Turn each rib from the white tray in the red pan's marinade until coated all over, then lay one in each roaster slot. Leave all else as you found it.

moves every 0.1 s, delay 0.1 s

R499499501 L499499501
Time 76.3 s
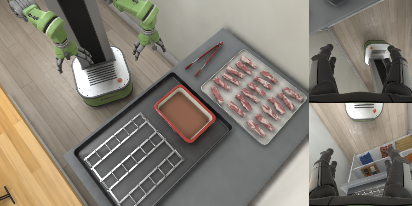C568 R401714387500600500595500532126t518426647i518574647m482574647r482426647e351679438 L489722410500600500405500468126t518574647i518426647m482426647r482574647e444682468

R499497501 L499497501
R499492501e500492500 L499491500e500492500
R499486501e500487500 L499486500e500486500
R499485500e500486500 L499485501e500486500
Le500492500
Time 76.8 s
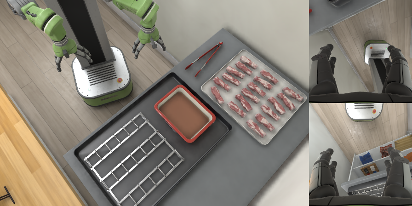C568 R401710387500600500595500532126t518426647i518574647m482574647r482426647e351676438 L489718410500600500405500468126t518574647i518426647m482426647r482574647e444679468

hold
R500500501
R500499501 L500499500
hold
R499499500500499500500 L500499500500501500500t500498500i500502500m500502500r500498500
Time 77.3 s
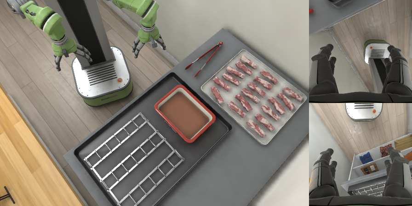C568 R401709387500600500595500532126t518426647i518574647m482574647r482426647e351674438 L489717410500600500405500468126t518574647i518426647m482426647r482574647e444677468

R502499492500493500500 L501499493500507500500t500492500i500508500m500508500r500492500
R506499481500486500500 L502499483500514500500t500488500i500512500m500512500r500488500
R511500470500482500500 L504499472500518500500t500489500i500511500m500511500r500489500
R513500463500481500500 L505500466500519500500t500492500i500511500m500511500r500489500
R511500466499481499500 L505500469499520500500t500494500i500511500m500511500r500489500
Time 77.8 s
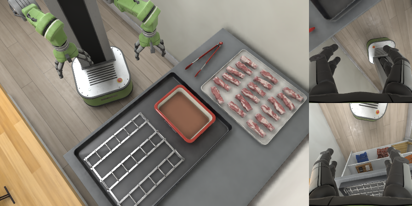C568 R405709378500600501586500551126t518426647i518574647m482574647r482426647e355672433 L490717401500600501401500488107t518561647i518439647m482439647r482561647e447677463

R508499475499479499500 L503499477499521500500t500495500i500510500m500510500r500490500e508497483
R503498488499468499500e505498492 L500498489499529500500t500495500i500504500m500504500r500496500e504495492
R500498498499456499500e502499496 L499498498499539499500t500493500i500503500m500503500r500497500e501498498
R498500502499450500500e500503500 L499499502499545500500t500496501i500512500m500512500r500488500e500500500
R499499501499449500500 L499499501500547500500t500502500i500501500m500501500r500499500
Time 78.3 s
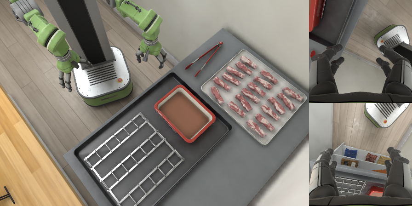C568 R408709369500600501544499590126t518426647i518574647m482574647r482426647e361670425 L491717393500600500409500541087t518552647i518449647m482449647r482551647e451675455

R500499500500448500500e501499499 L500499500500547500500t500499500i500499500m500499500r500501500e500500499
R500500500500448500500 L500500500500547500500t500498499
R500500500500448500500e501501499 L500499501500547500500e500500500
R499499501500448500500e501503499 L499499501500547500500e500499501
R499498501500448500500 L498499501500546500500
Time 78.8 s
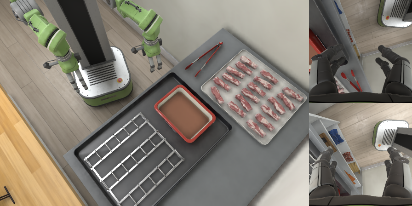C568 R408709368500600500453499588126t518426647i518574647m482574647r482426647e361669425 L492717393500600500471500596084t518550647i518450647m482450647r482550647e451676455

R498499501500448500500e500500500 L499499501500546500500e500500500
R499500501500448500500e500503499 L499499501500547500500e500497500
R499499501500448500500 L499499501500547500500
R499499501500448500500e500499500 L499499501500547500500e500501500
R499500501500447500500e500503499 L500499501500547500500e500499500
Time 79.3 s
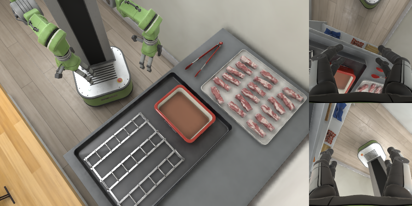C568 R408709368499600500401499514126t518426647i518574647m482574647r482426647e361669425 L491717393500600500552500585084t518550647i518450647m482450647r482550647e451676455

R500499501500447500500 L499499501500547500500
R499499501500450500500e500496500 L499499500500545500500e500499500
R499500501500467499500 L499499500500530500500
hold
R499499500500498500500 L499500501
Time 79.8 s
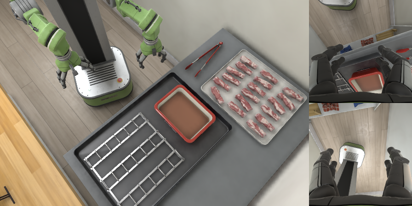C568 R408709369500600500419500441126t518426647i518574647m482574647r482426647e361669425 L491717393500600500594500533084t518550647i518450647m482450647r482550647e451675455

hold
R499499501
hold
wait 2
R498499501 L498498502
hold
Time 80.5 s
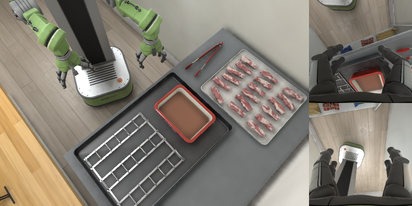C568 R408709369500600500419500441126t518426647i518574647m482574647r482426647e361669425 L491717393500600500594500533084t518550647i518450647m482450647r482550647e451675455

hold
hold
hold
B504504504
B512511513
R501500501 L501500500 B521520524
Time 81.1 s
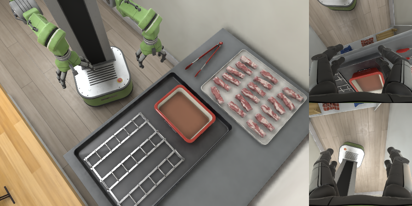C568 R408708369500600500419500441126t518426647i518574647m482574647r482426647e361668425 L491717393500600500594500533084t518550647i518450647m482450647r482550647e451675456

B529529533
B536537541
B541543547
B545546552
B546548554
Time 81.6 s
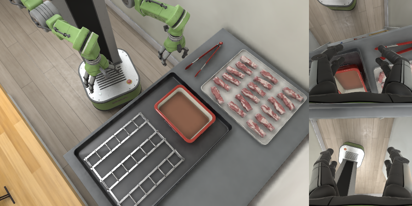C568 R442709363500600500427500431126t518426647i518574647m482574647r482426647e389669414 L522717398500600500589500545084t518550647i518450647m482450647r482550647e475675455

B546548554
B544546551
B540542547
B535536542
B529530534
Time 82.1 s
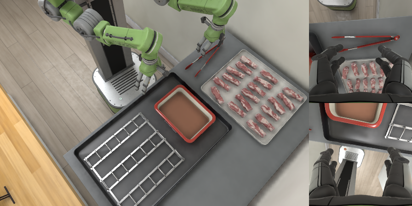C568 R495709364499600500442500419126t518426647i518574647m482574647r482426647e432668403 L567717413499600500579500561084t518550647i518450647m482450647r482550647e509675460

B522521524
B513512514
hold
hold
hold
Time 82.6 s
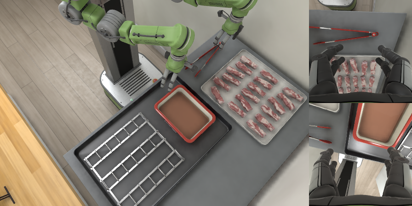C568 R517709367499600500448500414126t518426647i518574647m482574647r482426647e450668402 L585718422499600500574500567084t518550647i518450647m482450647r482550647e522675464

hold
hold
hold
hold
hold
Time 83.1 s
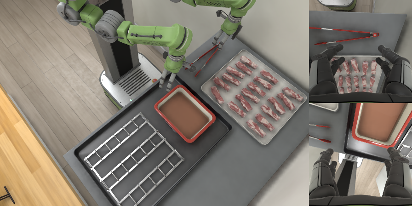C568 R516709367500600500448500415126t518426647i518574647m482574647r482426647e451669401 L584717422500600500574500567084t518550647i518450647m482450647r482550647e523675464

hold
hold
R503502493497499498500t500502500i500499500m500499500r500501500 L499493492499500499500
R509506485493497496500t500507500i500493500m500493500r500507500 L499487484498500498500
R515509475489495493500t500512500i500488500m500488500r500512500 L499483478498500498500
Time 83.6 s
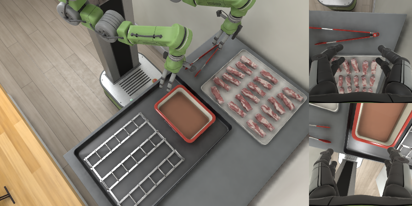C568 R516709366501600498449499414126t518427647i518573647m482574647r482426647e451669401 L583716421500600500574500567084t518550647i518450647m482450647r482550647e523675463

R518510467485495491500t500511500i500489500m500489500r500511500 L498482476498500498500
R518509462483495490500t500509499i500490499m500490499r500510499 L498481476497501498500
R516507460482496490500t500506500i500489500m500489500r500511500 L498481477497501497500
R513504458482497490500t500505500i500489500m500489500r500511500 L498483479497500497500
R511502456481497490500t500505500i500488500m500488500r500512500 L499485483
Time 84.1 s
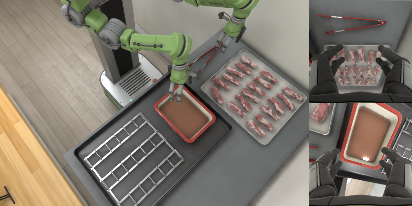C568 R526714348515596474455484412099t518442646i518557647m482557647r482443647e452679400 L583707409504600496575500566084t518550647i518450647m482450647r482550647e525670458

R509499454481498491500t500506500i500489500m500489500r500511500 L499491490
R506498453481499492500t500508500i500489500m500489500r500511500 L499496497499500500500
R503495453480499493500t500508500i500488500m500488500r500512500
R498494452479499494500t500509500i500488500m500488500r500512500
R494492453479499494500t500509500i500490500m500490500r500510500
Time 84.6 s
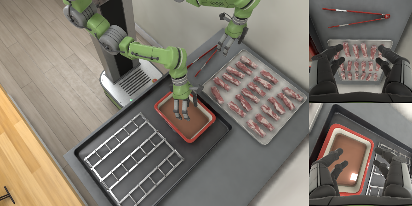C568 R530713323528579446454462420072t518452647i518540647m482540647r482460647e451686398 L583704404506600494575500566084t518550647i518450647m482450647r482550647e526668456

R491491453480500495500t500509500i500495500m500495500r500505500
R488490454479500497500t500511500i500497500m500497500r500503500
R485490455479500498500t500503500i500494499m500494499r500506499
R482489457479499499500t500514497i500477493m500477493r500523493
R480487459479499501500t500504500i500499500m500499500r500501500
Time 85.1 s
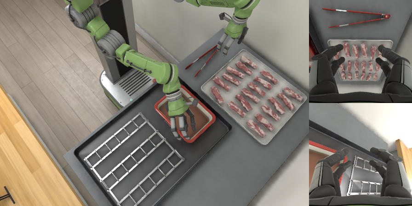C568 R526709299533554423452439437049t518466647i518530647m482530647r482470647e448691396 L583703404506600493575500566084t518550647i518450647m482450647r482550647e526668456

R479487462479499503500t500508499i500494499m500494499r500506499
R478488465480499504500t500498501i500512503m500512503r500488503
R478488468480499505500
R480487471481498506500
R483488475482497508500
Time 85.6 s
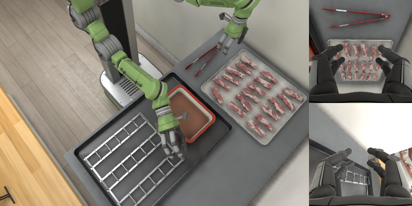C568 R516702278533525409457418462039t518471646i518527646m482527646r482473646e444694393 L583703404506600493575500566084t518550647i518450647m482450647r482550647e526668456

R486488478482496509500
R491489483483495510500
R496490488485493511500
R502491493486492511500
R507493496487491512500
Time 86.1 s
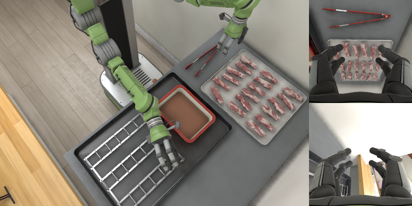C568 R511696268539504408475404486043t518470646i518530647m482530647r482470647e443695389 L583703404506600494575500566084t518550647i518450647m482450647r482550647e526668456

R513496501489490513500
R517496505490489513500
R520499509491488513500
R521500511492488513500
R521502512493488514500
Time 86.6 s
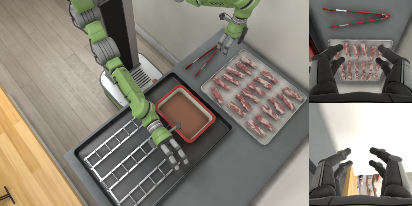C568 R518694268555497417499400503043t518470646i518530647m482530647r482470647e443687386 L583703404506600494575500566084t518550647i518450647m482450647r482550647e526668456

R520504513494488515500
R517505513495487515500
R515507513496488515500
R512508512496489516500e503480492
R510508511496489517500
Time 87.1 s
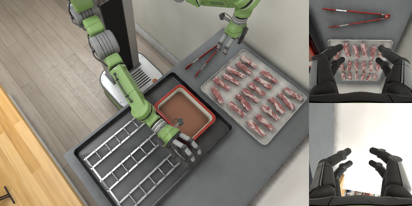C568 R529696275571505430523404516043t518470646i518530647m482530647r482470647e445673382 L583703404506600494575500566084t518550647i518450647m482450647r482550647e526668456

R506508509497490517500e502484492
R503509508499491518500
R499509506499492518500e501489494
R496509504499493519500e501494495
R492511504500493519500e501496496
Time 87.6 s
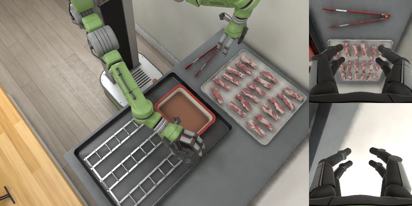C568 R532701279578526443547416526044t518470646i518530647m482530647r482470647e446665380 L583704404506600494575500566084t518550647i518450647m482450647r482550647e526668456

R490508504501494519500e501493495
R487509505502494519500e501494496
R485508505502494519500e501495496
R483508507502493519500e500498497
R482508509503493519500
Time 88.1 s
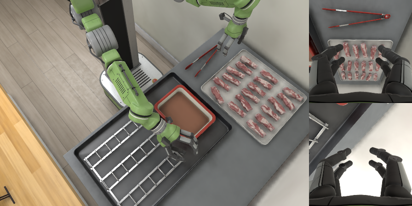C568 R527708282570552452569435532044t518470646i518530647m482530647r482470647e445663379 L583704404506600494575500566084t518550647i518450647m482450647r482550647e526668456

R480508512504492518500
R480507515505492518500
R478507517506491517500
R478505519507490516500
R477505521508489515500
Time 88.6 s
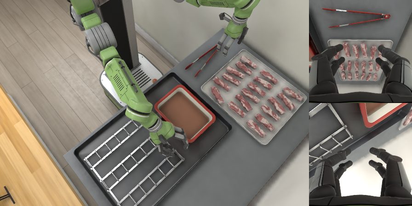C568 R516713288555576466582458539044t518470646i518530647m482530647r482470647e445658378 L583703404506600494575500567084t518550647i518450647m482450647r482550647e526668456

R476503523508489515500
R475502525509489515500
R475500527509488514500
R475497528510487512500
R474496529511487511500
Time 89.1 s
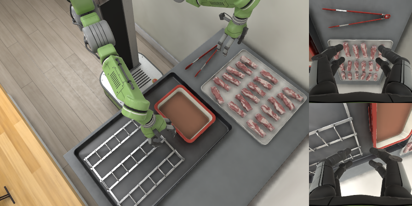C568 R503715301538592487582473550044t518470646i518530647m482530647r482470647e444655378 L583703404506600494575500566084t518550647i518450647m482450647r482550647e526668456

R474493530512487511500
R475492530512487510500
R480491524511489508500
R486493518509492505500
R493496511505495502500
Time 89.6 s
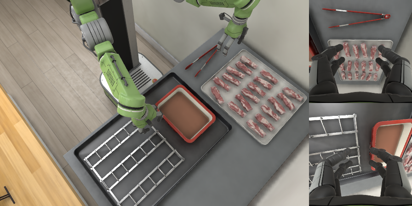C568 R490712315521597511575477562044t518470646i518530647m482530647r482470647e443653378 L583703404506600494575500566084t518550647i518450647m482450647r482550647e526668456

hold
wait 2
Re503527495
hold
R501499501 L500500501
R501499502
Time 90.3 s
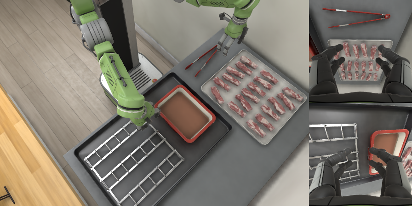C568 R488711318518597516573476564044t518470646i518530647m482530647r482470647e443653378 L583703404506600494575500566084t518550647i518450647m482450647r482550647e526668456

Re503527496
Re503527496
hold
hold
L509506503t500493500i500505500m500505500r500495500
L520513505500499500500t500487500i500510500m500510500r500490500
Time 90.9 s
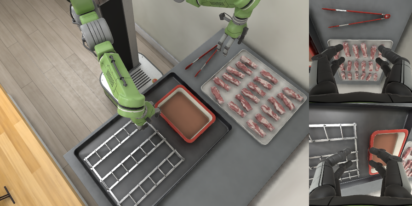C568 R488711318518597516573476564044t518470646i518530647m482530647r482470647e443653378 L584704404506600493575500566084t518550647i518450647m482450647r482550647e526668456

L531520507500497500500t500488500i500511500m500511500r500489500
L537524508500497499500i500511500m500511500r500489500
L540527509500497499500t500492500i500512500m500512500r500488500
L540527509499497499500t500490500i500512500m500512500r500488500
L540526510499496499500t500496499i500505499m500505499r500495499
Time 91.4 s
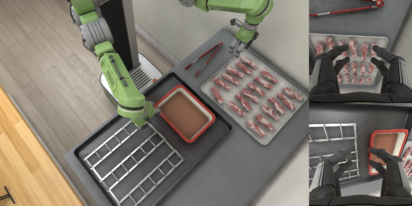C568 R488711318518597516573476564044t518470646i518530647m482530647r482470647e443653378 L601716407505600494572500570052t518534647i518466647m482466647r482534647e535672454

L538525510500496498500t500499500i500502500m500502500r500498500
L531520508500497498500t500499500i500502500m500502500r500498500
L523514505t500495500i500507499m500507499r500493499
L512507503t500499500i500502500m500502500r500498500
Lt500499500i500503500m500503500r500497500
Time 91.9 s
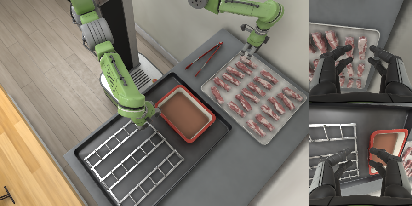C568 R488711318518597516573476564044t518470646i518530647m482530647r482470647e443653378 L618727410506600494568500573039t518528646i518473646m482473646r482527646e547673452

Li500499500m500499500r500501500
Lt500499500
Li500499500m500499500r500501500
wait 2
L499500500
hold
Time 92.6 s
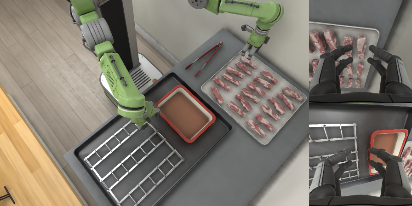C568 R488711318518597516573476564044t518470646i518530647m482530647r482470647e443653378 L618727410507600494568499573039t518528646i518473646m482473646r482527646e547674452

L499499500
hold
hold
L508502499
L517505498
L525509497
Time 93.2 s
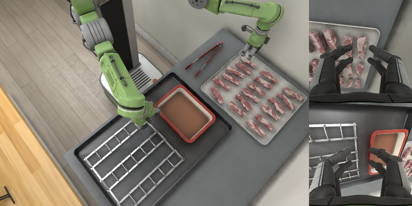C568 R488711318518597516573476564044t518470646i518530647m482530647r482470647e443653378 L619727410507600494568500573039t518528646i518473646m482473646r482527646e548673452

L527512496
L520514497
L509513499
L501509501
hold
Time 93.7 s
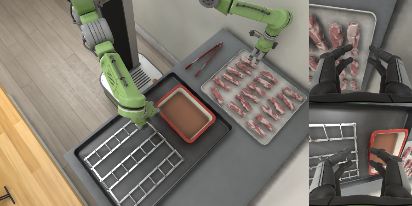C568 R489711318518597516573476564044t518470646i518530647m482530647r482470647e443653378 L630734408506600495568500573039t518528646i518473646m482473646r482527646e558668448

hold
hold
hold
L500501500
L500503500
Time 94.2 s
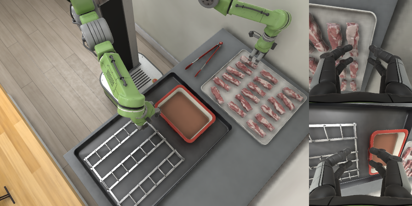C568 R488711318518597516573476564044t518470646i518530647m482530647r482470647e443653378 L630735408507600494568499573039t518528646i518473646m482473646r482527646e558669449

L499504501
L498504501
L498504501
L499504501
L499505501
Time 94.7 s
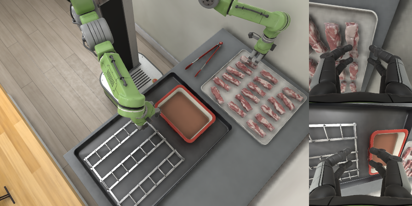C568 R488711318518597516573476564044t518470646i518530647m482530647r482470647e443653378 L630737408507600494568499573039t518528646i518473646m482473646r482527646e558669448

L499505501
L498506501
L499499501
hold
Li500498501
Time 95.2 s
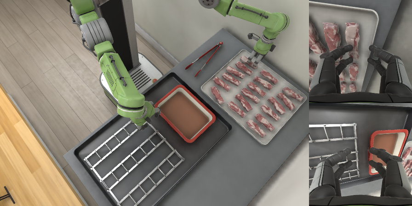C568 R488711318518597516573476564044t518470646i518530647m482530647r482470647e443653378 L630738408507600494568500573038t518528646i518474646m482473646r482527646e558669448

hold
L498500501
hold
hold
L499500502i500500501
L501500505
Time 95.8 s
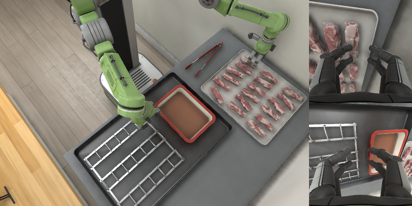C568 R488711318518597516573476564044t518470646i518530647m482530647r482470647e443653378 L631738408507600494568500573039t518528646i518473646m482473646r482527646e558669448

L503500507
L504500508t500501500i500499500m500499500r500501500
L500496506t500502500i500498500m500497500r500503500
L494489503i500498500
L486487499
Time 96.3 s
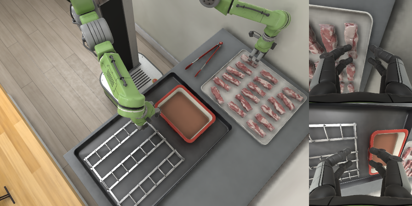C568 R488711318518597516573476564044t518470646i518530647m482530647r482470647e443653378 L631737411507600494568500573042t518529646i518471647m482471646r482529646e559669450

L478491497
L479496498i500500499
hold
hold
L500500500
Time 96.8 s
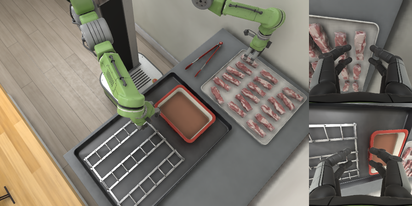C568 R488711318518597516573476564044t518470646i518530647m482530647r482470647e443653378 L624734410507600494568499573043t518529646i518470646m482470646r482530646e552673451

hold
L498505501
L495514502500500501500
L495520502
L497519501
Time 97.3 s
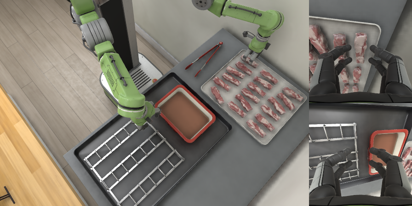C568 R488711318518597516573476564044t518470646i518530647m482530647r482470647e443653378 L623738410506600494568500573043t518529646i518470646m482470646r482530646e552674451

L499512501
hold
L499500501i500500501
hold
Lt500494500i500505500m500506500r500494500
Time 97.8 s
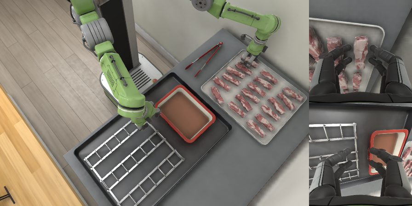C568 R488711318518597516573476564044t518470646i518530647m482530647r482470647e443653378 L623743410506600494568500573043t518529646i518470646m482470646r482530646e552675451

L499499500t500489500i500511500m500512500r500488500
Lt500489500i500512500m500512500r500488500
Lt500490500i500512500m500511500r500489500
Lt500498499i500504498m500502499r500497499
Lt500495497i500509495m500507496r500493496
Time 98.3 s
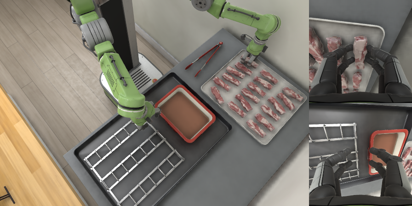C568 R488711318518597516573476564044t518470646i518530647m482530647r482470647e443653378 L623743410506600494568500573029t518521648i518477648m482478648r482522648e552675451

Lm500507496
Li500508497r500493497
Lm500506498
hold
hold
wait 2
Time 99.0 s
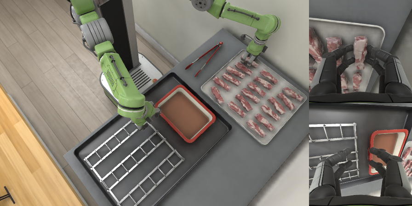C568 R488711318518597516573476564044t518470646i518530647m482530647r482470647e443653378 L623743410506600494568500573028t518521646i518477646m482479646r482521646e552676451

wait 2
L499486501
L498472500
L495459497
L488456492
L477465481500501500500
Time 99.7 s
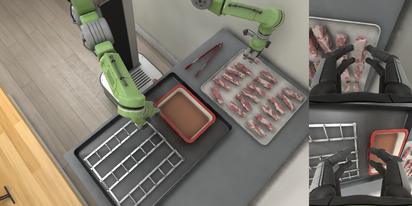C568 R488711318518597516573476564044t518470646i518530647m482530647r482470647e443653378 L622731409506600494568500573028t518521646i518477646m482479646r482521646e551673451

L465481471
L458493465500502501500
L457498464500502501500
L457500464500502501500
L458500464500502500500
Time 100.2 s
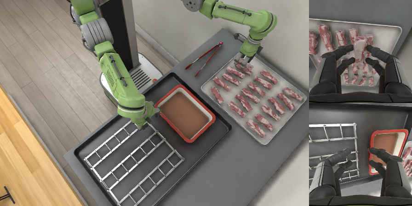C568 R488711318518597516573476564044t518470646i518530647m482530647r482470647e443653378 L603724393506600494570500571028t518521646i518477646m482479646r482521646e542672446

L458500464500502500500
L458499464500502501500
L458499465500502501500
L458499465e485500484
L458500465499502500500
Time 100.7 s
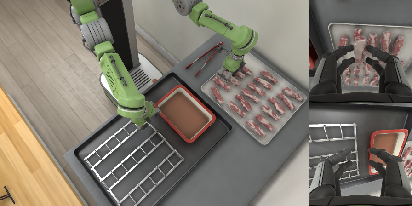C568 R488711318518597516573476564044t518470646i518530647m482530647r482470647e443653378 L581724374506600495573499569028t518521646i518477646m482479646r482521646e532672439

L458500465
L458499465500502501500
L458499465500502501500
L459499465499502500500
L459499465499502500500
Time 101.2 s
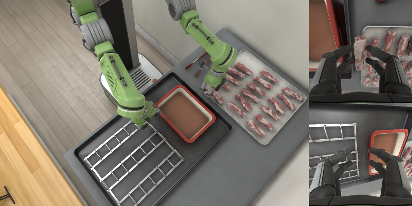C568 R488711318518597516573476564044t518470646i518530647m482530647r482470647e443653378 L559724355506600494575500566028t518521646i518477646m482479646r482521646e524670430

L458500465
L458499465499502500500
L459501465499502500500
L462504468499502500500
L470514476
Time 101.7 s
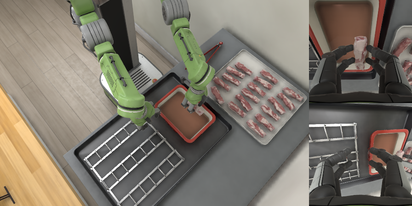C568 R488711318518597516573476564044t518470646i518530647m482530647r482470647e443653378 L538725336506600494577499564028t518521646i518477646m482479646r482521646e516663417

L481524485499501501500
L492529494
L498528500
L501523502
L501517502
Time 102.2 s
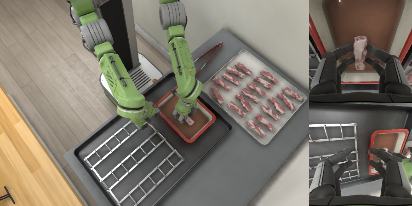C568 R488711318518597516573476564044t518470646i518530647m482530647r482470647e443653378 L530738330505600494578500563028t518521646i518477646m482479646r482521646e513662409

L501509502t500495499i500509498m500507498r500492498
hold
hold
hold
hold
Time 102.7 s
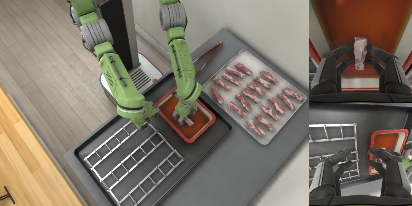C568 R488711318518597516573476564044t518470646i518530647m482530647r482470647e443653378 L530742330505600494578500563028t518521646i518478646m482479646r482521646e513663409

hold
L500499503
hold
hold
hold
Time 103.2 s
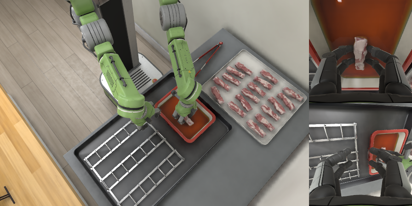C568 R488711318518597516573476564044t518470646i518530647m482530647r482470647e443653378 L531742330505600493578500563028t518521646i518478646m482479646r482521646e513664409

L500490502
L500480503
L501473504497500504500
L501473506493500508500
L501478508490500512500e510514524
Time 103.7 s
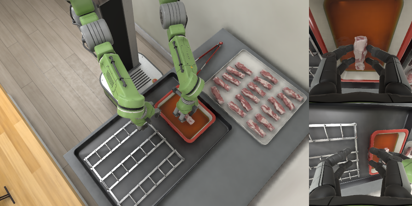C568 R488711318518597516572475564044t518470646i518530647m482530647r482470647e443653378 L531734331501600491577505563028t518521646i518478646m482479646r482521646e513663411

R501499502500500499500 L501484510489500514500e511517525
R504499503503500496500 L501488510488500515500e512517522
R508498504507500493500e500503491 L501489508488500515500
R512498505510500489500e500509487 L501490508488500515500e507508511
R515499506512501486500e499511486 L501490508488500516500e510510520
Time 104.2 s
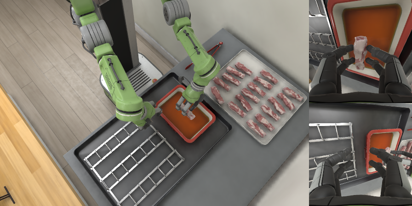C568 R491711319525594522570466562044t518470646i518530647m482530647r482470647e443653376 L530726334477593470572536559028t518521646i518478646m482479646r482521646e518672424

R515498506513501485500e499511485 L501490508487500516500e507505511
R515499507513500485500 L500491509487500515500
R515497507512500484500 L501489508487500515500
R515498508513501484500e499500493 L501491509488500515500e507517515
R514499507513501485500 L501490508488500515500e507515513
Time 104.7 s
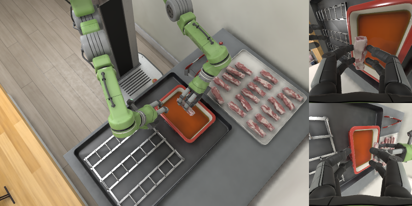C568 R500710322549576542557436551044t518470646i518530647m482530647r482470647e442657369 L530721337454574452558567547028t518521646i518478646m482479646r482521646e522677435

R515499506513501485500 L500491508488500515500
R515499506513500485500 L500491507487500515500
R514500507513500485500 L500492507487500515500
R515499507513501485500 L500491508488500515500
R515499507513501485500 L500491508488500515500
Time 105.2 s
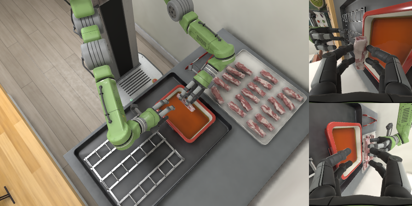C568 R508709325566549557537413532044t518470646i518530647m482530647r482470647e442661362 L530716340437547438537588530028t518521646i518478646m482479646r482521646e525683442

R515499507513501485500 L499491508487500515500
R516500508513501485500 L499491507487500516500
R516500508513501485500 L499490507488500515500
R516499508512501485500 L500490507488500514500
R513499507510501487500 L499492507490500512500
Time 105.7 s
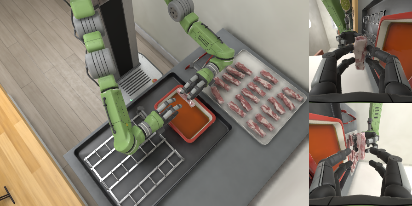C568 R517708329576514563511401509044t518470646i518530647m482530647r482470647e445666356 L529710343429515431511599510028t518521646i518478646m482479646r482521646e526687446

R510499506507500491500 L499494505492500509500
R505499504504500495500 L499496504496500505500
hold
R499499502
hold
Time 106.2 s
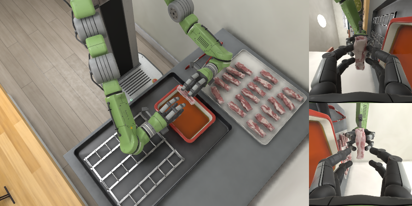C568 R520708330577500564500400500044t518470646i518530647m482530647r482470647e448669353 L529708344429500430500600501028t518521646i518478646m482479646r482521646e526689447

hold
hold
L500499500
hold
L499499501
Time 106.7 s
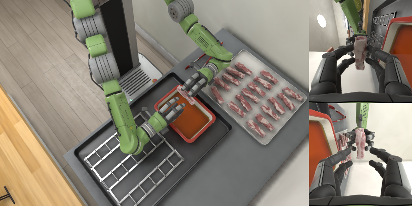C568 R520708330577500564500400500044t518470646i518530647m482530647r482470647e448669353 L529708344428501430500600501028t518521646i518478646m482479646r482521646e527689447

hold
hold
L500499501
R503499506e501507505
R510499512e502514514 Li500507498r500493498
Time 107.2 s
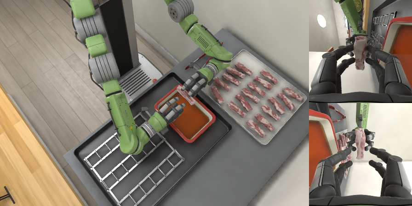C568 R520707330577500564500400500044t518470646i518530647m482530647r482470647e448669353 L529708344428501430500600501028t518521646i518478646m482479646r482521646e526689447

R514500517e503517518 Lm500506499
R514499516e503516516 Lt500496499m500505499r500494499
R513499514e503516514 Li500506499e501500499
R512499512
R508499509
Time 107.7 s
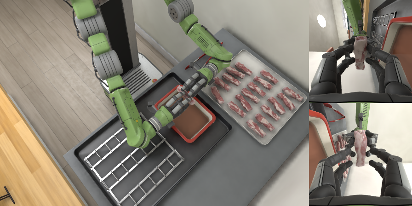C568 R528708337577500564500400500044t518470646i518530647m482530647r482470647e449677361 L529708344428501430500600501028t518521646i518477646m482479646r482522646e526690447

hold
hold
Lr500494498
Rt500505500i500495500m500494500r500505500
Rt500511500i500489500m500489500r500511500
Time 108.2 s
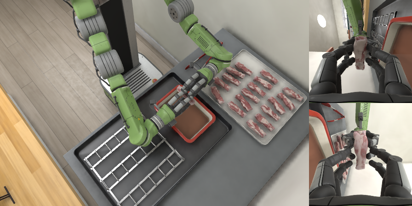C568 R529708338577500564500400500043t518470646i518530647m482530647r482470647e450678363 L529708344428501430500600501028t518521646i518477647m482479646r482522646e526689447

Rt500511500i500488500m500488500r500512500
Rt500511500i500488500m500488500r500512500
Rt500501499i500496498m500497499r500503499
R500498502t500502498i500494497m500497498r500504497
Rr500504497
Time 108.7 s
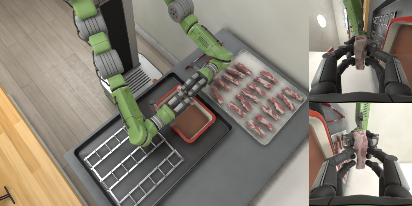C568 R529708338577500564500400500028t518479647i518522647m482520647r482478647e450678363 L529708344428501430500600501028t518521646i518478647m482479646r482521646e526689447

R500499502i500495498
Ri500496499m500498499
hold
hold
R499499501
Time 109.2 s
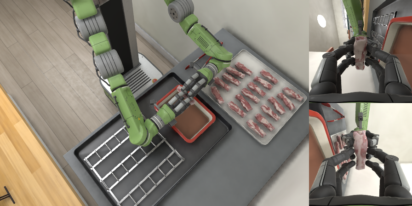C568 R529708338577500564500400500028t518479646i518522646m482520646r482478646e450678363 L529708344428501430500600501028t518521646i518478647m482479646r482521646e526689447

hold
R498499501
hold
hold
hold
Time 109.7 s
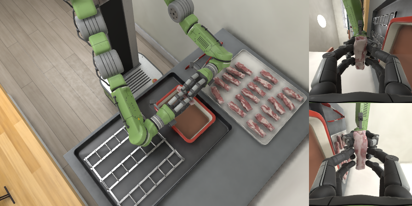C568 R529708338577500564500400500028t518479646i518522646m482520646r482478646e450678363 L529708344428501430500600501028t518521646i518478647m482479646r482521646e526689446

Ri500494498 L500500501t500498499i500503499m500502499r500498499
R499500501 L500501501t500499500i500501500m500501500r500499500
R499501501 L500501502t500501500i500499500m500499500r500501500
R499502501 L500502502t500502500i500498500m500498500r500502500
R499502501 L500502501t500503500i500498500m500498500r500503500
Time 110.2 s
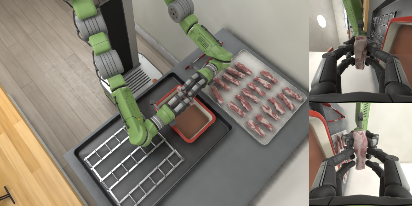C568 R529708338577500564500400500028t518479646i518522646m482520646r482478646e450678363 L529708344428501430500600501030t518523647i518476647m482478646r482522646e527689446

R499502501 L501502502t500503500i500497500m500497500r500503500
R496501498 L510501510t500504500i500496500m500496500r500504500
R492500495499500501500 L520501518501500499500i500497500m500496500
R494500494497500504500 L525502521504501494500
R497503496494500507500 L525503518507503488500
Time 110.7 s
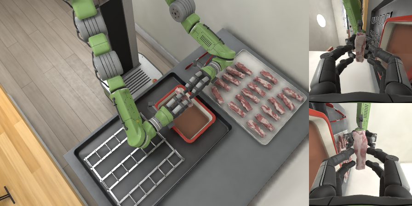C568 R527710336577501564501400501028t518478646i518522646m482520646r482478646e449678361 L535710348429502430501600502039t518527647i518472647m482473646r482527646e528689448

R501504496490500511500 L521503513508503485500r500501500
R502506496488500514500 L517504509509503484500
R503506496486500515500 L514505506510503483500
R503506497486499515500 L513504506510503483500
R504505497487499515500 L512504506510503484500
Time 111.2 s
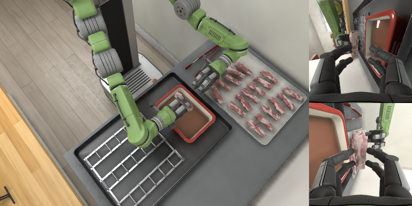C568 R528714333573530561523405520028t518478646i518522646m482520646r482478646e449677363 L545713354430533437529594517040t518528647i518472647m482472646r482528646e533685447

R504505497487500515500 L512504506510503484500
R504506497486500515500 L513504505510503483500
R504506498486500515500 L512504505510503483500
R503506498487500516500 L511504505510503484500
R503506498487500516500 L511504506510503484500
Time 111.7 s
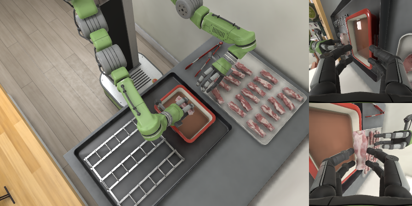C568 R530718331560562550547422541028t518478646i518522646m482520646r482478646e453675366 L552717356441562449556578530040t518528647i518472647m482472646r482528646e535681444

R504505497486499515500 L512504506510503484500
R505506497486499515500 L512504505509503483500
R505505497486500515500 L511504505509503483500
R504506498487500515500 L511505506510503484500
R504507498487500515500 L511505506510503484500
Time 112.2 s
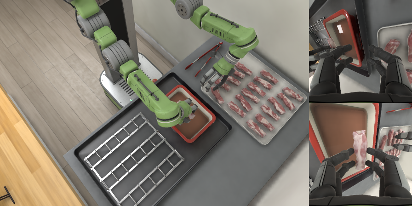C568 R531723329538586533565450557028t518478646i518522646m482520646r482478646e459673369 L559720359460584464577552537040t518528647i518472647m482472646r482528646e534678441

R504507498486499515500 L511505505510503483500
R504507498486499515500 L511505505510503483500
R504507498487500515500 L512505506510503484500
R504509498487500515500 L512506506510503484500
R505512498487500514500 L512506505509503484500
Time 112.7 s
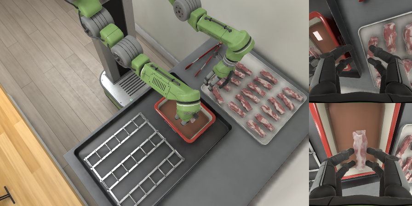C568 R533728326512599511573483566028t518478646i518522646m482520646r482478646e468670372 L567724362485597482590521539040t518528647i518472647m482472646r482528646e531677436

R503519499491500510500 L510505505507502486500
R501525500495500505500 L507503504506502490500
R499524501 L503502503504501494500
R499518501
R499509501
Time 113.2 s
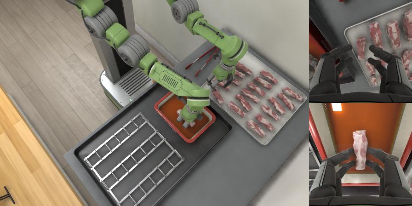C568 R534739325500600500574500567028t518478646i518522646m482520646r482478646e474672374 L571726364503600492593500537040t518528647i518472647m482472646r482528646e529678434

R499503501m500495499r500506499
hold
hold
R499488501t500505499i500492498m500494498r500507498 L502507497
R498476501t500506499i500491498m500493498r500508498 L504516493
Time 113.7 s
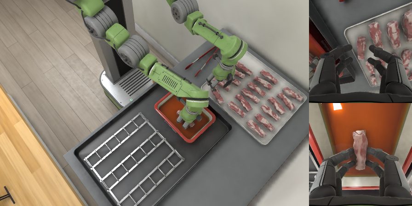C568 R534740325500600500574500567028t518478646i518522646m482520646r482478646e474673374 L571726364503600492593500537040t518528647i518472647m482472646r482528646e528678434

R494464500 L506523491500499500500
R486460500 L505525492
R469469499r500508497 L503521495499499500500
R452485498 L501515499
R442497498 L502509502
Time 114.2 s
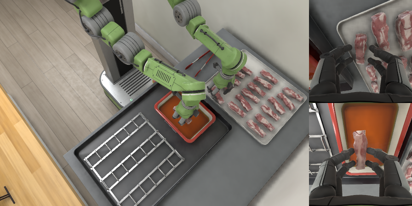C568 R526725324501600500574500567027t518479646i518522646m482520646r482479646e469670376 L574738360503600493592500538040t518528647i518472647m482472646r482528646e531678430

R440500497 L504505504
R441502497 L507503504
R442502497 L508503504
R442503497
R444503498 L500502502
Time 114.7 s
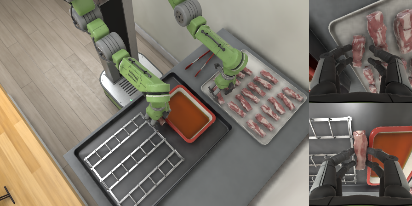C568 R496725323501600500574499567027t518479646i518522647m482520646r482479646e451677383 L577741361503600492592500538040t518528647i518472647m482472646r482528646e532679431

R452502498 L497503500
R464501499 L496504500
R480500500 L497503500
L499502501
hold
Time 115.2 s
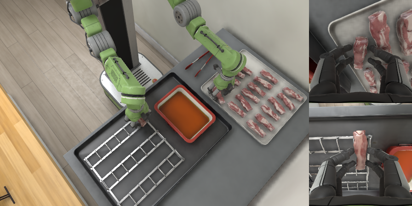C568 R477726322501600500574499567027t518479646i518522647m482520646r482479646e440680388 L576743361503600492592500538040t518528647i518472647m482472646r482528646e532680431

hold
hold
R499499501 Lt500497500i500503500m500502500r500498500
Lt500492500i500509500m500508500r500492500
Lt500488500i500513500m500511500r500489500
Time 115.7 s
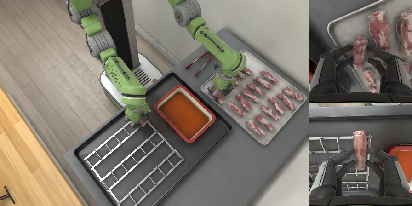C568 R477726322500600500574500567027t518479646i518522647m482520646r482479646e440680388 L576743361503600492592500538037t518526647i518473647m482473646r482527646e532680431

Lt500489500i500512500m500512500r500489500
Lt500498499i500504498m500502499r500499499
Lt500495497i500509496m500507497r500495498
Li500509495m500507496r500495497
Li500508497
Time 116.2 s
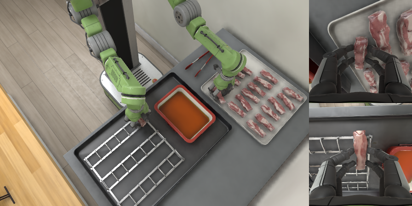C568 R477726322500600500574500567027t518479646i518522647m482520646r482479646e440680388 L576743361503600492592500538028t518522647i518478647m482478646r482521646e532680431

Lt500494498m500505498
hold
hold
hold
hold
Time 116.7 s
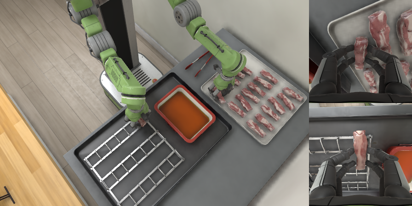C568 R477726322500600500574500567027t518479646i518522647m482520646r482479646e440680388 L576743361503600492592500538028t519522647i518479646m482479646r482521646e532680431

hold
hold
R501508503 L500487501
R503516504 L499473501
R502518504 L495459498500499500500
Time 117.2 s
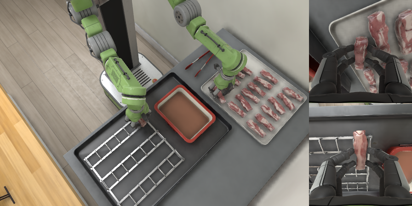C568 R478728323500600500574500567027t518479646i518522647m482520646r482479646e440681388 L576740361503600492592500538028t519522647i518479646m482479646r482521646e532679431

R501515502 L488455493500498500500
R500513501 L474465483500495500500
R500511501t500504499i500493498m500494499r500505499 L461482475500493500500
R499507501t500501500i500498500m500498500r500502500 L455494470501492500500
Rt500499500i500501500m500501500r500499500 L454498469500491501500
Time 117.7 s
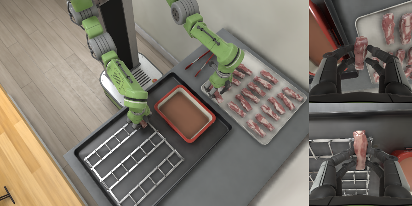C568 R478736323500600500574500567027t518479646i518522647m482520646r482479646e440685389 L564724353504600492589500545028t519522647i518479646m482479646r482521646e528673427

Rt500499500i500501500r500499500 L453500469500491501500
Rt500498500i500502500m500502500r500498500 L454500471500492500500
R500498502t500498500i500502500m500502500r500498500 L454501470499492500500
R500497502t500494500i500506500m500507500r500494500 L457505472499492501500
R500493501i500505500r500495500 L467515479499494501500
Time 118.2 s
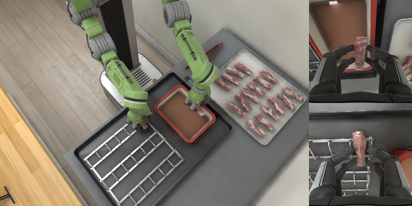C568 R478736323500600500574500567033t518476647i518525647m482522646r482476647e440685389 L540725336505600494581500559028t519522647i518479646m482479646r482521646e518667417

R500487501 L478524487499496500500
R501480501m500503500 L490529495
R501475502 L498528500
R500475502 L501523502
R500479502 L501517502
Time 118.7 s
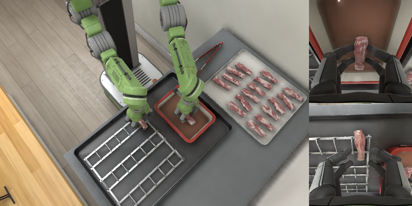C568 R478727323500600500574500567042t518472647i518529647m482529646r482471647e440682389 L532738331505600494578500563028t519522647i518479646m482479646r482521646e513666411

R500488501 L500509502500500500500t500493498i500509497m500508498r500493498
R500496501
hold
hold
hold
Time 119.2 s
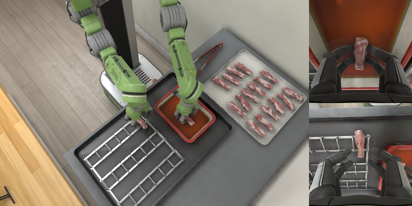C568 R478723323500600500574500567042t518472647i518529647m482529646r482471647e441679388 L532742331505600494578500563027t519522646i518479646m482479646r482521646e514667410

hold
hold
R501499502
hold
hold
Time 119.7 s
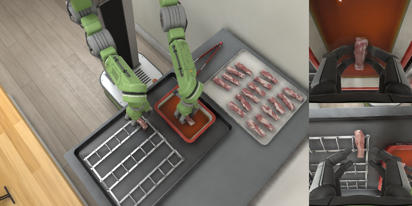C568 R479723323500600500574500567042t518472647i518529647m482529646r482471647e441679388 L532742331505600494578500563027t519522646i518479646m482479646r482521646e514667410

hold
L500490502
R501498501t500499500i500501500m500501500r500499500 L500480502499500501500
R504496500503500496500 L500473503496500504500
R509494499506500492500t500499500 L501473506493500508500e507511516
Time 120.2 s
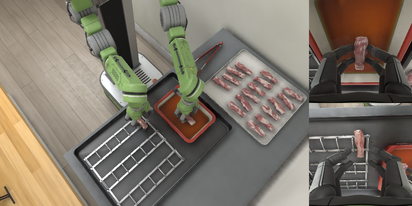C568 R479723323501600501574499567042t518471647i518529647m482529646r482471647e441679388 L532737331504600493578502563027t519522646i518479646m482479646r482521646e514667411

R514492499510500489500t500499500r500499500 L501478508490499512500
R517491498512500487500 L501484509489500514500
R518490497512501486500 L502489509488500515500
R518491497512501485500 L502489508488500515500
R517491498513500485500 L501490509488500516500
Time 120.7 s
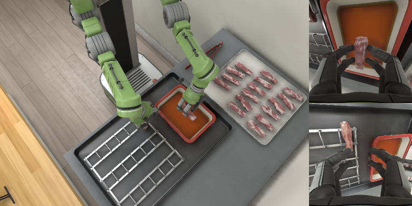C568 R488719322522596519572471563044t518470647i518530647m482530646r482470647e442673380 L532727334482595474574530560027t519522646i518479646m482479646r482521646e518674422

R517491499513500485500 L500489509488500515500
R517491500512501485500 L500490509488500515500
R517493501512501485500 L501490508487500515500
R517493503512501485500 L501491508487500516500
R517494505513500485500 L501491508488500516500
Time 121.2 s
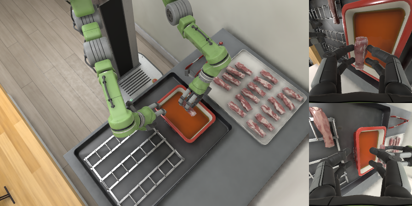C568 R497715321546579540559439553044t518470647i518530647m482530646r482470647e442668370 L532722337458579455561561550027t519522646i518479646m482479646r482521646e522681433

R517494506513500485500 L500491508488500515500
R517495507512501485500 L500491507488500515500
R516495508512501486500e501508490 L500491508488500515500e504505506
R516496509513501485500e501506494 L501490508487500515500e505509511
R517496508513501485500e503513491 L500491508487499515500e503506506
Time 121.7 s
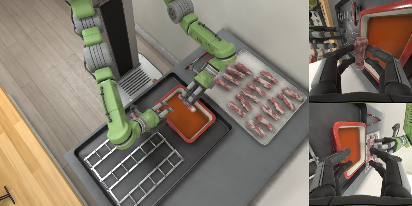C568 R507712325564554555540416535044t518470647i518530647m482530646r482470647e442668364 L531716340440553440541585534027t519522646i518479646m482479646r482521646e525685441

R517496508513501485500 L499491508488500515500
R517496509512500485500 L500490507488500515500
R517496510512500485500 L500491507487500515500
R517496509512501486500 L499491508487500515500
R517496509512501486500 L499491508488500514500
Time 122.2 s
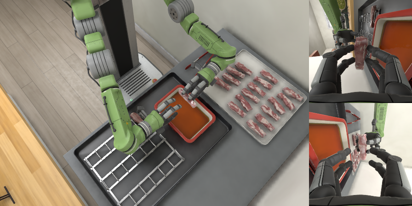C568 R516709329575521563516402514044t518470647i518530647m482530646r482470647e444672359 L531711343430521431516598514027t519522646i518479646m482479646r482521646e527689446

R514497508511500488500 L499492507490500512500
R510497507508500491500 L499493505492500509500
R505498504 L499496503496500505500
hold
hold
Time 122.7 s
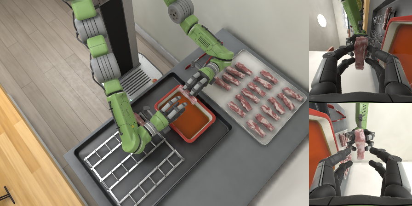C568 R522707331577500564500400500044t518470647i518530647m482530646r482470647e448673356 L531708345429500430499600501027t519522646i518479646m482479646r482521646e527692447

hold
hold
L500499501
R503499506
R510499513e502511512 Lt500494498i500507498m500506498r500494498
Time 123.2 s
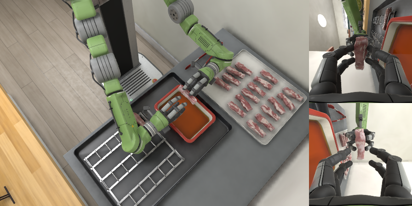C568 R522708331577500564500400500044t518470647i518530647m482530646r482470647e448673356 L531708345429500430499600501027t519522646i518479646m482479646r482521646e527692447

R514499517e503518516 Lm500505499r500495499e501500499
R514499516e503518515 Lt500495499e501498499
R512499513e503513511 Le502496498
R511500512 Li500506499m500505499
R509499509 Lm500504499
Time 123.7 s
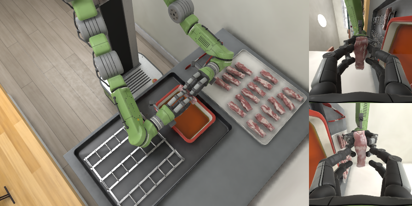C568 R529708338577501564500400500044t518470647i518530647m482530646r482470647e449680363 L531708345429500430499600501028t519522647i518479646m482479646r482521646e527691447

Lr500495499
R500499502
hold
Rt500506500i500494500m500495500r500506500
Rt500512500i500488500m500489500r500511500
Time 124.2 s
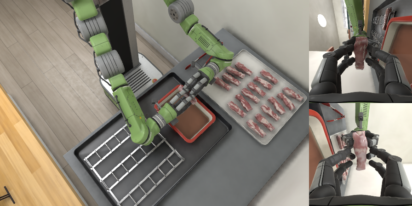C568 R531708339577500564500400500044t518470647i518530647m482529646r482470647e450682365 L531708345429500430499600501028t519522647i518478647m482479646r482521646e527691447

Rt500512500i500487500m500489500r500512500
Rt500511500i500489500m500489500r500511500
Rt500502498i500496498m500499499r500502499
Rt500503498i500494497m500498498r500503498
hold
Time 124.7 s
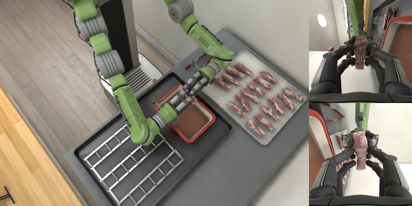C568 R531708339577500564500400500028t518478647i518522648m482521647r482479647e450681365 L531708345429500430499600501028t519522647i518478647m482479646r482521646e527691447

hold
Rr500502499
hold
hold
hold
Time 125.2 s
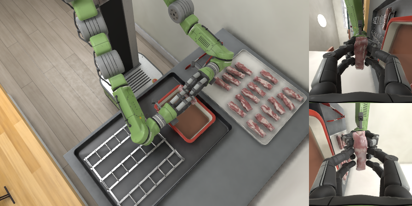C568 R531708339577501564500400500028t518478647i518522647m482521646r482479646e450681365 L531708345429500430500600501028t519522647i518478647m482479646r482521646e527691447

hold
R499499501
hold
hold
R499500501 Lt500498499i500503499m500502499r500498499
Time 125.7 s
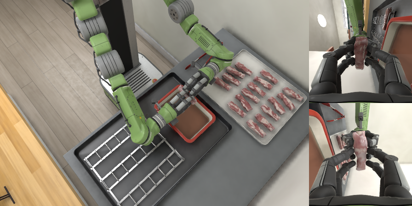C568 R531708339577501564500400500028t518478647i518522647m482521646r482479646e450681365 L531708345429500430500600501028t519522647i518478647m482479646r482521646e527691447

Ri500494498r500503499 L500500501t500501500i500501500m500501500r500499500
R499501501 L500501501i500499500m500499500r500501500
R499502501t500504498 L499502501t500501500i500498500m500498500r500502500
R499503501 L499503501t500502500i500497500m500497500r500502500
R498502501 L501503503t500503500i500497500m500497500r500503500
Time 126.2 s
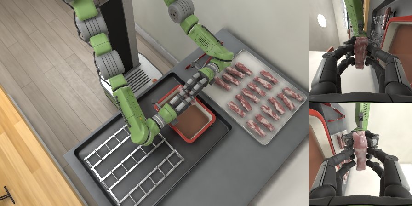C568 R531709339577500564500400500028t518478646i518522647m482521646r482479646e450682364 L531709345429500430500600501031t519524647i518477647m482477646r482523646e527691447

R495501498 L510501510t500504500i500495500m500495500r500505500
R493500495 L520500518501500499500
R494500494497500503500 L527501522505499495500
R497502495493500507500 L528503522509499490500
R500504496490500511500 L523504518512499487500
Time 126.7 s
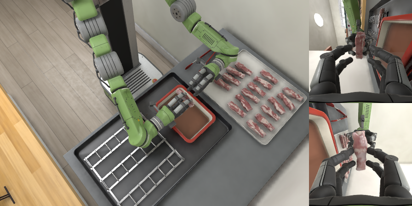C568 R528710337577504564503400503028t518478646i518522647m482521646r482479646e449681363 L540710352430507429504600506040t519528647i518472647m482472646r482528646e529691449

R502506497488500514500 L519504514513499487500
R504505497487500515500 L516504511513499487500
R504506497486500516500 L516505511513499486500
R504506496486499516500 L516505511513499486500
R503506497487499515500 L515504511513499486500
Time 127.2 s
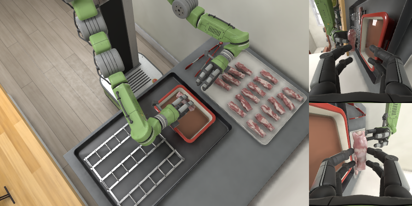C568 R530715334571538559528407525028t518478646i518522647m482521646r482479646e450679365 L550714358436539433527592528041t519528647i518472647m482472646r482528646e531688451

R504506497487500515500 L514504510513499486500
R504506497486500515500 L514504509514499486500
R504505497486500515500 L514503509514499486500
R503505497487500515500 L514504510513499486500
R503506497487500515500 L514504510513499486500
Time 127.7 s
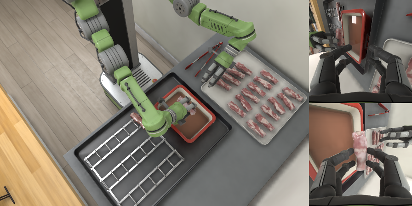C568 R532719332556568547551427545028t518478646i518522647m482521646r482479646e455677367 L558717364451568445548573549041t519528647i518472647m482472646r482528646e532684450

R504506498486499515500 L514505510513499486500
R504506498486499515500 L514504509513498486500
R504506498486500515500 L514505510513498487500
R504506497487500515500 L514505509513499487500
R505506497487500515500 L514505510514499486500
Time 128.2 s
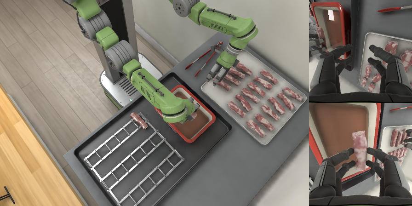C568 R533724329534590528567456560028t518478646i518522647m482521646r482479646e462674370 L567721369472588463561547564041t519528647i518472647m482472646r482528646e532681447

R504508497487500515500 L514505510513499486500
R504508498486500515500 L514506510513499486500
R504509498486499515500 L515506510513499486500
R504512498487499514500 L515506510513498486500
R503519499491500510500 L512505508511499489500
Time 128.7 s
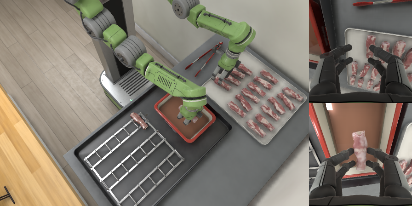C568 R535729327507600506574490567028t518478646i518522647m482521646r482479646e471672373 L576725374496599485567514573041t519528647i518472647m482472646r482528646e530680443

R501525500495500505500 L508503506508499492500
R499524500 L504501503504500495500
R499518500
R499509501
Rt500505499i500493498m500496499r500505499
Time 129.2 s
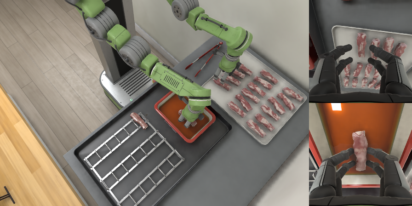C568 R536740326500600500574500567028t518478646i518522647m482521646r482479646e475674374 L580726376506600494567500574041t519528647i518472647m482472646r482528646e530680440

hold
L499499501
R499497501t500506499i500492498m500494499r500506498 L499501501500499500500
R498489500t500507498i500490497m500493498r500507497 L500509500500498500500
R498477500r500508498 L501519499500497500500
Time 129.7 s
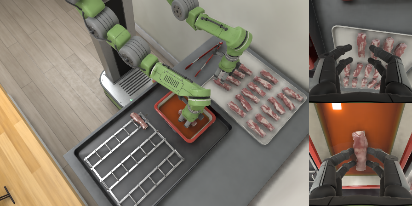C568 R536740326500600500574500567028t518478647i518522647m482521646r482479646e475674375 L580727376506600494567500574041t519528647i518472647m482472646r482528646e530680440

R494465500t500507498m500493498 L502525499500497500500
R486459499 L501526500
R469469495 L500522501499499499500
R453484492 L499517500499499499500
R443496491 L496512497
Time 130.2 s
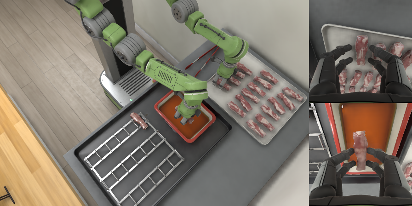C568 R528724324501600499574500567027t518479646i518522647m482521646r482480646e471671375 L581739376506600494564500577041t519528647i518472647m482472646r482528646e530684440

R441500490 L493509494t500496500i500503500m500502500r500497500
R442502489 L495505495t500499500i500509500m500508500r500492500
R443502489 Li500513499m500511500r500500501
R443502490e473513504 L499500501500500500500i500512500m500511500r500502500e501498499
R443502491e475513504 L499500502t500496499i500502499m500501499r500497499
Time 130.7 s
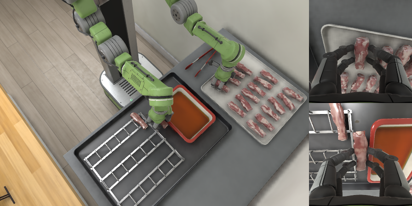C568 R498724319501600500574499567027t518479646i518522647m482521646r482480646e453678379 L579743374507600494564500577032t519527647i518480647m482479647r482525647e529685440

R442502491 Lt500491498i500503498m500502498r500488497
R445501491 Lt500490498i500504497m500502498r500487497
R454501492 Li500507497m500505498
R466501494 Li500509497m500507498r500493498
R481500497
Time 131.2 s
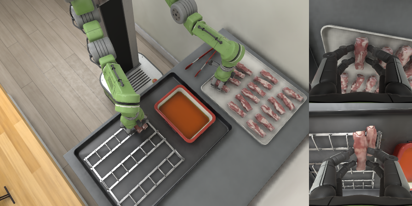C568 R471725314501600500574499567027t518479646i518522647m482521646r482480646e441683382 L579743374506600495564500577028t519523646i518479646m482479646r482521646e529684440

hold
hold
hold
hold
R499508502 L499486501
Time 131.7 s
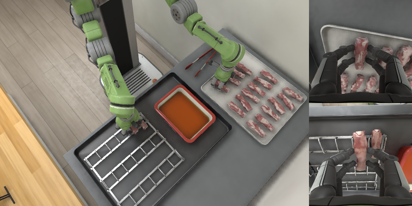C568 R468726314501600500574500567027t518479646i518522647m482521646r482480646e439683382 L579743374506600495564500577027t519523646i518480646m482479646r482521646e529684440

R498517502 L499473500
R498519502e499506501 L496460497e502490494
R499515502 L490456492500501500500e501487490
R500513502 L478466481500503500500
R500512501t500505499i500492498m500495499r500506498 L467481471501504500500
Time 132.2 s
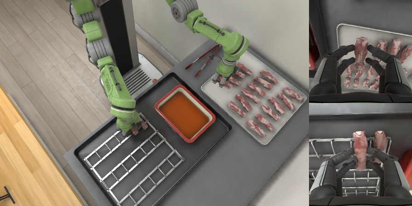C568 R468734314500600500574500567027t518479646i518522647m482521646r482480646e438686384 L576726371507600494564500576027t519523646i518480646m482479646r482521646e529681438

Rt500502500i500497500m500498500r500502500 L460494466501505501500
Rt500499500i500501500m500501500r500499500 L460497463500505501500
R500499501t500499500i500501500m500501500 L459500464500505500500
Rt500498500i500502500m500502500r500498500 L459500464499505500500
Rt500498500i500502500m500502500r500498500 L459500465499505500500
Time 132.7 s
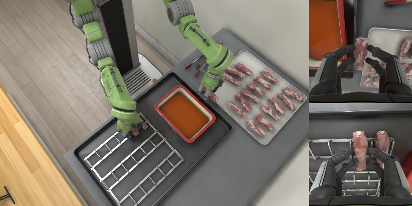C568 R468736314500600500574500567031t518477647i518524647m482522646r482478647e438688384 L556724353506600495571499570027t519523646i518480646m482479646r482521646e523675428

R500497502t500494500i500505500m500506500r500494500 L460499465499505501500
R500492502m500505500r500494500 L460501465500505500500
R500487501 L462505467499505500500
R500480501 L471515475
R500475502m500501500 L483525485499502501500
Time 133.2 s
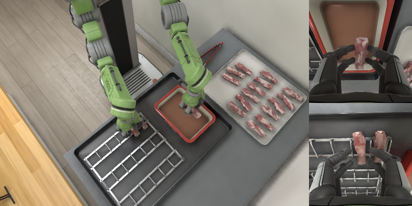C568 R468733314501600500574500567042t518471647i518529647m482528646r482472647e438686384 L535726334505600494577500564027t519523646i518480646m482479646r482521646e515668414

R500475502e503493494 L493529495e499499494
R500480502 L498527500
R500488501 L501523502
L501517502
L500509502t500493498m500507498r500491497
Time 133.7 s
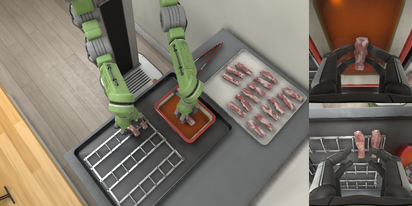C568 R468723314500600500574500567042t518471647i518529647m482528646r482471647e439683383 L532740331505600494578500563027t519523646i518480646m482479646r482521646e513667410

hold
hold
hold
hold
hold
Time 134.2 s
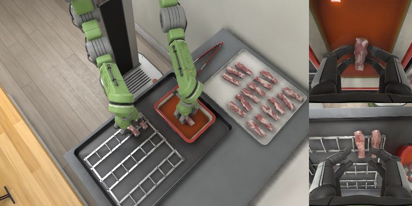C568 R468723314501600500574500567042t518471647i518529647m482528646r482471647e439682383 L532742331505600494578500563027t519522646i518479646m482479646r482521646e513668410

R501499502 L501500502
hold
hold
hold
L500490503
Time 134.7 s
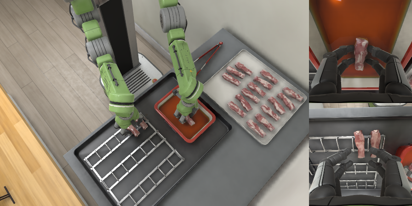C568 R468723314501600500574500567042t518471647i518529647m482528646r482471647e439682383 L532742331505600494578500563027t519522646i518479646m482479646r482521646e514668410

R501498501t500499499i500501499m500502500r500499500 L500480503
R507496503503500497500 L500473503496500504500
R515494504507500493500t500499500 L500473506493500508500
R522492506510501489500r500499500 L501478508490500512500
R527490507511501486500 L501483509489500514500
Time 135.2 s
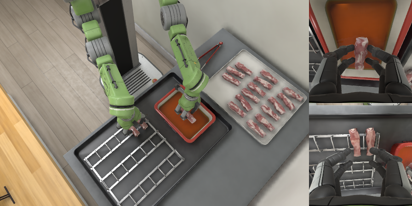C568 R473722315507600507574490567044t518470646i518530646m482530646r482471647e439680381 L532731332498599487577510563027t519522646i518479646m482479646r482521646e515669415

R528490507512500485500 L502488509488500515500
R528490506513500485500 L502489508488500515500
R527491506513501485500 L501489508488500515500
R527492507513501485500 L501489508487500515500
R525492508512501485500 L501490508487500516500
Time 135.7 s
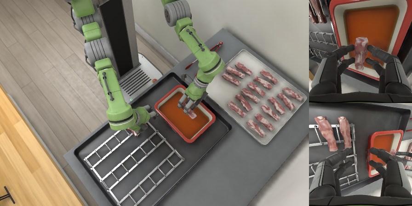C568 R488717318532590528568457560044t518470647i518530646m482530646r482470647e441672373 L532725336472590466570543557027t519522646i518479646m482479646r482521646e520676427

R524492508512500485500 L501490509488500516500
R523493508512500485500 L501490508488500515500
R522494507513500485500 L500490508488500515500
R520495508513501485500 L500491508488500515500
R518495508513501485500 L500491507487500515500
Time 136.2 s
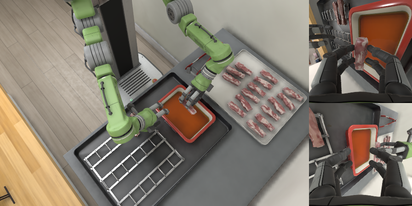C568 R501713322554570547552428546044t518470647i518530646m482530646r482470647e442670367 L531720339450570449554572545027t519522646i518479646m482479646r482521646e524682437

R516495508512501486500 L500491508487500515500
R516495509512501485500 L500491508488500515500
R517496509513501485500 L500491508488500515500
R517496509513500485500 L500491508487500515500
R517496508512500485500 L500491508487500515500
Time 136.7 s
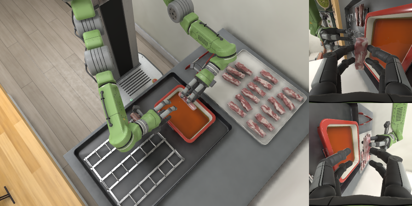C568 R511711326570541559531409527044t518470647i518530646m482530646r482470647e443671362 L531714342435541436532591526027t519522646i518479646m482479646r482521646e526687444

R517496509512501486500 L500490507488500515500
R517496509513501486500 L499490507488500515500
R517496509512501486500 L499490507488500515500
R514497508510501488500 L499492507490500512500
R510497507508500491500 L500494505492500509500
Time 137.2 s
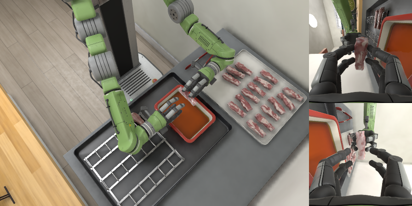C568 R520708330577508564506400505044t518470647i518530646m482530646r482470647e446672357 L531709345429508430506600506027t519522646i518479646m482479646r482521646e527691447

R505498505504500495500 L499496504495500505500
L499498502
R499499502
hold
hold
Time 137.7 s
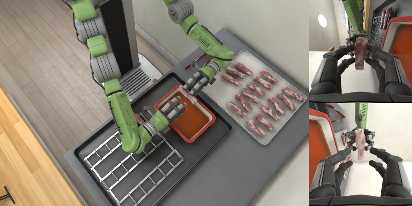C568 R522707331577500564500400500044t518470647i518530646m482530646r482470647e448673356 L531707345429500430499600500027t519522646i518479646m482479646r482521646e527692448

hold
hold
L499499500
hold
L499499501
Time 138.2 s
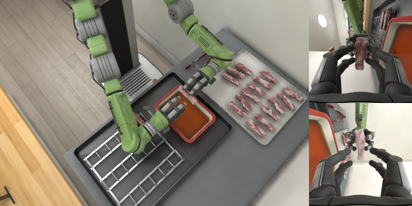C568 R522707331577500564500400500044t518470647i518530646m482530646r482470647e448673356 L531707345429500430499600500027t519522646i518479646m482479646r482521646e527692447

hold
hold
R506499509e502508507 Lt500494499i500508498r500493499
R513500515e503514515 Lt500495499i500507498m500506499
R515500517e504517516 Lm500505499r500494499e501500499
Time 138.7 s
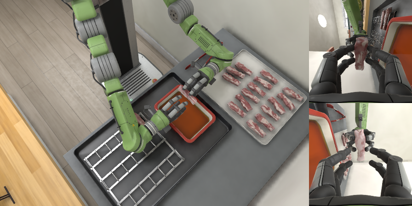C568 R524708333577500564500400500044t518470647i518530646m482530646r482470647e448674357 L531707345429500430500600501027t519522647i518479646m482479646r482521646e527692447

R513499515e503515513 Le501498499
R512499513e503510510 Li500506498
R510499511e504505507
R506499507e503501503 Lt500496499
Re501500500 Lm500504499
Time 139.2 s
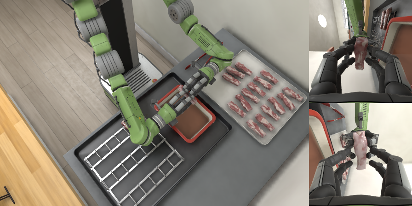C568 R531708339577500564500400500044t518470647i518530646m482530646r482470647e450681364 L531707345429500430499600501027t519522647i518479646m482479646r482521646e527692447

hold
Rt500503500i500498501m500498501r500503500 Li500506499
Rt500509500i500492501m500492501r500508500
Rt500512500i500488500m500489500r500512500
R500498501t500513500i500487500m500487500r500512500
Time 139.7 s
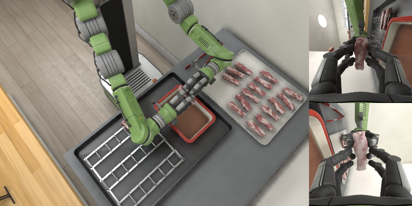C568 R531708339577500564500400500035t518475647i518526647m482527647r482474647e450681365 L531707345429500430499600501028t519523647i518479647m482479646r482521646e527692447

Rt500502499i500496499m500497499r500503499
Rt500504498i500494497m500495498r500503498
hold
Rm500496498
R499500501m500497499
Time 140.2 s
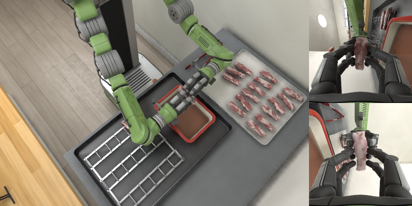C568 R531707339577500564500400500028t518478647i518522646m482521646r482479646e450681364 L531707345429500430499600501028t519522647i518479647m482479646r482521646e527692447

hold
hold
hold
L499500502t500498499i500503499m500502499r500497499
R499500501m500496499r500504499 Lt500499500i500501500m500500501r500499500
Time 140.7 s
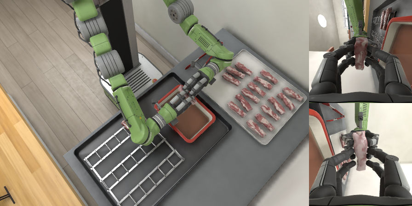C568 R531708339577500564500400500028t518479647i518522646m482522646r482479646e450681364 L531707345428500430500600501027t519522647i518479647m482479646r482521646e527692447

R499501501t500505498 L500501502t500501500i500499500m500499500r500501500
R500502501 L500502501t500502500i500498500m500498500r500502500
R500503501 L500503501t500503500i500498500m500498500r500502500
R499502501 L501503503t500503500i500497500m500497500r500503500
R495501498 L510501510t500503500i500495500m500496500r500505500
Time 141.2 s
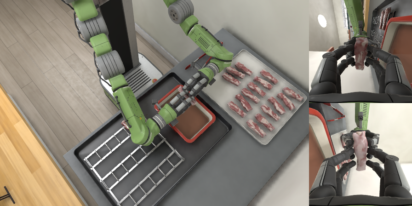C568 R531709339577500564500400500028t518479646i518522646m482522646r482479646e450681364 L531709345428500430499600500033t519525647i518477647m482477647r482523647e527692447

R492500495499500501500 L520500518502500499500t500501500i500497500m500497500r500503500
R494501494497500504500 L528501523506499495500i500498500m500498500r500502500
R497502495494500507500 L531503524509499491500
R501504496490500511500 L529504521512498488500
R503506497487500514500 L525505517513498487500
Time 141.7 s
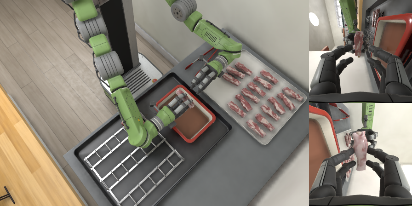C568 R529711336577509564507400506028t518479646i518522646m482522646r482479646e449680363 L543711354430513430508599510038t519527647i518473647m482473647r482527647e530691450

R503506497486499515500 L521505515514498487500
R503506497487499515500 L521504514514499487500
R503505496487500515500 L520504514514498486500
R504506497486500515500 L520504513513498486500
R504506497486500515500 L519504513513498487500
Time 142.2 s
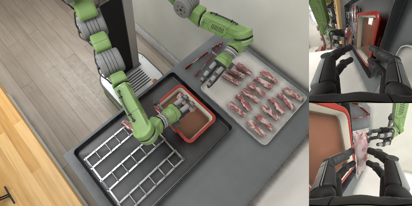C568 R531716334569544558533410529028t518479646i518522646m482522646r482479646e451678365 L555714362440546434530589534038t519527647i518473647m482473647r482527647e533687452

R504505497487500515500 L520504513514498487500
R503505497487500515500 L519504513514498487500
R504505497486499515500 L519504512514498487500
R504506498486499515500 L519504512514499486500
R504506497487500515500 L519505512514499486500
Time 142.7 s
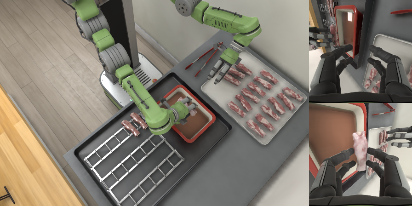C568 R532720331552573544554432549028t518479646i518522646m482522646r482479646e456676368 L566718368456573447547569555038t519527647i518473647m482473647r482527647e535683451

R504507498487500515500 L519505513514498486500
R504506498486500515500 L519505513514498487500
R504506498486500515500 L519504513513498487500
R504506497486500515500 L519505512513498486500
R504508497487500516500 L519506513514498486500
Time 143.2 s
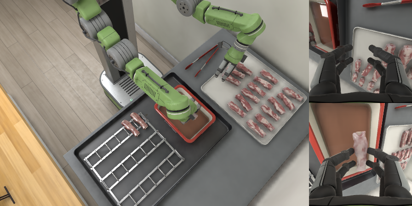C568 R534725329529593524569462562028t518479646i518522646m482522646r482479646e463673371 L578721375477591466559541570038t519527647i518473647m482473647r482527647e536680448

R504508497487499515500 L519506513514498487500
R504509498487499515500 L520506513514498487500
R504512498487500514500 L520506513513498487500
R503519499491500510500 L516504510511498489500
R500525500495500505500 L511503508508499491500
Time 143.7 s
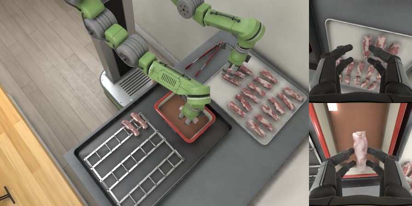C568 R536731326503600503574496567028t518479646i518522646m482522646r482479646e474671374 L589725382500599489562508578038t519527647i518473647m482473647r482527647e536680443

R499524500 L506501505
R498517500 L501499502502500498500
R498509501 L499499501
Ri500493499m500494499r500505499
hold
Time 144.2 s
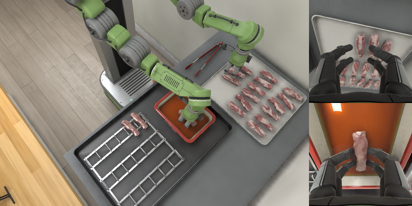C568 R536740326500600500574500567028t518479646i518522646m482522646r482479646e476674374 L592726384507600495562500579038t519527647i518473647m482473647r482527647e536680442

hold
hold
hold
R498499500 L498499500
hold
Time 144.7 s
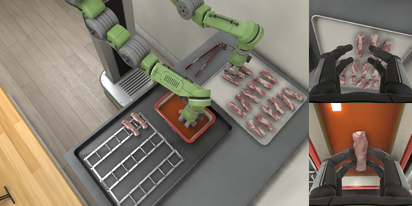C568 R536740326500600500574500567028t518479646i518522647m482521647r482479646e475674374 L592726384507600495562500579038t519527647i518473647m482473647r482527647e536680442

hold
hold
R499488501t500507498i500490497m500492497r500507498 L501507491499499500500
R498476501r500508498 L504515481
R494464499m500491497 L505521478500499500500
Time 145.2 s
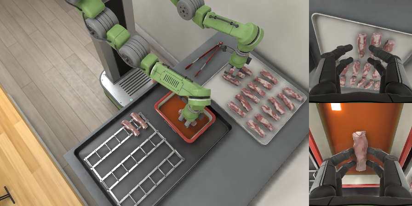C568 R536737326500600500574500567027t518479646i518522647m482521646r482480646e475674374 L592728381506600495561500579038t519527647i518473647m482473647r482527647e536680441

R486460497 L504523481
R469469492 L502520489
R453485488e474509499 L499513496e502500497
R444496486e470514500 L496506498e500502498
R443499485e470513500 L495501496e499501497
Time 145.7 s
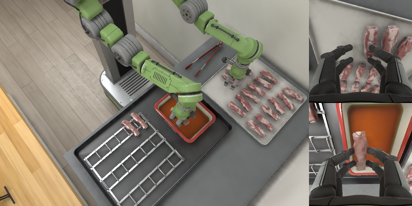C568 R522724322501600500574500567027t518479646i518522647m482521646r482480646e468672375 L594738374506600495561500579038t519527647i518473647m482473647r482527647e539679436

R443501485e471511501 L495500494e499500495
R443502484e472510502 L495499495t500502500i500498500m500498500r500502500
R444502485e474510501 L497493501t500503500i500497500m500497500
R444502486 L498487509r500502500
R444501486 L499488519
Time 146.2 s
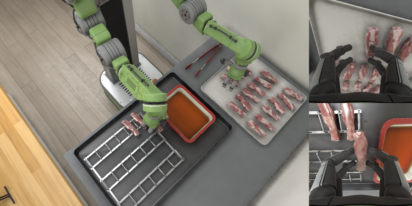C568 R493725314501600500574499567027t518479646i518522647m482521646r482480646e452679377 L592736373506600495561500579042t519529647i518471647m482471647r482529647e538679435

R444501486 L498494524
R445500486 L499497517
R447501486
R456500488 L500500501
R467501491
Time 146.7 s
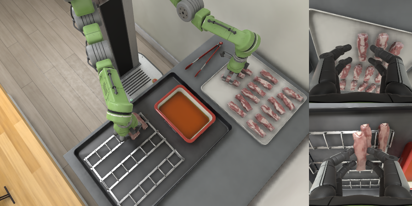C568 R464725307501600500574499567027t518479646i518522647m482521646r482480646e440682377 L592734380507600494561500579044t519530647i518470647m482470647r482529647e536681440

R482500496
hold
hold
hold
R500499501
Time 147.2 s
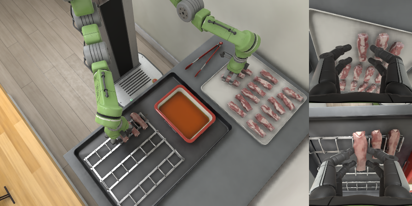C568 R458726305500600500574500567027t518479646i518522647m482521646r482480646e436682377 L592734380506600495561500579044t519530647i518470647m482470647r482529647e536681440

hold
L500499501
L501499502
hold
hold
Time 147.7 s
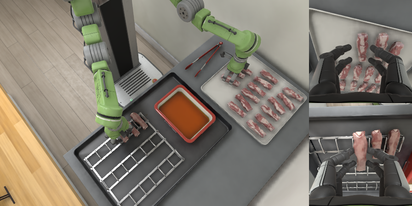C568 R458726305500600500574500567027t518479646i518522647m482521646r482480646e436682376 L592734380506600495561500579044t519530647i518470647m482470647r482529647e536681440

hold
L499505502500496500500
L499510504500494500500
L499514504500495500500
L499515502
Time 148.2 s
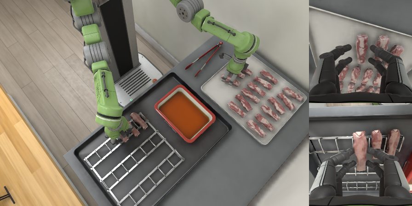C568 R458726305500600500574500567027t518479646i518522647m482521646r482480646e436682377 L592737381507600495556500583044t519530647i518470647m482470647r482529647e536682440

L497514498
L495511494
L496505495
hold
hold
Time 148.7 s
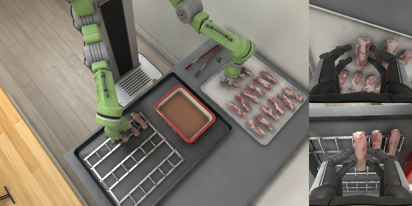C568 R458726305500600500574500567027t518479646i518522647m482521646r482480646e436682377 L591743379507600496556500583044t519530647i518470647m482470647r482529647e535684440

Lt500497500i500504500m500503500r500497500
Lt500491500i500509500m500509500r500491500
Lt500487500i500513500m500512500r500488500
Lt500487500i500513500m500512500r500487500
Lt500498499i500504498m500502499r500497499
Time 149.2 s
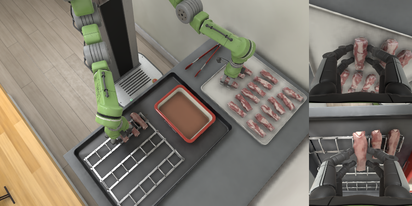C568 R458726305500600500574500567027t518479646i518522647m482521646r482480646e436682377 L591743379507600495556500583029t519522648i518477648m482478647r482523647e535684440

Lt500496497i500510496m500507497r500493497
Lt500495497i500511495m500508496r500492496
Li500509496m500507497
Lt500495498i500508497m500506498r500493497
hold
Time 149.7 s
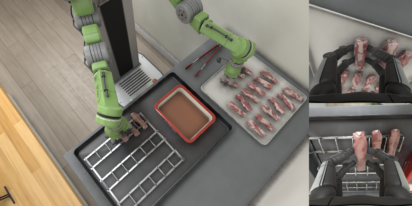C568 R458726305500600500574500567027t518479646i518522647m482521646r482480646e436682376 L591743379507600495556500583027t519522647i518479646m482479646r482522647e535684440

hold
hold
R499508502 L500487501
R499516502 L499473501
R499518502 L496460498500501500500
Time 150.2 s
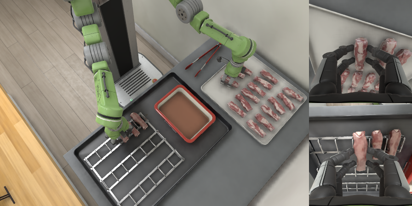C568 R458728305500600500574500567027t518479646i518522647m482521646r482480646e436683377 L591739379507600495556500583027t519522646i518479646m482479646r482522646e535683440

R499515502 L489456493500502500500
R499513502 L477466482500503500500
R499512501t500505499i500493498m500494498r500506498e500503500 L465481473500505500500e489494484
Rt500502499i500497499m500498499r500502499 L458493467501506500500
R500502501t500499500i500501500m500501500r500499500e501505499 L457498465500506500500e492496488
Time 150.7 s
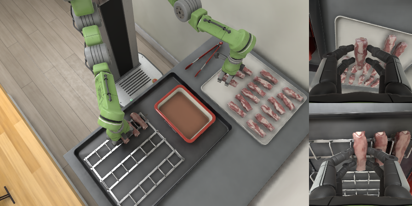C568 R458736305500600500574500567027t518479647i518522647m482521646r482480646e436687378 L580724370507600495560500580027t519522646i518479646m482479646r482522646e532678436

Rt500499500i500501500m500501500r500499500 L457501466500506501500
Rt500498500i500502500m500502500r500498500 L457500467500506501500
R500497501t500498500i500502500m500502500r500498500 L457499466500507500500
R500497502t500495500i500506500m500506500r500494500 L457500467499507500500
R500492501t500495500i500505500r500494500 L457500466499506501500
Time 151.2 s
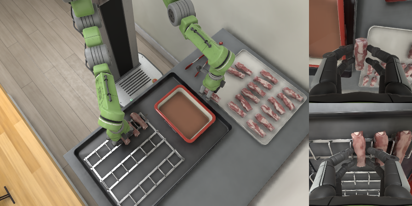C568 R458736305500600500574500567033t518476647i518525647m482524646r482477646e436688378 L557725352507600495569499572027t519522646i518479646m482479646r482522646e524674426

R500487501 L458500467500506501500
R500480501 L459501467500506500500
R500475502 L461505469499506500500
R500475502 L469514477499504500500
R500479502 L480523486499503500500
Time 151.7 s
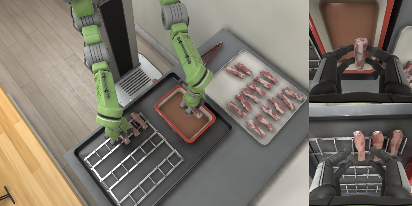C568 R458727305500600500574500567042t518471647i518529647m482529646r482471646e436684377 L536727334505600495576499565027t519522646i518479646m482479646r482522646e515668414

R500487502 L491529495
L499528500
R500499501 L501524502
L501517502
L500509502t500494499i500509498m500507498r500491498
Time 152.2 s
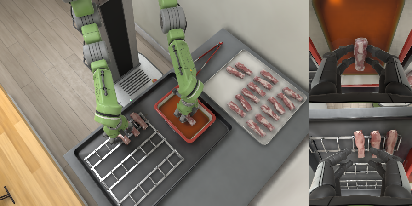C568 R458723305500600500574500567042t518471647i518529647m482529646r482471646e436681377 L532740331505600494577500563027t519522646i518479646m482479646r482522646e513669411

hold
hold
Lt500494498i500510497m500508498
hold
hold
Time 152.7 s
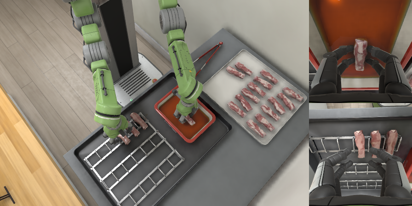C568 R458723305500600500574500567042t518471647i518529647m482529646r482471646e436681377 L532742331505600494577500563027t519521646i518478647m482479646r482521646e513670411

R501499502
L501499502
R501499502
hold
hold
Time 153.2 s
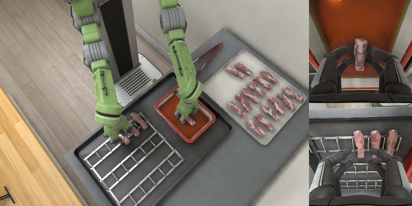C568 R458723305500600500574500567042t518471647i518529647m482529646r482471646e436681377 L532742331505600494577500563027t519521646i518478647m482479646r482521646e513670411

hold
L499490502
R502498502t500499500i500501500m500501500r500499500 L499480502499500501500
R513496506503500497500 L500473504496500505500
R526494512506500493500 L501473507493500508500e508508515
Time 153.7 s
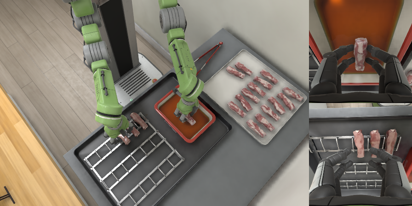C568 R459723305501600501574499567043t518471647i518529647m482529646r482471646e437681377 L532737331504600493577501563027t519521646i518478647m482479646r482521646e513670412

R539492517509500489500r500499500 L502478509490500512500e510515518
R547491520511501487500e509488492 L501484509489500514500
R549492521512501486500 L502489509488500515500
R548492520512500486500 L501489508488500515500
R544491518513500485500 L501489508488500515500
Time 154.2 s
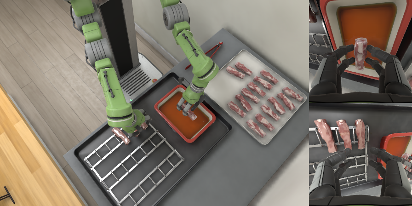C568 R481720314521596518572472564044t518470647i518530647m482529646r482470646e440675374 L532728335482595474574530560027t519521646i518478647m482479646r482521646e518677422

R540491517513501485500 L501489508488500515500
R533492515513501484500 L501490508488500516500
R527493512513500484500 L500491508488500516500
R521494510513500484500 L500490508487499515500
R518494508513501485500 L501490508487500515500
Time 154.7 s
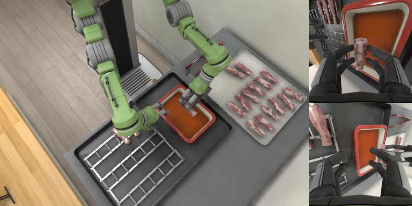C568 R500715322545580539560441554044t518470647i518530647m482529646r482470646e443671370 L531722338458579455561561551027t519521646i518478647m482479646r482521646e523683433

R516494508513501485500 L501491508487500515500
R514495507513501485500 L500491508488500515500
R514495507513501485500 L500491508488500515500
R514495507513500485500 L500491508488500515500
R514495508513500485500e502506490 L500491507487500515500
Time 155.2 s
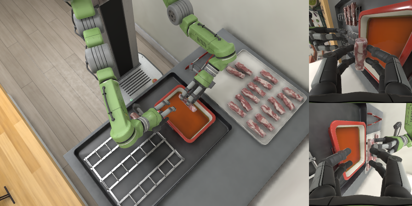C568 R509712325564554554541416536044t518470647i518530647m482529646r482470646e443670365 L531717341440553440541585535027t519521646i518478647m482479646r482521646e525688441

R514496508513501485500e502513492 L500491507487500515500e503508505
R514496508513501485500e501509496 L500491508488500515500e503507507
R515494507512501485500e505510492 L499489508487500515500e502501503
R515496508513500485500 L498491508487500515500
R515496508512500485500 L499490507488500514500
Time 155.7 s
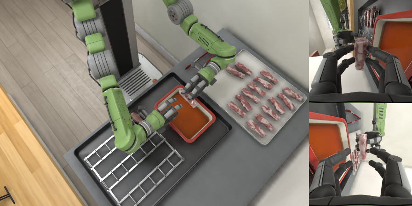C568 R517709329575522563517402514044t518470647i518530647m482529646r482470646e444675361 L531711344430521432515598514027t519521646i518478647m482479646r482521646e526693446

R512496507510501488500 L500492506490500512500
R509497506508501491500 L500494505492500509500
L499496504496500505500
R501498503 L499498502
hold
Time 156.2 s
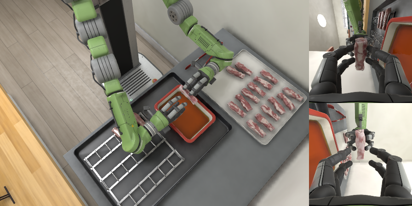C568 R522707331577500564500400500044t518470647i518530647m482529646r482470646e448677357 L531708346429500430499600501027t519521646i518479647m482479646r482521646e526695448

R499499502500500500500
hold
hold
hold
L499499501
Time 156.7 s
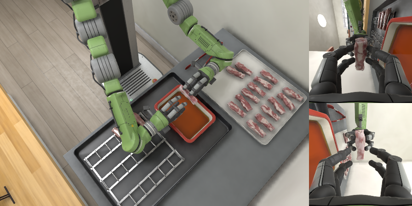C568 R522707331577500564500400500044t518470647i518530647m482529646r482470646e448677357 L531708345429500430499600501027t519521646i518479647m482479646r482521646e526694448

hold
hold
hold
R506500509e502507507
R513500515e503514514 Li500509498m500506499r500492498
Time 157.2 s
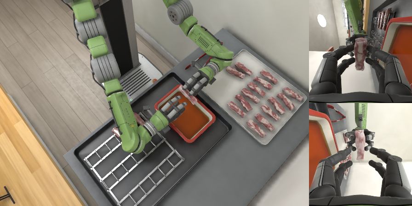C568 R522707331577500564500400500044t518470647i518530647m482529646r482470646e448677358 L531708345429501430499600501027t519521646i518479647m482479646r482521646e526694448

R515500517 Lt500495499i500508498r500493498
R513499515
R512499513 Lm500506498
R510499511
R506499507 Lr500494498
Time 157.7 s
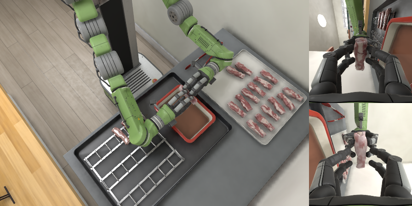C568 R530708339577500564500400500044t518470647i518530647m482529646r482470646e449682364 L531708345429500430499600501027t519521647i518478647m482479646r482521646e526695448

hold
Li500507498m500505499
Rt500503500i500497500m500498500r500502500
Rt500509500i500491500m500492500r500508500
Rt500512500i500487500m500489500r500512500
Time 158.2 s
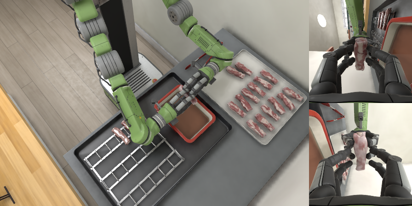C568 R531708339577500564500400500041t518472647i518529647m482529646r482471646e450682365 L531708345429500430499600501027t519521647i518478647m482479646r482522646e526695448

Rt500512500i500487500m500489500r500512500
Rt500501500i500498499r500507500
Rt500503498i500493497m500498499r500503498
Rt500504498m500497498r500503498
hold
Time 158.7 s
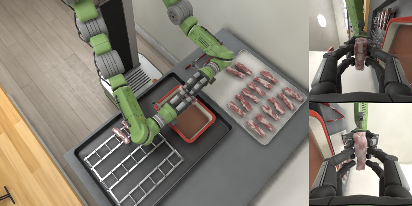C568 R531708339577500564500400500028t518479647i518522647m482521647r482478647e450682365 L531708345429500430499600501027t519521647i518478647m482479647r482521646e526695448

hold
Rm500498499
hold
hold
R500500501 L499500501t500498499i500504499m500503499r500497499
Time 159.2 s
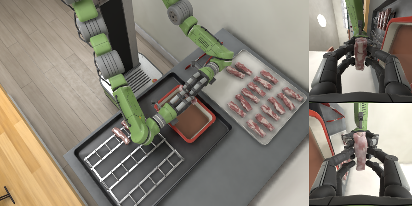C568 R531708339577500564500400500027t518479647i518522647m482521646r482478646e450682365 L531708345429501430499600501027t519521647i518478647m482479647r482521646e526695448

R500501501t500504498m500497499r500505498 Lt500501500i500501500m500501500r500499500
R499501502i500492497 L499501501i500499500m500499500r500501500
R499502502i500493498 L500502501t500501500i500498500m500498500r500502500
R499502501r500504499 L500503501t500502500i500497500m500497500r500502500
R499502500 L501502503t500503500i500497500m500497500r500503500
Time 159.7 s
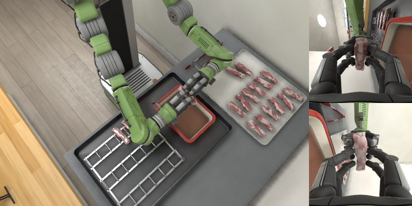C568 R531709339577500564500400500027t518479646i518522646m482521646r482479646e450682365 L531709345428500430500600501031t519523647i518477647m482478647r482523646e526695448

R496501498 L510501510t500505500i500495500m500495500r500504500
R493500495499500500500 L520501519501500499500t500502500i500498500m500497500r500502500
R493501494497500503500 L529501525505499496500t500501500i500498500m500497500r500502500
R497503495494500507500 L533503527509498492500m500499500
R501504496490500512500 L532504525512498488500
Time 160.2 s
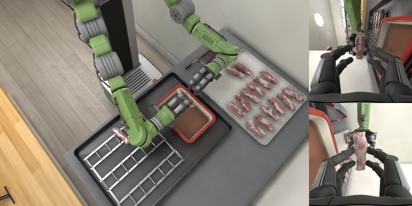C568 R529710337577504564503400503027t518479646i518522646m482521646r482478646e449682363 L540710353429506429503600506038t519527647i518473647m482473647r482527646e529695450

R503505497487500514500 L528505522514498487500
R503506497486500515500 L525504519514498487500
R503506496487500515500 L524504518514498487500
R503506496487499515500 L523504517514498487500
R504505497486499515500 L523504517514497487500
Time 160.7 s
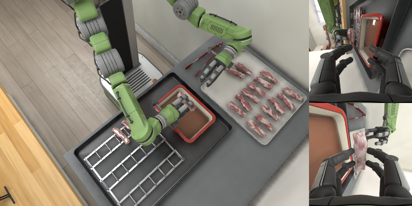C568 R530715334571537560528407524027t518479646i518522646m482521646r482478646e450680365 L555714363437539432525592530039t519527647i518473647m482473647r482527647e533692453

R504505497486500515500 L522504517514498487500
R504505497487500515500 L522504517514498487500
R503506497487500515500 L522504517514498487500
R503506497486500516500 L522504516515497487500
R504506497486500515500 L522505516515497487500
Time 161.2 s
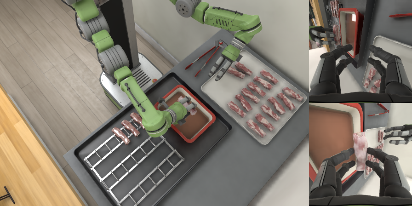C568 R532719332556568548551426545027t518479646i518522647m482521646r482478646e454677367 L568717372453567443543574552039t519527647i518473647m482473647r482527647e535688453

R504505498486499515500 L522504516514498486500
R504506498487499515500 L521505517514498487500
R504506498487500515500 L521505516514498487500
R504508498487500515500 L522505516514498487500
R504507497486500515500 L522505516514498486500
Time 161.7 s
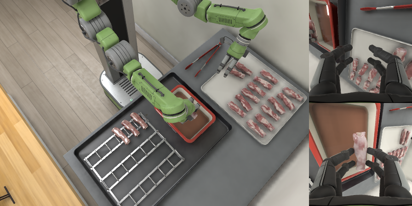C568 R534724330534590529567455559027t518479646i518522647m482521646r482478646e462675370 L580721381473588462554547570039t519527647i518473647m482473647r482527647e537684451

R504507497486500515500 L522505517514497487500
R504507497486500515500 L523505517514497487500
R504509498487499515500 L523506517514497487500
R504512498488499514500 L522506517514498487500
R503519498491500510500 L519505514512498489500
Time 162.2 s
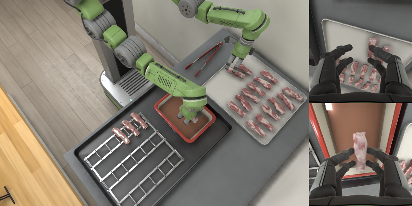C568 R535729327507600507574490567027t518479646i518522647m482521646r482478646e471672373 L594724390497599484558515580039t519527647i518473647m482473647r482527647e538683448

R501525499495500505500 L514503511509499492500
R498524500 L506501506505499495500
R498518501499500500500 L501500502
R498509501
hold
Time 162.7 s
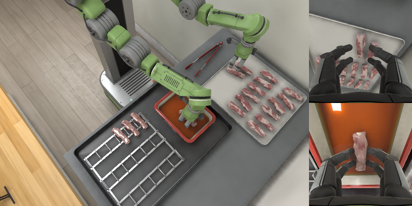C568 R536740326500600500574500567027t518479646i518522647m482521646r482478646e475674374 L599726394507600496557500582039t519527647i518473647m482473647r482527647e538684446

hold
hold
hold
R499499500 L498499500
hold
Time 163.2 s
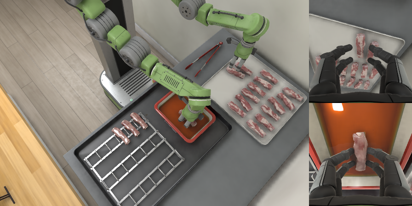C568 R536741326500600500574500567027t518479646i518522647m482521646r482478646e475675375 L599726394507600495557500582039t519527647i518473647m482473647r482527647e538684446

R498498500
hold
hold
hold
R499489501t500506498i500491497m500494498r500507498 L502506491500499500500
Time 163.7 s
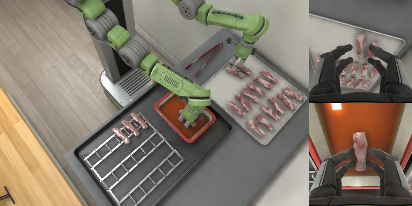C568 R536740326500600500574500567027t518479646i518522647m482521646r482478646e475675375 L599726394507600495557500582039t519527647i518472647m482473647r482527647e538684446

R498477500i500490497 L506515481
R494464498t500507498r500508498 L507521478500498500500
R486460496 L506523481
R470469491 L502520489499499499500
R454484486 L499514496
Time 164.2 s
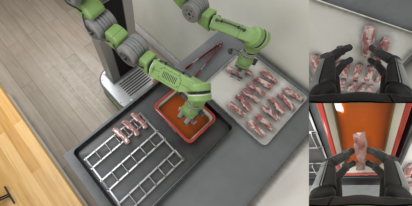C568 R533726325500600499574500567027t518479646i518522646m482520645r482479646e474671375 L602736385506600496555500583039t519527647i518472647m482473647r482527647e542682440

R445495482 L496507497
R444499481 L495500494
R444502481e473514497 L494500494e500497497
R445502481 L495499495t500502500i500498500m500498500r500502500e499496496
R446501482 L496493501t500503500e498498499
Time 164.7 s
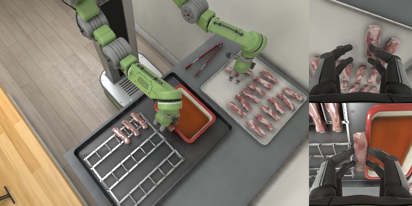C568 R505724315501600500574500567027t518479646i518522646m482520645r482479646e459676375 L601738382507600495555500583039t519528647i518472647m482473647r482527647e541683439

R446500482 L497487508m500498500e498501504
R445501482 L497488518t500501500
R445501482 L497493523
R446500483 L498498518
R446500482
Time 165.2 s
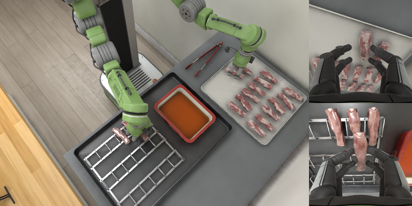C568 R477725306501600500574499567027t518479646i518522646m482520645r482479646e445680374 L599734389507600495555500584043t519530647i518471647m482471647r482529647e539685443

R446501481
R448502482
R456500486e486505491 Le501498499
R467499490
R482498495
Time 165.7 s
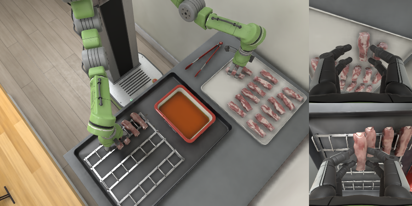C568 R451726297501600500574499567027t518479646i518522646m482520645r482479646e435682370 L599734389507600495555500583043t519530647i518471647m482471647r482529647e539685444

hold
R500499502
hold
hold
hold
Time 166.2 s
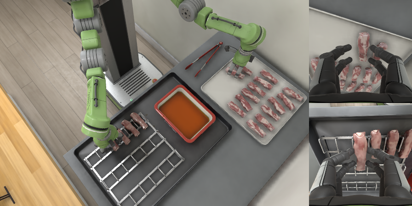C568 R448726296500600500574500567027t518479646i518522646m482520645r482479646e434682370 L599734389507600495555500583043t519530647i518471647m482471647r482529647e539685444

L500499502
R501499502
hold
hold
hold
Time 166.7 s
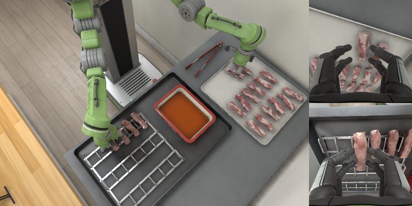C568 R448726296500600500574500567027t518479646i518522646m482520645r482479646e434682370 L600734390507600495555500583043t519530647i518471647m482471647r482529647e539685444

L501506503500498500500
L501512504500497500500
L501515503
L500514501
L498512498
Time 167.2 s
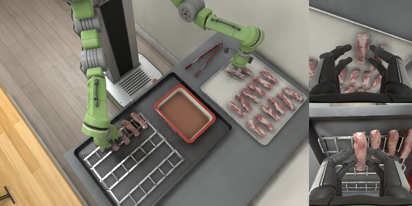C568 R448726296500600500574500567027t518479646i518522646m482520645r482479646e434682370 L600739390507600496553500585043t519530647i518471647m482471647r482529647e539686444

L495510495
L496505495
hold
hold
Lt500497500i500504500m500503500r500497500
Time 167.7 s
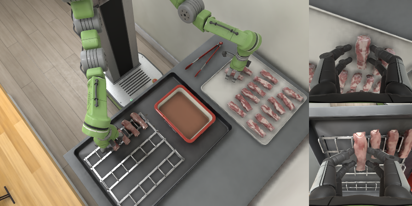C568 R448726296500600500574500567027t518479646i518522646m482520645r482479646e434682370 L599743388507600496553500585043t519530647i518471647m482471647r482529647e538687444

Lt500491500i500509500m500509500r500492500
Lt500487500i500513500m500512500r500488500
Lt500487500i500512500m500512500r500488500
Lt500498499i500504498m500502499r500499499
L499499501t500496497i500510495m500506497r500495497
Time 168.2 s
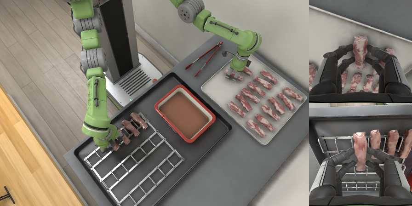C568 R448726296500600500574500567027t518479646i518522646m482520645r482479646e434682370 L599743388507600496553500585029t519521648i518477649m482479648r482522648e538687444

Lt500495497i500513495m500508496r500493497
L500499501i500511496m500507497
Lt500494498i500509497m500505498
hold
Lr500493498
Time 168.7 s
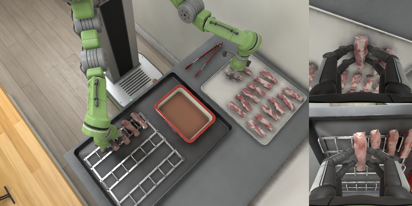C568 R448726296500600500574500567027t518479646i518522646m482520645r482479646e434682370 L599743388507600496553500585028t519522647i518478646m482480646r482522646e538687444

hold
hold
R499508501 L500487501
R499516501 L499473500
R499518502 L495459497500501500500
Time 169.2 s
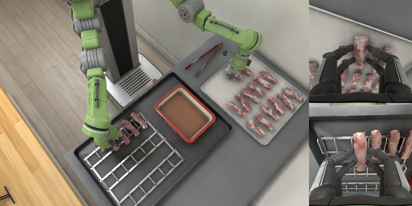C568 R448728296500600500574500567027t518479646i518522646m482520645r482479646e434683370 L599739388507600495553500585028t519522646i518478646m482480646r482522646e538687444

R499515502 L489455493
R499513501e500503501 L477466482500503500500e495489488
R500511501t500505499i500493498m500495499r500505498 L466482472500505500500e489495485
R500507501t500502500i500497500m500498500r500502500 L459493466500506501500e485497484
Rt500499500i500501500m500501500r500499500 L458497465500506501500e485496484
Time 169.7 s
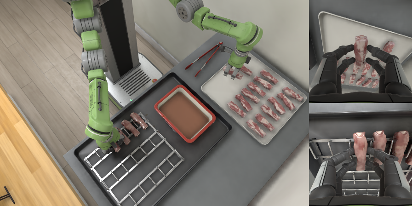C568 R448736296500600500574500567027t518479646i518522646m482520645r482479646e434686371 L588724379507600495557500582028t519522646i518478646m482480646r482522646e535682440

Rt500499500i500501500m500501500r500499500 L457500464500506500500e485496483
Rt500498500i500502500m500502500r500498500 L458500465500506500500e485497481
R500498502t500498500i500502500m500502500r500498500 L458500465500506500500
R500496502t500495500i500505500m500505500r500495500 L458500465500506501500
R500492501t500495500m500505501r500495500 L458500465499506501500
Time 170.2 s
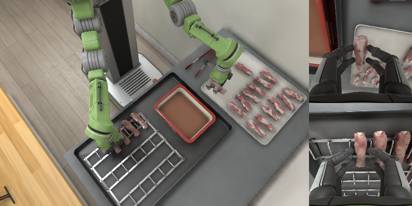C568 R448736296500600500574500567033t518476647i518525647m482523646r482476646e434687371 L566724360507600495566499575028t519522646i518478646m482480646r482522646e527680431

R500487501m500505501 L458499466499506500500
R500480501t500498500 L458499466499506500500
R500475502m500502500r500499500 L458499465499506500500
R500475502 L459501466500506501500
R500479501 L461504468500506501500
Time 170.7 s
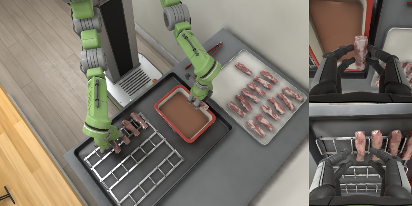C568 R448727296500600500574500567042t518471647i518529647m482528647r482472646e434683371 L543725341506600494573499568028t519522646i518478646m482480646r482522646e519675420

R500487501 L470514475499505500500
L481524485499503500500
L492529494
L498528499
L501524502
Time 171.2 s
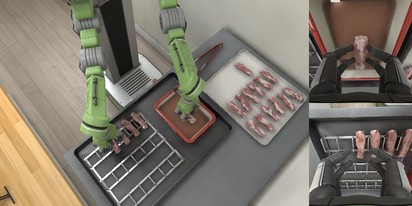C568 R448723296500600500574500567042t518471647i518529647m482529647r482471646e434680370 L532735331505600495577499563028t519522646i518478646m482480646r482522646e513670411

Re501504497 L501517503e501502500
L500509502t500493498i500510497m500508498r500492498
L500503502
hold
hold
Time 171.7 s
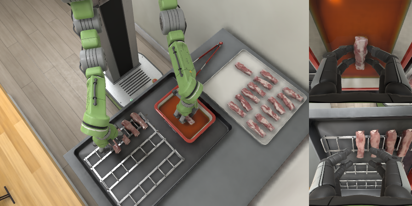C568 R448723296500600500574500567042t518471647i518529647m482529647r482471646e434681370 L532742331505600494577500563027t519522646i518478646m482480646r482522646e513672411

hold
hold
hold
L500499503
hold
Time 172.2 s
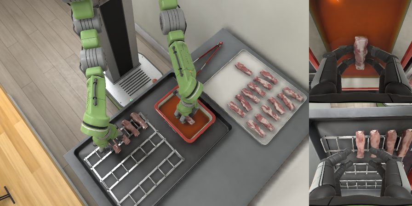C568 R448723296500600500574500567042t518471647i518529647m482529647r482471646e434681370 L532742331505600494577500563027t519521646i518478646m482480646r482522646e513672411

hold
hold
L500489502
R502499502500500499500t500499500i500501500m500501500r500499500 L500480502499500501500
R512498507503500496500 L501473503496500504500e504504508
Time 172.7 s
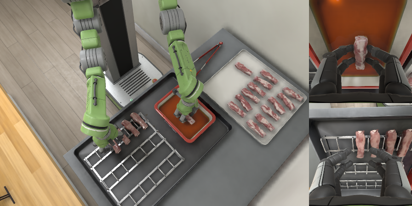C568 R448723296500600500574500567042t518471647i518529647m482529647r482471646e434681370 L532739332505600494577500563027t519521646i518478646m482480646r482522646e513672411

R524497514507500493500 L501474506493500508500e507511513
R537496519510500489500r500499500 L501478508490500512500
R544496522511501487500 L501484510489500514500
R547496524512501485500 L502489510488500515500
R547496524513500485500 L501489508488500515500
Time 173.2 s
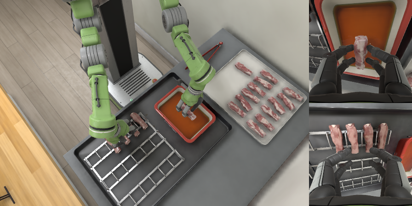C568 R465722304517598514573478565043t518470647i518530647m482530647r482470646e436676369 L532728334487597479575523562027t519521646i518478646m482480646r482522646e517678420

R546496523513500485500 L501489508488500515500
R545496522513501485500 L501489508488500515500
R542495521513501484500e507498493 L501490508488500515500
R537494519513500484500e506500492 L501491508488500515500
R532493516513500485500e504499491 L501490508487500515500
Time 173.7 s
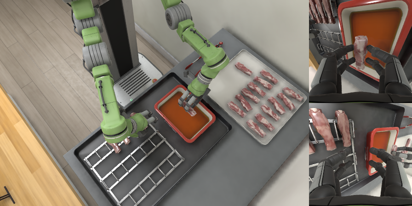C568 R489720316542584536563445555043t518470647i518530647m482530647r482470646e440672368 L532723337463583459564555553027t519521646i518478646m482480646r482522646e522685431

R528493514513501485500e504499491 L500490508487500515500
R524493513513501485500e503500491 L500491508488500515500
R521492512513501485500 L500491508488500516500
R520492511513501485500 L500491508487500516500
R519492510512501485500e503505491 L501491508487500515500e503505507
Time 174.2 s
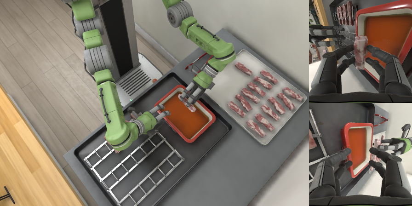C568 R503716322561560552545420539043t518470647i518530647m482530647r482470646e441671364 L531718340443559443545581538027t519521646i518478646m482480646r482522646e525691440

R519492510512500485500e502504495 L501491507488500515500e503508510
R518492510513500485500e503501495 L500490507488500515500e503509509
R519492510513500485500 L499491508487500515500e502508509
R519492510513501485500 L499490508487500515500
R519492511513501485500 L499491508488500515500
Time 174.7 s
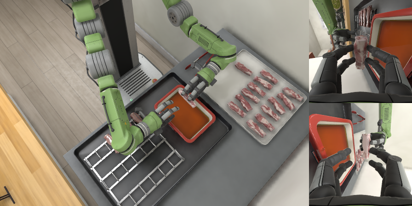C568 R514711327573528562521404518043t518470647i518530647m482530647r482470646e444672359 L531712343431528433521596518027t519521646i518478646m482480646r482522646e526695446

R518493511512501486500 L499491507488500514500
R515493509510500488500 L500492506490500512500
R511495507507500491500 L500493505492500509500
R506496505504501495500 L499496503496500505500
hold
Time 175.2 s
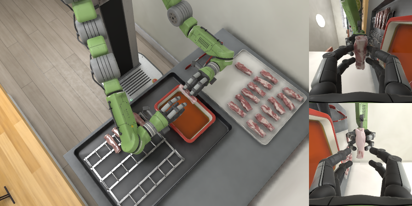C568 R522707331577501564500400501043t518470647i518530647m482530647r482470646e448674356 L531708345429501430500600501027t519521646i518478646m482480646r482522646e526698448

R499499502500500500500 L499499502
hold
hold
hold
hold
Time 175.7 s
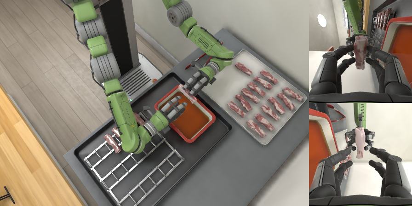C568 R522707331577500564500400500043t518470647i518530647m482530647r482470646e448674356 L531708346429500430499600501027t519521646i518478646m482480646r482522646e526698448

L499499501
L498499501
hold
hold
L500499501
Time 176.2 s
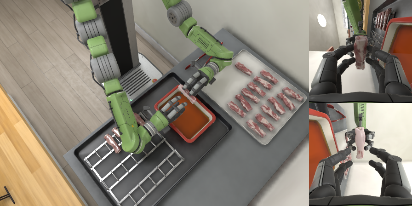C568 R522707331577500564500400500043t518470647i518530647m482530647r482470646e448674356 L531708345429500430499600501027t519521646i518478646m482480646r482522646e526698448

hold
R503499506
R509499513e502511512 Lt500495499i500509498m500506498r500493498
R513500517 Lm500505499r500494498
R514499516 Li500508498
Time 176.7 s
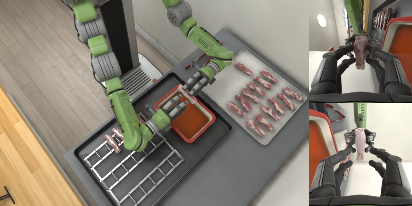C568 R525708334577500564500400500043t518470647i518530647m482530647r482470646e448676359 L531708345429500430499600501028t519522647i518478647m482480646r482522646e526698448

R513499514
R511500512
R508499509 Li500507498r500494499
hold
R500499502 Lm500504499
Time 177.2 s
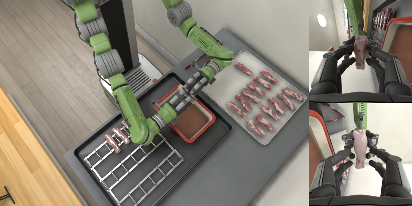C568 R531708339577500564500400500043t518470647i518530647m482530647r482470646e450679364 L531708345429500430499600501028t519522647i518478647m482480646r482522646e526698448

hold
Rt500506500i500494500m500494500r500505500
Rt500511500i500488500m500489500r500511500
Rt500512500i500487500m500488500r500512500
Ri500489500m500489500r500512500
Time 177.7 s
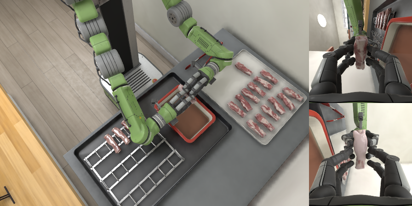C568 R531708339577500564500400500030t518478647i518523647m482523647r482476647e450679364 L531708345429500430499600501028t519522647i518478647m482480646r482522647e526698448

Rt500499500i500499499m500495500r500499500
Rt500505498i500492497m500496498r500505498
Rt500507497i500490496m500494497r500507497
R500499502i500491497m500496498r500509497
Rt500506498
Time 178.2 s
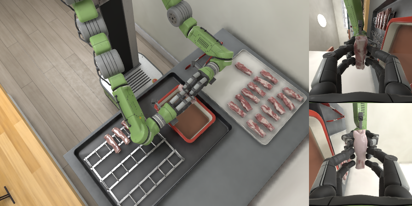C568 R531708339577500564500400500026t518479647i518521647m482519646r482478647e450679364 L531708345429500430499600501027t519521647i518478647m482480646r482522646e526698448

Rr500507498
Rm500495498e500512501
Re500512501
hold
hold
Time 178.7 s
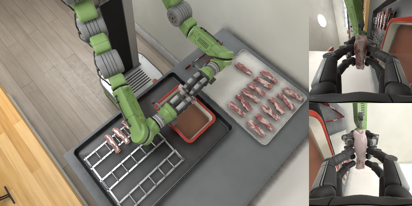C568 R531708339577500564500400500026t518479647i518521647m482519646r482479646e450680364 L531708345429500430499600501027t519521647i518478647m482480646r482521646e526698448

R499500501 L499500501t500498499i500504499m500503499r500498499
Rt500506499r500507498 Lt500501500i500500501m500500501r500500501
R500501501 L500501501i500499500m500499500r500501500
R500502501 L500502501t500502500i500498500m500498500r500502500
R500503502t500506498i500491498m500495499 L499503501t500502500i500497499m500497499r500502499
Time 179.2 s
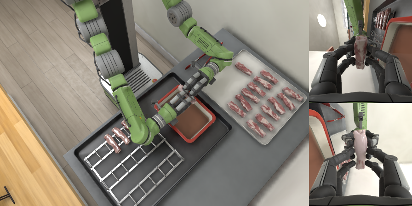C568 R531708339577500564500400500025t518480647i518521647m482519646r482479646e450680364 L531708345429500430499600501029t519522647i518477647m482479647r482522647e526698448

R499502501 L501503502t500503500i500497500m500497500r500503500
R495501498 L510502510t500506500i500494500m500492500r500507500
R492500495499500501500 L521500519501500499500r500506500
R494501494497500504500 L531501526504499495500t500504500i500496500
R497502495494500507500 L535503528508499491500
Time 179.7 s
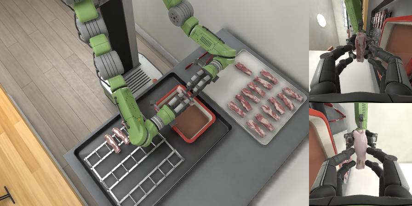C568 R529710338577501564501400501026t518480647i518521647m482519646r482479646e450680363 L537709350429502430501600502041t519529647i518471647m482471647r482529647e528698449

R501504496490500511500 L535504527511499489500
R503505496487500514500 L532503524513499487500
R503506496486499515500 L530504522514499486500
R503506496487499515500 L529505521514499486500
R503506497487500515500 L528504520513499486500
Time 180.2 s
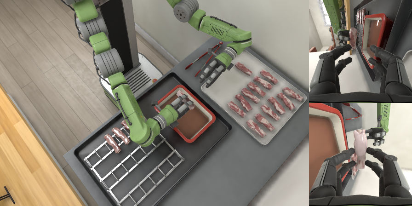C568 R530714335573531561523405520026t518480647i518521647m482519646r482479646e450678364 L555713363434532432522595523044t519530647i518470647m482470647r482530646e534695453

R504505497487500515500 L527504520513499486500
R504505497486500515500 L527504520513499486500
R504505497486500515500 L527504520513499486500
R504506497486500515500 L527504520514499486500
R504506497487499515500 L526504519514499486500
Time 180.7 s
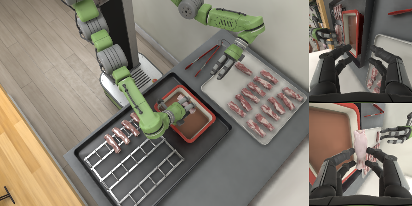C568 R532718332560562550547422541026t518480647i518521647m482519646r482479646e453676367 L570717373447562442543579544044t519530647i518470647m482470647r482530646e539690453

R503506497487499515500 L526504519514499486500
R503507498487500515500 L526504519513498486500
R504506498486500515500 L526505519513498486500
R504506497486500515500 L526505519513499486500
R504506497486500515500 L526505519514499486500
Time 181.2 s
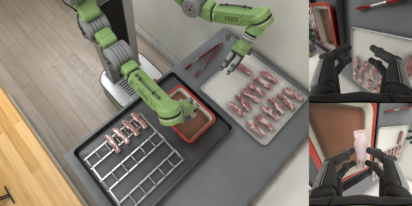C568 R533723330539586533564449557026t518480647i518521647m482519646r482479646e460673370 L585720383467585458558553562044t519530647i518470647m482470647r482530646e542686451

R504507497487500516500 L526505519514498486500
R505507497487499515500 L527505520514499486500
R504508498486499515500 L527505520513499486500
R504509498486500515500 L527506520513499486500
R504511497487500514500 L527506520513498486500
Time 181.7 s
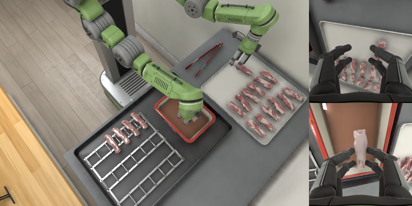C568 R535728327512599511573484566026t518480647i518521647m482519646r482479646e469671373 L600724394490597480566522572044t519530647i518470647m482470647r482530646e545684449

R502519498491500510500 L523505517511499488500
R500525500495500505500 L517503512508499491500
R499524500 L508501507505499495500
R499518500
R498509501 L498499501500500499500
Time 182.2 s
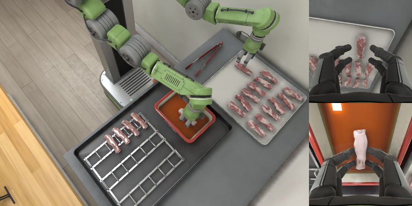C568 R536739326500600500574500567026t518480647i518521648m482519646r482479646e476672375 L611726401506600495566500575044t519530647i518470647m482470647r482530646e546685447

R498503501
hold
L499499500
hold
hold
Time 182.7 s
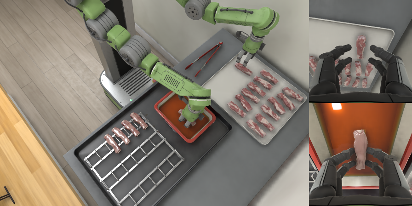C568 R536740326500600500574500567026t518480647i518521647m482519646r482479646e476674375 L610726401506600494566500575044t519530647i518470647m482470647r482530646e546685447

L498499500
R497498500
L498498500
hold
R499500501
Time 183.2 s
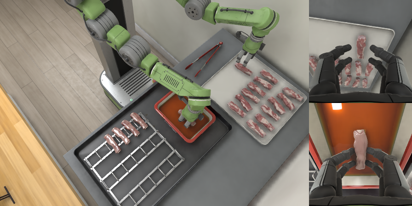C568 R536740326500600500574500567026t518480647i518521647m482519646r482479646e475674375 L610726401506600494566500575044t519530647i518470647m482470647r482530646e546685447

hold
R499494501t500507497i500488496m500492497r500509497 L501506498
R499483501t500508497m500491497 L504517496500501500500
R496471499r500510497 L505526495
R491460497 L505530496500501499500
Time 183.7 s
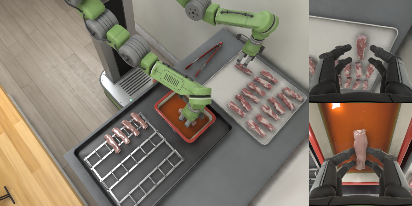C568 R536736326500600500574500567025t518480647i518521647m482519646r482480646e475673375 L612731399506600494567500574044t519530647i518470647m482470647r482530646e546686447

R478463492 L502528498
R461476485 L500522499
R449491481 L498513500t500494500i500506500m500506500r500495500
R445498478 L498505500t500489500i500512500m500511500r500489500
R444501478 Lt500488500i500512500m500512500r500488500
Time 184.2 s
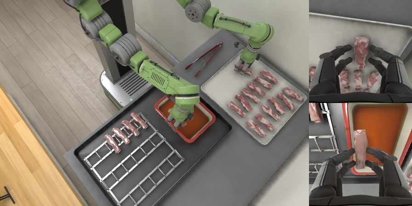C568 R520724320501600499574500567025t518480647i518521647m482519646r482480646e467671375 L613743398506600494567500574038t519527647i518473647m482472647r482528646e546688446

R445501478 Lt500489500i500511500m500512500r500488500
R446501479 Lt500497499i500505498m500502499r500498499
R447500479 Lt500495497i500511496m500507497r500494497
R446500479 Lt500495496i500512495m500507496r500493496
R446501479 Lt500494497i500510496
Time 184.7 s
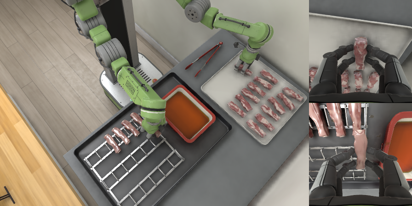C568 R491724308501600500574500567025t518480647i518521647m482519646r482480646e452675373 L613743398506600494567500574028t519522647i518478647m482479646r482522647e546689447

R446500479 Li500509497m500505498
R446500480
R447500480
R447501480
R447500479
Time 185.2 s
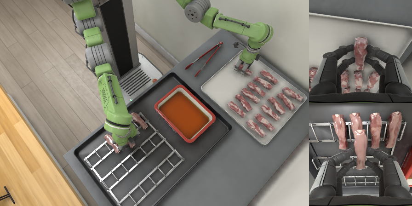C568 R463725297501600500574499567025t518480647i518521647m482519646r482480646e441677370 L613743398507600494567500574027t519522646i518478647m482479646r482522646e546689447

R447500479
R452500481
R461500485
R475499491
R489499497
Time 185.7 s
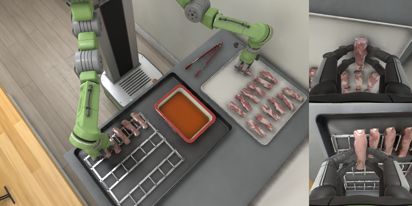C568 R439726287501600500574499567025t518480647i518521647m482519646r482480646e431676364 L613743398507600494567500574027t519522646i518478647m482479646r482522646e546689447

hold
hold
hold
hold
hold
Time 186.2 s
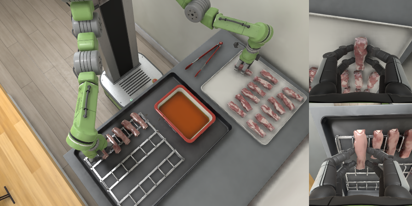C568 R438726287500600500574500567025t518480647i518521647m482519646r482480646e430676363 L613743398507600494567500574027t519522646i518478647m482479646r482522646e546689447

R501499502 L500499502
hold
hold
hold
R500508502 L499486501
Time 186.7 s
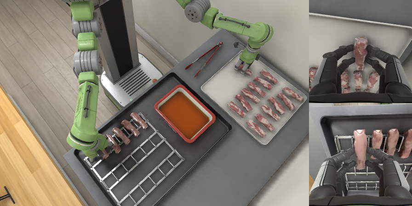C568 R439726287500600500574500567025t518480647i518521647m482519646r482480646e430676363 L613743398507600494567500574027t519522646i518478647m482479646r482522646e546689447

R500516502 L498471501
R500518502 L494458496
R500514501 L488455490500501501500
R500513501 L475466480500502501500
R500512501t500506498i500491497m500493498r500507498 L463482471500502500500
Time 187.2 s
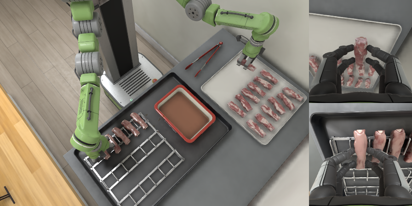C568 R439734287500600500574500567025t518480647i518521647m482519646r482480646e430679364 L610726395507600494568500573027t519522646i518478647m482479646r482522646e546685445

R500507501t500502499i500497499m500498499r500502499 L456494464500502500500
Rt500499500i500501500m500501500r500499500 L455498463500502501500
Rt500499500i500501500m500501500r500499500 L456500464500503501500
Rt500498500i500502500m500502500r500498500 L456500465
Rt500498500i500502500m500502500r500498500 L456499465500502500500
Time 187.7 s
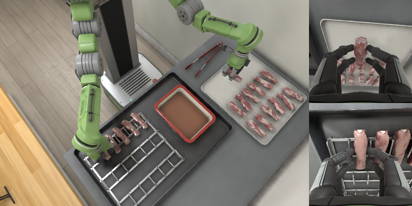C568 R439736287500600500574500567029t518478647i518523648m482521646r482478646e431681364 L587724377506600494571499570027t519522646i518478647m482479646r482522646e536684438

R500496501t500495500i500506500m500506500r500494500 L456499464500502500500
R500492501t500494500i500506499m500507500r500494500 L456500464499503501500
R500487501t500495500m500506500 L456500464499503501500
R500480502i500502499 L457500465
R500475502m500502500 L457499465500502500500
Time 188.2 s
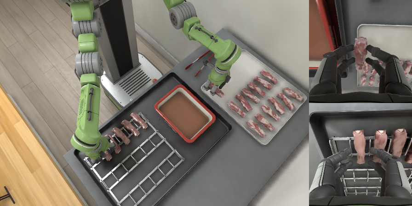C568 R439733287500600500574500567041t518472647i518529647m482528647r482472646e431680364 L564724357506600494574500567027t519522646i518478647m482479646r482522646e527682429

R500475502 L457499465500503500500
R500479501 L456499465499503500500
R500487501 L456500465
L458503466499502500500
L467513473
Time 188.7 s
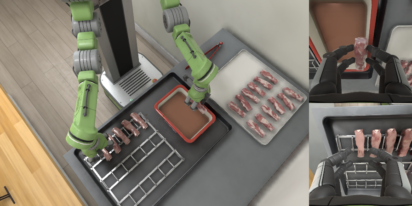C568 R439723287500600500574500567042t518471647i518529646m482529647r482471646e431675363 L541725339506600494576499565027t519522646i518478647m482479646r482522646e518675417

L478523483499502500500
L489529493
L497529499
L501525502
L501518502
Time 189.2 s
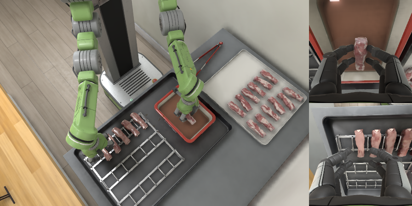C568 R439723287500600500574500567042t518471647i518529646m482529647r482471646e431675363 L532738331506600494578499563027t519521646i518478647m482479646r482522646e513673411

L501509502m500507498r500492498
hold
L500499502
hold
hold
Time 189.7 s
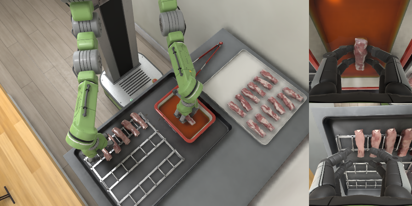C568 R439723287500600500574500567042t518471647i518529646m482529647r482471646e431675363 L532742331506600494578499563027t519521646i518478647m482480646r482522646e513675412

hold
hold
L501499503
Le502503498
hold
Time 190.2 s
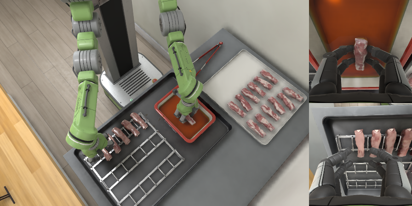C568 R439723287500600500574500567042t518471647i518529646m482529647r482471646e431675363 L533742332506600494578499563027t519521646i518478647m482480646r482522646e513675412

hold
hold
L500490501
R502499503501500499500t500499500i500501500m500501500r500499500 L500480502499500501500
R512498507503500496500 L500473503497500505500
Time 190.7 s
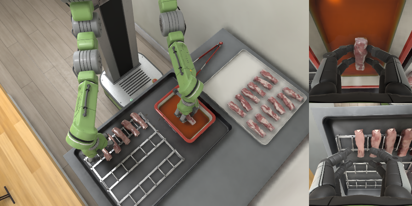C568 R439723287500600500574500567042t518471647i518529646m482529647r482471646e431675363 L533739331506600493578500563027t519521646i518478647m482480646r482522646e513675412

R523497513506500493500t500499500 L501473505494500509500
R534496518509501489500 L503478507490500512500
R542496521512501486500 L503485508488500514500
R545495522513501485500 L503488507488500515500
R544495521513500485500 L503488506488500515500
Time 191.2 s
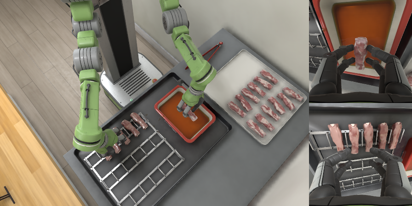C568 R455722295518597514573477565044t518470647i518530646m482530647r482470646e432670362 L533729334487597479575523561027t519521646i518478647m482480646r482522646e517679419

R544497521513500485500 L503490506489500516500
R544497522512501484500 L503490507489501516500
R544496522512501484500 L503490507488500515500
R543495522513501484500 L502489506487500515500
R541495521513501485500 L502490506488500515500
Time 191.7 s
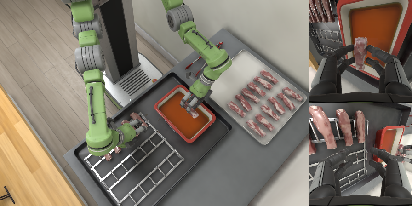C568 R479720305543584534563445555044t518470647i518530646m482530647r482470646e436665360 L534723336462583460565555553027t519522646i518478647m482480646r482522646e524685429

R539495519513501485500 L502491506488500515500
R536494518512501485500 L502492506488501516500
R534492517512501484500 L502491506488501516500
R531492516513501484500 L502490506488500515500
R529491515513501485500 L502491507488500515500
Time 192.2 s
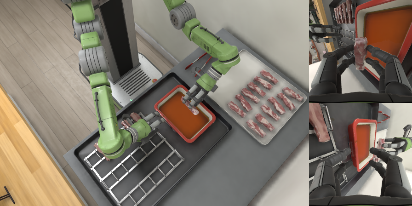C568 R499717315563559550545420539044t518470647i518530646m482530647r482470646e440664357 L534718337442559444546580538027t519522646i518478647m482480646r482522646e528689436

R528492515512501485500 L502491506487500515500
R527491515512501485500 L502491506487500515500
R527491515512501485500 L502490506488500515500
R527491514512501485500 L501491506488501515500
R527491514513501485500 L500491506488501515500
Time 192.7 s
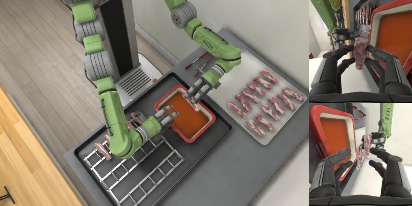C568 R514712322575528559522404518044t518470647i518530646m482530647r482470646e444668355 L535712340430528435522596518027t519522646i518478647m482480646r482522646e530693441

R526491514513501485500 L501490505488500515500
R521493512510501488500 L501491505490500513500
R516494510507501491500 L501494504493500509500
R508496506504501495500 L500496503496500505500
R502498504
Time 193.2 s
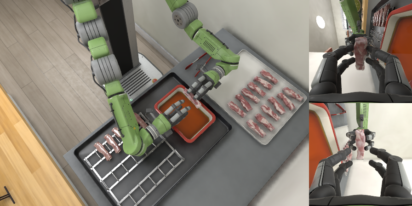C568 R526708327579501561501400500044t518470647i518530646m482530647r482470646e450671353 L536708341426501432500600502027t519522646i518478647m482480646r482522646e532695442

Re497527509 Le501503499
hold
hold
hold
hold
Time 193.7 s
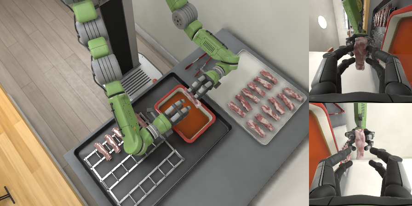C568 R526707327580500561500400500044t518470647i518530646m482530647r482470646e450672353 L535708341426500432499600501027t519522646i518478647m482480646r482522646e532696442

hold
L499499501
hold
L499499501
hold
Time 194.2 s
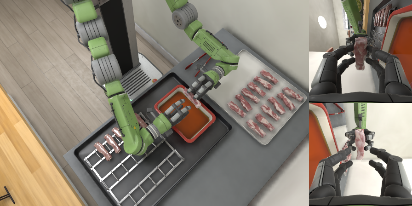C568 R526707327580500561500400500044t518470647i518530646m482530647r482470646e450672353 L535708341426500432499600501027t519522646i518478647m482480646r482522646e532696442

hold
R499498503
R498498503 L498499502 B501501500
R496499504 L496499503 B503501500
R495499504 L495499504 B505502500
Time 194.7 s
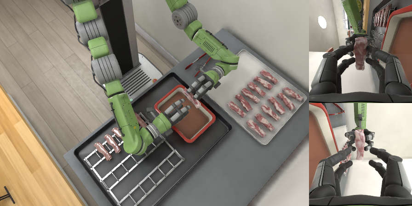C568 R526707328580500561500400500044t518470647i518530646m482530647r482470646e450672354 L535708341426501432500600501027t519522646i518478647m482480646r482522646e532696442

R494499504 L494500504 B506502500
R493499505 L492499504 B508503500
R491499506 L491499505 B509504500
R489499507 L490499506 B510505500
R488499507 L489499507 B511505500
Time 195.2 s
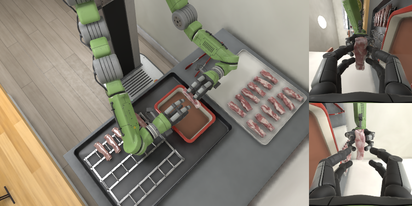C568 R526707327580500560500400500044t518470647i518530646m482530647r482470646e451673355 L535708341426501432500600501027t519522646i518478647m482480646r482522646e532698443

R487499508 L487499508 B513505500
R487499508 L486500508 B514505500
R486499508 L486499507 B514506500
R485499508 L486499508 B515506500
R485499509 L485499509 B515507500
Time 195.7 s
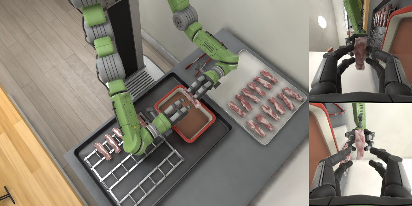C568 R525707328580500560500400500044t518470647i518530646m482530647r482470646e453675357 L535708341426501432500600502027t519522646i518478647m482480646r482522646e533702445

R485499509 L484499509 B516507500
R484500509 L484499509 B516507500
R484499509 L484499509 B516506500
R485499508 L485500508 B515506500
R485499508 L485499508 B515506500
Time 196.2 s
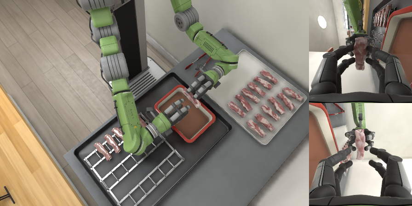C568 R526707328580500560500400500044t518470647i518530646m482530647r482470646e456676358 L535707341426501432500600501027t519522646i518478647m482480646r482522646e535705446

R485499508 L485499508 B515506500
R486499509 L486499508 B515506500
R487499508 L487499508 B514506500
R488499507 L488499507 B512506500
R489499507 L489499506 B511505500
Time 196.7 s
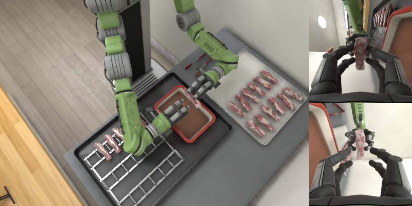C568 R526707328580500560500400500044t518470647i518530646m482530647r482470646e460677359 L535708341426501432500600501027t519522646i518478647m482480646r482522646e538707448

R490499507 L489499506 B510504499
R491499506 L490499506 B509503499
R492500504 L492500505 B507503500
R494499503 L494499504 B506503501
R495499503 L496499503 B505502500
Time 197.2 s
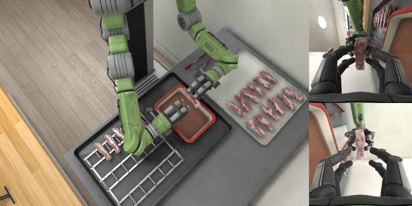C568 R525707328580500560500400500044t518470647i518530646m482530647r482470646e463676360 L535708341426501432500600501027t519522646i518478647m482480646r482522646e540708449

R497499503 L497499503
B501501500
hold
hold
hold
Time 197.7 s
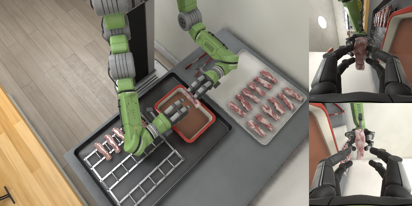C568 R525707328580500560500400500044t518470647i518530646m482530647r482470646e464676360 L535707342426501433500600501027t519522646i518478647m482480646r482522646e540708450

hold
R507500508
R513500515 Li500508498m500506499r500493499
R516499517 Lt500495499m500505499r500494499
R514499515 Li500507498
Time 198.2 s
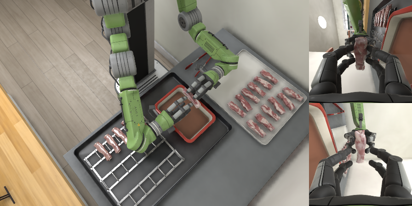C568 R529708331580500561500400500044t518470647i518530646m482530647r482470646e464678363 L535708341426501433499600501027t519522646i518478647m482480646r482522646e540708450

R513499512 Lr500494498
R511499510 Lm500504499
R507499506
Li500506498r500495498
hold
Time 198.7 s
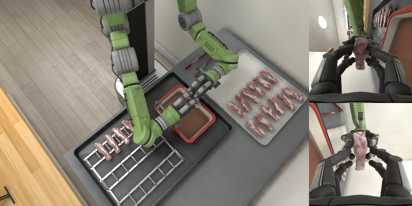C568 R535707336580500561500400500044t518470647i518530646m482530647r482470646e466680367 L535707342426500433499600501027t519522646i518478647m482479646r482522646e540708450

Rt500503500i500497500m500497500r500502500 Lt500496499
Rt500509500i500492500m500492500r500508500 Li500507498
Rt500512500i500488500m500488500r500511500
Rt500512500i500488500m500488500r500512500
Rt500501500i500498500m500499500r500502500
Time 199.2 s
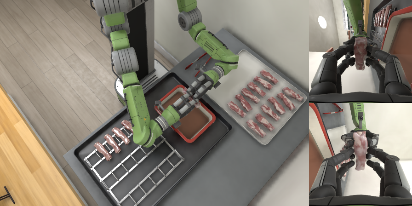C568 R535707336580500561500400500029t518478647i518523647m482521647r482477647e466680367 L535707342426500433499600501028t519522647i518478647m482479646r482522646e540708450

Rt500503498i500495498m500497498r500504498
Ri500495497
Rt500504498r500504498
Rm500498499
Ri500496499
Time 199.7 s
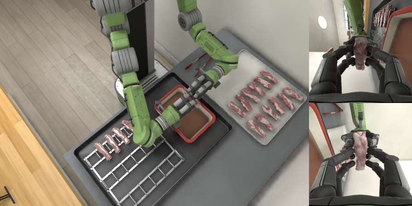C568 R535707336580500561500400500028t518478647i518522646m482520646r482478646e466680367 L535707342426500433499600501028t519522647i518478647m482479646r482522646e540708450

Re500516503
Re500516503
Re500516503
Re500516503
Re500516503
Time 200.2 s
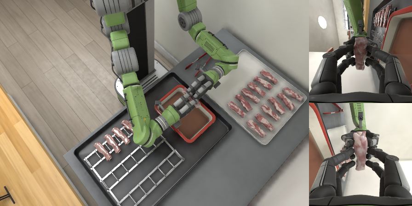C568 R535707336580500561500400500028t518479646i518523646m482520646r482478646e466680367 L535707342426500433500600501028t519522647i518478647m482479646r482522646e540708450

Re500516503
Re500516503
R500499500
Re500517502
hold
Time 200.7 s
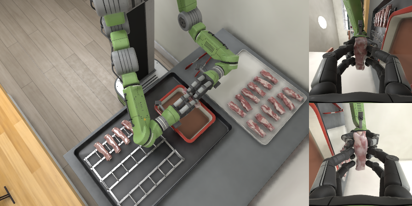C568 R535707335580500561500400500028t518479646i518523646m482520646r482478646e466680367 L535707341426500433499600501028t519522647i518478647m482479646r482522646e540708450

Re500517503
hold
hold
R499500501 L500500502t500498499i500503499m500502499r500498499
R499501501i500495499 L500501502t501500500i500501500m500501500r500500501
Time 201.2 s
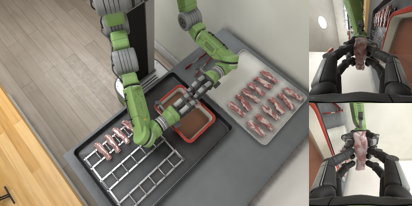C568 R535707335580500561500400500028t518479646i518523646m482520646r482478646e466680367 L535707341426500433500600501028t519522647i518478647m482479646r482522646e540708450

R500502501t500504499 L500502502t500501500i500499500m500499500r500501500
R500502501i500494498 L500502501t500502500i500498500m500498500r500502500
R500502501 L499503501t500502500i500497500m500497500r500502500
R499502500 L501503502t500503500i500497500m500497500r500503500
R496501498 L510501509t500504500i500496500m500495500r500503500
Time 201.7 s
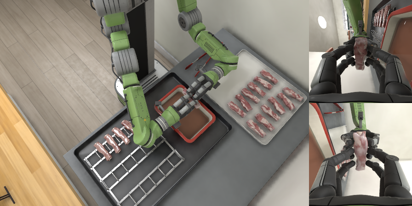C568 R535709335580500561500400500028t518478647i518522646m482520646r482478646e466680367 L535709342426500433499600501033t519524647i518475647m482477647r482524646e540708450

R492500496499500501500 L521500516501500499500t500502500i500498500m500497500r500502500
R493501496497499503500 L529502516505500494500t500501500
R496503497495499506500 L532503511509501490500
R500504497492499510500 L530504504511501487500
R502505497489499513500 L525505499512501486500r500501501
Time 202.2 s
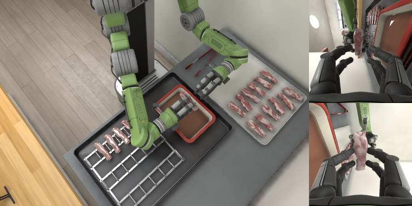C568 R532711333579508561506400505028t518478647i518522646m482520646r482478646e465680365 L547711347427513433509599510038t519527647i518473647m482473647r482526646e544707449

R502506498488499514500 L522504498513501485500
R501506499488500514500 L521503498513500485500r500501500
R502505499487500514500 L521504498512500485500
R502506499487499514500 L520505497512500486500
R502506499488499515500 L520504497513501486500
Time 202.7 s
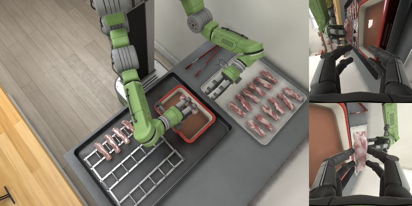C568 R533715332572540557530408526028t518478647i518522646m482521646r482478646e466678369 L559715346434546441534589530038t519527647i518473647m482473647r482527646e551702441

R502505498488500515500 L520504497513501486500
R503505498488500514500 L520504497512500485500
R502506499488499514500 L519504497512500485500
R502505499488499514500 L519504498513500485500
R503506499488499514500 L519504497513501486500
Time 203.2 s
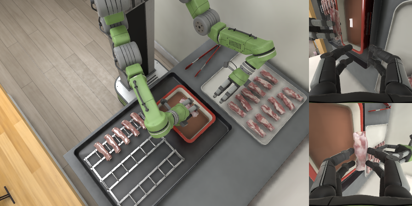C568 R534719330557568546552427544028t518478647i518522646m482521646r482478646e468678372 L571718344449573455555569548038t519527647i518473647m482473647r482527646e557696432

R503506499488499514500 L519505497512501486500
R503506499488499514500 L519505497512500485500
R503506500487499514500 L519505497512500485500
R503506500487500515500 L520505497512500485500
R503506500488500515500 L520505497513500485500
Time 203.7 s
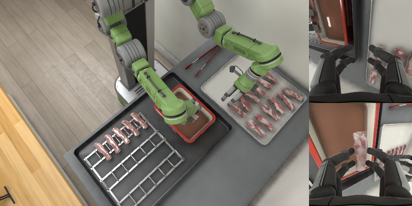C568 R535724328536589529567454559028t518478647i518522646m482521646r482478646e472678375 L582722342470592474570540559038t519527647i518473647m482473647r482527646e560688422

R503506499488499514500 L520505497513500485500
R503507499488499514500 L520505496512501486500
R503508499488499514500 L520506497511501486500
R503510499488499514500 L517505498509500488500
R502513500489499512500 L512503499507500491500
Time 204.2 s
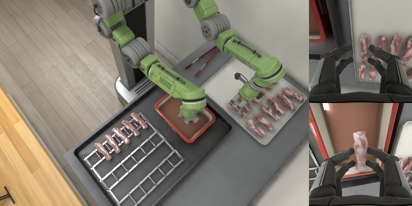C568 R536728327510599509574486566028t518478647i518523646m482521646r482478646e477679377 L593725341494600495576508564038t519527647i518473647m482473647r482527646e561681411

R501519501492500508500 L506501500504500495500
R500523500
R500522501499500501500
R499517501
R500509501
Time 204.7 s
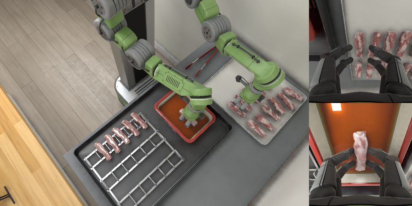C568 R537739326500600500574500567028t518479647i518523646m482521646r482478646e480683378 L596726340500600500577500564038t519527647i518473647m482473647r482527646e561679408

Rt500505499m500495499r500505499
hold
hold
R499489501t500507498i500491498m500493498r500508498 L498509501500498500500
R499478501 L496520502500496500500
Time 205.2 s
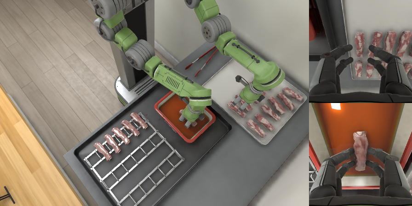C568 R537740326500600500574500567028t518479647i518523646m482520646r482478646e480684378 L596726340500600500576500565038t519527647i518473647m482473647r482527646e561679408

R497466499m500492498r500508498 L495527502500496500500
R492462498t500507498r500508498 L496527501500496500500
R477469491 L497523501
R462481484 L498517502
R452492479 L498513501
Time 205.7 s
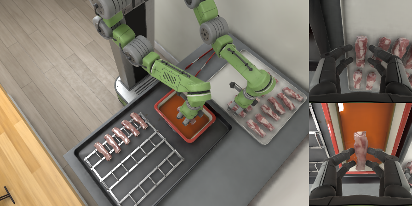C568 R530725323500600500574500567027t518480647i518523646m482520646r482479646e478678378 L594739340499600501572500569038t519527647i518473647m482473647r482527646e560683409

R451498478 L497510499t500497500i500503500m500503500r500498500
R451501479 L498505499t500491500i500509500m500508500r500492500
R452501479 Lt500488500i500513500m500512500r500489500
R451500479 Lt500495500i500507500r500488500
R451500479 Lt500498498i500506497m500504498r500497498
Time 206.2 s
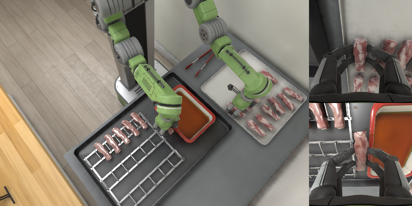C568 R505724312501600500574499567027t518480647i518523646m482520646r482479646e469679378 L594743340500600501572500569028t519521648i518477648m482478648r482523647e559684409

R452500479 Lt500494497i500511495m500508496r500493497
R452500479 Lr500493496
R452500479 Li500509497
R452500479 Lm500506498
R452500479
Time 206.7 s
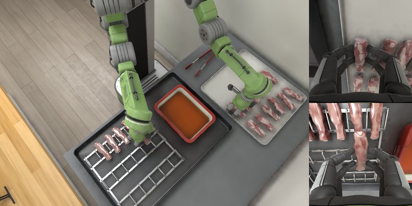C568 R479725300501600500574499567027t518480647i518523646m482520646r482479646e463680374 L594743340500600501572500569027t519521647i518479646m482480646r482523646e559685409

R451500479
R452500480
R452499479
R452499479
R452499479
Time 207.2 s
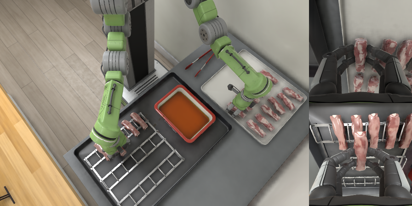C568 R454726289501600501574499567027t518480647i518523646m482520646r482479646e457680365 L594743340500600500572500569027t519521647i518479646m482480646r482523646e559685409

R453500479
R454499480
R462499484
R472499488
R486499494
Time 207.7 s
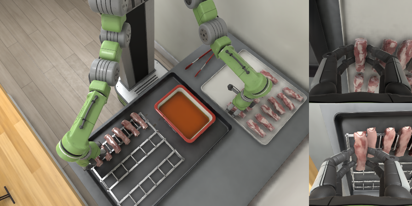C568 R431726279501600501574499567027t518480647i518523646m482520646r482479646e447678354 L594743340500600500572500569027t519521647i518479646m482480646r482523646e559685409

R496498499
hold
hold
hold
hold
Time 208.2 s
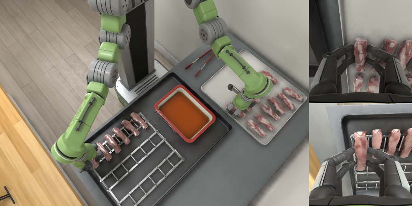C568 R429726278500600500574500567027t518480647i518523646m482520646r482479646e446677352 L594743340500600501572500569027t519521647i518479646m482480646r482523646e559685409

hold
R501499501
hold
hold
hold
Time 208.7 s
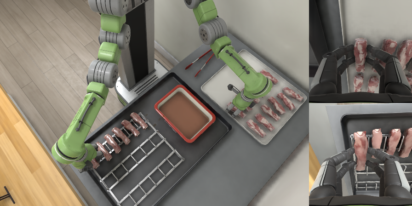C568 R429726278500600500574500567027t518480647i518523646m482520646r482479646e446677352 L594743340500600501572500569027t519521647i518479646m482480646r482523646e559685409

R499507502 L500487501
R497516502 L499473501
R497518503 L495460501
R499514502 L487456500500501500500
R500513502 L472465497
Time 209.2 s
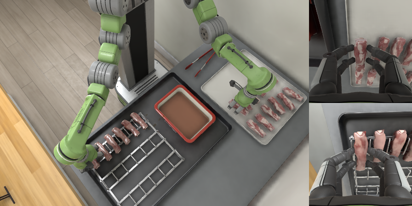C568 R428732278500600500574500567027t518480647i518523646m482520646r482479646e446680352 L592731340500600500572500569027t519521647i518479646m482480646r482523646e559682409

R500511502t500505498i500493498m500494498r500506498 L456481496500502500500
R500507501t500502499i500497499m500498499r500502499 L447493495
Rt500499500i500501500m500501500r500499500 L446497494501502501500
Rt500499500m500501500r500499500 L446500494501503501500
R500498502t500498500i500502500m500502500r500498500 L446501494
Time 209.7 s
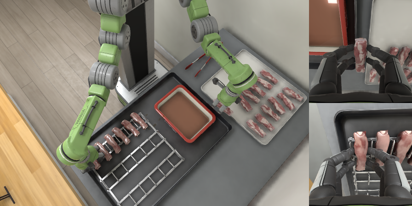C568 R428737278500600500574500567029t518479647i518524647m482521646r482478646e446682353 L568724337500600500575500566027t519521647i518479646m482480646r482523646e549681409

Rt500497500i500502500m500502500r500498500 L446500494500502501500
R500496502t500493500i500506500m500506500r500494500 L446500493500502501500
R500492501i500505500 L446502494500502501500
R500487501i500502500m500505500 L450506494500502500500
R500479501 L463515496500502500500
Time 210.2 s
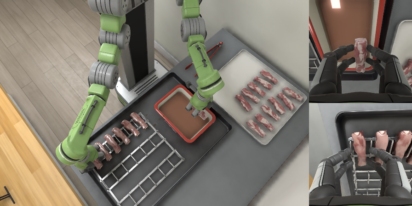C568 R428735278500600500574500567042t518472647i518529647m482527646r482472646e446682353 L540725333500600501577500564027t519521647i518479646m482480646r482523646e536681408

R501475502 L477525498
R501475502 L490529501
R501479502 L497527502
R500487501 L500522502
R500495501 L500517501
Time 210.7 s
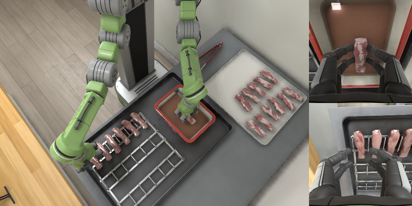C568 R428724278500600500574500567042t518471647i518529647m482529646r482471646e446677352 L532738332500600501578499563027t519521647i518479646m482480646r482523646e531685408

L500509501t500493498i500510497m500508498r500491498
hold
hold
hold
hold
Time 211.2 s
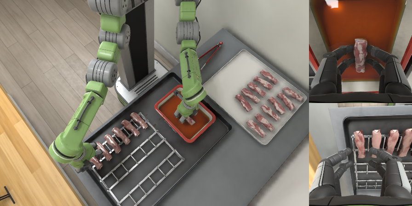C568 R428724278500600500574500567042t518471647i518529647m482529646r482471646e446676352 L531742332500600501578500563026t519521647i518479646m482480646r482522646e531687409

hold
L501499501
hold
hold
hold
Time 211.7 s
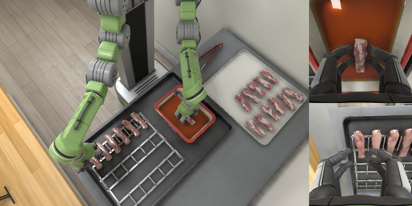C568 R428724278500600500574500567042t518471647i518529647m482529646r482471646e446676352 L532742332500600501578500563026t519521647i518479646m482480646r482522646e532687409

R513498505501500499500t500499500i500501500m500501500r500499500 L500490502
R528498508502500497500 L500480502499500501500
R542498510503500496500 L502473502496501505500
R549498512504500496500 L503473504493501509500
R553498513504501495500 L504478505491500512500
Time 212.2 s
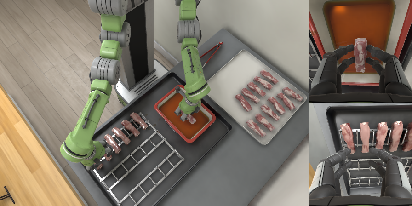C568 R441723280504600503574495567043t518470647i518529647m482529646r482471646e449675354 L532734332495600497578506562026t519521647i518479646m482480646r482522646e532686409

R553498514504501494500 L505485505490500514500
R552498513504500494500 L505488504489501516500
R552498513505500494500 L504489504488501516500
R552498513505500494500 L504489504488501515500
R552498513504501494500 L504489504489501515500
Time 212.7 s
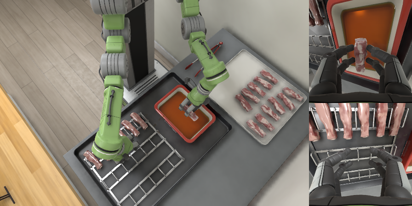C568 R469723287513599511574483565044t518470647i518530647m482529646r482470646e458672357 L533727333470593479573537557026t519521647i518479646m482480646r482522646e539690419

R553498513504501494500 L504490505489501516500
R552497513505501494500 L504490505488501516500
R550496515507500491500 L504490505488500516500
R546494518509501488500 L504491504489500515500
R536493519510501486500 L504491504489501515500
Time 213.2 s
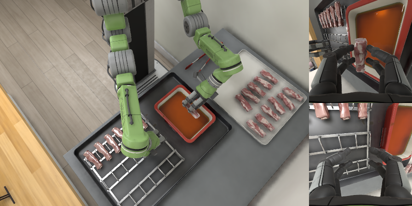C568 R496722294525595520572468562044t518470647i518530647m482529646r482470646e465668357 L535721335445574462559567546026t519521647i518479646m482480646r482522646e544695428

R527492518511501485500 L504490504488501515500
R519493517512501484500 L503491504488501516500
R515493517512502484500 L503491504488501516500
R513493516512502484500 L504491504488501516500
R512493517512501484500 L504491504488501515500
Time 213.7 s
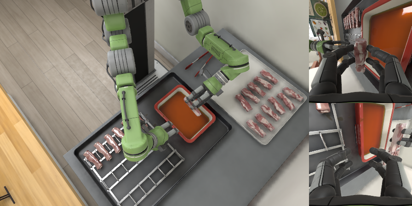C568 R510718303549579537561439551044t518470647i518530647m482529646r482470646e465664356 L536715335427547450537588528026t519521647i518479646m482480646r482522646e547699434

R511493516512501485500 L503491504488501515500
R512494516512501485500 L503490504488501516500
R512494517512501485500 L503490504489500516500
R512494517512501485500 L503490503489500515500
R512494517512502485500 L503491503490501512500
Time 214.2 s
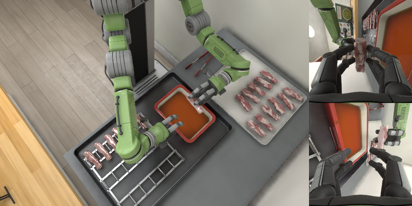C568 R517714311568553550541415534044t518470647i518530647m482529646r482470646e463666355 L538710337418514444511599509026t519521647i518479646m482480646r482522646e548702437

R512494517512502485500 L502494503493501509500
R513494517512501485500 L501496502496500505500
R513494517512501484500 L500498502
R513494518512501485500
R513494518512501485500
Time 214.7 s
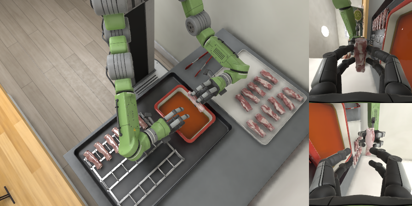C568 R524710319580521556516402513044t518470647i518530647m482529646r482470646e463672357 L539707337417500444500600500026t519521647i518479646m482480646r482523646e549703437

R511494515510501488500
R508496511507501491500
R504497506504501495500
hold
R500499502
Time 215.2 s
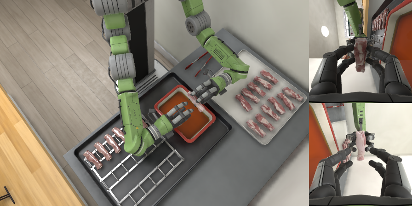C568 R528708324583500556500400500044t518470647i518530647m482529646r482470646e464676359 L538707337417500444500600500026t519521647i518479646m482480646r482523646e549703437

hold
R501499502
R508500507 Lt500494498i500509498m500507498r500492498
R516500512 Li500508498r500493498
R519500513 Lm500506498
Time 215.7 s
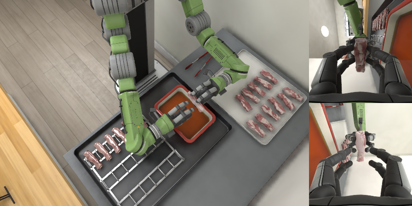C568 R530708326583500556500400500044t518470647i518530647m482529646r482470646e464677360 L538707337417500444500600500027t519521647i518478647m482480646r482523646e549703437

R517499512 Lt500495498
R514499511 Lt500495499i500508498r500494499
R511499510
R507499506
Li500507498m500505498r500493498
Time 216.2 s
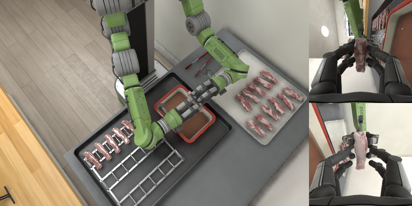C568 R538708331583500556500400500044t518470647i518530647m482529646r482470646e467679365 L538707337417500444500600500027t519521647i518478647m482480646r482523647e549703437

Lm500505499
Rt500503500i500497500m500498500r500502500
Rt500509500i500491500m500492500r500508500
Rt500512500i500488500m500489500r500511500
Rt500512500i500488500m500489500r500511500
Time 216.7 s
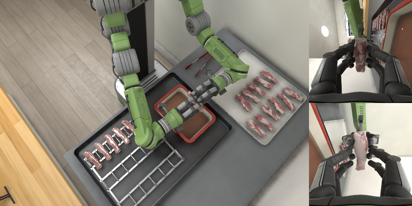C568 R539708331583500556500400500034t518475647i518525647m482526646r482474646e467679365 L538707337417500444500600500027t519521647i518478647m482480646r482523646e549703437

Rt500503500i500500499m500490501r500510501
Rt500503498i500493497m500498499r500503499
Rt500504498i500492497m500497498r500503498
Rt500504498r500503497
hold
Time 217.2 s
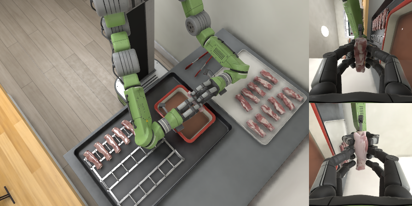C568 R539708331583500556500400500028t518479647i518523647m482521646r482479647e467679365 L538707337417500444500600500027t519521647i518478647m482480646r482523646e549703437

Ri500493498
hold
hold
R499500501 L500500501t500498499i500504499m500503499r500497499
R499501501i500492498r500504499 Lt500501500i500501500m500500501r500499500
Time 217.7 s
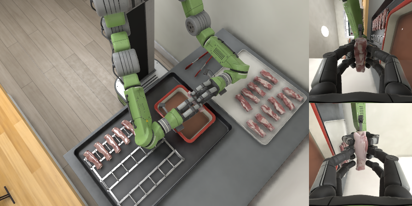C568 R539708331583500556500400500027t518479647i518522647m482520646r482479646e467679365 L538707337417500444500600500027t519521647i518478647m482480646r482523646e549703437

R500502502 L499501501i500499500m500499500r500501500
R500502502 L500502501t500501500i500498500m500498500r500502500
R500503502 L500503501t500502500i500497500m500497500r500502500
R499502501 L501502502t500503500i500497500m500497500r500503500
R496501498 L510502509t500506500i500495500m500494500r500505500
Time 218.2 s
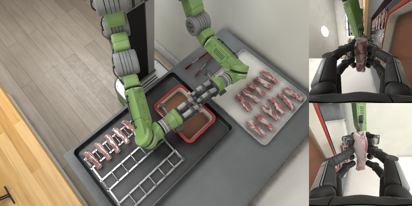C568 R539709331583500556500400500027t518479647i518522647m482520646r482479646e467680365 L539709337417500444500600500032t519524647i518476647m482477647r482525647e549703437

R492500496499500500500 L522501516501500499500t500502500i500498500m500497500r500502500
R492501496497499503500 L531502518504500494500t500501500i500498500m500497500
R495502497495499506500 L535503515507501489500r500499500
R498503498492499510500 L532504510509501486500
R500505500489499513500 L527505506510501484500
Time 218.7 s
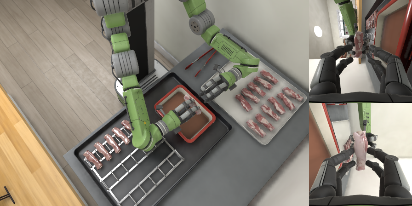C568 R536711329582508557506400505027t518479647i518522647m482520646r482479646e466679364 L552711344418512445510599507039t519527647i518473647m482473647r482528647e553702438

R500506500488499515500 L524504504511501483500
R500506500488499515500 L523504504511501483500
R500505500488499515500 L522504504510501484500
R501505500488499514500 L522504504510501484500
R501506500489498514500 L522504504510500484500
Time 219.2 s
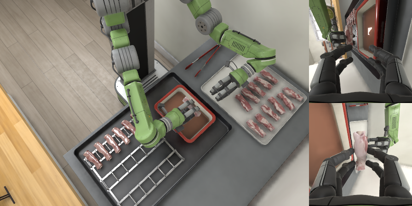C568 R536715328574540553532409525027t518479647i518522647m482520646r482479646e466677368 L565714345425545452538589524039t519527647i518473647m482473647r482528647e560696433

R501506500489498515500 L522504503510500484500
R500505500488499515500 L521505503510501483500
R500505501488499515500 L521504503510501483500
R501505501488499514500 L520505504510500484500
R501506501488499514500 L521505504510500484500
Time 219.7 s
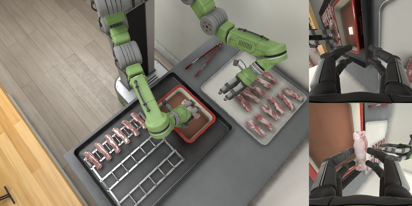C568 R536719328558568544553427543027t518479647i518522647m482520646r482479646e468676371 L577718347442573463562569538039t519527647i518473647m482473647r482528647e563690428

R501506500488499515500 L521505504511501484500
R501506500488499515500 L521504503511501483500
R501506500488498515500 L521505503510501483500
R501506501489498515500 L521506503510500484500
R501506501488499514500 L521505503510500484500
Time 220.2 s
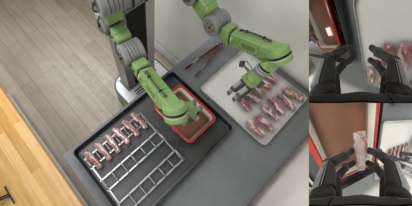C568 R536724327536589528568454558027t518479647i518522647m482520646r482479646e472675375 L589722349466592479579540547039t519527647i518473647m482473647r482528647e565685422

R501507501488499514500 L522505503510501484500
R501507501488499514500 L522506504510501484500
R502507501488499515500 L521506504510500484500
R502509501489499514500 L518505503508500486500
R501513501490499513500 L513503502506500490500
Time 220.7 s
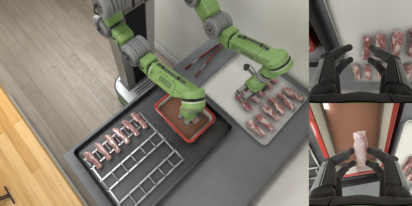C568 R536728326511599508574487566027t518479647i518522647m482520646r482479646e477676377 L602725351493600496586508551039t519527647i518473647m482473647r482528647e565683415

R500520501493499509500 L507501502503500494500
R500524501
R499522501499500501500
R499516501
R499508501
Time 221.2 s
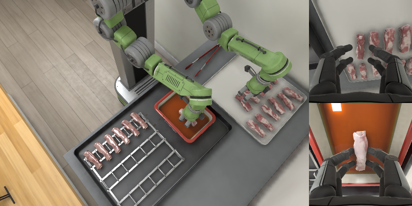C568 R536739326499600500574500567027t518479647i518522647m482520646r482479646e480680378 L605726351500600500586500551039t519527647i518473647m482473647r482528647e564683414

Rt500506499m500496499r500506499
R500500501
Re501518499
Re501518499
Rt500506498i500491498m500495499r500506498
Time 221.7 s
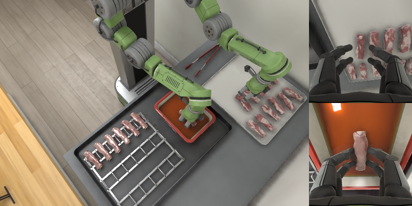C568 R536741326500600500574500567027t518479647i518522647m482520646r482479647e480682378 L605726351500600500586500551039t519527647i518473647m482473647r482528647e564683414

hold
hold
R498499501
R497499501 L499499501
hold
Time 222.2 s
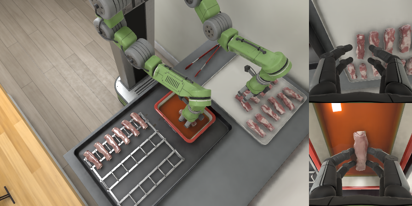C568 R536741326500600500574500567027t518479647i518522647m482520646r482479646e480682378 L605726351500600500586500551039t519527647i518473647m482473647r482528647e564683414

hold
Re501514499
Re501514499
hold
hold
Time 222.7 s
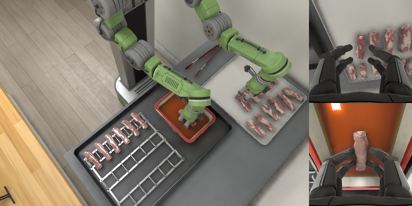C568 R536741326500600500574500567027t518479647i518522647m482520646r482479646e479685378 L605726351500600500586500551039t519527647i518473647m482473647r482528647e564683414

R500488500t500508498i500489497m500493498r500508498 L495508495
R499476500i500488496m500492497 L491517489500499500500
R495464498r500509497 L491523488
R488461493t500508497 L493524490
R474471484 L495520495499499500500
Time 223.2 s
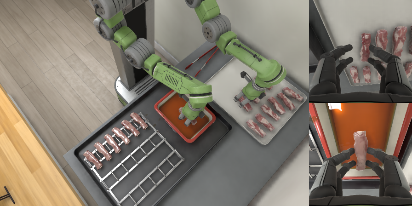C568 R535730325500600500574500567026t518480647i518522647m482520646r482480646e480681378 L602734347500600501586500551039t519527647i518473647m482473647r482528647e563684412

R460486475 L497513499
R452497470 L496505499
R452500468 L494501498
R452502468 L493500497
R454502470 L494499498t500502500i500498500m500498500r500501500
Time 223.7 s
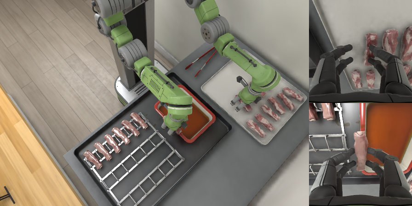C568 R513725311500600501574499567026t518480647i518522647m482520646r482480646e473679375 L600738345500600500585500552039t519527647i518473647m482473647r482528647e562685411

R461502475 L498493501r500502500
R471500482 L503487506
R484500491 L509488512
L511494516
L508498512
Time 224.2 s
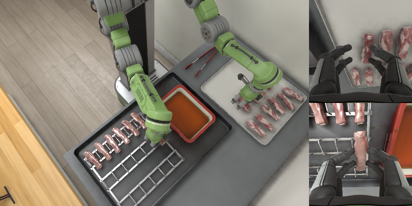C568 R498726301500600501574499567026t518480647i518522647m482520646r482480646e469680371 L601735347500600500585500552042t519529647i518471647m482471647r482530647e562685412

hold
R500499501 L501499501
hold
L500500501
L501505504500502500500
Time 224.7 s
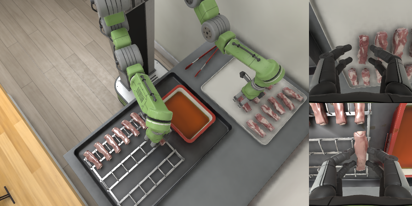C568 R498726301500600500574500567026t518480647i518522647m482520646r482480646e469680371 L603735349500600500585500552042t519529647i518471647m482471647r482530647e563686414

L504511506500504500500
L503514505
L500514502
L496512499
L493510497
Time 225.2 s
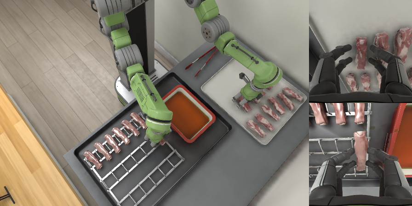C568 R498726301500600500574500567026t518480647i518522647m482520646r482480646e469680371 L604741350499600500587500549043t519529647i518471647m482471647r482530647e563687415

L494505498
hold
hold
Lt500496500i500503500m500503500r500497500
Lt500490500i500509500m500509500r500492500
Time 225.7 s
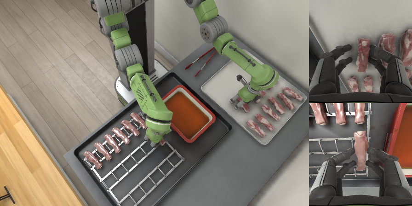C568 R498726301500600500574500567026t518480647i518522647m482520646r482480646e469680371 L602743349500600500587500549042t519529647i518471647m482471647r482530647e562688415

Lt500486500i500513500m500513500r500488500
Lt500491500i500513500m500512500r500488500
Lt500497499i500502499m500502499r500498499
Lt500495497i500507497m500507497r500494497
Lt500492496i500510495m500511495r500490496
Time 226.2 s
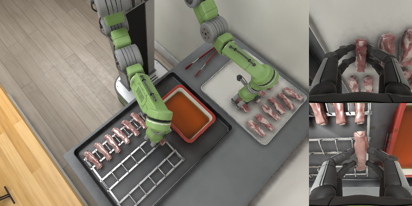C568 R498726301500600500574500567026t518480647i518522647m482520646r482480646e469680371 L602743349500600500587500549027t519520648i518478648m482478648r482524647e562688415

hold
Lm500510497
Lm500509497
hold
hold
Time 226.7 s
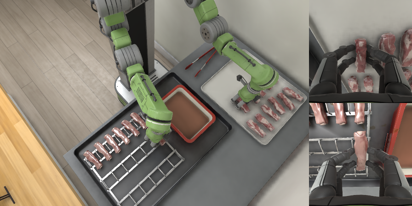C568 R498726301500600500574500567026t518480647i518522647m482520646r482480646e469680371 L602743349500600500587500549024t519519646i518479646m482479646r482522646e562688415

R500508501 L500487501
R500517500 L499474501
R500518500 L495461499
R499515501 L488456498500499500500
R499513501 L473464494500498500500
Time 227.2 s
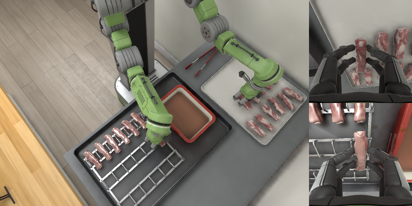C568 R498732301500600500574500567026t518480647i518522647m482520646r482480646e469683371 L601732348500600500587500549024t519519646i518479646m482480646r482522646e562686414

R499511501t500505498i500491497m500494498r500506498 L458480491501497500500
R500507501t500502499i500497499m500498499r500502499 L450492489501497500500
Rt500499500i500501500m500501500r500499500 L448497488500497501500
R500499501t500499500r500499500 L447500488500497501500
Rt500498500i500502500m500502500r500498500e500508499 L447500488500497501500e478505494
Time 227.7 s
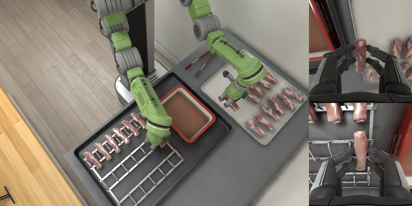C568 R498737301500600500574500567029t518479647i518523647m482521646r482479646e469685371 L578724343500600500584500554024t519519646i518479646m482480646r482522646e552683412

R500498502t500498500i500502500m500502500r500498500 L448500488500497501500e479506493
R500497501t500494500i500505500m500506500r500494500 L449500488500496500500
R500492501t500494500m500507501r500494500 L448500488500496500500
R500486501m500505501 L448500489500497501500
R500480502 L449502489499497501500
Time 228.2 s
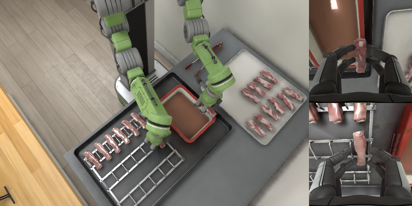C568 R498735300500600500574500567040t518472647i518528647m482527646r482473646e469685371 L550725336500600500581499559024t519519646i518479646m482480646r482522646e540684410

R500475502m500501500 L453506490499497501500
R500475502 L465516493
R500480501 L479525496500499500500
R500489501 L491529499
R501495501 L498527500
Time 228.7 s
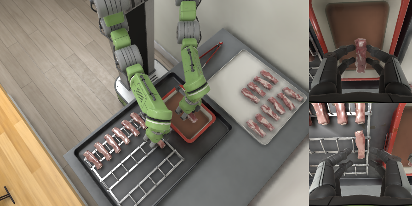C568 R498724301500600500574500567042t518471647i518529647m482529647r482471646e469680370 L532733332500600501578499562024t519519646i518479646m482480646r482522646e532685407

L500522501
L500516502
L500508502
hold
hold
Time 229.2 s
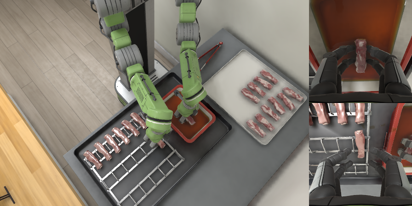C568 R498724301500600500574500567042t518471647i518529647m482529647r482471646e469679370 L532742332500600500578500562024t519519646i518479646m482480646r482522646e531688408

hold
hold
L501499502
R501499502
hold
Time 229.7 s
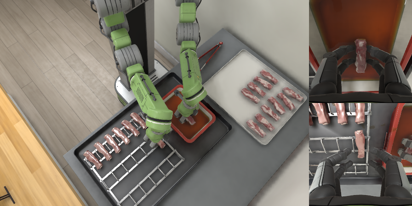C568 R498724301500600500574500567042t518471647i518529647m482529647r482471646e469679370 L532742332500600500578500562024t519519646i518480646m482480646r482522646e531689409

hold
hold
L500490501
R502499503t500499500i500501500m500501500r500499500 L501480501499500501500
R512498510501500498500 L502473502496500505500
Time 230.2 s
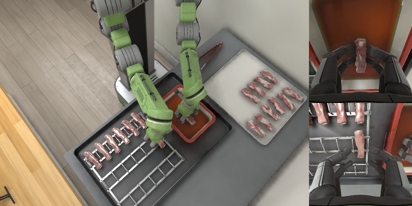C568 R499724301500600500574500567042t518471647i518529647m482529647r482471646e469679370 L532740332500600500578500562024t519519646i518480646m482480646r482522646e531688409

R522497518503500496500e504500504 L503473504494500509500
R527495522506501492500 L504478505491500512500e512507513
R525493520510501487500 L504485505489501514500e513513515
R518493515512501484500 L504489505489501515500
R511492510513501484500 L504489504489501516500
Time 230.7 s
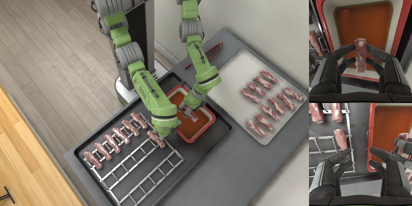C568 R510722309514598511574483565044t518470647i518530647m482530647r482471646e470678371 L533729333481597486577524560024t519519646i518480646m482480646r482522646e536691414

R508492508513502484500 L504490504489501516500
R507492507513502484500 L504489504488501516500
R507493508513501484500 L504489504488500515500
R507494508512501484500 L505490504489500515500
R507494507512501484500 L504491504489501516500
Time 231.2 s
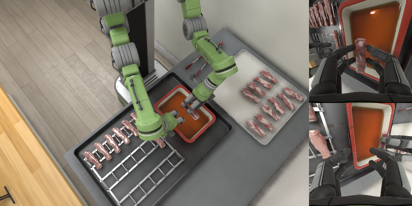C568 R515718313541586532565448555044t518470647i518530647m482530647r482471646e467673368 L534723334455583467566556551023t519519646i518480646m482480646r482522646e542696424

R506494507513502484500 L504491504488501516500
R506494508513502484500 L504490504488501515500
R507494508512501484500 L503491505488501515500
R507494508512501484500 L503491504488501516500
R508494508512501484500 L504491504488501516500
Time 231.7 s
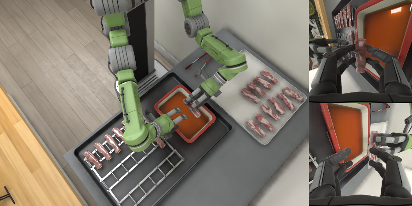C568 R520714317564561547547421539044t518470647i518530647m482530647r482471646e464671364 L536718335434559453547581535023t519519646i518480646m482480646r482522646e546700431

R508495508513502484500 L504491504489500516500
R508495508513502485500 L503491504489500515500
R507495508512501485500 L503491504488501515500
R507494509512501484500 L503490504488501515500
R508494509512501484500 L503490503488501516500
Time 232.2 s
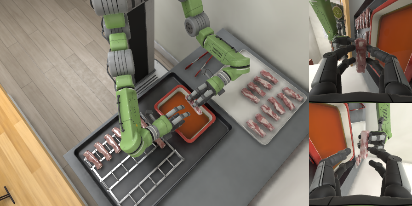C568 R524711321578529555523404518044t518470647i518530647m482530647r482471646e463672360 L537712336421527445522596516023t519519646i518480646m482480646r482522646e548704436

R509494509512502485500 L502491503489501515500
R508495508510501487500 L502492503491500513500
R505496507508501490500 L502494503493500509500
L501496502495500505500
Re499526507
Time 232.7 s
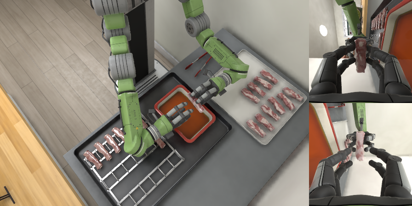C568 R528708324583501556501400500044t518470647i518530647m482530647r482471646e464676359 L538708337417501444500600500023t519519646i518480646m482480646r482522646e548705437

R500499501500500500500
hold
hold
L500499502
R505499505 Li500508498m500507498r500493498
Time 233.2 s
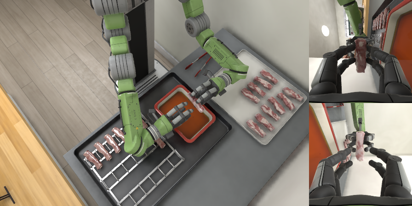C568 R528708324583500556500400500044t518470647i518530647m482530647r482471646e464676359 L538708337417499444500600500023t519519646i518480646m482480646r482522646e548705437

R513500510 Lt500494498i500507498
R518500513 Lt500495498m500506498r500494498
R517500512 Li500506498
R515499511 L500499501t500495499
R513499510 Li500506499m500505499
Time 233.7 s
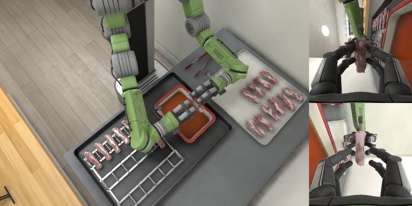C568 R535708328583501556501400500044t518470647i518530647m482530647r482471646e466678362 L538708337417499444500600500024t519519646i518479646m482480646r482523646e548705437

R510499508 Lr500494499
hold
hold
hold
Rt500506500i500494500m500495500r500505500
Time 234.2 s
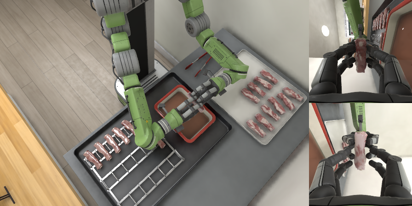C568 R538708331583501556501400500044t518470647i518530647m482530647r482471646e467679365 L538708337417499444500600500024t519519647i518479647m482479646r482523647e549705437

R500499502t500512500i500488500m500489500r500511500
Rt500513500i500487500m500488500r500512500
Rt500506500i500489500m500488500r500512500
Rt500502499i500497499m500499500r500501500
Rt500505498i500492497m500495498r500506498
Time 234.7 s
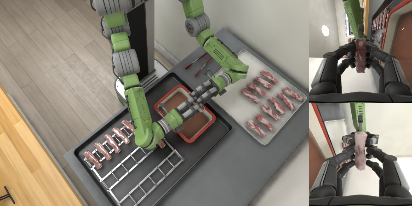C568 R538708331583500556501400500026t518480648i518522648m482521648r482478648e467679365 L538708337417499444500600500024t519519647i518479647m482479646r482522647e549705437

Rt500507497i500491496m500494497r500507497e499520504
Rt500506498i500492497e499520504
Rm500495498e499520504
Re499520504
hold
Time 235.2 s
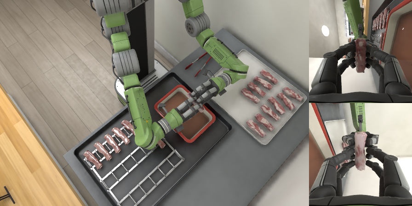C568 R539708331583500556501400500025t518480647i518521647m482520646r482479647e467679365 L538708337417499444500600500023t519519647i518479647m482480646r482522646e548705437

hold
R500500501 L500500501t500498499i500503499m500503499r500498499
R499501501t500506498i500492497m500494498 L499501501t500501500i500500501m500500501r500501500
R499502501 L499501501i500499500m500499500
R500502501 L500502502t500501500i500498500m500498500r500501500
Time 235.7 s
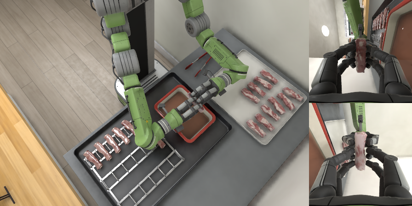C568 R538708331583500556501400500025t518480647i518521647m482520646r482479647e467679365 L538708337417499444500600500025t519520647i518479647m482479647r482523647e548705437

R500502501r500507498 L500502502t500502500i500497500m500497500r500502500
R499502501 L502502503t500503500i500497500m500496500r500503500
R496501498 L511502509t500507500i500494500m500494500r500506500
R492500496 L523501516501500499500r500504500
R493500496497500503500 L535501522504500495500m500497500r500502500
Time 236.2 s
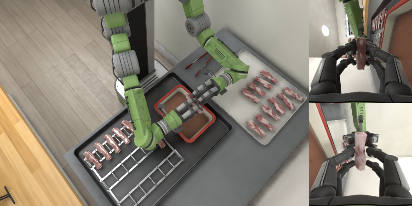C568 R537710330583500556500400500025t518480647i518521647m482520646r482479647e467680364 L541709339418499443500600500035t519526647i518474647m482474647r482527647e549705438

R495502498495499506500 L542502525508499491500
R498504499492499510500 L544503525510499488500
R500505500490499513500 L542505523512499486500
R500505500488499515500 L541505521512499485500
R500506500488499515500 L540505520513498485500
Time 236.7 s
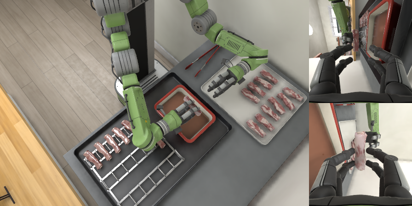C568 R536712329580520556516402513025t518480647i518521647m482520646r482479647e466678365 L563712350421524444518597515040t519528647i518472647m482472647r482528647e556703440

R500506499488499515500 L539504520513498485500
R501506500488498514500 L538504520513498485500
R501505500488498514500 L537504519513499485500
R500505500488499515500 L537504519513499485500
R500505500488499515500 L537504519513498484500
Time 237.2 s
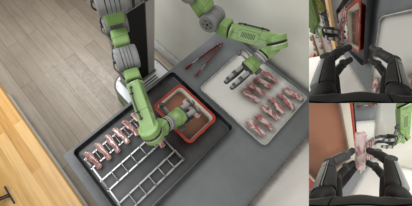C568 R536717328569552550540415533025t518480647i518521647m482520646r482479647e467676369 L584716360433555450541583537040t519528647i518472647m482472647r482528647e565697438

R501506501488499515500 L536505518512498484500
R501506501489499514500 L536504518512498485500
R501505501489499514500e507511505 L536505518513498485500e511480495
R501505500488498515500e504512502 L536504518513498485500e510479495
R501506500488498515500e508505504 L535505519513499485500
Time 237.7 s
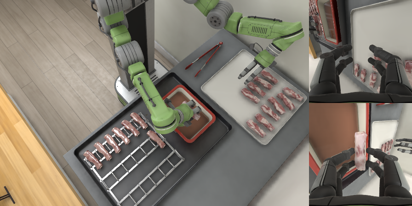C568 R536721327551578538560437550025t518480647i518521647m482520646r482479647e470677372 L604719370453581464559559555040t519528647i518472647m482472647r482528647e571689436

R501506500488499515500 L536505519513499485500
R501507501488499514500 L537505519512498485500
R501506501488499514500 L537505519512498484500
R500507501489499515500 L537506519513498484500
R501507500488499515500 L538506519513498484500
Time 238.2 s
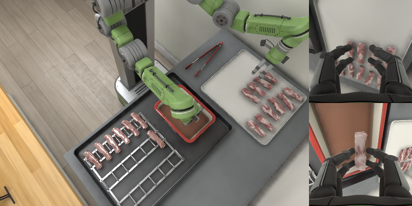C568 R536726327526594520572467561025t518480647i518521647m482520646r482479647e474679375 L625723380478596482569528566040t519528647i518472647m482472647r482528647e577685433

R501508500488498514500 L538506518512498485500
R501510501489498514500 L532505516510499487500
R501513501490499513500 L524503512507499490500
R500519501493500509500 L512502507504500494500
R499523501496500504500
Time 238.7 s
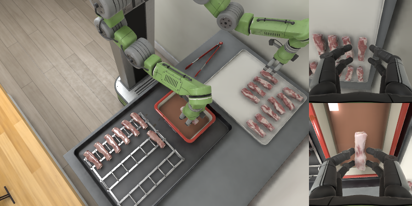C568 R537732326501600502574498567025t518481647i518521647m482520646r482479647e480680377 L642726388499600499571501571040t519528647i518472647m482472647r482528647e581685430

R499522500 L498499500
R499517500
R499509500
hold
hold
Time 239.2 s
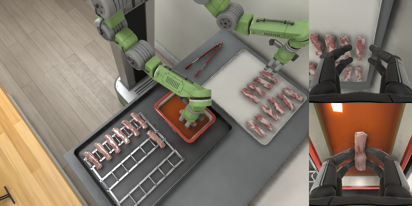C568 R536741326499600500574501567025t518481647i518521647m482520646r482479647e480685378 L642726388500600500571500570040t519528647i518472647m482472647r482528647e581686430

hold
hold
hold
R498499500 L497499500
hold
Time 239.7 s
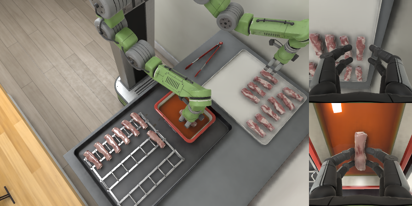C568 R536741326500600500574500567025t518481647i518521647m482520646r482479647e480685378 L642726388500600500571500570040t519528647i518472647m482472647r482528647e581686430

hold
Le499485500
Le499485500
hold
hold
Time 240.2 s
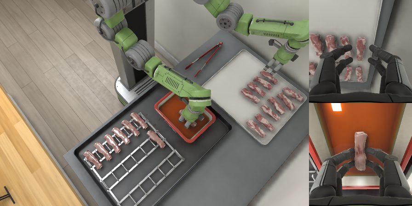C568 R536741326500600500574500567025t518481647i518521647m482520646r482479647e480685378 L642726388500600500571500570040t519528647i518472647m482472647r482528647e581686430

R498490500t500507498i500490497m500492498r500508497 L502511498
R498480500i500489497r500509497 L506523496500502500500
R498468499m500491497 L506531497
R495463497 L505531499
R481469488 L502526500
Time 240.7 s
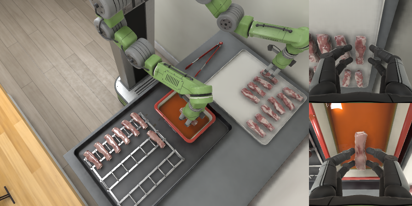C568 R536731325500600499574500567024t518481647i518521647m482520646r482480646e480682378 L644736387499600500572500569040t519528647i518472647m482472647r482528647e582687430

R468481479 L500518500t500496500i500503500m500503500r500497500
R460492473 L498509500t500490500i500509500m500509500r500491500
R458498471 Lt500487500i500513500m500512500r500488500
R457501470 Lt500494500i500512500m500511500r500488500
R458501470 L499500501500501500500t500497498i500504498m500503498r500497498
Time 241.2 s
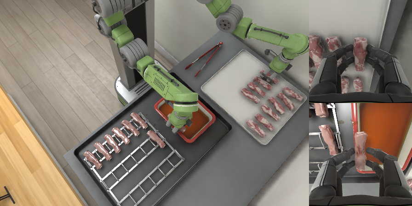C568 R518725313500600500574500567024t518481647i518521647m482520646r482479646e475678375 L645743387500600500572500569029t519521648i518477648m482478648r482523648e581688430

R458501471 Lt500493496i500509495m500508496r500493496
R458502471 Lr500492496
R459501471
R460501472
R467500478e494504485 Li500508498
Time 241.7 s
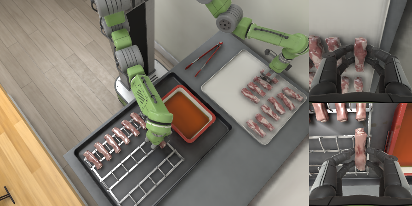C568 R497726297500600500574500567024t518481647i518521647m482520646r482479646e470679369 L645743387500600500573500569027t519521646i518478646m482479646r482522646e581688430

R476500484
R487499492
R495499498
hold
hold
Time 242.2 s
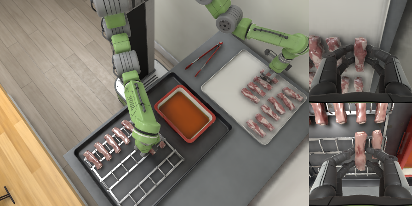C568 R488726291500600500574500567024t518481647i518521647m482520646r482479646e467680364 L645743387500600500573500569027t519520646i518478646m482479646r482521646e581689430

hold
L499499500
hold
R500499501
hold
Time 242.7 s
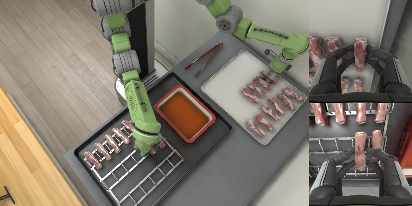C568 R488726292500600500574500567024t518481647i518521647m482520646r482479646e467680364 L645743387500600500573500569027t519520646i518478646m482479646r482521646e581689430

R500499501
hold
hold
hold
R500508501 L499486501
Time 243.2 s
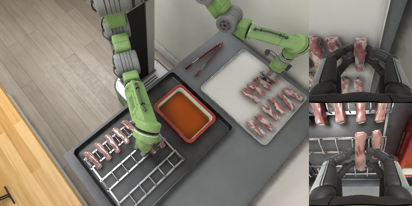C568 R488726292500600500574500567024t518481647i518521647m482520646r482479646e467680364 L645743387500600500573500569027t519520646i518478646m482479646r482521646e581689430

R500517500 L498472501
R500519501 L494459498
R499515501 L486454494
R499513501 L471465487
R499511501t500505498i500491497m500493498r500506498 L458481480500501500500
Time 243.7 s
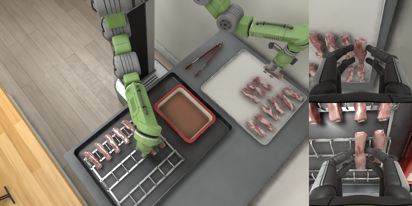C568 R489734292500600500574500567024t518481647i518521647m482520646r482479646e467684365 L641727385500600500573500569027t519520646i518478646m482479646r482521646e581686429

R499507501t500502499i500497499m500498499r500502499 L450494476e472500494
Rt500499500i500501500m500501500r500499500 L448498475500501501500
Rt500499500r500499500e501503498 L448499475500501501500
Rt500498500i500502500m500502500r500498500 L448501476
Rt500498500i500502500m500502500r500498500 L449499475500501501500
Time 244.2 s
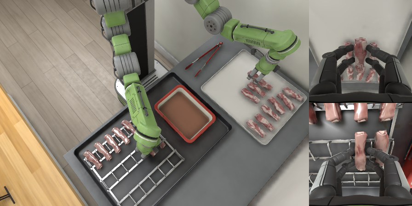C568 R488737292500600500574500567028t518479647i518523647m482522646r482478646e467685365 L615724372500600500574500567027t519520646i518478646m482479646r482521646e567687427

R500496500t500494500i500505500m500506500r500495500 L449500476500502501500
R500492501t500493500i500506500m500506500r500494500 L449500476
R500486501i500504500 L449500476
R500480502 L450500476500501501500
R500475501 L450499476
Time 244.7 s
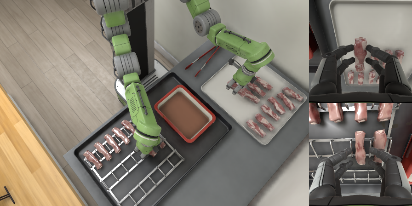C568 R489733291500600500574500567041t518472647i518529647m482528646r482472646e467684365 L589725359500600500575500566027t519520646i518478646m482479646r482521646e555688424

R500476501m500501500 L450499476500501500500
R500480501 L449500476500501500500
R500488502 L450500476499502501500
L450499476
L450499476
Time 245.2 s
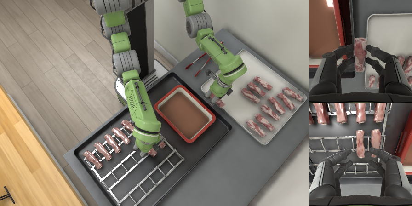C568 R488723291500600500574501567042t518471647i518529647m482529646r482471646e467679364 L562725346500600500577500564027t519520646i518478646m482479646r482521646e544686418

L450499476500501500500
L450501477
R500499501 L452504478499501501500
L463514483499501501500
L476523489
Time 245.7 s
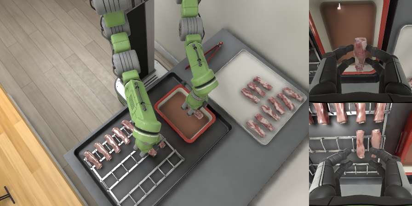C568 R488724291500600500574500567042t518471647i518529647m482529646r482471646e467679364 L536727334500600501578500563027t519520646i518478646m482479646r482521646e534682409

L489529496
L497528500
L501524502
L501517502
L501509502
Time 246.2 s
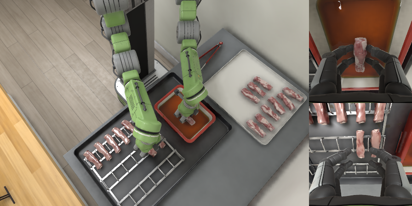C568 R489724291500600500574500567042t518471647i518529647m482529646r482471646e468679364 L532740331500600501578500562027t519520646i518478646m482479646r482521646e531685408

L500503502
hold
hold
hold
hold
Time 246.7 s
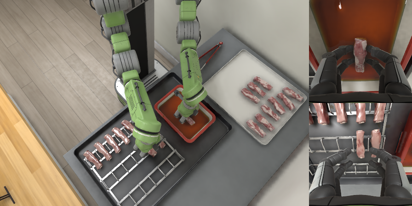C568 R488724291500600500574500567042t518471647i518529647m482529646r482471646e467679364 L532742332500600500578500562027t519520646i518478646m482479646r482521646e532686409

L501499501
R500499502 L502500502
hold
hold
hold
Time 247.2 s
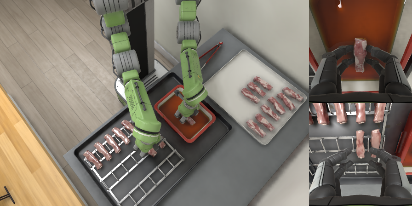C568 R488724292500600500574500567042t518471647i518529647m482529646r482471646e467679364 L532742332500600500578500562026t519520646i518478646m482479646r482521646e532686409

L500490501
R503499502501500499500t500499500i500501500m500501500r500499500 L500480501499500501500
R513498506503500496500 L501473502496500504500
R526497511505500493500 L503473504494501508500
R537495516508501489500 L504478505491501512500
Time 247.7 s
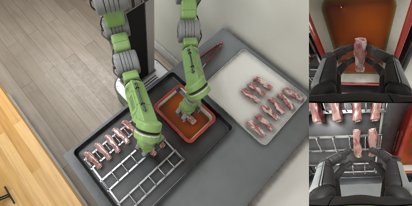C568 R492724293504600503574495567043t518470647i518529647m482530646r482470646e468678364 L532734332496600497578505562026t519520646i518478646m482479646r482521646e532685410

R543495518511501486500 L505484505489501515500
R540494518512501485500 L505488505489500516500
R533494518512502484500 L504489504489501516500
R525493516512502484500 L503490504489501515500
R517494515513501484500 L504489504488501515500
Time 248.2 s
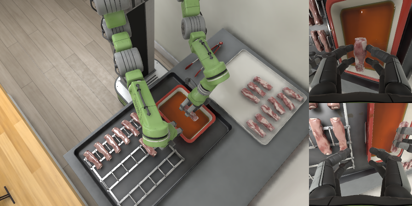C568 R512721302528594521571465561043t518470647i518530647m482530646r482470646e470672361 L534727333469593479573537557026t519520646i518478646m482479646r482521646e539690419

R512493514513501484500 L504490504488500515500
R509492513512502484500 L504491504488501516500
R507492513512502484500 L504491505489501516500
R506493513512501485500 L504490504489501516500
R506493513512501485500 L504490504488500515500
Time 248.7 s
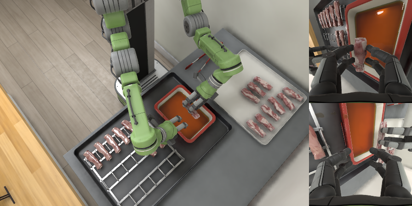C568 R519717309553575539558434548043t518470647i518530647m482530646r482470646e467670359 L535721334445574462559567545026t519520646i518478646m482479646r482521646e544695428

R506494513512501485500e495506496 L504491504488500515500e503505508
R506494513512501484500e495510497 L503491505488501516500e505509510
R506494513512501484500e496511497 L503490504488501516500e504506505
R506494513513501485500 L503492504488501516500
R506493513513501485500e498509499 L503490503488501515500e503501504
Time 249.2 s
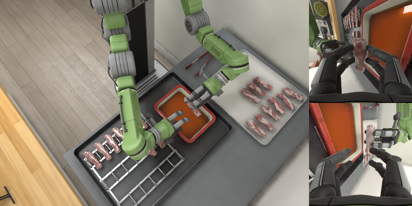C568 R523713315571548551537412530043t518470647i518530647m482530646r482470646e465672358 L536716335428547449537588528026t519520646i518478646m482479646r482521646e547699434

R507494514512502485500 L503491504489501515500
R507494514512502485500 L503490504488500515500
R507494514512501484500 L503491504488500516500
R507493513512501485500 L503491504489501515500
R506495512510501488500 L503492503491501512500
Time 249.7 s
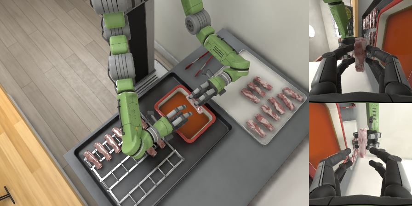C568 R527709322581514556511401509043t518470647i518530647m482530646r482470646e464676359 L538710336418514444511599508026t519520646i518478646m482479646r482521646e548701437

R504496509507501491500e500519506 L502494503493500509500e502500499
R502497506504500494500 L500496502496500505500
L499498502498500502500
R500499502500500500500
hold
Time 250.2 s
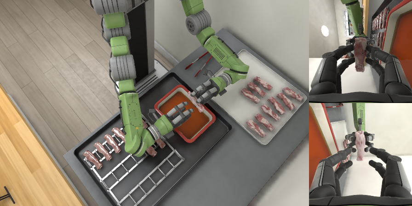C568 R528707324582500557500400500043t518470647i518530647m482530646r482470646e464681361 L538708337417500444500600500026t519520646i518478646m482479646r482521646e549701437

L500499501
R501499502
R508500506 Lr500494498
R516500511 Li500507498m500506498
R519500513 Lt499495499
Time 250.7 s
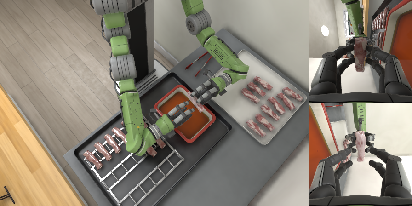C568 R531708326583500556500400500043t518470647i518530647m482530646r482470646e464682361 L538708337417500444500600500026t519520646i518478646m482479646r482521646e549701437

R517499512 Lm500505499r500495499
R514499511 Li500506499
R511499510
R507499506
Lt500495499
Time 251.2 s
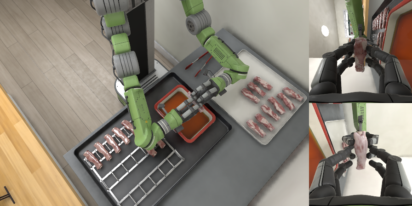C568 R538708331583500556501400500043t518470647i518530647m482530646r482470646e466684366 L539708337417500444500600500027t518520647i518478647m482479646r482521646e549701437

hold
Rt500503500i500496500m500497500r500502500
Rt500509500i500491500m500492500r500508500
Rt500512500i500487500m500488500r500512500
Rt500512500i500488500m500488500r500512500
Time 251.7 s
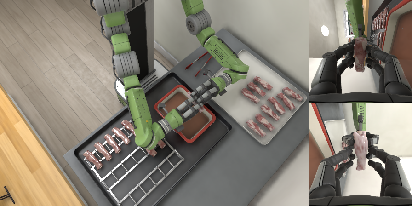C568 R539708331583500556500400500033t518476647i518525647m482526646r482474646e466684366 L539708337417500444500600500027t518521647i518478647m482479646r482522646e549701437

Rt500503500i500499499m500494500r500510500
Rt500504498i500493497m500497499r500502499
Rt500504497i500491496m500496497r500503498
Rr500502498
Rm500496498
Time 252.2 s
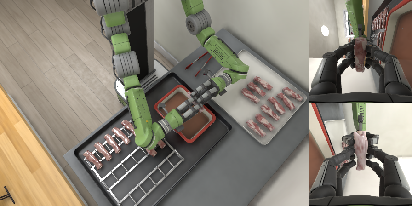C568 R539708331583500556500400500027t518479647i518522647m482520646r482480647e466684366 L539708337417500444500600500026t518520647i518478647m482479646r482521646e549701437

Ri500493498m500497499
hold
hold
hold
hold
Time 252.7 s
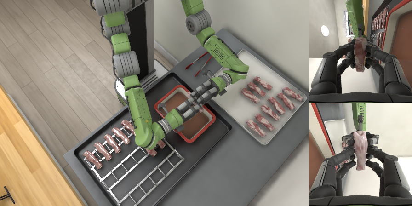C568 R539708331583500556500400500026t518479646i518522647m482520646r482479646e466684366 L538708337417500444500600500026t518520647i518478647m482479646r482521646e549701437

R499499501
hold
hold
R499500501 L500500501t500498499i500503499m500502499r500498499
R499501501t500505499i500492498r500504499 L500501501t500501500i500501500m500501500r500500501
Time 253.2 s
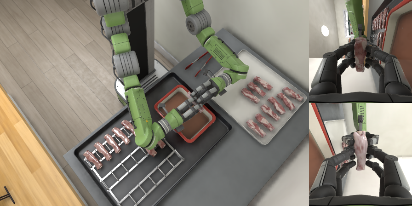C568 R539708331583500556500400500026t518479646i518522647m482520646r482479646e466684366 L538708337417500444500600500026t518520647i518478647m482479646r482521646e549701437

R499502501 L500502502i500499500m500499500r500501500
R499502501 L500502502t500501500i500498500m500498500r500502500
R499502501 L500502501t500502500i500497500m500497500r500502500
R499502501 L502502502t500503500i500497500m500497500r500503500
R496502499 L511502509t500507500i500494500m500494500r500506500
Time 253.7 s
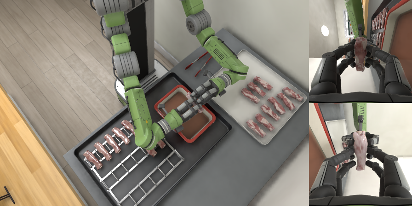C568 R538709331583500556500400500026t518479647i518521647m482520646r482479646e466685366 L539709337417500444500600500031t518523647i518476647m482477646r482524647e549701437

R493500496 L523501517501500499500i500496500r500504500
R493500496497500503500 L535501522505499495500t500503499i500497500r500503500
R495502497495499506500 L541502523508499491500
R498504499492499510500 L541504521511498488500
R500505499489499513500 L539505518513497487500
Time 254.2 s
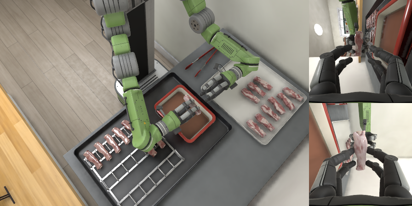C568 R536711329582508557506400505026t518479647i518521647m482520646r482479646e466684365 L554711345419511443508599508041t518528646i518472647m482472646r482528647e553700439

R500506500488499515500 L537505516514497486500
R500506500488499515500 L536504516513497486500
R500505500488499515500 L535503515513497486500
R500505500488498514500 L534504515514497486500
R501505500488498514500 L534504515514497486500
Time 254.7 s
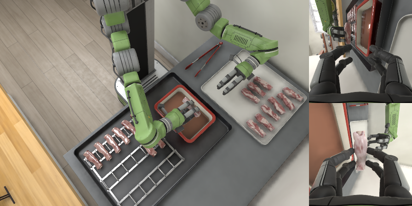C568 R536715328574540553531409525026t518479647i518521647m482520646r482479646e466682368 L574714353429544445531590531041t518528646i518471647m482471646r482528647e560695439

R501506500489499515500 L534504514513498485500
R501506500489499515500 L533505514513498485500
R500505500488499515500 L532505514514497486500
R500505501488499515500 L532504514514497486500
R501505501488499514500 L532504514513497486500
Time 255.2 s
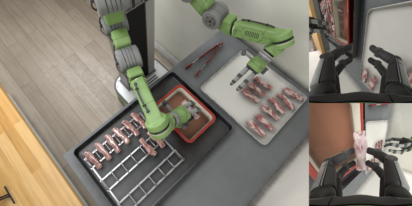C568 R536720327558569543553427543026t518479647i518521647m482520646r482479646e469681371 L592718361446572456549569553041t518528646i518471647m482471646r482528647e566689436

R501506500488498514500 L532505514513497486500
R501507501488498515500 L533505514513497486500
R501506501488499515500 L533505514513497485500
R501506501488499514500 L533505514513497485500
R501506501488499514500 L533505514514497485500
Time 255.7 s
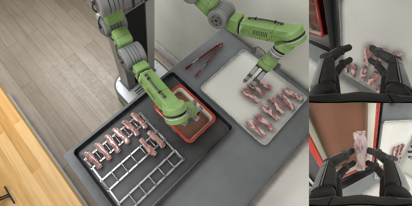C568 R536724327536589528568454558026t518479647i518521647m482520646r482479646e472681374 L611722368469591473560541569041t518528646i518471647m482471646r482528647e571684432

R501507501489499515500 L534505515514497486500
R501507500489499515500 L534506514513497486500
R501508500488499514500 L534506514512497486500
R501510500488499514500 L529505512511498488500
R501513501489499513500 L521503510508498490500
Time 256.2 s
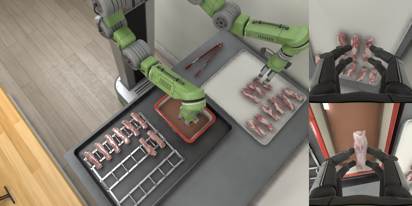C568 R536728326511599508574486565026t518479647i518521647m482520646r482479646e477681376 L630725376493600494562509578041t518528646i518471647m482471646r482528647e576682428

R500519501493499509500 L511502505504499494500
R500523501
R499522501
R499517500
R499509500
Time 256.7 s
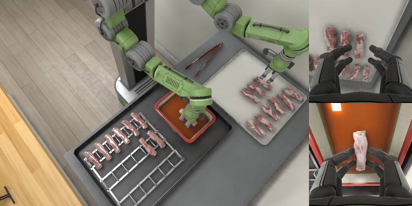C568 R536739326500600500574500567026t518479647i518521647m482520646r482479646e480686378 L634726378500600500561500579041t518528646i518471647m482471646r482528647e577682426

R499502501499500500500i500492498m500495499r500505499
R499499501
hold
hold
hold
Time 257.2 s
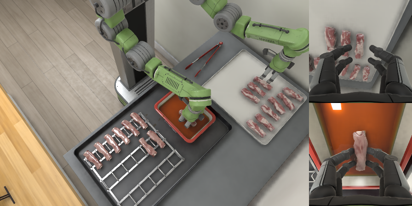C568 R536741326500600500574501567026t518479647i518521647m482520646r482479646e480687378 L634726378500600500561500579041t518528646i518471647m482471646r482528647e577682426

hold
L498498500
hold
L498499500
hold
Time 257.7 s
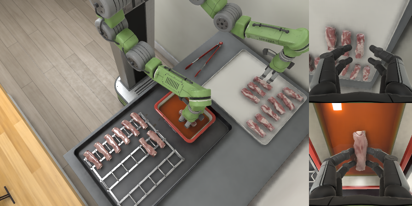C568 R536741326500600500574500567026t518479647i518521647m482520646r482479646e480687378 L634726377500600500561501579041t518528646i518471647m482471646r482528647e577682426

hold
R499490501t500507498i500489497m500493498r500507498 L500509501500502500500
R499479500 L500519500500504500500
R497467499t500508498 L500526500500504500500
R493462496m500493498 L500528500500503499500
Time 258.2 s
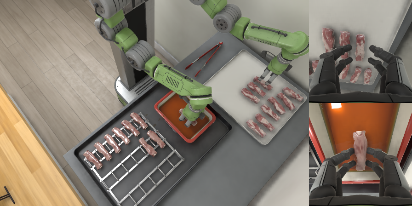C568 R536735326500600500574500567026t518479647i518521647m482519646r482480646e480685378 L634731377499600500564501577041t518528646i518471647m482471646r482528647e577684426

R480469486 L500524501500502499500
R467481476 L500517501
R459492470 L501511504
R457498469 L503509506t500498500i500503500m500502500r500497500
R457501469 L503506505t500492500i500509500m500500501r500492500
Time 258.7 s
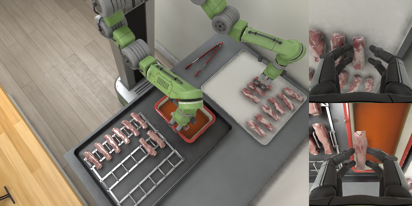C568 R522724315500600500574500567025t518480647i518521647m482519646r482480646e477679375 L635742378500600500566500575041t518528646i518471647m482471646r482528647e576687427

R458501469 L501501503t500489500i500512500m500499500r500488500
R458501469 L499499501t500489500i500512500m500499500r500488500
R457501470e492505483 Lt500500499i500503499m500506499r500498499e500498499
R457501469e496504490 Lt500498498i500509496m500511498r500495497e501502498
R458501469 L499500501t500497498i500511495m500512498r500495497
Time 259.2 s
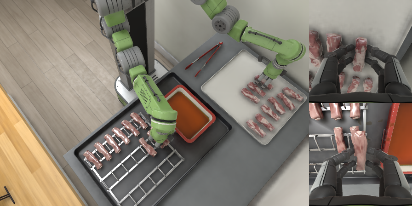C568 R500725299500600500574500567025t518480647i518521647m482519646r482480646e471681369 L636743379500600500566500575027t518521647i518478648m482473646r482520647e576687428

R459500469 Li500509496m500507498
R460499470 Li500507498m500505499
R466500476 Li500506498m500504499
R476500483 Lt500495498
R487500492
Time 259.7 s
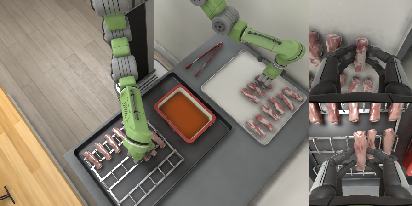C568 R481726284500600500574500567025t518480647i518521647m482519646r482480646e466680359 L636743379500600500566500575026t518522646i518480646m482476646r482521646e576688428

hold
R500498501
hold
R500498501500500500500
R500499501
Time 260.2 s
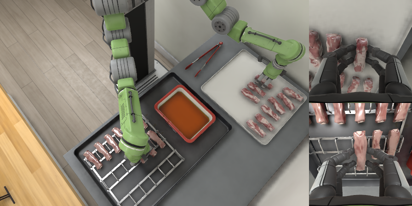C568 R478726282500600500574500567025t518480647i518521647m482519646r482480646e465680357 L636743379500600500566500575025t518521646i518480646m482476646r482521646e576688428

R500504501 L499492501
R500513500 L499480501
R500517500 L496466499
R499516501e501513499 L491455496
R499514502 L479459491500501500500
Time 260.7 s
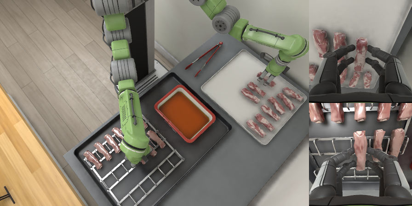C568 R479731282500600500574500567025t518480647i518521647m482519646r482480646e465682357 L635734378500600500566500575025t518521646i518480646m482476646r482521646e576687427

R499513501 L464474484500502501500
R500510501t500504499i500494499m500496499r500504499 L452489480501503501500
Rt500499500i500499500m500499500r500501500 L448496477
Ri500501500m500501500r500499500 L447499477500502501500
Rt500498500i500502500m500502500r500498500 L447501477500503501500
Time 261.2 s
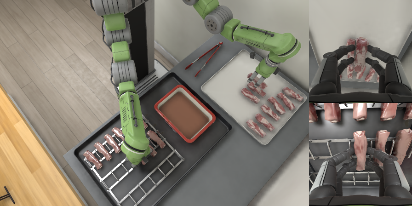C568 R479737282500600500574500567027t518478647i518522647m482520646r482479647e465686357 L614724369501600500568499573025t518521646i518480646m482476646r482521646e567684425

Rt500498500m500502500r500498500 L448500477500503501500e475495496
R500498501t500497500i500502500m500503500r500497500e501500498 L448500477500503501500e477494494
R499495501t500493500i500506499m500507500r500494500 L448500477
R499491502 L448502478500502500500
R500482501 L449498477499503500500
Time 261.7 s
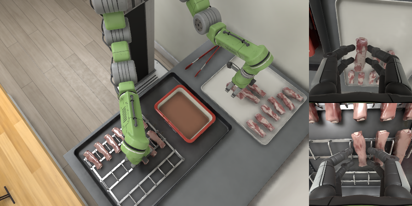C568 R478735282500600500574500567037t518473647i518526647m482525646r482474647e465686357 L587725356500600501572499570025t518521646i518480646m482476646r482521646e554684423

R500477502r500498500 L449500478499503501500
R500474501 L450500478500503501500
R500476501 L450499478
R500484501 L449499477499502501500
R501492501 L449499477499503500500
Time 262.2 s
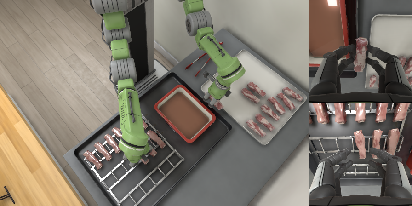C568 R478724282500600500574500567043t518471647i518529646m482528646r482471647e465681356 L560725344500600501575499566025t518521646i518480646m482476646r482521646e543682417

L449501478499503500500
R500499502 L450502478499502501500
L457508481499502501500
L468518487e487505489
L482527494500501500500
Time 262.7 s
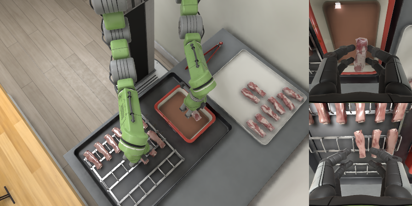C568 R478724282500600500574500567043t518471647i518529646m482528646r482471647e465680356 L535728333500600500578500563025t518521646i518480646m482476646r482521646e533678409

L493530498
L499525500
L501522502
L501513502
L500506502t500495499i500508498m500509498r500492498
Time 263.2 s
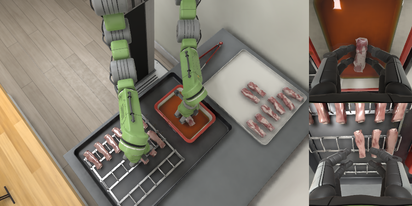C568 R479724282500600500574500567043t518471647i518529646m482528646r482471647e465680356 L532741331500600501578499563025t518521646i518480646m482476646r482521646e531683408

hold
R500499501
hold
hold
hold
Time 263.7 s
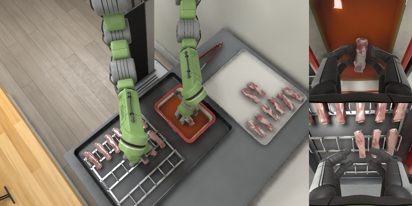C568 R478724282500600500574500567043t518471647i518529646m482528646r482471647e465680356 L532742331500600500578500562025t518521646i518480646m482477646r482521646e531684409

R501498502 L501499502
L502499503
hold
hold
hold
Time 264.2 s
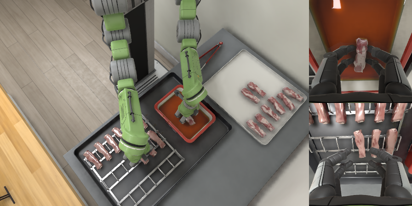C568 R479723282500600500574500567043t518471647i518529646m482528646r482471647e465680356 L532742332500600500578500562025t518521646i518480646m482477646r482521646e532684409

L500490501
R502499502i500501500m500501500r500499500 L500480501499500501500
R512498508503500496500 L501474502496500505500
R524497515506501492500 L502473504493501509500
R537496521509501489500r500499500 L504478505491501512500
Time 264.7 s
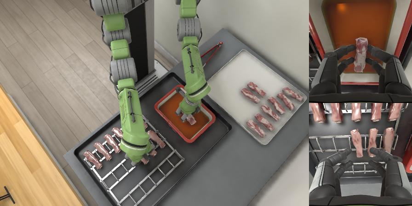C568 R482723284504600503574495567043t518471647i518530646m482529646r482471647e465680356 L532734332496600497578505562025t518521646i518480646m482477646r482521646e532683410

R544496525511501487500 L505484505490501514500
R546496526512501485500 L505489504489500515500
R545496525512501484500 L504489504488500516500
R539495524512501484500 L504489504488501516500
R532494522512502484500 L504490505489501516500
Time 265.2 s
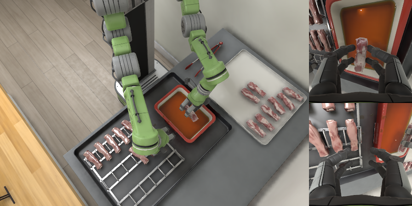C568 R505722296528594521571465562044t518471647i518530646m482529646r482470647e468674357 L534727333470593478573537557025t518521646i518480646m482477646r482521646e539687420

R525494520513502484500 L504490504489501515500
R519493518513501484500 L504490504488501515500
R514493517512501484500 L504490504488501516500
R511492516512502484500 L504491505489501516500
R509492515512502484500 L503490504488501515500
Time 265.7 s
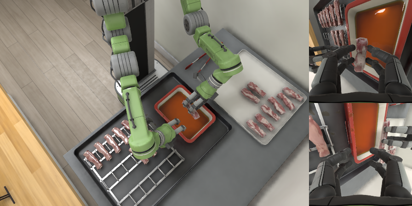C568 R517718306553576539558435549044t518471647i518530646m482529646r482470647e467671357 L535721334446574461559567545025t518521646i518480646m482477646r482521646e543692428

R507493515512501485500 L503491504488500515500
R507493515513501485500 L503491504488500516500
R507493515513501485500 L504491505488501516500
R507493515512501484500e497516501 L504491504488501516500e503503504
R507494515512501484500 L503491504488501515500
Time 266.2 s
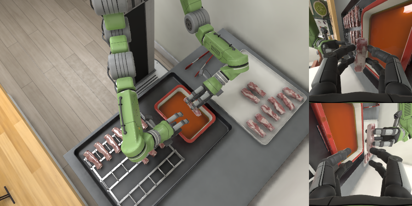C568 R522713313571548552538412530044t518471647i518530646m482529646r482470647e465671356 L537716335428547449538588528025t518521646i518480646m482477646r482521646e546697435

R507494515512501485500 L503491504489501515500
R508493515512501485500 L503490504489501516500
R508493516512501484500 L503490504488501516500
R508493516512501485500 L502491503488500515500
R507494514510501488500 L502492503491500512500
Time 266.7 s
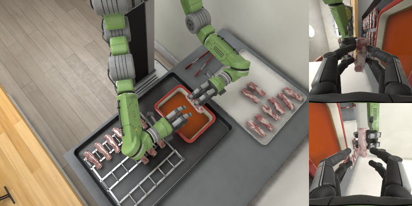C568 R526709321581514557511401509044t518471647i518530646m482529646r482470647e464676358 L538710336418514444511599508025t518521646i518480646m482477646r482521646e548699437

R505496511508501491500 L502494503493500509500
R502497506504501495500 L501496502496500505500
R501498503501500498500
hold
hold
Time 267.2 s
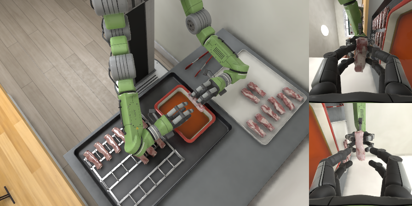C568 R528707324582500557500400500044t518471647i518530646m482529646r482470647e464678359 L539708337418500443500600500025t518521646i518480646m482477646r482521646e549700437

hold
hold
hold
hold
R508500506
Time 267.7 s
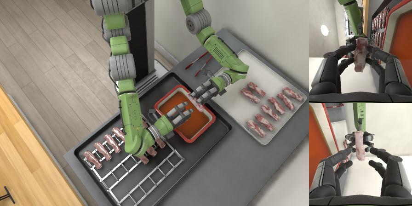C568 R528707324582500557500400500044t518471647i518530646m482529646r482470647e464678359 L538708337418500443500600500025t518521646i518480646m482477646r482521646e549700437

R517500511 Li500507498m500507499
R519500513 Lt500495499i500506498m500506499r500493498
R516500512 Lt500496499
R514499511
R512499510 Lm500505498r500494498
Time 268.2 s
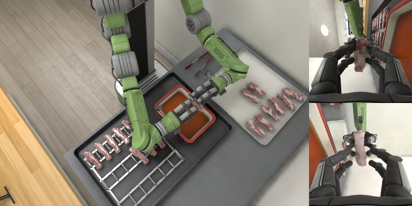C568 R536708329582500557500400500044t518471647i518530646m482529646r482470647e466680363 L539708337418500443500600500025t518521646i518480646m482477646r482521646e549700437

R507499507 Li500505498
Li500505499
Lm500505499
Rt500504499i500498500m500498500r500503500
Rt500510499i500492500m500492500r500509500
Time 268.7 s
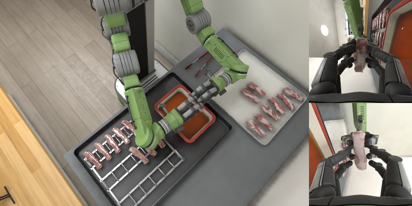C568 R539708331582500557500400500044t518471647i518530646m482529646r482470647e467680365 L539708337418500443500600500026t518521646i518480646m482477646r482521646e549700437

Rt500513500i500488500m500489500r500512500
Rt500512500i500488500m500489500r500512500
Rt500501500i500498500m500499500r500501500
Rt500503498i500496498m500494498r500503498
Rt500503497
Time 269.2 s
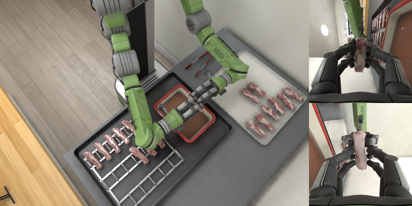C568 R539708331582500557500400500028t518479648i518523647m482524647r482479647e467680365 L539708337418500443500600500025t518521646i518480647m482477646r482521646e549700437

Ri500497498m500495498
hold
hold
hold
hold
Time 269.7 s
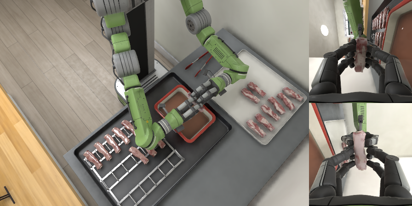C568 R539708331582500557500400500028t518479646i518522646m482523646r482479646e467680365 L538708336418500443500600500025t518521646i518480647m482477646r482521646e549700437

hold
R499500501
hold
hold
hold
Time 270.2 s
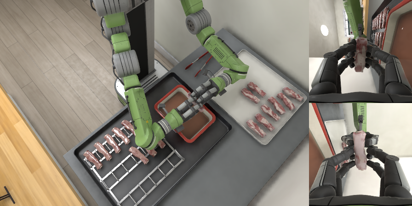C568 R539708331582500557500400500028t518479646i518522646m482523646r482479646e467680365 L538708336418500443500600500025t518521646i518480647m482477646r482521646e549700437

L500500502t500498499i500503499m500502499r500497499
R499500501t500504499i500496499m500494498 Lt500499500i500501500m500501500r500499500
R499502501 L500501502t500501500i500499500m500499500r500501500
R500502501 L500502501t500502500i500498500m500498500r500502500
R500502501 L500503501t500502500i500497500m500497500r500502500
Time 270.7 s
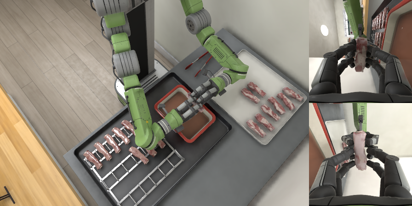C568 R539709331582500557500400500027t518479646i518522646m482523646r482479646e467681365 L538708337418500443500600500028t518522646i518479647m482476646r482523647e549700437

R499502500 L502503502t500503500i500497500m500497500r500502500
R495501498 L511502509t500503500i500496500m500497500r500504500
R492500496 L522500516501500499500i500496500m500499500r500503500
R493501496498500503500 L532501519504500495500t500502500i500496500r500503500
R495502497495500506500 L537503518508500490500
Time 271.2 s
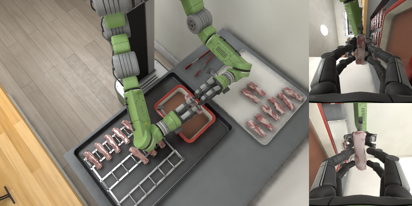C568 R536710329582501557501400500028t518479646i518522646m482522646r482479646e467681363 L545710341418502443501600502036t518526646i518474647m482473646r482526647e550700438

R498503499491499510500 L536504514510499486500
R500505500489499513500 L531504511512499485500
R501506500488499515500 L528504509512499485500
R500506500488499515500 L527504508512499485500
R500505500488499515500 L527504507512499485500
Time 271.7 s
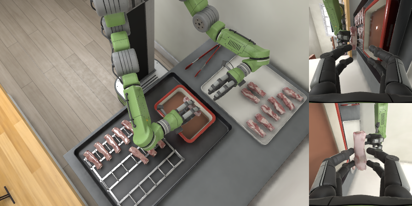C568 R536714328579528555522404517028t518479646i518522646m482522646r482479646e466679366 L562713346423532445525595520039t518527646i518472647m482473646r482528647e557696437

R500506500489498515500 L526505507512499485500
R501505500489499514500 L526504507512499485500
R501505500488499514500 L525505508512499485500
R501505500488499515500 L525503507512499485500
R501505500488498515500 L525504507512498485500
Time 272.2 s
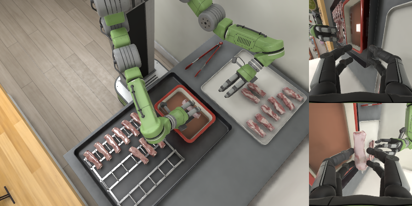C568 R536718327566558548545418537028t518479646i518522646m482522646r482479646e468678369 L577717350437562454548578540039t518527646i518472647m482473646r482528647e562690434

R500506501488498514500 L525504507512498484500
R500506501488499514500 L525505507512499484500
R501506501488499515500 L524505507512499485500
R502505500488499515500 L524505507512499485500
R501506500488499515500 L525505507512499485500
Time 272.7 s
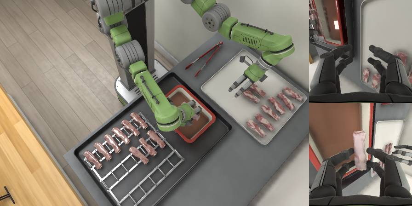C568 R536722327546582535563443553028t518479646i518522646m482522646r482479646e471677373 L591720354458585468565552555039t518527646i518472647m482473646r482528647e565685429

R501506501488499514500 L526504507512499485500
R501507501489499514500 L526505507512498485500
R501507501489499515500 L525506507512498485500
R501506501488498515500 L526505507511499484500
R502507501488498514500 L526505507511499485500
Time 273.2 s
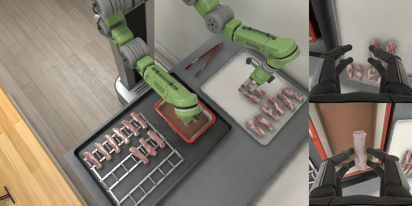C568 R536726326521596517573473563028t518479646i518522646m482522646r482479646e475677375 L605724357483598488573521565039t518527646i518472647m482473646r482528647e567681423

R502510501488499514500 L522505506509499488500
R501514501489499513500 L516504504507499491500
R500520501493499509500 L508501503504500494500
R500523500 L502499502
R499521501
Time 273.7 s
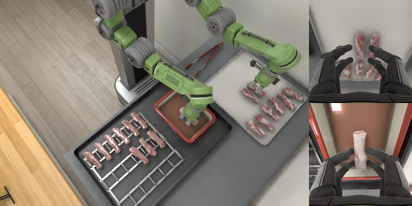C568 R537735325500600500574500567028t518479646i518522646m482522646r482479646e480680378 L615726360500600500574500567039t518527646i518472647m482473646r482528647e568681418

R498516501
R499509501
Ri500495499r500506499
hold
hold
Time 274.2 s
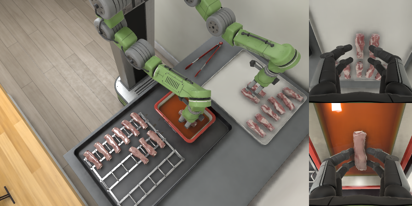C568 R536741325500600500574500567027t518479646i518522646m482523646r482479646e480683378 L615726360500600500574500567039t518527646i518472647m482473646r482528647e568681419

hold
hold
L498499500
hold
hold
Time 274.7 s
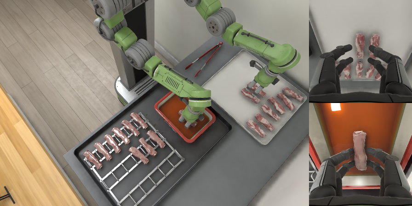C568 R536741326500600500574500567027t518479646i518522646m482523646r482480646e480683378 L615726359500600500574500567039t518527646i518472647m482473646r482528647e568681418

hold
R499490500t500506498i500493498m500492498r500507497 L498509500500498500500
R499478500r500508497 L497520499500497500500
R497466499i500492498 L497527499500497500500
R492461496m500491498r500507498 L497527499500497500500
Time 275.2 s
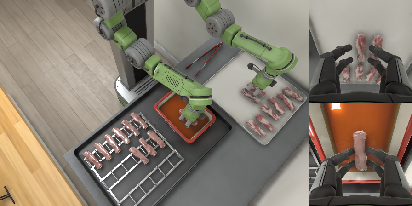C568 R536735325500600500574500567027t518479646i518522646m482523646r482480646e480681378 L614732359500600500573500569039t518527646i518472647m482473646r482528647e567683419

R479469485 L498523500
R466482474 L498517500
R458493469 L496512498
R457498468 L493509495t500498501i500503500m500502501r500497500
R457501468 L495505496t500500501i500509500m500508501r500491500
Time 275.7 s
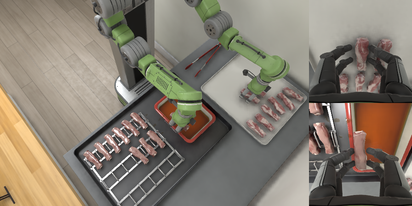C568 R522724314501600501574499567026t518479646i518522646m482523646r482480646e476676375 L613742358499600501571500570039t518527646i518472647m482473646r482528647e566686419

R457501467499500501500 L498501499t500501500i500513500m500512500r500499500
R457501467 Lt500497499i500503499m500503499r500498499
R458500468 L499500502t500492498i500505497m500505497r500493497
R458500469 Lt500490498i500505497m500506497r500488497
R458500468 Lt500493498i500508497m500508497
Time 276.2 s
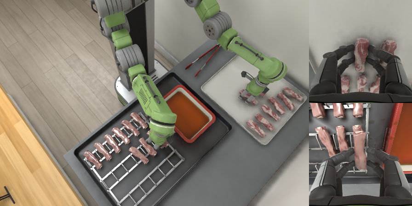C568 R499725297500600500574499567026t518479646i518522646m482523646r482480646e471677368 L612743357500600500571500570029t518524646i518479646m482478646r482524646e566687419

R457500468 Lr500492498
R457500468
R458500468 L500499501t500495499
R460500469
R467500475
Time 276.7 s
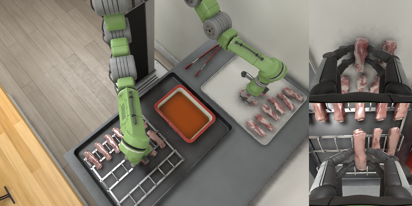C568 R477726280500600501574499567026t518479646i518522646m482523646r482480646e465676356 L612743357500600500571500570027t518523646i518479646m482479646r482522646e566687419

R476499482
R487498491
hold
hold
hold
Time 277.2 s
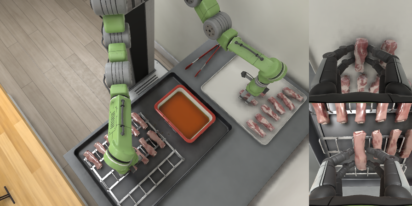C568 R468726273500600500574500567026t518479646i518522646m482522646r482480646e461674349 L612743357500600500571500570027t518523646i518479646m482479646r482522646e566687419

hold
hold
hold
R501499502
hold
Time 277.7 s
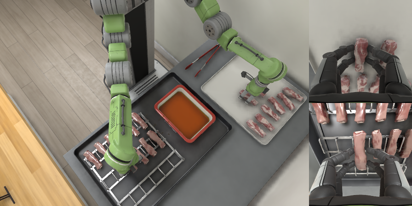C568 R468726273500600500574500567026t518479646i518522646m482523646r482480646e461674349 L612743357500600501571500570027t518523646i518479646m482479646r482522646e566687419

hold
hold
R500508502 L500487501
R500516503 L499474501
R500518503e501514501 L496460500
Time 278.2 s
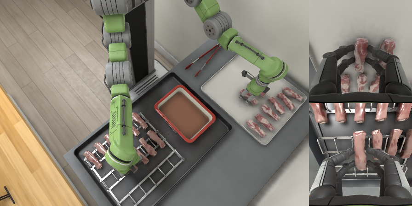C568 R469729273500600500574500567026t518479646i518522646m482523646r482480646e461675350 L612740357500600500571500570027t518523646i518479646m482479646r482522646e566686418

R500515502 L488456498
R500513502 L473465493500501500500
R500511502t500504499i500495498m500494498r500505498 L459481488500502500500
R500506501t500501500i500498500m500498500r500502500 L450492485500502500500
Rt500499500i500501500m500501500r500499500 L448497484500502501500
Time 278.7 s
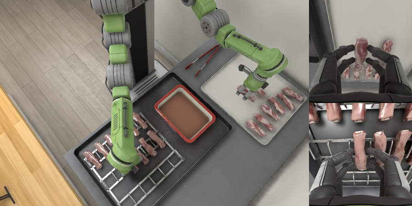C568 R469736274500600500574500567027t518479646i518522646m482523646r482480646e461680350 L599724353501600500572500569027t518523646i518479646m482479646r482522646e561681417

Rt500499500i500501500m500501500r500499500 L448500485500502501500
Rt500498500i500502500m500502500r500498500 L449500485500502501500
Rt500498500i500502500m500502500r500498500 L449500485500502501500
R500497502t500495500i500505500m500504500r500494500 L449500485500502501500
R500492502t500495500r500494500 L449500485500502500500
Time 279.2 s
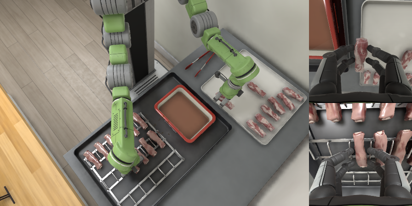C568 R469736273500600500574500567032t518476646i518524646m482525647r482477646e462681350 L572725344500600500575500567027t518523646i518479646m482479646r482522646e549681416

R500486502m500503500 L449500484500502500500
R500480501t500498500i500502500 L449499484500502501500
R500475501r500498500 L449500485500502501500
R500475502 L450502486500502501500
R500480502 L453506487
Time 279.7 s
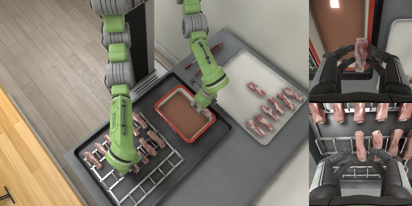C568 R469727273500600499574500567041t518472646i518528646m482529647r482472646e462677350 L545725336500600501577499564027t518523646i518479646m482479646r482522646e538679411

R500488502 L465516490499501500500
L479525494499501500500
L491528498
L498527501
L501522502
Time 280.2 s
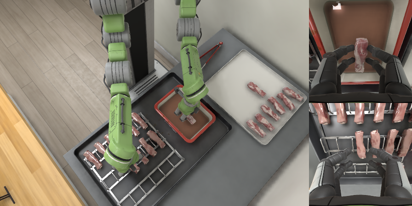C568 R469724274500600500574500567041t518472646i518529646m482529647r482471646e462674350 L532736332500600501578499563027t518522646i518479646m482479646r482522646e531681408

L501516502t500494498i500507498
L500508501r500492498
hold
hold
hold
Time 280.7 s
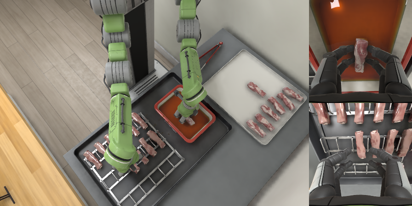C568 R469724274500600500574500567041t518472646i518529646m482529647r482471646e462674350 L532742332500600500578500563027t518522646i518479646m482479646r482522646e531684409

hold
L501499502
L501500503
hold
hold
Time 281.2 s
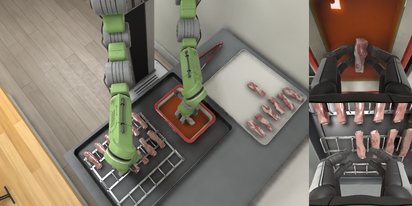C568 R469724274500600500574500567041t518472646i518529646m482529647r482471646e462674350 L532742332500600500578500563027t518522646i518479646m482479646r482521646e532684409

hold
L501490501
R502498502500500499500t500498500i500501500m500501500r500499500 L501480502500500501500
R513497506503501496500 L501473502497500504500
R526497511506501493500 L502473504493501509500
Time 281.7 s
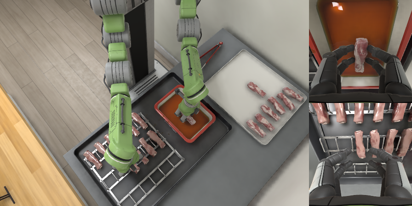C568 R469724274501600500574499567042t518471646i518529646m482529647r482471646e462674350 L532737332499600500578501563027t518522646i518479646m482479646r482522646e532683409

R539496516509501489500 L504478504490501512500
R546496519511501486500 L505484505489501515500
R550495520512501485500 L505488505489501516500
R550496520512501484500 L505489504489501516500
R550496521512502484500 L504489504489500515500
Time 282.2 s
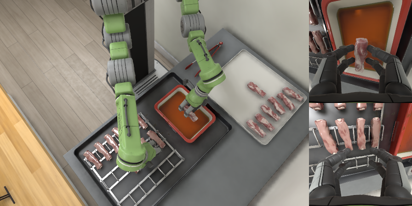C568 R492722282522596518572472563044t518470646i518529646m482530647r482470646e465668348 L534728333475595482575531559027t518522646i518479646m482479646r482522646e537686418

R547496521513502484500 L504489505489500515500
R541495522513501484500 L504489505488501515500
R535494522512501484500 L504490504488501516500
R527494523512502484500 L504491504488501516500
R521493524512502484500 L504491504488501516500
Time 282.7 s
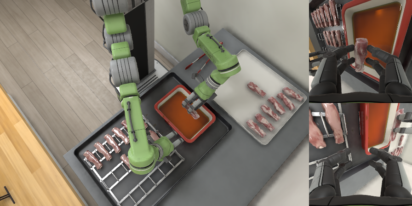C568 R515719293548580536561440552044t518470646i518529646m482530647r482470646e468664346 L535722334450579465562561548027t518522646i518479646m482479646r482522646e543691427

R515493523512502484500 L504491505488501515500
R511492523512501484500 L504490505489501515500
R508492524513501484500 L503491504489501515500
R507492524513501484500 L503490503488501516500
R506493524513501484500 L503491504488500516500
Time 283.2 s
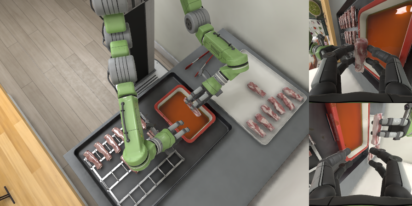C568 R522715305568554549542416534044t518470646i518529646m482530647r482470646e466666349 L536717335431554452543584532027t518522646i518479646m482479646r482522646e546695434

R506493523512501485500 L504491504488500516500
R507492524512501485500 L503491504489501515500
R507492524512501485500 L503490504488501515500
R507492524512501484500 L503490504488501516500
R507492524512501485500 L503491504489501515500
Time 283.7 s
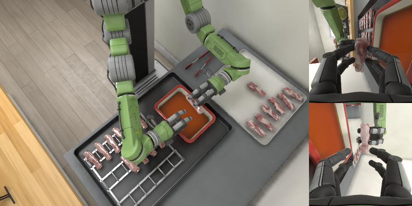C568 R526710317580522556517402514044t518470646i518529646m482530647r482470646e464672354 L538711336419521445517598513027t518522646i518479646m482479646r482522646e548698437

R506494521510501487500 L503491503491500512500
R504495515508501490500 L502493503493500509500
R502497509 L501496502496500505500
hold
hold
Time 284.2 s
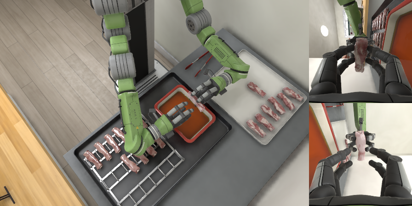C568 R529707325583500556500400500044t518470646i518529646m482530647r482470646e464676359 L539707337417500444500600500027t518522646i518479646m482479646r482522646e549700437

hold
hold
Re500523506 Le500510499
Re500523506 L498499502
Re500523506
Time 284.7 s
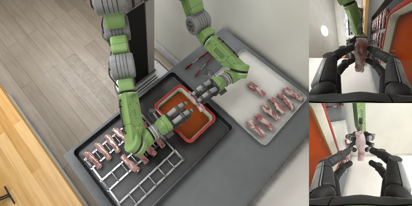C568 R528708325583500556500400500044t518470646i518529646m482530647r482470646e464676359 L539707337417501444500600501027t518522646i518479646m482479646r482522646e549701437

Re500523506 L499499501
Re500523506
Re500523506
hold
hold
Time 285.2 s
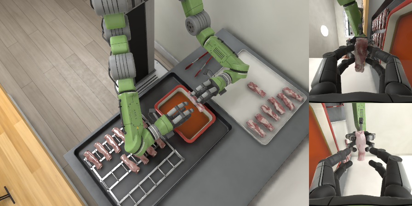C568 R528708325583500556500400500044t518470646i518529646m482530647r482470646e464676359 L538707337417501444500600501027t518522646i518479646m482479646r482522646e549703437

R508499507
R516500512 Lt500495499i500506498m500507498r500493498
R519500514 Li500505499m500506499
R516499512 Lr500494499
R514499510 Lt500496499
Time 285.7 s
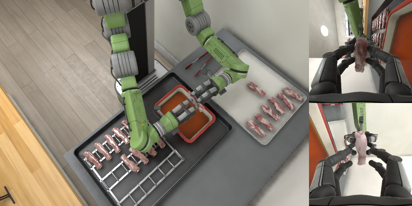C568 R535708328583500556501400500044t518470646i518529646m482530647r482470646e466678362 L538707337417501444500600501027t518522646i518479646m482478646r482522646e549703437

R511499509 Lr500495499
R507499506 Lm500506498
Lm500505498
hold
Rt500502500i500498500m500497500r500502500 Li500505499
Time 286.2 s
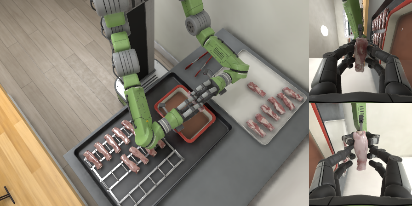C568 R539708331583501556501400500044t518470646i518529646m482530647r482470646e467679365 L538707337417501444500600501027t518522646i518479646m482478646r482522646e549703437

Rt500508500i500492500m500492500r500508500
Rt500511500i500489500m500488500r500511500
Rt500511500i500489500m500488500r500511500
Rt500505500i500499500m500496500r500504500
Rt500502499i500495498m500496498r500502499
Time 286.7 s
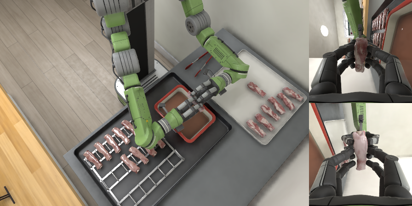C568 R539708331583500556500400500028t518479647i518523647m482521647r482479647e467679365 L538707337417501444500600501027t518522646i518479646m482479646r482522646e549703437

hold
Ri500494498
hold
Ri500496499
hold
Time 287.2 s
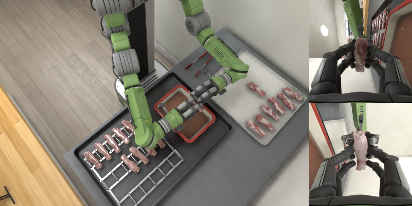C568 R539708331583500556500400500028t518478646i518522646m482521646r482479646e467679365 L538707337417501444500600501027t518522646i518479646m482479646r482522646e549703437

hold
R499500502 L500500501t500498499i500502499m500502499r500497499
R499501502i500495499 Lt500499500i500501500m500500501r500499500
R500502501t500503499 L500501501t500501500i500499500m500499500r500501500
R500503501r500503499 L500502501t500502500i500498500m500498500r500502500
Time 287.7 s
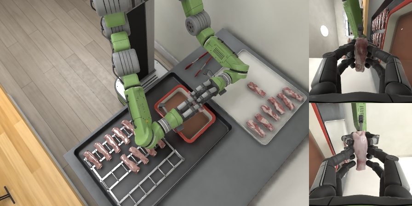C568 R539708331583500556500400500028t518478646i518522646m482521646r482479646e467679365 L538708337417501444500600501029t518523646i518479646m482478646r482523647e549703437

R500503502 L500503501t500502500i500497500m500497500r500502500
R499502501i500495498 L502502502t500503500i500497500m500497500r500502500
R496501498 L511501509t500506500i500493500m500494500r500506500
R492500496 L522501516501500499500r500505500
R493500496497499503500 L533502521504500495500t500503500m500496500
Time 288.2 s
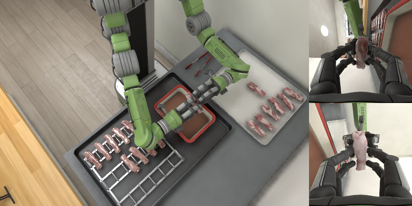C568 R538710330583500556500400500028t518478646i518522646m482521646r482479646e467680364 L542709339417501444500600501040t518529647i518473646m482473646r482528647e549703438

R495502497495499506500 L539503521507500490500r500501500
R498504499492499510500 L538504517510499487500
R500505500490499513500 L535505514512499486500m500499500
R500505500488499515500 L532504512512499485500
R500506500488499515500 L531505512512499485500
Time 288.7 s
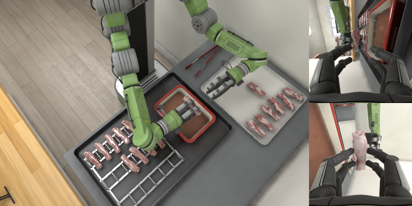C568 R536712329580520556516402513028t518478646i518522646m482521646r482478646e466678365 L561712348421525445519597516044t518531647i518470646m482471646r482530647e556700438

R500505500488499514500 L530505511512499485500
R501505500488499514500 L530504511512498485500
R501506500488499515500 L529504510512498484500
R501505500488498515500 L528504510512499484500
R500505500488498515500 L528504510512499485500
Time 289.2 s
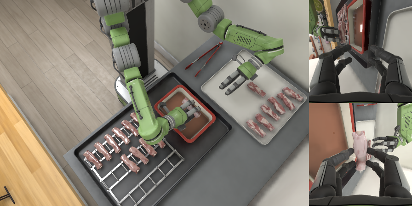C568 R536717328569552550541415533028t518478646i518522646m482521646r482478646e467676369 L577716353434557451543582536044t518531647i518470646m482470646r482530647e562694436

R501506500488499515500 L529504511512499485500
R501506500488499514500 L528505511512498485500
R501505501488499514500 L528504510512498485500
R501505501488499515500 L528505510512499485500
R501506501489499515500 L528505510512499484500
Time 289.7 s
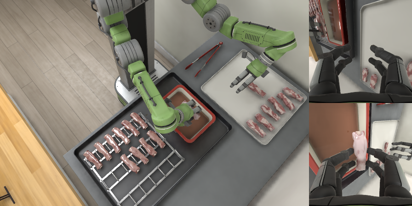C568 R536721327551578537560437550028t518478646i518522646m482521646r482478646e470675373 L593719358453581465561559553044t518531647i518470646m482470646r482530647e567688432

R501506500489499515500 L528505510512499484500
R501506500488498514500 L528505510512498485500
R502506500488498514500 L529505510512498485500
R501507501488499515500i500497499 L530506511512499485500
R501507501488499515500 L530506511512499485500
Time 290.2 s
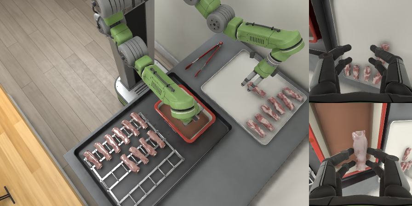C568 R537725327526594520571467562028t518478646i518522646m482521646r482478646e474675376 L609723364478596483572528564044t518531647i518470646m482470646r482530647e570685427

R501508501488499514500 L529506510512499485500
R502510501489499514500 L524505508510499487500
R501514501490499513500 L518504507507499490500
R500519501493499508500 L510502504503499494500
R499523501496500504500
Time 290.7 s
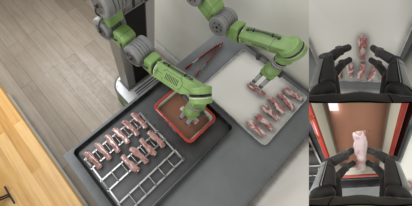C568 R537732326501600502574498567029t518478646i518522646m482521646r482478646e479677378 L623726368499600500574501568044t518531647i518470646m482470646r482530647e572684422

R499522501
R499517501
R499509500
Rt500504499i500493499m500494499r500505499 L499499501
hold
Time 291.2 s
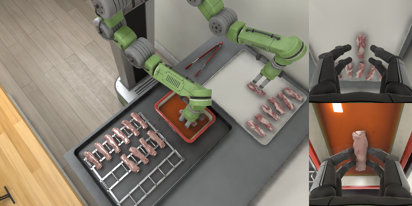C568 R537741326500600500575501567029t518478646i518522646m482521646r482478646e480681378 L623726368500600500573500568044t518531647i518470646m482470646r482530647e572685422

hold
hold
R499499501
R498499501
hold
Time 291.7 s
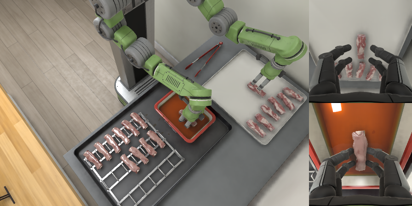C568 R537741326500600500575501567028t518478646i518522646m482520646r482478646e480681378 L623726368500600500573500568044t518531647i518470646m482470646r482530647e572685422

hold
hold
R499489500t500507499i500491498m500492498r500508498 L500511501
R499478500t500507498i500491497m500491497 L501524501500499500500
R497466498r500509498 L501531501
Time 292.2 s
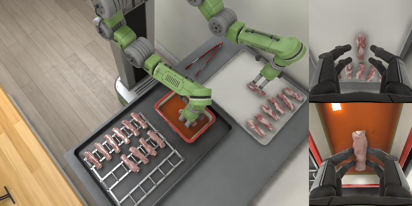C568 R536738326500600499575501567027t518478647i518521647m482520646r482479646e480681379 L623730368500600500573500568044t518531647i518470646m482470646r482530647e572685422

R491461495i500491497 L501530501
R478469484 L500526502
R465483474 L499518501t500497500i500502500m500502500r500497500
R458494468 L499509500t500492500i500508500m500508500r500491500
R456498466 Lt500488500i500512500m500511500r500488500
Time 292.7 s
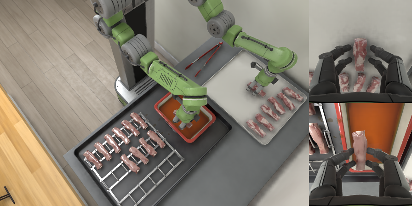C568 R526724318500600500575500567027t518478647i518521646m482520646r482479646e477674377 L624743368500600500573500569042t518529647i518471646m482471646r482529647e571690424

R457500466 Lt500488500i500512500m500511500r500488500
R457501467 Lt500498500i500502500m500502500r500498499
R457501467 Lt500497498i500505497m500505498r500494497
R457500467 Lt500496497i500509496m500508497r500491496
R457500467
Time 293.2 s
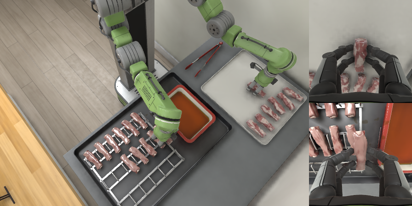C568 R503725300500600500575500567027t518478647i518521646m482520646r482479646e471675370 L624743368500600500573500568029t518522647i518477646m482477647r482522647e571690424

R457500467 L499499501i500508498r500492498
R457500467 Li500507498
R457500467
R457500467
R458500467
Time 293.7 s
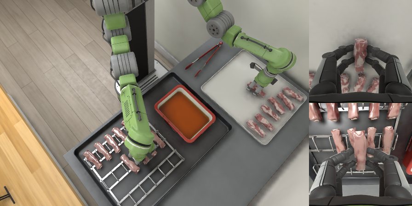C568 R481726282500600500575500567027t518478647i518521646m482520646r482479646e466674359 L624743368500600500573500568027t518521646i518478646m482478646r482521646e571690424

R458500467
R459500469
R466499474
R475499481
R487499490
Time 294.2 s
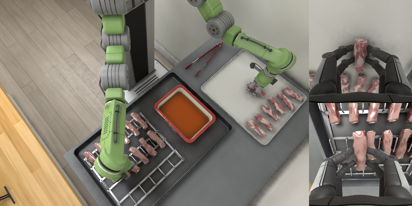C568 R460726266500600500575500567027t518478647i518521646m482520646r482479646e459671344 L624743368500600500573500568027t518521646i518478646m482478646r482521646e571690424

hold
hold
hold
R500499502500500500500
hold
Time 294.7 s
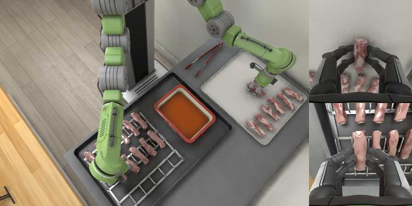C568 R458726265500600500575500567027t518478647i518521646m482520646r482479646e457670342 L624743368500600500573500568027t518521646i518478646m482478646r482521646e571690424

R500504501 L500492501
R500512500 L500480501
R500517501 L497467500
R500515501e501518498 L492457499
R500513501 L480459494
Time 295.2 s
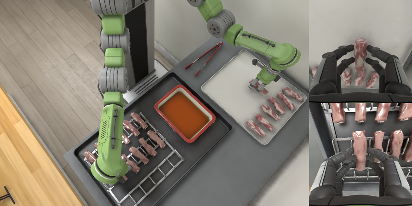C568 R458732264500600500575500567027t518478647i518521646m482520646r482479646e457672342 L623734368500600500573500569027t518521646i518478646m482478646r482521646e571688423

R500512501 L464473487
R500509502t500503499i500495499m500496499r500504499 L453488482501501501500
R500504502t499500500i500499500m500499500r500501500 L448497480501502501500e475494496
Rt500499500i500501500m500501500r500499500e501500499 L448500480500502501500
R500498501t500498500i500502500m500502500r500498500 L449500481
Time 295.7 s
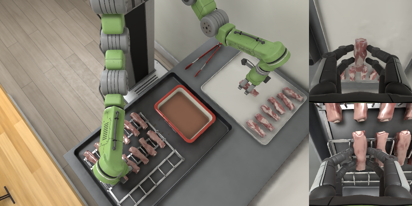C568 R458736264500600500575500567029t518477647i518522647m482521647r482478647e457677342 L602724360500600500574500567027t518521646i518478646m482478646r482521646e562685421

Rt500498500i500502500m500502500r500498500 L448502482500501501500
R500497501t500497500i500503500m500503500r500497500 L449499480500502500500
R500495502t500495500i500505500m500506500r500495500 L449500481
R500489502m500506500r500495500 L449499481500502501500
R500483502 L449500481
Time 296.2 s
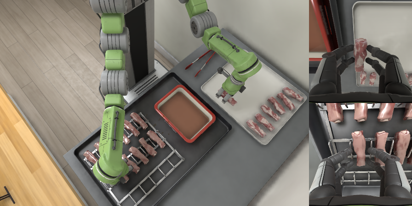C568 R458736264500600500575500567038t518472647i518526647m482525647r482474647e458677342 L576725349501600500576499565027t518521646i518478646m482478646r482521646e550685419

R500476501i500502500 L449500481499501501500
R500474501 L449500481499501500500
R500476501 L449499481
R500484502 L450500480500502501500
R500492502 L450502481
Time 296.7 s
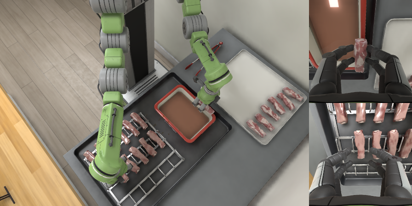C568 R458724264500600500575500567042t518471647i518529647m482529647r482471647e458673341 L549725339501600500577499564027t518521646i518478646m482478646r482521646e539683413

L457509484
L470520490499501500500
L484527495
L495529499
L500526502
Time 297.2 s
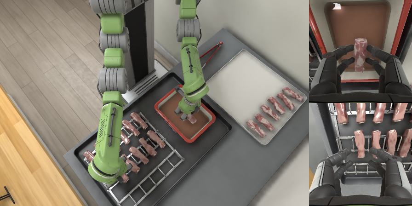C568 R458724264500600500575500567042t518471647i518529647m482529647r482471647e458672341 L532734332500600501578499562027t518521646i518478646m482478646r482521646e531682408

L501520502
L501512502
L500505501t500494499i500508498m500508498r500491498
R500499501
hold
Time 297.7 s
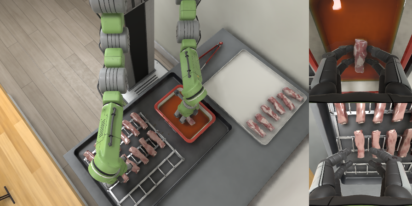C568 R458724264500600500575500567042t518471647i518529647m482529647r482471647e458672341 L532742332500600500578500562027t518521646i518478646m482478646r482521646e532686409

hold
Lt500494498i500510498m500509498r500490497
hold
R501498502
hold
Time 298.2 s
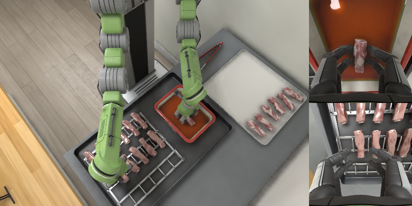C568 R458724264500600500575500567042t518471647i518529647m482529647r482471647e458672341 L532742332500600500578500562026t518520646i518478646m482478646r482520646e531686409

hold
hold
R512498507502500497500t500499500i500501500m500501500r500499500 L501490502
R525498512505500493500 L501480502499500501500
R538497517508501490500 L502473502496500505500
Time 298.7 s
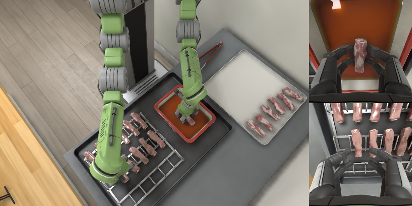C568 R462723266503600502575497567043t518470647i518529647m482529647r482471647e458671341 L532740332500600500578500562026t518520646i518478647m482479646r482520646e532685409

R545496520509501489500m500501500 L503473503494500509500
R548495522510501488500 L504478504491501512500
R548496522510501487500 L505484504490501514500
R548496521510502486500 L505489504489501516500
R548497522510502486500 L505489503488501516500
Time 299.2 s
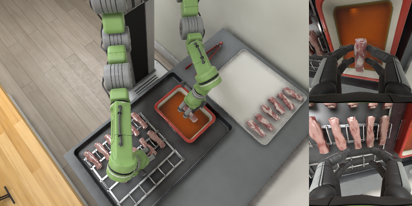C568 R486722276523596518572471563044t518470647i518530647m482530647r482470647e463666342 L533729333481597486577524560026t518520646i518479647m482479646r482520646e536686415

R547496522510501486500e509498498 L505490504489501516500
R546496523511501486500e509504499 L505489503489501516500e508504507
R541495524511502485500e506505500 L505490504489501516500e511509515
R534494525512502485500 L505490504488501515500e510511515
R526493526512501484500e500509503 L504491504488501515500e505506508
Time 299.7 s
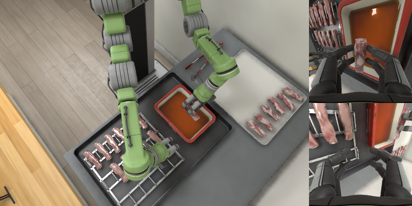C568 R510720287546582534563443552044t518470647i518530647m482530647r482470647e467665342 L535724333454583468566556550026t518520646i518479647m482479646r482520646e542691424

R521492525512501484500e498514505 L504490503488501516500e508508512
R515494525512502484500e496512507 L504490504488501516500
R512493525512502485500e495510508 L504491504489501516500e504504506
R510491525511501485500e495510509 L504490503489501516500
R509493525512501485500e496510509 L504492503488501516500
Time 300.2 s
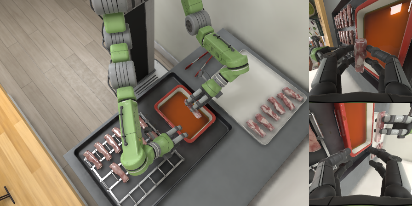C568 R520716300567558547545419536044t518470647i518530647m482530647r482470647e466670346 L537718334433559455547581535026t518520646i518479647m482479646r482520646e546695431

R509493525512501485500e496510510 L504491503488501515500
R510492525512501485500e497513511 L504490503488501515500e503502502
R510493525512501484500 L504490503489501516500
R510493525512502484500 L504491503489501516500
R510493526512502485500 L504491503488500516500
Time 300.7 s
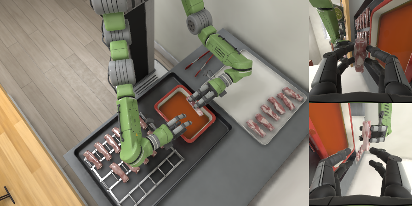C568 R525711313580527554521404517044t518470647i518530647m482530647r482470647e464676353 L538712334420528447522596516026t518520646i518479647m482479646r482520646e549697434

R509492525511501486500 L503491503489501515500
R507493521509501488500 L503491503491501512500
R506495516507501491500 L502493502493500509500
R503497509504500495500 L501496502496500505500
hold
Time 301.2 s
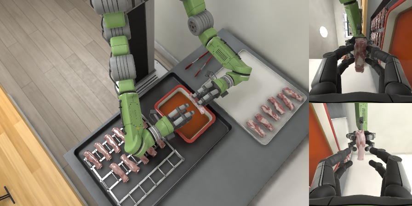C568 R530708323584501554501400500044t518470647i518530647m482530647r482470647e464680360 L540708335416501445501600500026t518520646i518479647m482479646r482520646e551699434

hold
L499500501
hold
hold
hold
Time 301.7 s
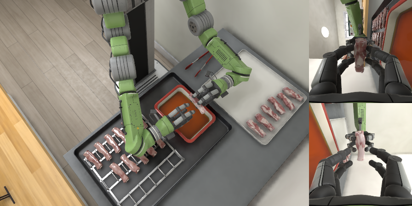C568 R530707323584500554500400500044t518470647i518530647m482530647r482470647e464681360 L540708335416500446500600500026t518520646i518479647m482479646r482520646e551699434

R500500502e500507502 Le500503501
R499500504e499509505 L499499504 B502499500
R498499507 L498499507 B505498500
R497499509 L497500510 B508497500
R497500511 L497500511 B511496500
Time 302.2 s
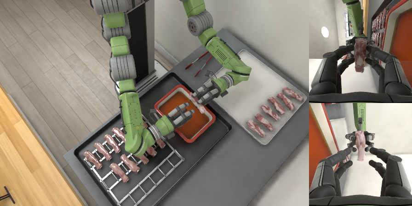C568 R530707323584501554501400500044t518470647i518530647m482530647r482470647e464683361 L540708336416500446500600500026t518520646i518479647m482479646r482520646e551700434

R496500513 L496499512 B512494500
R496499514 L496499513 B513494500
R495499513 L495499513 B512494500
R495499513 L495499513 B511495500
R497499511 L497499511 B509496500
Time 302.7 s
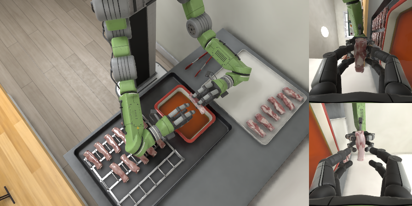C568 R530708323584501554501400500044t518470647i518530647m482530647r482470647e465684362 L540708335416500445500600500026t518520646i518479647m482479646r482520646e549702433

R498499508 L498499508 B506498500
L499499505 B503499500
hold
hold
hold
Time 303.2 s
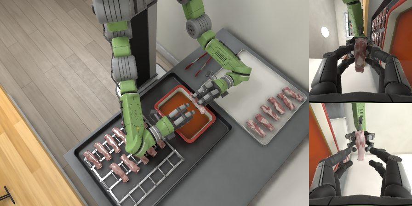C568 R530707323584500554501400500044t518470647i518530647m482530647r482470647e465684361 L540708335416500446500600500026t518520646i518479647m482479646r482520646e549703433

hold
hold
R508500507
R515499513 Lt500495499i500508498m500507498r500492498
R517499515 Li500507498
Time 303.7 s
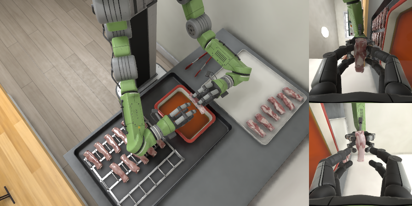C568 R532708324584500554501400500044t518470647i518530647m482530647r482470647e465684362 L540708335416500446500600500026t518520646i518479647m482479646r482520646e549703433

R515499513 Lt500496499r500493498
R513500511 Lm500506498
R511500509
R507500506 Li500506498r500493498
hold
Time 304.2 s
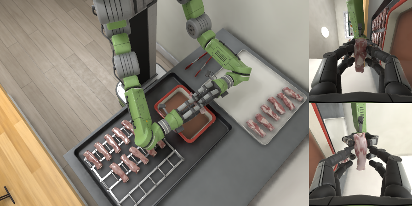C568 R539708330584501554501400500044t518470647i518530647m482530647r482470647e466686367 L540708335416500446500600500026t518520646i518479647m482479646r482520646e549703433

R500499501
Rt500503500i500497500m500497500r500503500
Rt500509500i500491500m500491500r500509500
Rt500512500i500488500m500488500r500512500
Rt500512500i500488500m500488500r500513500
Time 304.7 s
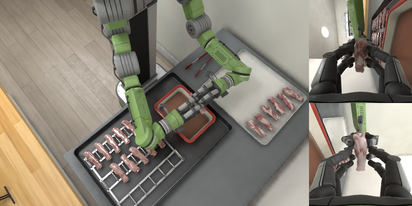C568 R540708330584500554501400500034t518475647i518525647m482525647r482475647e467686367 L540708335416500446500600500026t518520646i518478647m482479646r482520646e549703433

Rt500502499i500496499m500497499r500504499
Rt500503498i500494497m500495498r500505498
Rr500504497
Rm500496498
hold
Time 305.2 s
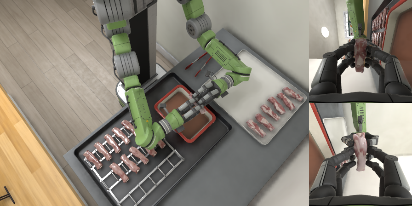C568 R540708330584500554501400500026t518479646i518521646m482520646r482480646e467686367 L540708335416500446500600500026t518520646i518479646m482479646r482520646e549703433

hold
hold
hold
R499500500
hold
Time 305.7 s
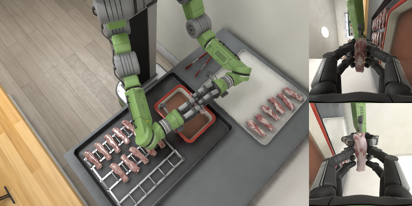C568 R540708330584500554501400500026t518479646i518521646m482520646r482480646e467686367 L540708335416500446500600500026t518520646i518479646m482479646r482520646e549703433

hold
hold
R499500501 L500500502t500498499i500503499m500502499r500497499
R499501501i500494498m500496499 Lt500499500i500501500m500501500r500499500
R499502501 L500501502t500501500i500499500m500499500r500501500
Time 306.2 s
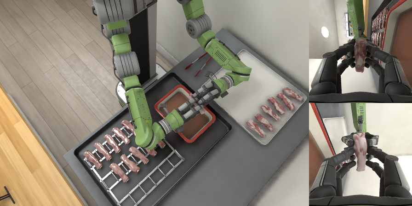C568 R540708330584500554501400500026t518479646i518521646m482521646r482480646e467686367 L540708335416500446500600500026t518521646i518478646m482478646r482521646e549703433

R499502501 L500502501t500502500i500498500m500498500r500501500
R499503501 L500503501t500502500i500497500m500497500r500502500
R499502500 L502503502t500503500i500497500m500497500r500502500
R495501498 L512502509t500506500i500494500m500494500r500507500
R492500496499500500500 L523500516501499499500
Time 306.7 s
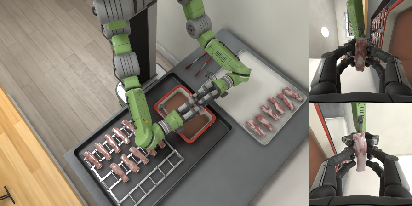C568 R539709329584500554501400500026t518479646i518521646m482521646r482480646e467687367 L541709336416500446500600500033t518524647i518475647m482476646r482524647e549703433

R493501496497500502500 L536501519503498495500t500504500
R495502498495499506500 L544502519504496490500m500498500
R497504499492499510500 L548504516506495486500
R499505500490499513500 L547504514508493485500
R500505501489498515500 L545504512509493484500
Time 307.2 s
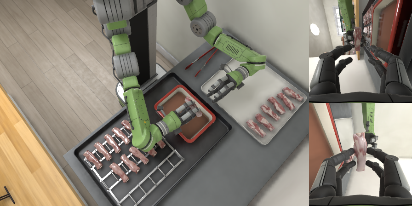C568 R536712327583514555511401509026t518479646i518521646m482520646r482480646e466686366 L562711344421516441515599507042t518529647i518471647m482471646r482530647e554701434

R500505501488498515500 L543504511508493483500
R500506500488499515500 L542503510508493483500
R500506500488499515500 L541504511509493484500
R500505500488498515500 L541503511508493484500
R500506501489498515500 L540504510508493483500
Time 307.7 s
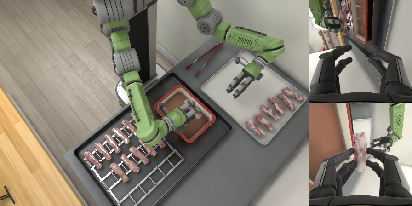C568 R536716327573546550536412529026t518479646i518521646m482520646r482479646e467684369 L585715349438546436540588525042t518529647i518471647m482471646r482530647e561698434

R500506501489499515500 L540503510508492483500
R500506501488499515500 L539503510508492484500
R500505501488498514500 L538504510508493484500
R500505500488498514500 L538504509509493483500
R500506500489498515500 L539504510509492483500
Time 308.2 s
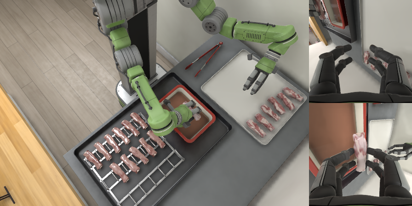C568 R536720327555573540556432547026t518479646i518521646m482520646r482479646e468682371 L607718354463569438559569542042t518529647i518471647m482471646r482530647e567695433

R500506501489499515500 L539504510508492484500
R501506501488499515500 L539505510508493484500
R501507501488499515500 L539505509508493483500
R501506501488498514500 L539505509508492483500
R500507501489498514500 L539505509508492483500
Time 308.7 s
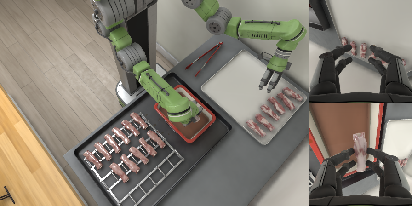C568 R536725326531592523570461560026t518479646i518521646m482520646r482479646e472682373 L629721359494584447568543559042t518529647i518471647m482471646r482530647e571693431

R500507501489499515500 L540505509509493483500
R500508501488499515500t500505498 L541506510509493483500
R501510501488498514500 L542506510508492483500
R501513501490498513500 L541506510507492484500
R500519501493499508500 L535505508506494486500
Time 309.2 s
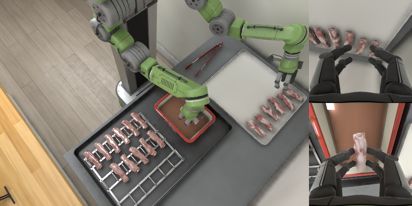C568 R536730326506600504574493567026t518479646i518521646m482520646r482480646e476683374 L652724364525588461568513572042t518529647i518471647m482471646r482530647e574693429

R499524501497500504500 L527504506505496489500
R498522501 L514502503503497494500
R499517501
R499509500
Rt500503500m500495499r500505499 L498499500500500499500
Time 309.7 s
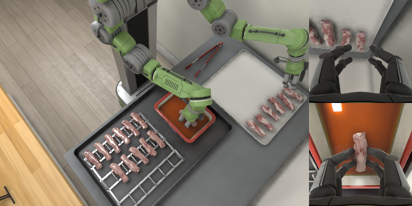C568 R536740326499600500574500567026t518479646i518521646m482520646r482480646e477687375 L662726366538587468564500576042t518529647i518471647m482471646r482530647e576692427

hold
hold
Rt500505499i500493499m500495499r500506499
hold
hold
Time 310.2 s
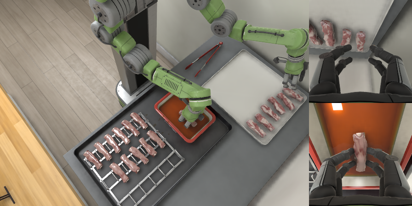C568 R536741326499600500574500567026t518479647i518521646m482520646r482480646e477687375 L662726366538587468564500576042t518529647i518471647m482471646r482530647e576693427

Ri500492498m500494498r500507498 L498500499
hold
L499499500
hold
hold
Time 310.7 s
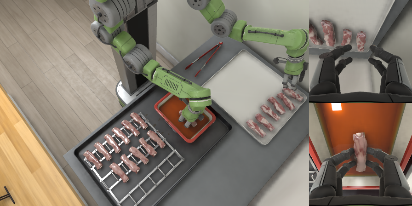C568 R536741326500600500574500567026t518479647i518521647m482520646r482480647e477687375 L662726366538587468564500576042t518529647i518471647m482471646r482530647e576693427

R499489501t500507498i500490497m500492498r500509497 L506504495
R498478500m500491498 L514509488
R496465497 L521514482
R491460493500500500500r500509497 L524518479
R478469483 L518521485
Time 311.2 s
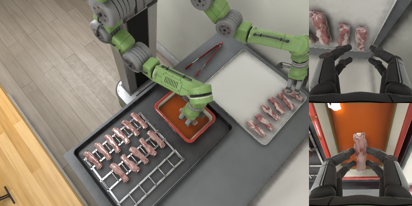C568 R535730325500600500574500567025t518480647i518521647m482520646r482480646e477684375 L669731360538587468565500576042t518529647i518471647m482471646r482530647e580689424

R464484472 L508522493
R456494467 L501519498
R454498466 L499514499t500497500i500503500m500502500r500496500
R455501466 Lt500495500i500505500m500505500r500494500
R456501465 L499502501t500495500
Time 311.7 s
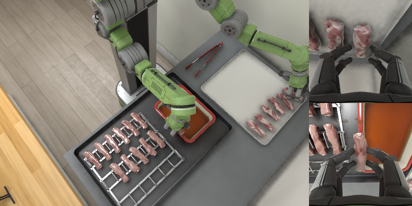C568 R516724310500600500574499567025t518480647i518521647m482520646r482480646e473680372 L673740357538587468565500576039t518528647i518472646m482471646r482528647e585686420

R457500465e495506483 Lt500495500i500505500m500505500r500494500e500499499
R457500465 Lt500495500i500505500m500505500r500494500
R456500465 Lt500495500i500505500m500505500r500494500
R456501466 Lt500500499i500499500m500505500r500494500
R456500466 Lt500501499m500505500r500494499
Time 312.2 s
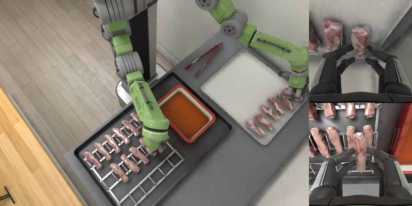C568 R493725292500600501574499567025t518480647i518521647m482520646r482480646e470682363 L673741357538587468565500576030t518522647i518476647m482479646r482520647e585686421

R456500466 L499500501i500500499m500505500r500494499
R457500465 Lm500505500r500494500
R457500465 Lm500505500
R457500465 Lm500505500r500496500
R457500466 Lm500505500r500495500
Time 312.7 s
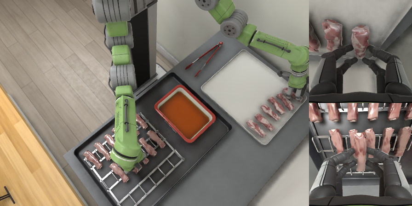C568 R470726274500600501574499567025t518480647i518521647m482520646r482480646e464681350 L673741357538587468564500576032t518524646i518476646m482486646r482512647e585686421

R457500466 Lm500505500r500495500
R458499467 Lm500505500r500495500
R465499472 Lm500505500r500495500
R474499480 Lt500501500m500505500r500497500
R487499490 Lt500497500i500504499m500504498r500496498
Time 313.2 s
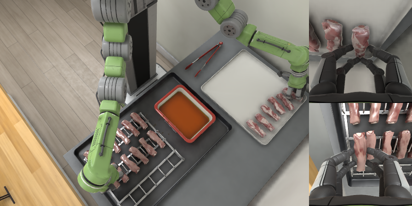C568 R450726257501600501574499567025t518480647i518521647m482520646r482480646e456676334 L673741357538587468564500576032t518524646i518476646m482492647r482506647e585686421

R496498497 Lt500496499i500505499m500505497r500494497
Li500505499
Li500505499
hold
hold
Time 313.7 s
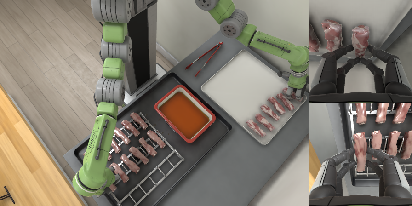C568 R448726255500600500574500567025t518480647i518521647m482520646r482480646e455675332 L673741357538587468564500576030t518523646i518477646m482493646r482505647e584686421

R501499501 L500499501
L500499502
hold
hold
L500499501
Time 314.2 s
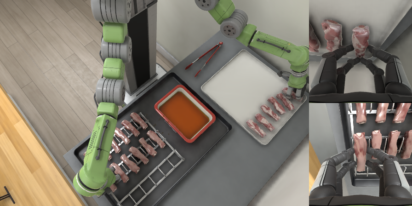C568 R448726255500600500574500567025t518480647i518521647m482520646r482480646e455675332 L673741357538587468564500576029t518523646i518477646m482493646r482505647e585686421

Lt500497499i500505499m500505498
R500504502 L500492501m500506498r500494497
R499512502 L500479501t500496499
R498517503 L497465500
R498516502e500510502 L490454499500501500500r500494497
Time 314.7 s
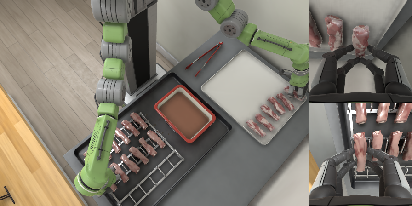C568 R448730256500600500574500567025t518480647i518521647m482520646r482480646e455676332 L673735357538587468564500576029t518522646i518478646m482493646r482505646e585686421

R498514502e500510500 L477459496t500496499i500507498m500507497r500493497
R499512501 L461474492500502500500t500495499i500508498m500508497r500492497
R500509501t500503499i500495499m500496499r500505499e501502499 L449489488500503501500i500509498m500509496r500491496e473519500
R500504501t500499500i500499500m500499500r500501500e501501501 L444496487500503501500t500494499
Ri500501500m500501500r500499500e501501500 L444500487500503501500t500494498r500490496
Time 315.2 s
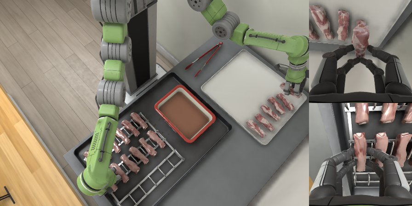C568 R447737256500600500574500567026t518480647i518521647m482520646r482480646e455680332 L655721353538586466567500574028t518522646i518479646m482493646r482505646e577689421

Rt500498500i500501500m500502500r500498500 L444501487500503500500m500509496
R500498501t500498500i500502500m500502500r500498500 L444501487500504500500
Rt500497500i500503500m500503500r500497500 L444500487500504501500
R500494502t500493500i500506500m500506500r500493500 L444500487500503501500
R501490502t500494500m500506500 L444501487500503501500
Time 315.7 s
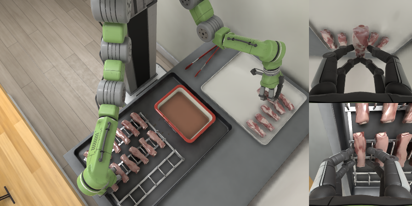C568 R447736256500600500574500567033t518476647i518525647m482523647r482477647e455680332 L626721346536586464571500571027t518522646i518478646m482493646r482505647e561697423

R500483502 L444501487500503501500
R500476502 L444500487500503501500
R500474501 L444500487500504500500
R500477501 L445500488500504500500
R500484501 L445501488500503501500
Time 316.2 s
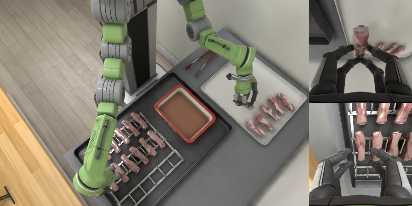C568 R447726256500600500574500567042t518471647i518529647m482529647r482471647e455677332 L597722339534586463575499566027t518522646i518478646m482493646r482505647e548700426

R501492502i500500499 L445500487500503501500
Re500498499 L445500487500503501500e485503496
R500499501 L445500488500504501500
L445500488500504501500
L445499487500503500500
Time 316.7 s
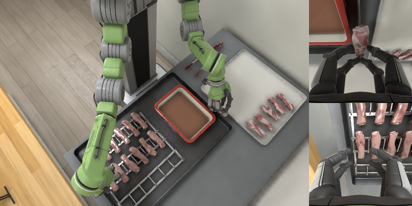C568 R447724256500600500574500567042t518471647i518529646m482529647r482471647e455675332 L568722332531587461578500562027t518522646i518478646m482493646r482505647e539701426

L445500488500503500500
L445501488499503501500
L453508489499503501500
L466519492500502501500
L480527496
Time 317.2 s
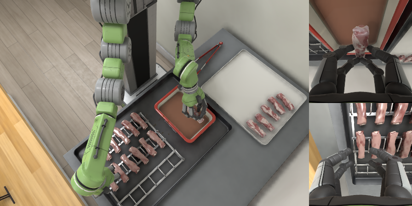C568 R447724256500600500574500567042t518471647i518529646m482529647r482471647e455675332 L541725325530586459581500559027t518522646i518478646m482493646r482505647e531700422

L492530500
L499527502
L500521502
L500514501
L500506501500501500500
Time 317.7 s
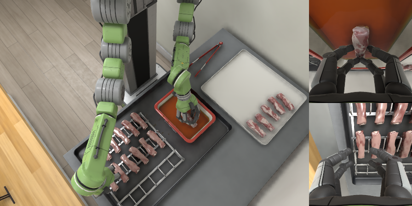C568 R447724256500600500574500567042t518471647i518529646m482529647r482471647e455675332 L537739324529587460581500558027t518522646i518478646m482493646r482505647e530702424

hold
hold
hold
hold
R513498508502500498500t500499500i500501500m500501500r500499500 L500490502
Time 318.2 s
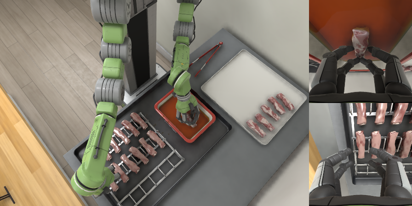C568 R447724256500600500574500567042t518471647i518529646m482529647r482471647e455675332 L537739324529587459582500558027t518522646i518478646m482493646r482505647e530703424

R527498514503500495500 L500480502499500501500
R540497520505501493500 L501474502496500504500
R546497524506501492500 L504474504494500509500
R550497525507501491500 L505479504492500513500
R550497525507501491500e512496508 L505485504490501515500
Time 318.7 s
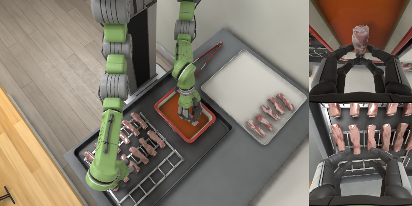C568 R465723264510599507574488566044t518470647i518530646m482529647r482470647e459673335 L538729325521586454581510557027t518522646i518478646m482493646r482505647e531702425

R550497525508501490500e512497507 L505489504489501516500
R550498525508501490500 L505490505489501516500
R550498525507501490500 L505490505489500516500
R550498525507501490500 L505491505489500516500
R548496527509501489500 L505490505489501516500
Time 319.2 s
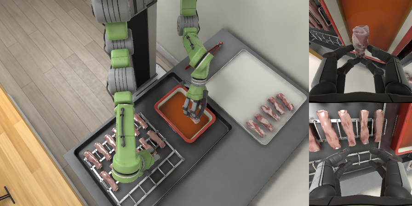C568 R492722276526595519572468562044t518470647i518530646m482530647r482470647e465671340 L540723326497578438574544551027t518522646i518478646m482493646r482505647e536704435

R545495529510501487500 L505491504489501516500
R537494529511502485500 L505491504489501516500
R528493528512502484500 L504491504489500516500
R520492527512502484500 L504491505489500516500
R515492526512502484500 L504491504489500516500
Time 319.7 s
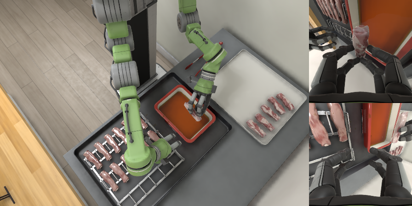C568 R512719291548581534562441551044t518470647i518530646m482530647r482470647e468669345 L542719327475561425557572539027t518522646i518479646m482493646r482505647e537706444

R512493525513502483500e494504506 L505491504489501515500
R511493524513502483500e495508506 L505492504489501515500e500504504
R511493524512501484500 L504492504489501516500
R510492524512501484500e496508509 L504492504489500517500e499500505
R510493524512502484500 L504492504489500516500
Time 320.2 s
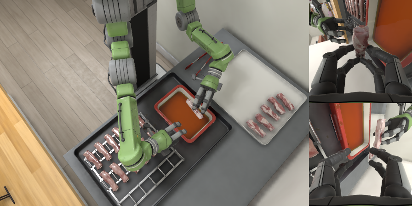C568 R519715303569555547543416534044t518470647i518530646m482530647r482470647e466671350 L544714328460536416534591523027t518522646i518479646m482493646r482505647e537708449

R510493524512502484500 L504491504489501516500
R511494525512501484500 L503491504489501516500
R511493525512501484500 L504491504489500515500
R511493525512502484500 L504492503491500513500
R511493525512502484500e500520517 L503494503493500510500e501500499
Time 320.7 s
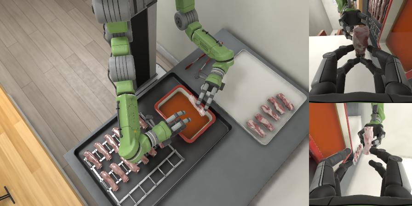C568 R525710316582522553517402514044t518470647i518530646m482530647r482470647e464675356 L546709330453507412507600505027t518522646i518479646m482493646r482505647e536710452

R509495521510501487500 L501496502
R507496517507500490500
R504497509504500494500
hold
hold
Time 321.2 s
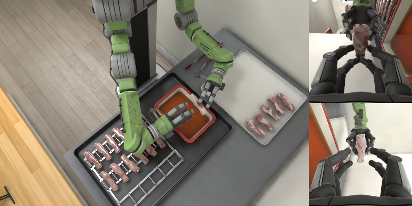C568 R529707324585500553500400500044t518470647i518530646m482530647r482470647e464681362 L546707330453500412500600500027t518522646i518479646m482493646r482505647e536710452

hold
R508499506
R517499511 Li500507498m500508497r500492496
R520500512 Lt500495499i500506498
R517500511 Lm500507497r500493497
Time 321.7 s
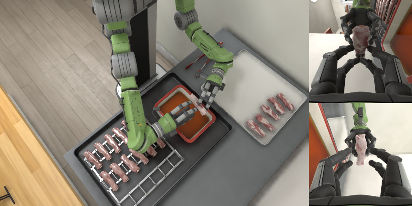C568 R534708326585500553500400500044t518470647i518530646m482530647r482470647e465682364 L546707330453501412500600500028t518522646i518479646m482493646r482505647e536710452

R514500510
R511499509 Lt500495499i500505499
R507499506
Lm500507497
hold
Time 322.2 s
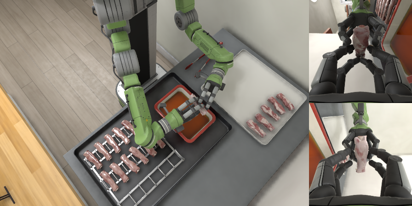C568 R540708330585500553500400500044t518470647i518530646m482530647r482470647e467683367 L546707330453501412500600500028t518522647i518478647m482493646r482505647e536710452

Rt500503500i500498500m500497500r500503500
Rt500509500i500492500m500491500r500509500
Rt500513500i500488500m500488500r500512500
Rt500513500i500488500m500487500r500513500
Rt500501499i500499499m500498499r500502499
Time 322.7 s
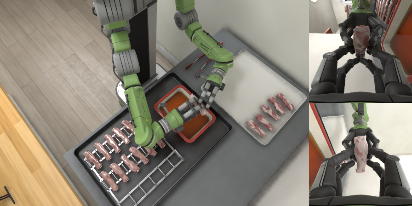C568 R540708330585500553500400500029t518479647i518524647m482522647r482478647e467683367 L546707330453501412500600500028t518522647i518478647m482493646r482505647e536710452

R500499501t500502497i500495497m500495497r500504497
Rt500502498
Rr500504498
Ri500496499m500496499
Rm500497499
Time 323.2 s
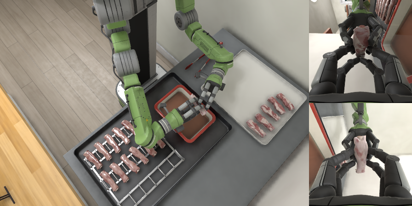C568 R540707330585500553500400500029t518479646i518523646m482521646r482478646e467683367 L546707330453501412500600500028t518522647i518479647m482493646r482505647e536710452

hold
hold
hold
hold
R498500501
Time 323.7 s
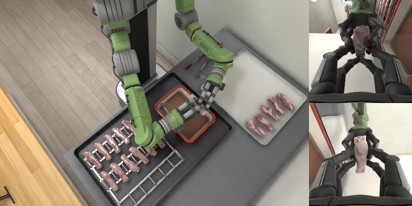C568 R540707330585500553500400500029t518479646i518523646m482521646r482479646e467683367 L546707330453501412500600500028t518522647i518479647m482493646r482505647e536710452

hold
hold
hold
Rt500503499i500495499m500495499 L500500501t500498499i500502499m500503499r500497499
R499501500 Lt500499500i500500501m500501500r500499500
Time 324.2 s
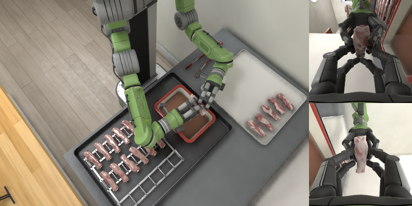C568 R540708330585500553500400500029t518479646i518524646m482522646r482479646e466683367 L546707330453501412500600500028t519522647i518479647m482493647r482505647e536710452

R499502500 L500501501t500501500i500499500m500499500r500501500
R499502501 L500502501t500502500i500498500m500498500r500502500
R500503501 L500503501i500497499m500498499r500502499
R499503501 L501503503t500502500i500496500m500497500r500503500
R495501499 L511502509t500507500i500492500m500487500r500512500
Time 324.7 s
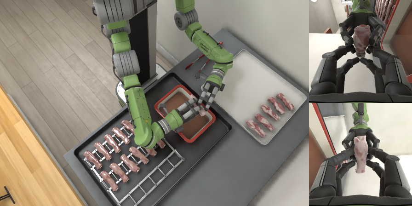C568 R540709329585500553500400500029t518479646i518523646m482521646r482478646e467683366 L546709330453500412500600500033t519525647i518476646m482491646r482507647e536710452

R492500496499500501500 L523500515500501499500t500509500i500491500m500481500r500520500
R493500496498500503500 L536501518503501495500t500506500i500494500r500519500
R495502498495499506500 L544503517506500490500t500501500i500499500
R497504499492499510500 L547504515508500487500t500497500i500502500
R499505500490499513500 L545505513509500485500t500496500
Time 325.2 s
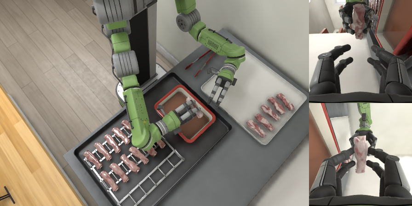C568 R536711328584508553506400505029t518479646i518523646m482521646r482478646e466683366 L562710337453510412510599506048t519533647i518469647m482472646r482528647e539709450

R500506500489498515500 L543505511510501483500i500502500
R500506500488498515500e501499506 L542504511510501483500
R499506500488498515500 L541504510511500483500
R499506501488498515500 L540505510511500483500
R500505501489498515500 L539504510510500483500
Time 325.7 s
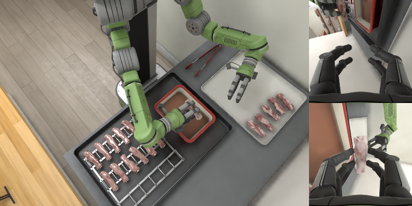C568 R536715327576540551531408525029t518479646i518523646m482521646r482478646e466681369 L585714342459538417538590522042t519529647i518471647m482471646r482529647e550707442

R500505501489499515500 L539504510510500483500
R500506501488499515500 L539504510510500483500
R500506501488498515500 L538504509510500483500
R500506501489498515500 L538505509510500484500
R500505500489498515500 L538505509510500483500
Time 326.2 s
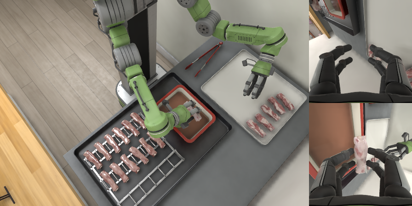C568 R536720327560569542553427543029t518479646i518523646m482521646r482478646e468680372 L606717347473562426563570535042t519529647i518471647m482471646r482529647e561702436

R500506500489499515500 L538505510510500483500
R500506501488499515500 L538505510510500483500
R500506501488498515500 L538505510510500483500
R500506501489498515500 L538504509510500483500
R501506501489498514500 L539505509510500483500
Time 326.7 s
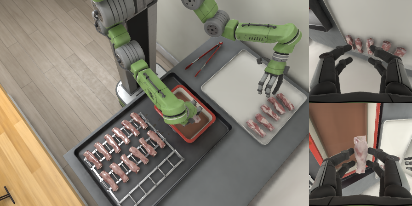C568 R536724327537589527568455557029t518479646i518523646m482521646r482478646e470679374 L628721352494579438580541544042t519529647i518471647m482471646r482529647e569697431

R501507501488498514500 L540506509510500483500
R500507501488498515500 L540506510510500483500
R500508501489499515500 L539506510509500484500
R500510502489499514500 L534505509508500486500
R500514501490498513500 L526504507506500489500
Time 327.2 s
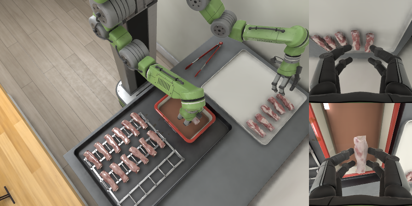C568 R536728326511599508575487565029t518479646i518523646m482521646r482478646e474679375 L649725357517586453587509548042t519529647i518471647m482471646r482529647e576694427

R499519501493499509500 L513501503
R499523501 L503500501501499497500
R499522501
R499517500
R499509500
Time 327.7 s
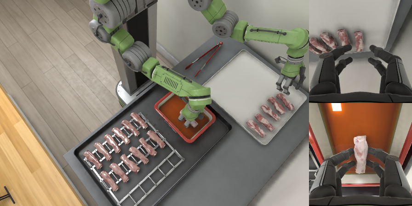C568 R536739326500600500574500567029t518479646i518523646m482521646r482478646e477683375 L655726359524587456588500548042t519529647i518471647m482471646r482529647e578693426

Rt500504499i500494499m500494499r500507499
hold
hold
hold
hold
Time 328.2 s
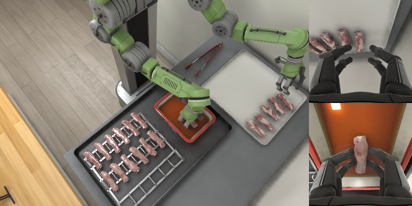C568 R536741326500600500574500567029t518479646i518523646m482521647r482479647e476685376 L655726359524587456588500548042t519529647i518471647m482471646r482529647e577693426

L498499500
hold
L499499500
hold
hold
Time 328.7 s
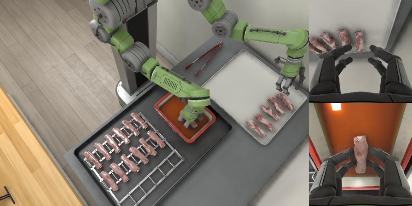C568 R536741326500600500574500567029t518479646i518523646m482521647r482479647e476685376 L655726358524587456588500548042t519529647i518471647m482471646r482529647e577693426

R499490501t500506499i500492498m500492498r500508498 L505505489
R499479500t500507498i500491497m500491497r500509497 L511512478500499500500
R499468498i500490497m500490497 L514519471500498500500
R496463493 L514523472500498500500
R490470479r500509497 L509522482
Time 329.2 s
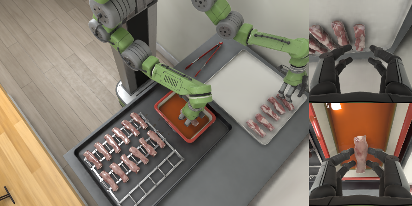C568 R535731325500600500574500567027t518479647i518523646m482521646r482479646e477681375 L659732349524587457587501550042t519529647i518471647m482471646r482529647e581690422

R484481464 L503518493
R480493455 L502515502
R479498452 L505510504t500496500i500503500m500503500r500497500
R479502452 L504505504t500494500i500505500m500505500r500494500
R480502452 Lt500494500i500500501
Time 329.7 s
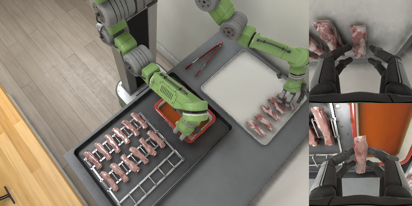C568 R527725305500600501574499567027t518479646i518523646m482521646r482479646e479677366 L663741347525587457586500550039t519527647i518472647m482472646r482528647e584687419

R480502452 Lt500494500i500498500m500505500r500494500
R480501454 L499499501t500494500m500505500r500494500
R483501462 Lt500494499m500505500r500494499
R488501473 Lt500494500m500505501r500494500
R494500486 Lt500499500m500505500r500495500
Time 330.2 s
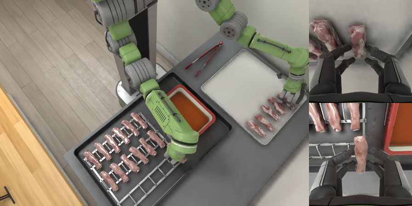C568 R517726282500600501574499567027t518479646i518523646m482521646r482479646e481675351 L663741347525587457586500550032t519519647i518470647m482480646r482519647e584687419

Lm500505500r500495500
Lm500506500r500495500
Lm500505500r500495500
Lm500505500r500495500
Lm500506500r500495500
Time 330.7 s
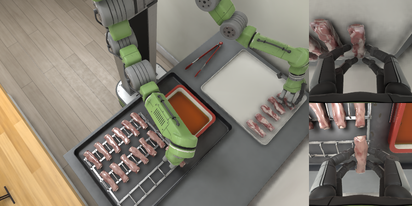C568 R517726280500600500574500567027t518480646i518523646m482521646r482479646e481675348 L663741347525587457586500550033t519518647i518470647m482487647r482512647e584687419

Lm500506500r500495500
Lm500506500r500495500
R499499501 L499500501t500497499i500502500m500502499r500498499
Lt500494498i500507499m500506497r500494497
Lt500492497i500511497m500508495r500491495
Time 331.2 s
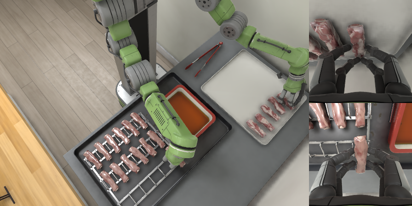C568 R517726280500600500574500567027t518480646i518523646m482521646r482479646e481675348 L663741347525587457586500550032t519518647i518470647m482492647r482507647e584687419

Lt500494498i500509498m500507497r500493497
Lt500496499i500505499m500504499r500496499
R500504500 L499492501
R500513500 L499480501
R500518500 L497465500m500504498r500496498
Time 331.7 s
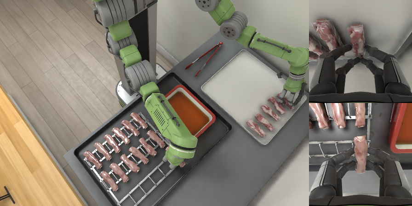C568 R517728280500600500575500567027t518480646i518523646m482521646r482479646e481675348 L663739347525587457586500550029t519517647i518472646m482493647r482506646e584687419

R500516500 L491454498500499500500
R499513500 L477457496
R499512501 L460472493i500506499m500505498r500495498
R499510501t500503499i500495499m500495499r500505499 L448489491500499500500t500495498i500508498m500506497r500494497
Rt500499500i500499500m500499500r500501500 L443496489t500494498i500509498m500507497r500493497
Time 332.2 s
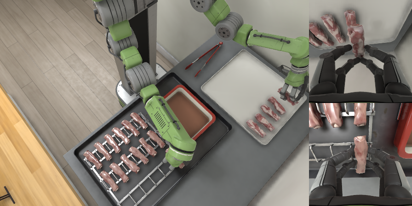C568 R517736280500600500574500567027t518479646i518523646m482521646r482479646e481679348 L652722345526587457586500551029t519517647i518472646m482493646r482506646e579688419

Ri500501500m500501500r500499500 L443499489t500493498m500508497r500492497
Rt500499500i500502500m500502500r500498500 L443500490500499501500i500510498
Rt500498500i500502500m500502500r500498500 L443500490
R499498501t500497500i500503500m500503500r500498500 L443500490m500508496r500492496
R499495501t500493500i500505500m500506500r500495500 L443500490
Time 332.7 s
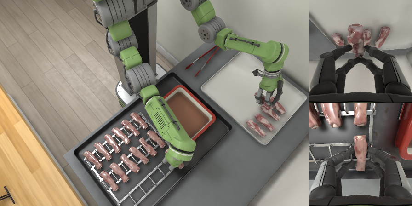C568 R517737280500600500574500567033t518477647i518525647m482523647r482476647e481679348 L622721340527587458585500553028t519516647i518472646m482493646r482505646e562697422

R499490501t500495500i500503500r500495500 L443500490500499501500
R500483501 L443501490
R500476501 L444500489
R500475502 L444500490500499500500
R500477502 L444500491
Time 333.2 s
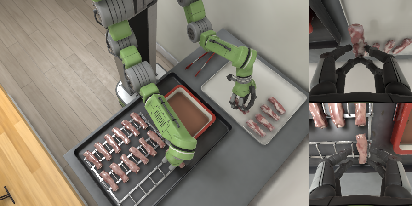C568 R517729279501600500574500567042t518471647i518529647m482529647r482471647e481676348 L593722334527587458584500554028t519516647i518472646m482493646r482505646e549700424

R499484501 L444500491500499501500
L445499490
R500498501 L445500490
L444500490500499500500
L444500490
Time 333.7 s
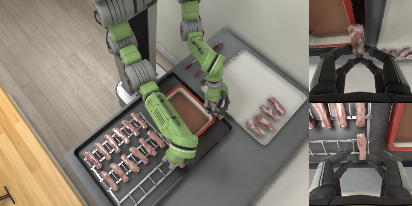C568 R517724280500600500574500567042t518471647i518529647m482529647r482471647e482673347 L564722329528587459583500556028t519516647i518472646m482493646r482505646e539701425

L445502491
L453509493500500501500
L466520495
L480527497
L492529500499500501500
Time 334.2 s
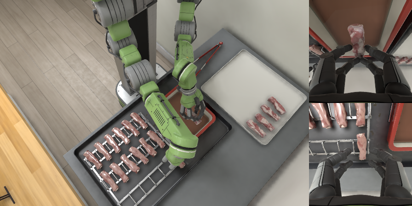C568 R517724280500600500574500567042t518471647i518529647m482529647r482471647e482673347 L540728325529587459582500557028t519516647i518472646m482493646r482505646e531700422

L498527502
L501522502
L501513501
L500505501t500495498i500507499m500506498r500495498
Lt500496498i500505499m500505498r500496498
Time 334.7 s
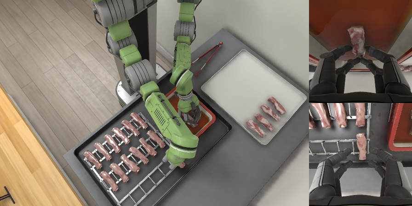C568 R517724280500600500574500567042t518471647i518529647m482529647r482471647e482673347 L539739325528587459582500557028t519516647i518472646m482493646r482505646e531703425

hold
hold
hold
hold
R500498502 L501500502
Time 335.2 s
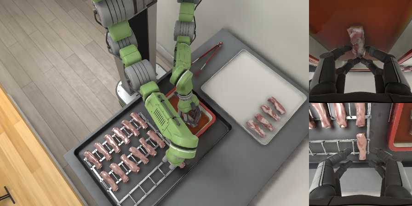C568 R517724280500600500574500567042t518471647i518529647m482529647r482471647e482673347 L539739325528587459582501557028t519516646i518472647m482493646r482506646e531703425

hold
L501499502
hold
hold
L500490501
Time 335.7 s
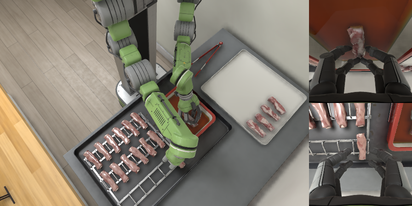C568 R517723280500600500574500567042t518471647i518529647m482529647r482471647e482673348 L539739325528587459582501557028t519516646i518472647m482493646r482506646e531703425

R500499504t500499500i500501500m500501500r500499500 L500480502
R499498516502500498500 L501474502497500504500
R498498530504500494500 L503474503494500509500
R497496540507501490500 L504479504491500513500
R498494543511502486500 L504485505490501515500
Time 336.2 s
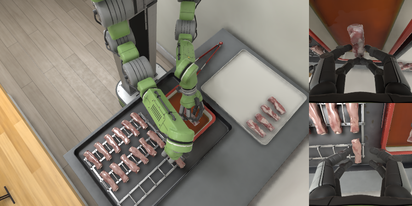C568 R517723288506600504574493567043t518470647i518530647m482530647r482471647e479674352 L540729325521586454582511557028t519516646i518472647m482493646r482506646e532702426

R501493537513502485500 L505490505489501516500t500495499i500507499m500506498r500494498
R502493528513501484500 L505491504489500516500t500494498i500508498m500507497r500493497
R504493520513501484500 L505492503489500516500t500493498i500509498m500508497r500492497
R504493516513502484500 L504492503489501516500i500510497m500509496r500491496
R504493513513502484500 L505492504489501516500
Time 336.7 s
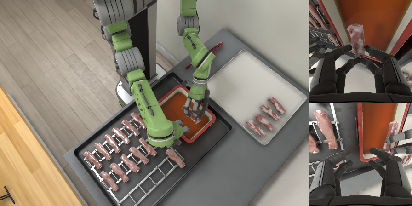C568 R518720303533591524570460559043t518470647i518530647m482530647r482470647e471672360 L542724326496578438574544551028t519516647i518472647m482494646r482505646e536704435

R504493513512502484500 L505491504489501516500
R505493512512502484500 L504491504489500516500t500493497i500509498
R505494512512502484500 L503492504489500516500
R505494512512501484500 L504492504489501516500
R505494512512501484500 L504493504489501516500
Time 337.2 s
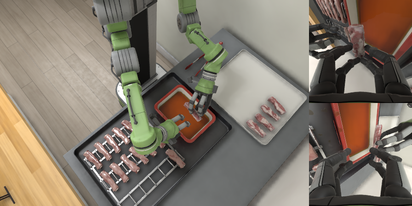C568 R522716310558571540555430545043t518470647i518530647m482530647r482470647e468670360 L543719327475561424558572539027t519516647i518472646m482494646r482505646e537707444

R505494511512502484500 L504493504489500516500
R505494512512502484500 L504492503489500516500
R505495513512502485500 L504492504489501516500
R505495513512501485500 L503492504489501516500
R505495513512501484500 L503492504489501516500
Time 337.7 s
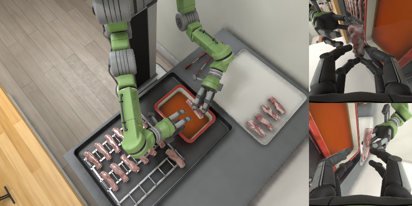C568 R525712316576542550533409526043t518470647i518530647m482530647r482470647e465671359 L545715329460535416534592522027t519516647i518472646m482494646r482505646e537709449

R505494512512502484500 L503492503489500516500
R506494513512502484500 L503492503489500516500
R506494513511502485500 L503492503489501515500
R505495512510501487500 L503493503491501513500
R504496509508501490500 L502495503493500509500
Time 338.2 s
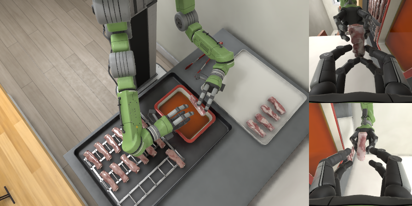C568 R528708322585509553507400505043t518470647i518530647m482530647r482470647e465673360 L546710329453506412506600504027t519516647i518472646m482494646r482505646e536711451

R502497505 L501497502496500505500
R500499503501500498500
hold
hold
hold
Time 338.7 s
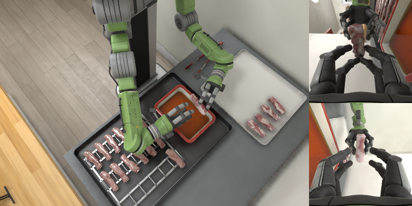C568 R529707323585500553500400500043t518470647i518530647m482530647r482470647e465675360 L547709330453499412500600499027t519516647i518472646m482494646r482505646e536711451

hold
L499499501
hold
L499499501
hold
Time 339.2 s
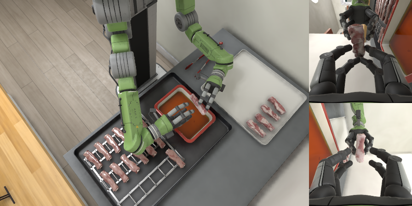C568 R529707323585500553500400500043t518470647i518530647m482530647r482470647e465675360 L547709330453499412500600499027t519516647i518472646m482494646r482505646e536711451

hold
R509499506 Li500508499m500508497r500493497
R518500510 Li500507499m500507497
R520500512 Lt500494498r500494497
R517499511 L500499501m500506497
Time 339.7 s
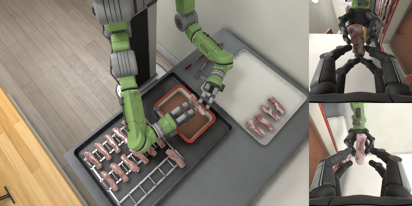C568 R534708326585500553500400500043t518470647i518530647m482530647r482470647e466676361 L546709330453499412500600499028t519516646i518472647m482494646r482505646e536711451

R514499510
R511499509 Li500507499r500494498
R507499506 Lm500506498
hold
hold
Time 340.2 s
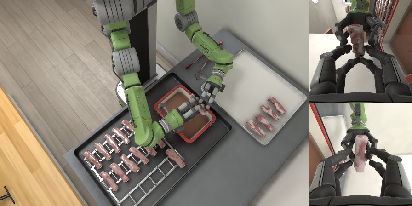C568 R540707329585500553500400500043t518470647i518530647m482530647r482470647e467677365 L547709330452499412500600499028t519516647i518472647m482493646r482506646e536711451

Rt500503500i500497500m500497500r500503500 Lt500495498
Rt500509500i500491500m500491500r500509500
Rt500512500i500488500m500487500r500513500
Rt500512500i500488500m500487500r500513500
Rt500500499i500498499m500498499r500503498
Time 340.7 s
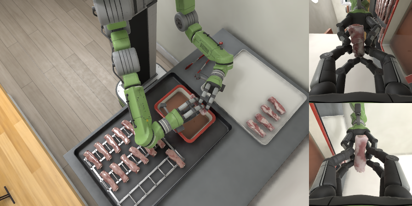C568 R540708329585500553500400500028t518479647i518523647m482522647r482476648e467677365 L547709330452499412500600499028t518516646i518472647m482493646r482506646e536711451

Rt500500498i500495497m500497497r500506497
hold
Rt500502499r500506498
Ri500497499m500498499
hold
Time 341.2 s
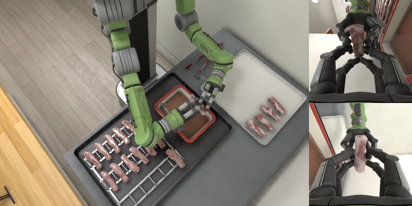C568 R540708329585500553500400500027t518479646i518522646m482521646r482477647e467677365 L546709330452499412500600499027t518516646i518472647m482493646r482506646e536711451

hold
Ri500496499
hold
R499500500
R498500500
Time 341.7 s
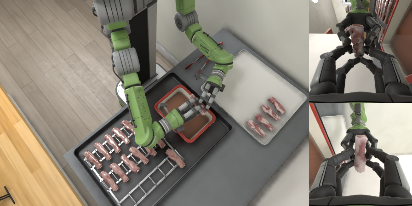C568 R540708329585500553500400500027t518479646i518522646m482521646r482477647e467677365 L546709330453499412500600499027t518516646i518472647m482493646r482506646e536711451

hold
R499499501
hold
Lt500496499i500504499m500504498r500496498
R499500501i500495499m500497500r500506498 L500500501t500499500i500502500m500501500r500499500
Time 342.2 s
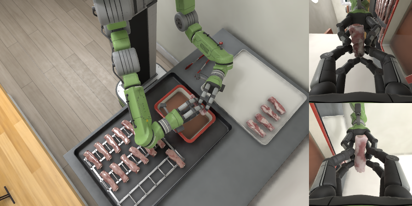C568 R540708329585500553500400500027t518479646i518523646m482521646r482477647e467677365 L546709330453499412500600499027t518516646i518472647m482493646r482506646e536711451

R499501501 L500501501t500501500i500499500m500499500r500501500
R499502501 L500502501t500501500i500499500m500499500r500501500
R499502501 L500502501t500502500i500498500m500498500r500502500
R500502501 L500503501t500502500i500497500m500497500r500503500
R499502500m500496499 L501503503t500505500i500494500m500493500r500507500
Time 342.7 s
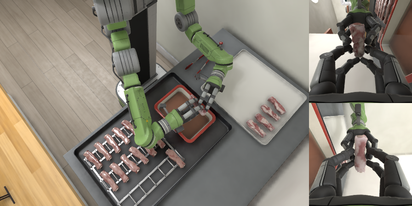C568 R540709329585500553500400500027t518479646i518522646m482522646r482477646e467677364 L547710330453499412500600499031t518518647i518471647m482491647r482508647e536711451

R495501498 L511502509t500511500i500490500m500482500r500518500
R492500496499500501500 L524501515501500499500t500501500i500500499m500491500r500510500
R493501496498500503500 L537501517505502495500t500503500i500497500m500490500r500511500
R495502498495499506500 L543502515509503490500t500502500i500498500m500493500r500508500
R497504499492499510500 L544503511511503487500i500498500
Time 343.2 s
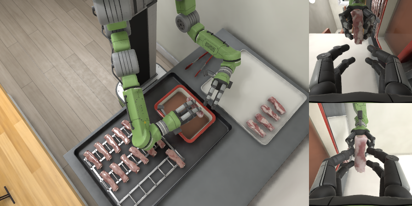C568 R537710328585504553503400502027t518479646i518522646m482521646r482477646e467677363 L558711335451505413505600504043t518524647i518465647m482478647r482522647e538711450

R499506500490498513500 L541504508512504486500i500501500
R500506501489498515500 L538504506513504486500i500503500
R500506501488498515500 L537504506513504485500i500504500
R499505500488498515500 L536503506513504485500i500505500
R499505500488499515500 L536503506513503485500i500505500
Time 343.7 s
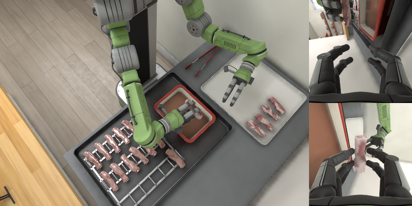C568 R537714327579534552526406521027t518479646i518522646m482521646r482477646e467675366 L579715339451536421530593523045t518527647i518466647m482472647r482528647e551707440

R500505500489499515500 L535503505513503485500i500505500
R500506501489498515500 L534504505513504485500i500504500
R500506501488498515500 L534503505513504485500
R500506501488498515500 L534503505513504485500
R500505501489498515500 L533504505513503485500
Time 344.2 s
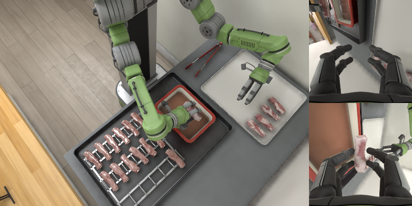C568 R536719327564564544550423540027t518479646i518522646m482521646r482477646e467676371 L598718342459564435555574539040t518527647i518472647m482472647r482528647e565699430

R500505501489498515500 L533504505513503485500
R500506501489499514500 L533504505513504485500
R500506501488499514500 L534503505513504485500
R500506501488498515500 L534504505513503485500
R501506501489498515500 L534504505513503485500
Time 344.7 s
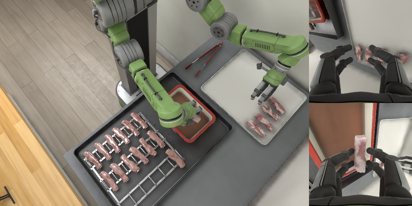C568 R536723326542586530566448555027t518479646i518522646m482521646r482477646e469676373 L616721344475586455574547548039t518527647i518472647m482472647r482528647e575690421

R501507501489498515500 L534505505513504485500
R500507501489498515500 L535505505513504485500
R500507501488498515500 L535505505512503485500
R500508501488499514500 L535505505512503485500
R501510501489499514500 L530505505510503487500
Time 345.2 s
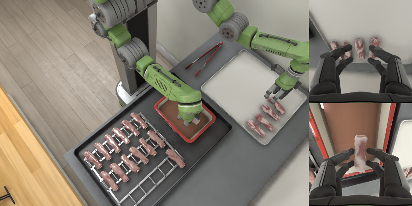C568 R536727326516598512574480565027t518479646i518523646m482521646r482477646e473677374 L636724347496597477585515550039t518527647i518472647m482472647r482528647e582682412

R500513501490499513500 L522503504507502490500
R500519501493499509500 L512502502504501494500
R499524501
R499522501
R499517501r500505499
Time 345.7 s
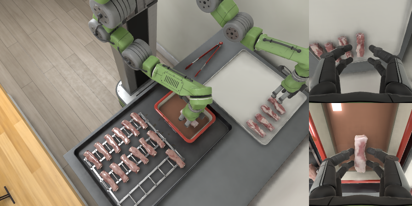C568 R536737326500600500574500567027t518479646i518523646m482521646r482477646e477680375 L645726348507599487588500548039t518527647i518472647m482472647r482528647e584678409

R499509501
Rt500503499i500493498m500494498r500507498
hold
hold
R499489501t500505499i500492498m500493498r500510498 L501508497500499500500
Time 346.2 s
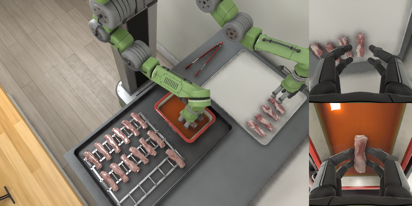C568 R536741326500600500574500567027t518479646i518522646m482521646r482477646e477682375 L645726348508599486588500548039t518527647i518472647m482472647r482528647e584678409

R499479500i500491498m500492498 L504518493500497500500
R498467498 L505525492500497500500
R496462493r500510497 L504526494500497500500
R488469478 L502523497
R480482464i500491497 L500517500
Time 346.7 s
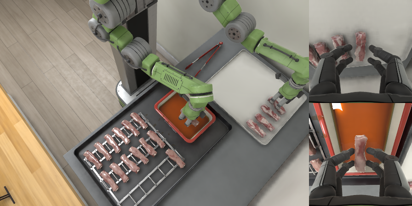C568 R535727323501600500574500567026t518480646i518522647m482521646r482478647e477677375 L647737345507599487585500552039t518527647i518472647m482472647r482528647e586676406

R475493455 L502512503
R475498453 L505509505t500496500i500504500m500503500r500497500
R475501453 L504505504t500491500i500509500m500509500r500491500
R475501454 Lt500487500i500501500m500501500r500488500
R475501454 Lt500499499i500502499m500502499r500497499
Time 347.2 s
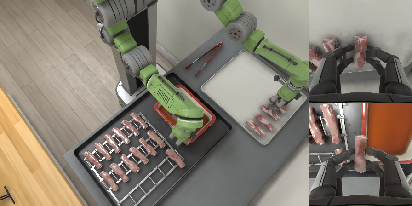C568 R522725300500600501574499567026t518480646i518522646m482521646r482478647e479674364 L649742346508599487585500552029t518522647i518477647m482476647r482523647e587676406

R475501454 L499500501t500498498i500507497m500506498r500497498
R475501454 Lt500497497i500513496m500512496r500496497
R476501455 Li500510497m500510497
R480500463 Li500507498m500507498
R485500473
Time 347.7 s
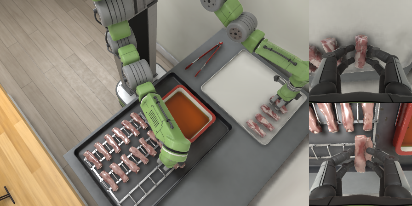C568 R510726276500600501574499567026t518480646i518522646m482521646r482478647e479672348 L649742346508599487585500552026t518521646i518479646m482478646r482522646e587676406

R492500486
hold
hold
hold
hold
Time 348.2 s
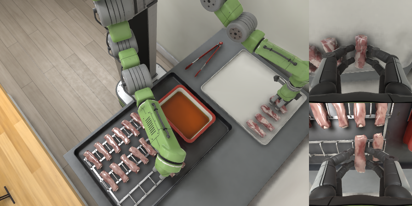C568 R507726271500600500574500567026t518480646i518522646m482521646r482478647e478671342 L649742346508599487585500552026t518521646i518479646m482478646r482521646e587676407

hold
R501499501
hold
hold
hold
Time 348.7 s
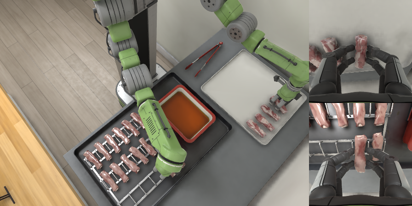C568 R507726271500600500574500567026t518480646i518522646m482521646r482478647e479672342 L649742346508599487585500552026t518521646i518479646m482478646r482521646e587676406

hold
hold
hold
hold
hold
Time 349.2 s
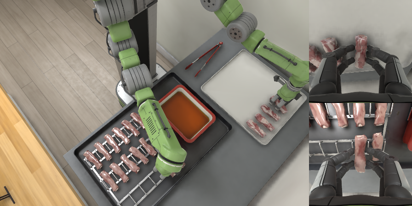C568 R507726271500600500574500567026t518480646i518522646m482521646r482478647e479672342 L649742346508599487585500552026t518521646i518479646m482478646r482521646e587676407

R499508502 L499487502
R499517502 L498474502
R499519502 L495460500
R499514501 L488456499
R499512501 L472464497500499500500
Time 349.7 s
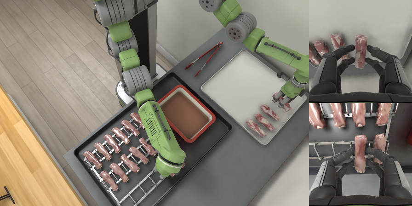C568 R507732271500600500574500567026t518480646i518522646m482521646r482478647e479674343 L648731346508599487585500552026t518521646i518479646m482479645r482521646e586676407

R499511501t500504499i500494498m500494498r500507498 L456479496
R499507501t500501500i500498500m500498500r500502500 L448492494500498501500
Rt500499500i500501500m500501500r500499500 L446497493
R500499501t500498500i500501500m500501500r500499500 L445500493501498501500
Rt500498500i500502500m500502500r500498500 L446501493
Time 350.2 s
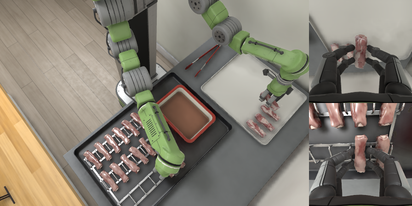C568 R507737271500600500574500567028t518479646i518523647m482522646r482476647e478676343 L624723343509599486584500554026t518521646i518479646m482479645r482521646e574683408

R500498501t500498500i500502500m500502500r500498500 L446501493500499501500
R500497501t500494500i500505500m500506500r500495500 L446501494500498501500
R500492501 L445500494
R500486501t500495500 L445500493
R500479502 L446501493500498501500
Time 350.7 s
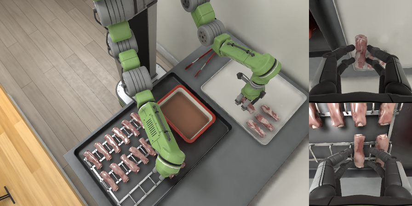C568 R507735271500600500574500567039t518473646i518528647m482527646r482472647e479676343 L597723339509599487582500557026t518521646i518479646m482479645r482521646e559690411

R500475502m500501500 L446500493
R500476501 L447500494500498501500
R499480501 L447500494
R499488501 L447500493501499500500
R500495502 L447500493500498500500
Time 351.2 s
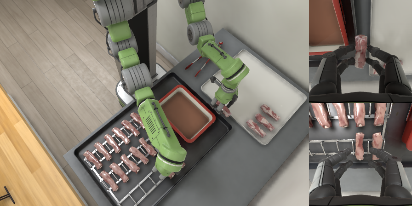C568 R507724271500600500574500567042t518471646i518529647m482528646r482471647e479671342 L569724335509599487581500559026t518521646i518479646m482479645r482521646e546691413

L447500493500498501500
L447500494
L448502494500499501500
L452506495500498501500
L464516496
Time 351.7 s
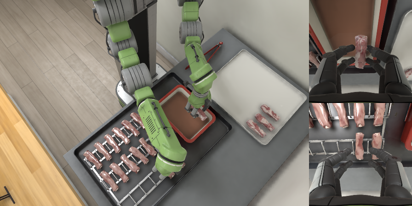C568 R507723271500600500574500567042t518471646i518529647m482528646r482471647e479670342 L541725331509599488579500562026t518521646i518479646m482479645r482521646e536690412

L478525498
L491529500
L498526501499500500500
L501521502
L500516502
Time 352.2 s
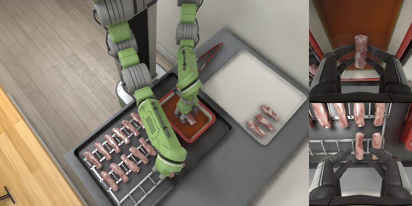C568 R507724271500600500574500567042t518471646i518529647m482528646r482471647e479670342 L533738330509599489578500563026t518521646i518479646m482479645r482521646e532693412

L500509501t500494498i500508498m500507498r500493498
hold
hold
hold
hold
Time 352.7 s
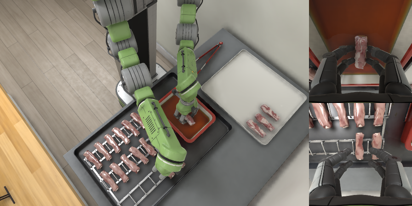C568 R507724271500600500574500567042t518471646i518529647m482528646r482471647e479670342 L533741330509599488578500562026t518520646i518479646m482479645r482521646e532695413

L500490502
R501499503t500499500i500501500m500502500r500499500 L500480502499500501500
R505498514502500497500 L502473502497501504500
R509497528505501493500m500501500 L504473503494501509500
R514496541509501489500i500501500 L505478503491501513500
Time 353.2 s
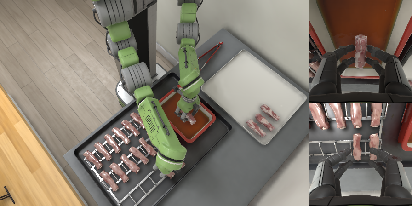C568 R509723274503600502574496567043t518470646i518529647m482530646r482470647e479670343 L533733330505599485578505562026t518520646i518479646m482479645r482521646e532694414

R516496547511501486500 L506484503490501515500
R516495545512502485500 L506489503489501515500
R514494538513502484500 L506490503489501515500
R512494530513502484500 L506490503489501516500
R510494524513502484500 L506490502489501516500
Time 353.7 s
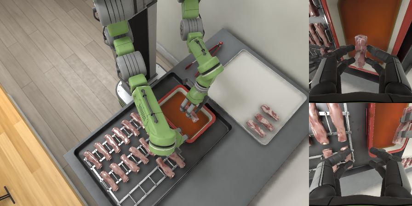C568 R517721295528594520571466561044t518470646i518530647m482530646r482470647e473669354 L535726331479592467574537556026t518520646i518479646m482479645r482521646e538696422

R508494520513501484500 L506490502488501516500
R507493516512501484500 L506490503488501516500
R506493514512502484500 L505491504489501515500
R506492513512502484500 L505491503489501515500
R505493512512502484500 L505491503489501516500
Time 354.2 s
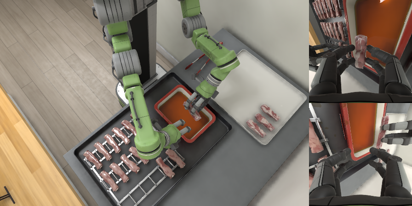C568 R522717304554576537559435548044t518470646i518530647m482530646r482470647e469668356 L537721331454574451560567545026t518520646i518479646m482479645r482521646e542700430

R506493512512502484500 L505491502488501516500
R506494513512502484500 L505491502488501516500
R506494513512501484500 L505492503489501516500
R506494513512501484500 L505491503489501515500
R506493513512502484500 L505491502488501515500
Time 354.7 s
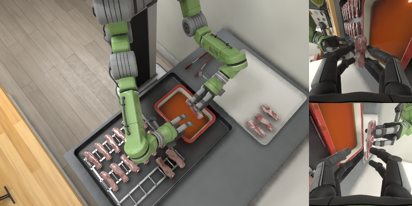C568 R526713311573548549538412530044t518470646i518530647m482530646r482470647e467668355 L540715332435547440538588528026t518520646i518479646m482479645r482521646e544703435

R506494513512502485500 L505491502488502516500
R507494514512502485500 L505491502489502516500
R507494514512501484500 L504490502489501516500
R507494514511501484500 L504491502489501515500
R506495512510501487500 L504493502491501512500
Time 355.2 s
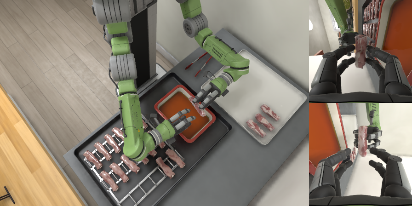C568 R530709317584515553511401509044t518470646i518530647m482530646r482470647e466673355 L542710332425514435511599508026t518520646i518479646m482479645r482521646e546705437

R504496509507501491500 L503494502493500509500
R502498505504501495500 L501496502496500505500
hold
R500499502
hold
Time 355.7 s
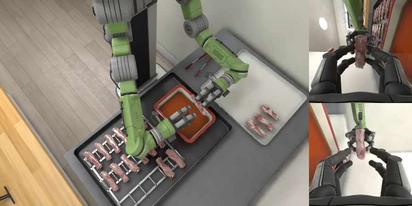C568 R531708320585500552500400500044t518470646i518530647m482530646r482470647e466676357 L543707332424500435500600500026t518520646i518479646m482479645r482521646e547706437

R501499502
R508499505 Lt500496499i500507498m500505499r500495499
R516499510 Li500506498
R519499512 Lm500504499
R517500511 Lt500496499i500505499r500495499
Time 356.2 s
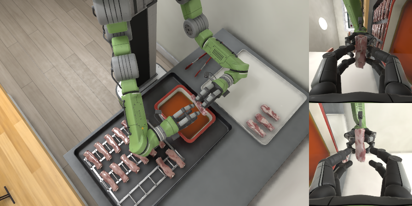C568 R536708322585500552500400500044t518470646i518530647m482530646r482470647e467676358 L543708332424500435500600500026t518521646i518479646m482479646r482521646e547706437

R515500510
R512500509 Lr500496499
R507499506
R502499503 Lm500503499
hold
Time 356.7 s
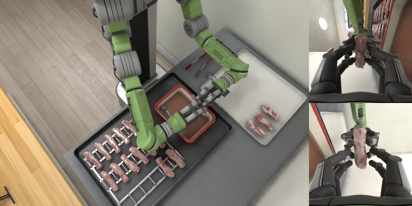C568 R542708326585500552500400500044t518470646i518530647m482530646r482470647e468678361 L543707332424500435500600500026t518521646i518478646m482479646r482521646e547706437

Rt500502500i500497500m500497500r500504500
Rt500508500i500491500m500492500r500509500
Rt500511500i500488500m500488500r500513500
Rt500511500i500488500m500488500r500513499
Rt500504500i500500499m500493500r500506499
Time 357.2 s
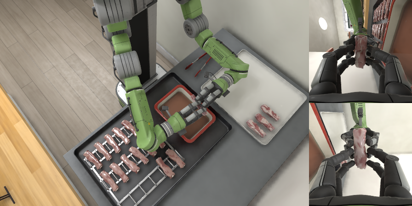C568 R542708326585500552500400500030t518478647i518523647m482523647r482479647e468678361 L543708332424500435500600500026t518521646i518478646m482479646r482521646e547706437

R500499501t500502499i500495498m500496498r500504498
Rt500504498i500491497m500493497r500507497
hold
Ri500492498m500494498
Rr500506498
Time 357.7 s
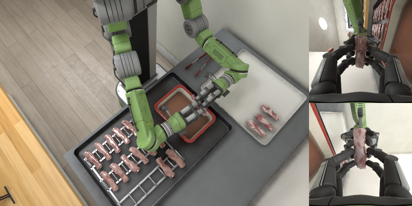C568 R542708326585500552500400500028t518478647i518522647m482522647r482480647e468678361 L543708332424500435500600500026t519521646i518479646m482479645r482521646e547706437

hold
hold
R500500501 L499500501t500498500i500502499m500502500r500498499
R500501501m500494498r500507498 L499501501t500501500i500500501m500500501r500499500
R499502501i500492498 L499502501i500499500m500499500r500501500
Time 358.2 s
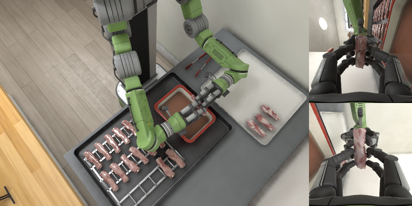C568 R542708326585500552500400500028t518478647i518522647m482522646r482480647e468678361 L543708332424500435500600500026t519521646i518479646m482479646r482521646e547706437

R499502501 L500502501t500502500i500498500m500498500r500502500
R500503501t500505498 L500502501t500502500i500498500m500497500r500503500
R500503501 L502502502t500503500i500497500m500496500r500503500
R496501499 L511502508t500507500i500494500m500494500r500506500
R492500497499500500500 L523501514501500499500i500494500
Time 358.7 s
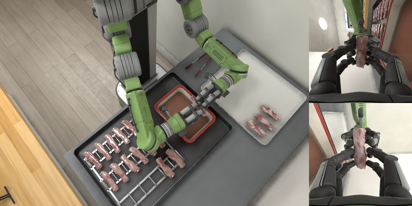C568 R542709326585500552500400500028t518478646i518522647m482522646r482480647e469678361 L544709332424500435500600500033t519525646i518476647m482476646r482525646e547706436

R492501497497499503500 L535502515504500495500m500496501
R494502498495499507500 L541503513508499490500
R496503499492499510500 L541504508510498486500
R498505501490499513500 L537504504511498485500m500499500
R499506502489498515500 L534504502512499485500
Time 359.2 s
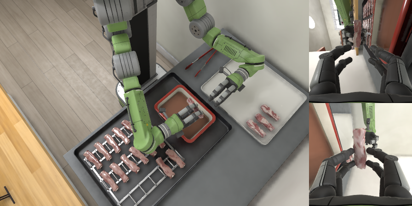C568 R539711324584514553511401509028t518478646i518522647m482522646r482480647e468677361 L562712338427519435515598511044t519530646i518470647m482471647r482529646e553704435

R499506502489498515500 L532504501512499484500
R499506502488498515500 L531505501511498484500
R499506502488498515500 L532504501511498484500
R499505502489498515500 L531504502512498485500
R499505502489499515500 L531504502512498485500
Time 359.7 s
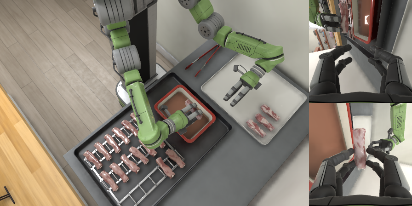C568 R538716324574546549536411529028t518478646i518522647m482522646r482480647e468674366 L580715338438550440540586531044t519530646i518470647m482470647r482529646e562698428

R499506502488499515500 L530505501512498484500
R499506503488498515500 L530503501511499484500
R499505503489498515500 L529504501511498484500
R499505502489498515500 L530505501511498484500
R499506502489498515500 L530505501512498484500
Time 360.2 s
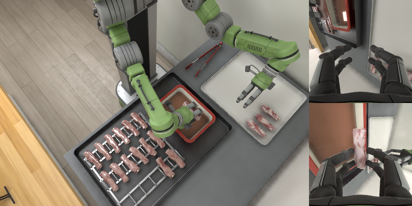C568 R538720325556573539557432546028t518478646i518522647m482522646r482480647e469675370 L597719339457576452560564548044t519530646i518470647m482470647r482529646e569691421

R499507502489498514500 L530504501512498484500
R500507502488498514500 L530505500511498484500
R500506502488498515500 L530505500511498484500
R499506503489499515500 L531505501512498484500
R499506503489499515500 L531505501512498484500
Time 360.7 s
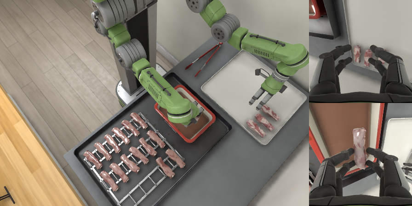C568 R537725325532592523570461560028t518478646i518522647m482522646r482480647e471676373 L614722339482593468572534560044t519530646i518470647m482470647r482529646e574685414

R500507503489498515500 L531506501511498484500
R500508502488498515500 L531506501510498485500
R500510503489498514500 L526505500509499487500
R499514503490499513500 L520504500507499490500
R499519502493499508500 L510502501
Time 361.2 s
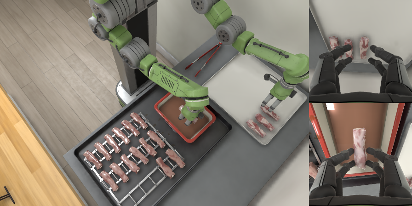C568 R536730326506600505574493566028t518478646i518522647m482522646r482480647e476676375 L630725339507599486575504566044t519530646i518470647m482470647r482529646e577680406

R499523501497499504500 L503501501501500498500
R499522501499500501500 L499499501
R499517501
R499509501
hold
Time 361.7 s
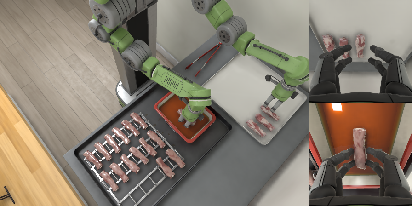C568 R536740326500600500574500567028t518478646i518522647m482522646r482480647e477681375 L632726340510599488575500566044t519530646i518470647m482470647r482529646e577679405

hold
hold
hold
hold
hold
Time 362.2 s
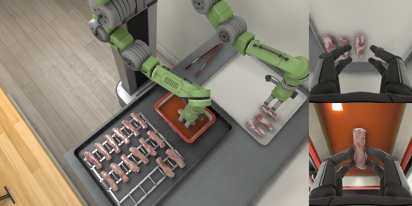C568 R536741326500600500574500567028t518478646i518522647m482522646r482480647e477681375 L632726339510599488575500566044t519530646i518470647m482470647r482529646e577679405

R498499501
hold
hold
hold
R500490500t500506499i500490497m500491498r500509497 L503508496
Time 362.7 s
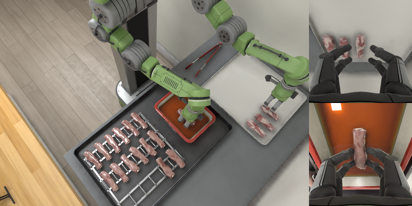C568 R536741326500600500574500567028t518478646i518522647m482522646r482480647e476681376 L632726340510599488575500566044t519530646i518470647m482470647r482529646e577679405

R499478500r500510497 L506518492
R498466497 L508525491
R495461491t500506498m500491497 L507527493499499499500
R487469477 L504523496
R478483462 L501518499
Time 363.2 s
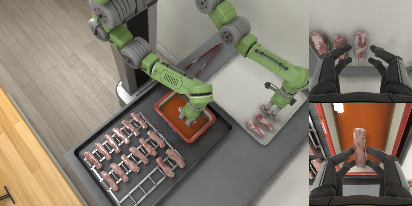C568 R535727323500600500574500567027t518479647i518522647m482521646r482480647e477676375 L636737336510599488575500566044t519530646i518470647m482470647r482529646e579677402

R474494454 L501512502
R473499452 L503511505t500498500i500503500m500503500r500498500
R473501452 L503505505t500492500i500509500m500508500r500492500
R474501452 L501501503500500500500t500489500i500512500m500512500r500489500
R474500453 Lt500489500i500499500m500512500r500489500
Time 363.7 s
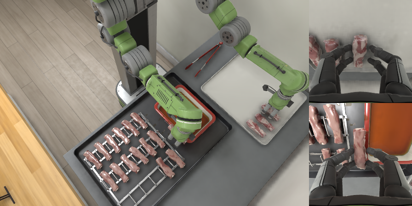C568 R521725299500600501574499567027t518479646i518522647m482521646r482480647e478674364 L637742337510599488575500566035t519525646i518475647m482474647r482526646e580678403

R474501453 Lt500499500i500502499m500501499r500499500
R474501452 Lt500497498i500508497m500505497r500498498
R474501452 Lt500496497i500512497m500508496r500495497
R474500452 Lt500495498i500508498
R475501454 Lt500492498i500508498m500508498r500493498
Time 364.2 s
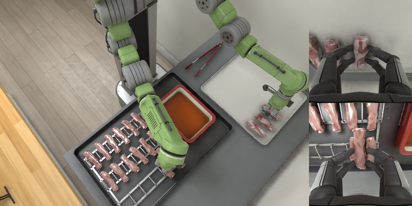C568 R508726274500600501574499567027t518479646i518522647m482521646r482480647e478672346 L637743337510599488575500566029t519523646i518478646m482479646r482520645e580678403

R479500462
R484500473
R491499486
hold
hold
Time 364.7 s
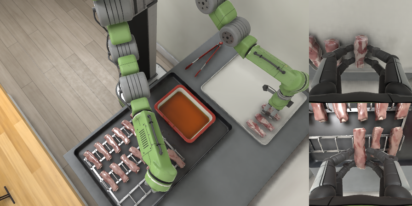C568 R499726258500600501574499567027t518479646i518522647m482521646r482480647e477668333 L637742336510599488575500566028t519522646i518478646m482479646r482519645e580678403

hold
hold
hold
R501499501
hold
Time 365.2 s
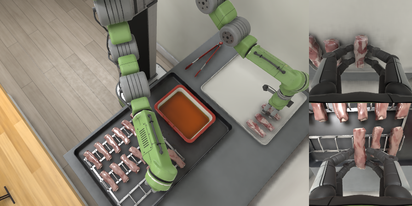C568 R499726258500600500574500567027t518479646i518522647m482521646r482480647e477668333 L637742336510599488575500566028t519522646i518478646m482479646r482519645e580678403

hold
hold
R500508502 L499486501
R500517502 L498471501
R500518502 L493458501
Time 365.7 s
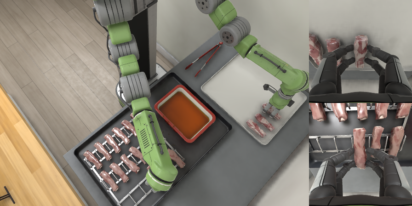C568 R500729259500600500574500567027t518479646i518522647m482521646r482480647e477669333 L637739336510599488575500566028t519522646i518478646m482479646r482519645e580678403

R500514501 L484455501
R500512502 L467466499
R500511502t500504499i500492498m500494499r500508498 L451482498
R499507502t500501499i500497499m500498499r500503499 L443495498501501501500
R499502501t500499500i500501500m500501500r500499500 L442498497
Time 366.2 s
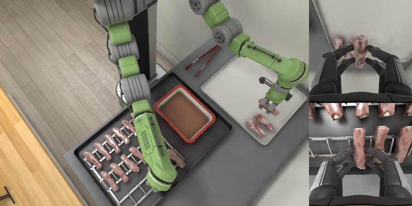C568 R500736259500600500574500567027t518478647i518522647m482521647r482480647e477672333 L622723336511599488575500566028t519522646i518478646m482479646r482519645e573680404

Rt500499500m500501500 L442500497500501501500r500495499
Rt500498500i500502500m500502500r500498500 L442501497500501501500
R500497502t500497500i500502500m500502500r500498500 L441501497
R500496501t500493500i500506500m500505500r500493500 L441500497501501501500
R500493501t500495500m500505500r500493500 L441500497
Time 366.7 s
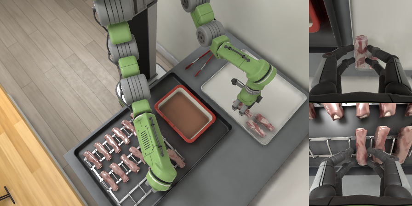C568 R500736259500600500574500567033t518475646i518525647m482524647r482478647e477673333 L592724334510599488576500565028t519522646i518478646m482479646r482520645e557687408

R500487502i500504500 L441501497500501501500
R500479502 L442501498
R500475502 L442500498500501501500
R500475502 L442500498
R500479501 L443500497500501500500
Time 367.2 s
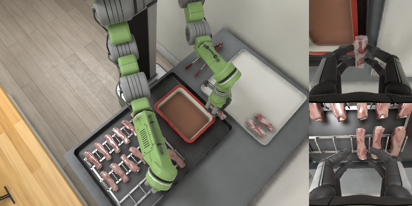C568 R500728259500600500574500567042t518471646i518529647m482529647r482471647e477669333 L561724332510599488577500564028t519522646i518478646m482479646r482520646e543689411

R500488501 L443501497500501500500
L446504497500501501500
L457513498500501501500
L471523500
L485529501
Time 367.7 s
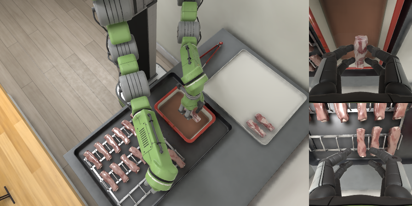C568 R499724258500600500574500567042t518471646i518529647m482529647r482471647e477667333 L535728330510599488578499563028t519522646i518478646m482479646r482520646e533689411

L495530501
L500525501
L501518502
L501509502t500494498i500510497m500508498r500494498
hold
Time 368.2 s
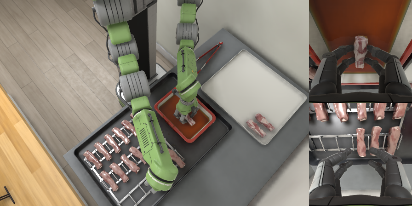C568 R500724258500600500574500567042t518471646i518529647m482529647r482471647e477667333 L533741330510599488578500563028t519522646i518478646m482479646r482520646e532694413

hold
L500499501
hold
L500494501
L500485501
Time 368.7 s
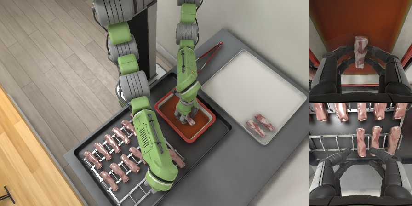C568 R500724258500600500574500567042t518471646i518529647m482529647r482471647e477667333 L533741330510599488578500563028t519522646i518478646m482480646r482520645e532695414

R503498509501500498500t500499500m500501500r500499499 L501477502498501503500
R509497521504500495500 L503473503495501507500
R516497534507501491500r500499500 L505475503492501511500
R520496544510502488500m500501500 L506482503490501513500
R522496550511502486500 L506487504489501515500
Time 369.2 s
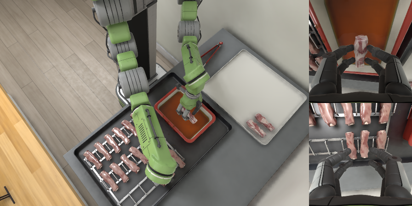C568 R505723268509599506575489566043t518470646i518529647m482529647r482470646e476667337 L534730331498598480578514561028t519522646i518478646m482480646r482520645e534693416

R523496551512501485500 L506489503489501516500
R522496548513501484500 L505489503489501516500
R520496543513501484500 L505490503489501516500
R517495537513502484500 L506490503489501516500
R514494530513502484500 L506490502489501515500
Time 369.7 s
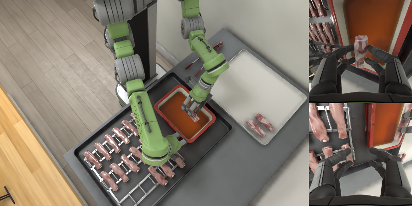C568 R517721292535590525569457558043t518470646i518530647m482530647r482470647e472667350 L536724331471588462570547554028t519522646i518478646m482480646r482520645e540697425

R511493525513502483500 L506491502489501515500
R509493521513501483500 L505491503488501516500
R507493518513501484500 L505491503488501516500
R507493517513501484500 L505491503488501516500
R507493516512502484500 L505492503489501515500
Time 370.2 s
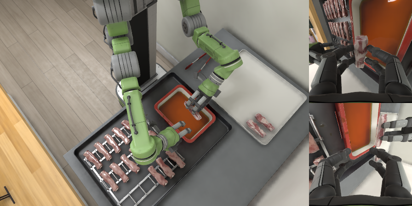C568 R523717303560569541553427543043t518470646i518530647m482530647r482470647e469666353 L538719331448566446554574540028t519522646i518478646m482480646r482520645e543701433

R507493516512502484500 L505491502489501515500
R506493515512502484500 L505491502489502516500
R506493515512502484500 L505491502488502516500
R507493515512501484500 L505491502488501516500
R507493516512501484500 L505491503489501516500
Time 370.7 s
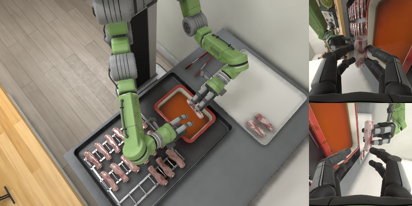C568 R527712311577539550531408524043t518470646i518530647m482530647r482470647e466668354 L540714332431537438530593522028t519522646i518479646m482480646r482520645e545703436

R507493516512502484500 L505491503489501515500
R507494517512502484500 L504490502489501515500
R507494516511501486500 L503491502490501514500
R506495512509501489500 L503493502492501511500
R504496508506501493500 L503495501494500507500
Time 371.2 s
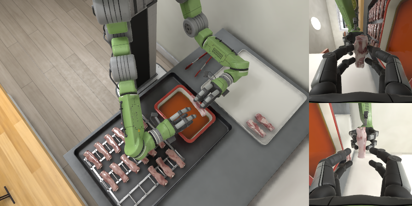C568 R531708319585506553505400504043t518470646i518530647m482530647r482470647e466674356 L542708332424506435505600504028t519522646i518479646m482480646r482520645e546705437

hold
L499499501499500501500
hold
hold
hold
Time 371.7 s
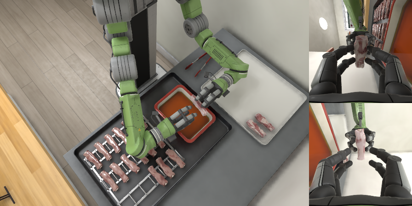C568 R532708320585500552500400500043t518470646i518530647m482530647r482470647e466676357 L543707332424500435500600500028t519522646i518479646m482480646r482520645e547706437

R509500506
R517500510 Lt500495499i500508498m500506498r500495499
R519499512 Li500507498
R516499511 Lt500496499m500505499r500496499
R514499510 Li500506499m500504499
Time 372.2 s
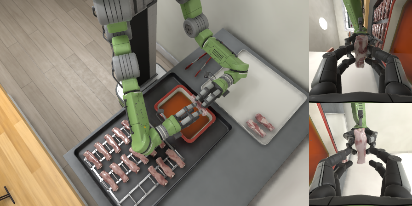C568 R538708323585501552501400500043t518470646i518530647m482530647r482470647e467677359 L543707332424500435500600500028t519523646i518479646m482480646r482520646e547706437

R512499509
R507499506
Re498520506
hold
Rt500502500i500496499m500497500r500503500 Lr500496499
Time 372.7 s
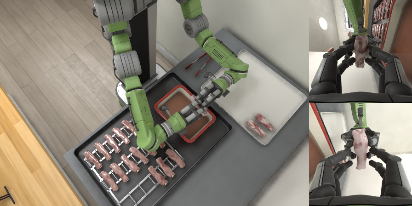C568 R542708326585501552501400500043t518470646i518530647m482530647r482470647e468677362 L543707332424500435500600500028t519523646i518478647m482480646r482520646e547706437

Rt500508500i500490499m500492500r500509500
Rt500512500i500487500m500488500r500512500
Rt500512500i500488500m500488500r500512500
R500499501t500500499i500499499m500499499r500502499
Rt500501498i500495497m500497498r500503498
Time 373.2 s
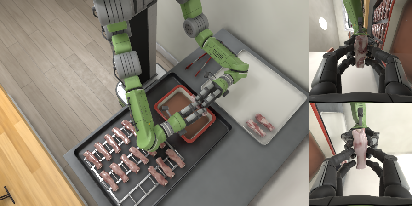C568 R542708326585501552501400500027t518479647i518522648m482521647r482480647e468677362 L543707332424500435500600500028t519523646i518479647m482480646r482520646e547706437

hold
Rm500497499r500502499
Rm500498499
Ri500496499
hold
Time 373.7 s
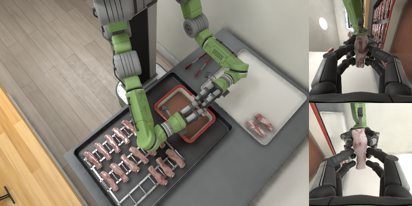C568 R542708326585501552501400500028t518477646i518521646m482521646r482479646e468677362 L543707332424500435500600500028t519523646i518479647m482480646r482520646e547706437

hold
Re499519504
Re499519504
R499500501
Re499519504
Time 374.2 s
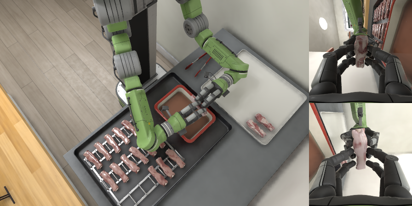C568 R542708326585501552501400500028t518477646i518521646m482521646r482479646e468677362 L543707332424500435500600500028t519523646i518479647m482480646r482520646e547706437

Re499519504
R499499501
Re499518504
Rm500499500e499518504
Re499519504
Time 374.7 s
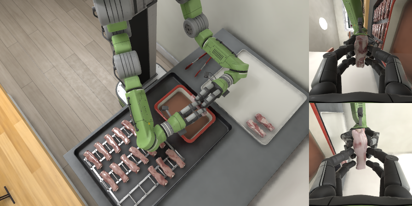C568 R542708326585501552501400500028t518477646i518522646m482521646r482479646e468677362 L543707332424500435500600500028t519523646i518479647m482480646r482520646e547706437

Re499519504
hold
hold
R499500501t500503499i500495498m500498499r500503499 L500500502t500497499i500504499m500502499r500497499
R499501501 L500501502t500499500i500501500m500501500r500499500
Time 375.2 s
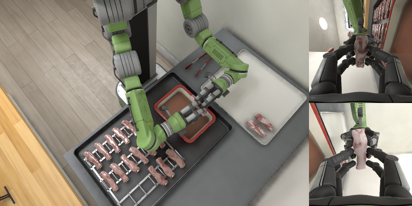C568 R542708326585501552501400500028t518477646i518522646m482521646r482479646e468677362 L543707332424500435500600500028t519523646i518479647m482480646r482520646e547706437

R499502501 L500502501t500501500i500499500m500499500r500501500
R500502501m500498500 L500502501t500501500i500499500m500499500r500501500
R500503501 L500502501t500502500i500498500m500498500r500502500
R499503500 L502503502t500502500i500497500m500497500r500503500
R495501498 L511502508t500504500i500496500m500496500r500504500
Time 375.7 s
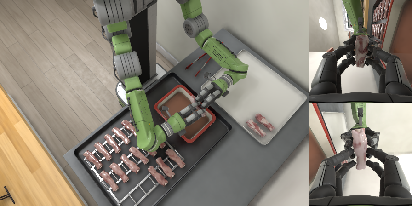C568 R542709326585501552501400500028t518477646i518522646m482521646r482479646e468678361 L543709332424500435500600500033t519525647i518477647m482478646r482522646e547706437

R492500496499500500500 L523501514501500499500t500502500i500498500m500498500r500502500
R492501497497499503500 L534501513505500494500i500497500m500497500r500503500
R494502499495499506500 L539503508508499489500m500497500
R497503500492499510500 L538504503510499486500
R498505501490498513500 L533504499511499485500
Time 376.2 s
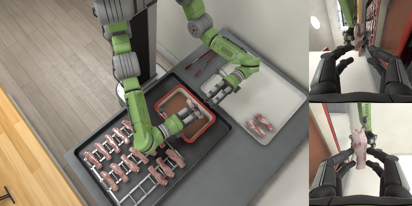C568 R539711324585508553506400505028t518477646i518521646m482521646r482479646e468677360 L558711337425512435510599507039t519528647i518473647m482474646r482526646e551704435

R499506502489498515500 L530504497512498485500
R499506502489498515500 L528505496512498484500
R499506502488498515500 L528504496511498484500
R498506502488498515500 L528504496511499484500
R499505502489499515500 L527504496511499485500
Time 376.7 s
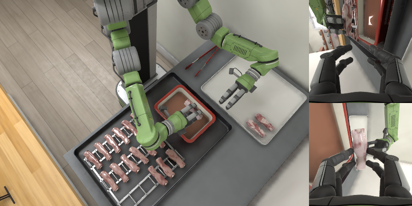C568 R538715324576540551532409525028t518477646i518521646m482521646r482479646e468675364 L574715334435545439536589527040t519528647i518472647m482473646r482527646e560698428

R499505502489499515500 L527504496511498484500
R499506502488498515500 L527504496512498484500
R499506503488498515500 L526504496512498484500
R500505502489498515500 L526504496511498484500
R500506502489498515500 L526504496511498484500
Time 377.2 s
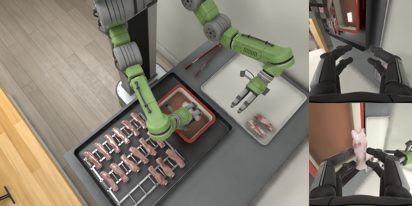C568 R538719325560569541554427543028t518477646i518521646m482521646r482479646e469675369 L589718332453572449557569545040t519528647i518472647m482473646r482527646e567691420

R500506502489498514500 L527504496511498485500
R499506503488499514500 L526504496511498485500
R499506503488499515500 L526505496511499484500
R499506503489498515500 L527504496511499484500
R500507502489498515500 L527505496512498484500
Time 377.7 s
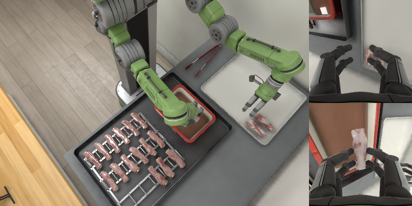C568 R537724325537589526568454557028t518477646i518521646m482521646r482479646e471676373 L604721330476591465571541557040t519528647i518472647m482473646r482527646e571684411

R500507502489498515500 L527506496511498484500
R500507503489498515500 L527506495511498484500
R500507503488498515500 L527506495511498484500
R500510503488499514500 L523505496509499487500
R499514503490499513500 L517504498506500490500
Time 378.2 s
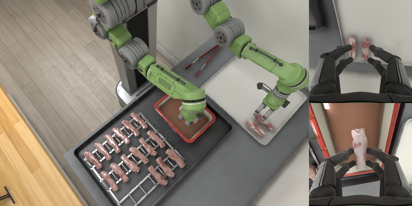C568 R536728325511599508574487566028t518477646i518521646m482521646r482479646e475676374 L619725327503599484576508564040t519528647i518472647m482473646r482527646e573677401

R499519502493499509500 L509502499503500494500
R499523502
R499522501 L499499501
R499517501
R499509501
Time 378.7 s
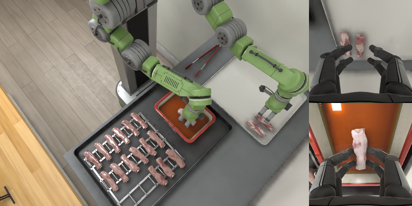C568 R536739326500600500574500567028t518477646i518521646m482521646r482479646e477680375 L623726327510599488577500564040t519528647i518472647m482473646r482527646e573675398

Ri500494499m500495499r500505499e504526497
R500499501
hold
R499497501t500505499i500493498m500494498r500506498 L500501500
R499489501t500506499i500492498m500493498r500508498 L503508497
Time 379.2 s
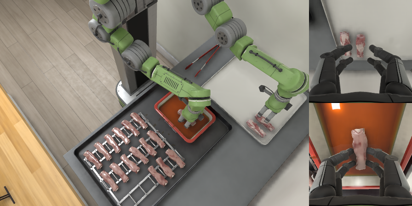C568 R536741326500600500574500567028t518477646i518521646m482521646r482479646e477681376 L623726327510599488577500564040t519528647i518472647m482473646r482527646e573675398

R499479500 L506517494
R498466497i500491498 L508524493
R494460491 L507527494
R485469477 L504523496
R476484463 L501517500
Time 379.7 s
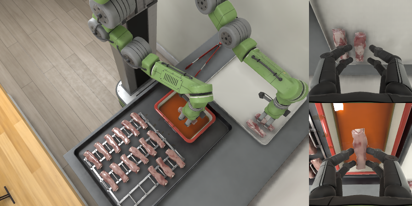C568 R535726323501600500574500567027t518478646i518521646m482520646r482480646e477676375 L627737324509599489577500564040t519528647i518472647m482473646r482527646e576671395

R472494455 L502512503
R471499453 L504510506t500497500i500504500m500502501r500498501
R471500453 L504505505t500491500i500509500m500508501r500492501
R471501453 Lt500488500i500513500m500512500r500488500
R471501453 Lt500496499i500503499m500503499r500497499
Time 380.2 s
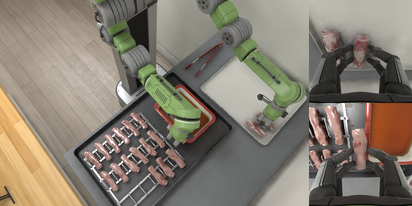C568 R520725299501600501574499567027t518478646i518521646m482520646r482480646e477674364 L628742325510599488577500564031t519524647i518476647m482476647r482523647e577671395

R471500453 Lt500497498i500506497m500505498r500497498
R471500454 L499500502t500495497i500510496m500508497r500495497
R471500454 Li500509497
R471501453 Lt499492497i500510497m500508497r500493498
R471500453 Lt499492498
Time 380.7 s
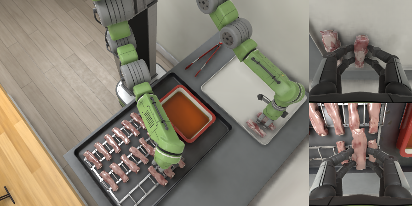C568 R505725274500600501574499567027t518478646i518521646m482520646r482480646e477672348 L629743325510599488577500564029t519523646i518478646m482479646r482520646e577671395

R472500454
R473500455
R477500463
R483499473
R491498486
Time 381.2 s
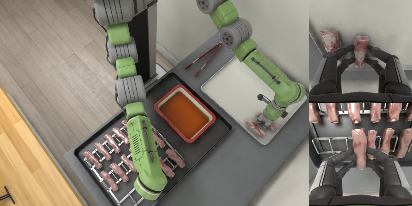C568 R491726252501600501574499567027t518478646i518521646m482520646r482480646e474666329 L629743324510599488577500564028t518522646i518479646m482479646r482519646e577672395

hold
R500499502
hold
hold
hold
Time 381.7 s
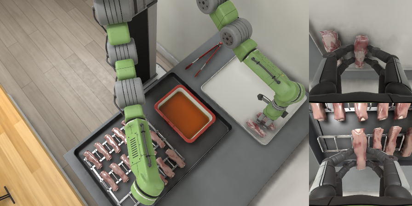C568 R490726250500600500574500567027t518478646i518521646m482520646r482480646e473665326 L629743325510599488577500564028t518522646i518479646m482479646r482519646e577672395

hold
L499498502
hold
L499498503
hold
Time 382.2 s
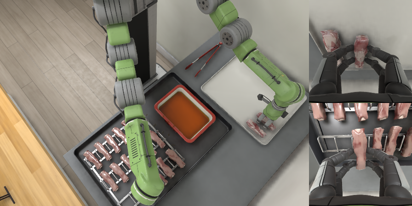C568 R490726250500600500574500567027t518478646i518521646m482520646r482480646e473665326 L628742324510599488577500564028t518522646i518479646m482479646r482519646e577672395

hold
R500508502 L499486502
R500516502 L499473502
R499518502 L495460502
R499514502 L488456503
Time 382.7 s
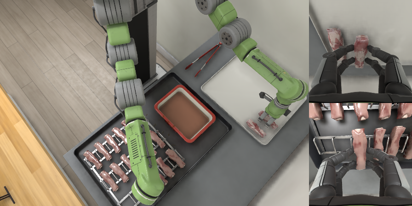C568 R490731250500600500574500567027t518478646i518521646m482520646r482480646e473667326 L628736325510599488577500564028t518522646i518479646m482479646r482519646e577672396

R499512502 L472465503
R500511502t500504499i500494498m500495499r500506498 L456479504t500492498r499495499
R500506502t500501500i500498500m500498500r500502500 L446492505
Rt500499500i500501500m500501500r500499500 L445498504
Rt500498500i500501500m500501500 L445501504501501501500
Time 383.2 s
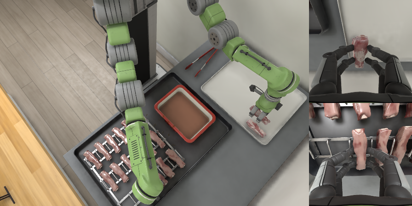C568 R489737250500600500574500567028t518478646i518522647m482521646r482480647e473670326 L609723326511599487577500564028t518522647i518478646m482479646r482519646e567678399

Rt500498500i500501500m500502500r500498500 L445501504
R500498501t500497500i500502500m500502500r500498500 L445500504
R500497501t500495500i500506500m500505500r500493500 L444501504500501501500
R500492502t500496500m500505500 L444501504
R500486502m500505500 L445501504
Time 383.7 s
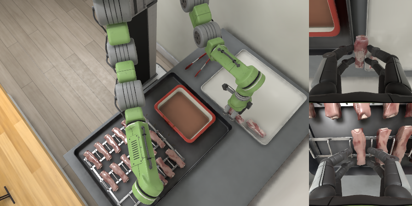C568 R489736250500600500574500567037t518473646i518526647m482525646r482475647e473669326 L581723328510599488577500563028t518522647i518478646m482479646r482519646e552685405

R500479502 L445500504
R500475502 L445500504
R500475502 L445500504
R500479501 L446501504
R500488501 L447503505500501500500
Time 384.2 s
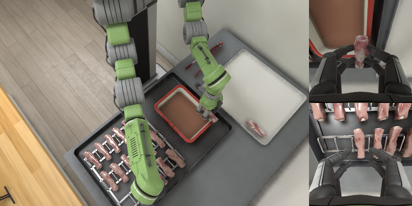C568 R489725250500600500574500567041t518471646i518529647m482529646r482471647e473665326 L552724329510599488577500563028t518522647i518478646m482479646r482519646e540688410

L450506504
L463515503
L477525503
L490529502
R501498502 L497527502
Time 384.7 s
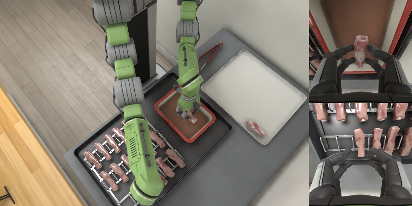C568 R489724250500600500574500567041t518471646i518529647m482529646r482471647e473664326 L533732331511599488578499563028t518522647i518478646m482479646r482519646e532690413

L500522501i499510497m499507498r499495499
L501517502
L500509502t500493498m500509498r500492498
Le500506497
L500499501
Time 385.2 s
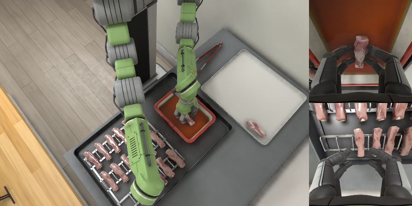C568 R489724250500600500574500567041t518471646i518529647m482529646r482471647e473664326 L533741331510599488578500563028t518522647i518479646m482479646r482519646e532694414

hold
hold
hold
hold
R501498502 L501500501
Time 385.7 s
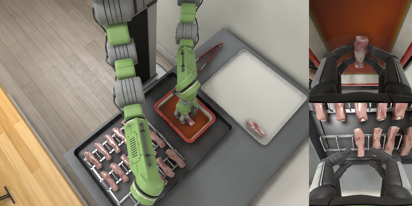C568 R489724250500600500574500567041t518471646i518529647m482529646r482471647e473664326 L533741331510599488578500563028t519522647i518479646m482479646r482519646e532695414

hold
hold
hold
L500490502
R501499504t500499500i500501500m500501500r500499500 L500480502500500501500
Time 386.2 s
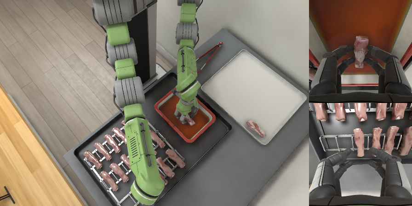C568 R490724250500600500574500567041t518471646i518529647m482529646r482471647e474664326 L533741331510599488578500563028t519522647i518479646m482479646r482519646e532695414

R508498512503500496500 L502473502497501505500
R517497522506501492500t500499500 L504473502494501509500
R525496532509502488500 L505478503491501512500
R530496538511502486500 L506485503489501515500
R532496540512501485500 L506489503489501516500
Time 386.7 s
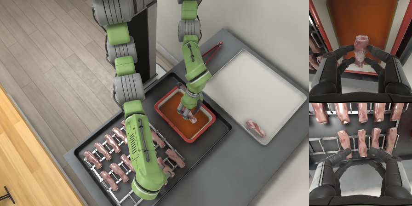C568 R498723259513599509575484565043t518470646i518529647m482529646r482470647e473663329 L534729331496598478578517561028t519522647i518479646m482479646r482519646e534693417

R532496540513501484500 L506489503489501516500
R531497540513502484500 L506489503489501516500
R530497540513502484500 L506490503488501516500
R526495538513502484500 L506490503488501515500
R522494535512502484500 L505490503489501515500
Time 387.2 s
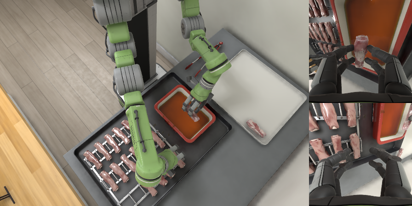C568 R515721280539588528567452556043t518470646i518529647m482530646r482470647e473662337 L536724331468586460569550552028t519522647i518479646m482479646r482519646e540697426

R518494532512501484500 L505491503489501516500
R514494530513501483500 L505491503489501516500
R511493527513502483500 L506492503489501515500
R509493526513502484500 L506491502488501515500
R507492525512501484500 L505491502488501516500
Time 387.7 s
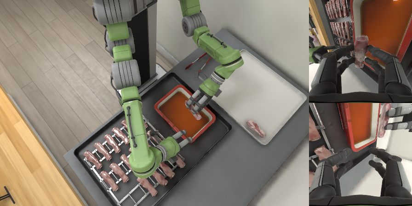C568 R524717295563565542551424541043t518470646i518529647m482530646r482470647e470665343 L539719332446564446552576539028t519522647i518479646m482479646r482519646e543701433

R506492525512501484500 L505491503489501516500
R506492525512502484500 L505491503489501516500
R506492524512502485500 L505491502488501516500
R506493524512501484500 L505491502488501516500
R506493524512501484500 L505491502489502515500
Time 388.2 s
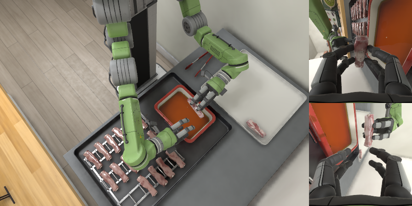C568 R528712308579535551528406522043t518470646i518529647m482530646r482470647e467670349 L541713332431534436527594520028t519522647i518479646m482479646r482519646e545703437

R506493525512501484500 L504491502489502515500
R506493524512501485500 L504491502489501515500
R505494521510501488500 L504492502491500513500
R504495516507501491500 L503494502493500509500
R502497509504501494500 L501496502496501505500
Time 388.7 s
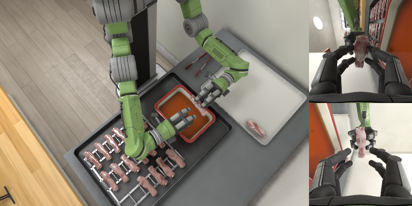C568 R531708319585504553504400502043t518470646i518529647m482530646r482470647e466675356 L543708332425504434503600503028t519522647i518479646m482479646r482519646e546705437

hold
hold
Re499522507 Le499504501
hold
hold
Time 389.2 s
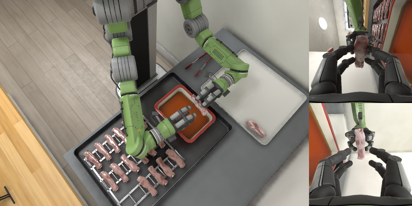C568 R531708320585500552500400500043t518470646i518529647m482530646r482470647e466679358 L543708332424500435500600500028t519522647i518479646m482479646r482519646e547706437

hold
hold
hold
L499499500
hold
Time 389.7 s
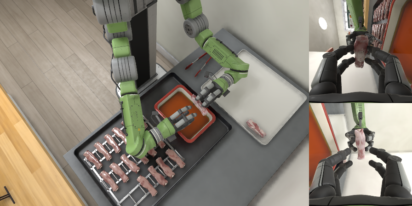C568 R532708320585500552500400500043t518470646i518529647m482530646r482470647e465681359 L543708332424500435500600500028t519522647i518479646m482479646r482519646e547706437

hold
hold
R508500506
R517500510 Lt500494498i500509498m500507498r500494498
R519500512 Li500508498
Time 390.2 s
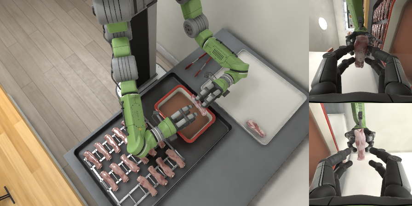C568 R534708321585500552500400500043t518470646i518529647m482530646r482470647e466682360 L543708332424500435500600500028t519522647i518479646m482479646r482519646e547706437

R517499511 Lr500495498
R514499510 Lm500506498
R512499509 Li500507498
R507499505
hold
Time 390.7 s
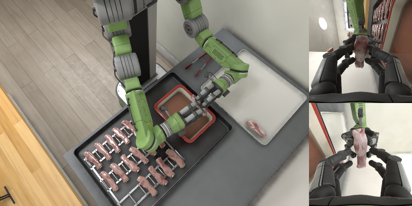C568 R542708326585500552500400500043t518470646i518529647m482530646r482470647e468683363 L543708332424500435500600500028t519522647i518479646m482479646r482519646e547706437

hold
Rt500502500i500496500m500498500r500503500 Lt500495499r500495499
Rt500508500i500491500m500492500r500509500
Rt500512500i500487500m500489500r500512500
Rt500512500i500488500m500488500r500512500
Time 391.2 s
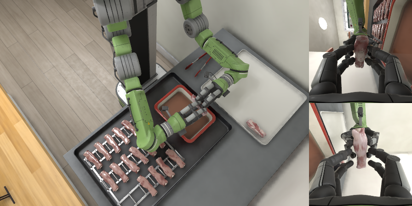C568 R542708326585500552500400500033t518475646i518524647m482526646r482475647e468683363 L543708332424500435500600500028t519523647i518479646m482479646r482520646e547706437

Rt500502500i500499499m500490500r500505500
Rt500502499i500495498m500498499r500502499
R500499502t500505497i500490496m500494497r500506497
Rt500506498m500495497
Ri500491498
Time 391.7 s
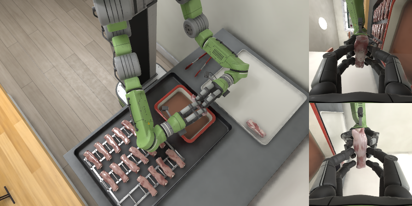C568 R542708326585500552500400500027t518478647i518521647m482521646r482480647e468683363 L543708332424500435500600501028t519523647i518479646m482479646r482520646e547706437

hold
hold
hold
R500501501 L499500501t500497499i500503499m500502499r500498499
Ri500491497m500494498 L499501501t500501500i500499500m500499500r500501500
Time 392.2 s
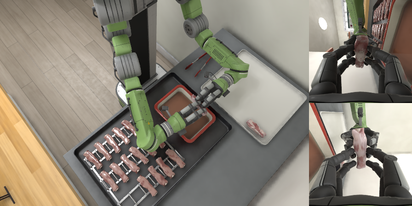C568 R542708326585500552500400500026t518479647i518521647m482521646r482481646e468683364 L543708332424500435500600500027t519522647i518479646m482480646r482520646e547706437

R499502501 L500502501
R499502501 L500502501t500502500i500498500m500498500r500502500
R500503501m500495499 L500502501t500502500i500498500m500498500r500502500
R499502501 L501502502t500503500i500497500m500497500r500503500
R496501499 L511502508t500504499i500495500m500495500r500506500
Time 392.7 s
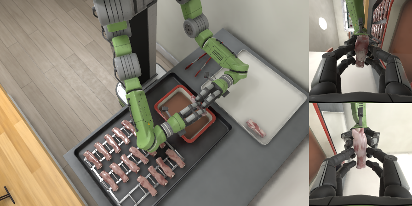C568 R542709326585500552500400500026t518479647i518521647m482520646r482481646e468684363 L543709332424500435500600500033t519526647i518477646m482477646r482522646e547706437

R492500496499500501500 L523501513501499499500
R492500496497499503500 L532502512504499494500t500501500
R494502498495499506500 L535503506508499489500m500498500
R497504500492499510500 L533504499511499486500
R498506501490498514500 L528504495511498485500
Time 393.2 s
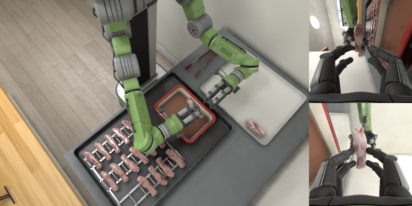C568 R539711324585508553506400505026t518479647i518521647m482520646r482481646e467683362 L557711336426513434510599508040t519528647i518472646m482473646r482528647e551705435

R499506502489498515500 L524504494511498485500
R498506503489498515500 L524504494512498485500
R499505502489498515500 L523504494512498485500
R499505502488498515500 L523504493512498484500
R499506502488499515500 L522505493512498484500
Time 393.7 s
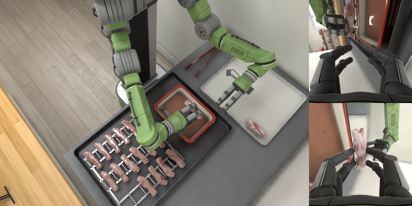C568 R538715325576540551532408525026t518479647i518521647m482520646r482481646e467681366 L570714332435545438535589528040t519528647i518472646m482472646r482528647e559699428

R499506502489499515500 L522504494511498484500
R499505502489498515500 L522504494511498485500
R499505502488498515500 L522504494512498485500
R500506502488498515500 L522504493512498485500
R500506503489498515500 L521504493511498484500
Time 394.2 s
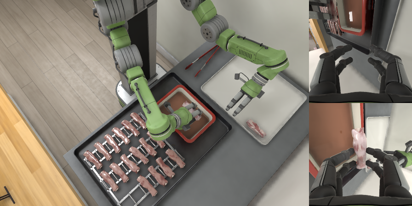C568 R537720325560569541554427543026t518479647i518521647m482520646r482481646e469679369 L583718329453572449556569546040t519528647i518472646m482472646r482528647e564692419

R499506503489498515500 L521504493511498484500
R499506503489498514500 L521505493512498484500
R500506502488498514500 L522505493512498485500
R500506502488499515500 L522505493511498485500
R500506503489499515500 L522505493511498484500
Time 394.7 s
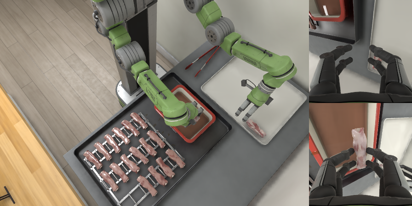C568 R537724325537589526568454558026t518479647i518521647m482520646r482481646e471678372 L595722325477591465570540560040t519528647i518472646m482472646r482528647e567685409

R500507503489498515500 L522505493511498484500
R499507503489498515500 L523506493511498484500
R500508503489498515500 L522506493511498485500
R500510503489498514500 L519504494509498487500
R500514503489499513500 L514503495506499490500
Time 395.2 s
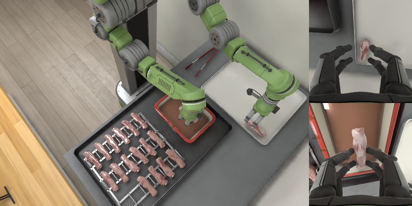C568 R536729326511599508574486566026t518479647i518521647m482520646r482481646e475679374 L608725321504599484574508567040t519528647i518472646m482472646r482528647e568677398

R499519502493499509500 L507502498
R499523502497499504500 L501500501501500498500
R499522502
R500516501 L499499501
R500509501
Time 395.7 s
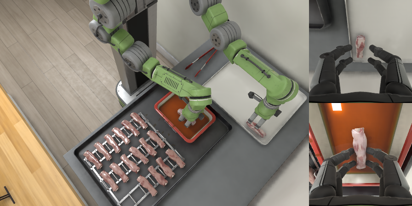C568 R536739326500600500574500567026t518479647i518521647m482520646r482481646e477683375 L611726320510599489574500567040t519528647i518472646m482472646r482528647e567675395

hold
hold
hold
R499488501t500507498i500489497m500492498r500509498 L503508497
R499477500t500508498 L507518492500501500500
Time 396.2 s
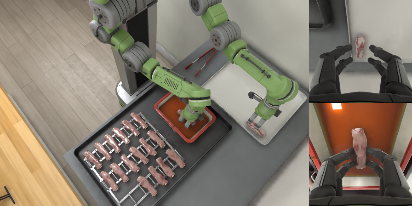C568 R536741326500600500574500567026t518479647i518521647m482520646r482481646e477684375 L611726320510599488574500567040t519528647i518472646m482472646r482528647e567675394

R497465496r500509497 L509525491500502500500
R493461491 L509526492
R484469477i500488496 L505523496
R474484463 L502517500499501499500
R469495455 L500513502
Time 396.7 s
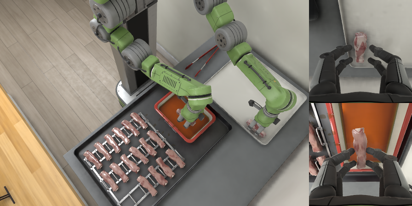C568 R532725319500600500574500567026t518479647i518521647m482520646r482481646e477677373 L615738316510599489575500566040t519528647i518472646m482472646r482528647e571670390

R468498453 L501511503t500496499i500502500m500502500r500497500
R469500454 Lt500491499i500508500m500508500r500492500
R469500454 Lt500488500i500512500m500511500r500488500
R469500454 Lt500489500i500498500m500511500r500489500
R469500454 L499499502t500499499i500503498m500501499r500499499
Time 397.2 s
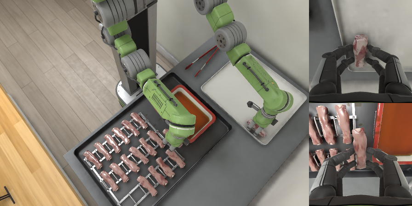C568 R515725294500600501574499567026t518479647i518521647m482520646r482481646e477676361 L616742316510599488576500565030t519522647i518476647m482478647r482521647e571671391

R469501454 Lt500496497i500510496m500506497r500496497
R469501454 Li500514496m500508496r500495497
R469500454 Lt500493498m500509498r500492498
R469499454 Li500510498
R470500454 Lm500507499
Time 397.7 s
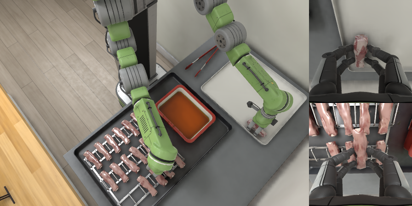C568 R499725270500600501574499567026t518479647i518521647m482520646r482481646e475674344 L616743316510599488576500565028t519522646i518478646m482480646r482520646e571671391

R469500454 Lr500493498
R470499454
R471499456
R476499464
R482499473
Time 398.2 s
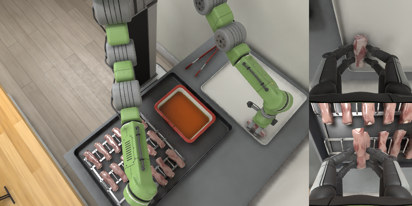C568 R483726246500600501574499567026t518479647i518521647m482520646r482481646e471666324 L616742316510599488576500565028t519521646i518478646m482479646r482519646e571671391

R491499486
R497498496
hold
hold
hold
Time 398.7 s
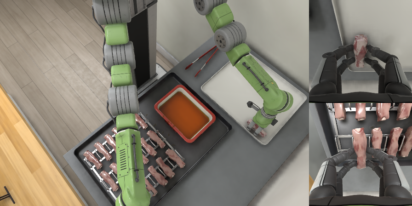C568 R479726240500600500574500567026t518479647i518521647m482520646r482481646e469661317 L616742316510599488576500565028t519521646i518478646m482479646r482519646e571671391

hold
hold
R501498502 L499499503
hold
hold
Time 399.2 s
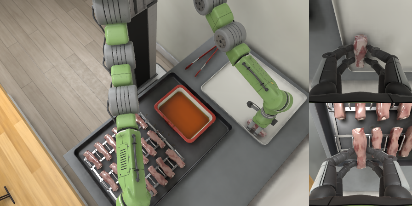C568 R480726240500600500574500567026t518479647i518521647m482520646r482481646e469661318 L616742316510599488576500565028t519521646i518478646m482479646r482519646e571671391

hold
hold
hold
hold
R499507503 L499487502
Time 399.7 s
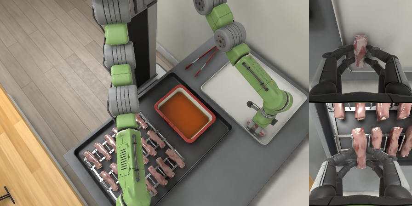C568 R480726240500600500574500567026t518479647i518521647m482520646r482481646e469661317 L616742316510599488576500565027t519521646i518478646m482479646r482519646e571672391

R498516503 L499473503
R498518503 L495459502
R499513502 L488455504
R499512502 L472464506
R500511502t500505498i500491497m500493498r500506498 L456480509
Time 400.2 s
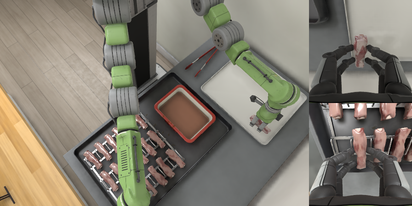C568 R479734241500600500574500567026t518479647i518521647m482520646r482481646e469664317 L612726317511599488576500565028t519521646i518478646m482479646r482519646e569672392

R500506502t500502499i500497499m500498499r500502499 L447493511501501501500
Rt500499500i500501500m500501500r500499500 L446498510
Rt500499500i500501500m500502500r500499500 L446500510
Rt500498500i500502500m500502500r500498500 L446500510500501501500
R500498502t500498500i500502500m500502500r500498500 L445500510
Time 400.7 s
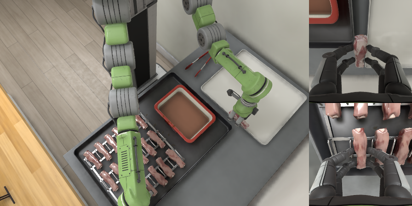C568 R479737241500600500574500567029t518478647i518523647m482522646r482479646e469665317 L586723322510599488576500565028t519521646i518478646m482479646r482519646e555681399

R500496502t500495500i500506500m500505500r500494500 L445501510
R500492502t500494500i500506499m500506500r500493500 L445501510501501500500
R500487502r500494500 L445501510
R500479502 L445500510500501501500
R500474502r500498500 L446500510500501501500
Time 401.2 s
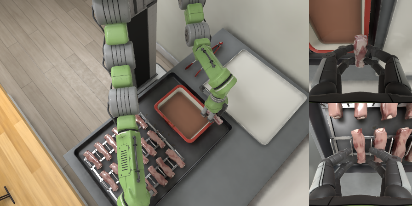C568 R479733240500600500574500567042t518471647i518529647m482528646r482472646e469664317 L557724327511599488577500564027t519521646i518478646m482479646r482519646e542686407

R500474502 L447502510
R500479502 L450506509
R500488502 L463516507500501501500
L477526505
L490530503
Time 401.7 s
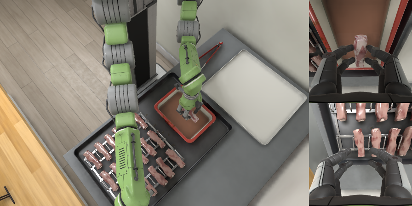C568 R479724241500600500574500567043t518471647i518529646m482529646r482471646e469660318 L534729331510599487578500562027t519521646i518478646m482479646r482519646e532689412

L497527502
L500522502t499493497m500508497r500494498
L500517502
L500509502t500493498i500511497r500492497
hold
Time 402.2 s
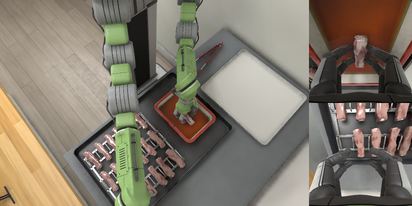C568 R479724241500600500574500567043t518471647i518529646m482529646r482471646e469660318 L532741331510599488578500562027t518521646i518478646m482480646r482519646e531694415

hold
hold
hold
L501500501
hold
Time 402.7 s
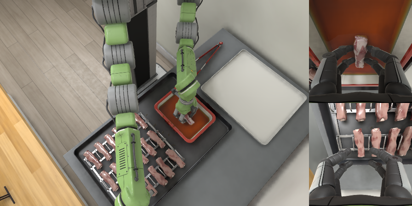C568 R479724240500600500574500567043t518471647i518529646m482529646r482471646e469660318 L532741331510599487578500562027t519521646i518478646m482480646r482519646e532694415

L501499501
hold
hold
L500490501
R502498504t500499500i500501500m500501500r500499500 L500480501
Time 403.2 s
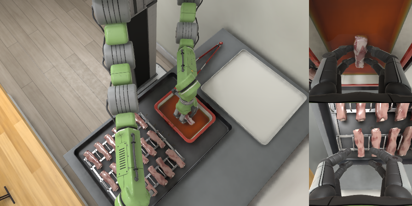C568 R479724240500600500574500567043t518471647i518529646m482529646r482471646e469660318 L532741331510599488578500562027t519521646i518478646m482480646r482519646e532694415

R511498511502501497500 L502473502497500504500
R522497520506501492500 L504474503494501509500
R532497530509501489500 L506478503491501513500
R539496535510502487500 L506485503489501515500
R542496538511502485500 L506489504489501515500
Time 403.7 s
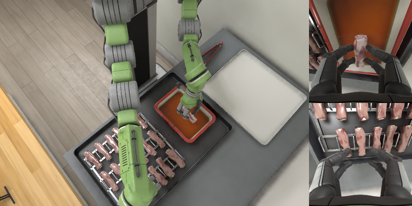C568 R489723249511599508574486566044t518470647i518530646m482530646r482470646e470660320 L534729331496597478578517561027t519521646i518478646m482480646r482519646e534693417

R543496538512501485500 L506489503489501515500
R542497538512501485500 L505489502489501516500
R541497538512502485500 L506490502489501516500
R538496538512502484500 L506491503489501516500
R534494538513502483500 L506490504488501516500
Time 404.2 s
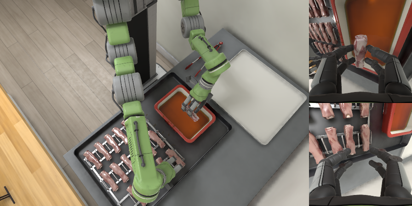C568 R512721268537589526569455557044t518470647i518530646m482530646r482470646e473659327 L536724331469586460569550553027t519521646i518478646m482480646r482519646e540696426

R527493538513502483500 L505490503488501515500
R520493537513502483500 L505491503488501515500
R513493535513501483500 L505491503489501516500
R509492534513501483500 L505491503489501516500
R507492533513502483500 L505491502489501516500
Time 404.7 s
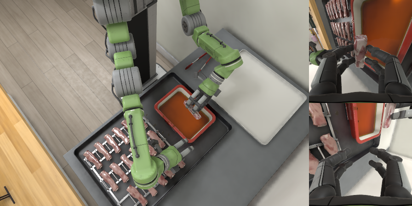C568 R524717287561567542552426543044t518470647i518530646m482530646r482470646e471663335 L538718332446564445552577539027t519521646i518478646m482480646r482519646e543700434

R505492533513502483500 L505492502488502515500
R505492533513501483500 L505491502488501515500
R505492532513501483500 L505491502488501516500
R504492532513501484500 L505491503489501516500
R504492533513501484500 L505491503489501516500
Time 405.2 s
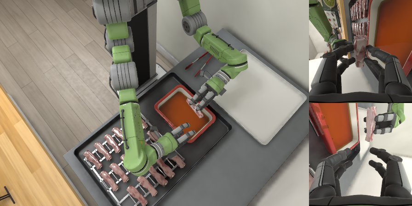C568 R528712303578536551529407523044t518470647i518530646m482530646r482470646e467669344 L540713332431534436528594520027t519521646i518478646m482480646r482519646e544703437

R505493533513502484500 L504491502489501516500
R505493532512502484500 L505491502489501515500
R505494528510501486500 L504492502491501512500
R504495521508500489500 L503494502493501509500
R502497512 L501496501496500505500
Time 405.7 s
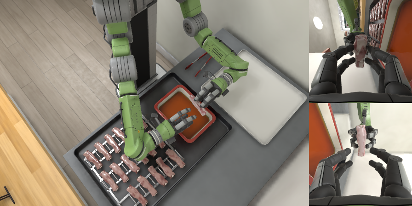C568 R531708318585505552504400503044t518470647i518530646m482530646r482470646e466675355 L542708332425504434503600502027t519521646i518478646m482480646r482519646e546705438

hold
hold
Re499523508 Le501507498
hold
hold
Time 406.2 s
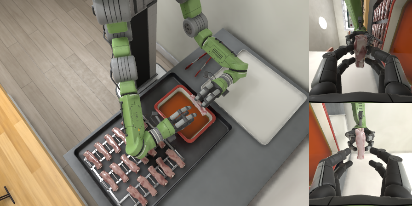C568 R531708320585501553501400500044t518470647i518530646m482530646r482470646e466679358 L542708332425500434500600500027t519521646i518478646m482480646r482519646e546706437

hold
hold
hold
R499499501
R499500501 L499499501
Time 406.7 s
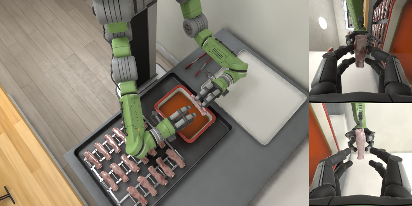C568 R531708320585501553500400500044t518470647i518530646m482530646r482470646e465682359 L542708332425500434500600500027t519521646i518478646m482480646r482519646e546706437

hold
hold
hold
R500499502 L501500502 B500499500
R502499504 L502500504 B500497500
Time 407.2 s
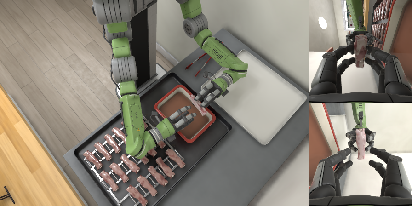C568 R531708320585501553500400500044t518470647i518530646m482530646r482470646e465682359 L542708332425500434500600500027t519521646i518478646m482480646r482519646e546706437

R505499506 L504499505 B500494500
R507499507 L506499507 B500491500
R508499508 L508499508 B500488500
R509500509 L510499509 B499486500
R509500509 L510499509 B499485500
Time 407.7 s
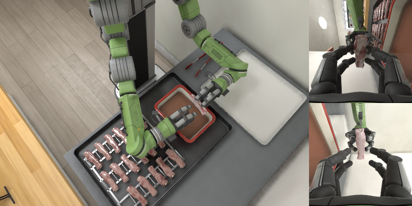C568 R532708320585501553501400500044t518470647i518530646m482530646r482470646e463682359 L543708333425500434500600500027t519521646i518478646m482480646r482519646e544706436

R509500510 L510499509 B499486500
R509498509 L509499509 B500487500
R508499508 L508499508 B500489500
R507499507 L506499506 B500492500
R504500505 L504500504 B500495500
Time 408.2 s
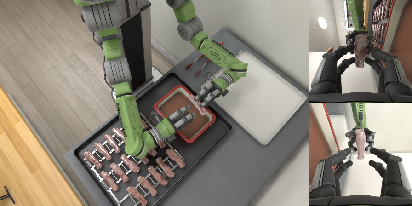C568 R531708320585501553501400500044t518470647i518530646m482530646r482470646e459683358 L542708332425500434500600500027t519521646i518478646m482480646r482519646e539706432

hold
hold
hold
R509499506
R516499511 Lt500494498i500508498m500506498r500494498
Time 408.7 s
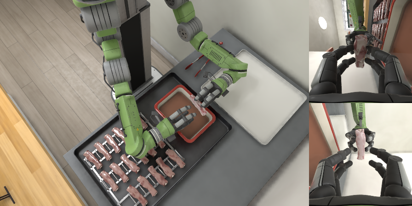C568 R531708320585501553501400500044t518470647i518530646m482530646r482470646e458683358 L542708332425500434500600500027t519521646i518478646m482480646r482519646e539706432

R518499512 Lm500505499
R516499511 Lt500495499i500507498r500495499
R514500510
R512500509
R507499506
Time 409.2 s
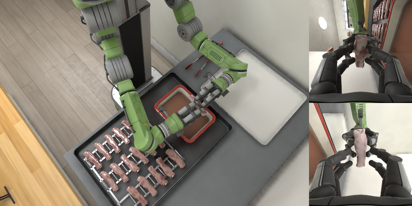C568 R540708326585501553501400500044t518470647i518530646m482530646r482470646e459685361 L542708332425500434500600500027t519521647i518478646m482480646r482519646e539706432

hold
Lm500504498
Rt500503500i500497500m500497500r500503500
Rt500509500i500492500m500492500r500508500 Li500506498m500504499
Rt500513500i500488500m500488500r500512500
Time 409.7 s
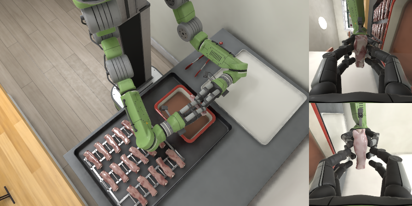C568 R541708326585501553501400500042t518471647i518529646m482529646r482471646e460685362 L542708332425500434500600500027t519521647i518478646m482480646r482519646e539706432

Rt500513500i500488500m500488500r500512500
Rt500503500i500490500m500495500r500505500
Rt500503498i500497499m500498499
Rt500506497i500493497m500493497r500506497
R500499501m500494498
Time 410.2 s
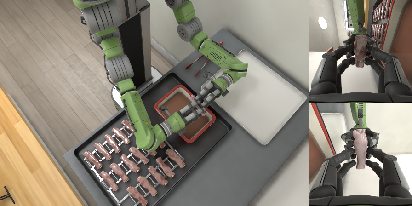C568 R541708326585501553501400500027t518479647i518522648m482520647r482479647e459685361 L542708332425500434500600500027t519521647i518478646m482479646r482519646e539706432

hold
Rr500505499
hold
hold
hold
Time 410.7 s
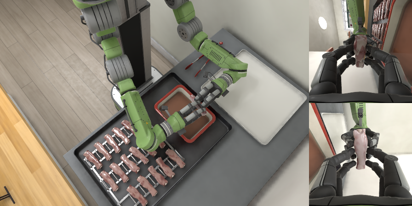C568 R541708326585501553501400500026t518480647i518521647m482520646r482480647e460685361 L542708332425500434500600500027t519520647i518478646m482479646r482519646e539706432

hold
R499499500
hold
hold
hold
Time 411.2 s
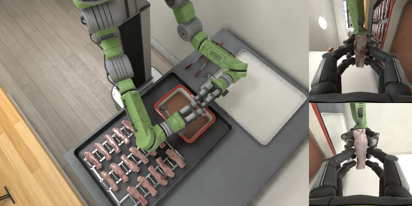C568 R541708326585501553501400500026t518480647i518521647m482520646r482480647e460685361 L542708332425500434500600500026t519520647i518478646m482479646r482518646e539706432

R499500501 L500500502t500498499i500504499m500503499r500498499
R499501501i500493498m500494498r500506498 L500501502t500501500i500501500m500501500r500500501
R499502501 L500502501i500499500m500499500r500501500
R499502500 L500502501t500501500i500498500m500498500r500502500
R499502500 L500503501t500502500i500497500m500497500
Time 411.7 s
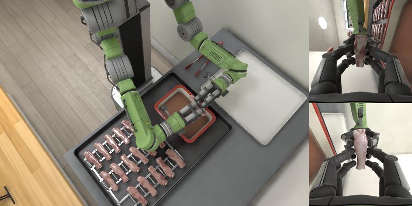C568 R541708326585501553501400500026t518480647i518521647m482520646r482480646e460685361 L542708332425500434500600500029t519522647i518477647m482479646r482520647e539706432

R499502500 L501503502t500503500i500497500m500497500r500503500
R495501499 L511501508t500508500i500493500m500492500r500509500
R492501497 L522500515501500498500i500495500m500494500
R492501497498500503500 L528500519504499493500i500497500m500495500
R495502498495499506500 L527500519507497488500r500503500
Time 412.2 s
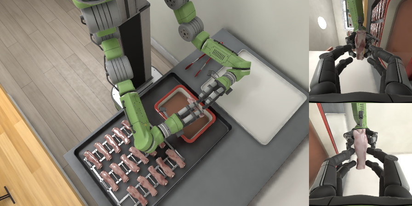C568 R539710325585501553501400500026t518480647i518521647m482520646r482480646e459685361 L549710336425503434502600501043t519529647i518470647m482472647r482528646e540706432

R496504500492498510500 L523499516509497485500
R497505501490498513500 L517499512510497485500r500501500
R498506502489499515500 L514498509510497484500
R499506502488499515500 L513499509510497484500
R499505502488498515500 L513499509510497484500
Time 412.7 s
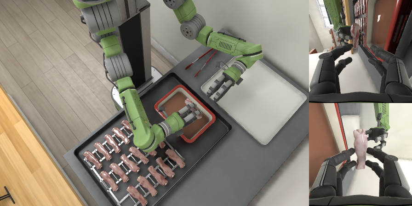C568 R538713325581527552522404516026t518480647i518521647m482520646r482480646e459683362 L560710343434533433528594518044t519530647i518470647m482470647r482530646e542704433

R499505502488498515500 L514500509510497484500
R499506502489498515500 L513500509510496484500
R499506502489498515500 L513500509510496484500
R499505502489498515500 L512499508510497483500
R499505502488499515500 L512499508510497483500
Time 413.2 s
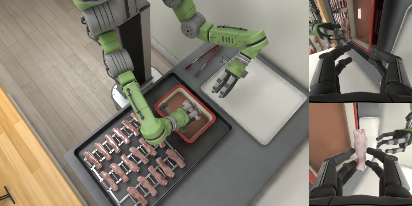C568 R537718325567558546545418536026t518480647i518521647m482520646r482480646e460680365 L568712347452561438551578537044t519530647i518470647m482470647r482530646e542701433

R500505502488498515500 L512500508510497484500
R500506502489498515500 L512500509510497484500
R500506502489498515500 L512500509510497484500
R499506502488499515500 L512500508510496484500
R499506503488499515500 L512500508510496484500
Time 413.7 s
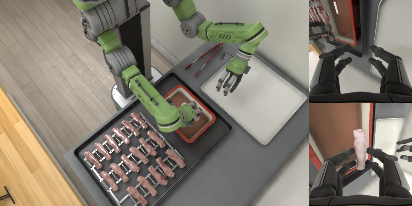C568 R537722326546582534563443552026t518480647i518521647m482520646r482480646e462678366 L575712352476582448568552552044t519530647i518470647m482470647r482530646e542699431

R500506503489498514500 L512500508510497484500
R500506503489498514500 L513500509510497484500
R500507502489498515500 L514501509510496484500
R500507502488498515500 L513501508510496484500
R500508503488498515500 L513501508510497484500
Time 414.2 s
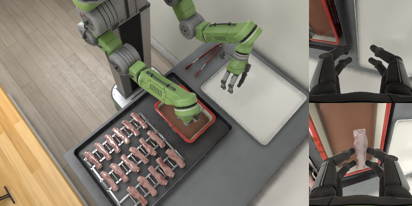C568 R536726326521596516573473563026t518480647i518521647m482520646r482480646e466677367 L583713356505593463575521563044t519530647i518470647m482470647r482530646e540699429

R500510503489499514500 L510501507508497487500
R499514503490499513500 L508501506506498490500
R499519502493499509500 L504500504504499494500
R499523501
R499522501
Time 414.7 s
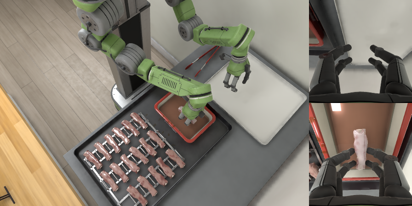C568 R536734326500600500574500567026t518480647i518521647m482520646r482480646e471678368 L588714359523594475574500567044t519530647i518470647m482470647r482530646e539700427

R499517501
R499509501
R499502500499500500500
hold
R500499501
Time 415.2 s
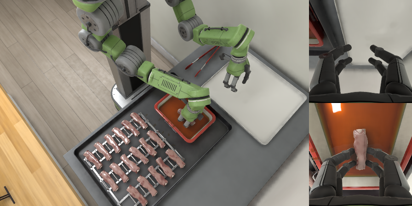C568 R535740326500600500574500567026t518480647i518521647m482520646r482480646e471681369 L588714359523594475574500567044t519530647i518470647m482470647r482530646e539700427

hold
hold
L499499500
hold
hold
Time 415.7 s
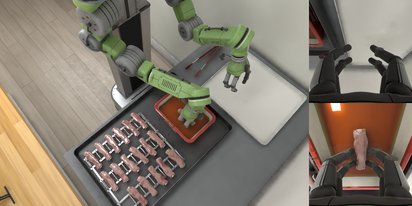C568 R535740326500600500574500567026t518480647i518521647m482520646r482480646e471681369 L588714359523594475574500567044t519530647i518470647m482470647r482530646e539700427

hold
R499489501
R499477500
R497464496
R492460490
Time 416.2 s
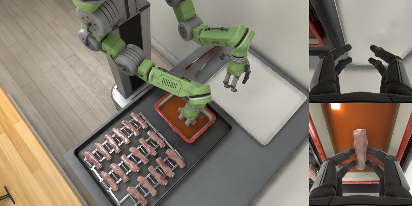C568 R535734326500600500574500567026t518480647i518521647m482520646r482480646e471680369 L588714359523594475574500567044t519530647i518470647m482470647r482530646e539700427

R482469476
R473484463 L499500500
R467495455
R467500454
R467500454
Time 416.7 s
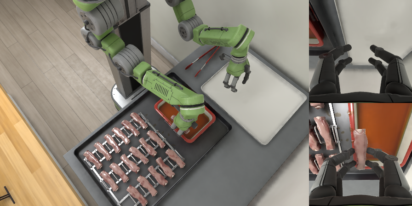C568 R524724310500600500574500567026t518480647i518521647m482520646r482480646e470674364 L588714359523594475574500567044t519530647i518470647m482470647r482530646e539700427

R467500454
R467500454
R467500455 L500499501
R467500454
R467500454
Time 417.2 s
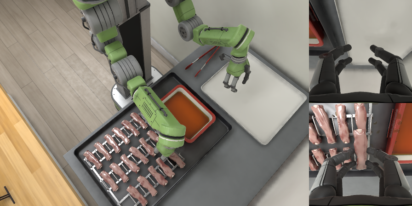C568 R507724286500600501574499567026t518480647i518521647m482520646r482480646e469674353 L588714359523594475574500567044t519530647i518470647m482470647r482530646e539700427

R468500454
R468500454
R468500454
R468500454
R468500455
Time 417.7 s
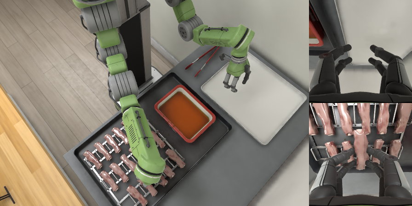C568 R489725261500600501574499567026t518480647i518521647m482520646r482480646e467672336 L588714359523594475574500567044t519530647i518470647m482470647r482530646e539700427

R467500455
R468499454
R469499455
R474499463
R481499473
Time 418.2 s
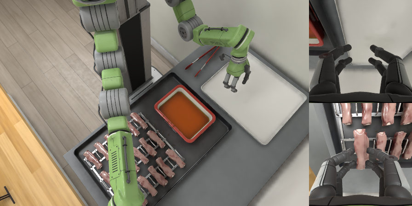C568 R472726238500600501574499567026t518480647i518521647m482520646r482480646e462664316 L588714358523594475574500567044t519530647i518470647m482470647r482530646e539700427

R490498486
Re499511494
Re501514498
Re501512498
Re502509498
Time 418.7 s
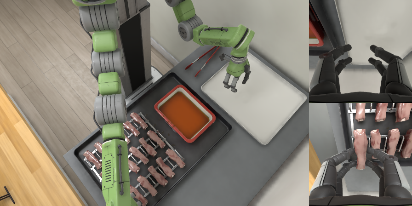C568 R469726232500600500574500567026t518480647i518521647m482520646r482480646e460661309 L588714359523594475574500567044t519530647i518470647m482470647r482530646e539700427

R500499501500500500500
R500500501t500507498i500492498m500493498r500507498
R500507502t500508497i500491497m500492497r500508497
R501515503i500490497m500491497r500509497
R501518503
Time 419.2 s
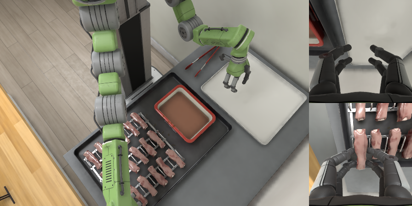C568 R469728232500600500574500567025t518480647i518521647m482519646r482481646e460661309 L588714358523594475574500567044t519530647i518470647m482470647r482530646e539700427

R501515502
R500512502
R500510502t500506499i500492498m500493498r500506498
R500506502t500502499i500497499m500498499r500502499
Rt500499500i500501500m500501500r500499500
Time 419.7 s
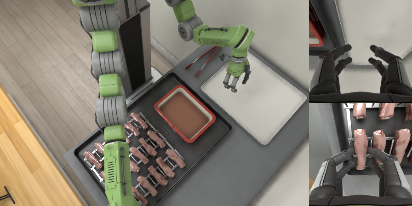C568 R469736232500600500574500567025t518480647i518521647m482519646r482481646e460664309 L588714358523594475574500567044t519530647i518470647m482470647r482530646e539700427

Rt500499500m500501500r500499500
Rt500498500i500502500m500502500r500498500
Rt500498500i500502500m500502500r500498500
Rt500494500i500506500m500506500r500494500
Rt500494500m500507500r500493500
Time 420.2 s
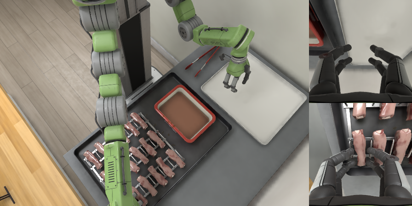C568 R469736232500600500574500567031t518477647i518524647m482522646r482478646e460664309 L588714359523594475574500567044t519530647i518470647m482470647r482530646e539700427

hold
hold
hold
hold
hold
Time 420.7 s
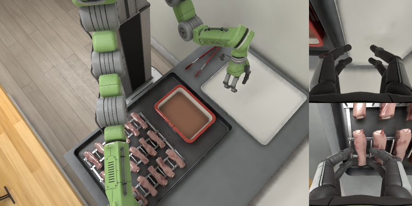C568 R469736232500600500574500567042t518472647i518529647m482529646r482471646e460664309 L588714358523594475574500567044t519530647i518470647m482470647r482530646e539700427

hold
R500497501
R500492501
R500486502
R500479502
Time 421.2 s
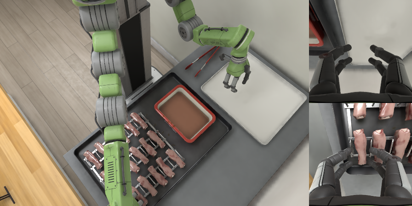C568 R469735232500600500574500567042t518472647i518529647m482529646r482471646e460664309 L588714358523594475574500567044t519530647i518470647m482470647r482530646e539700427

R500475502
R500475502
R500479502
R500488502
R500495502
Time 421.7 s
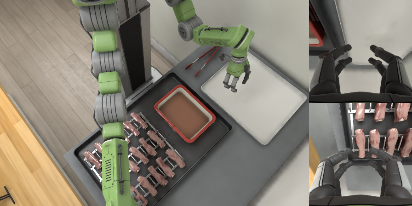C568 R469724232500600500574500567042t518472647i518529647m482529646r482471646e460660309 L588714359523594475574500567044t519530647i518470647m482470647r482530646e539700427

hold
hold
hold
hold
R500498502
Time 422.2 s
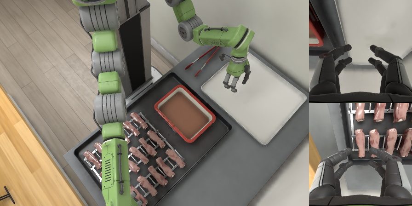C568 R469723232500600500574500567042t518472647i518529647m482529646r482471646e460660309 L588714358523594475574500567044t519530647i518470647m482470647r482530646e539700427

hold
R501498502
hold
hold
R499489504
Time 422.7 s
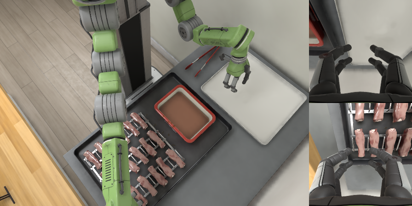C568 R469723232500600500574500567042t518472647i518529647m482529646r482471646e460660309 L588714358523594475574500567044t519530647i518470647m482470647r482530646e539700427

R498480507498500499500
R496475518495500496500
R493477530493500493500
R490478537491500491500
R490481539491500490500
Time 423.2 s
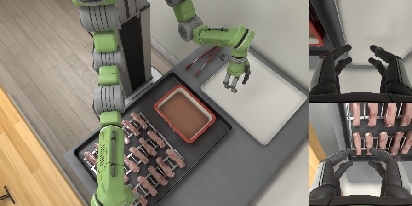C568 R467714240507599492574501567042t518472647i518529647m482529646r482471646e457664319 L588714358523594475574500567044t519530647i518470647m482470647r482530646e539700427

R492485533492500492500
R495489524495500494500
R498494513498500497500
R499498505
hold
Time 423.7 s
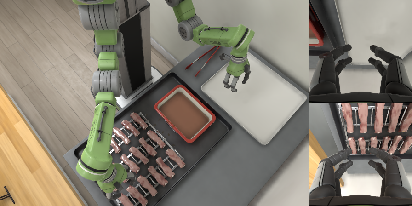C568 R465707252517597480574501567042t518472647i518529647m482529646r482471646e452671337 L588714359523594475574500567044t519530647i518470647m482470647r482530646e539700427

hold
R500499502
hold
hold
hold
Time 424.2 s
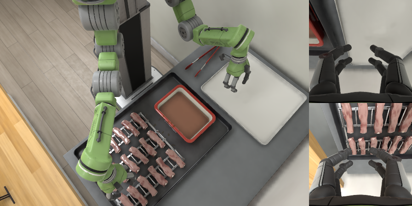C568 R465707252517597481574500567042t518472647i518529647m482529646r482471646e452671337 L588714359523594475574500567044t519530647i518470647m482470647r482530646e539700427

hold
hold
hold
hold
hold
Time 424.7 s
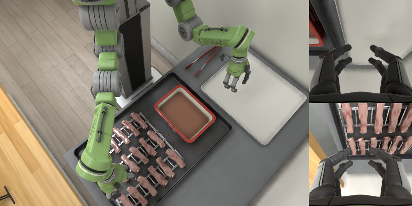C568 R465708252517597481574500567042t518472647i518529647m482529646r482471646e452671337 L588714358523594475574500567044t519530647i518470647m482470647r482530646e539700427

hold
hold
hold
hold
hold
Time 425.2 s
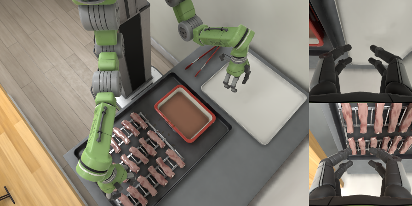C568 R465708252517597481574500567042t518472647i518529647m482529646r482471646e452671337 L588714359523594475574500567044t519530647i518470647m482470647r482530646e539700427

done
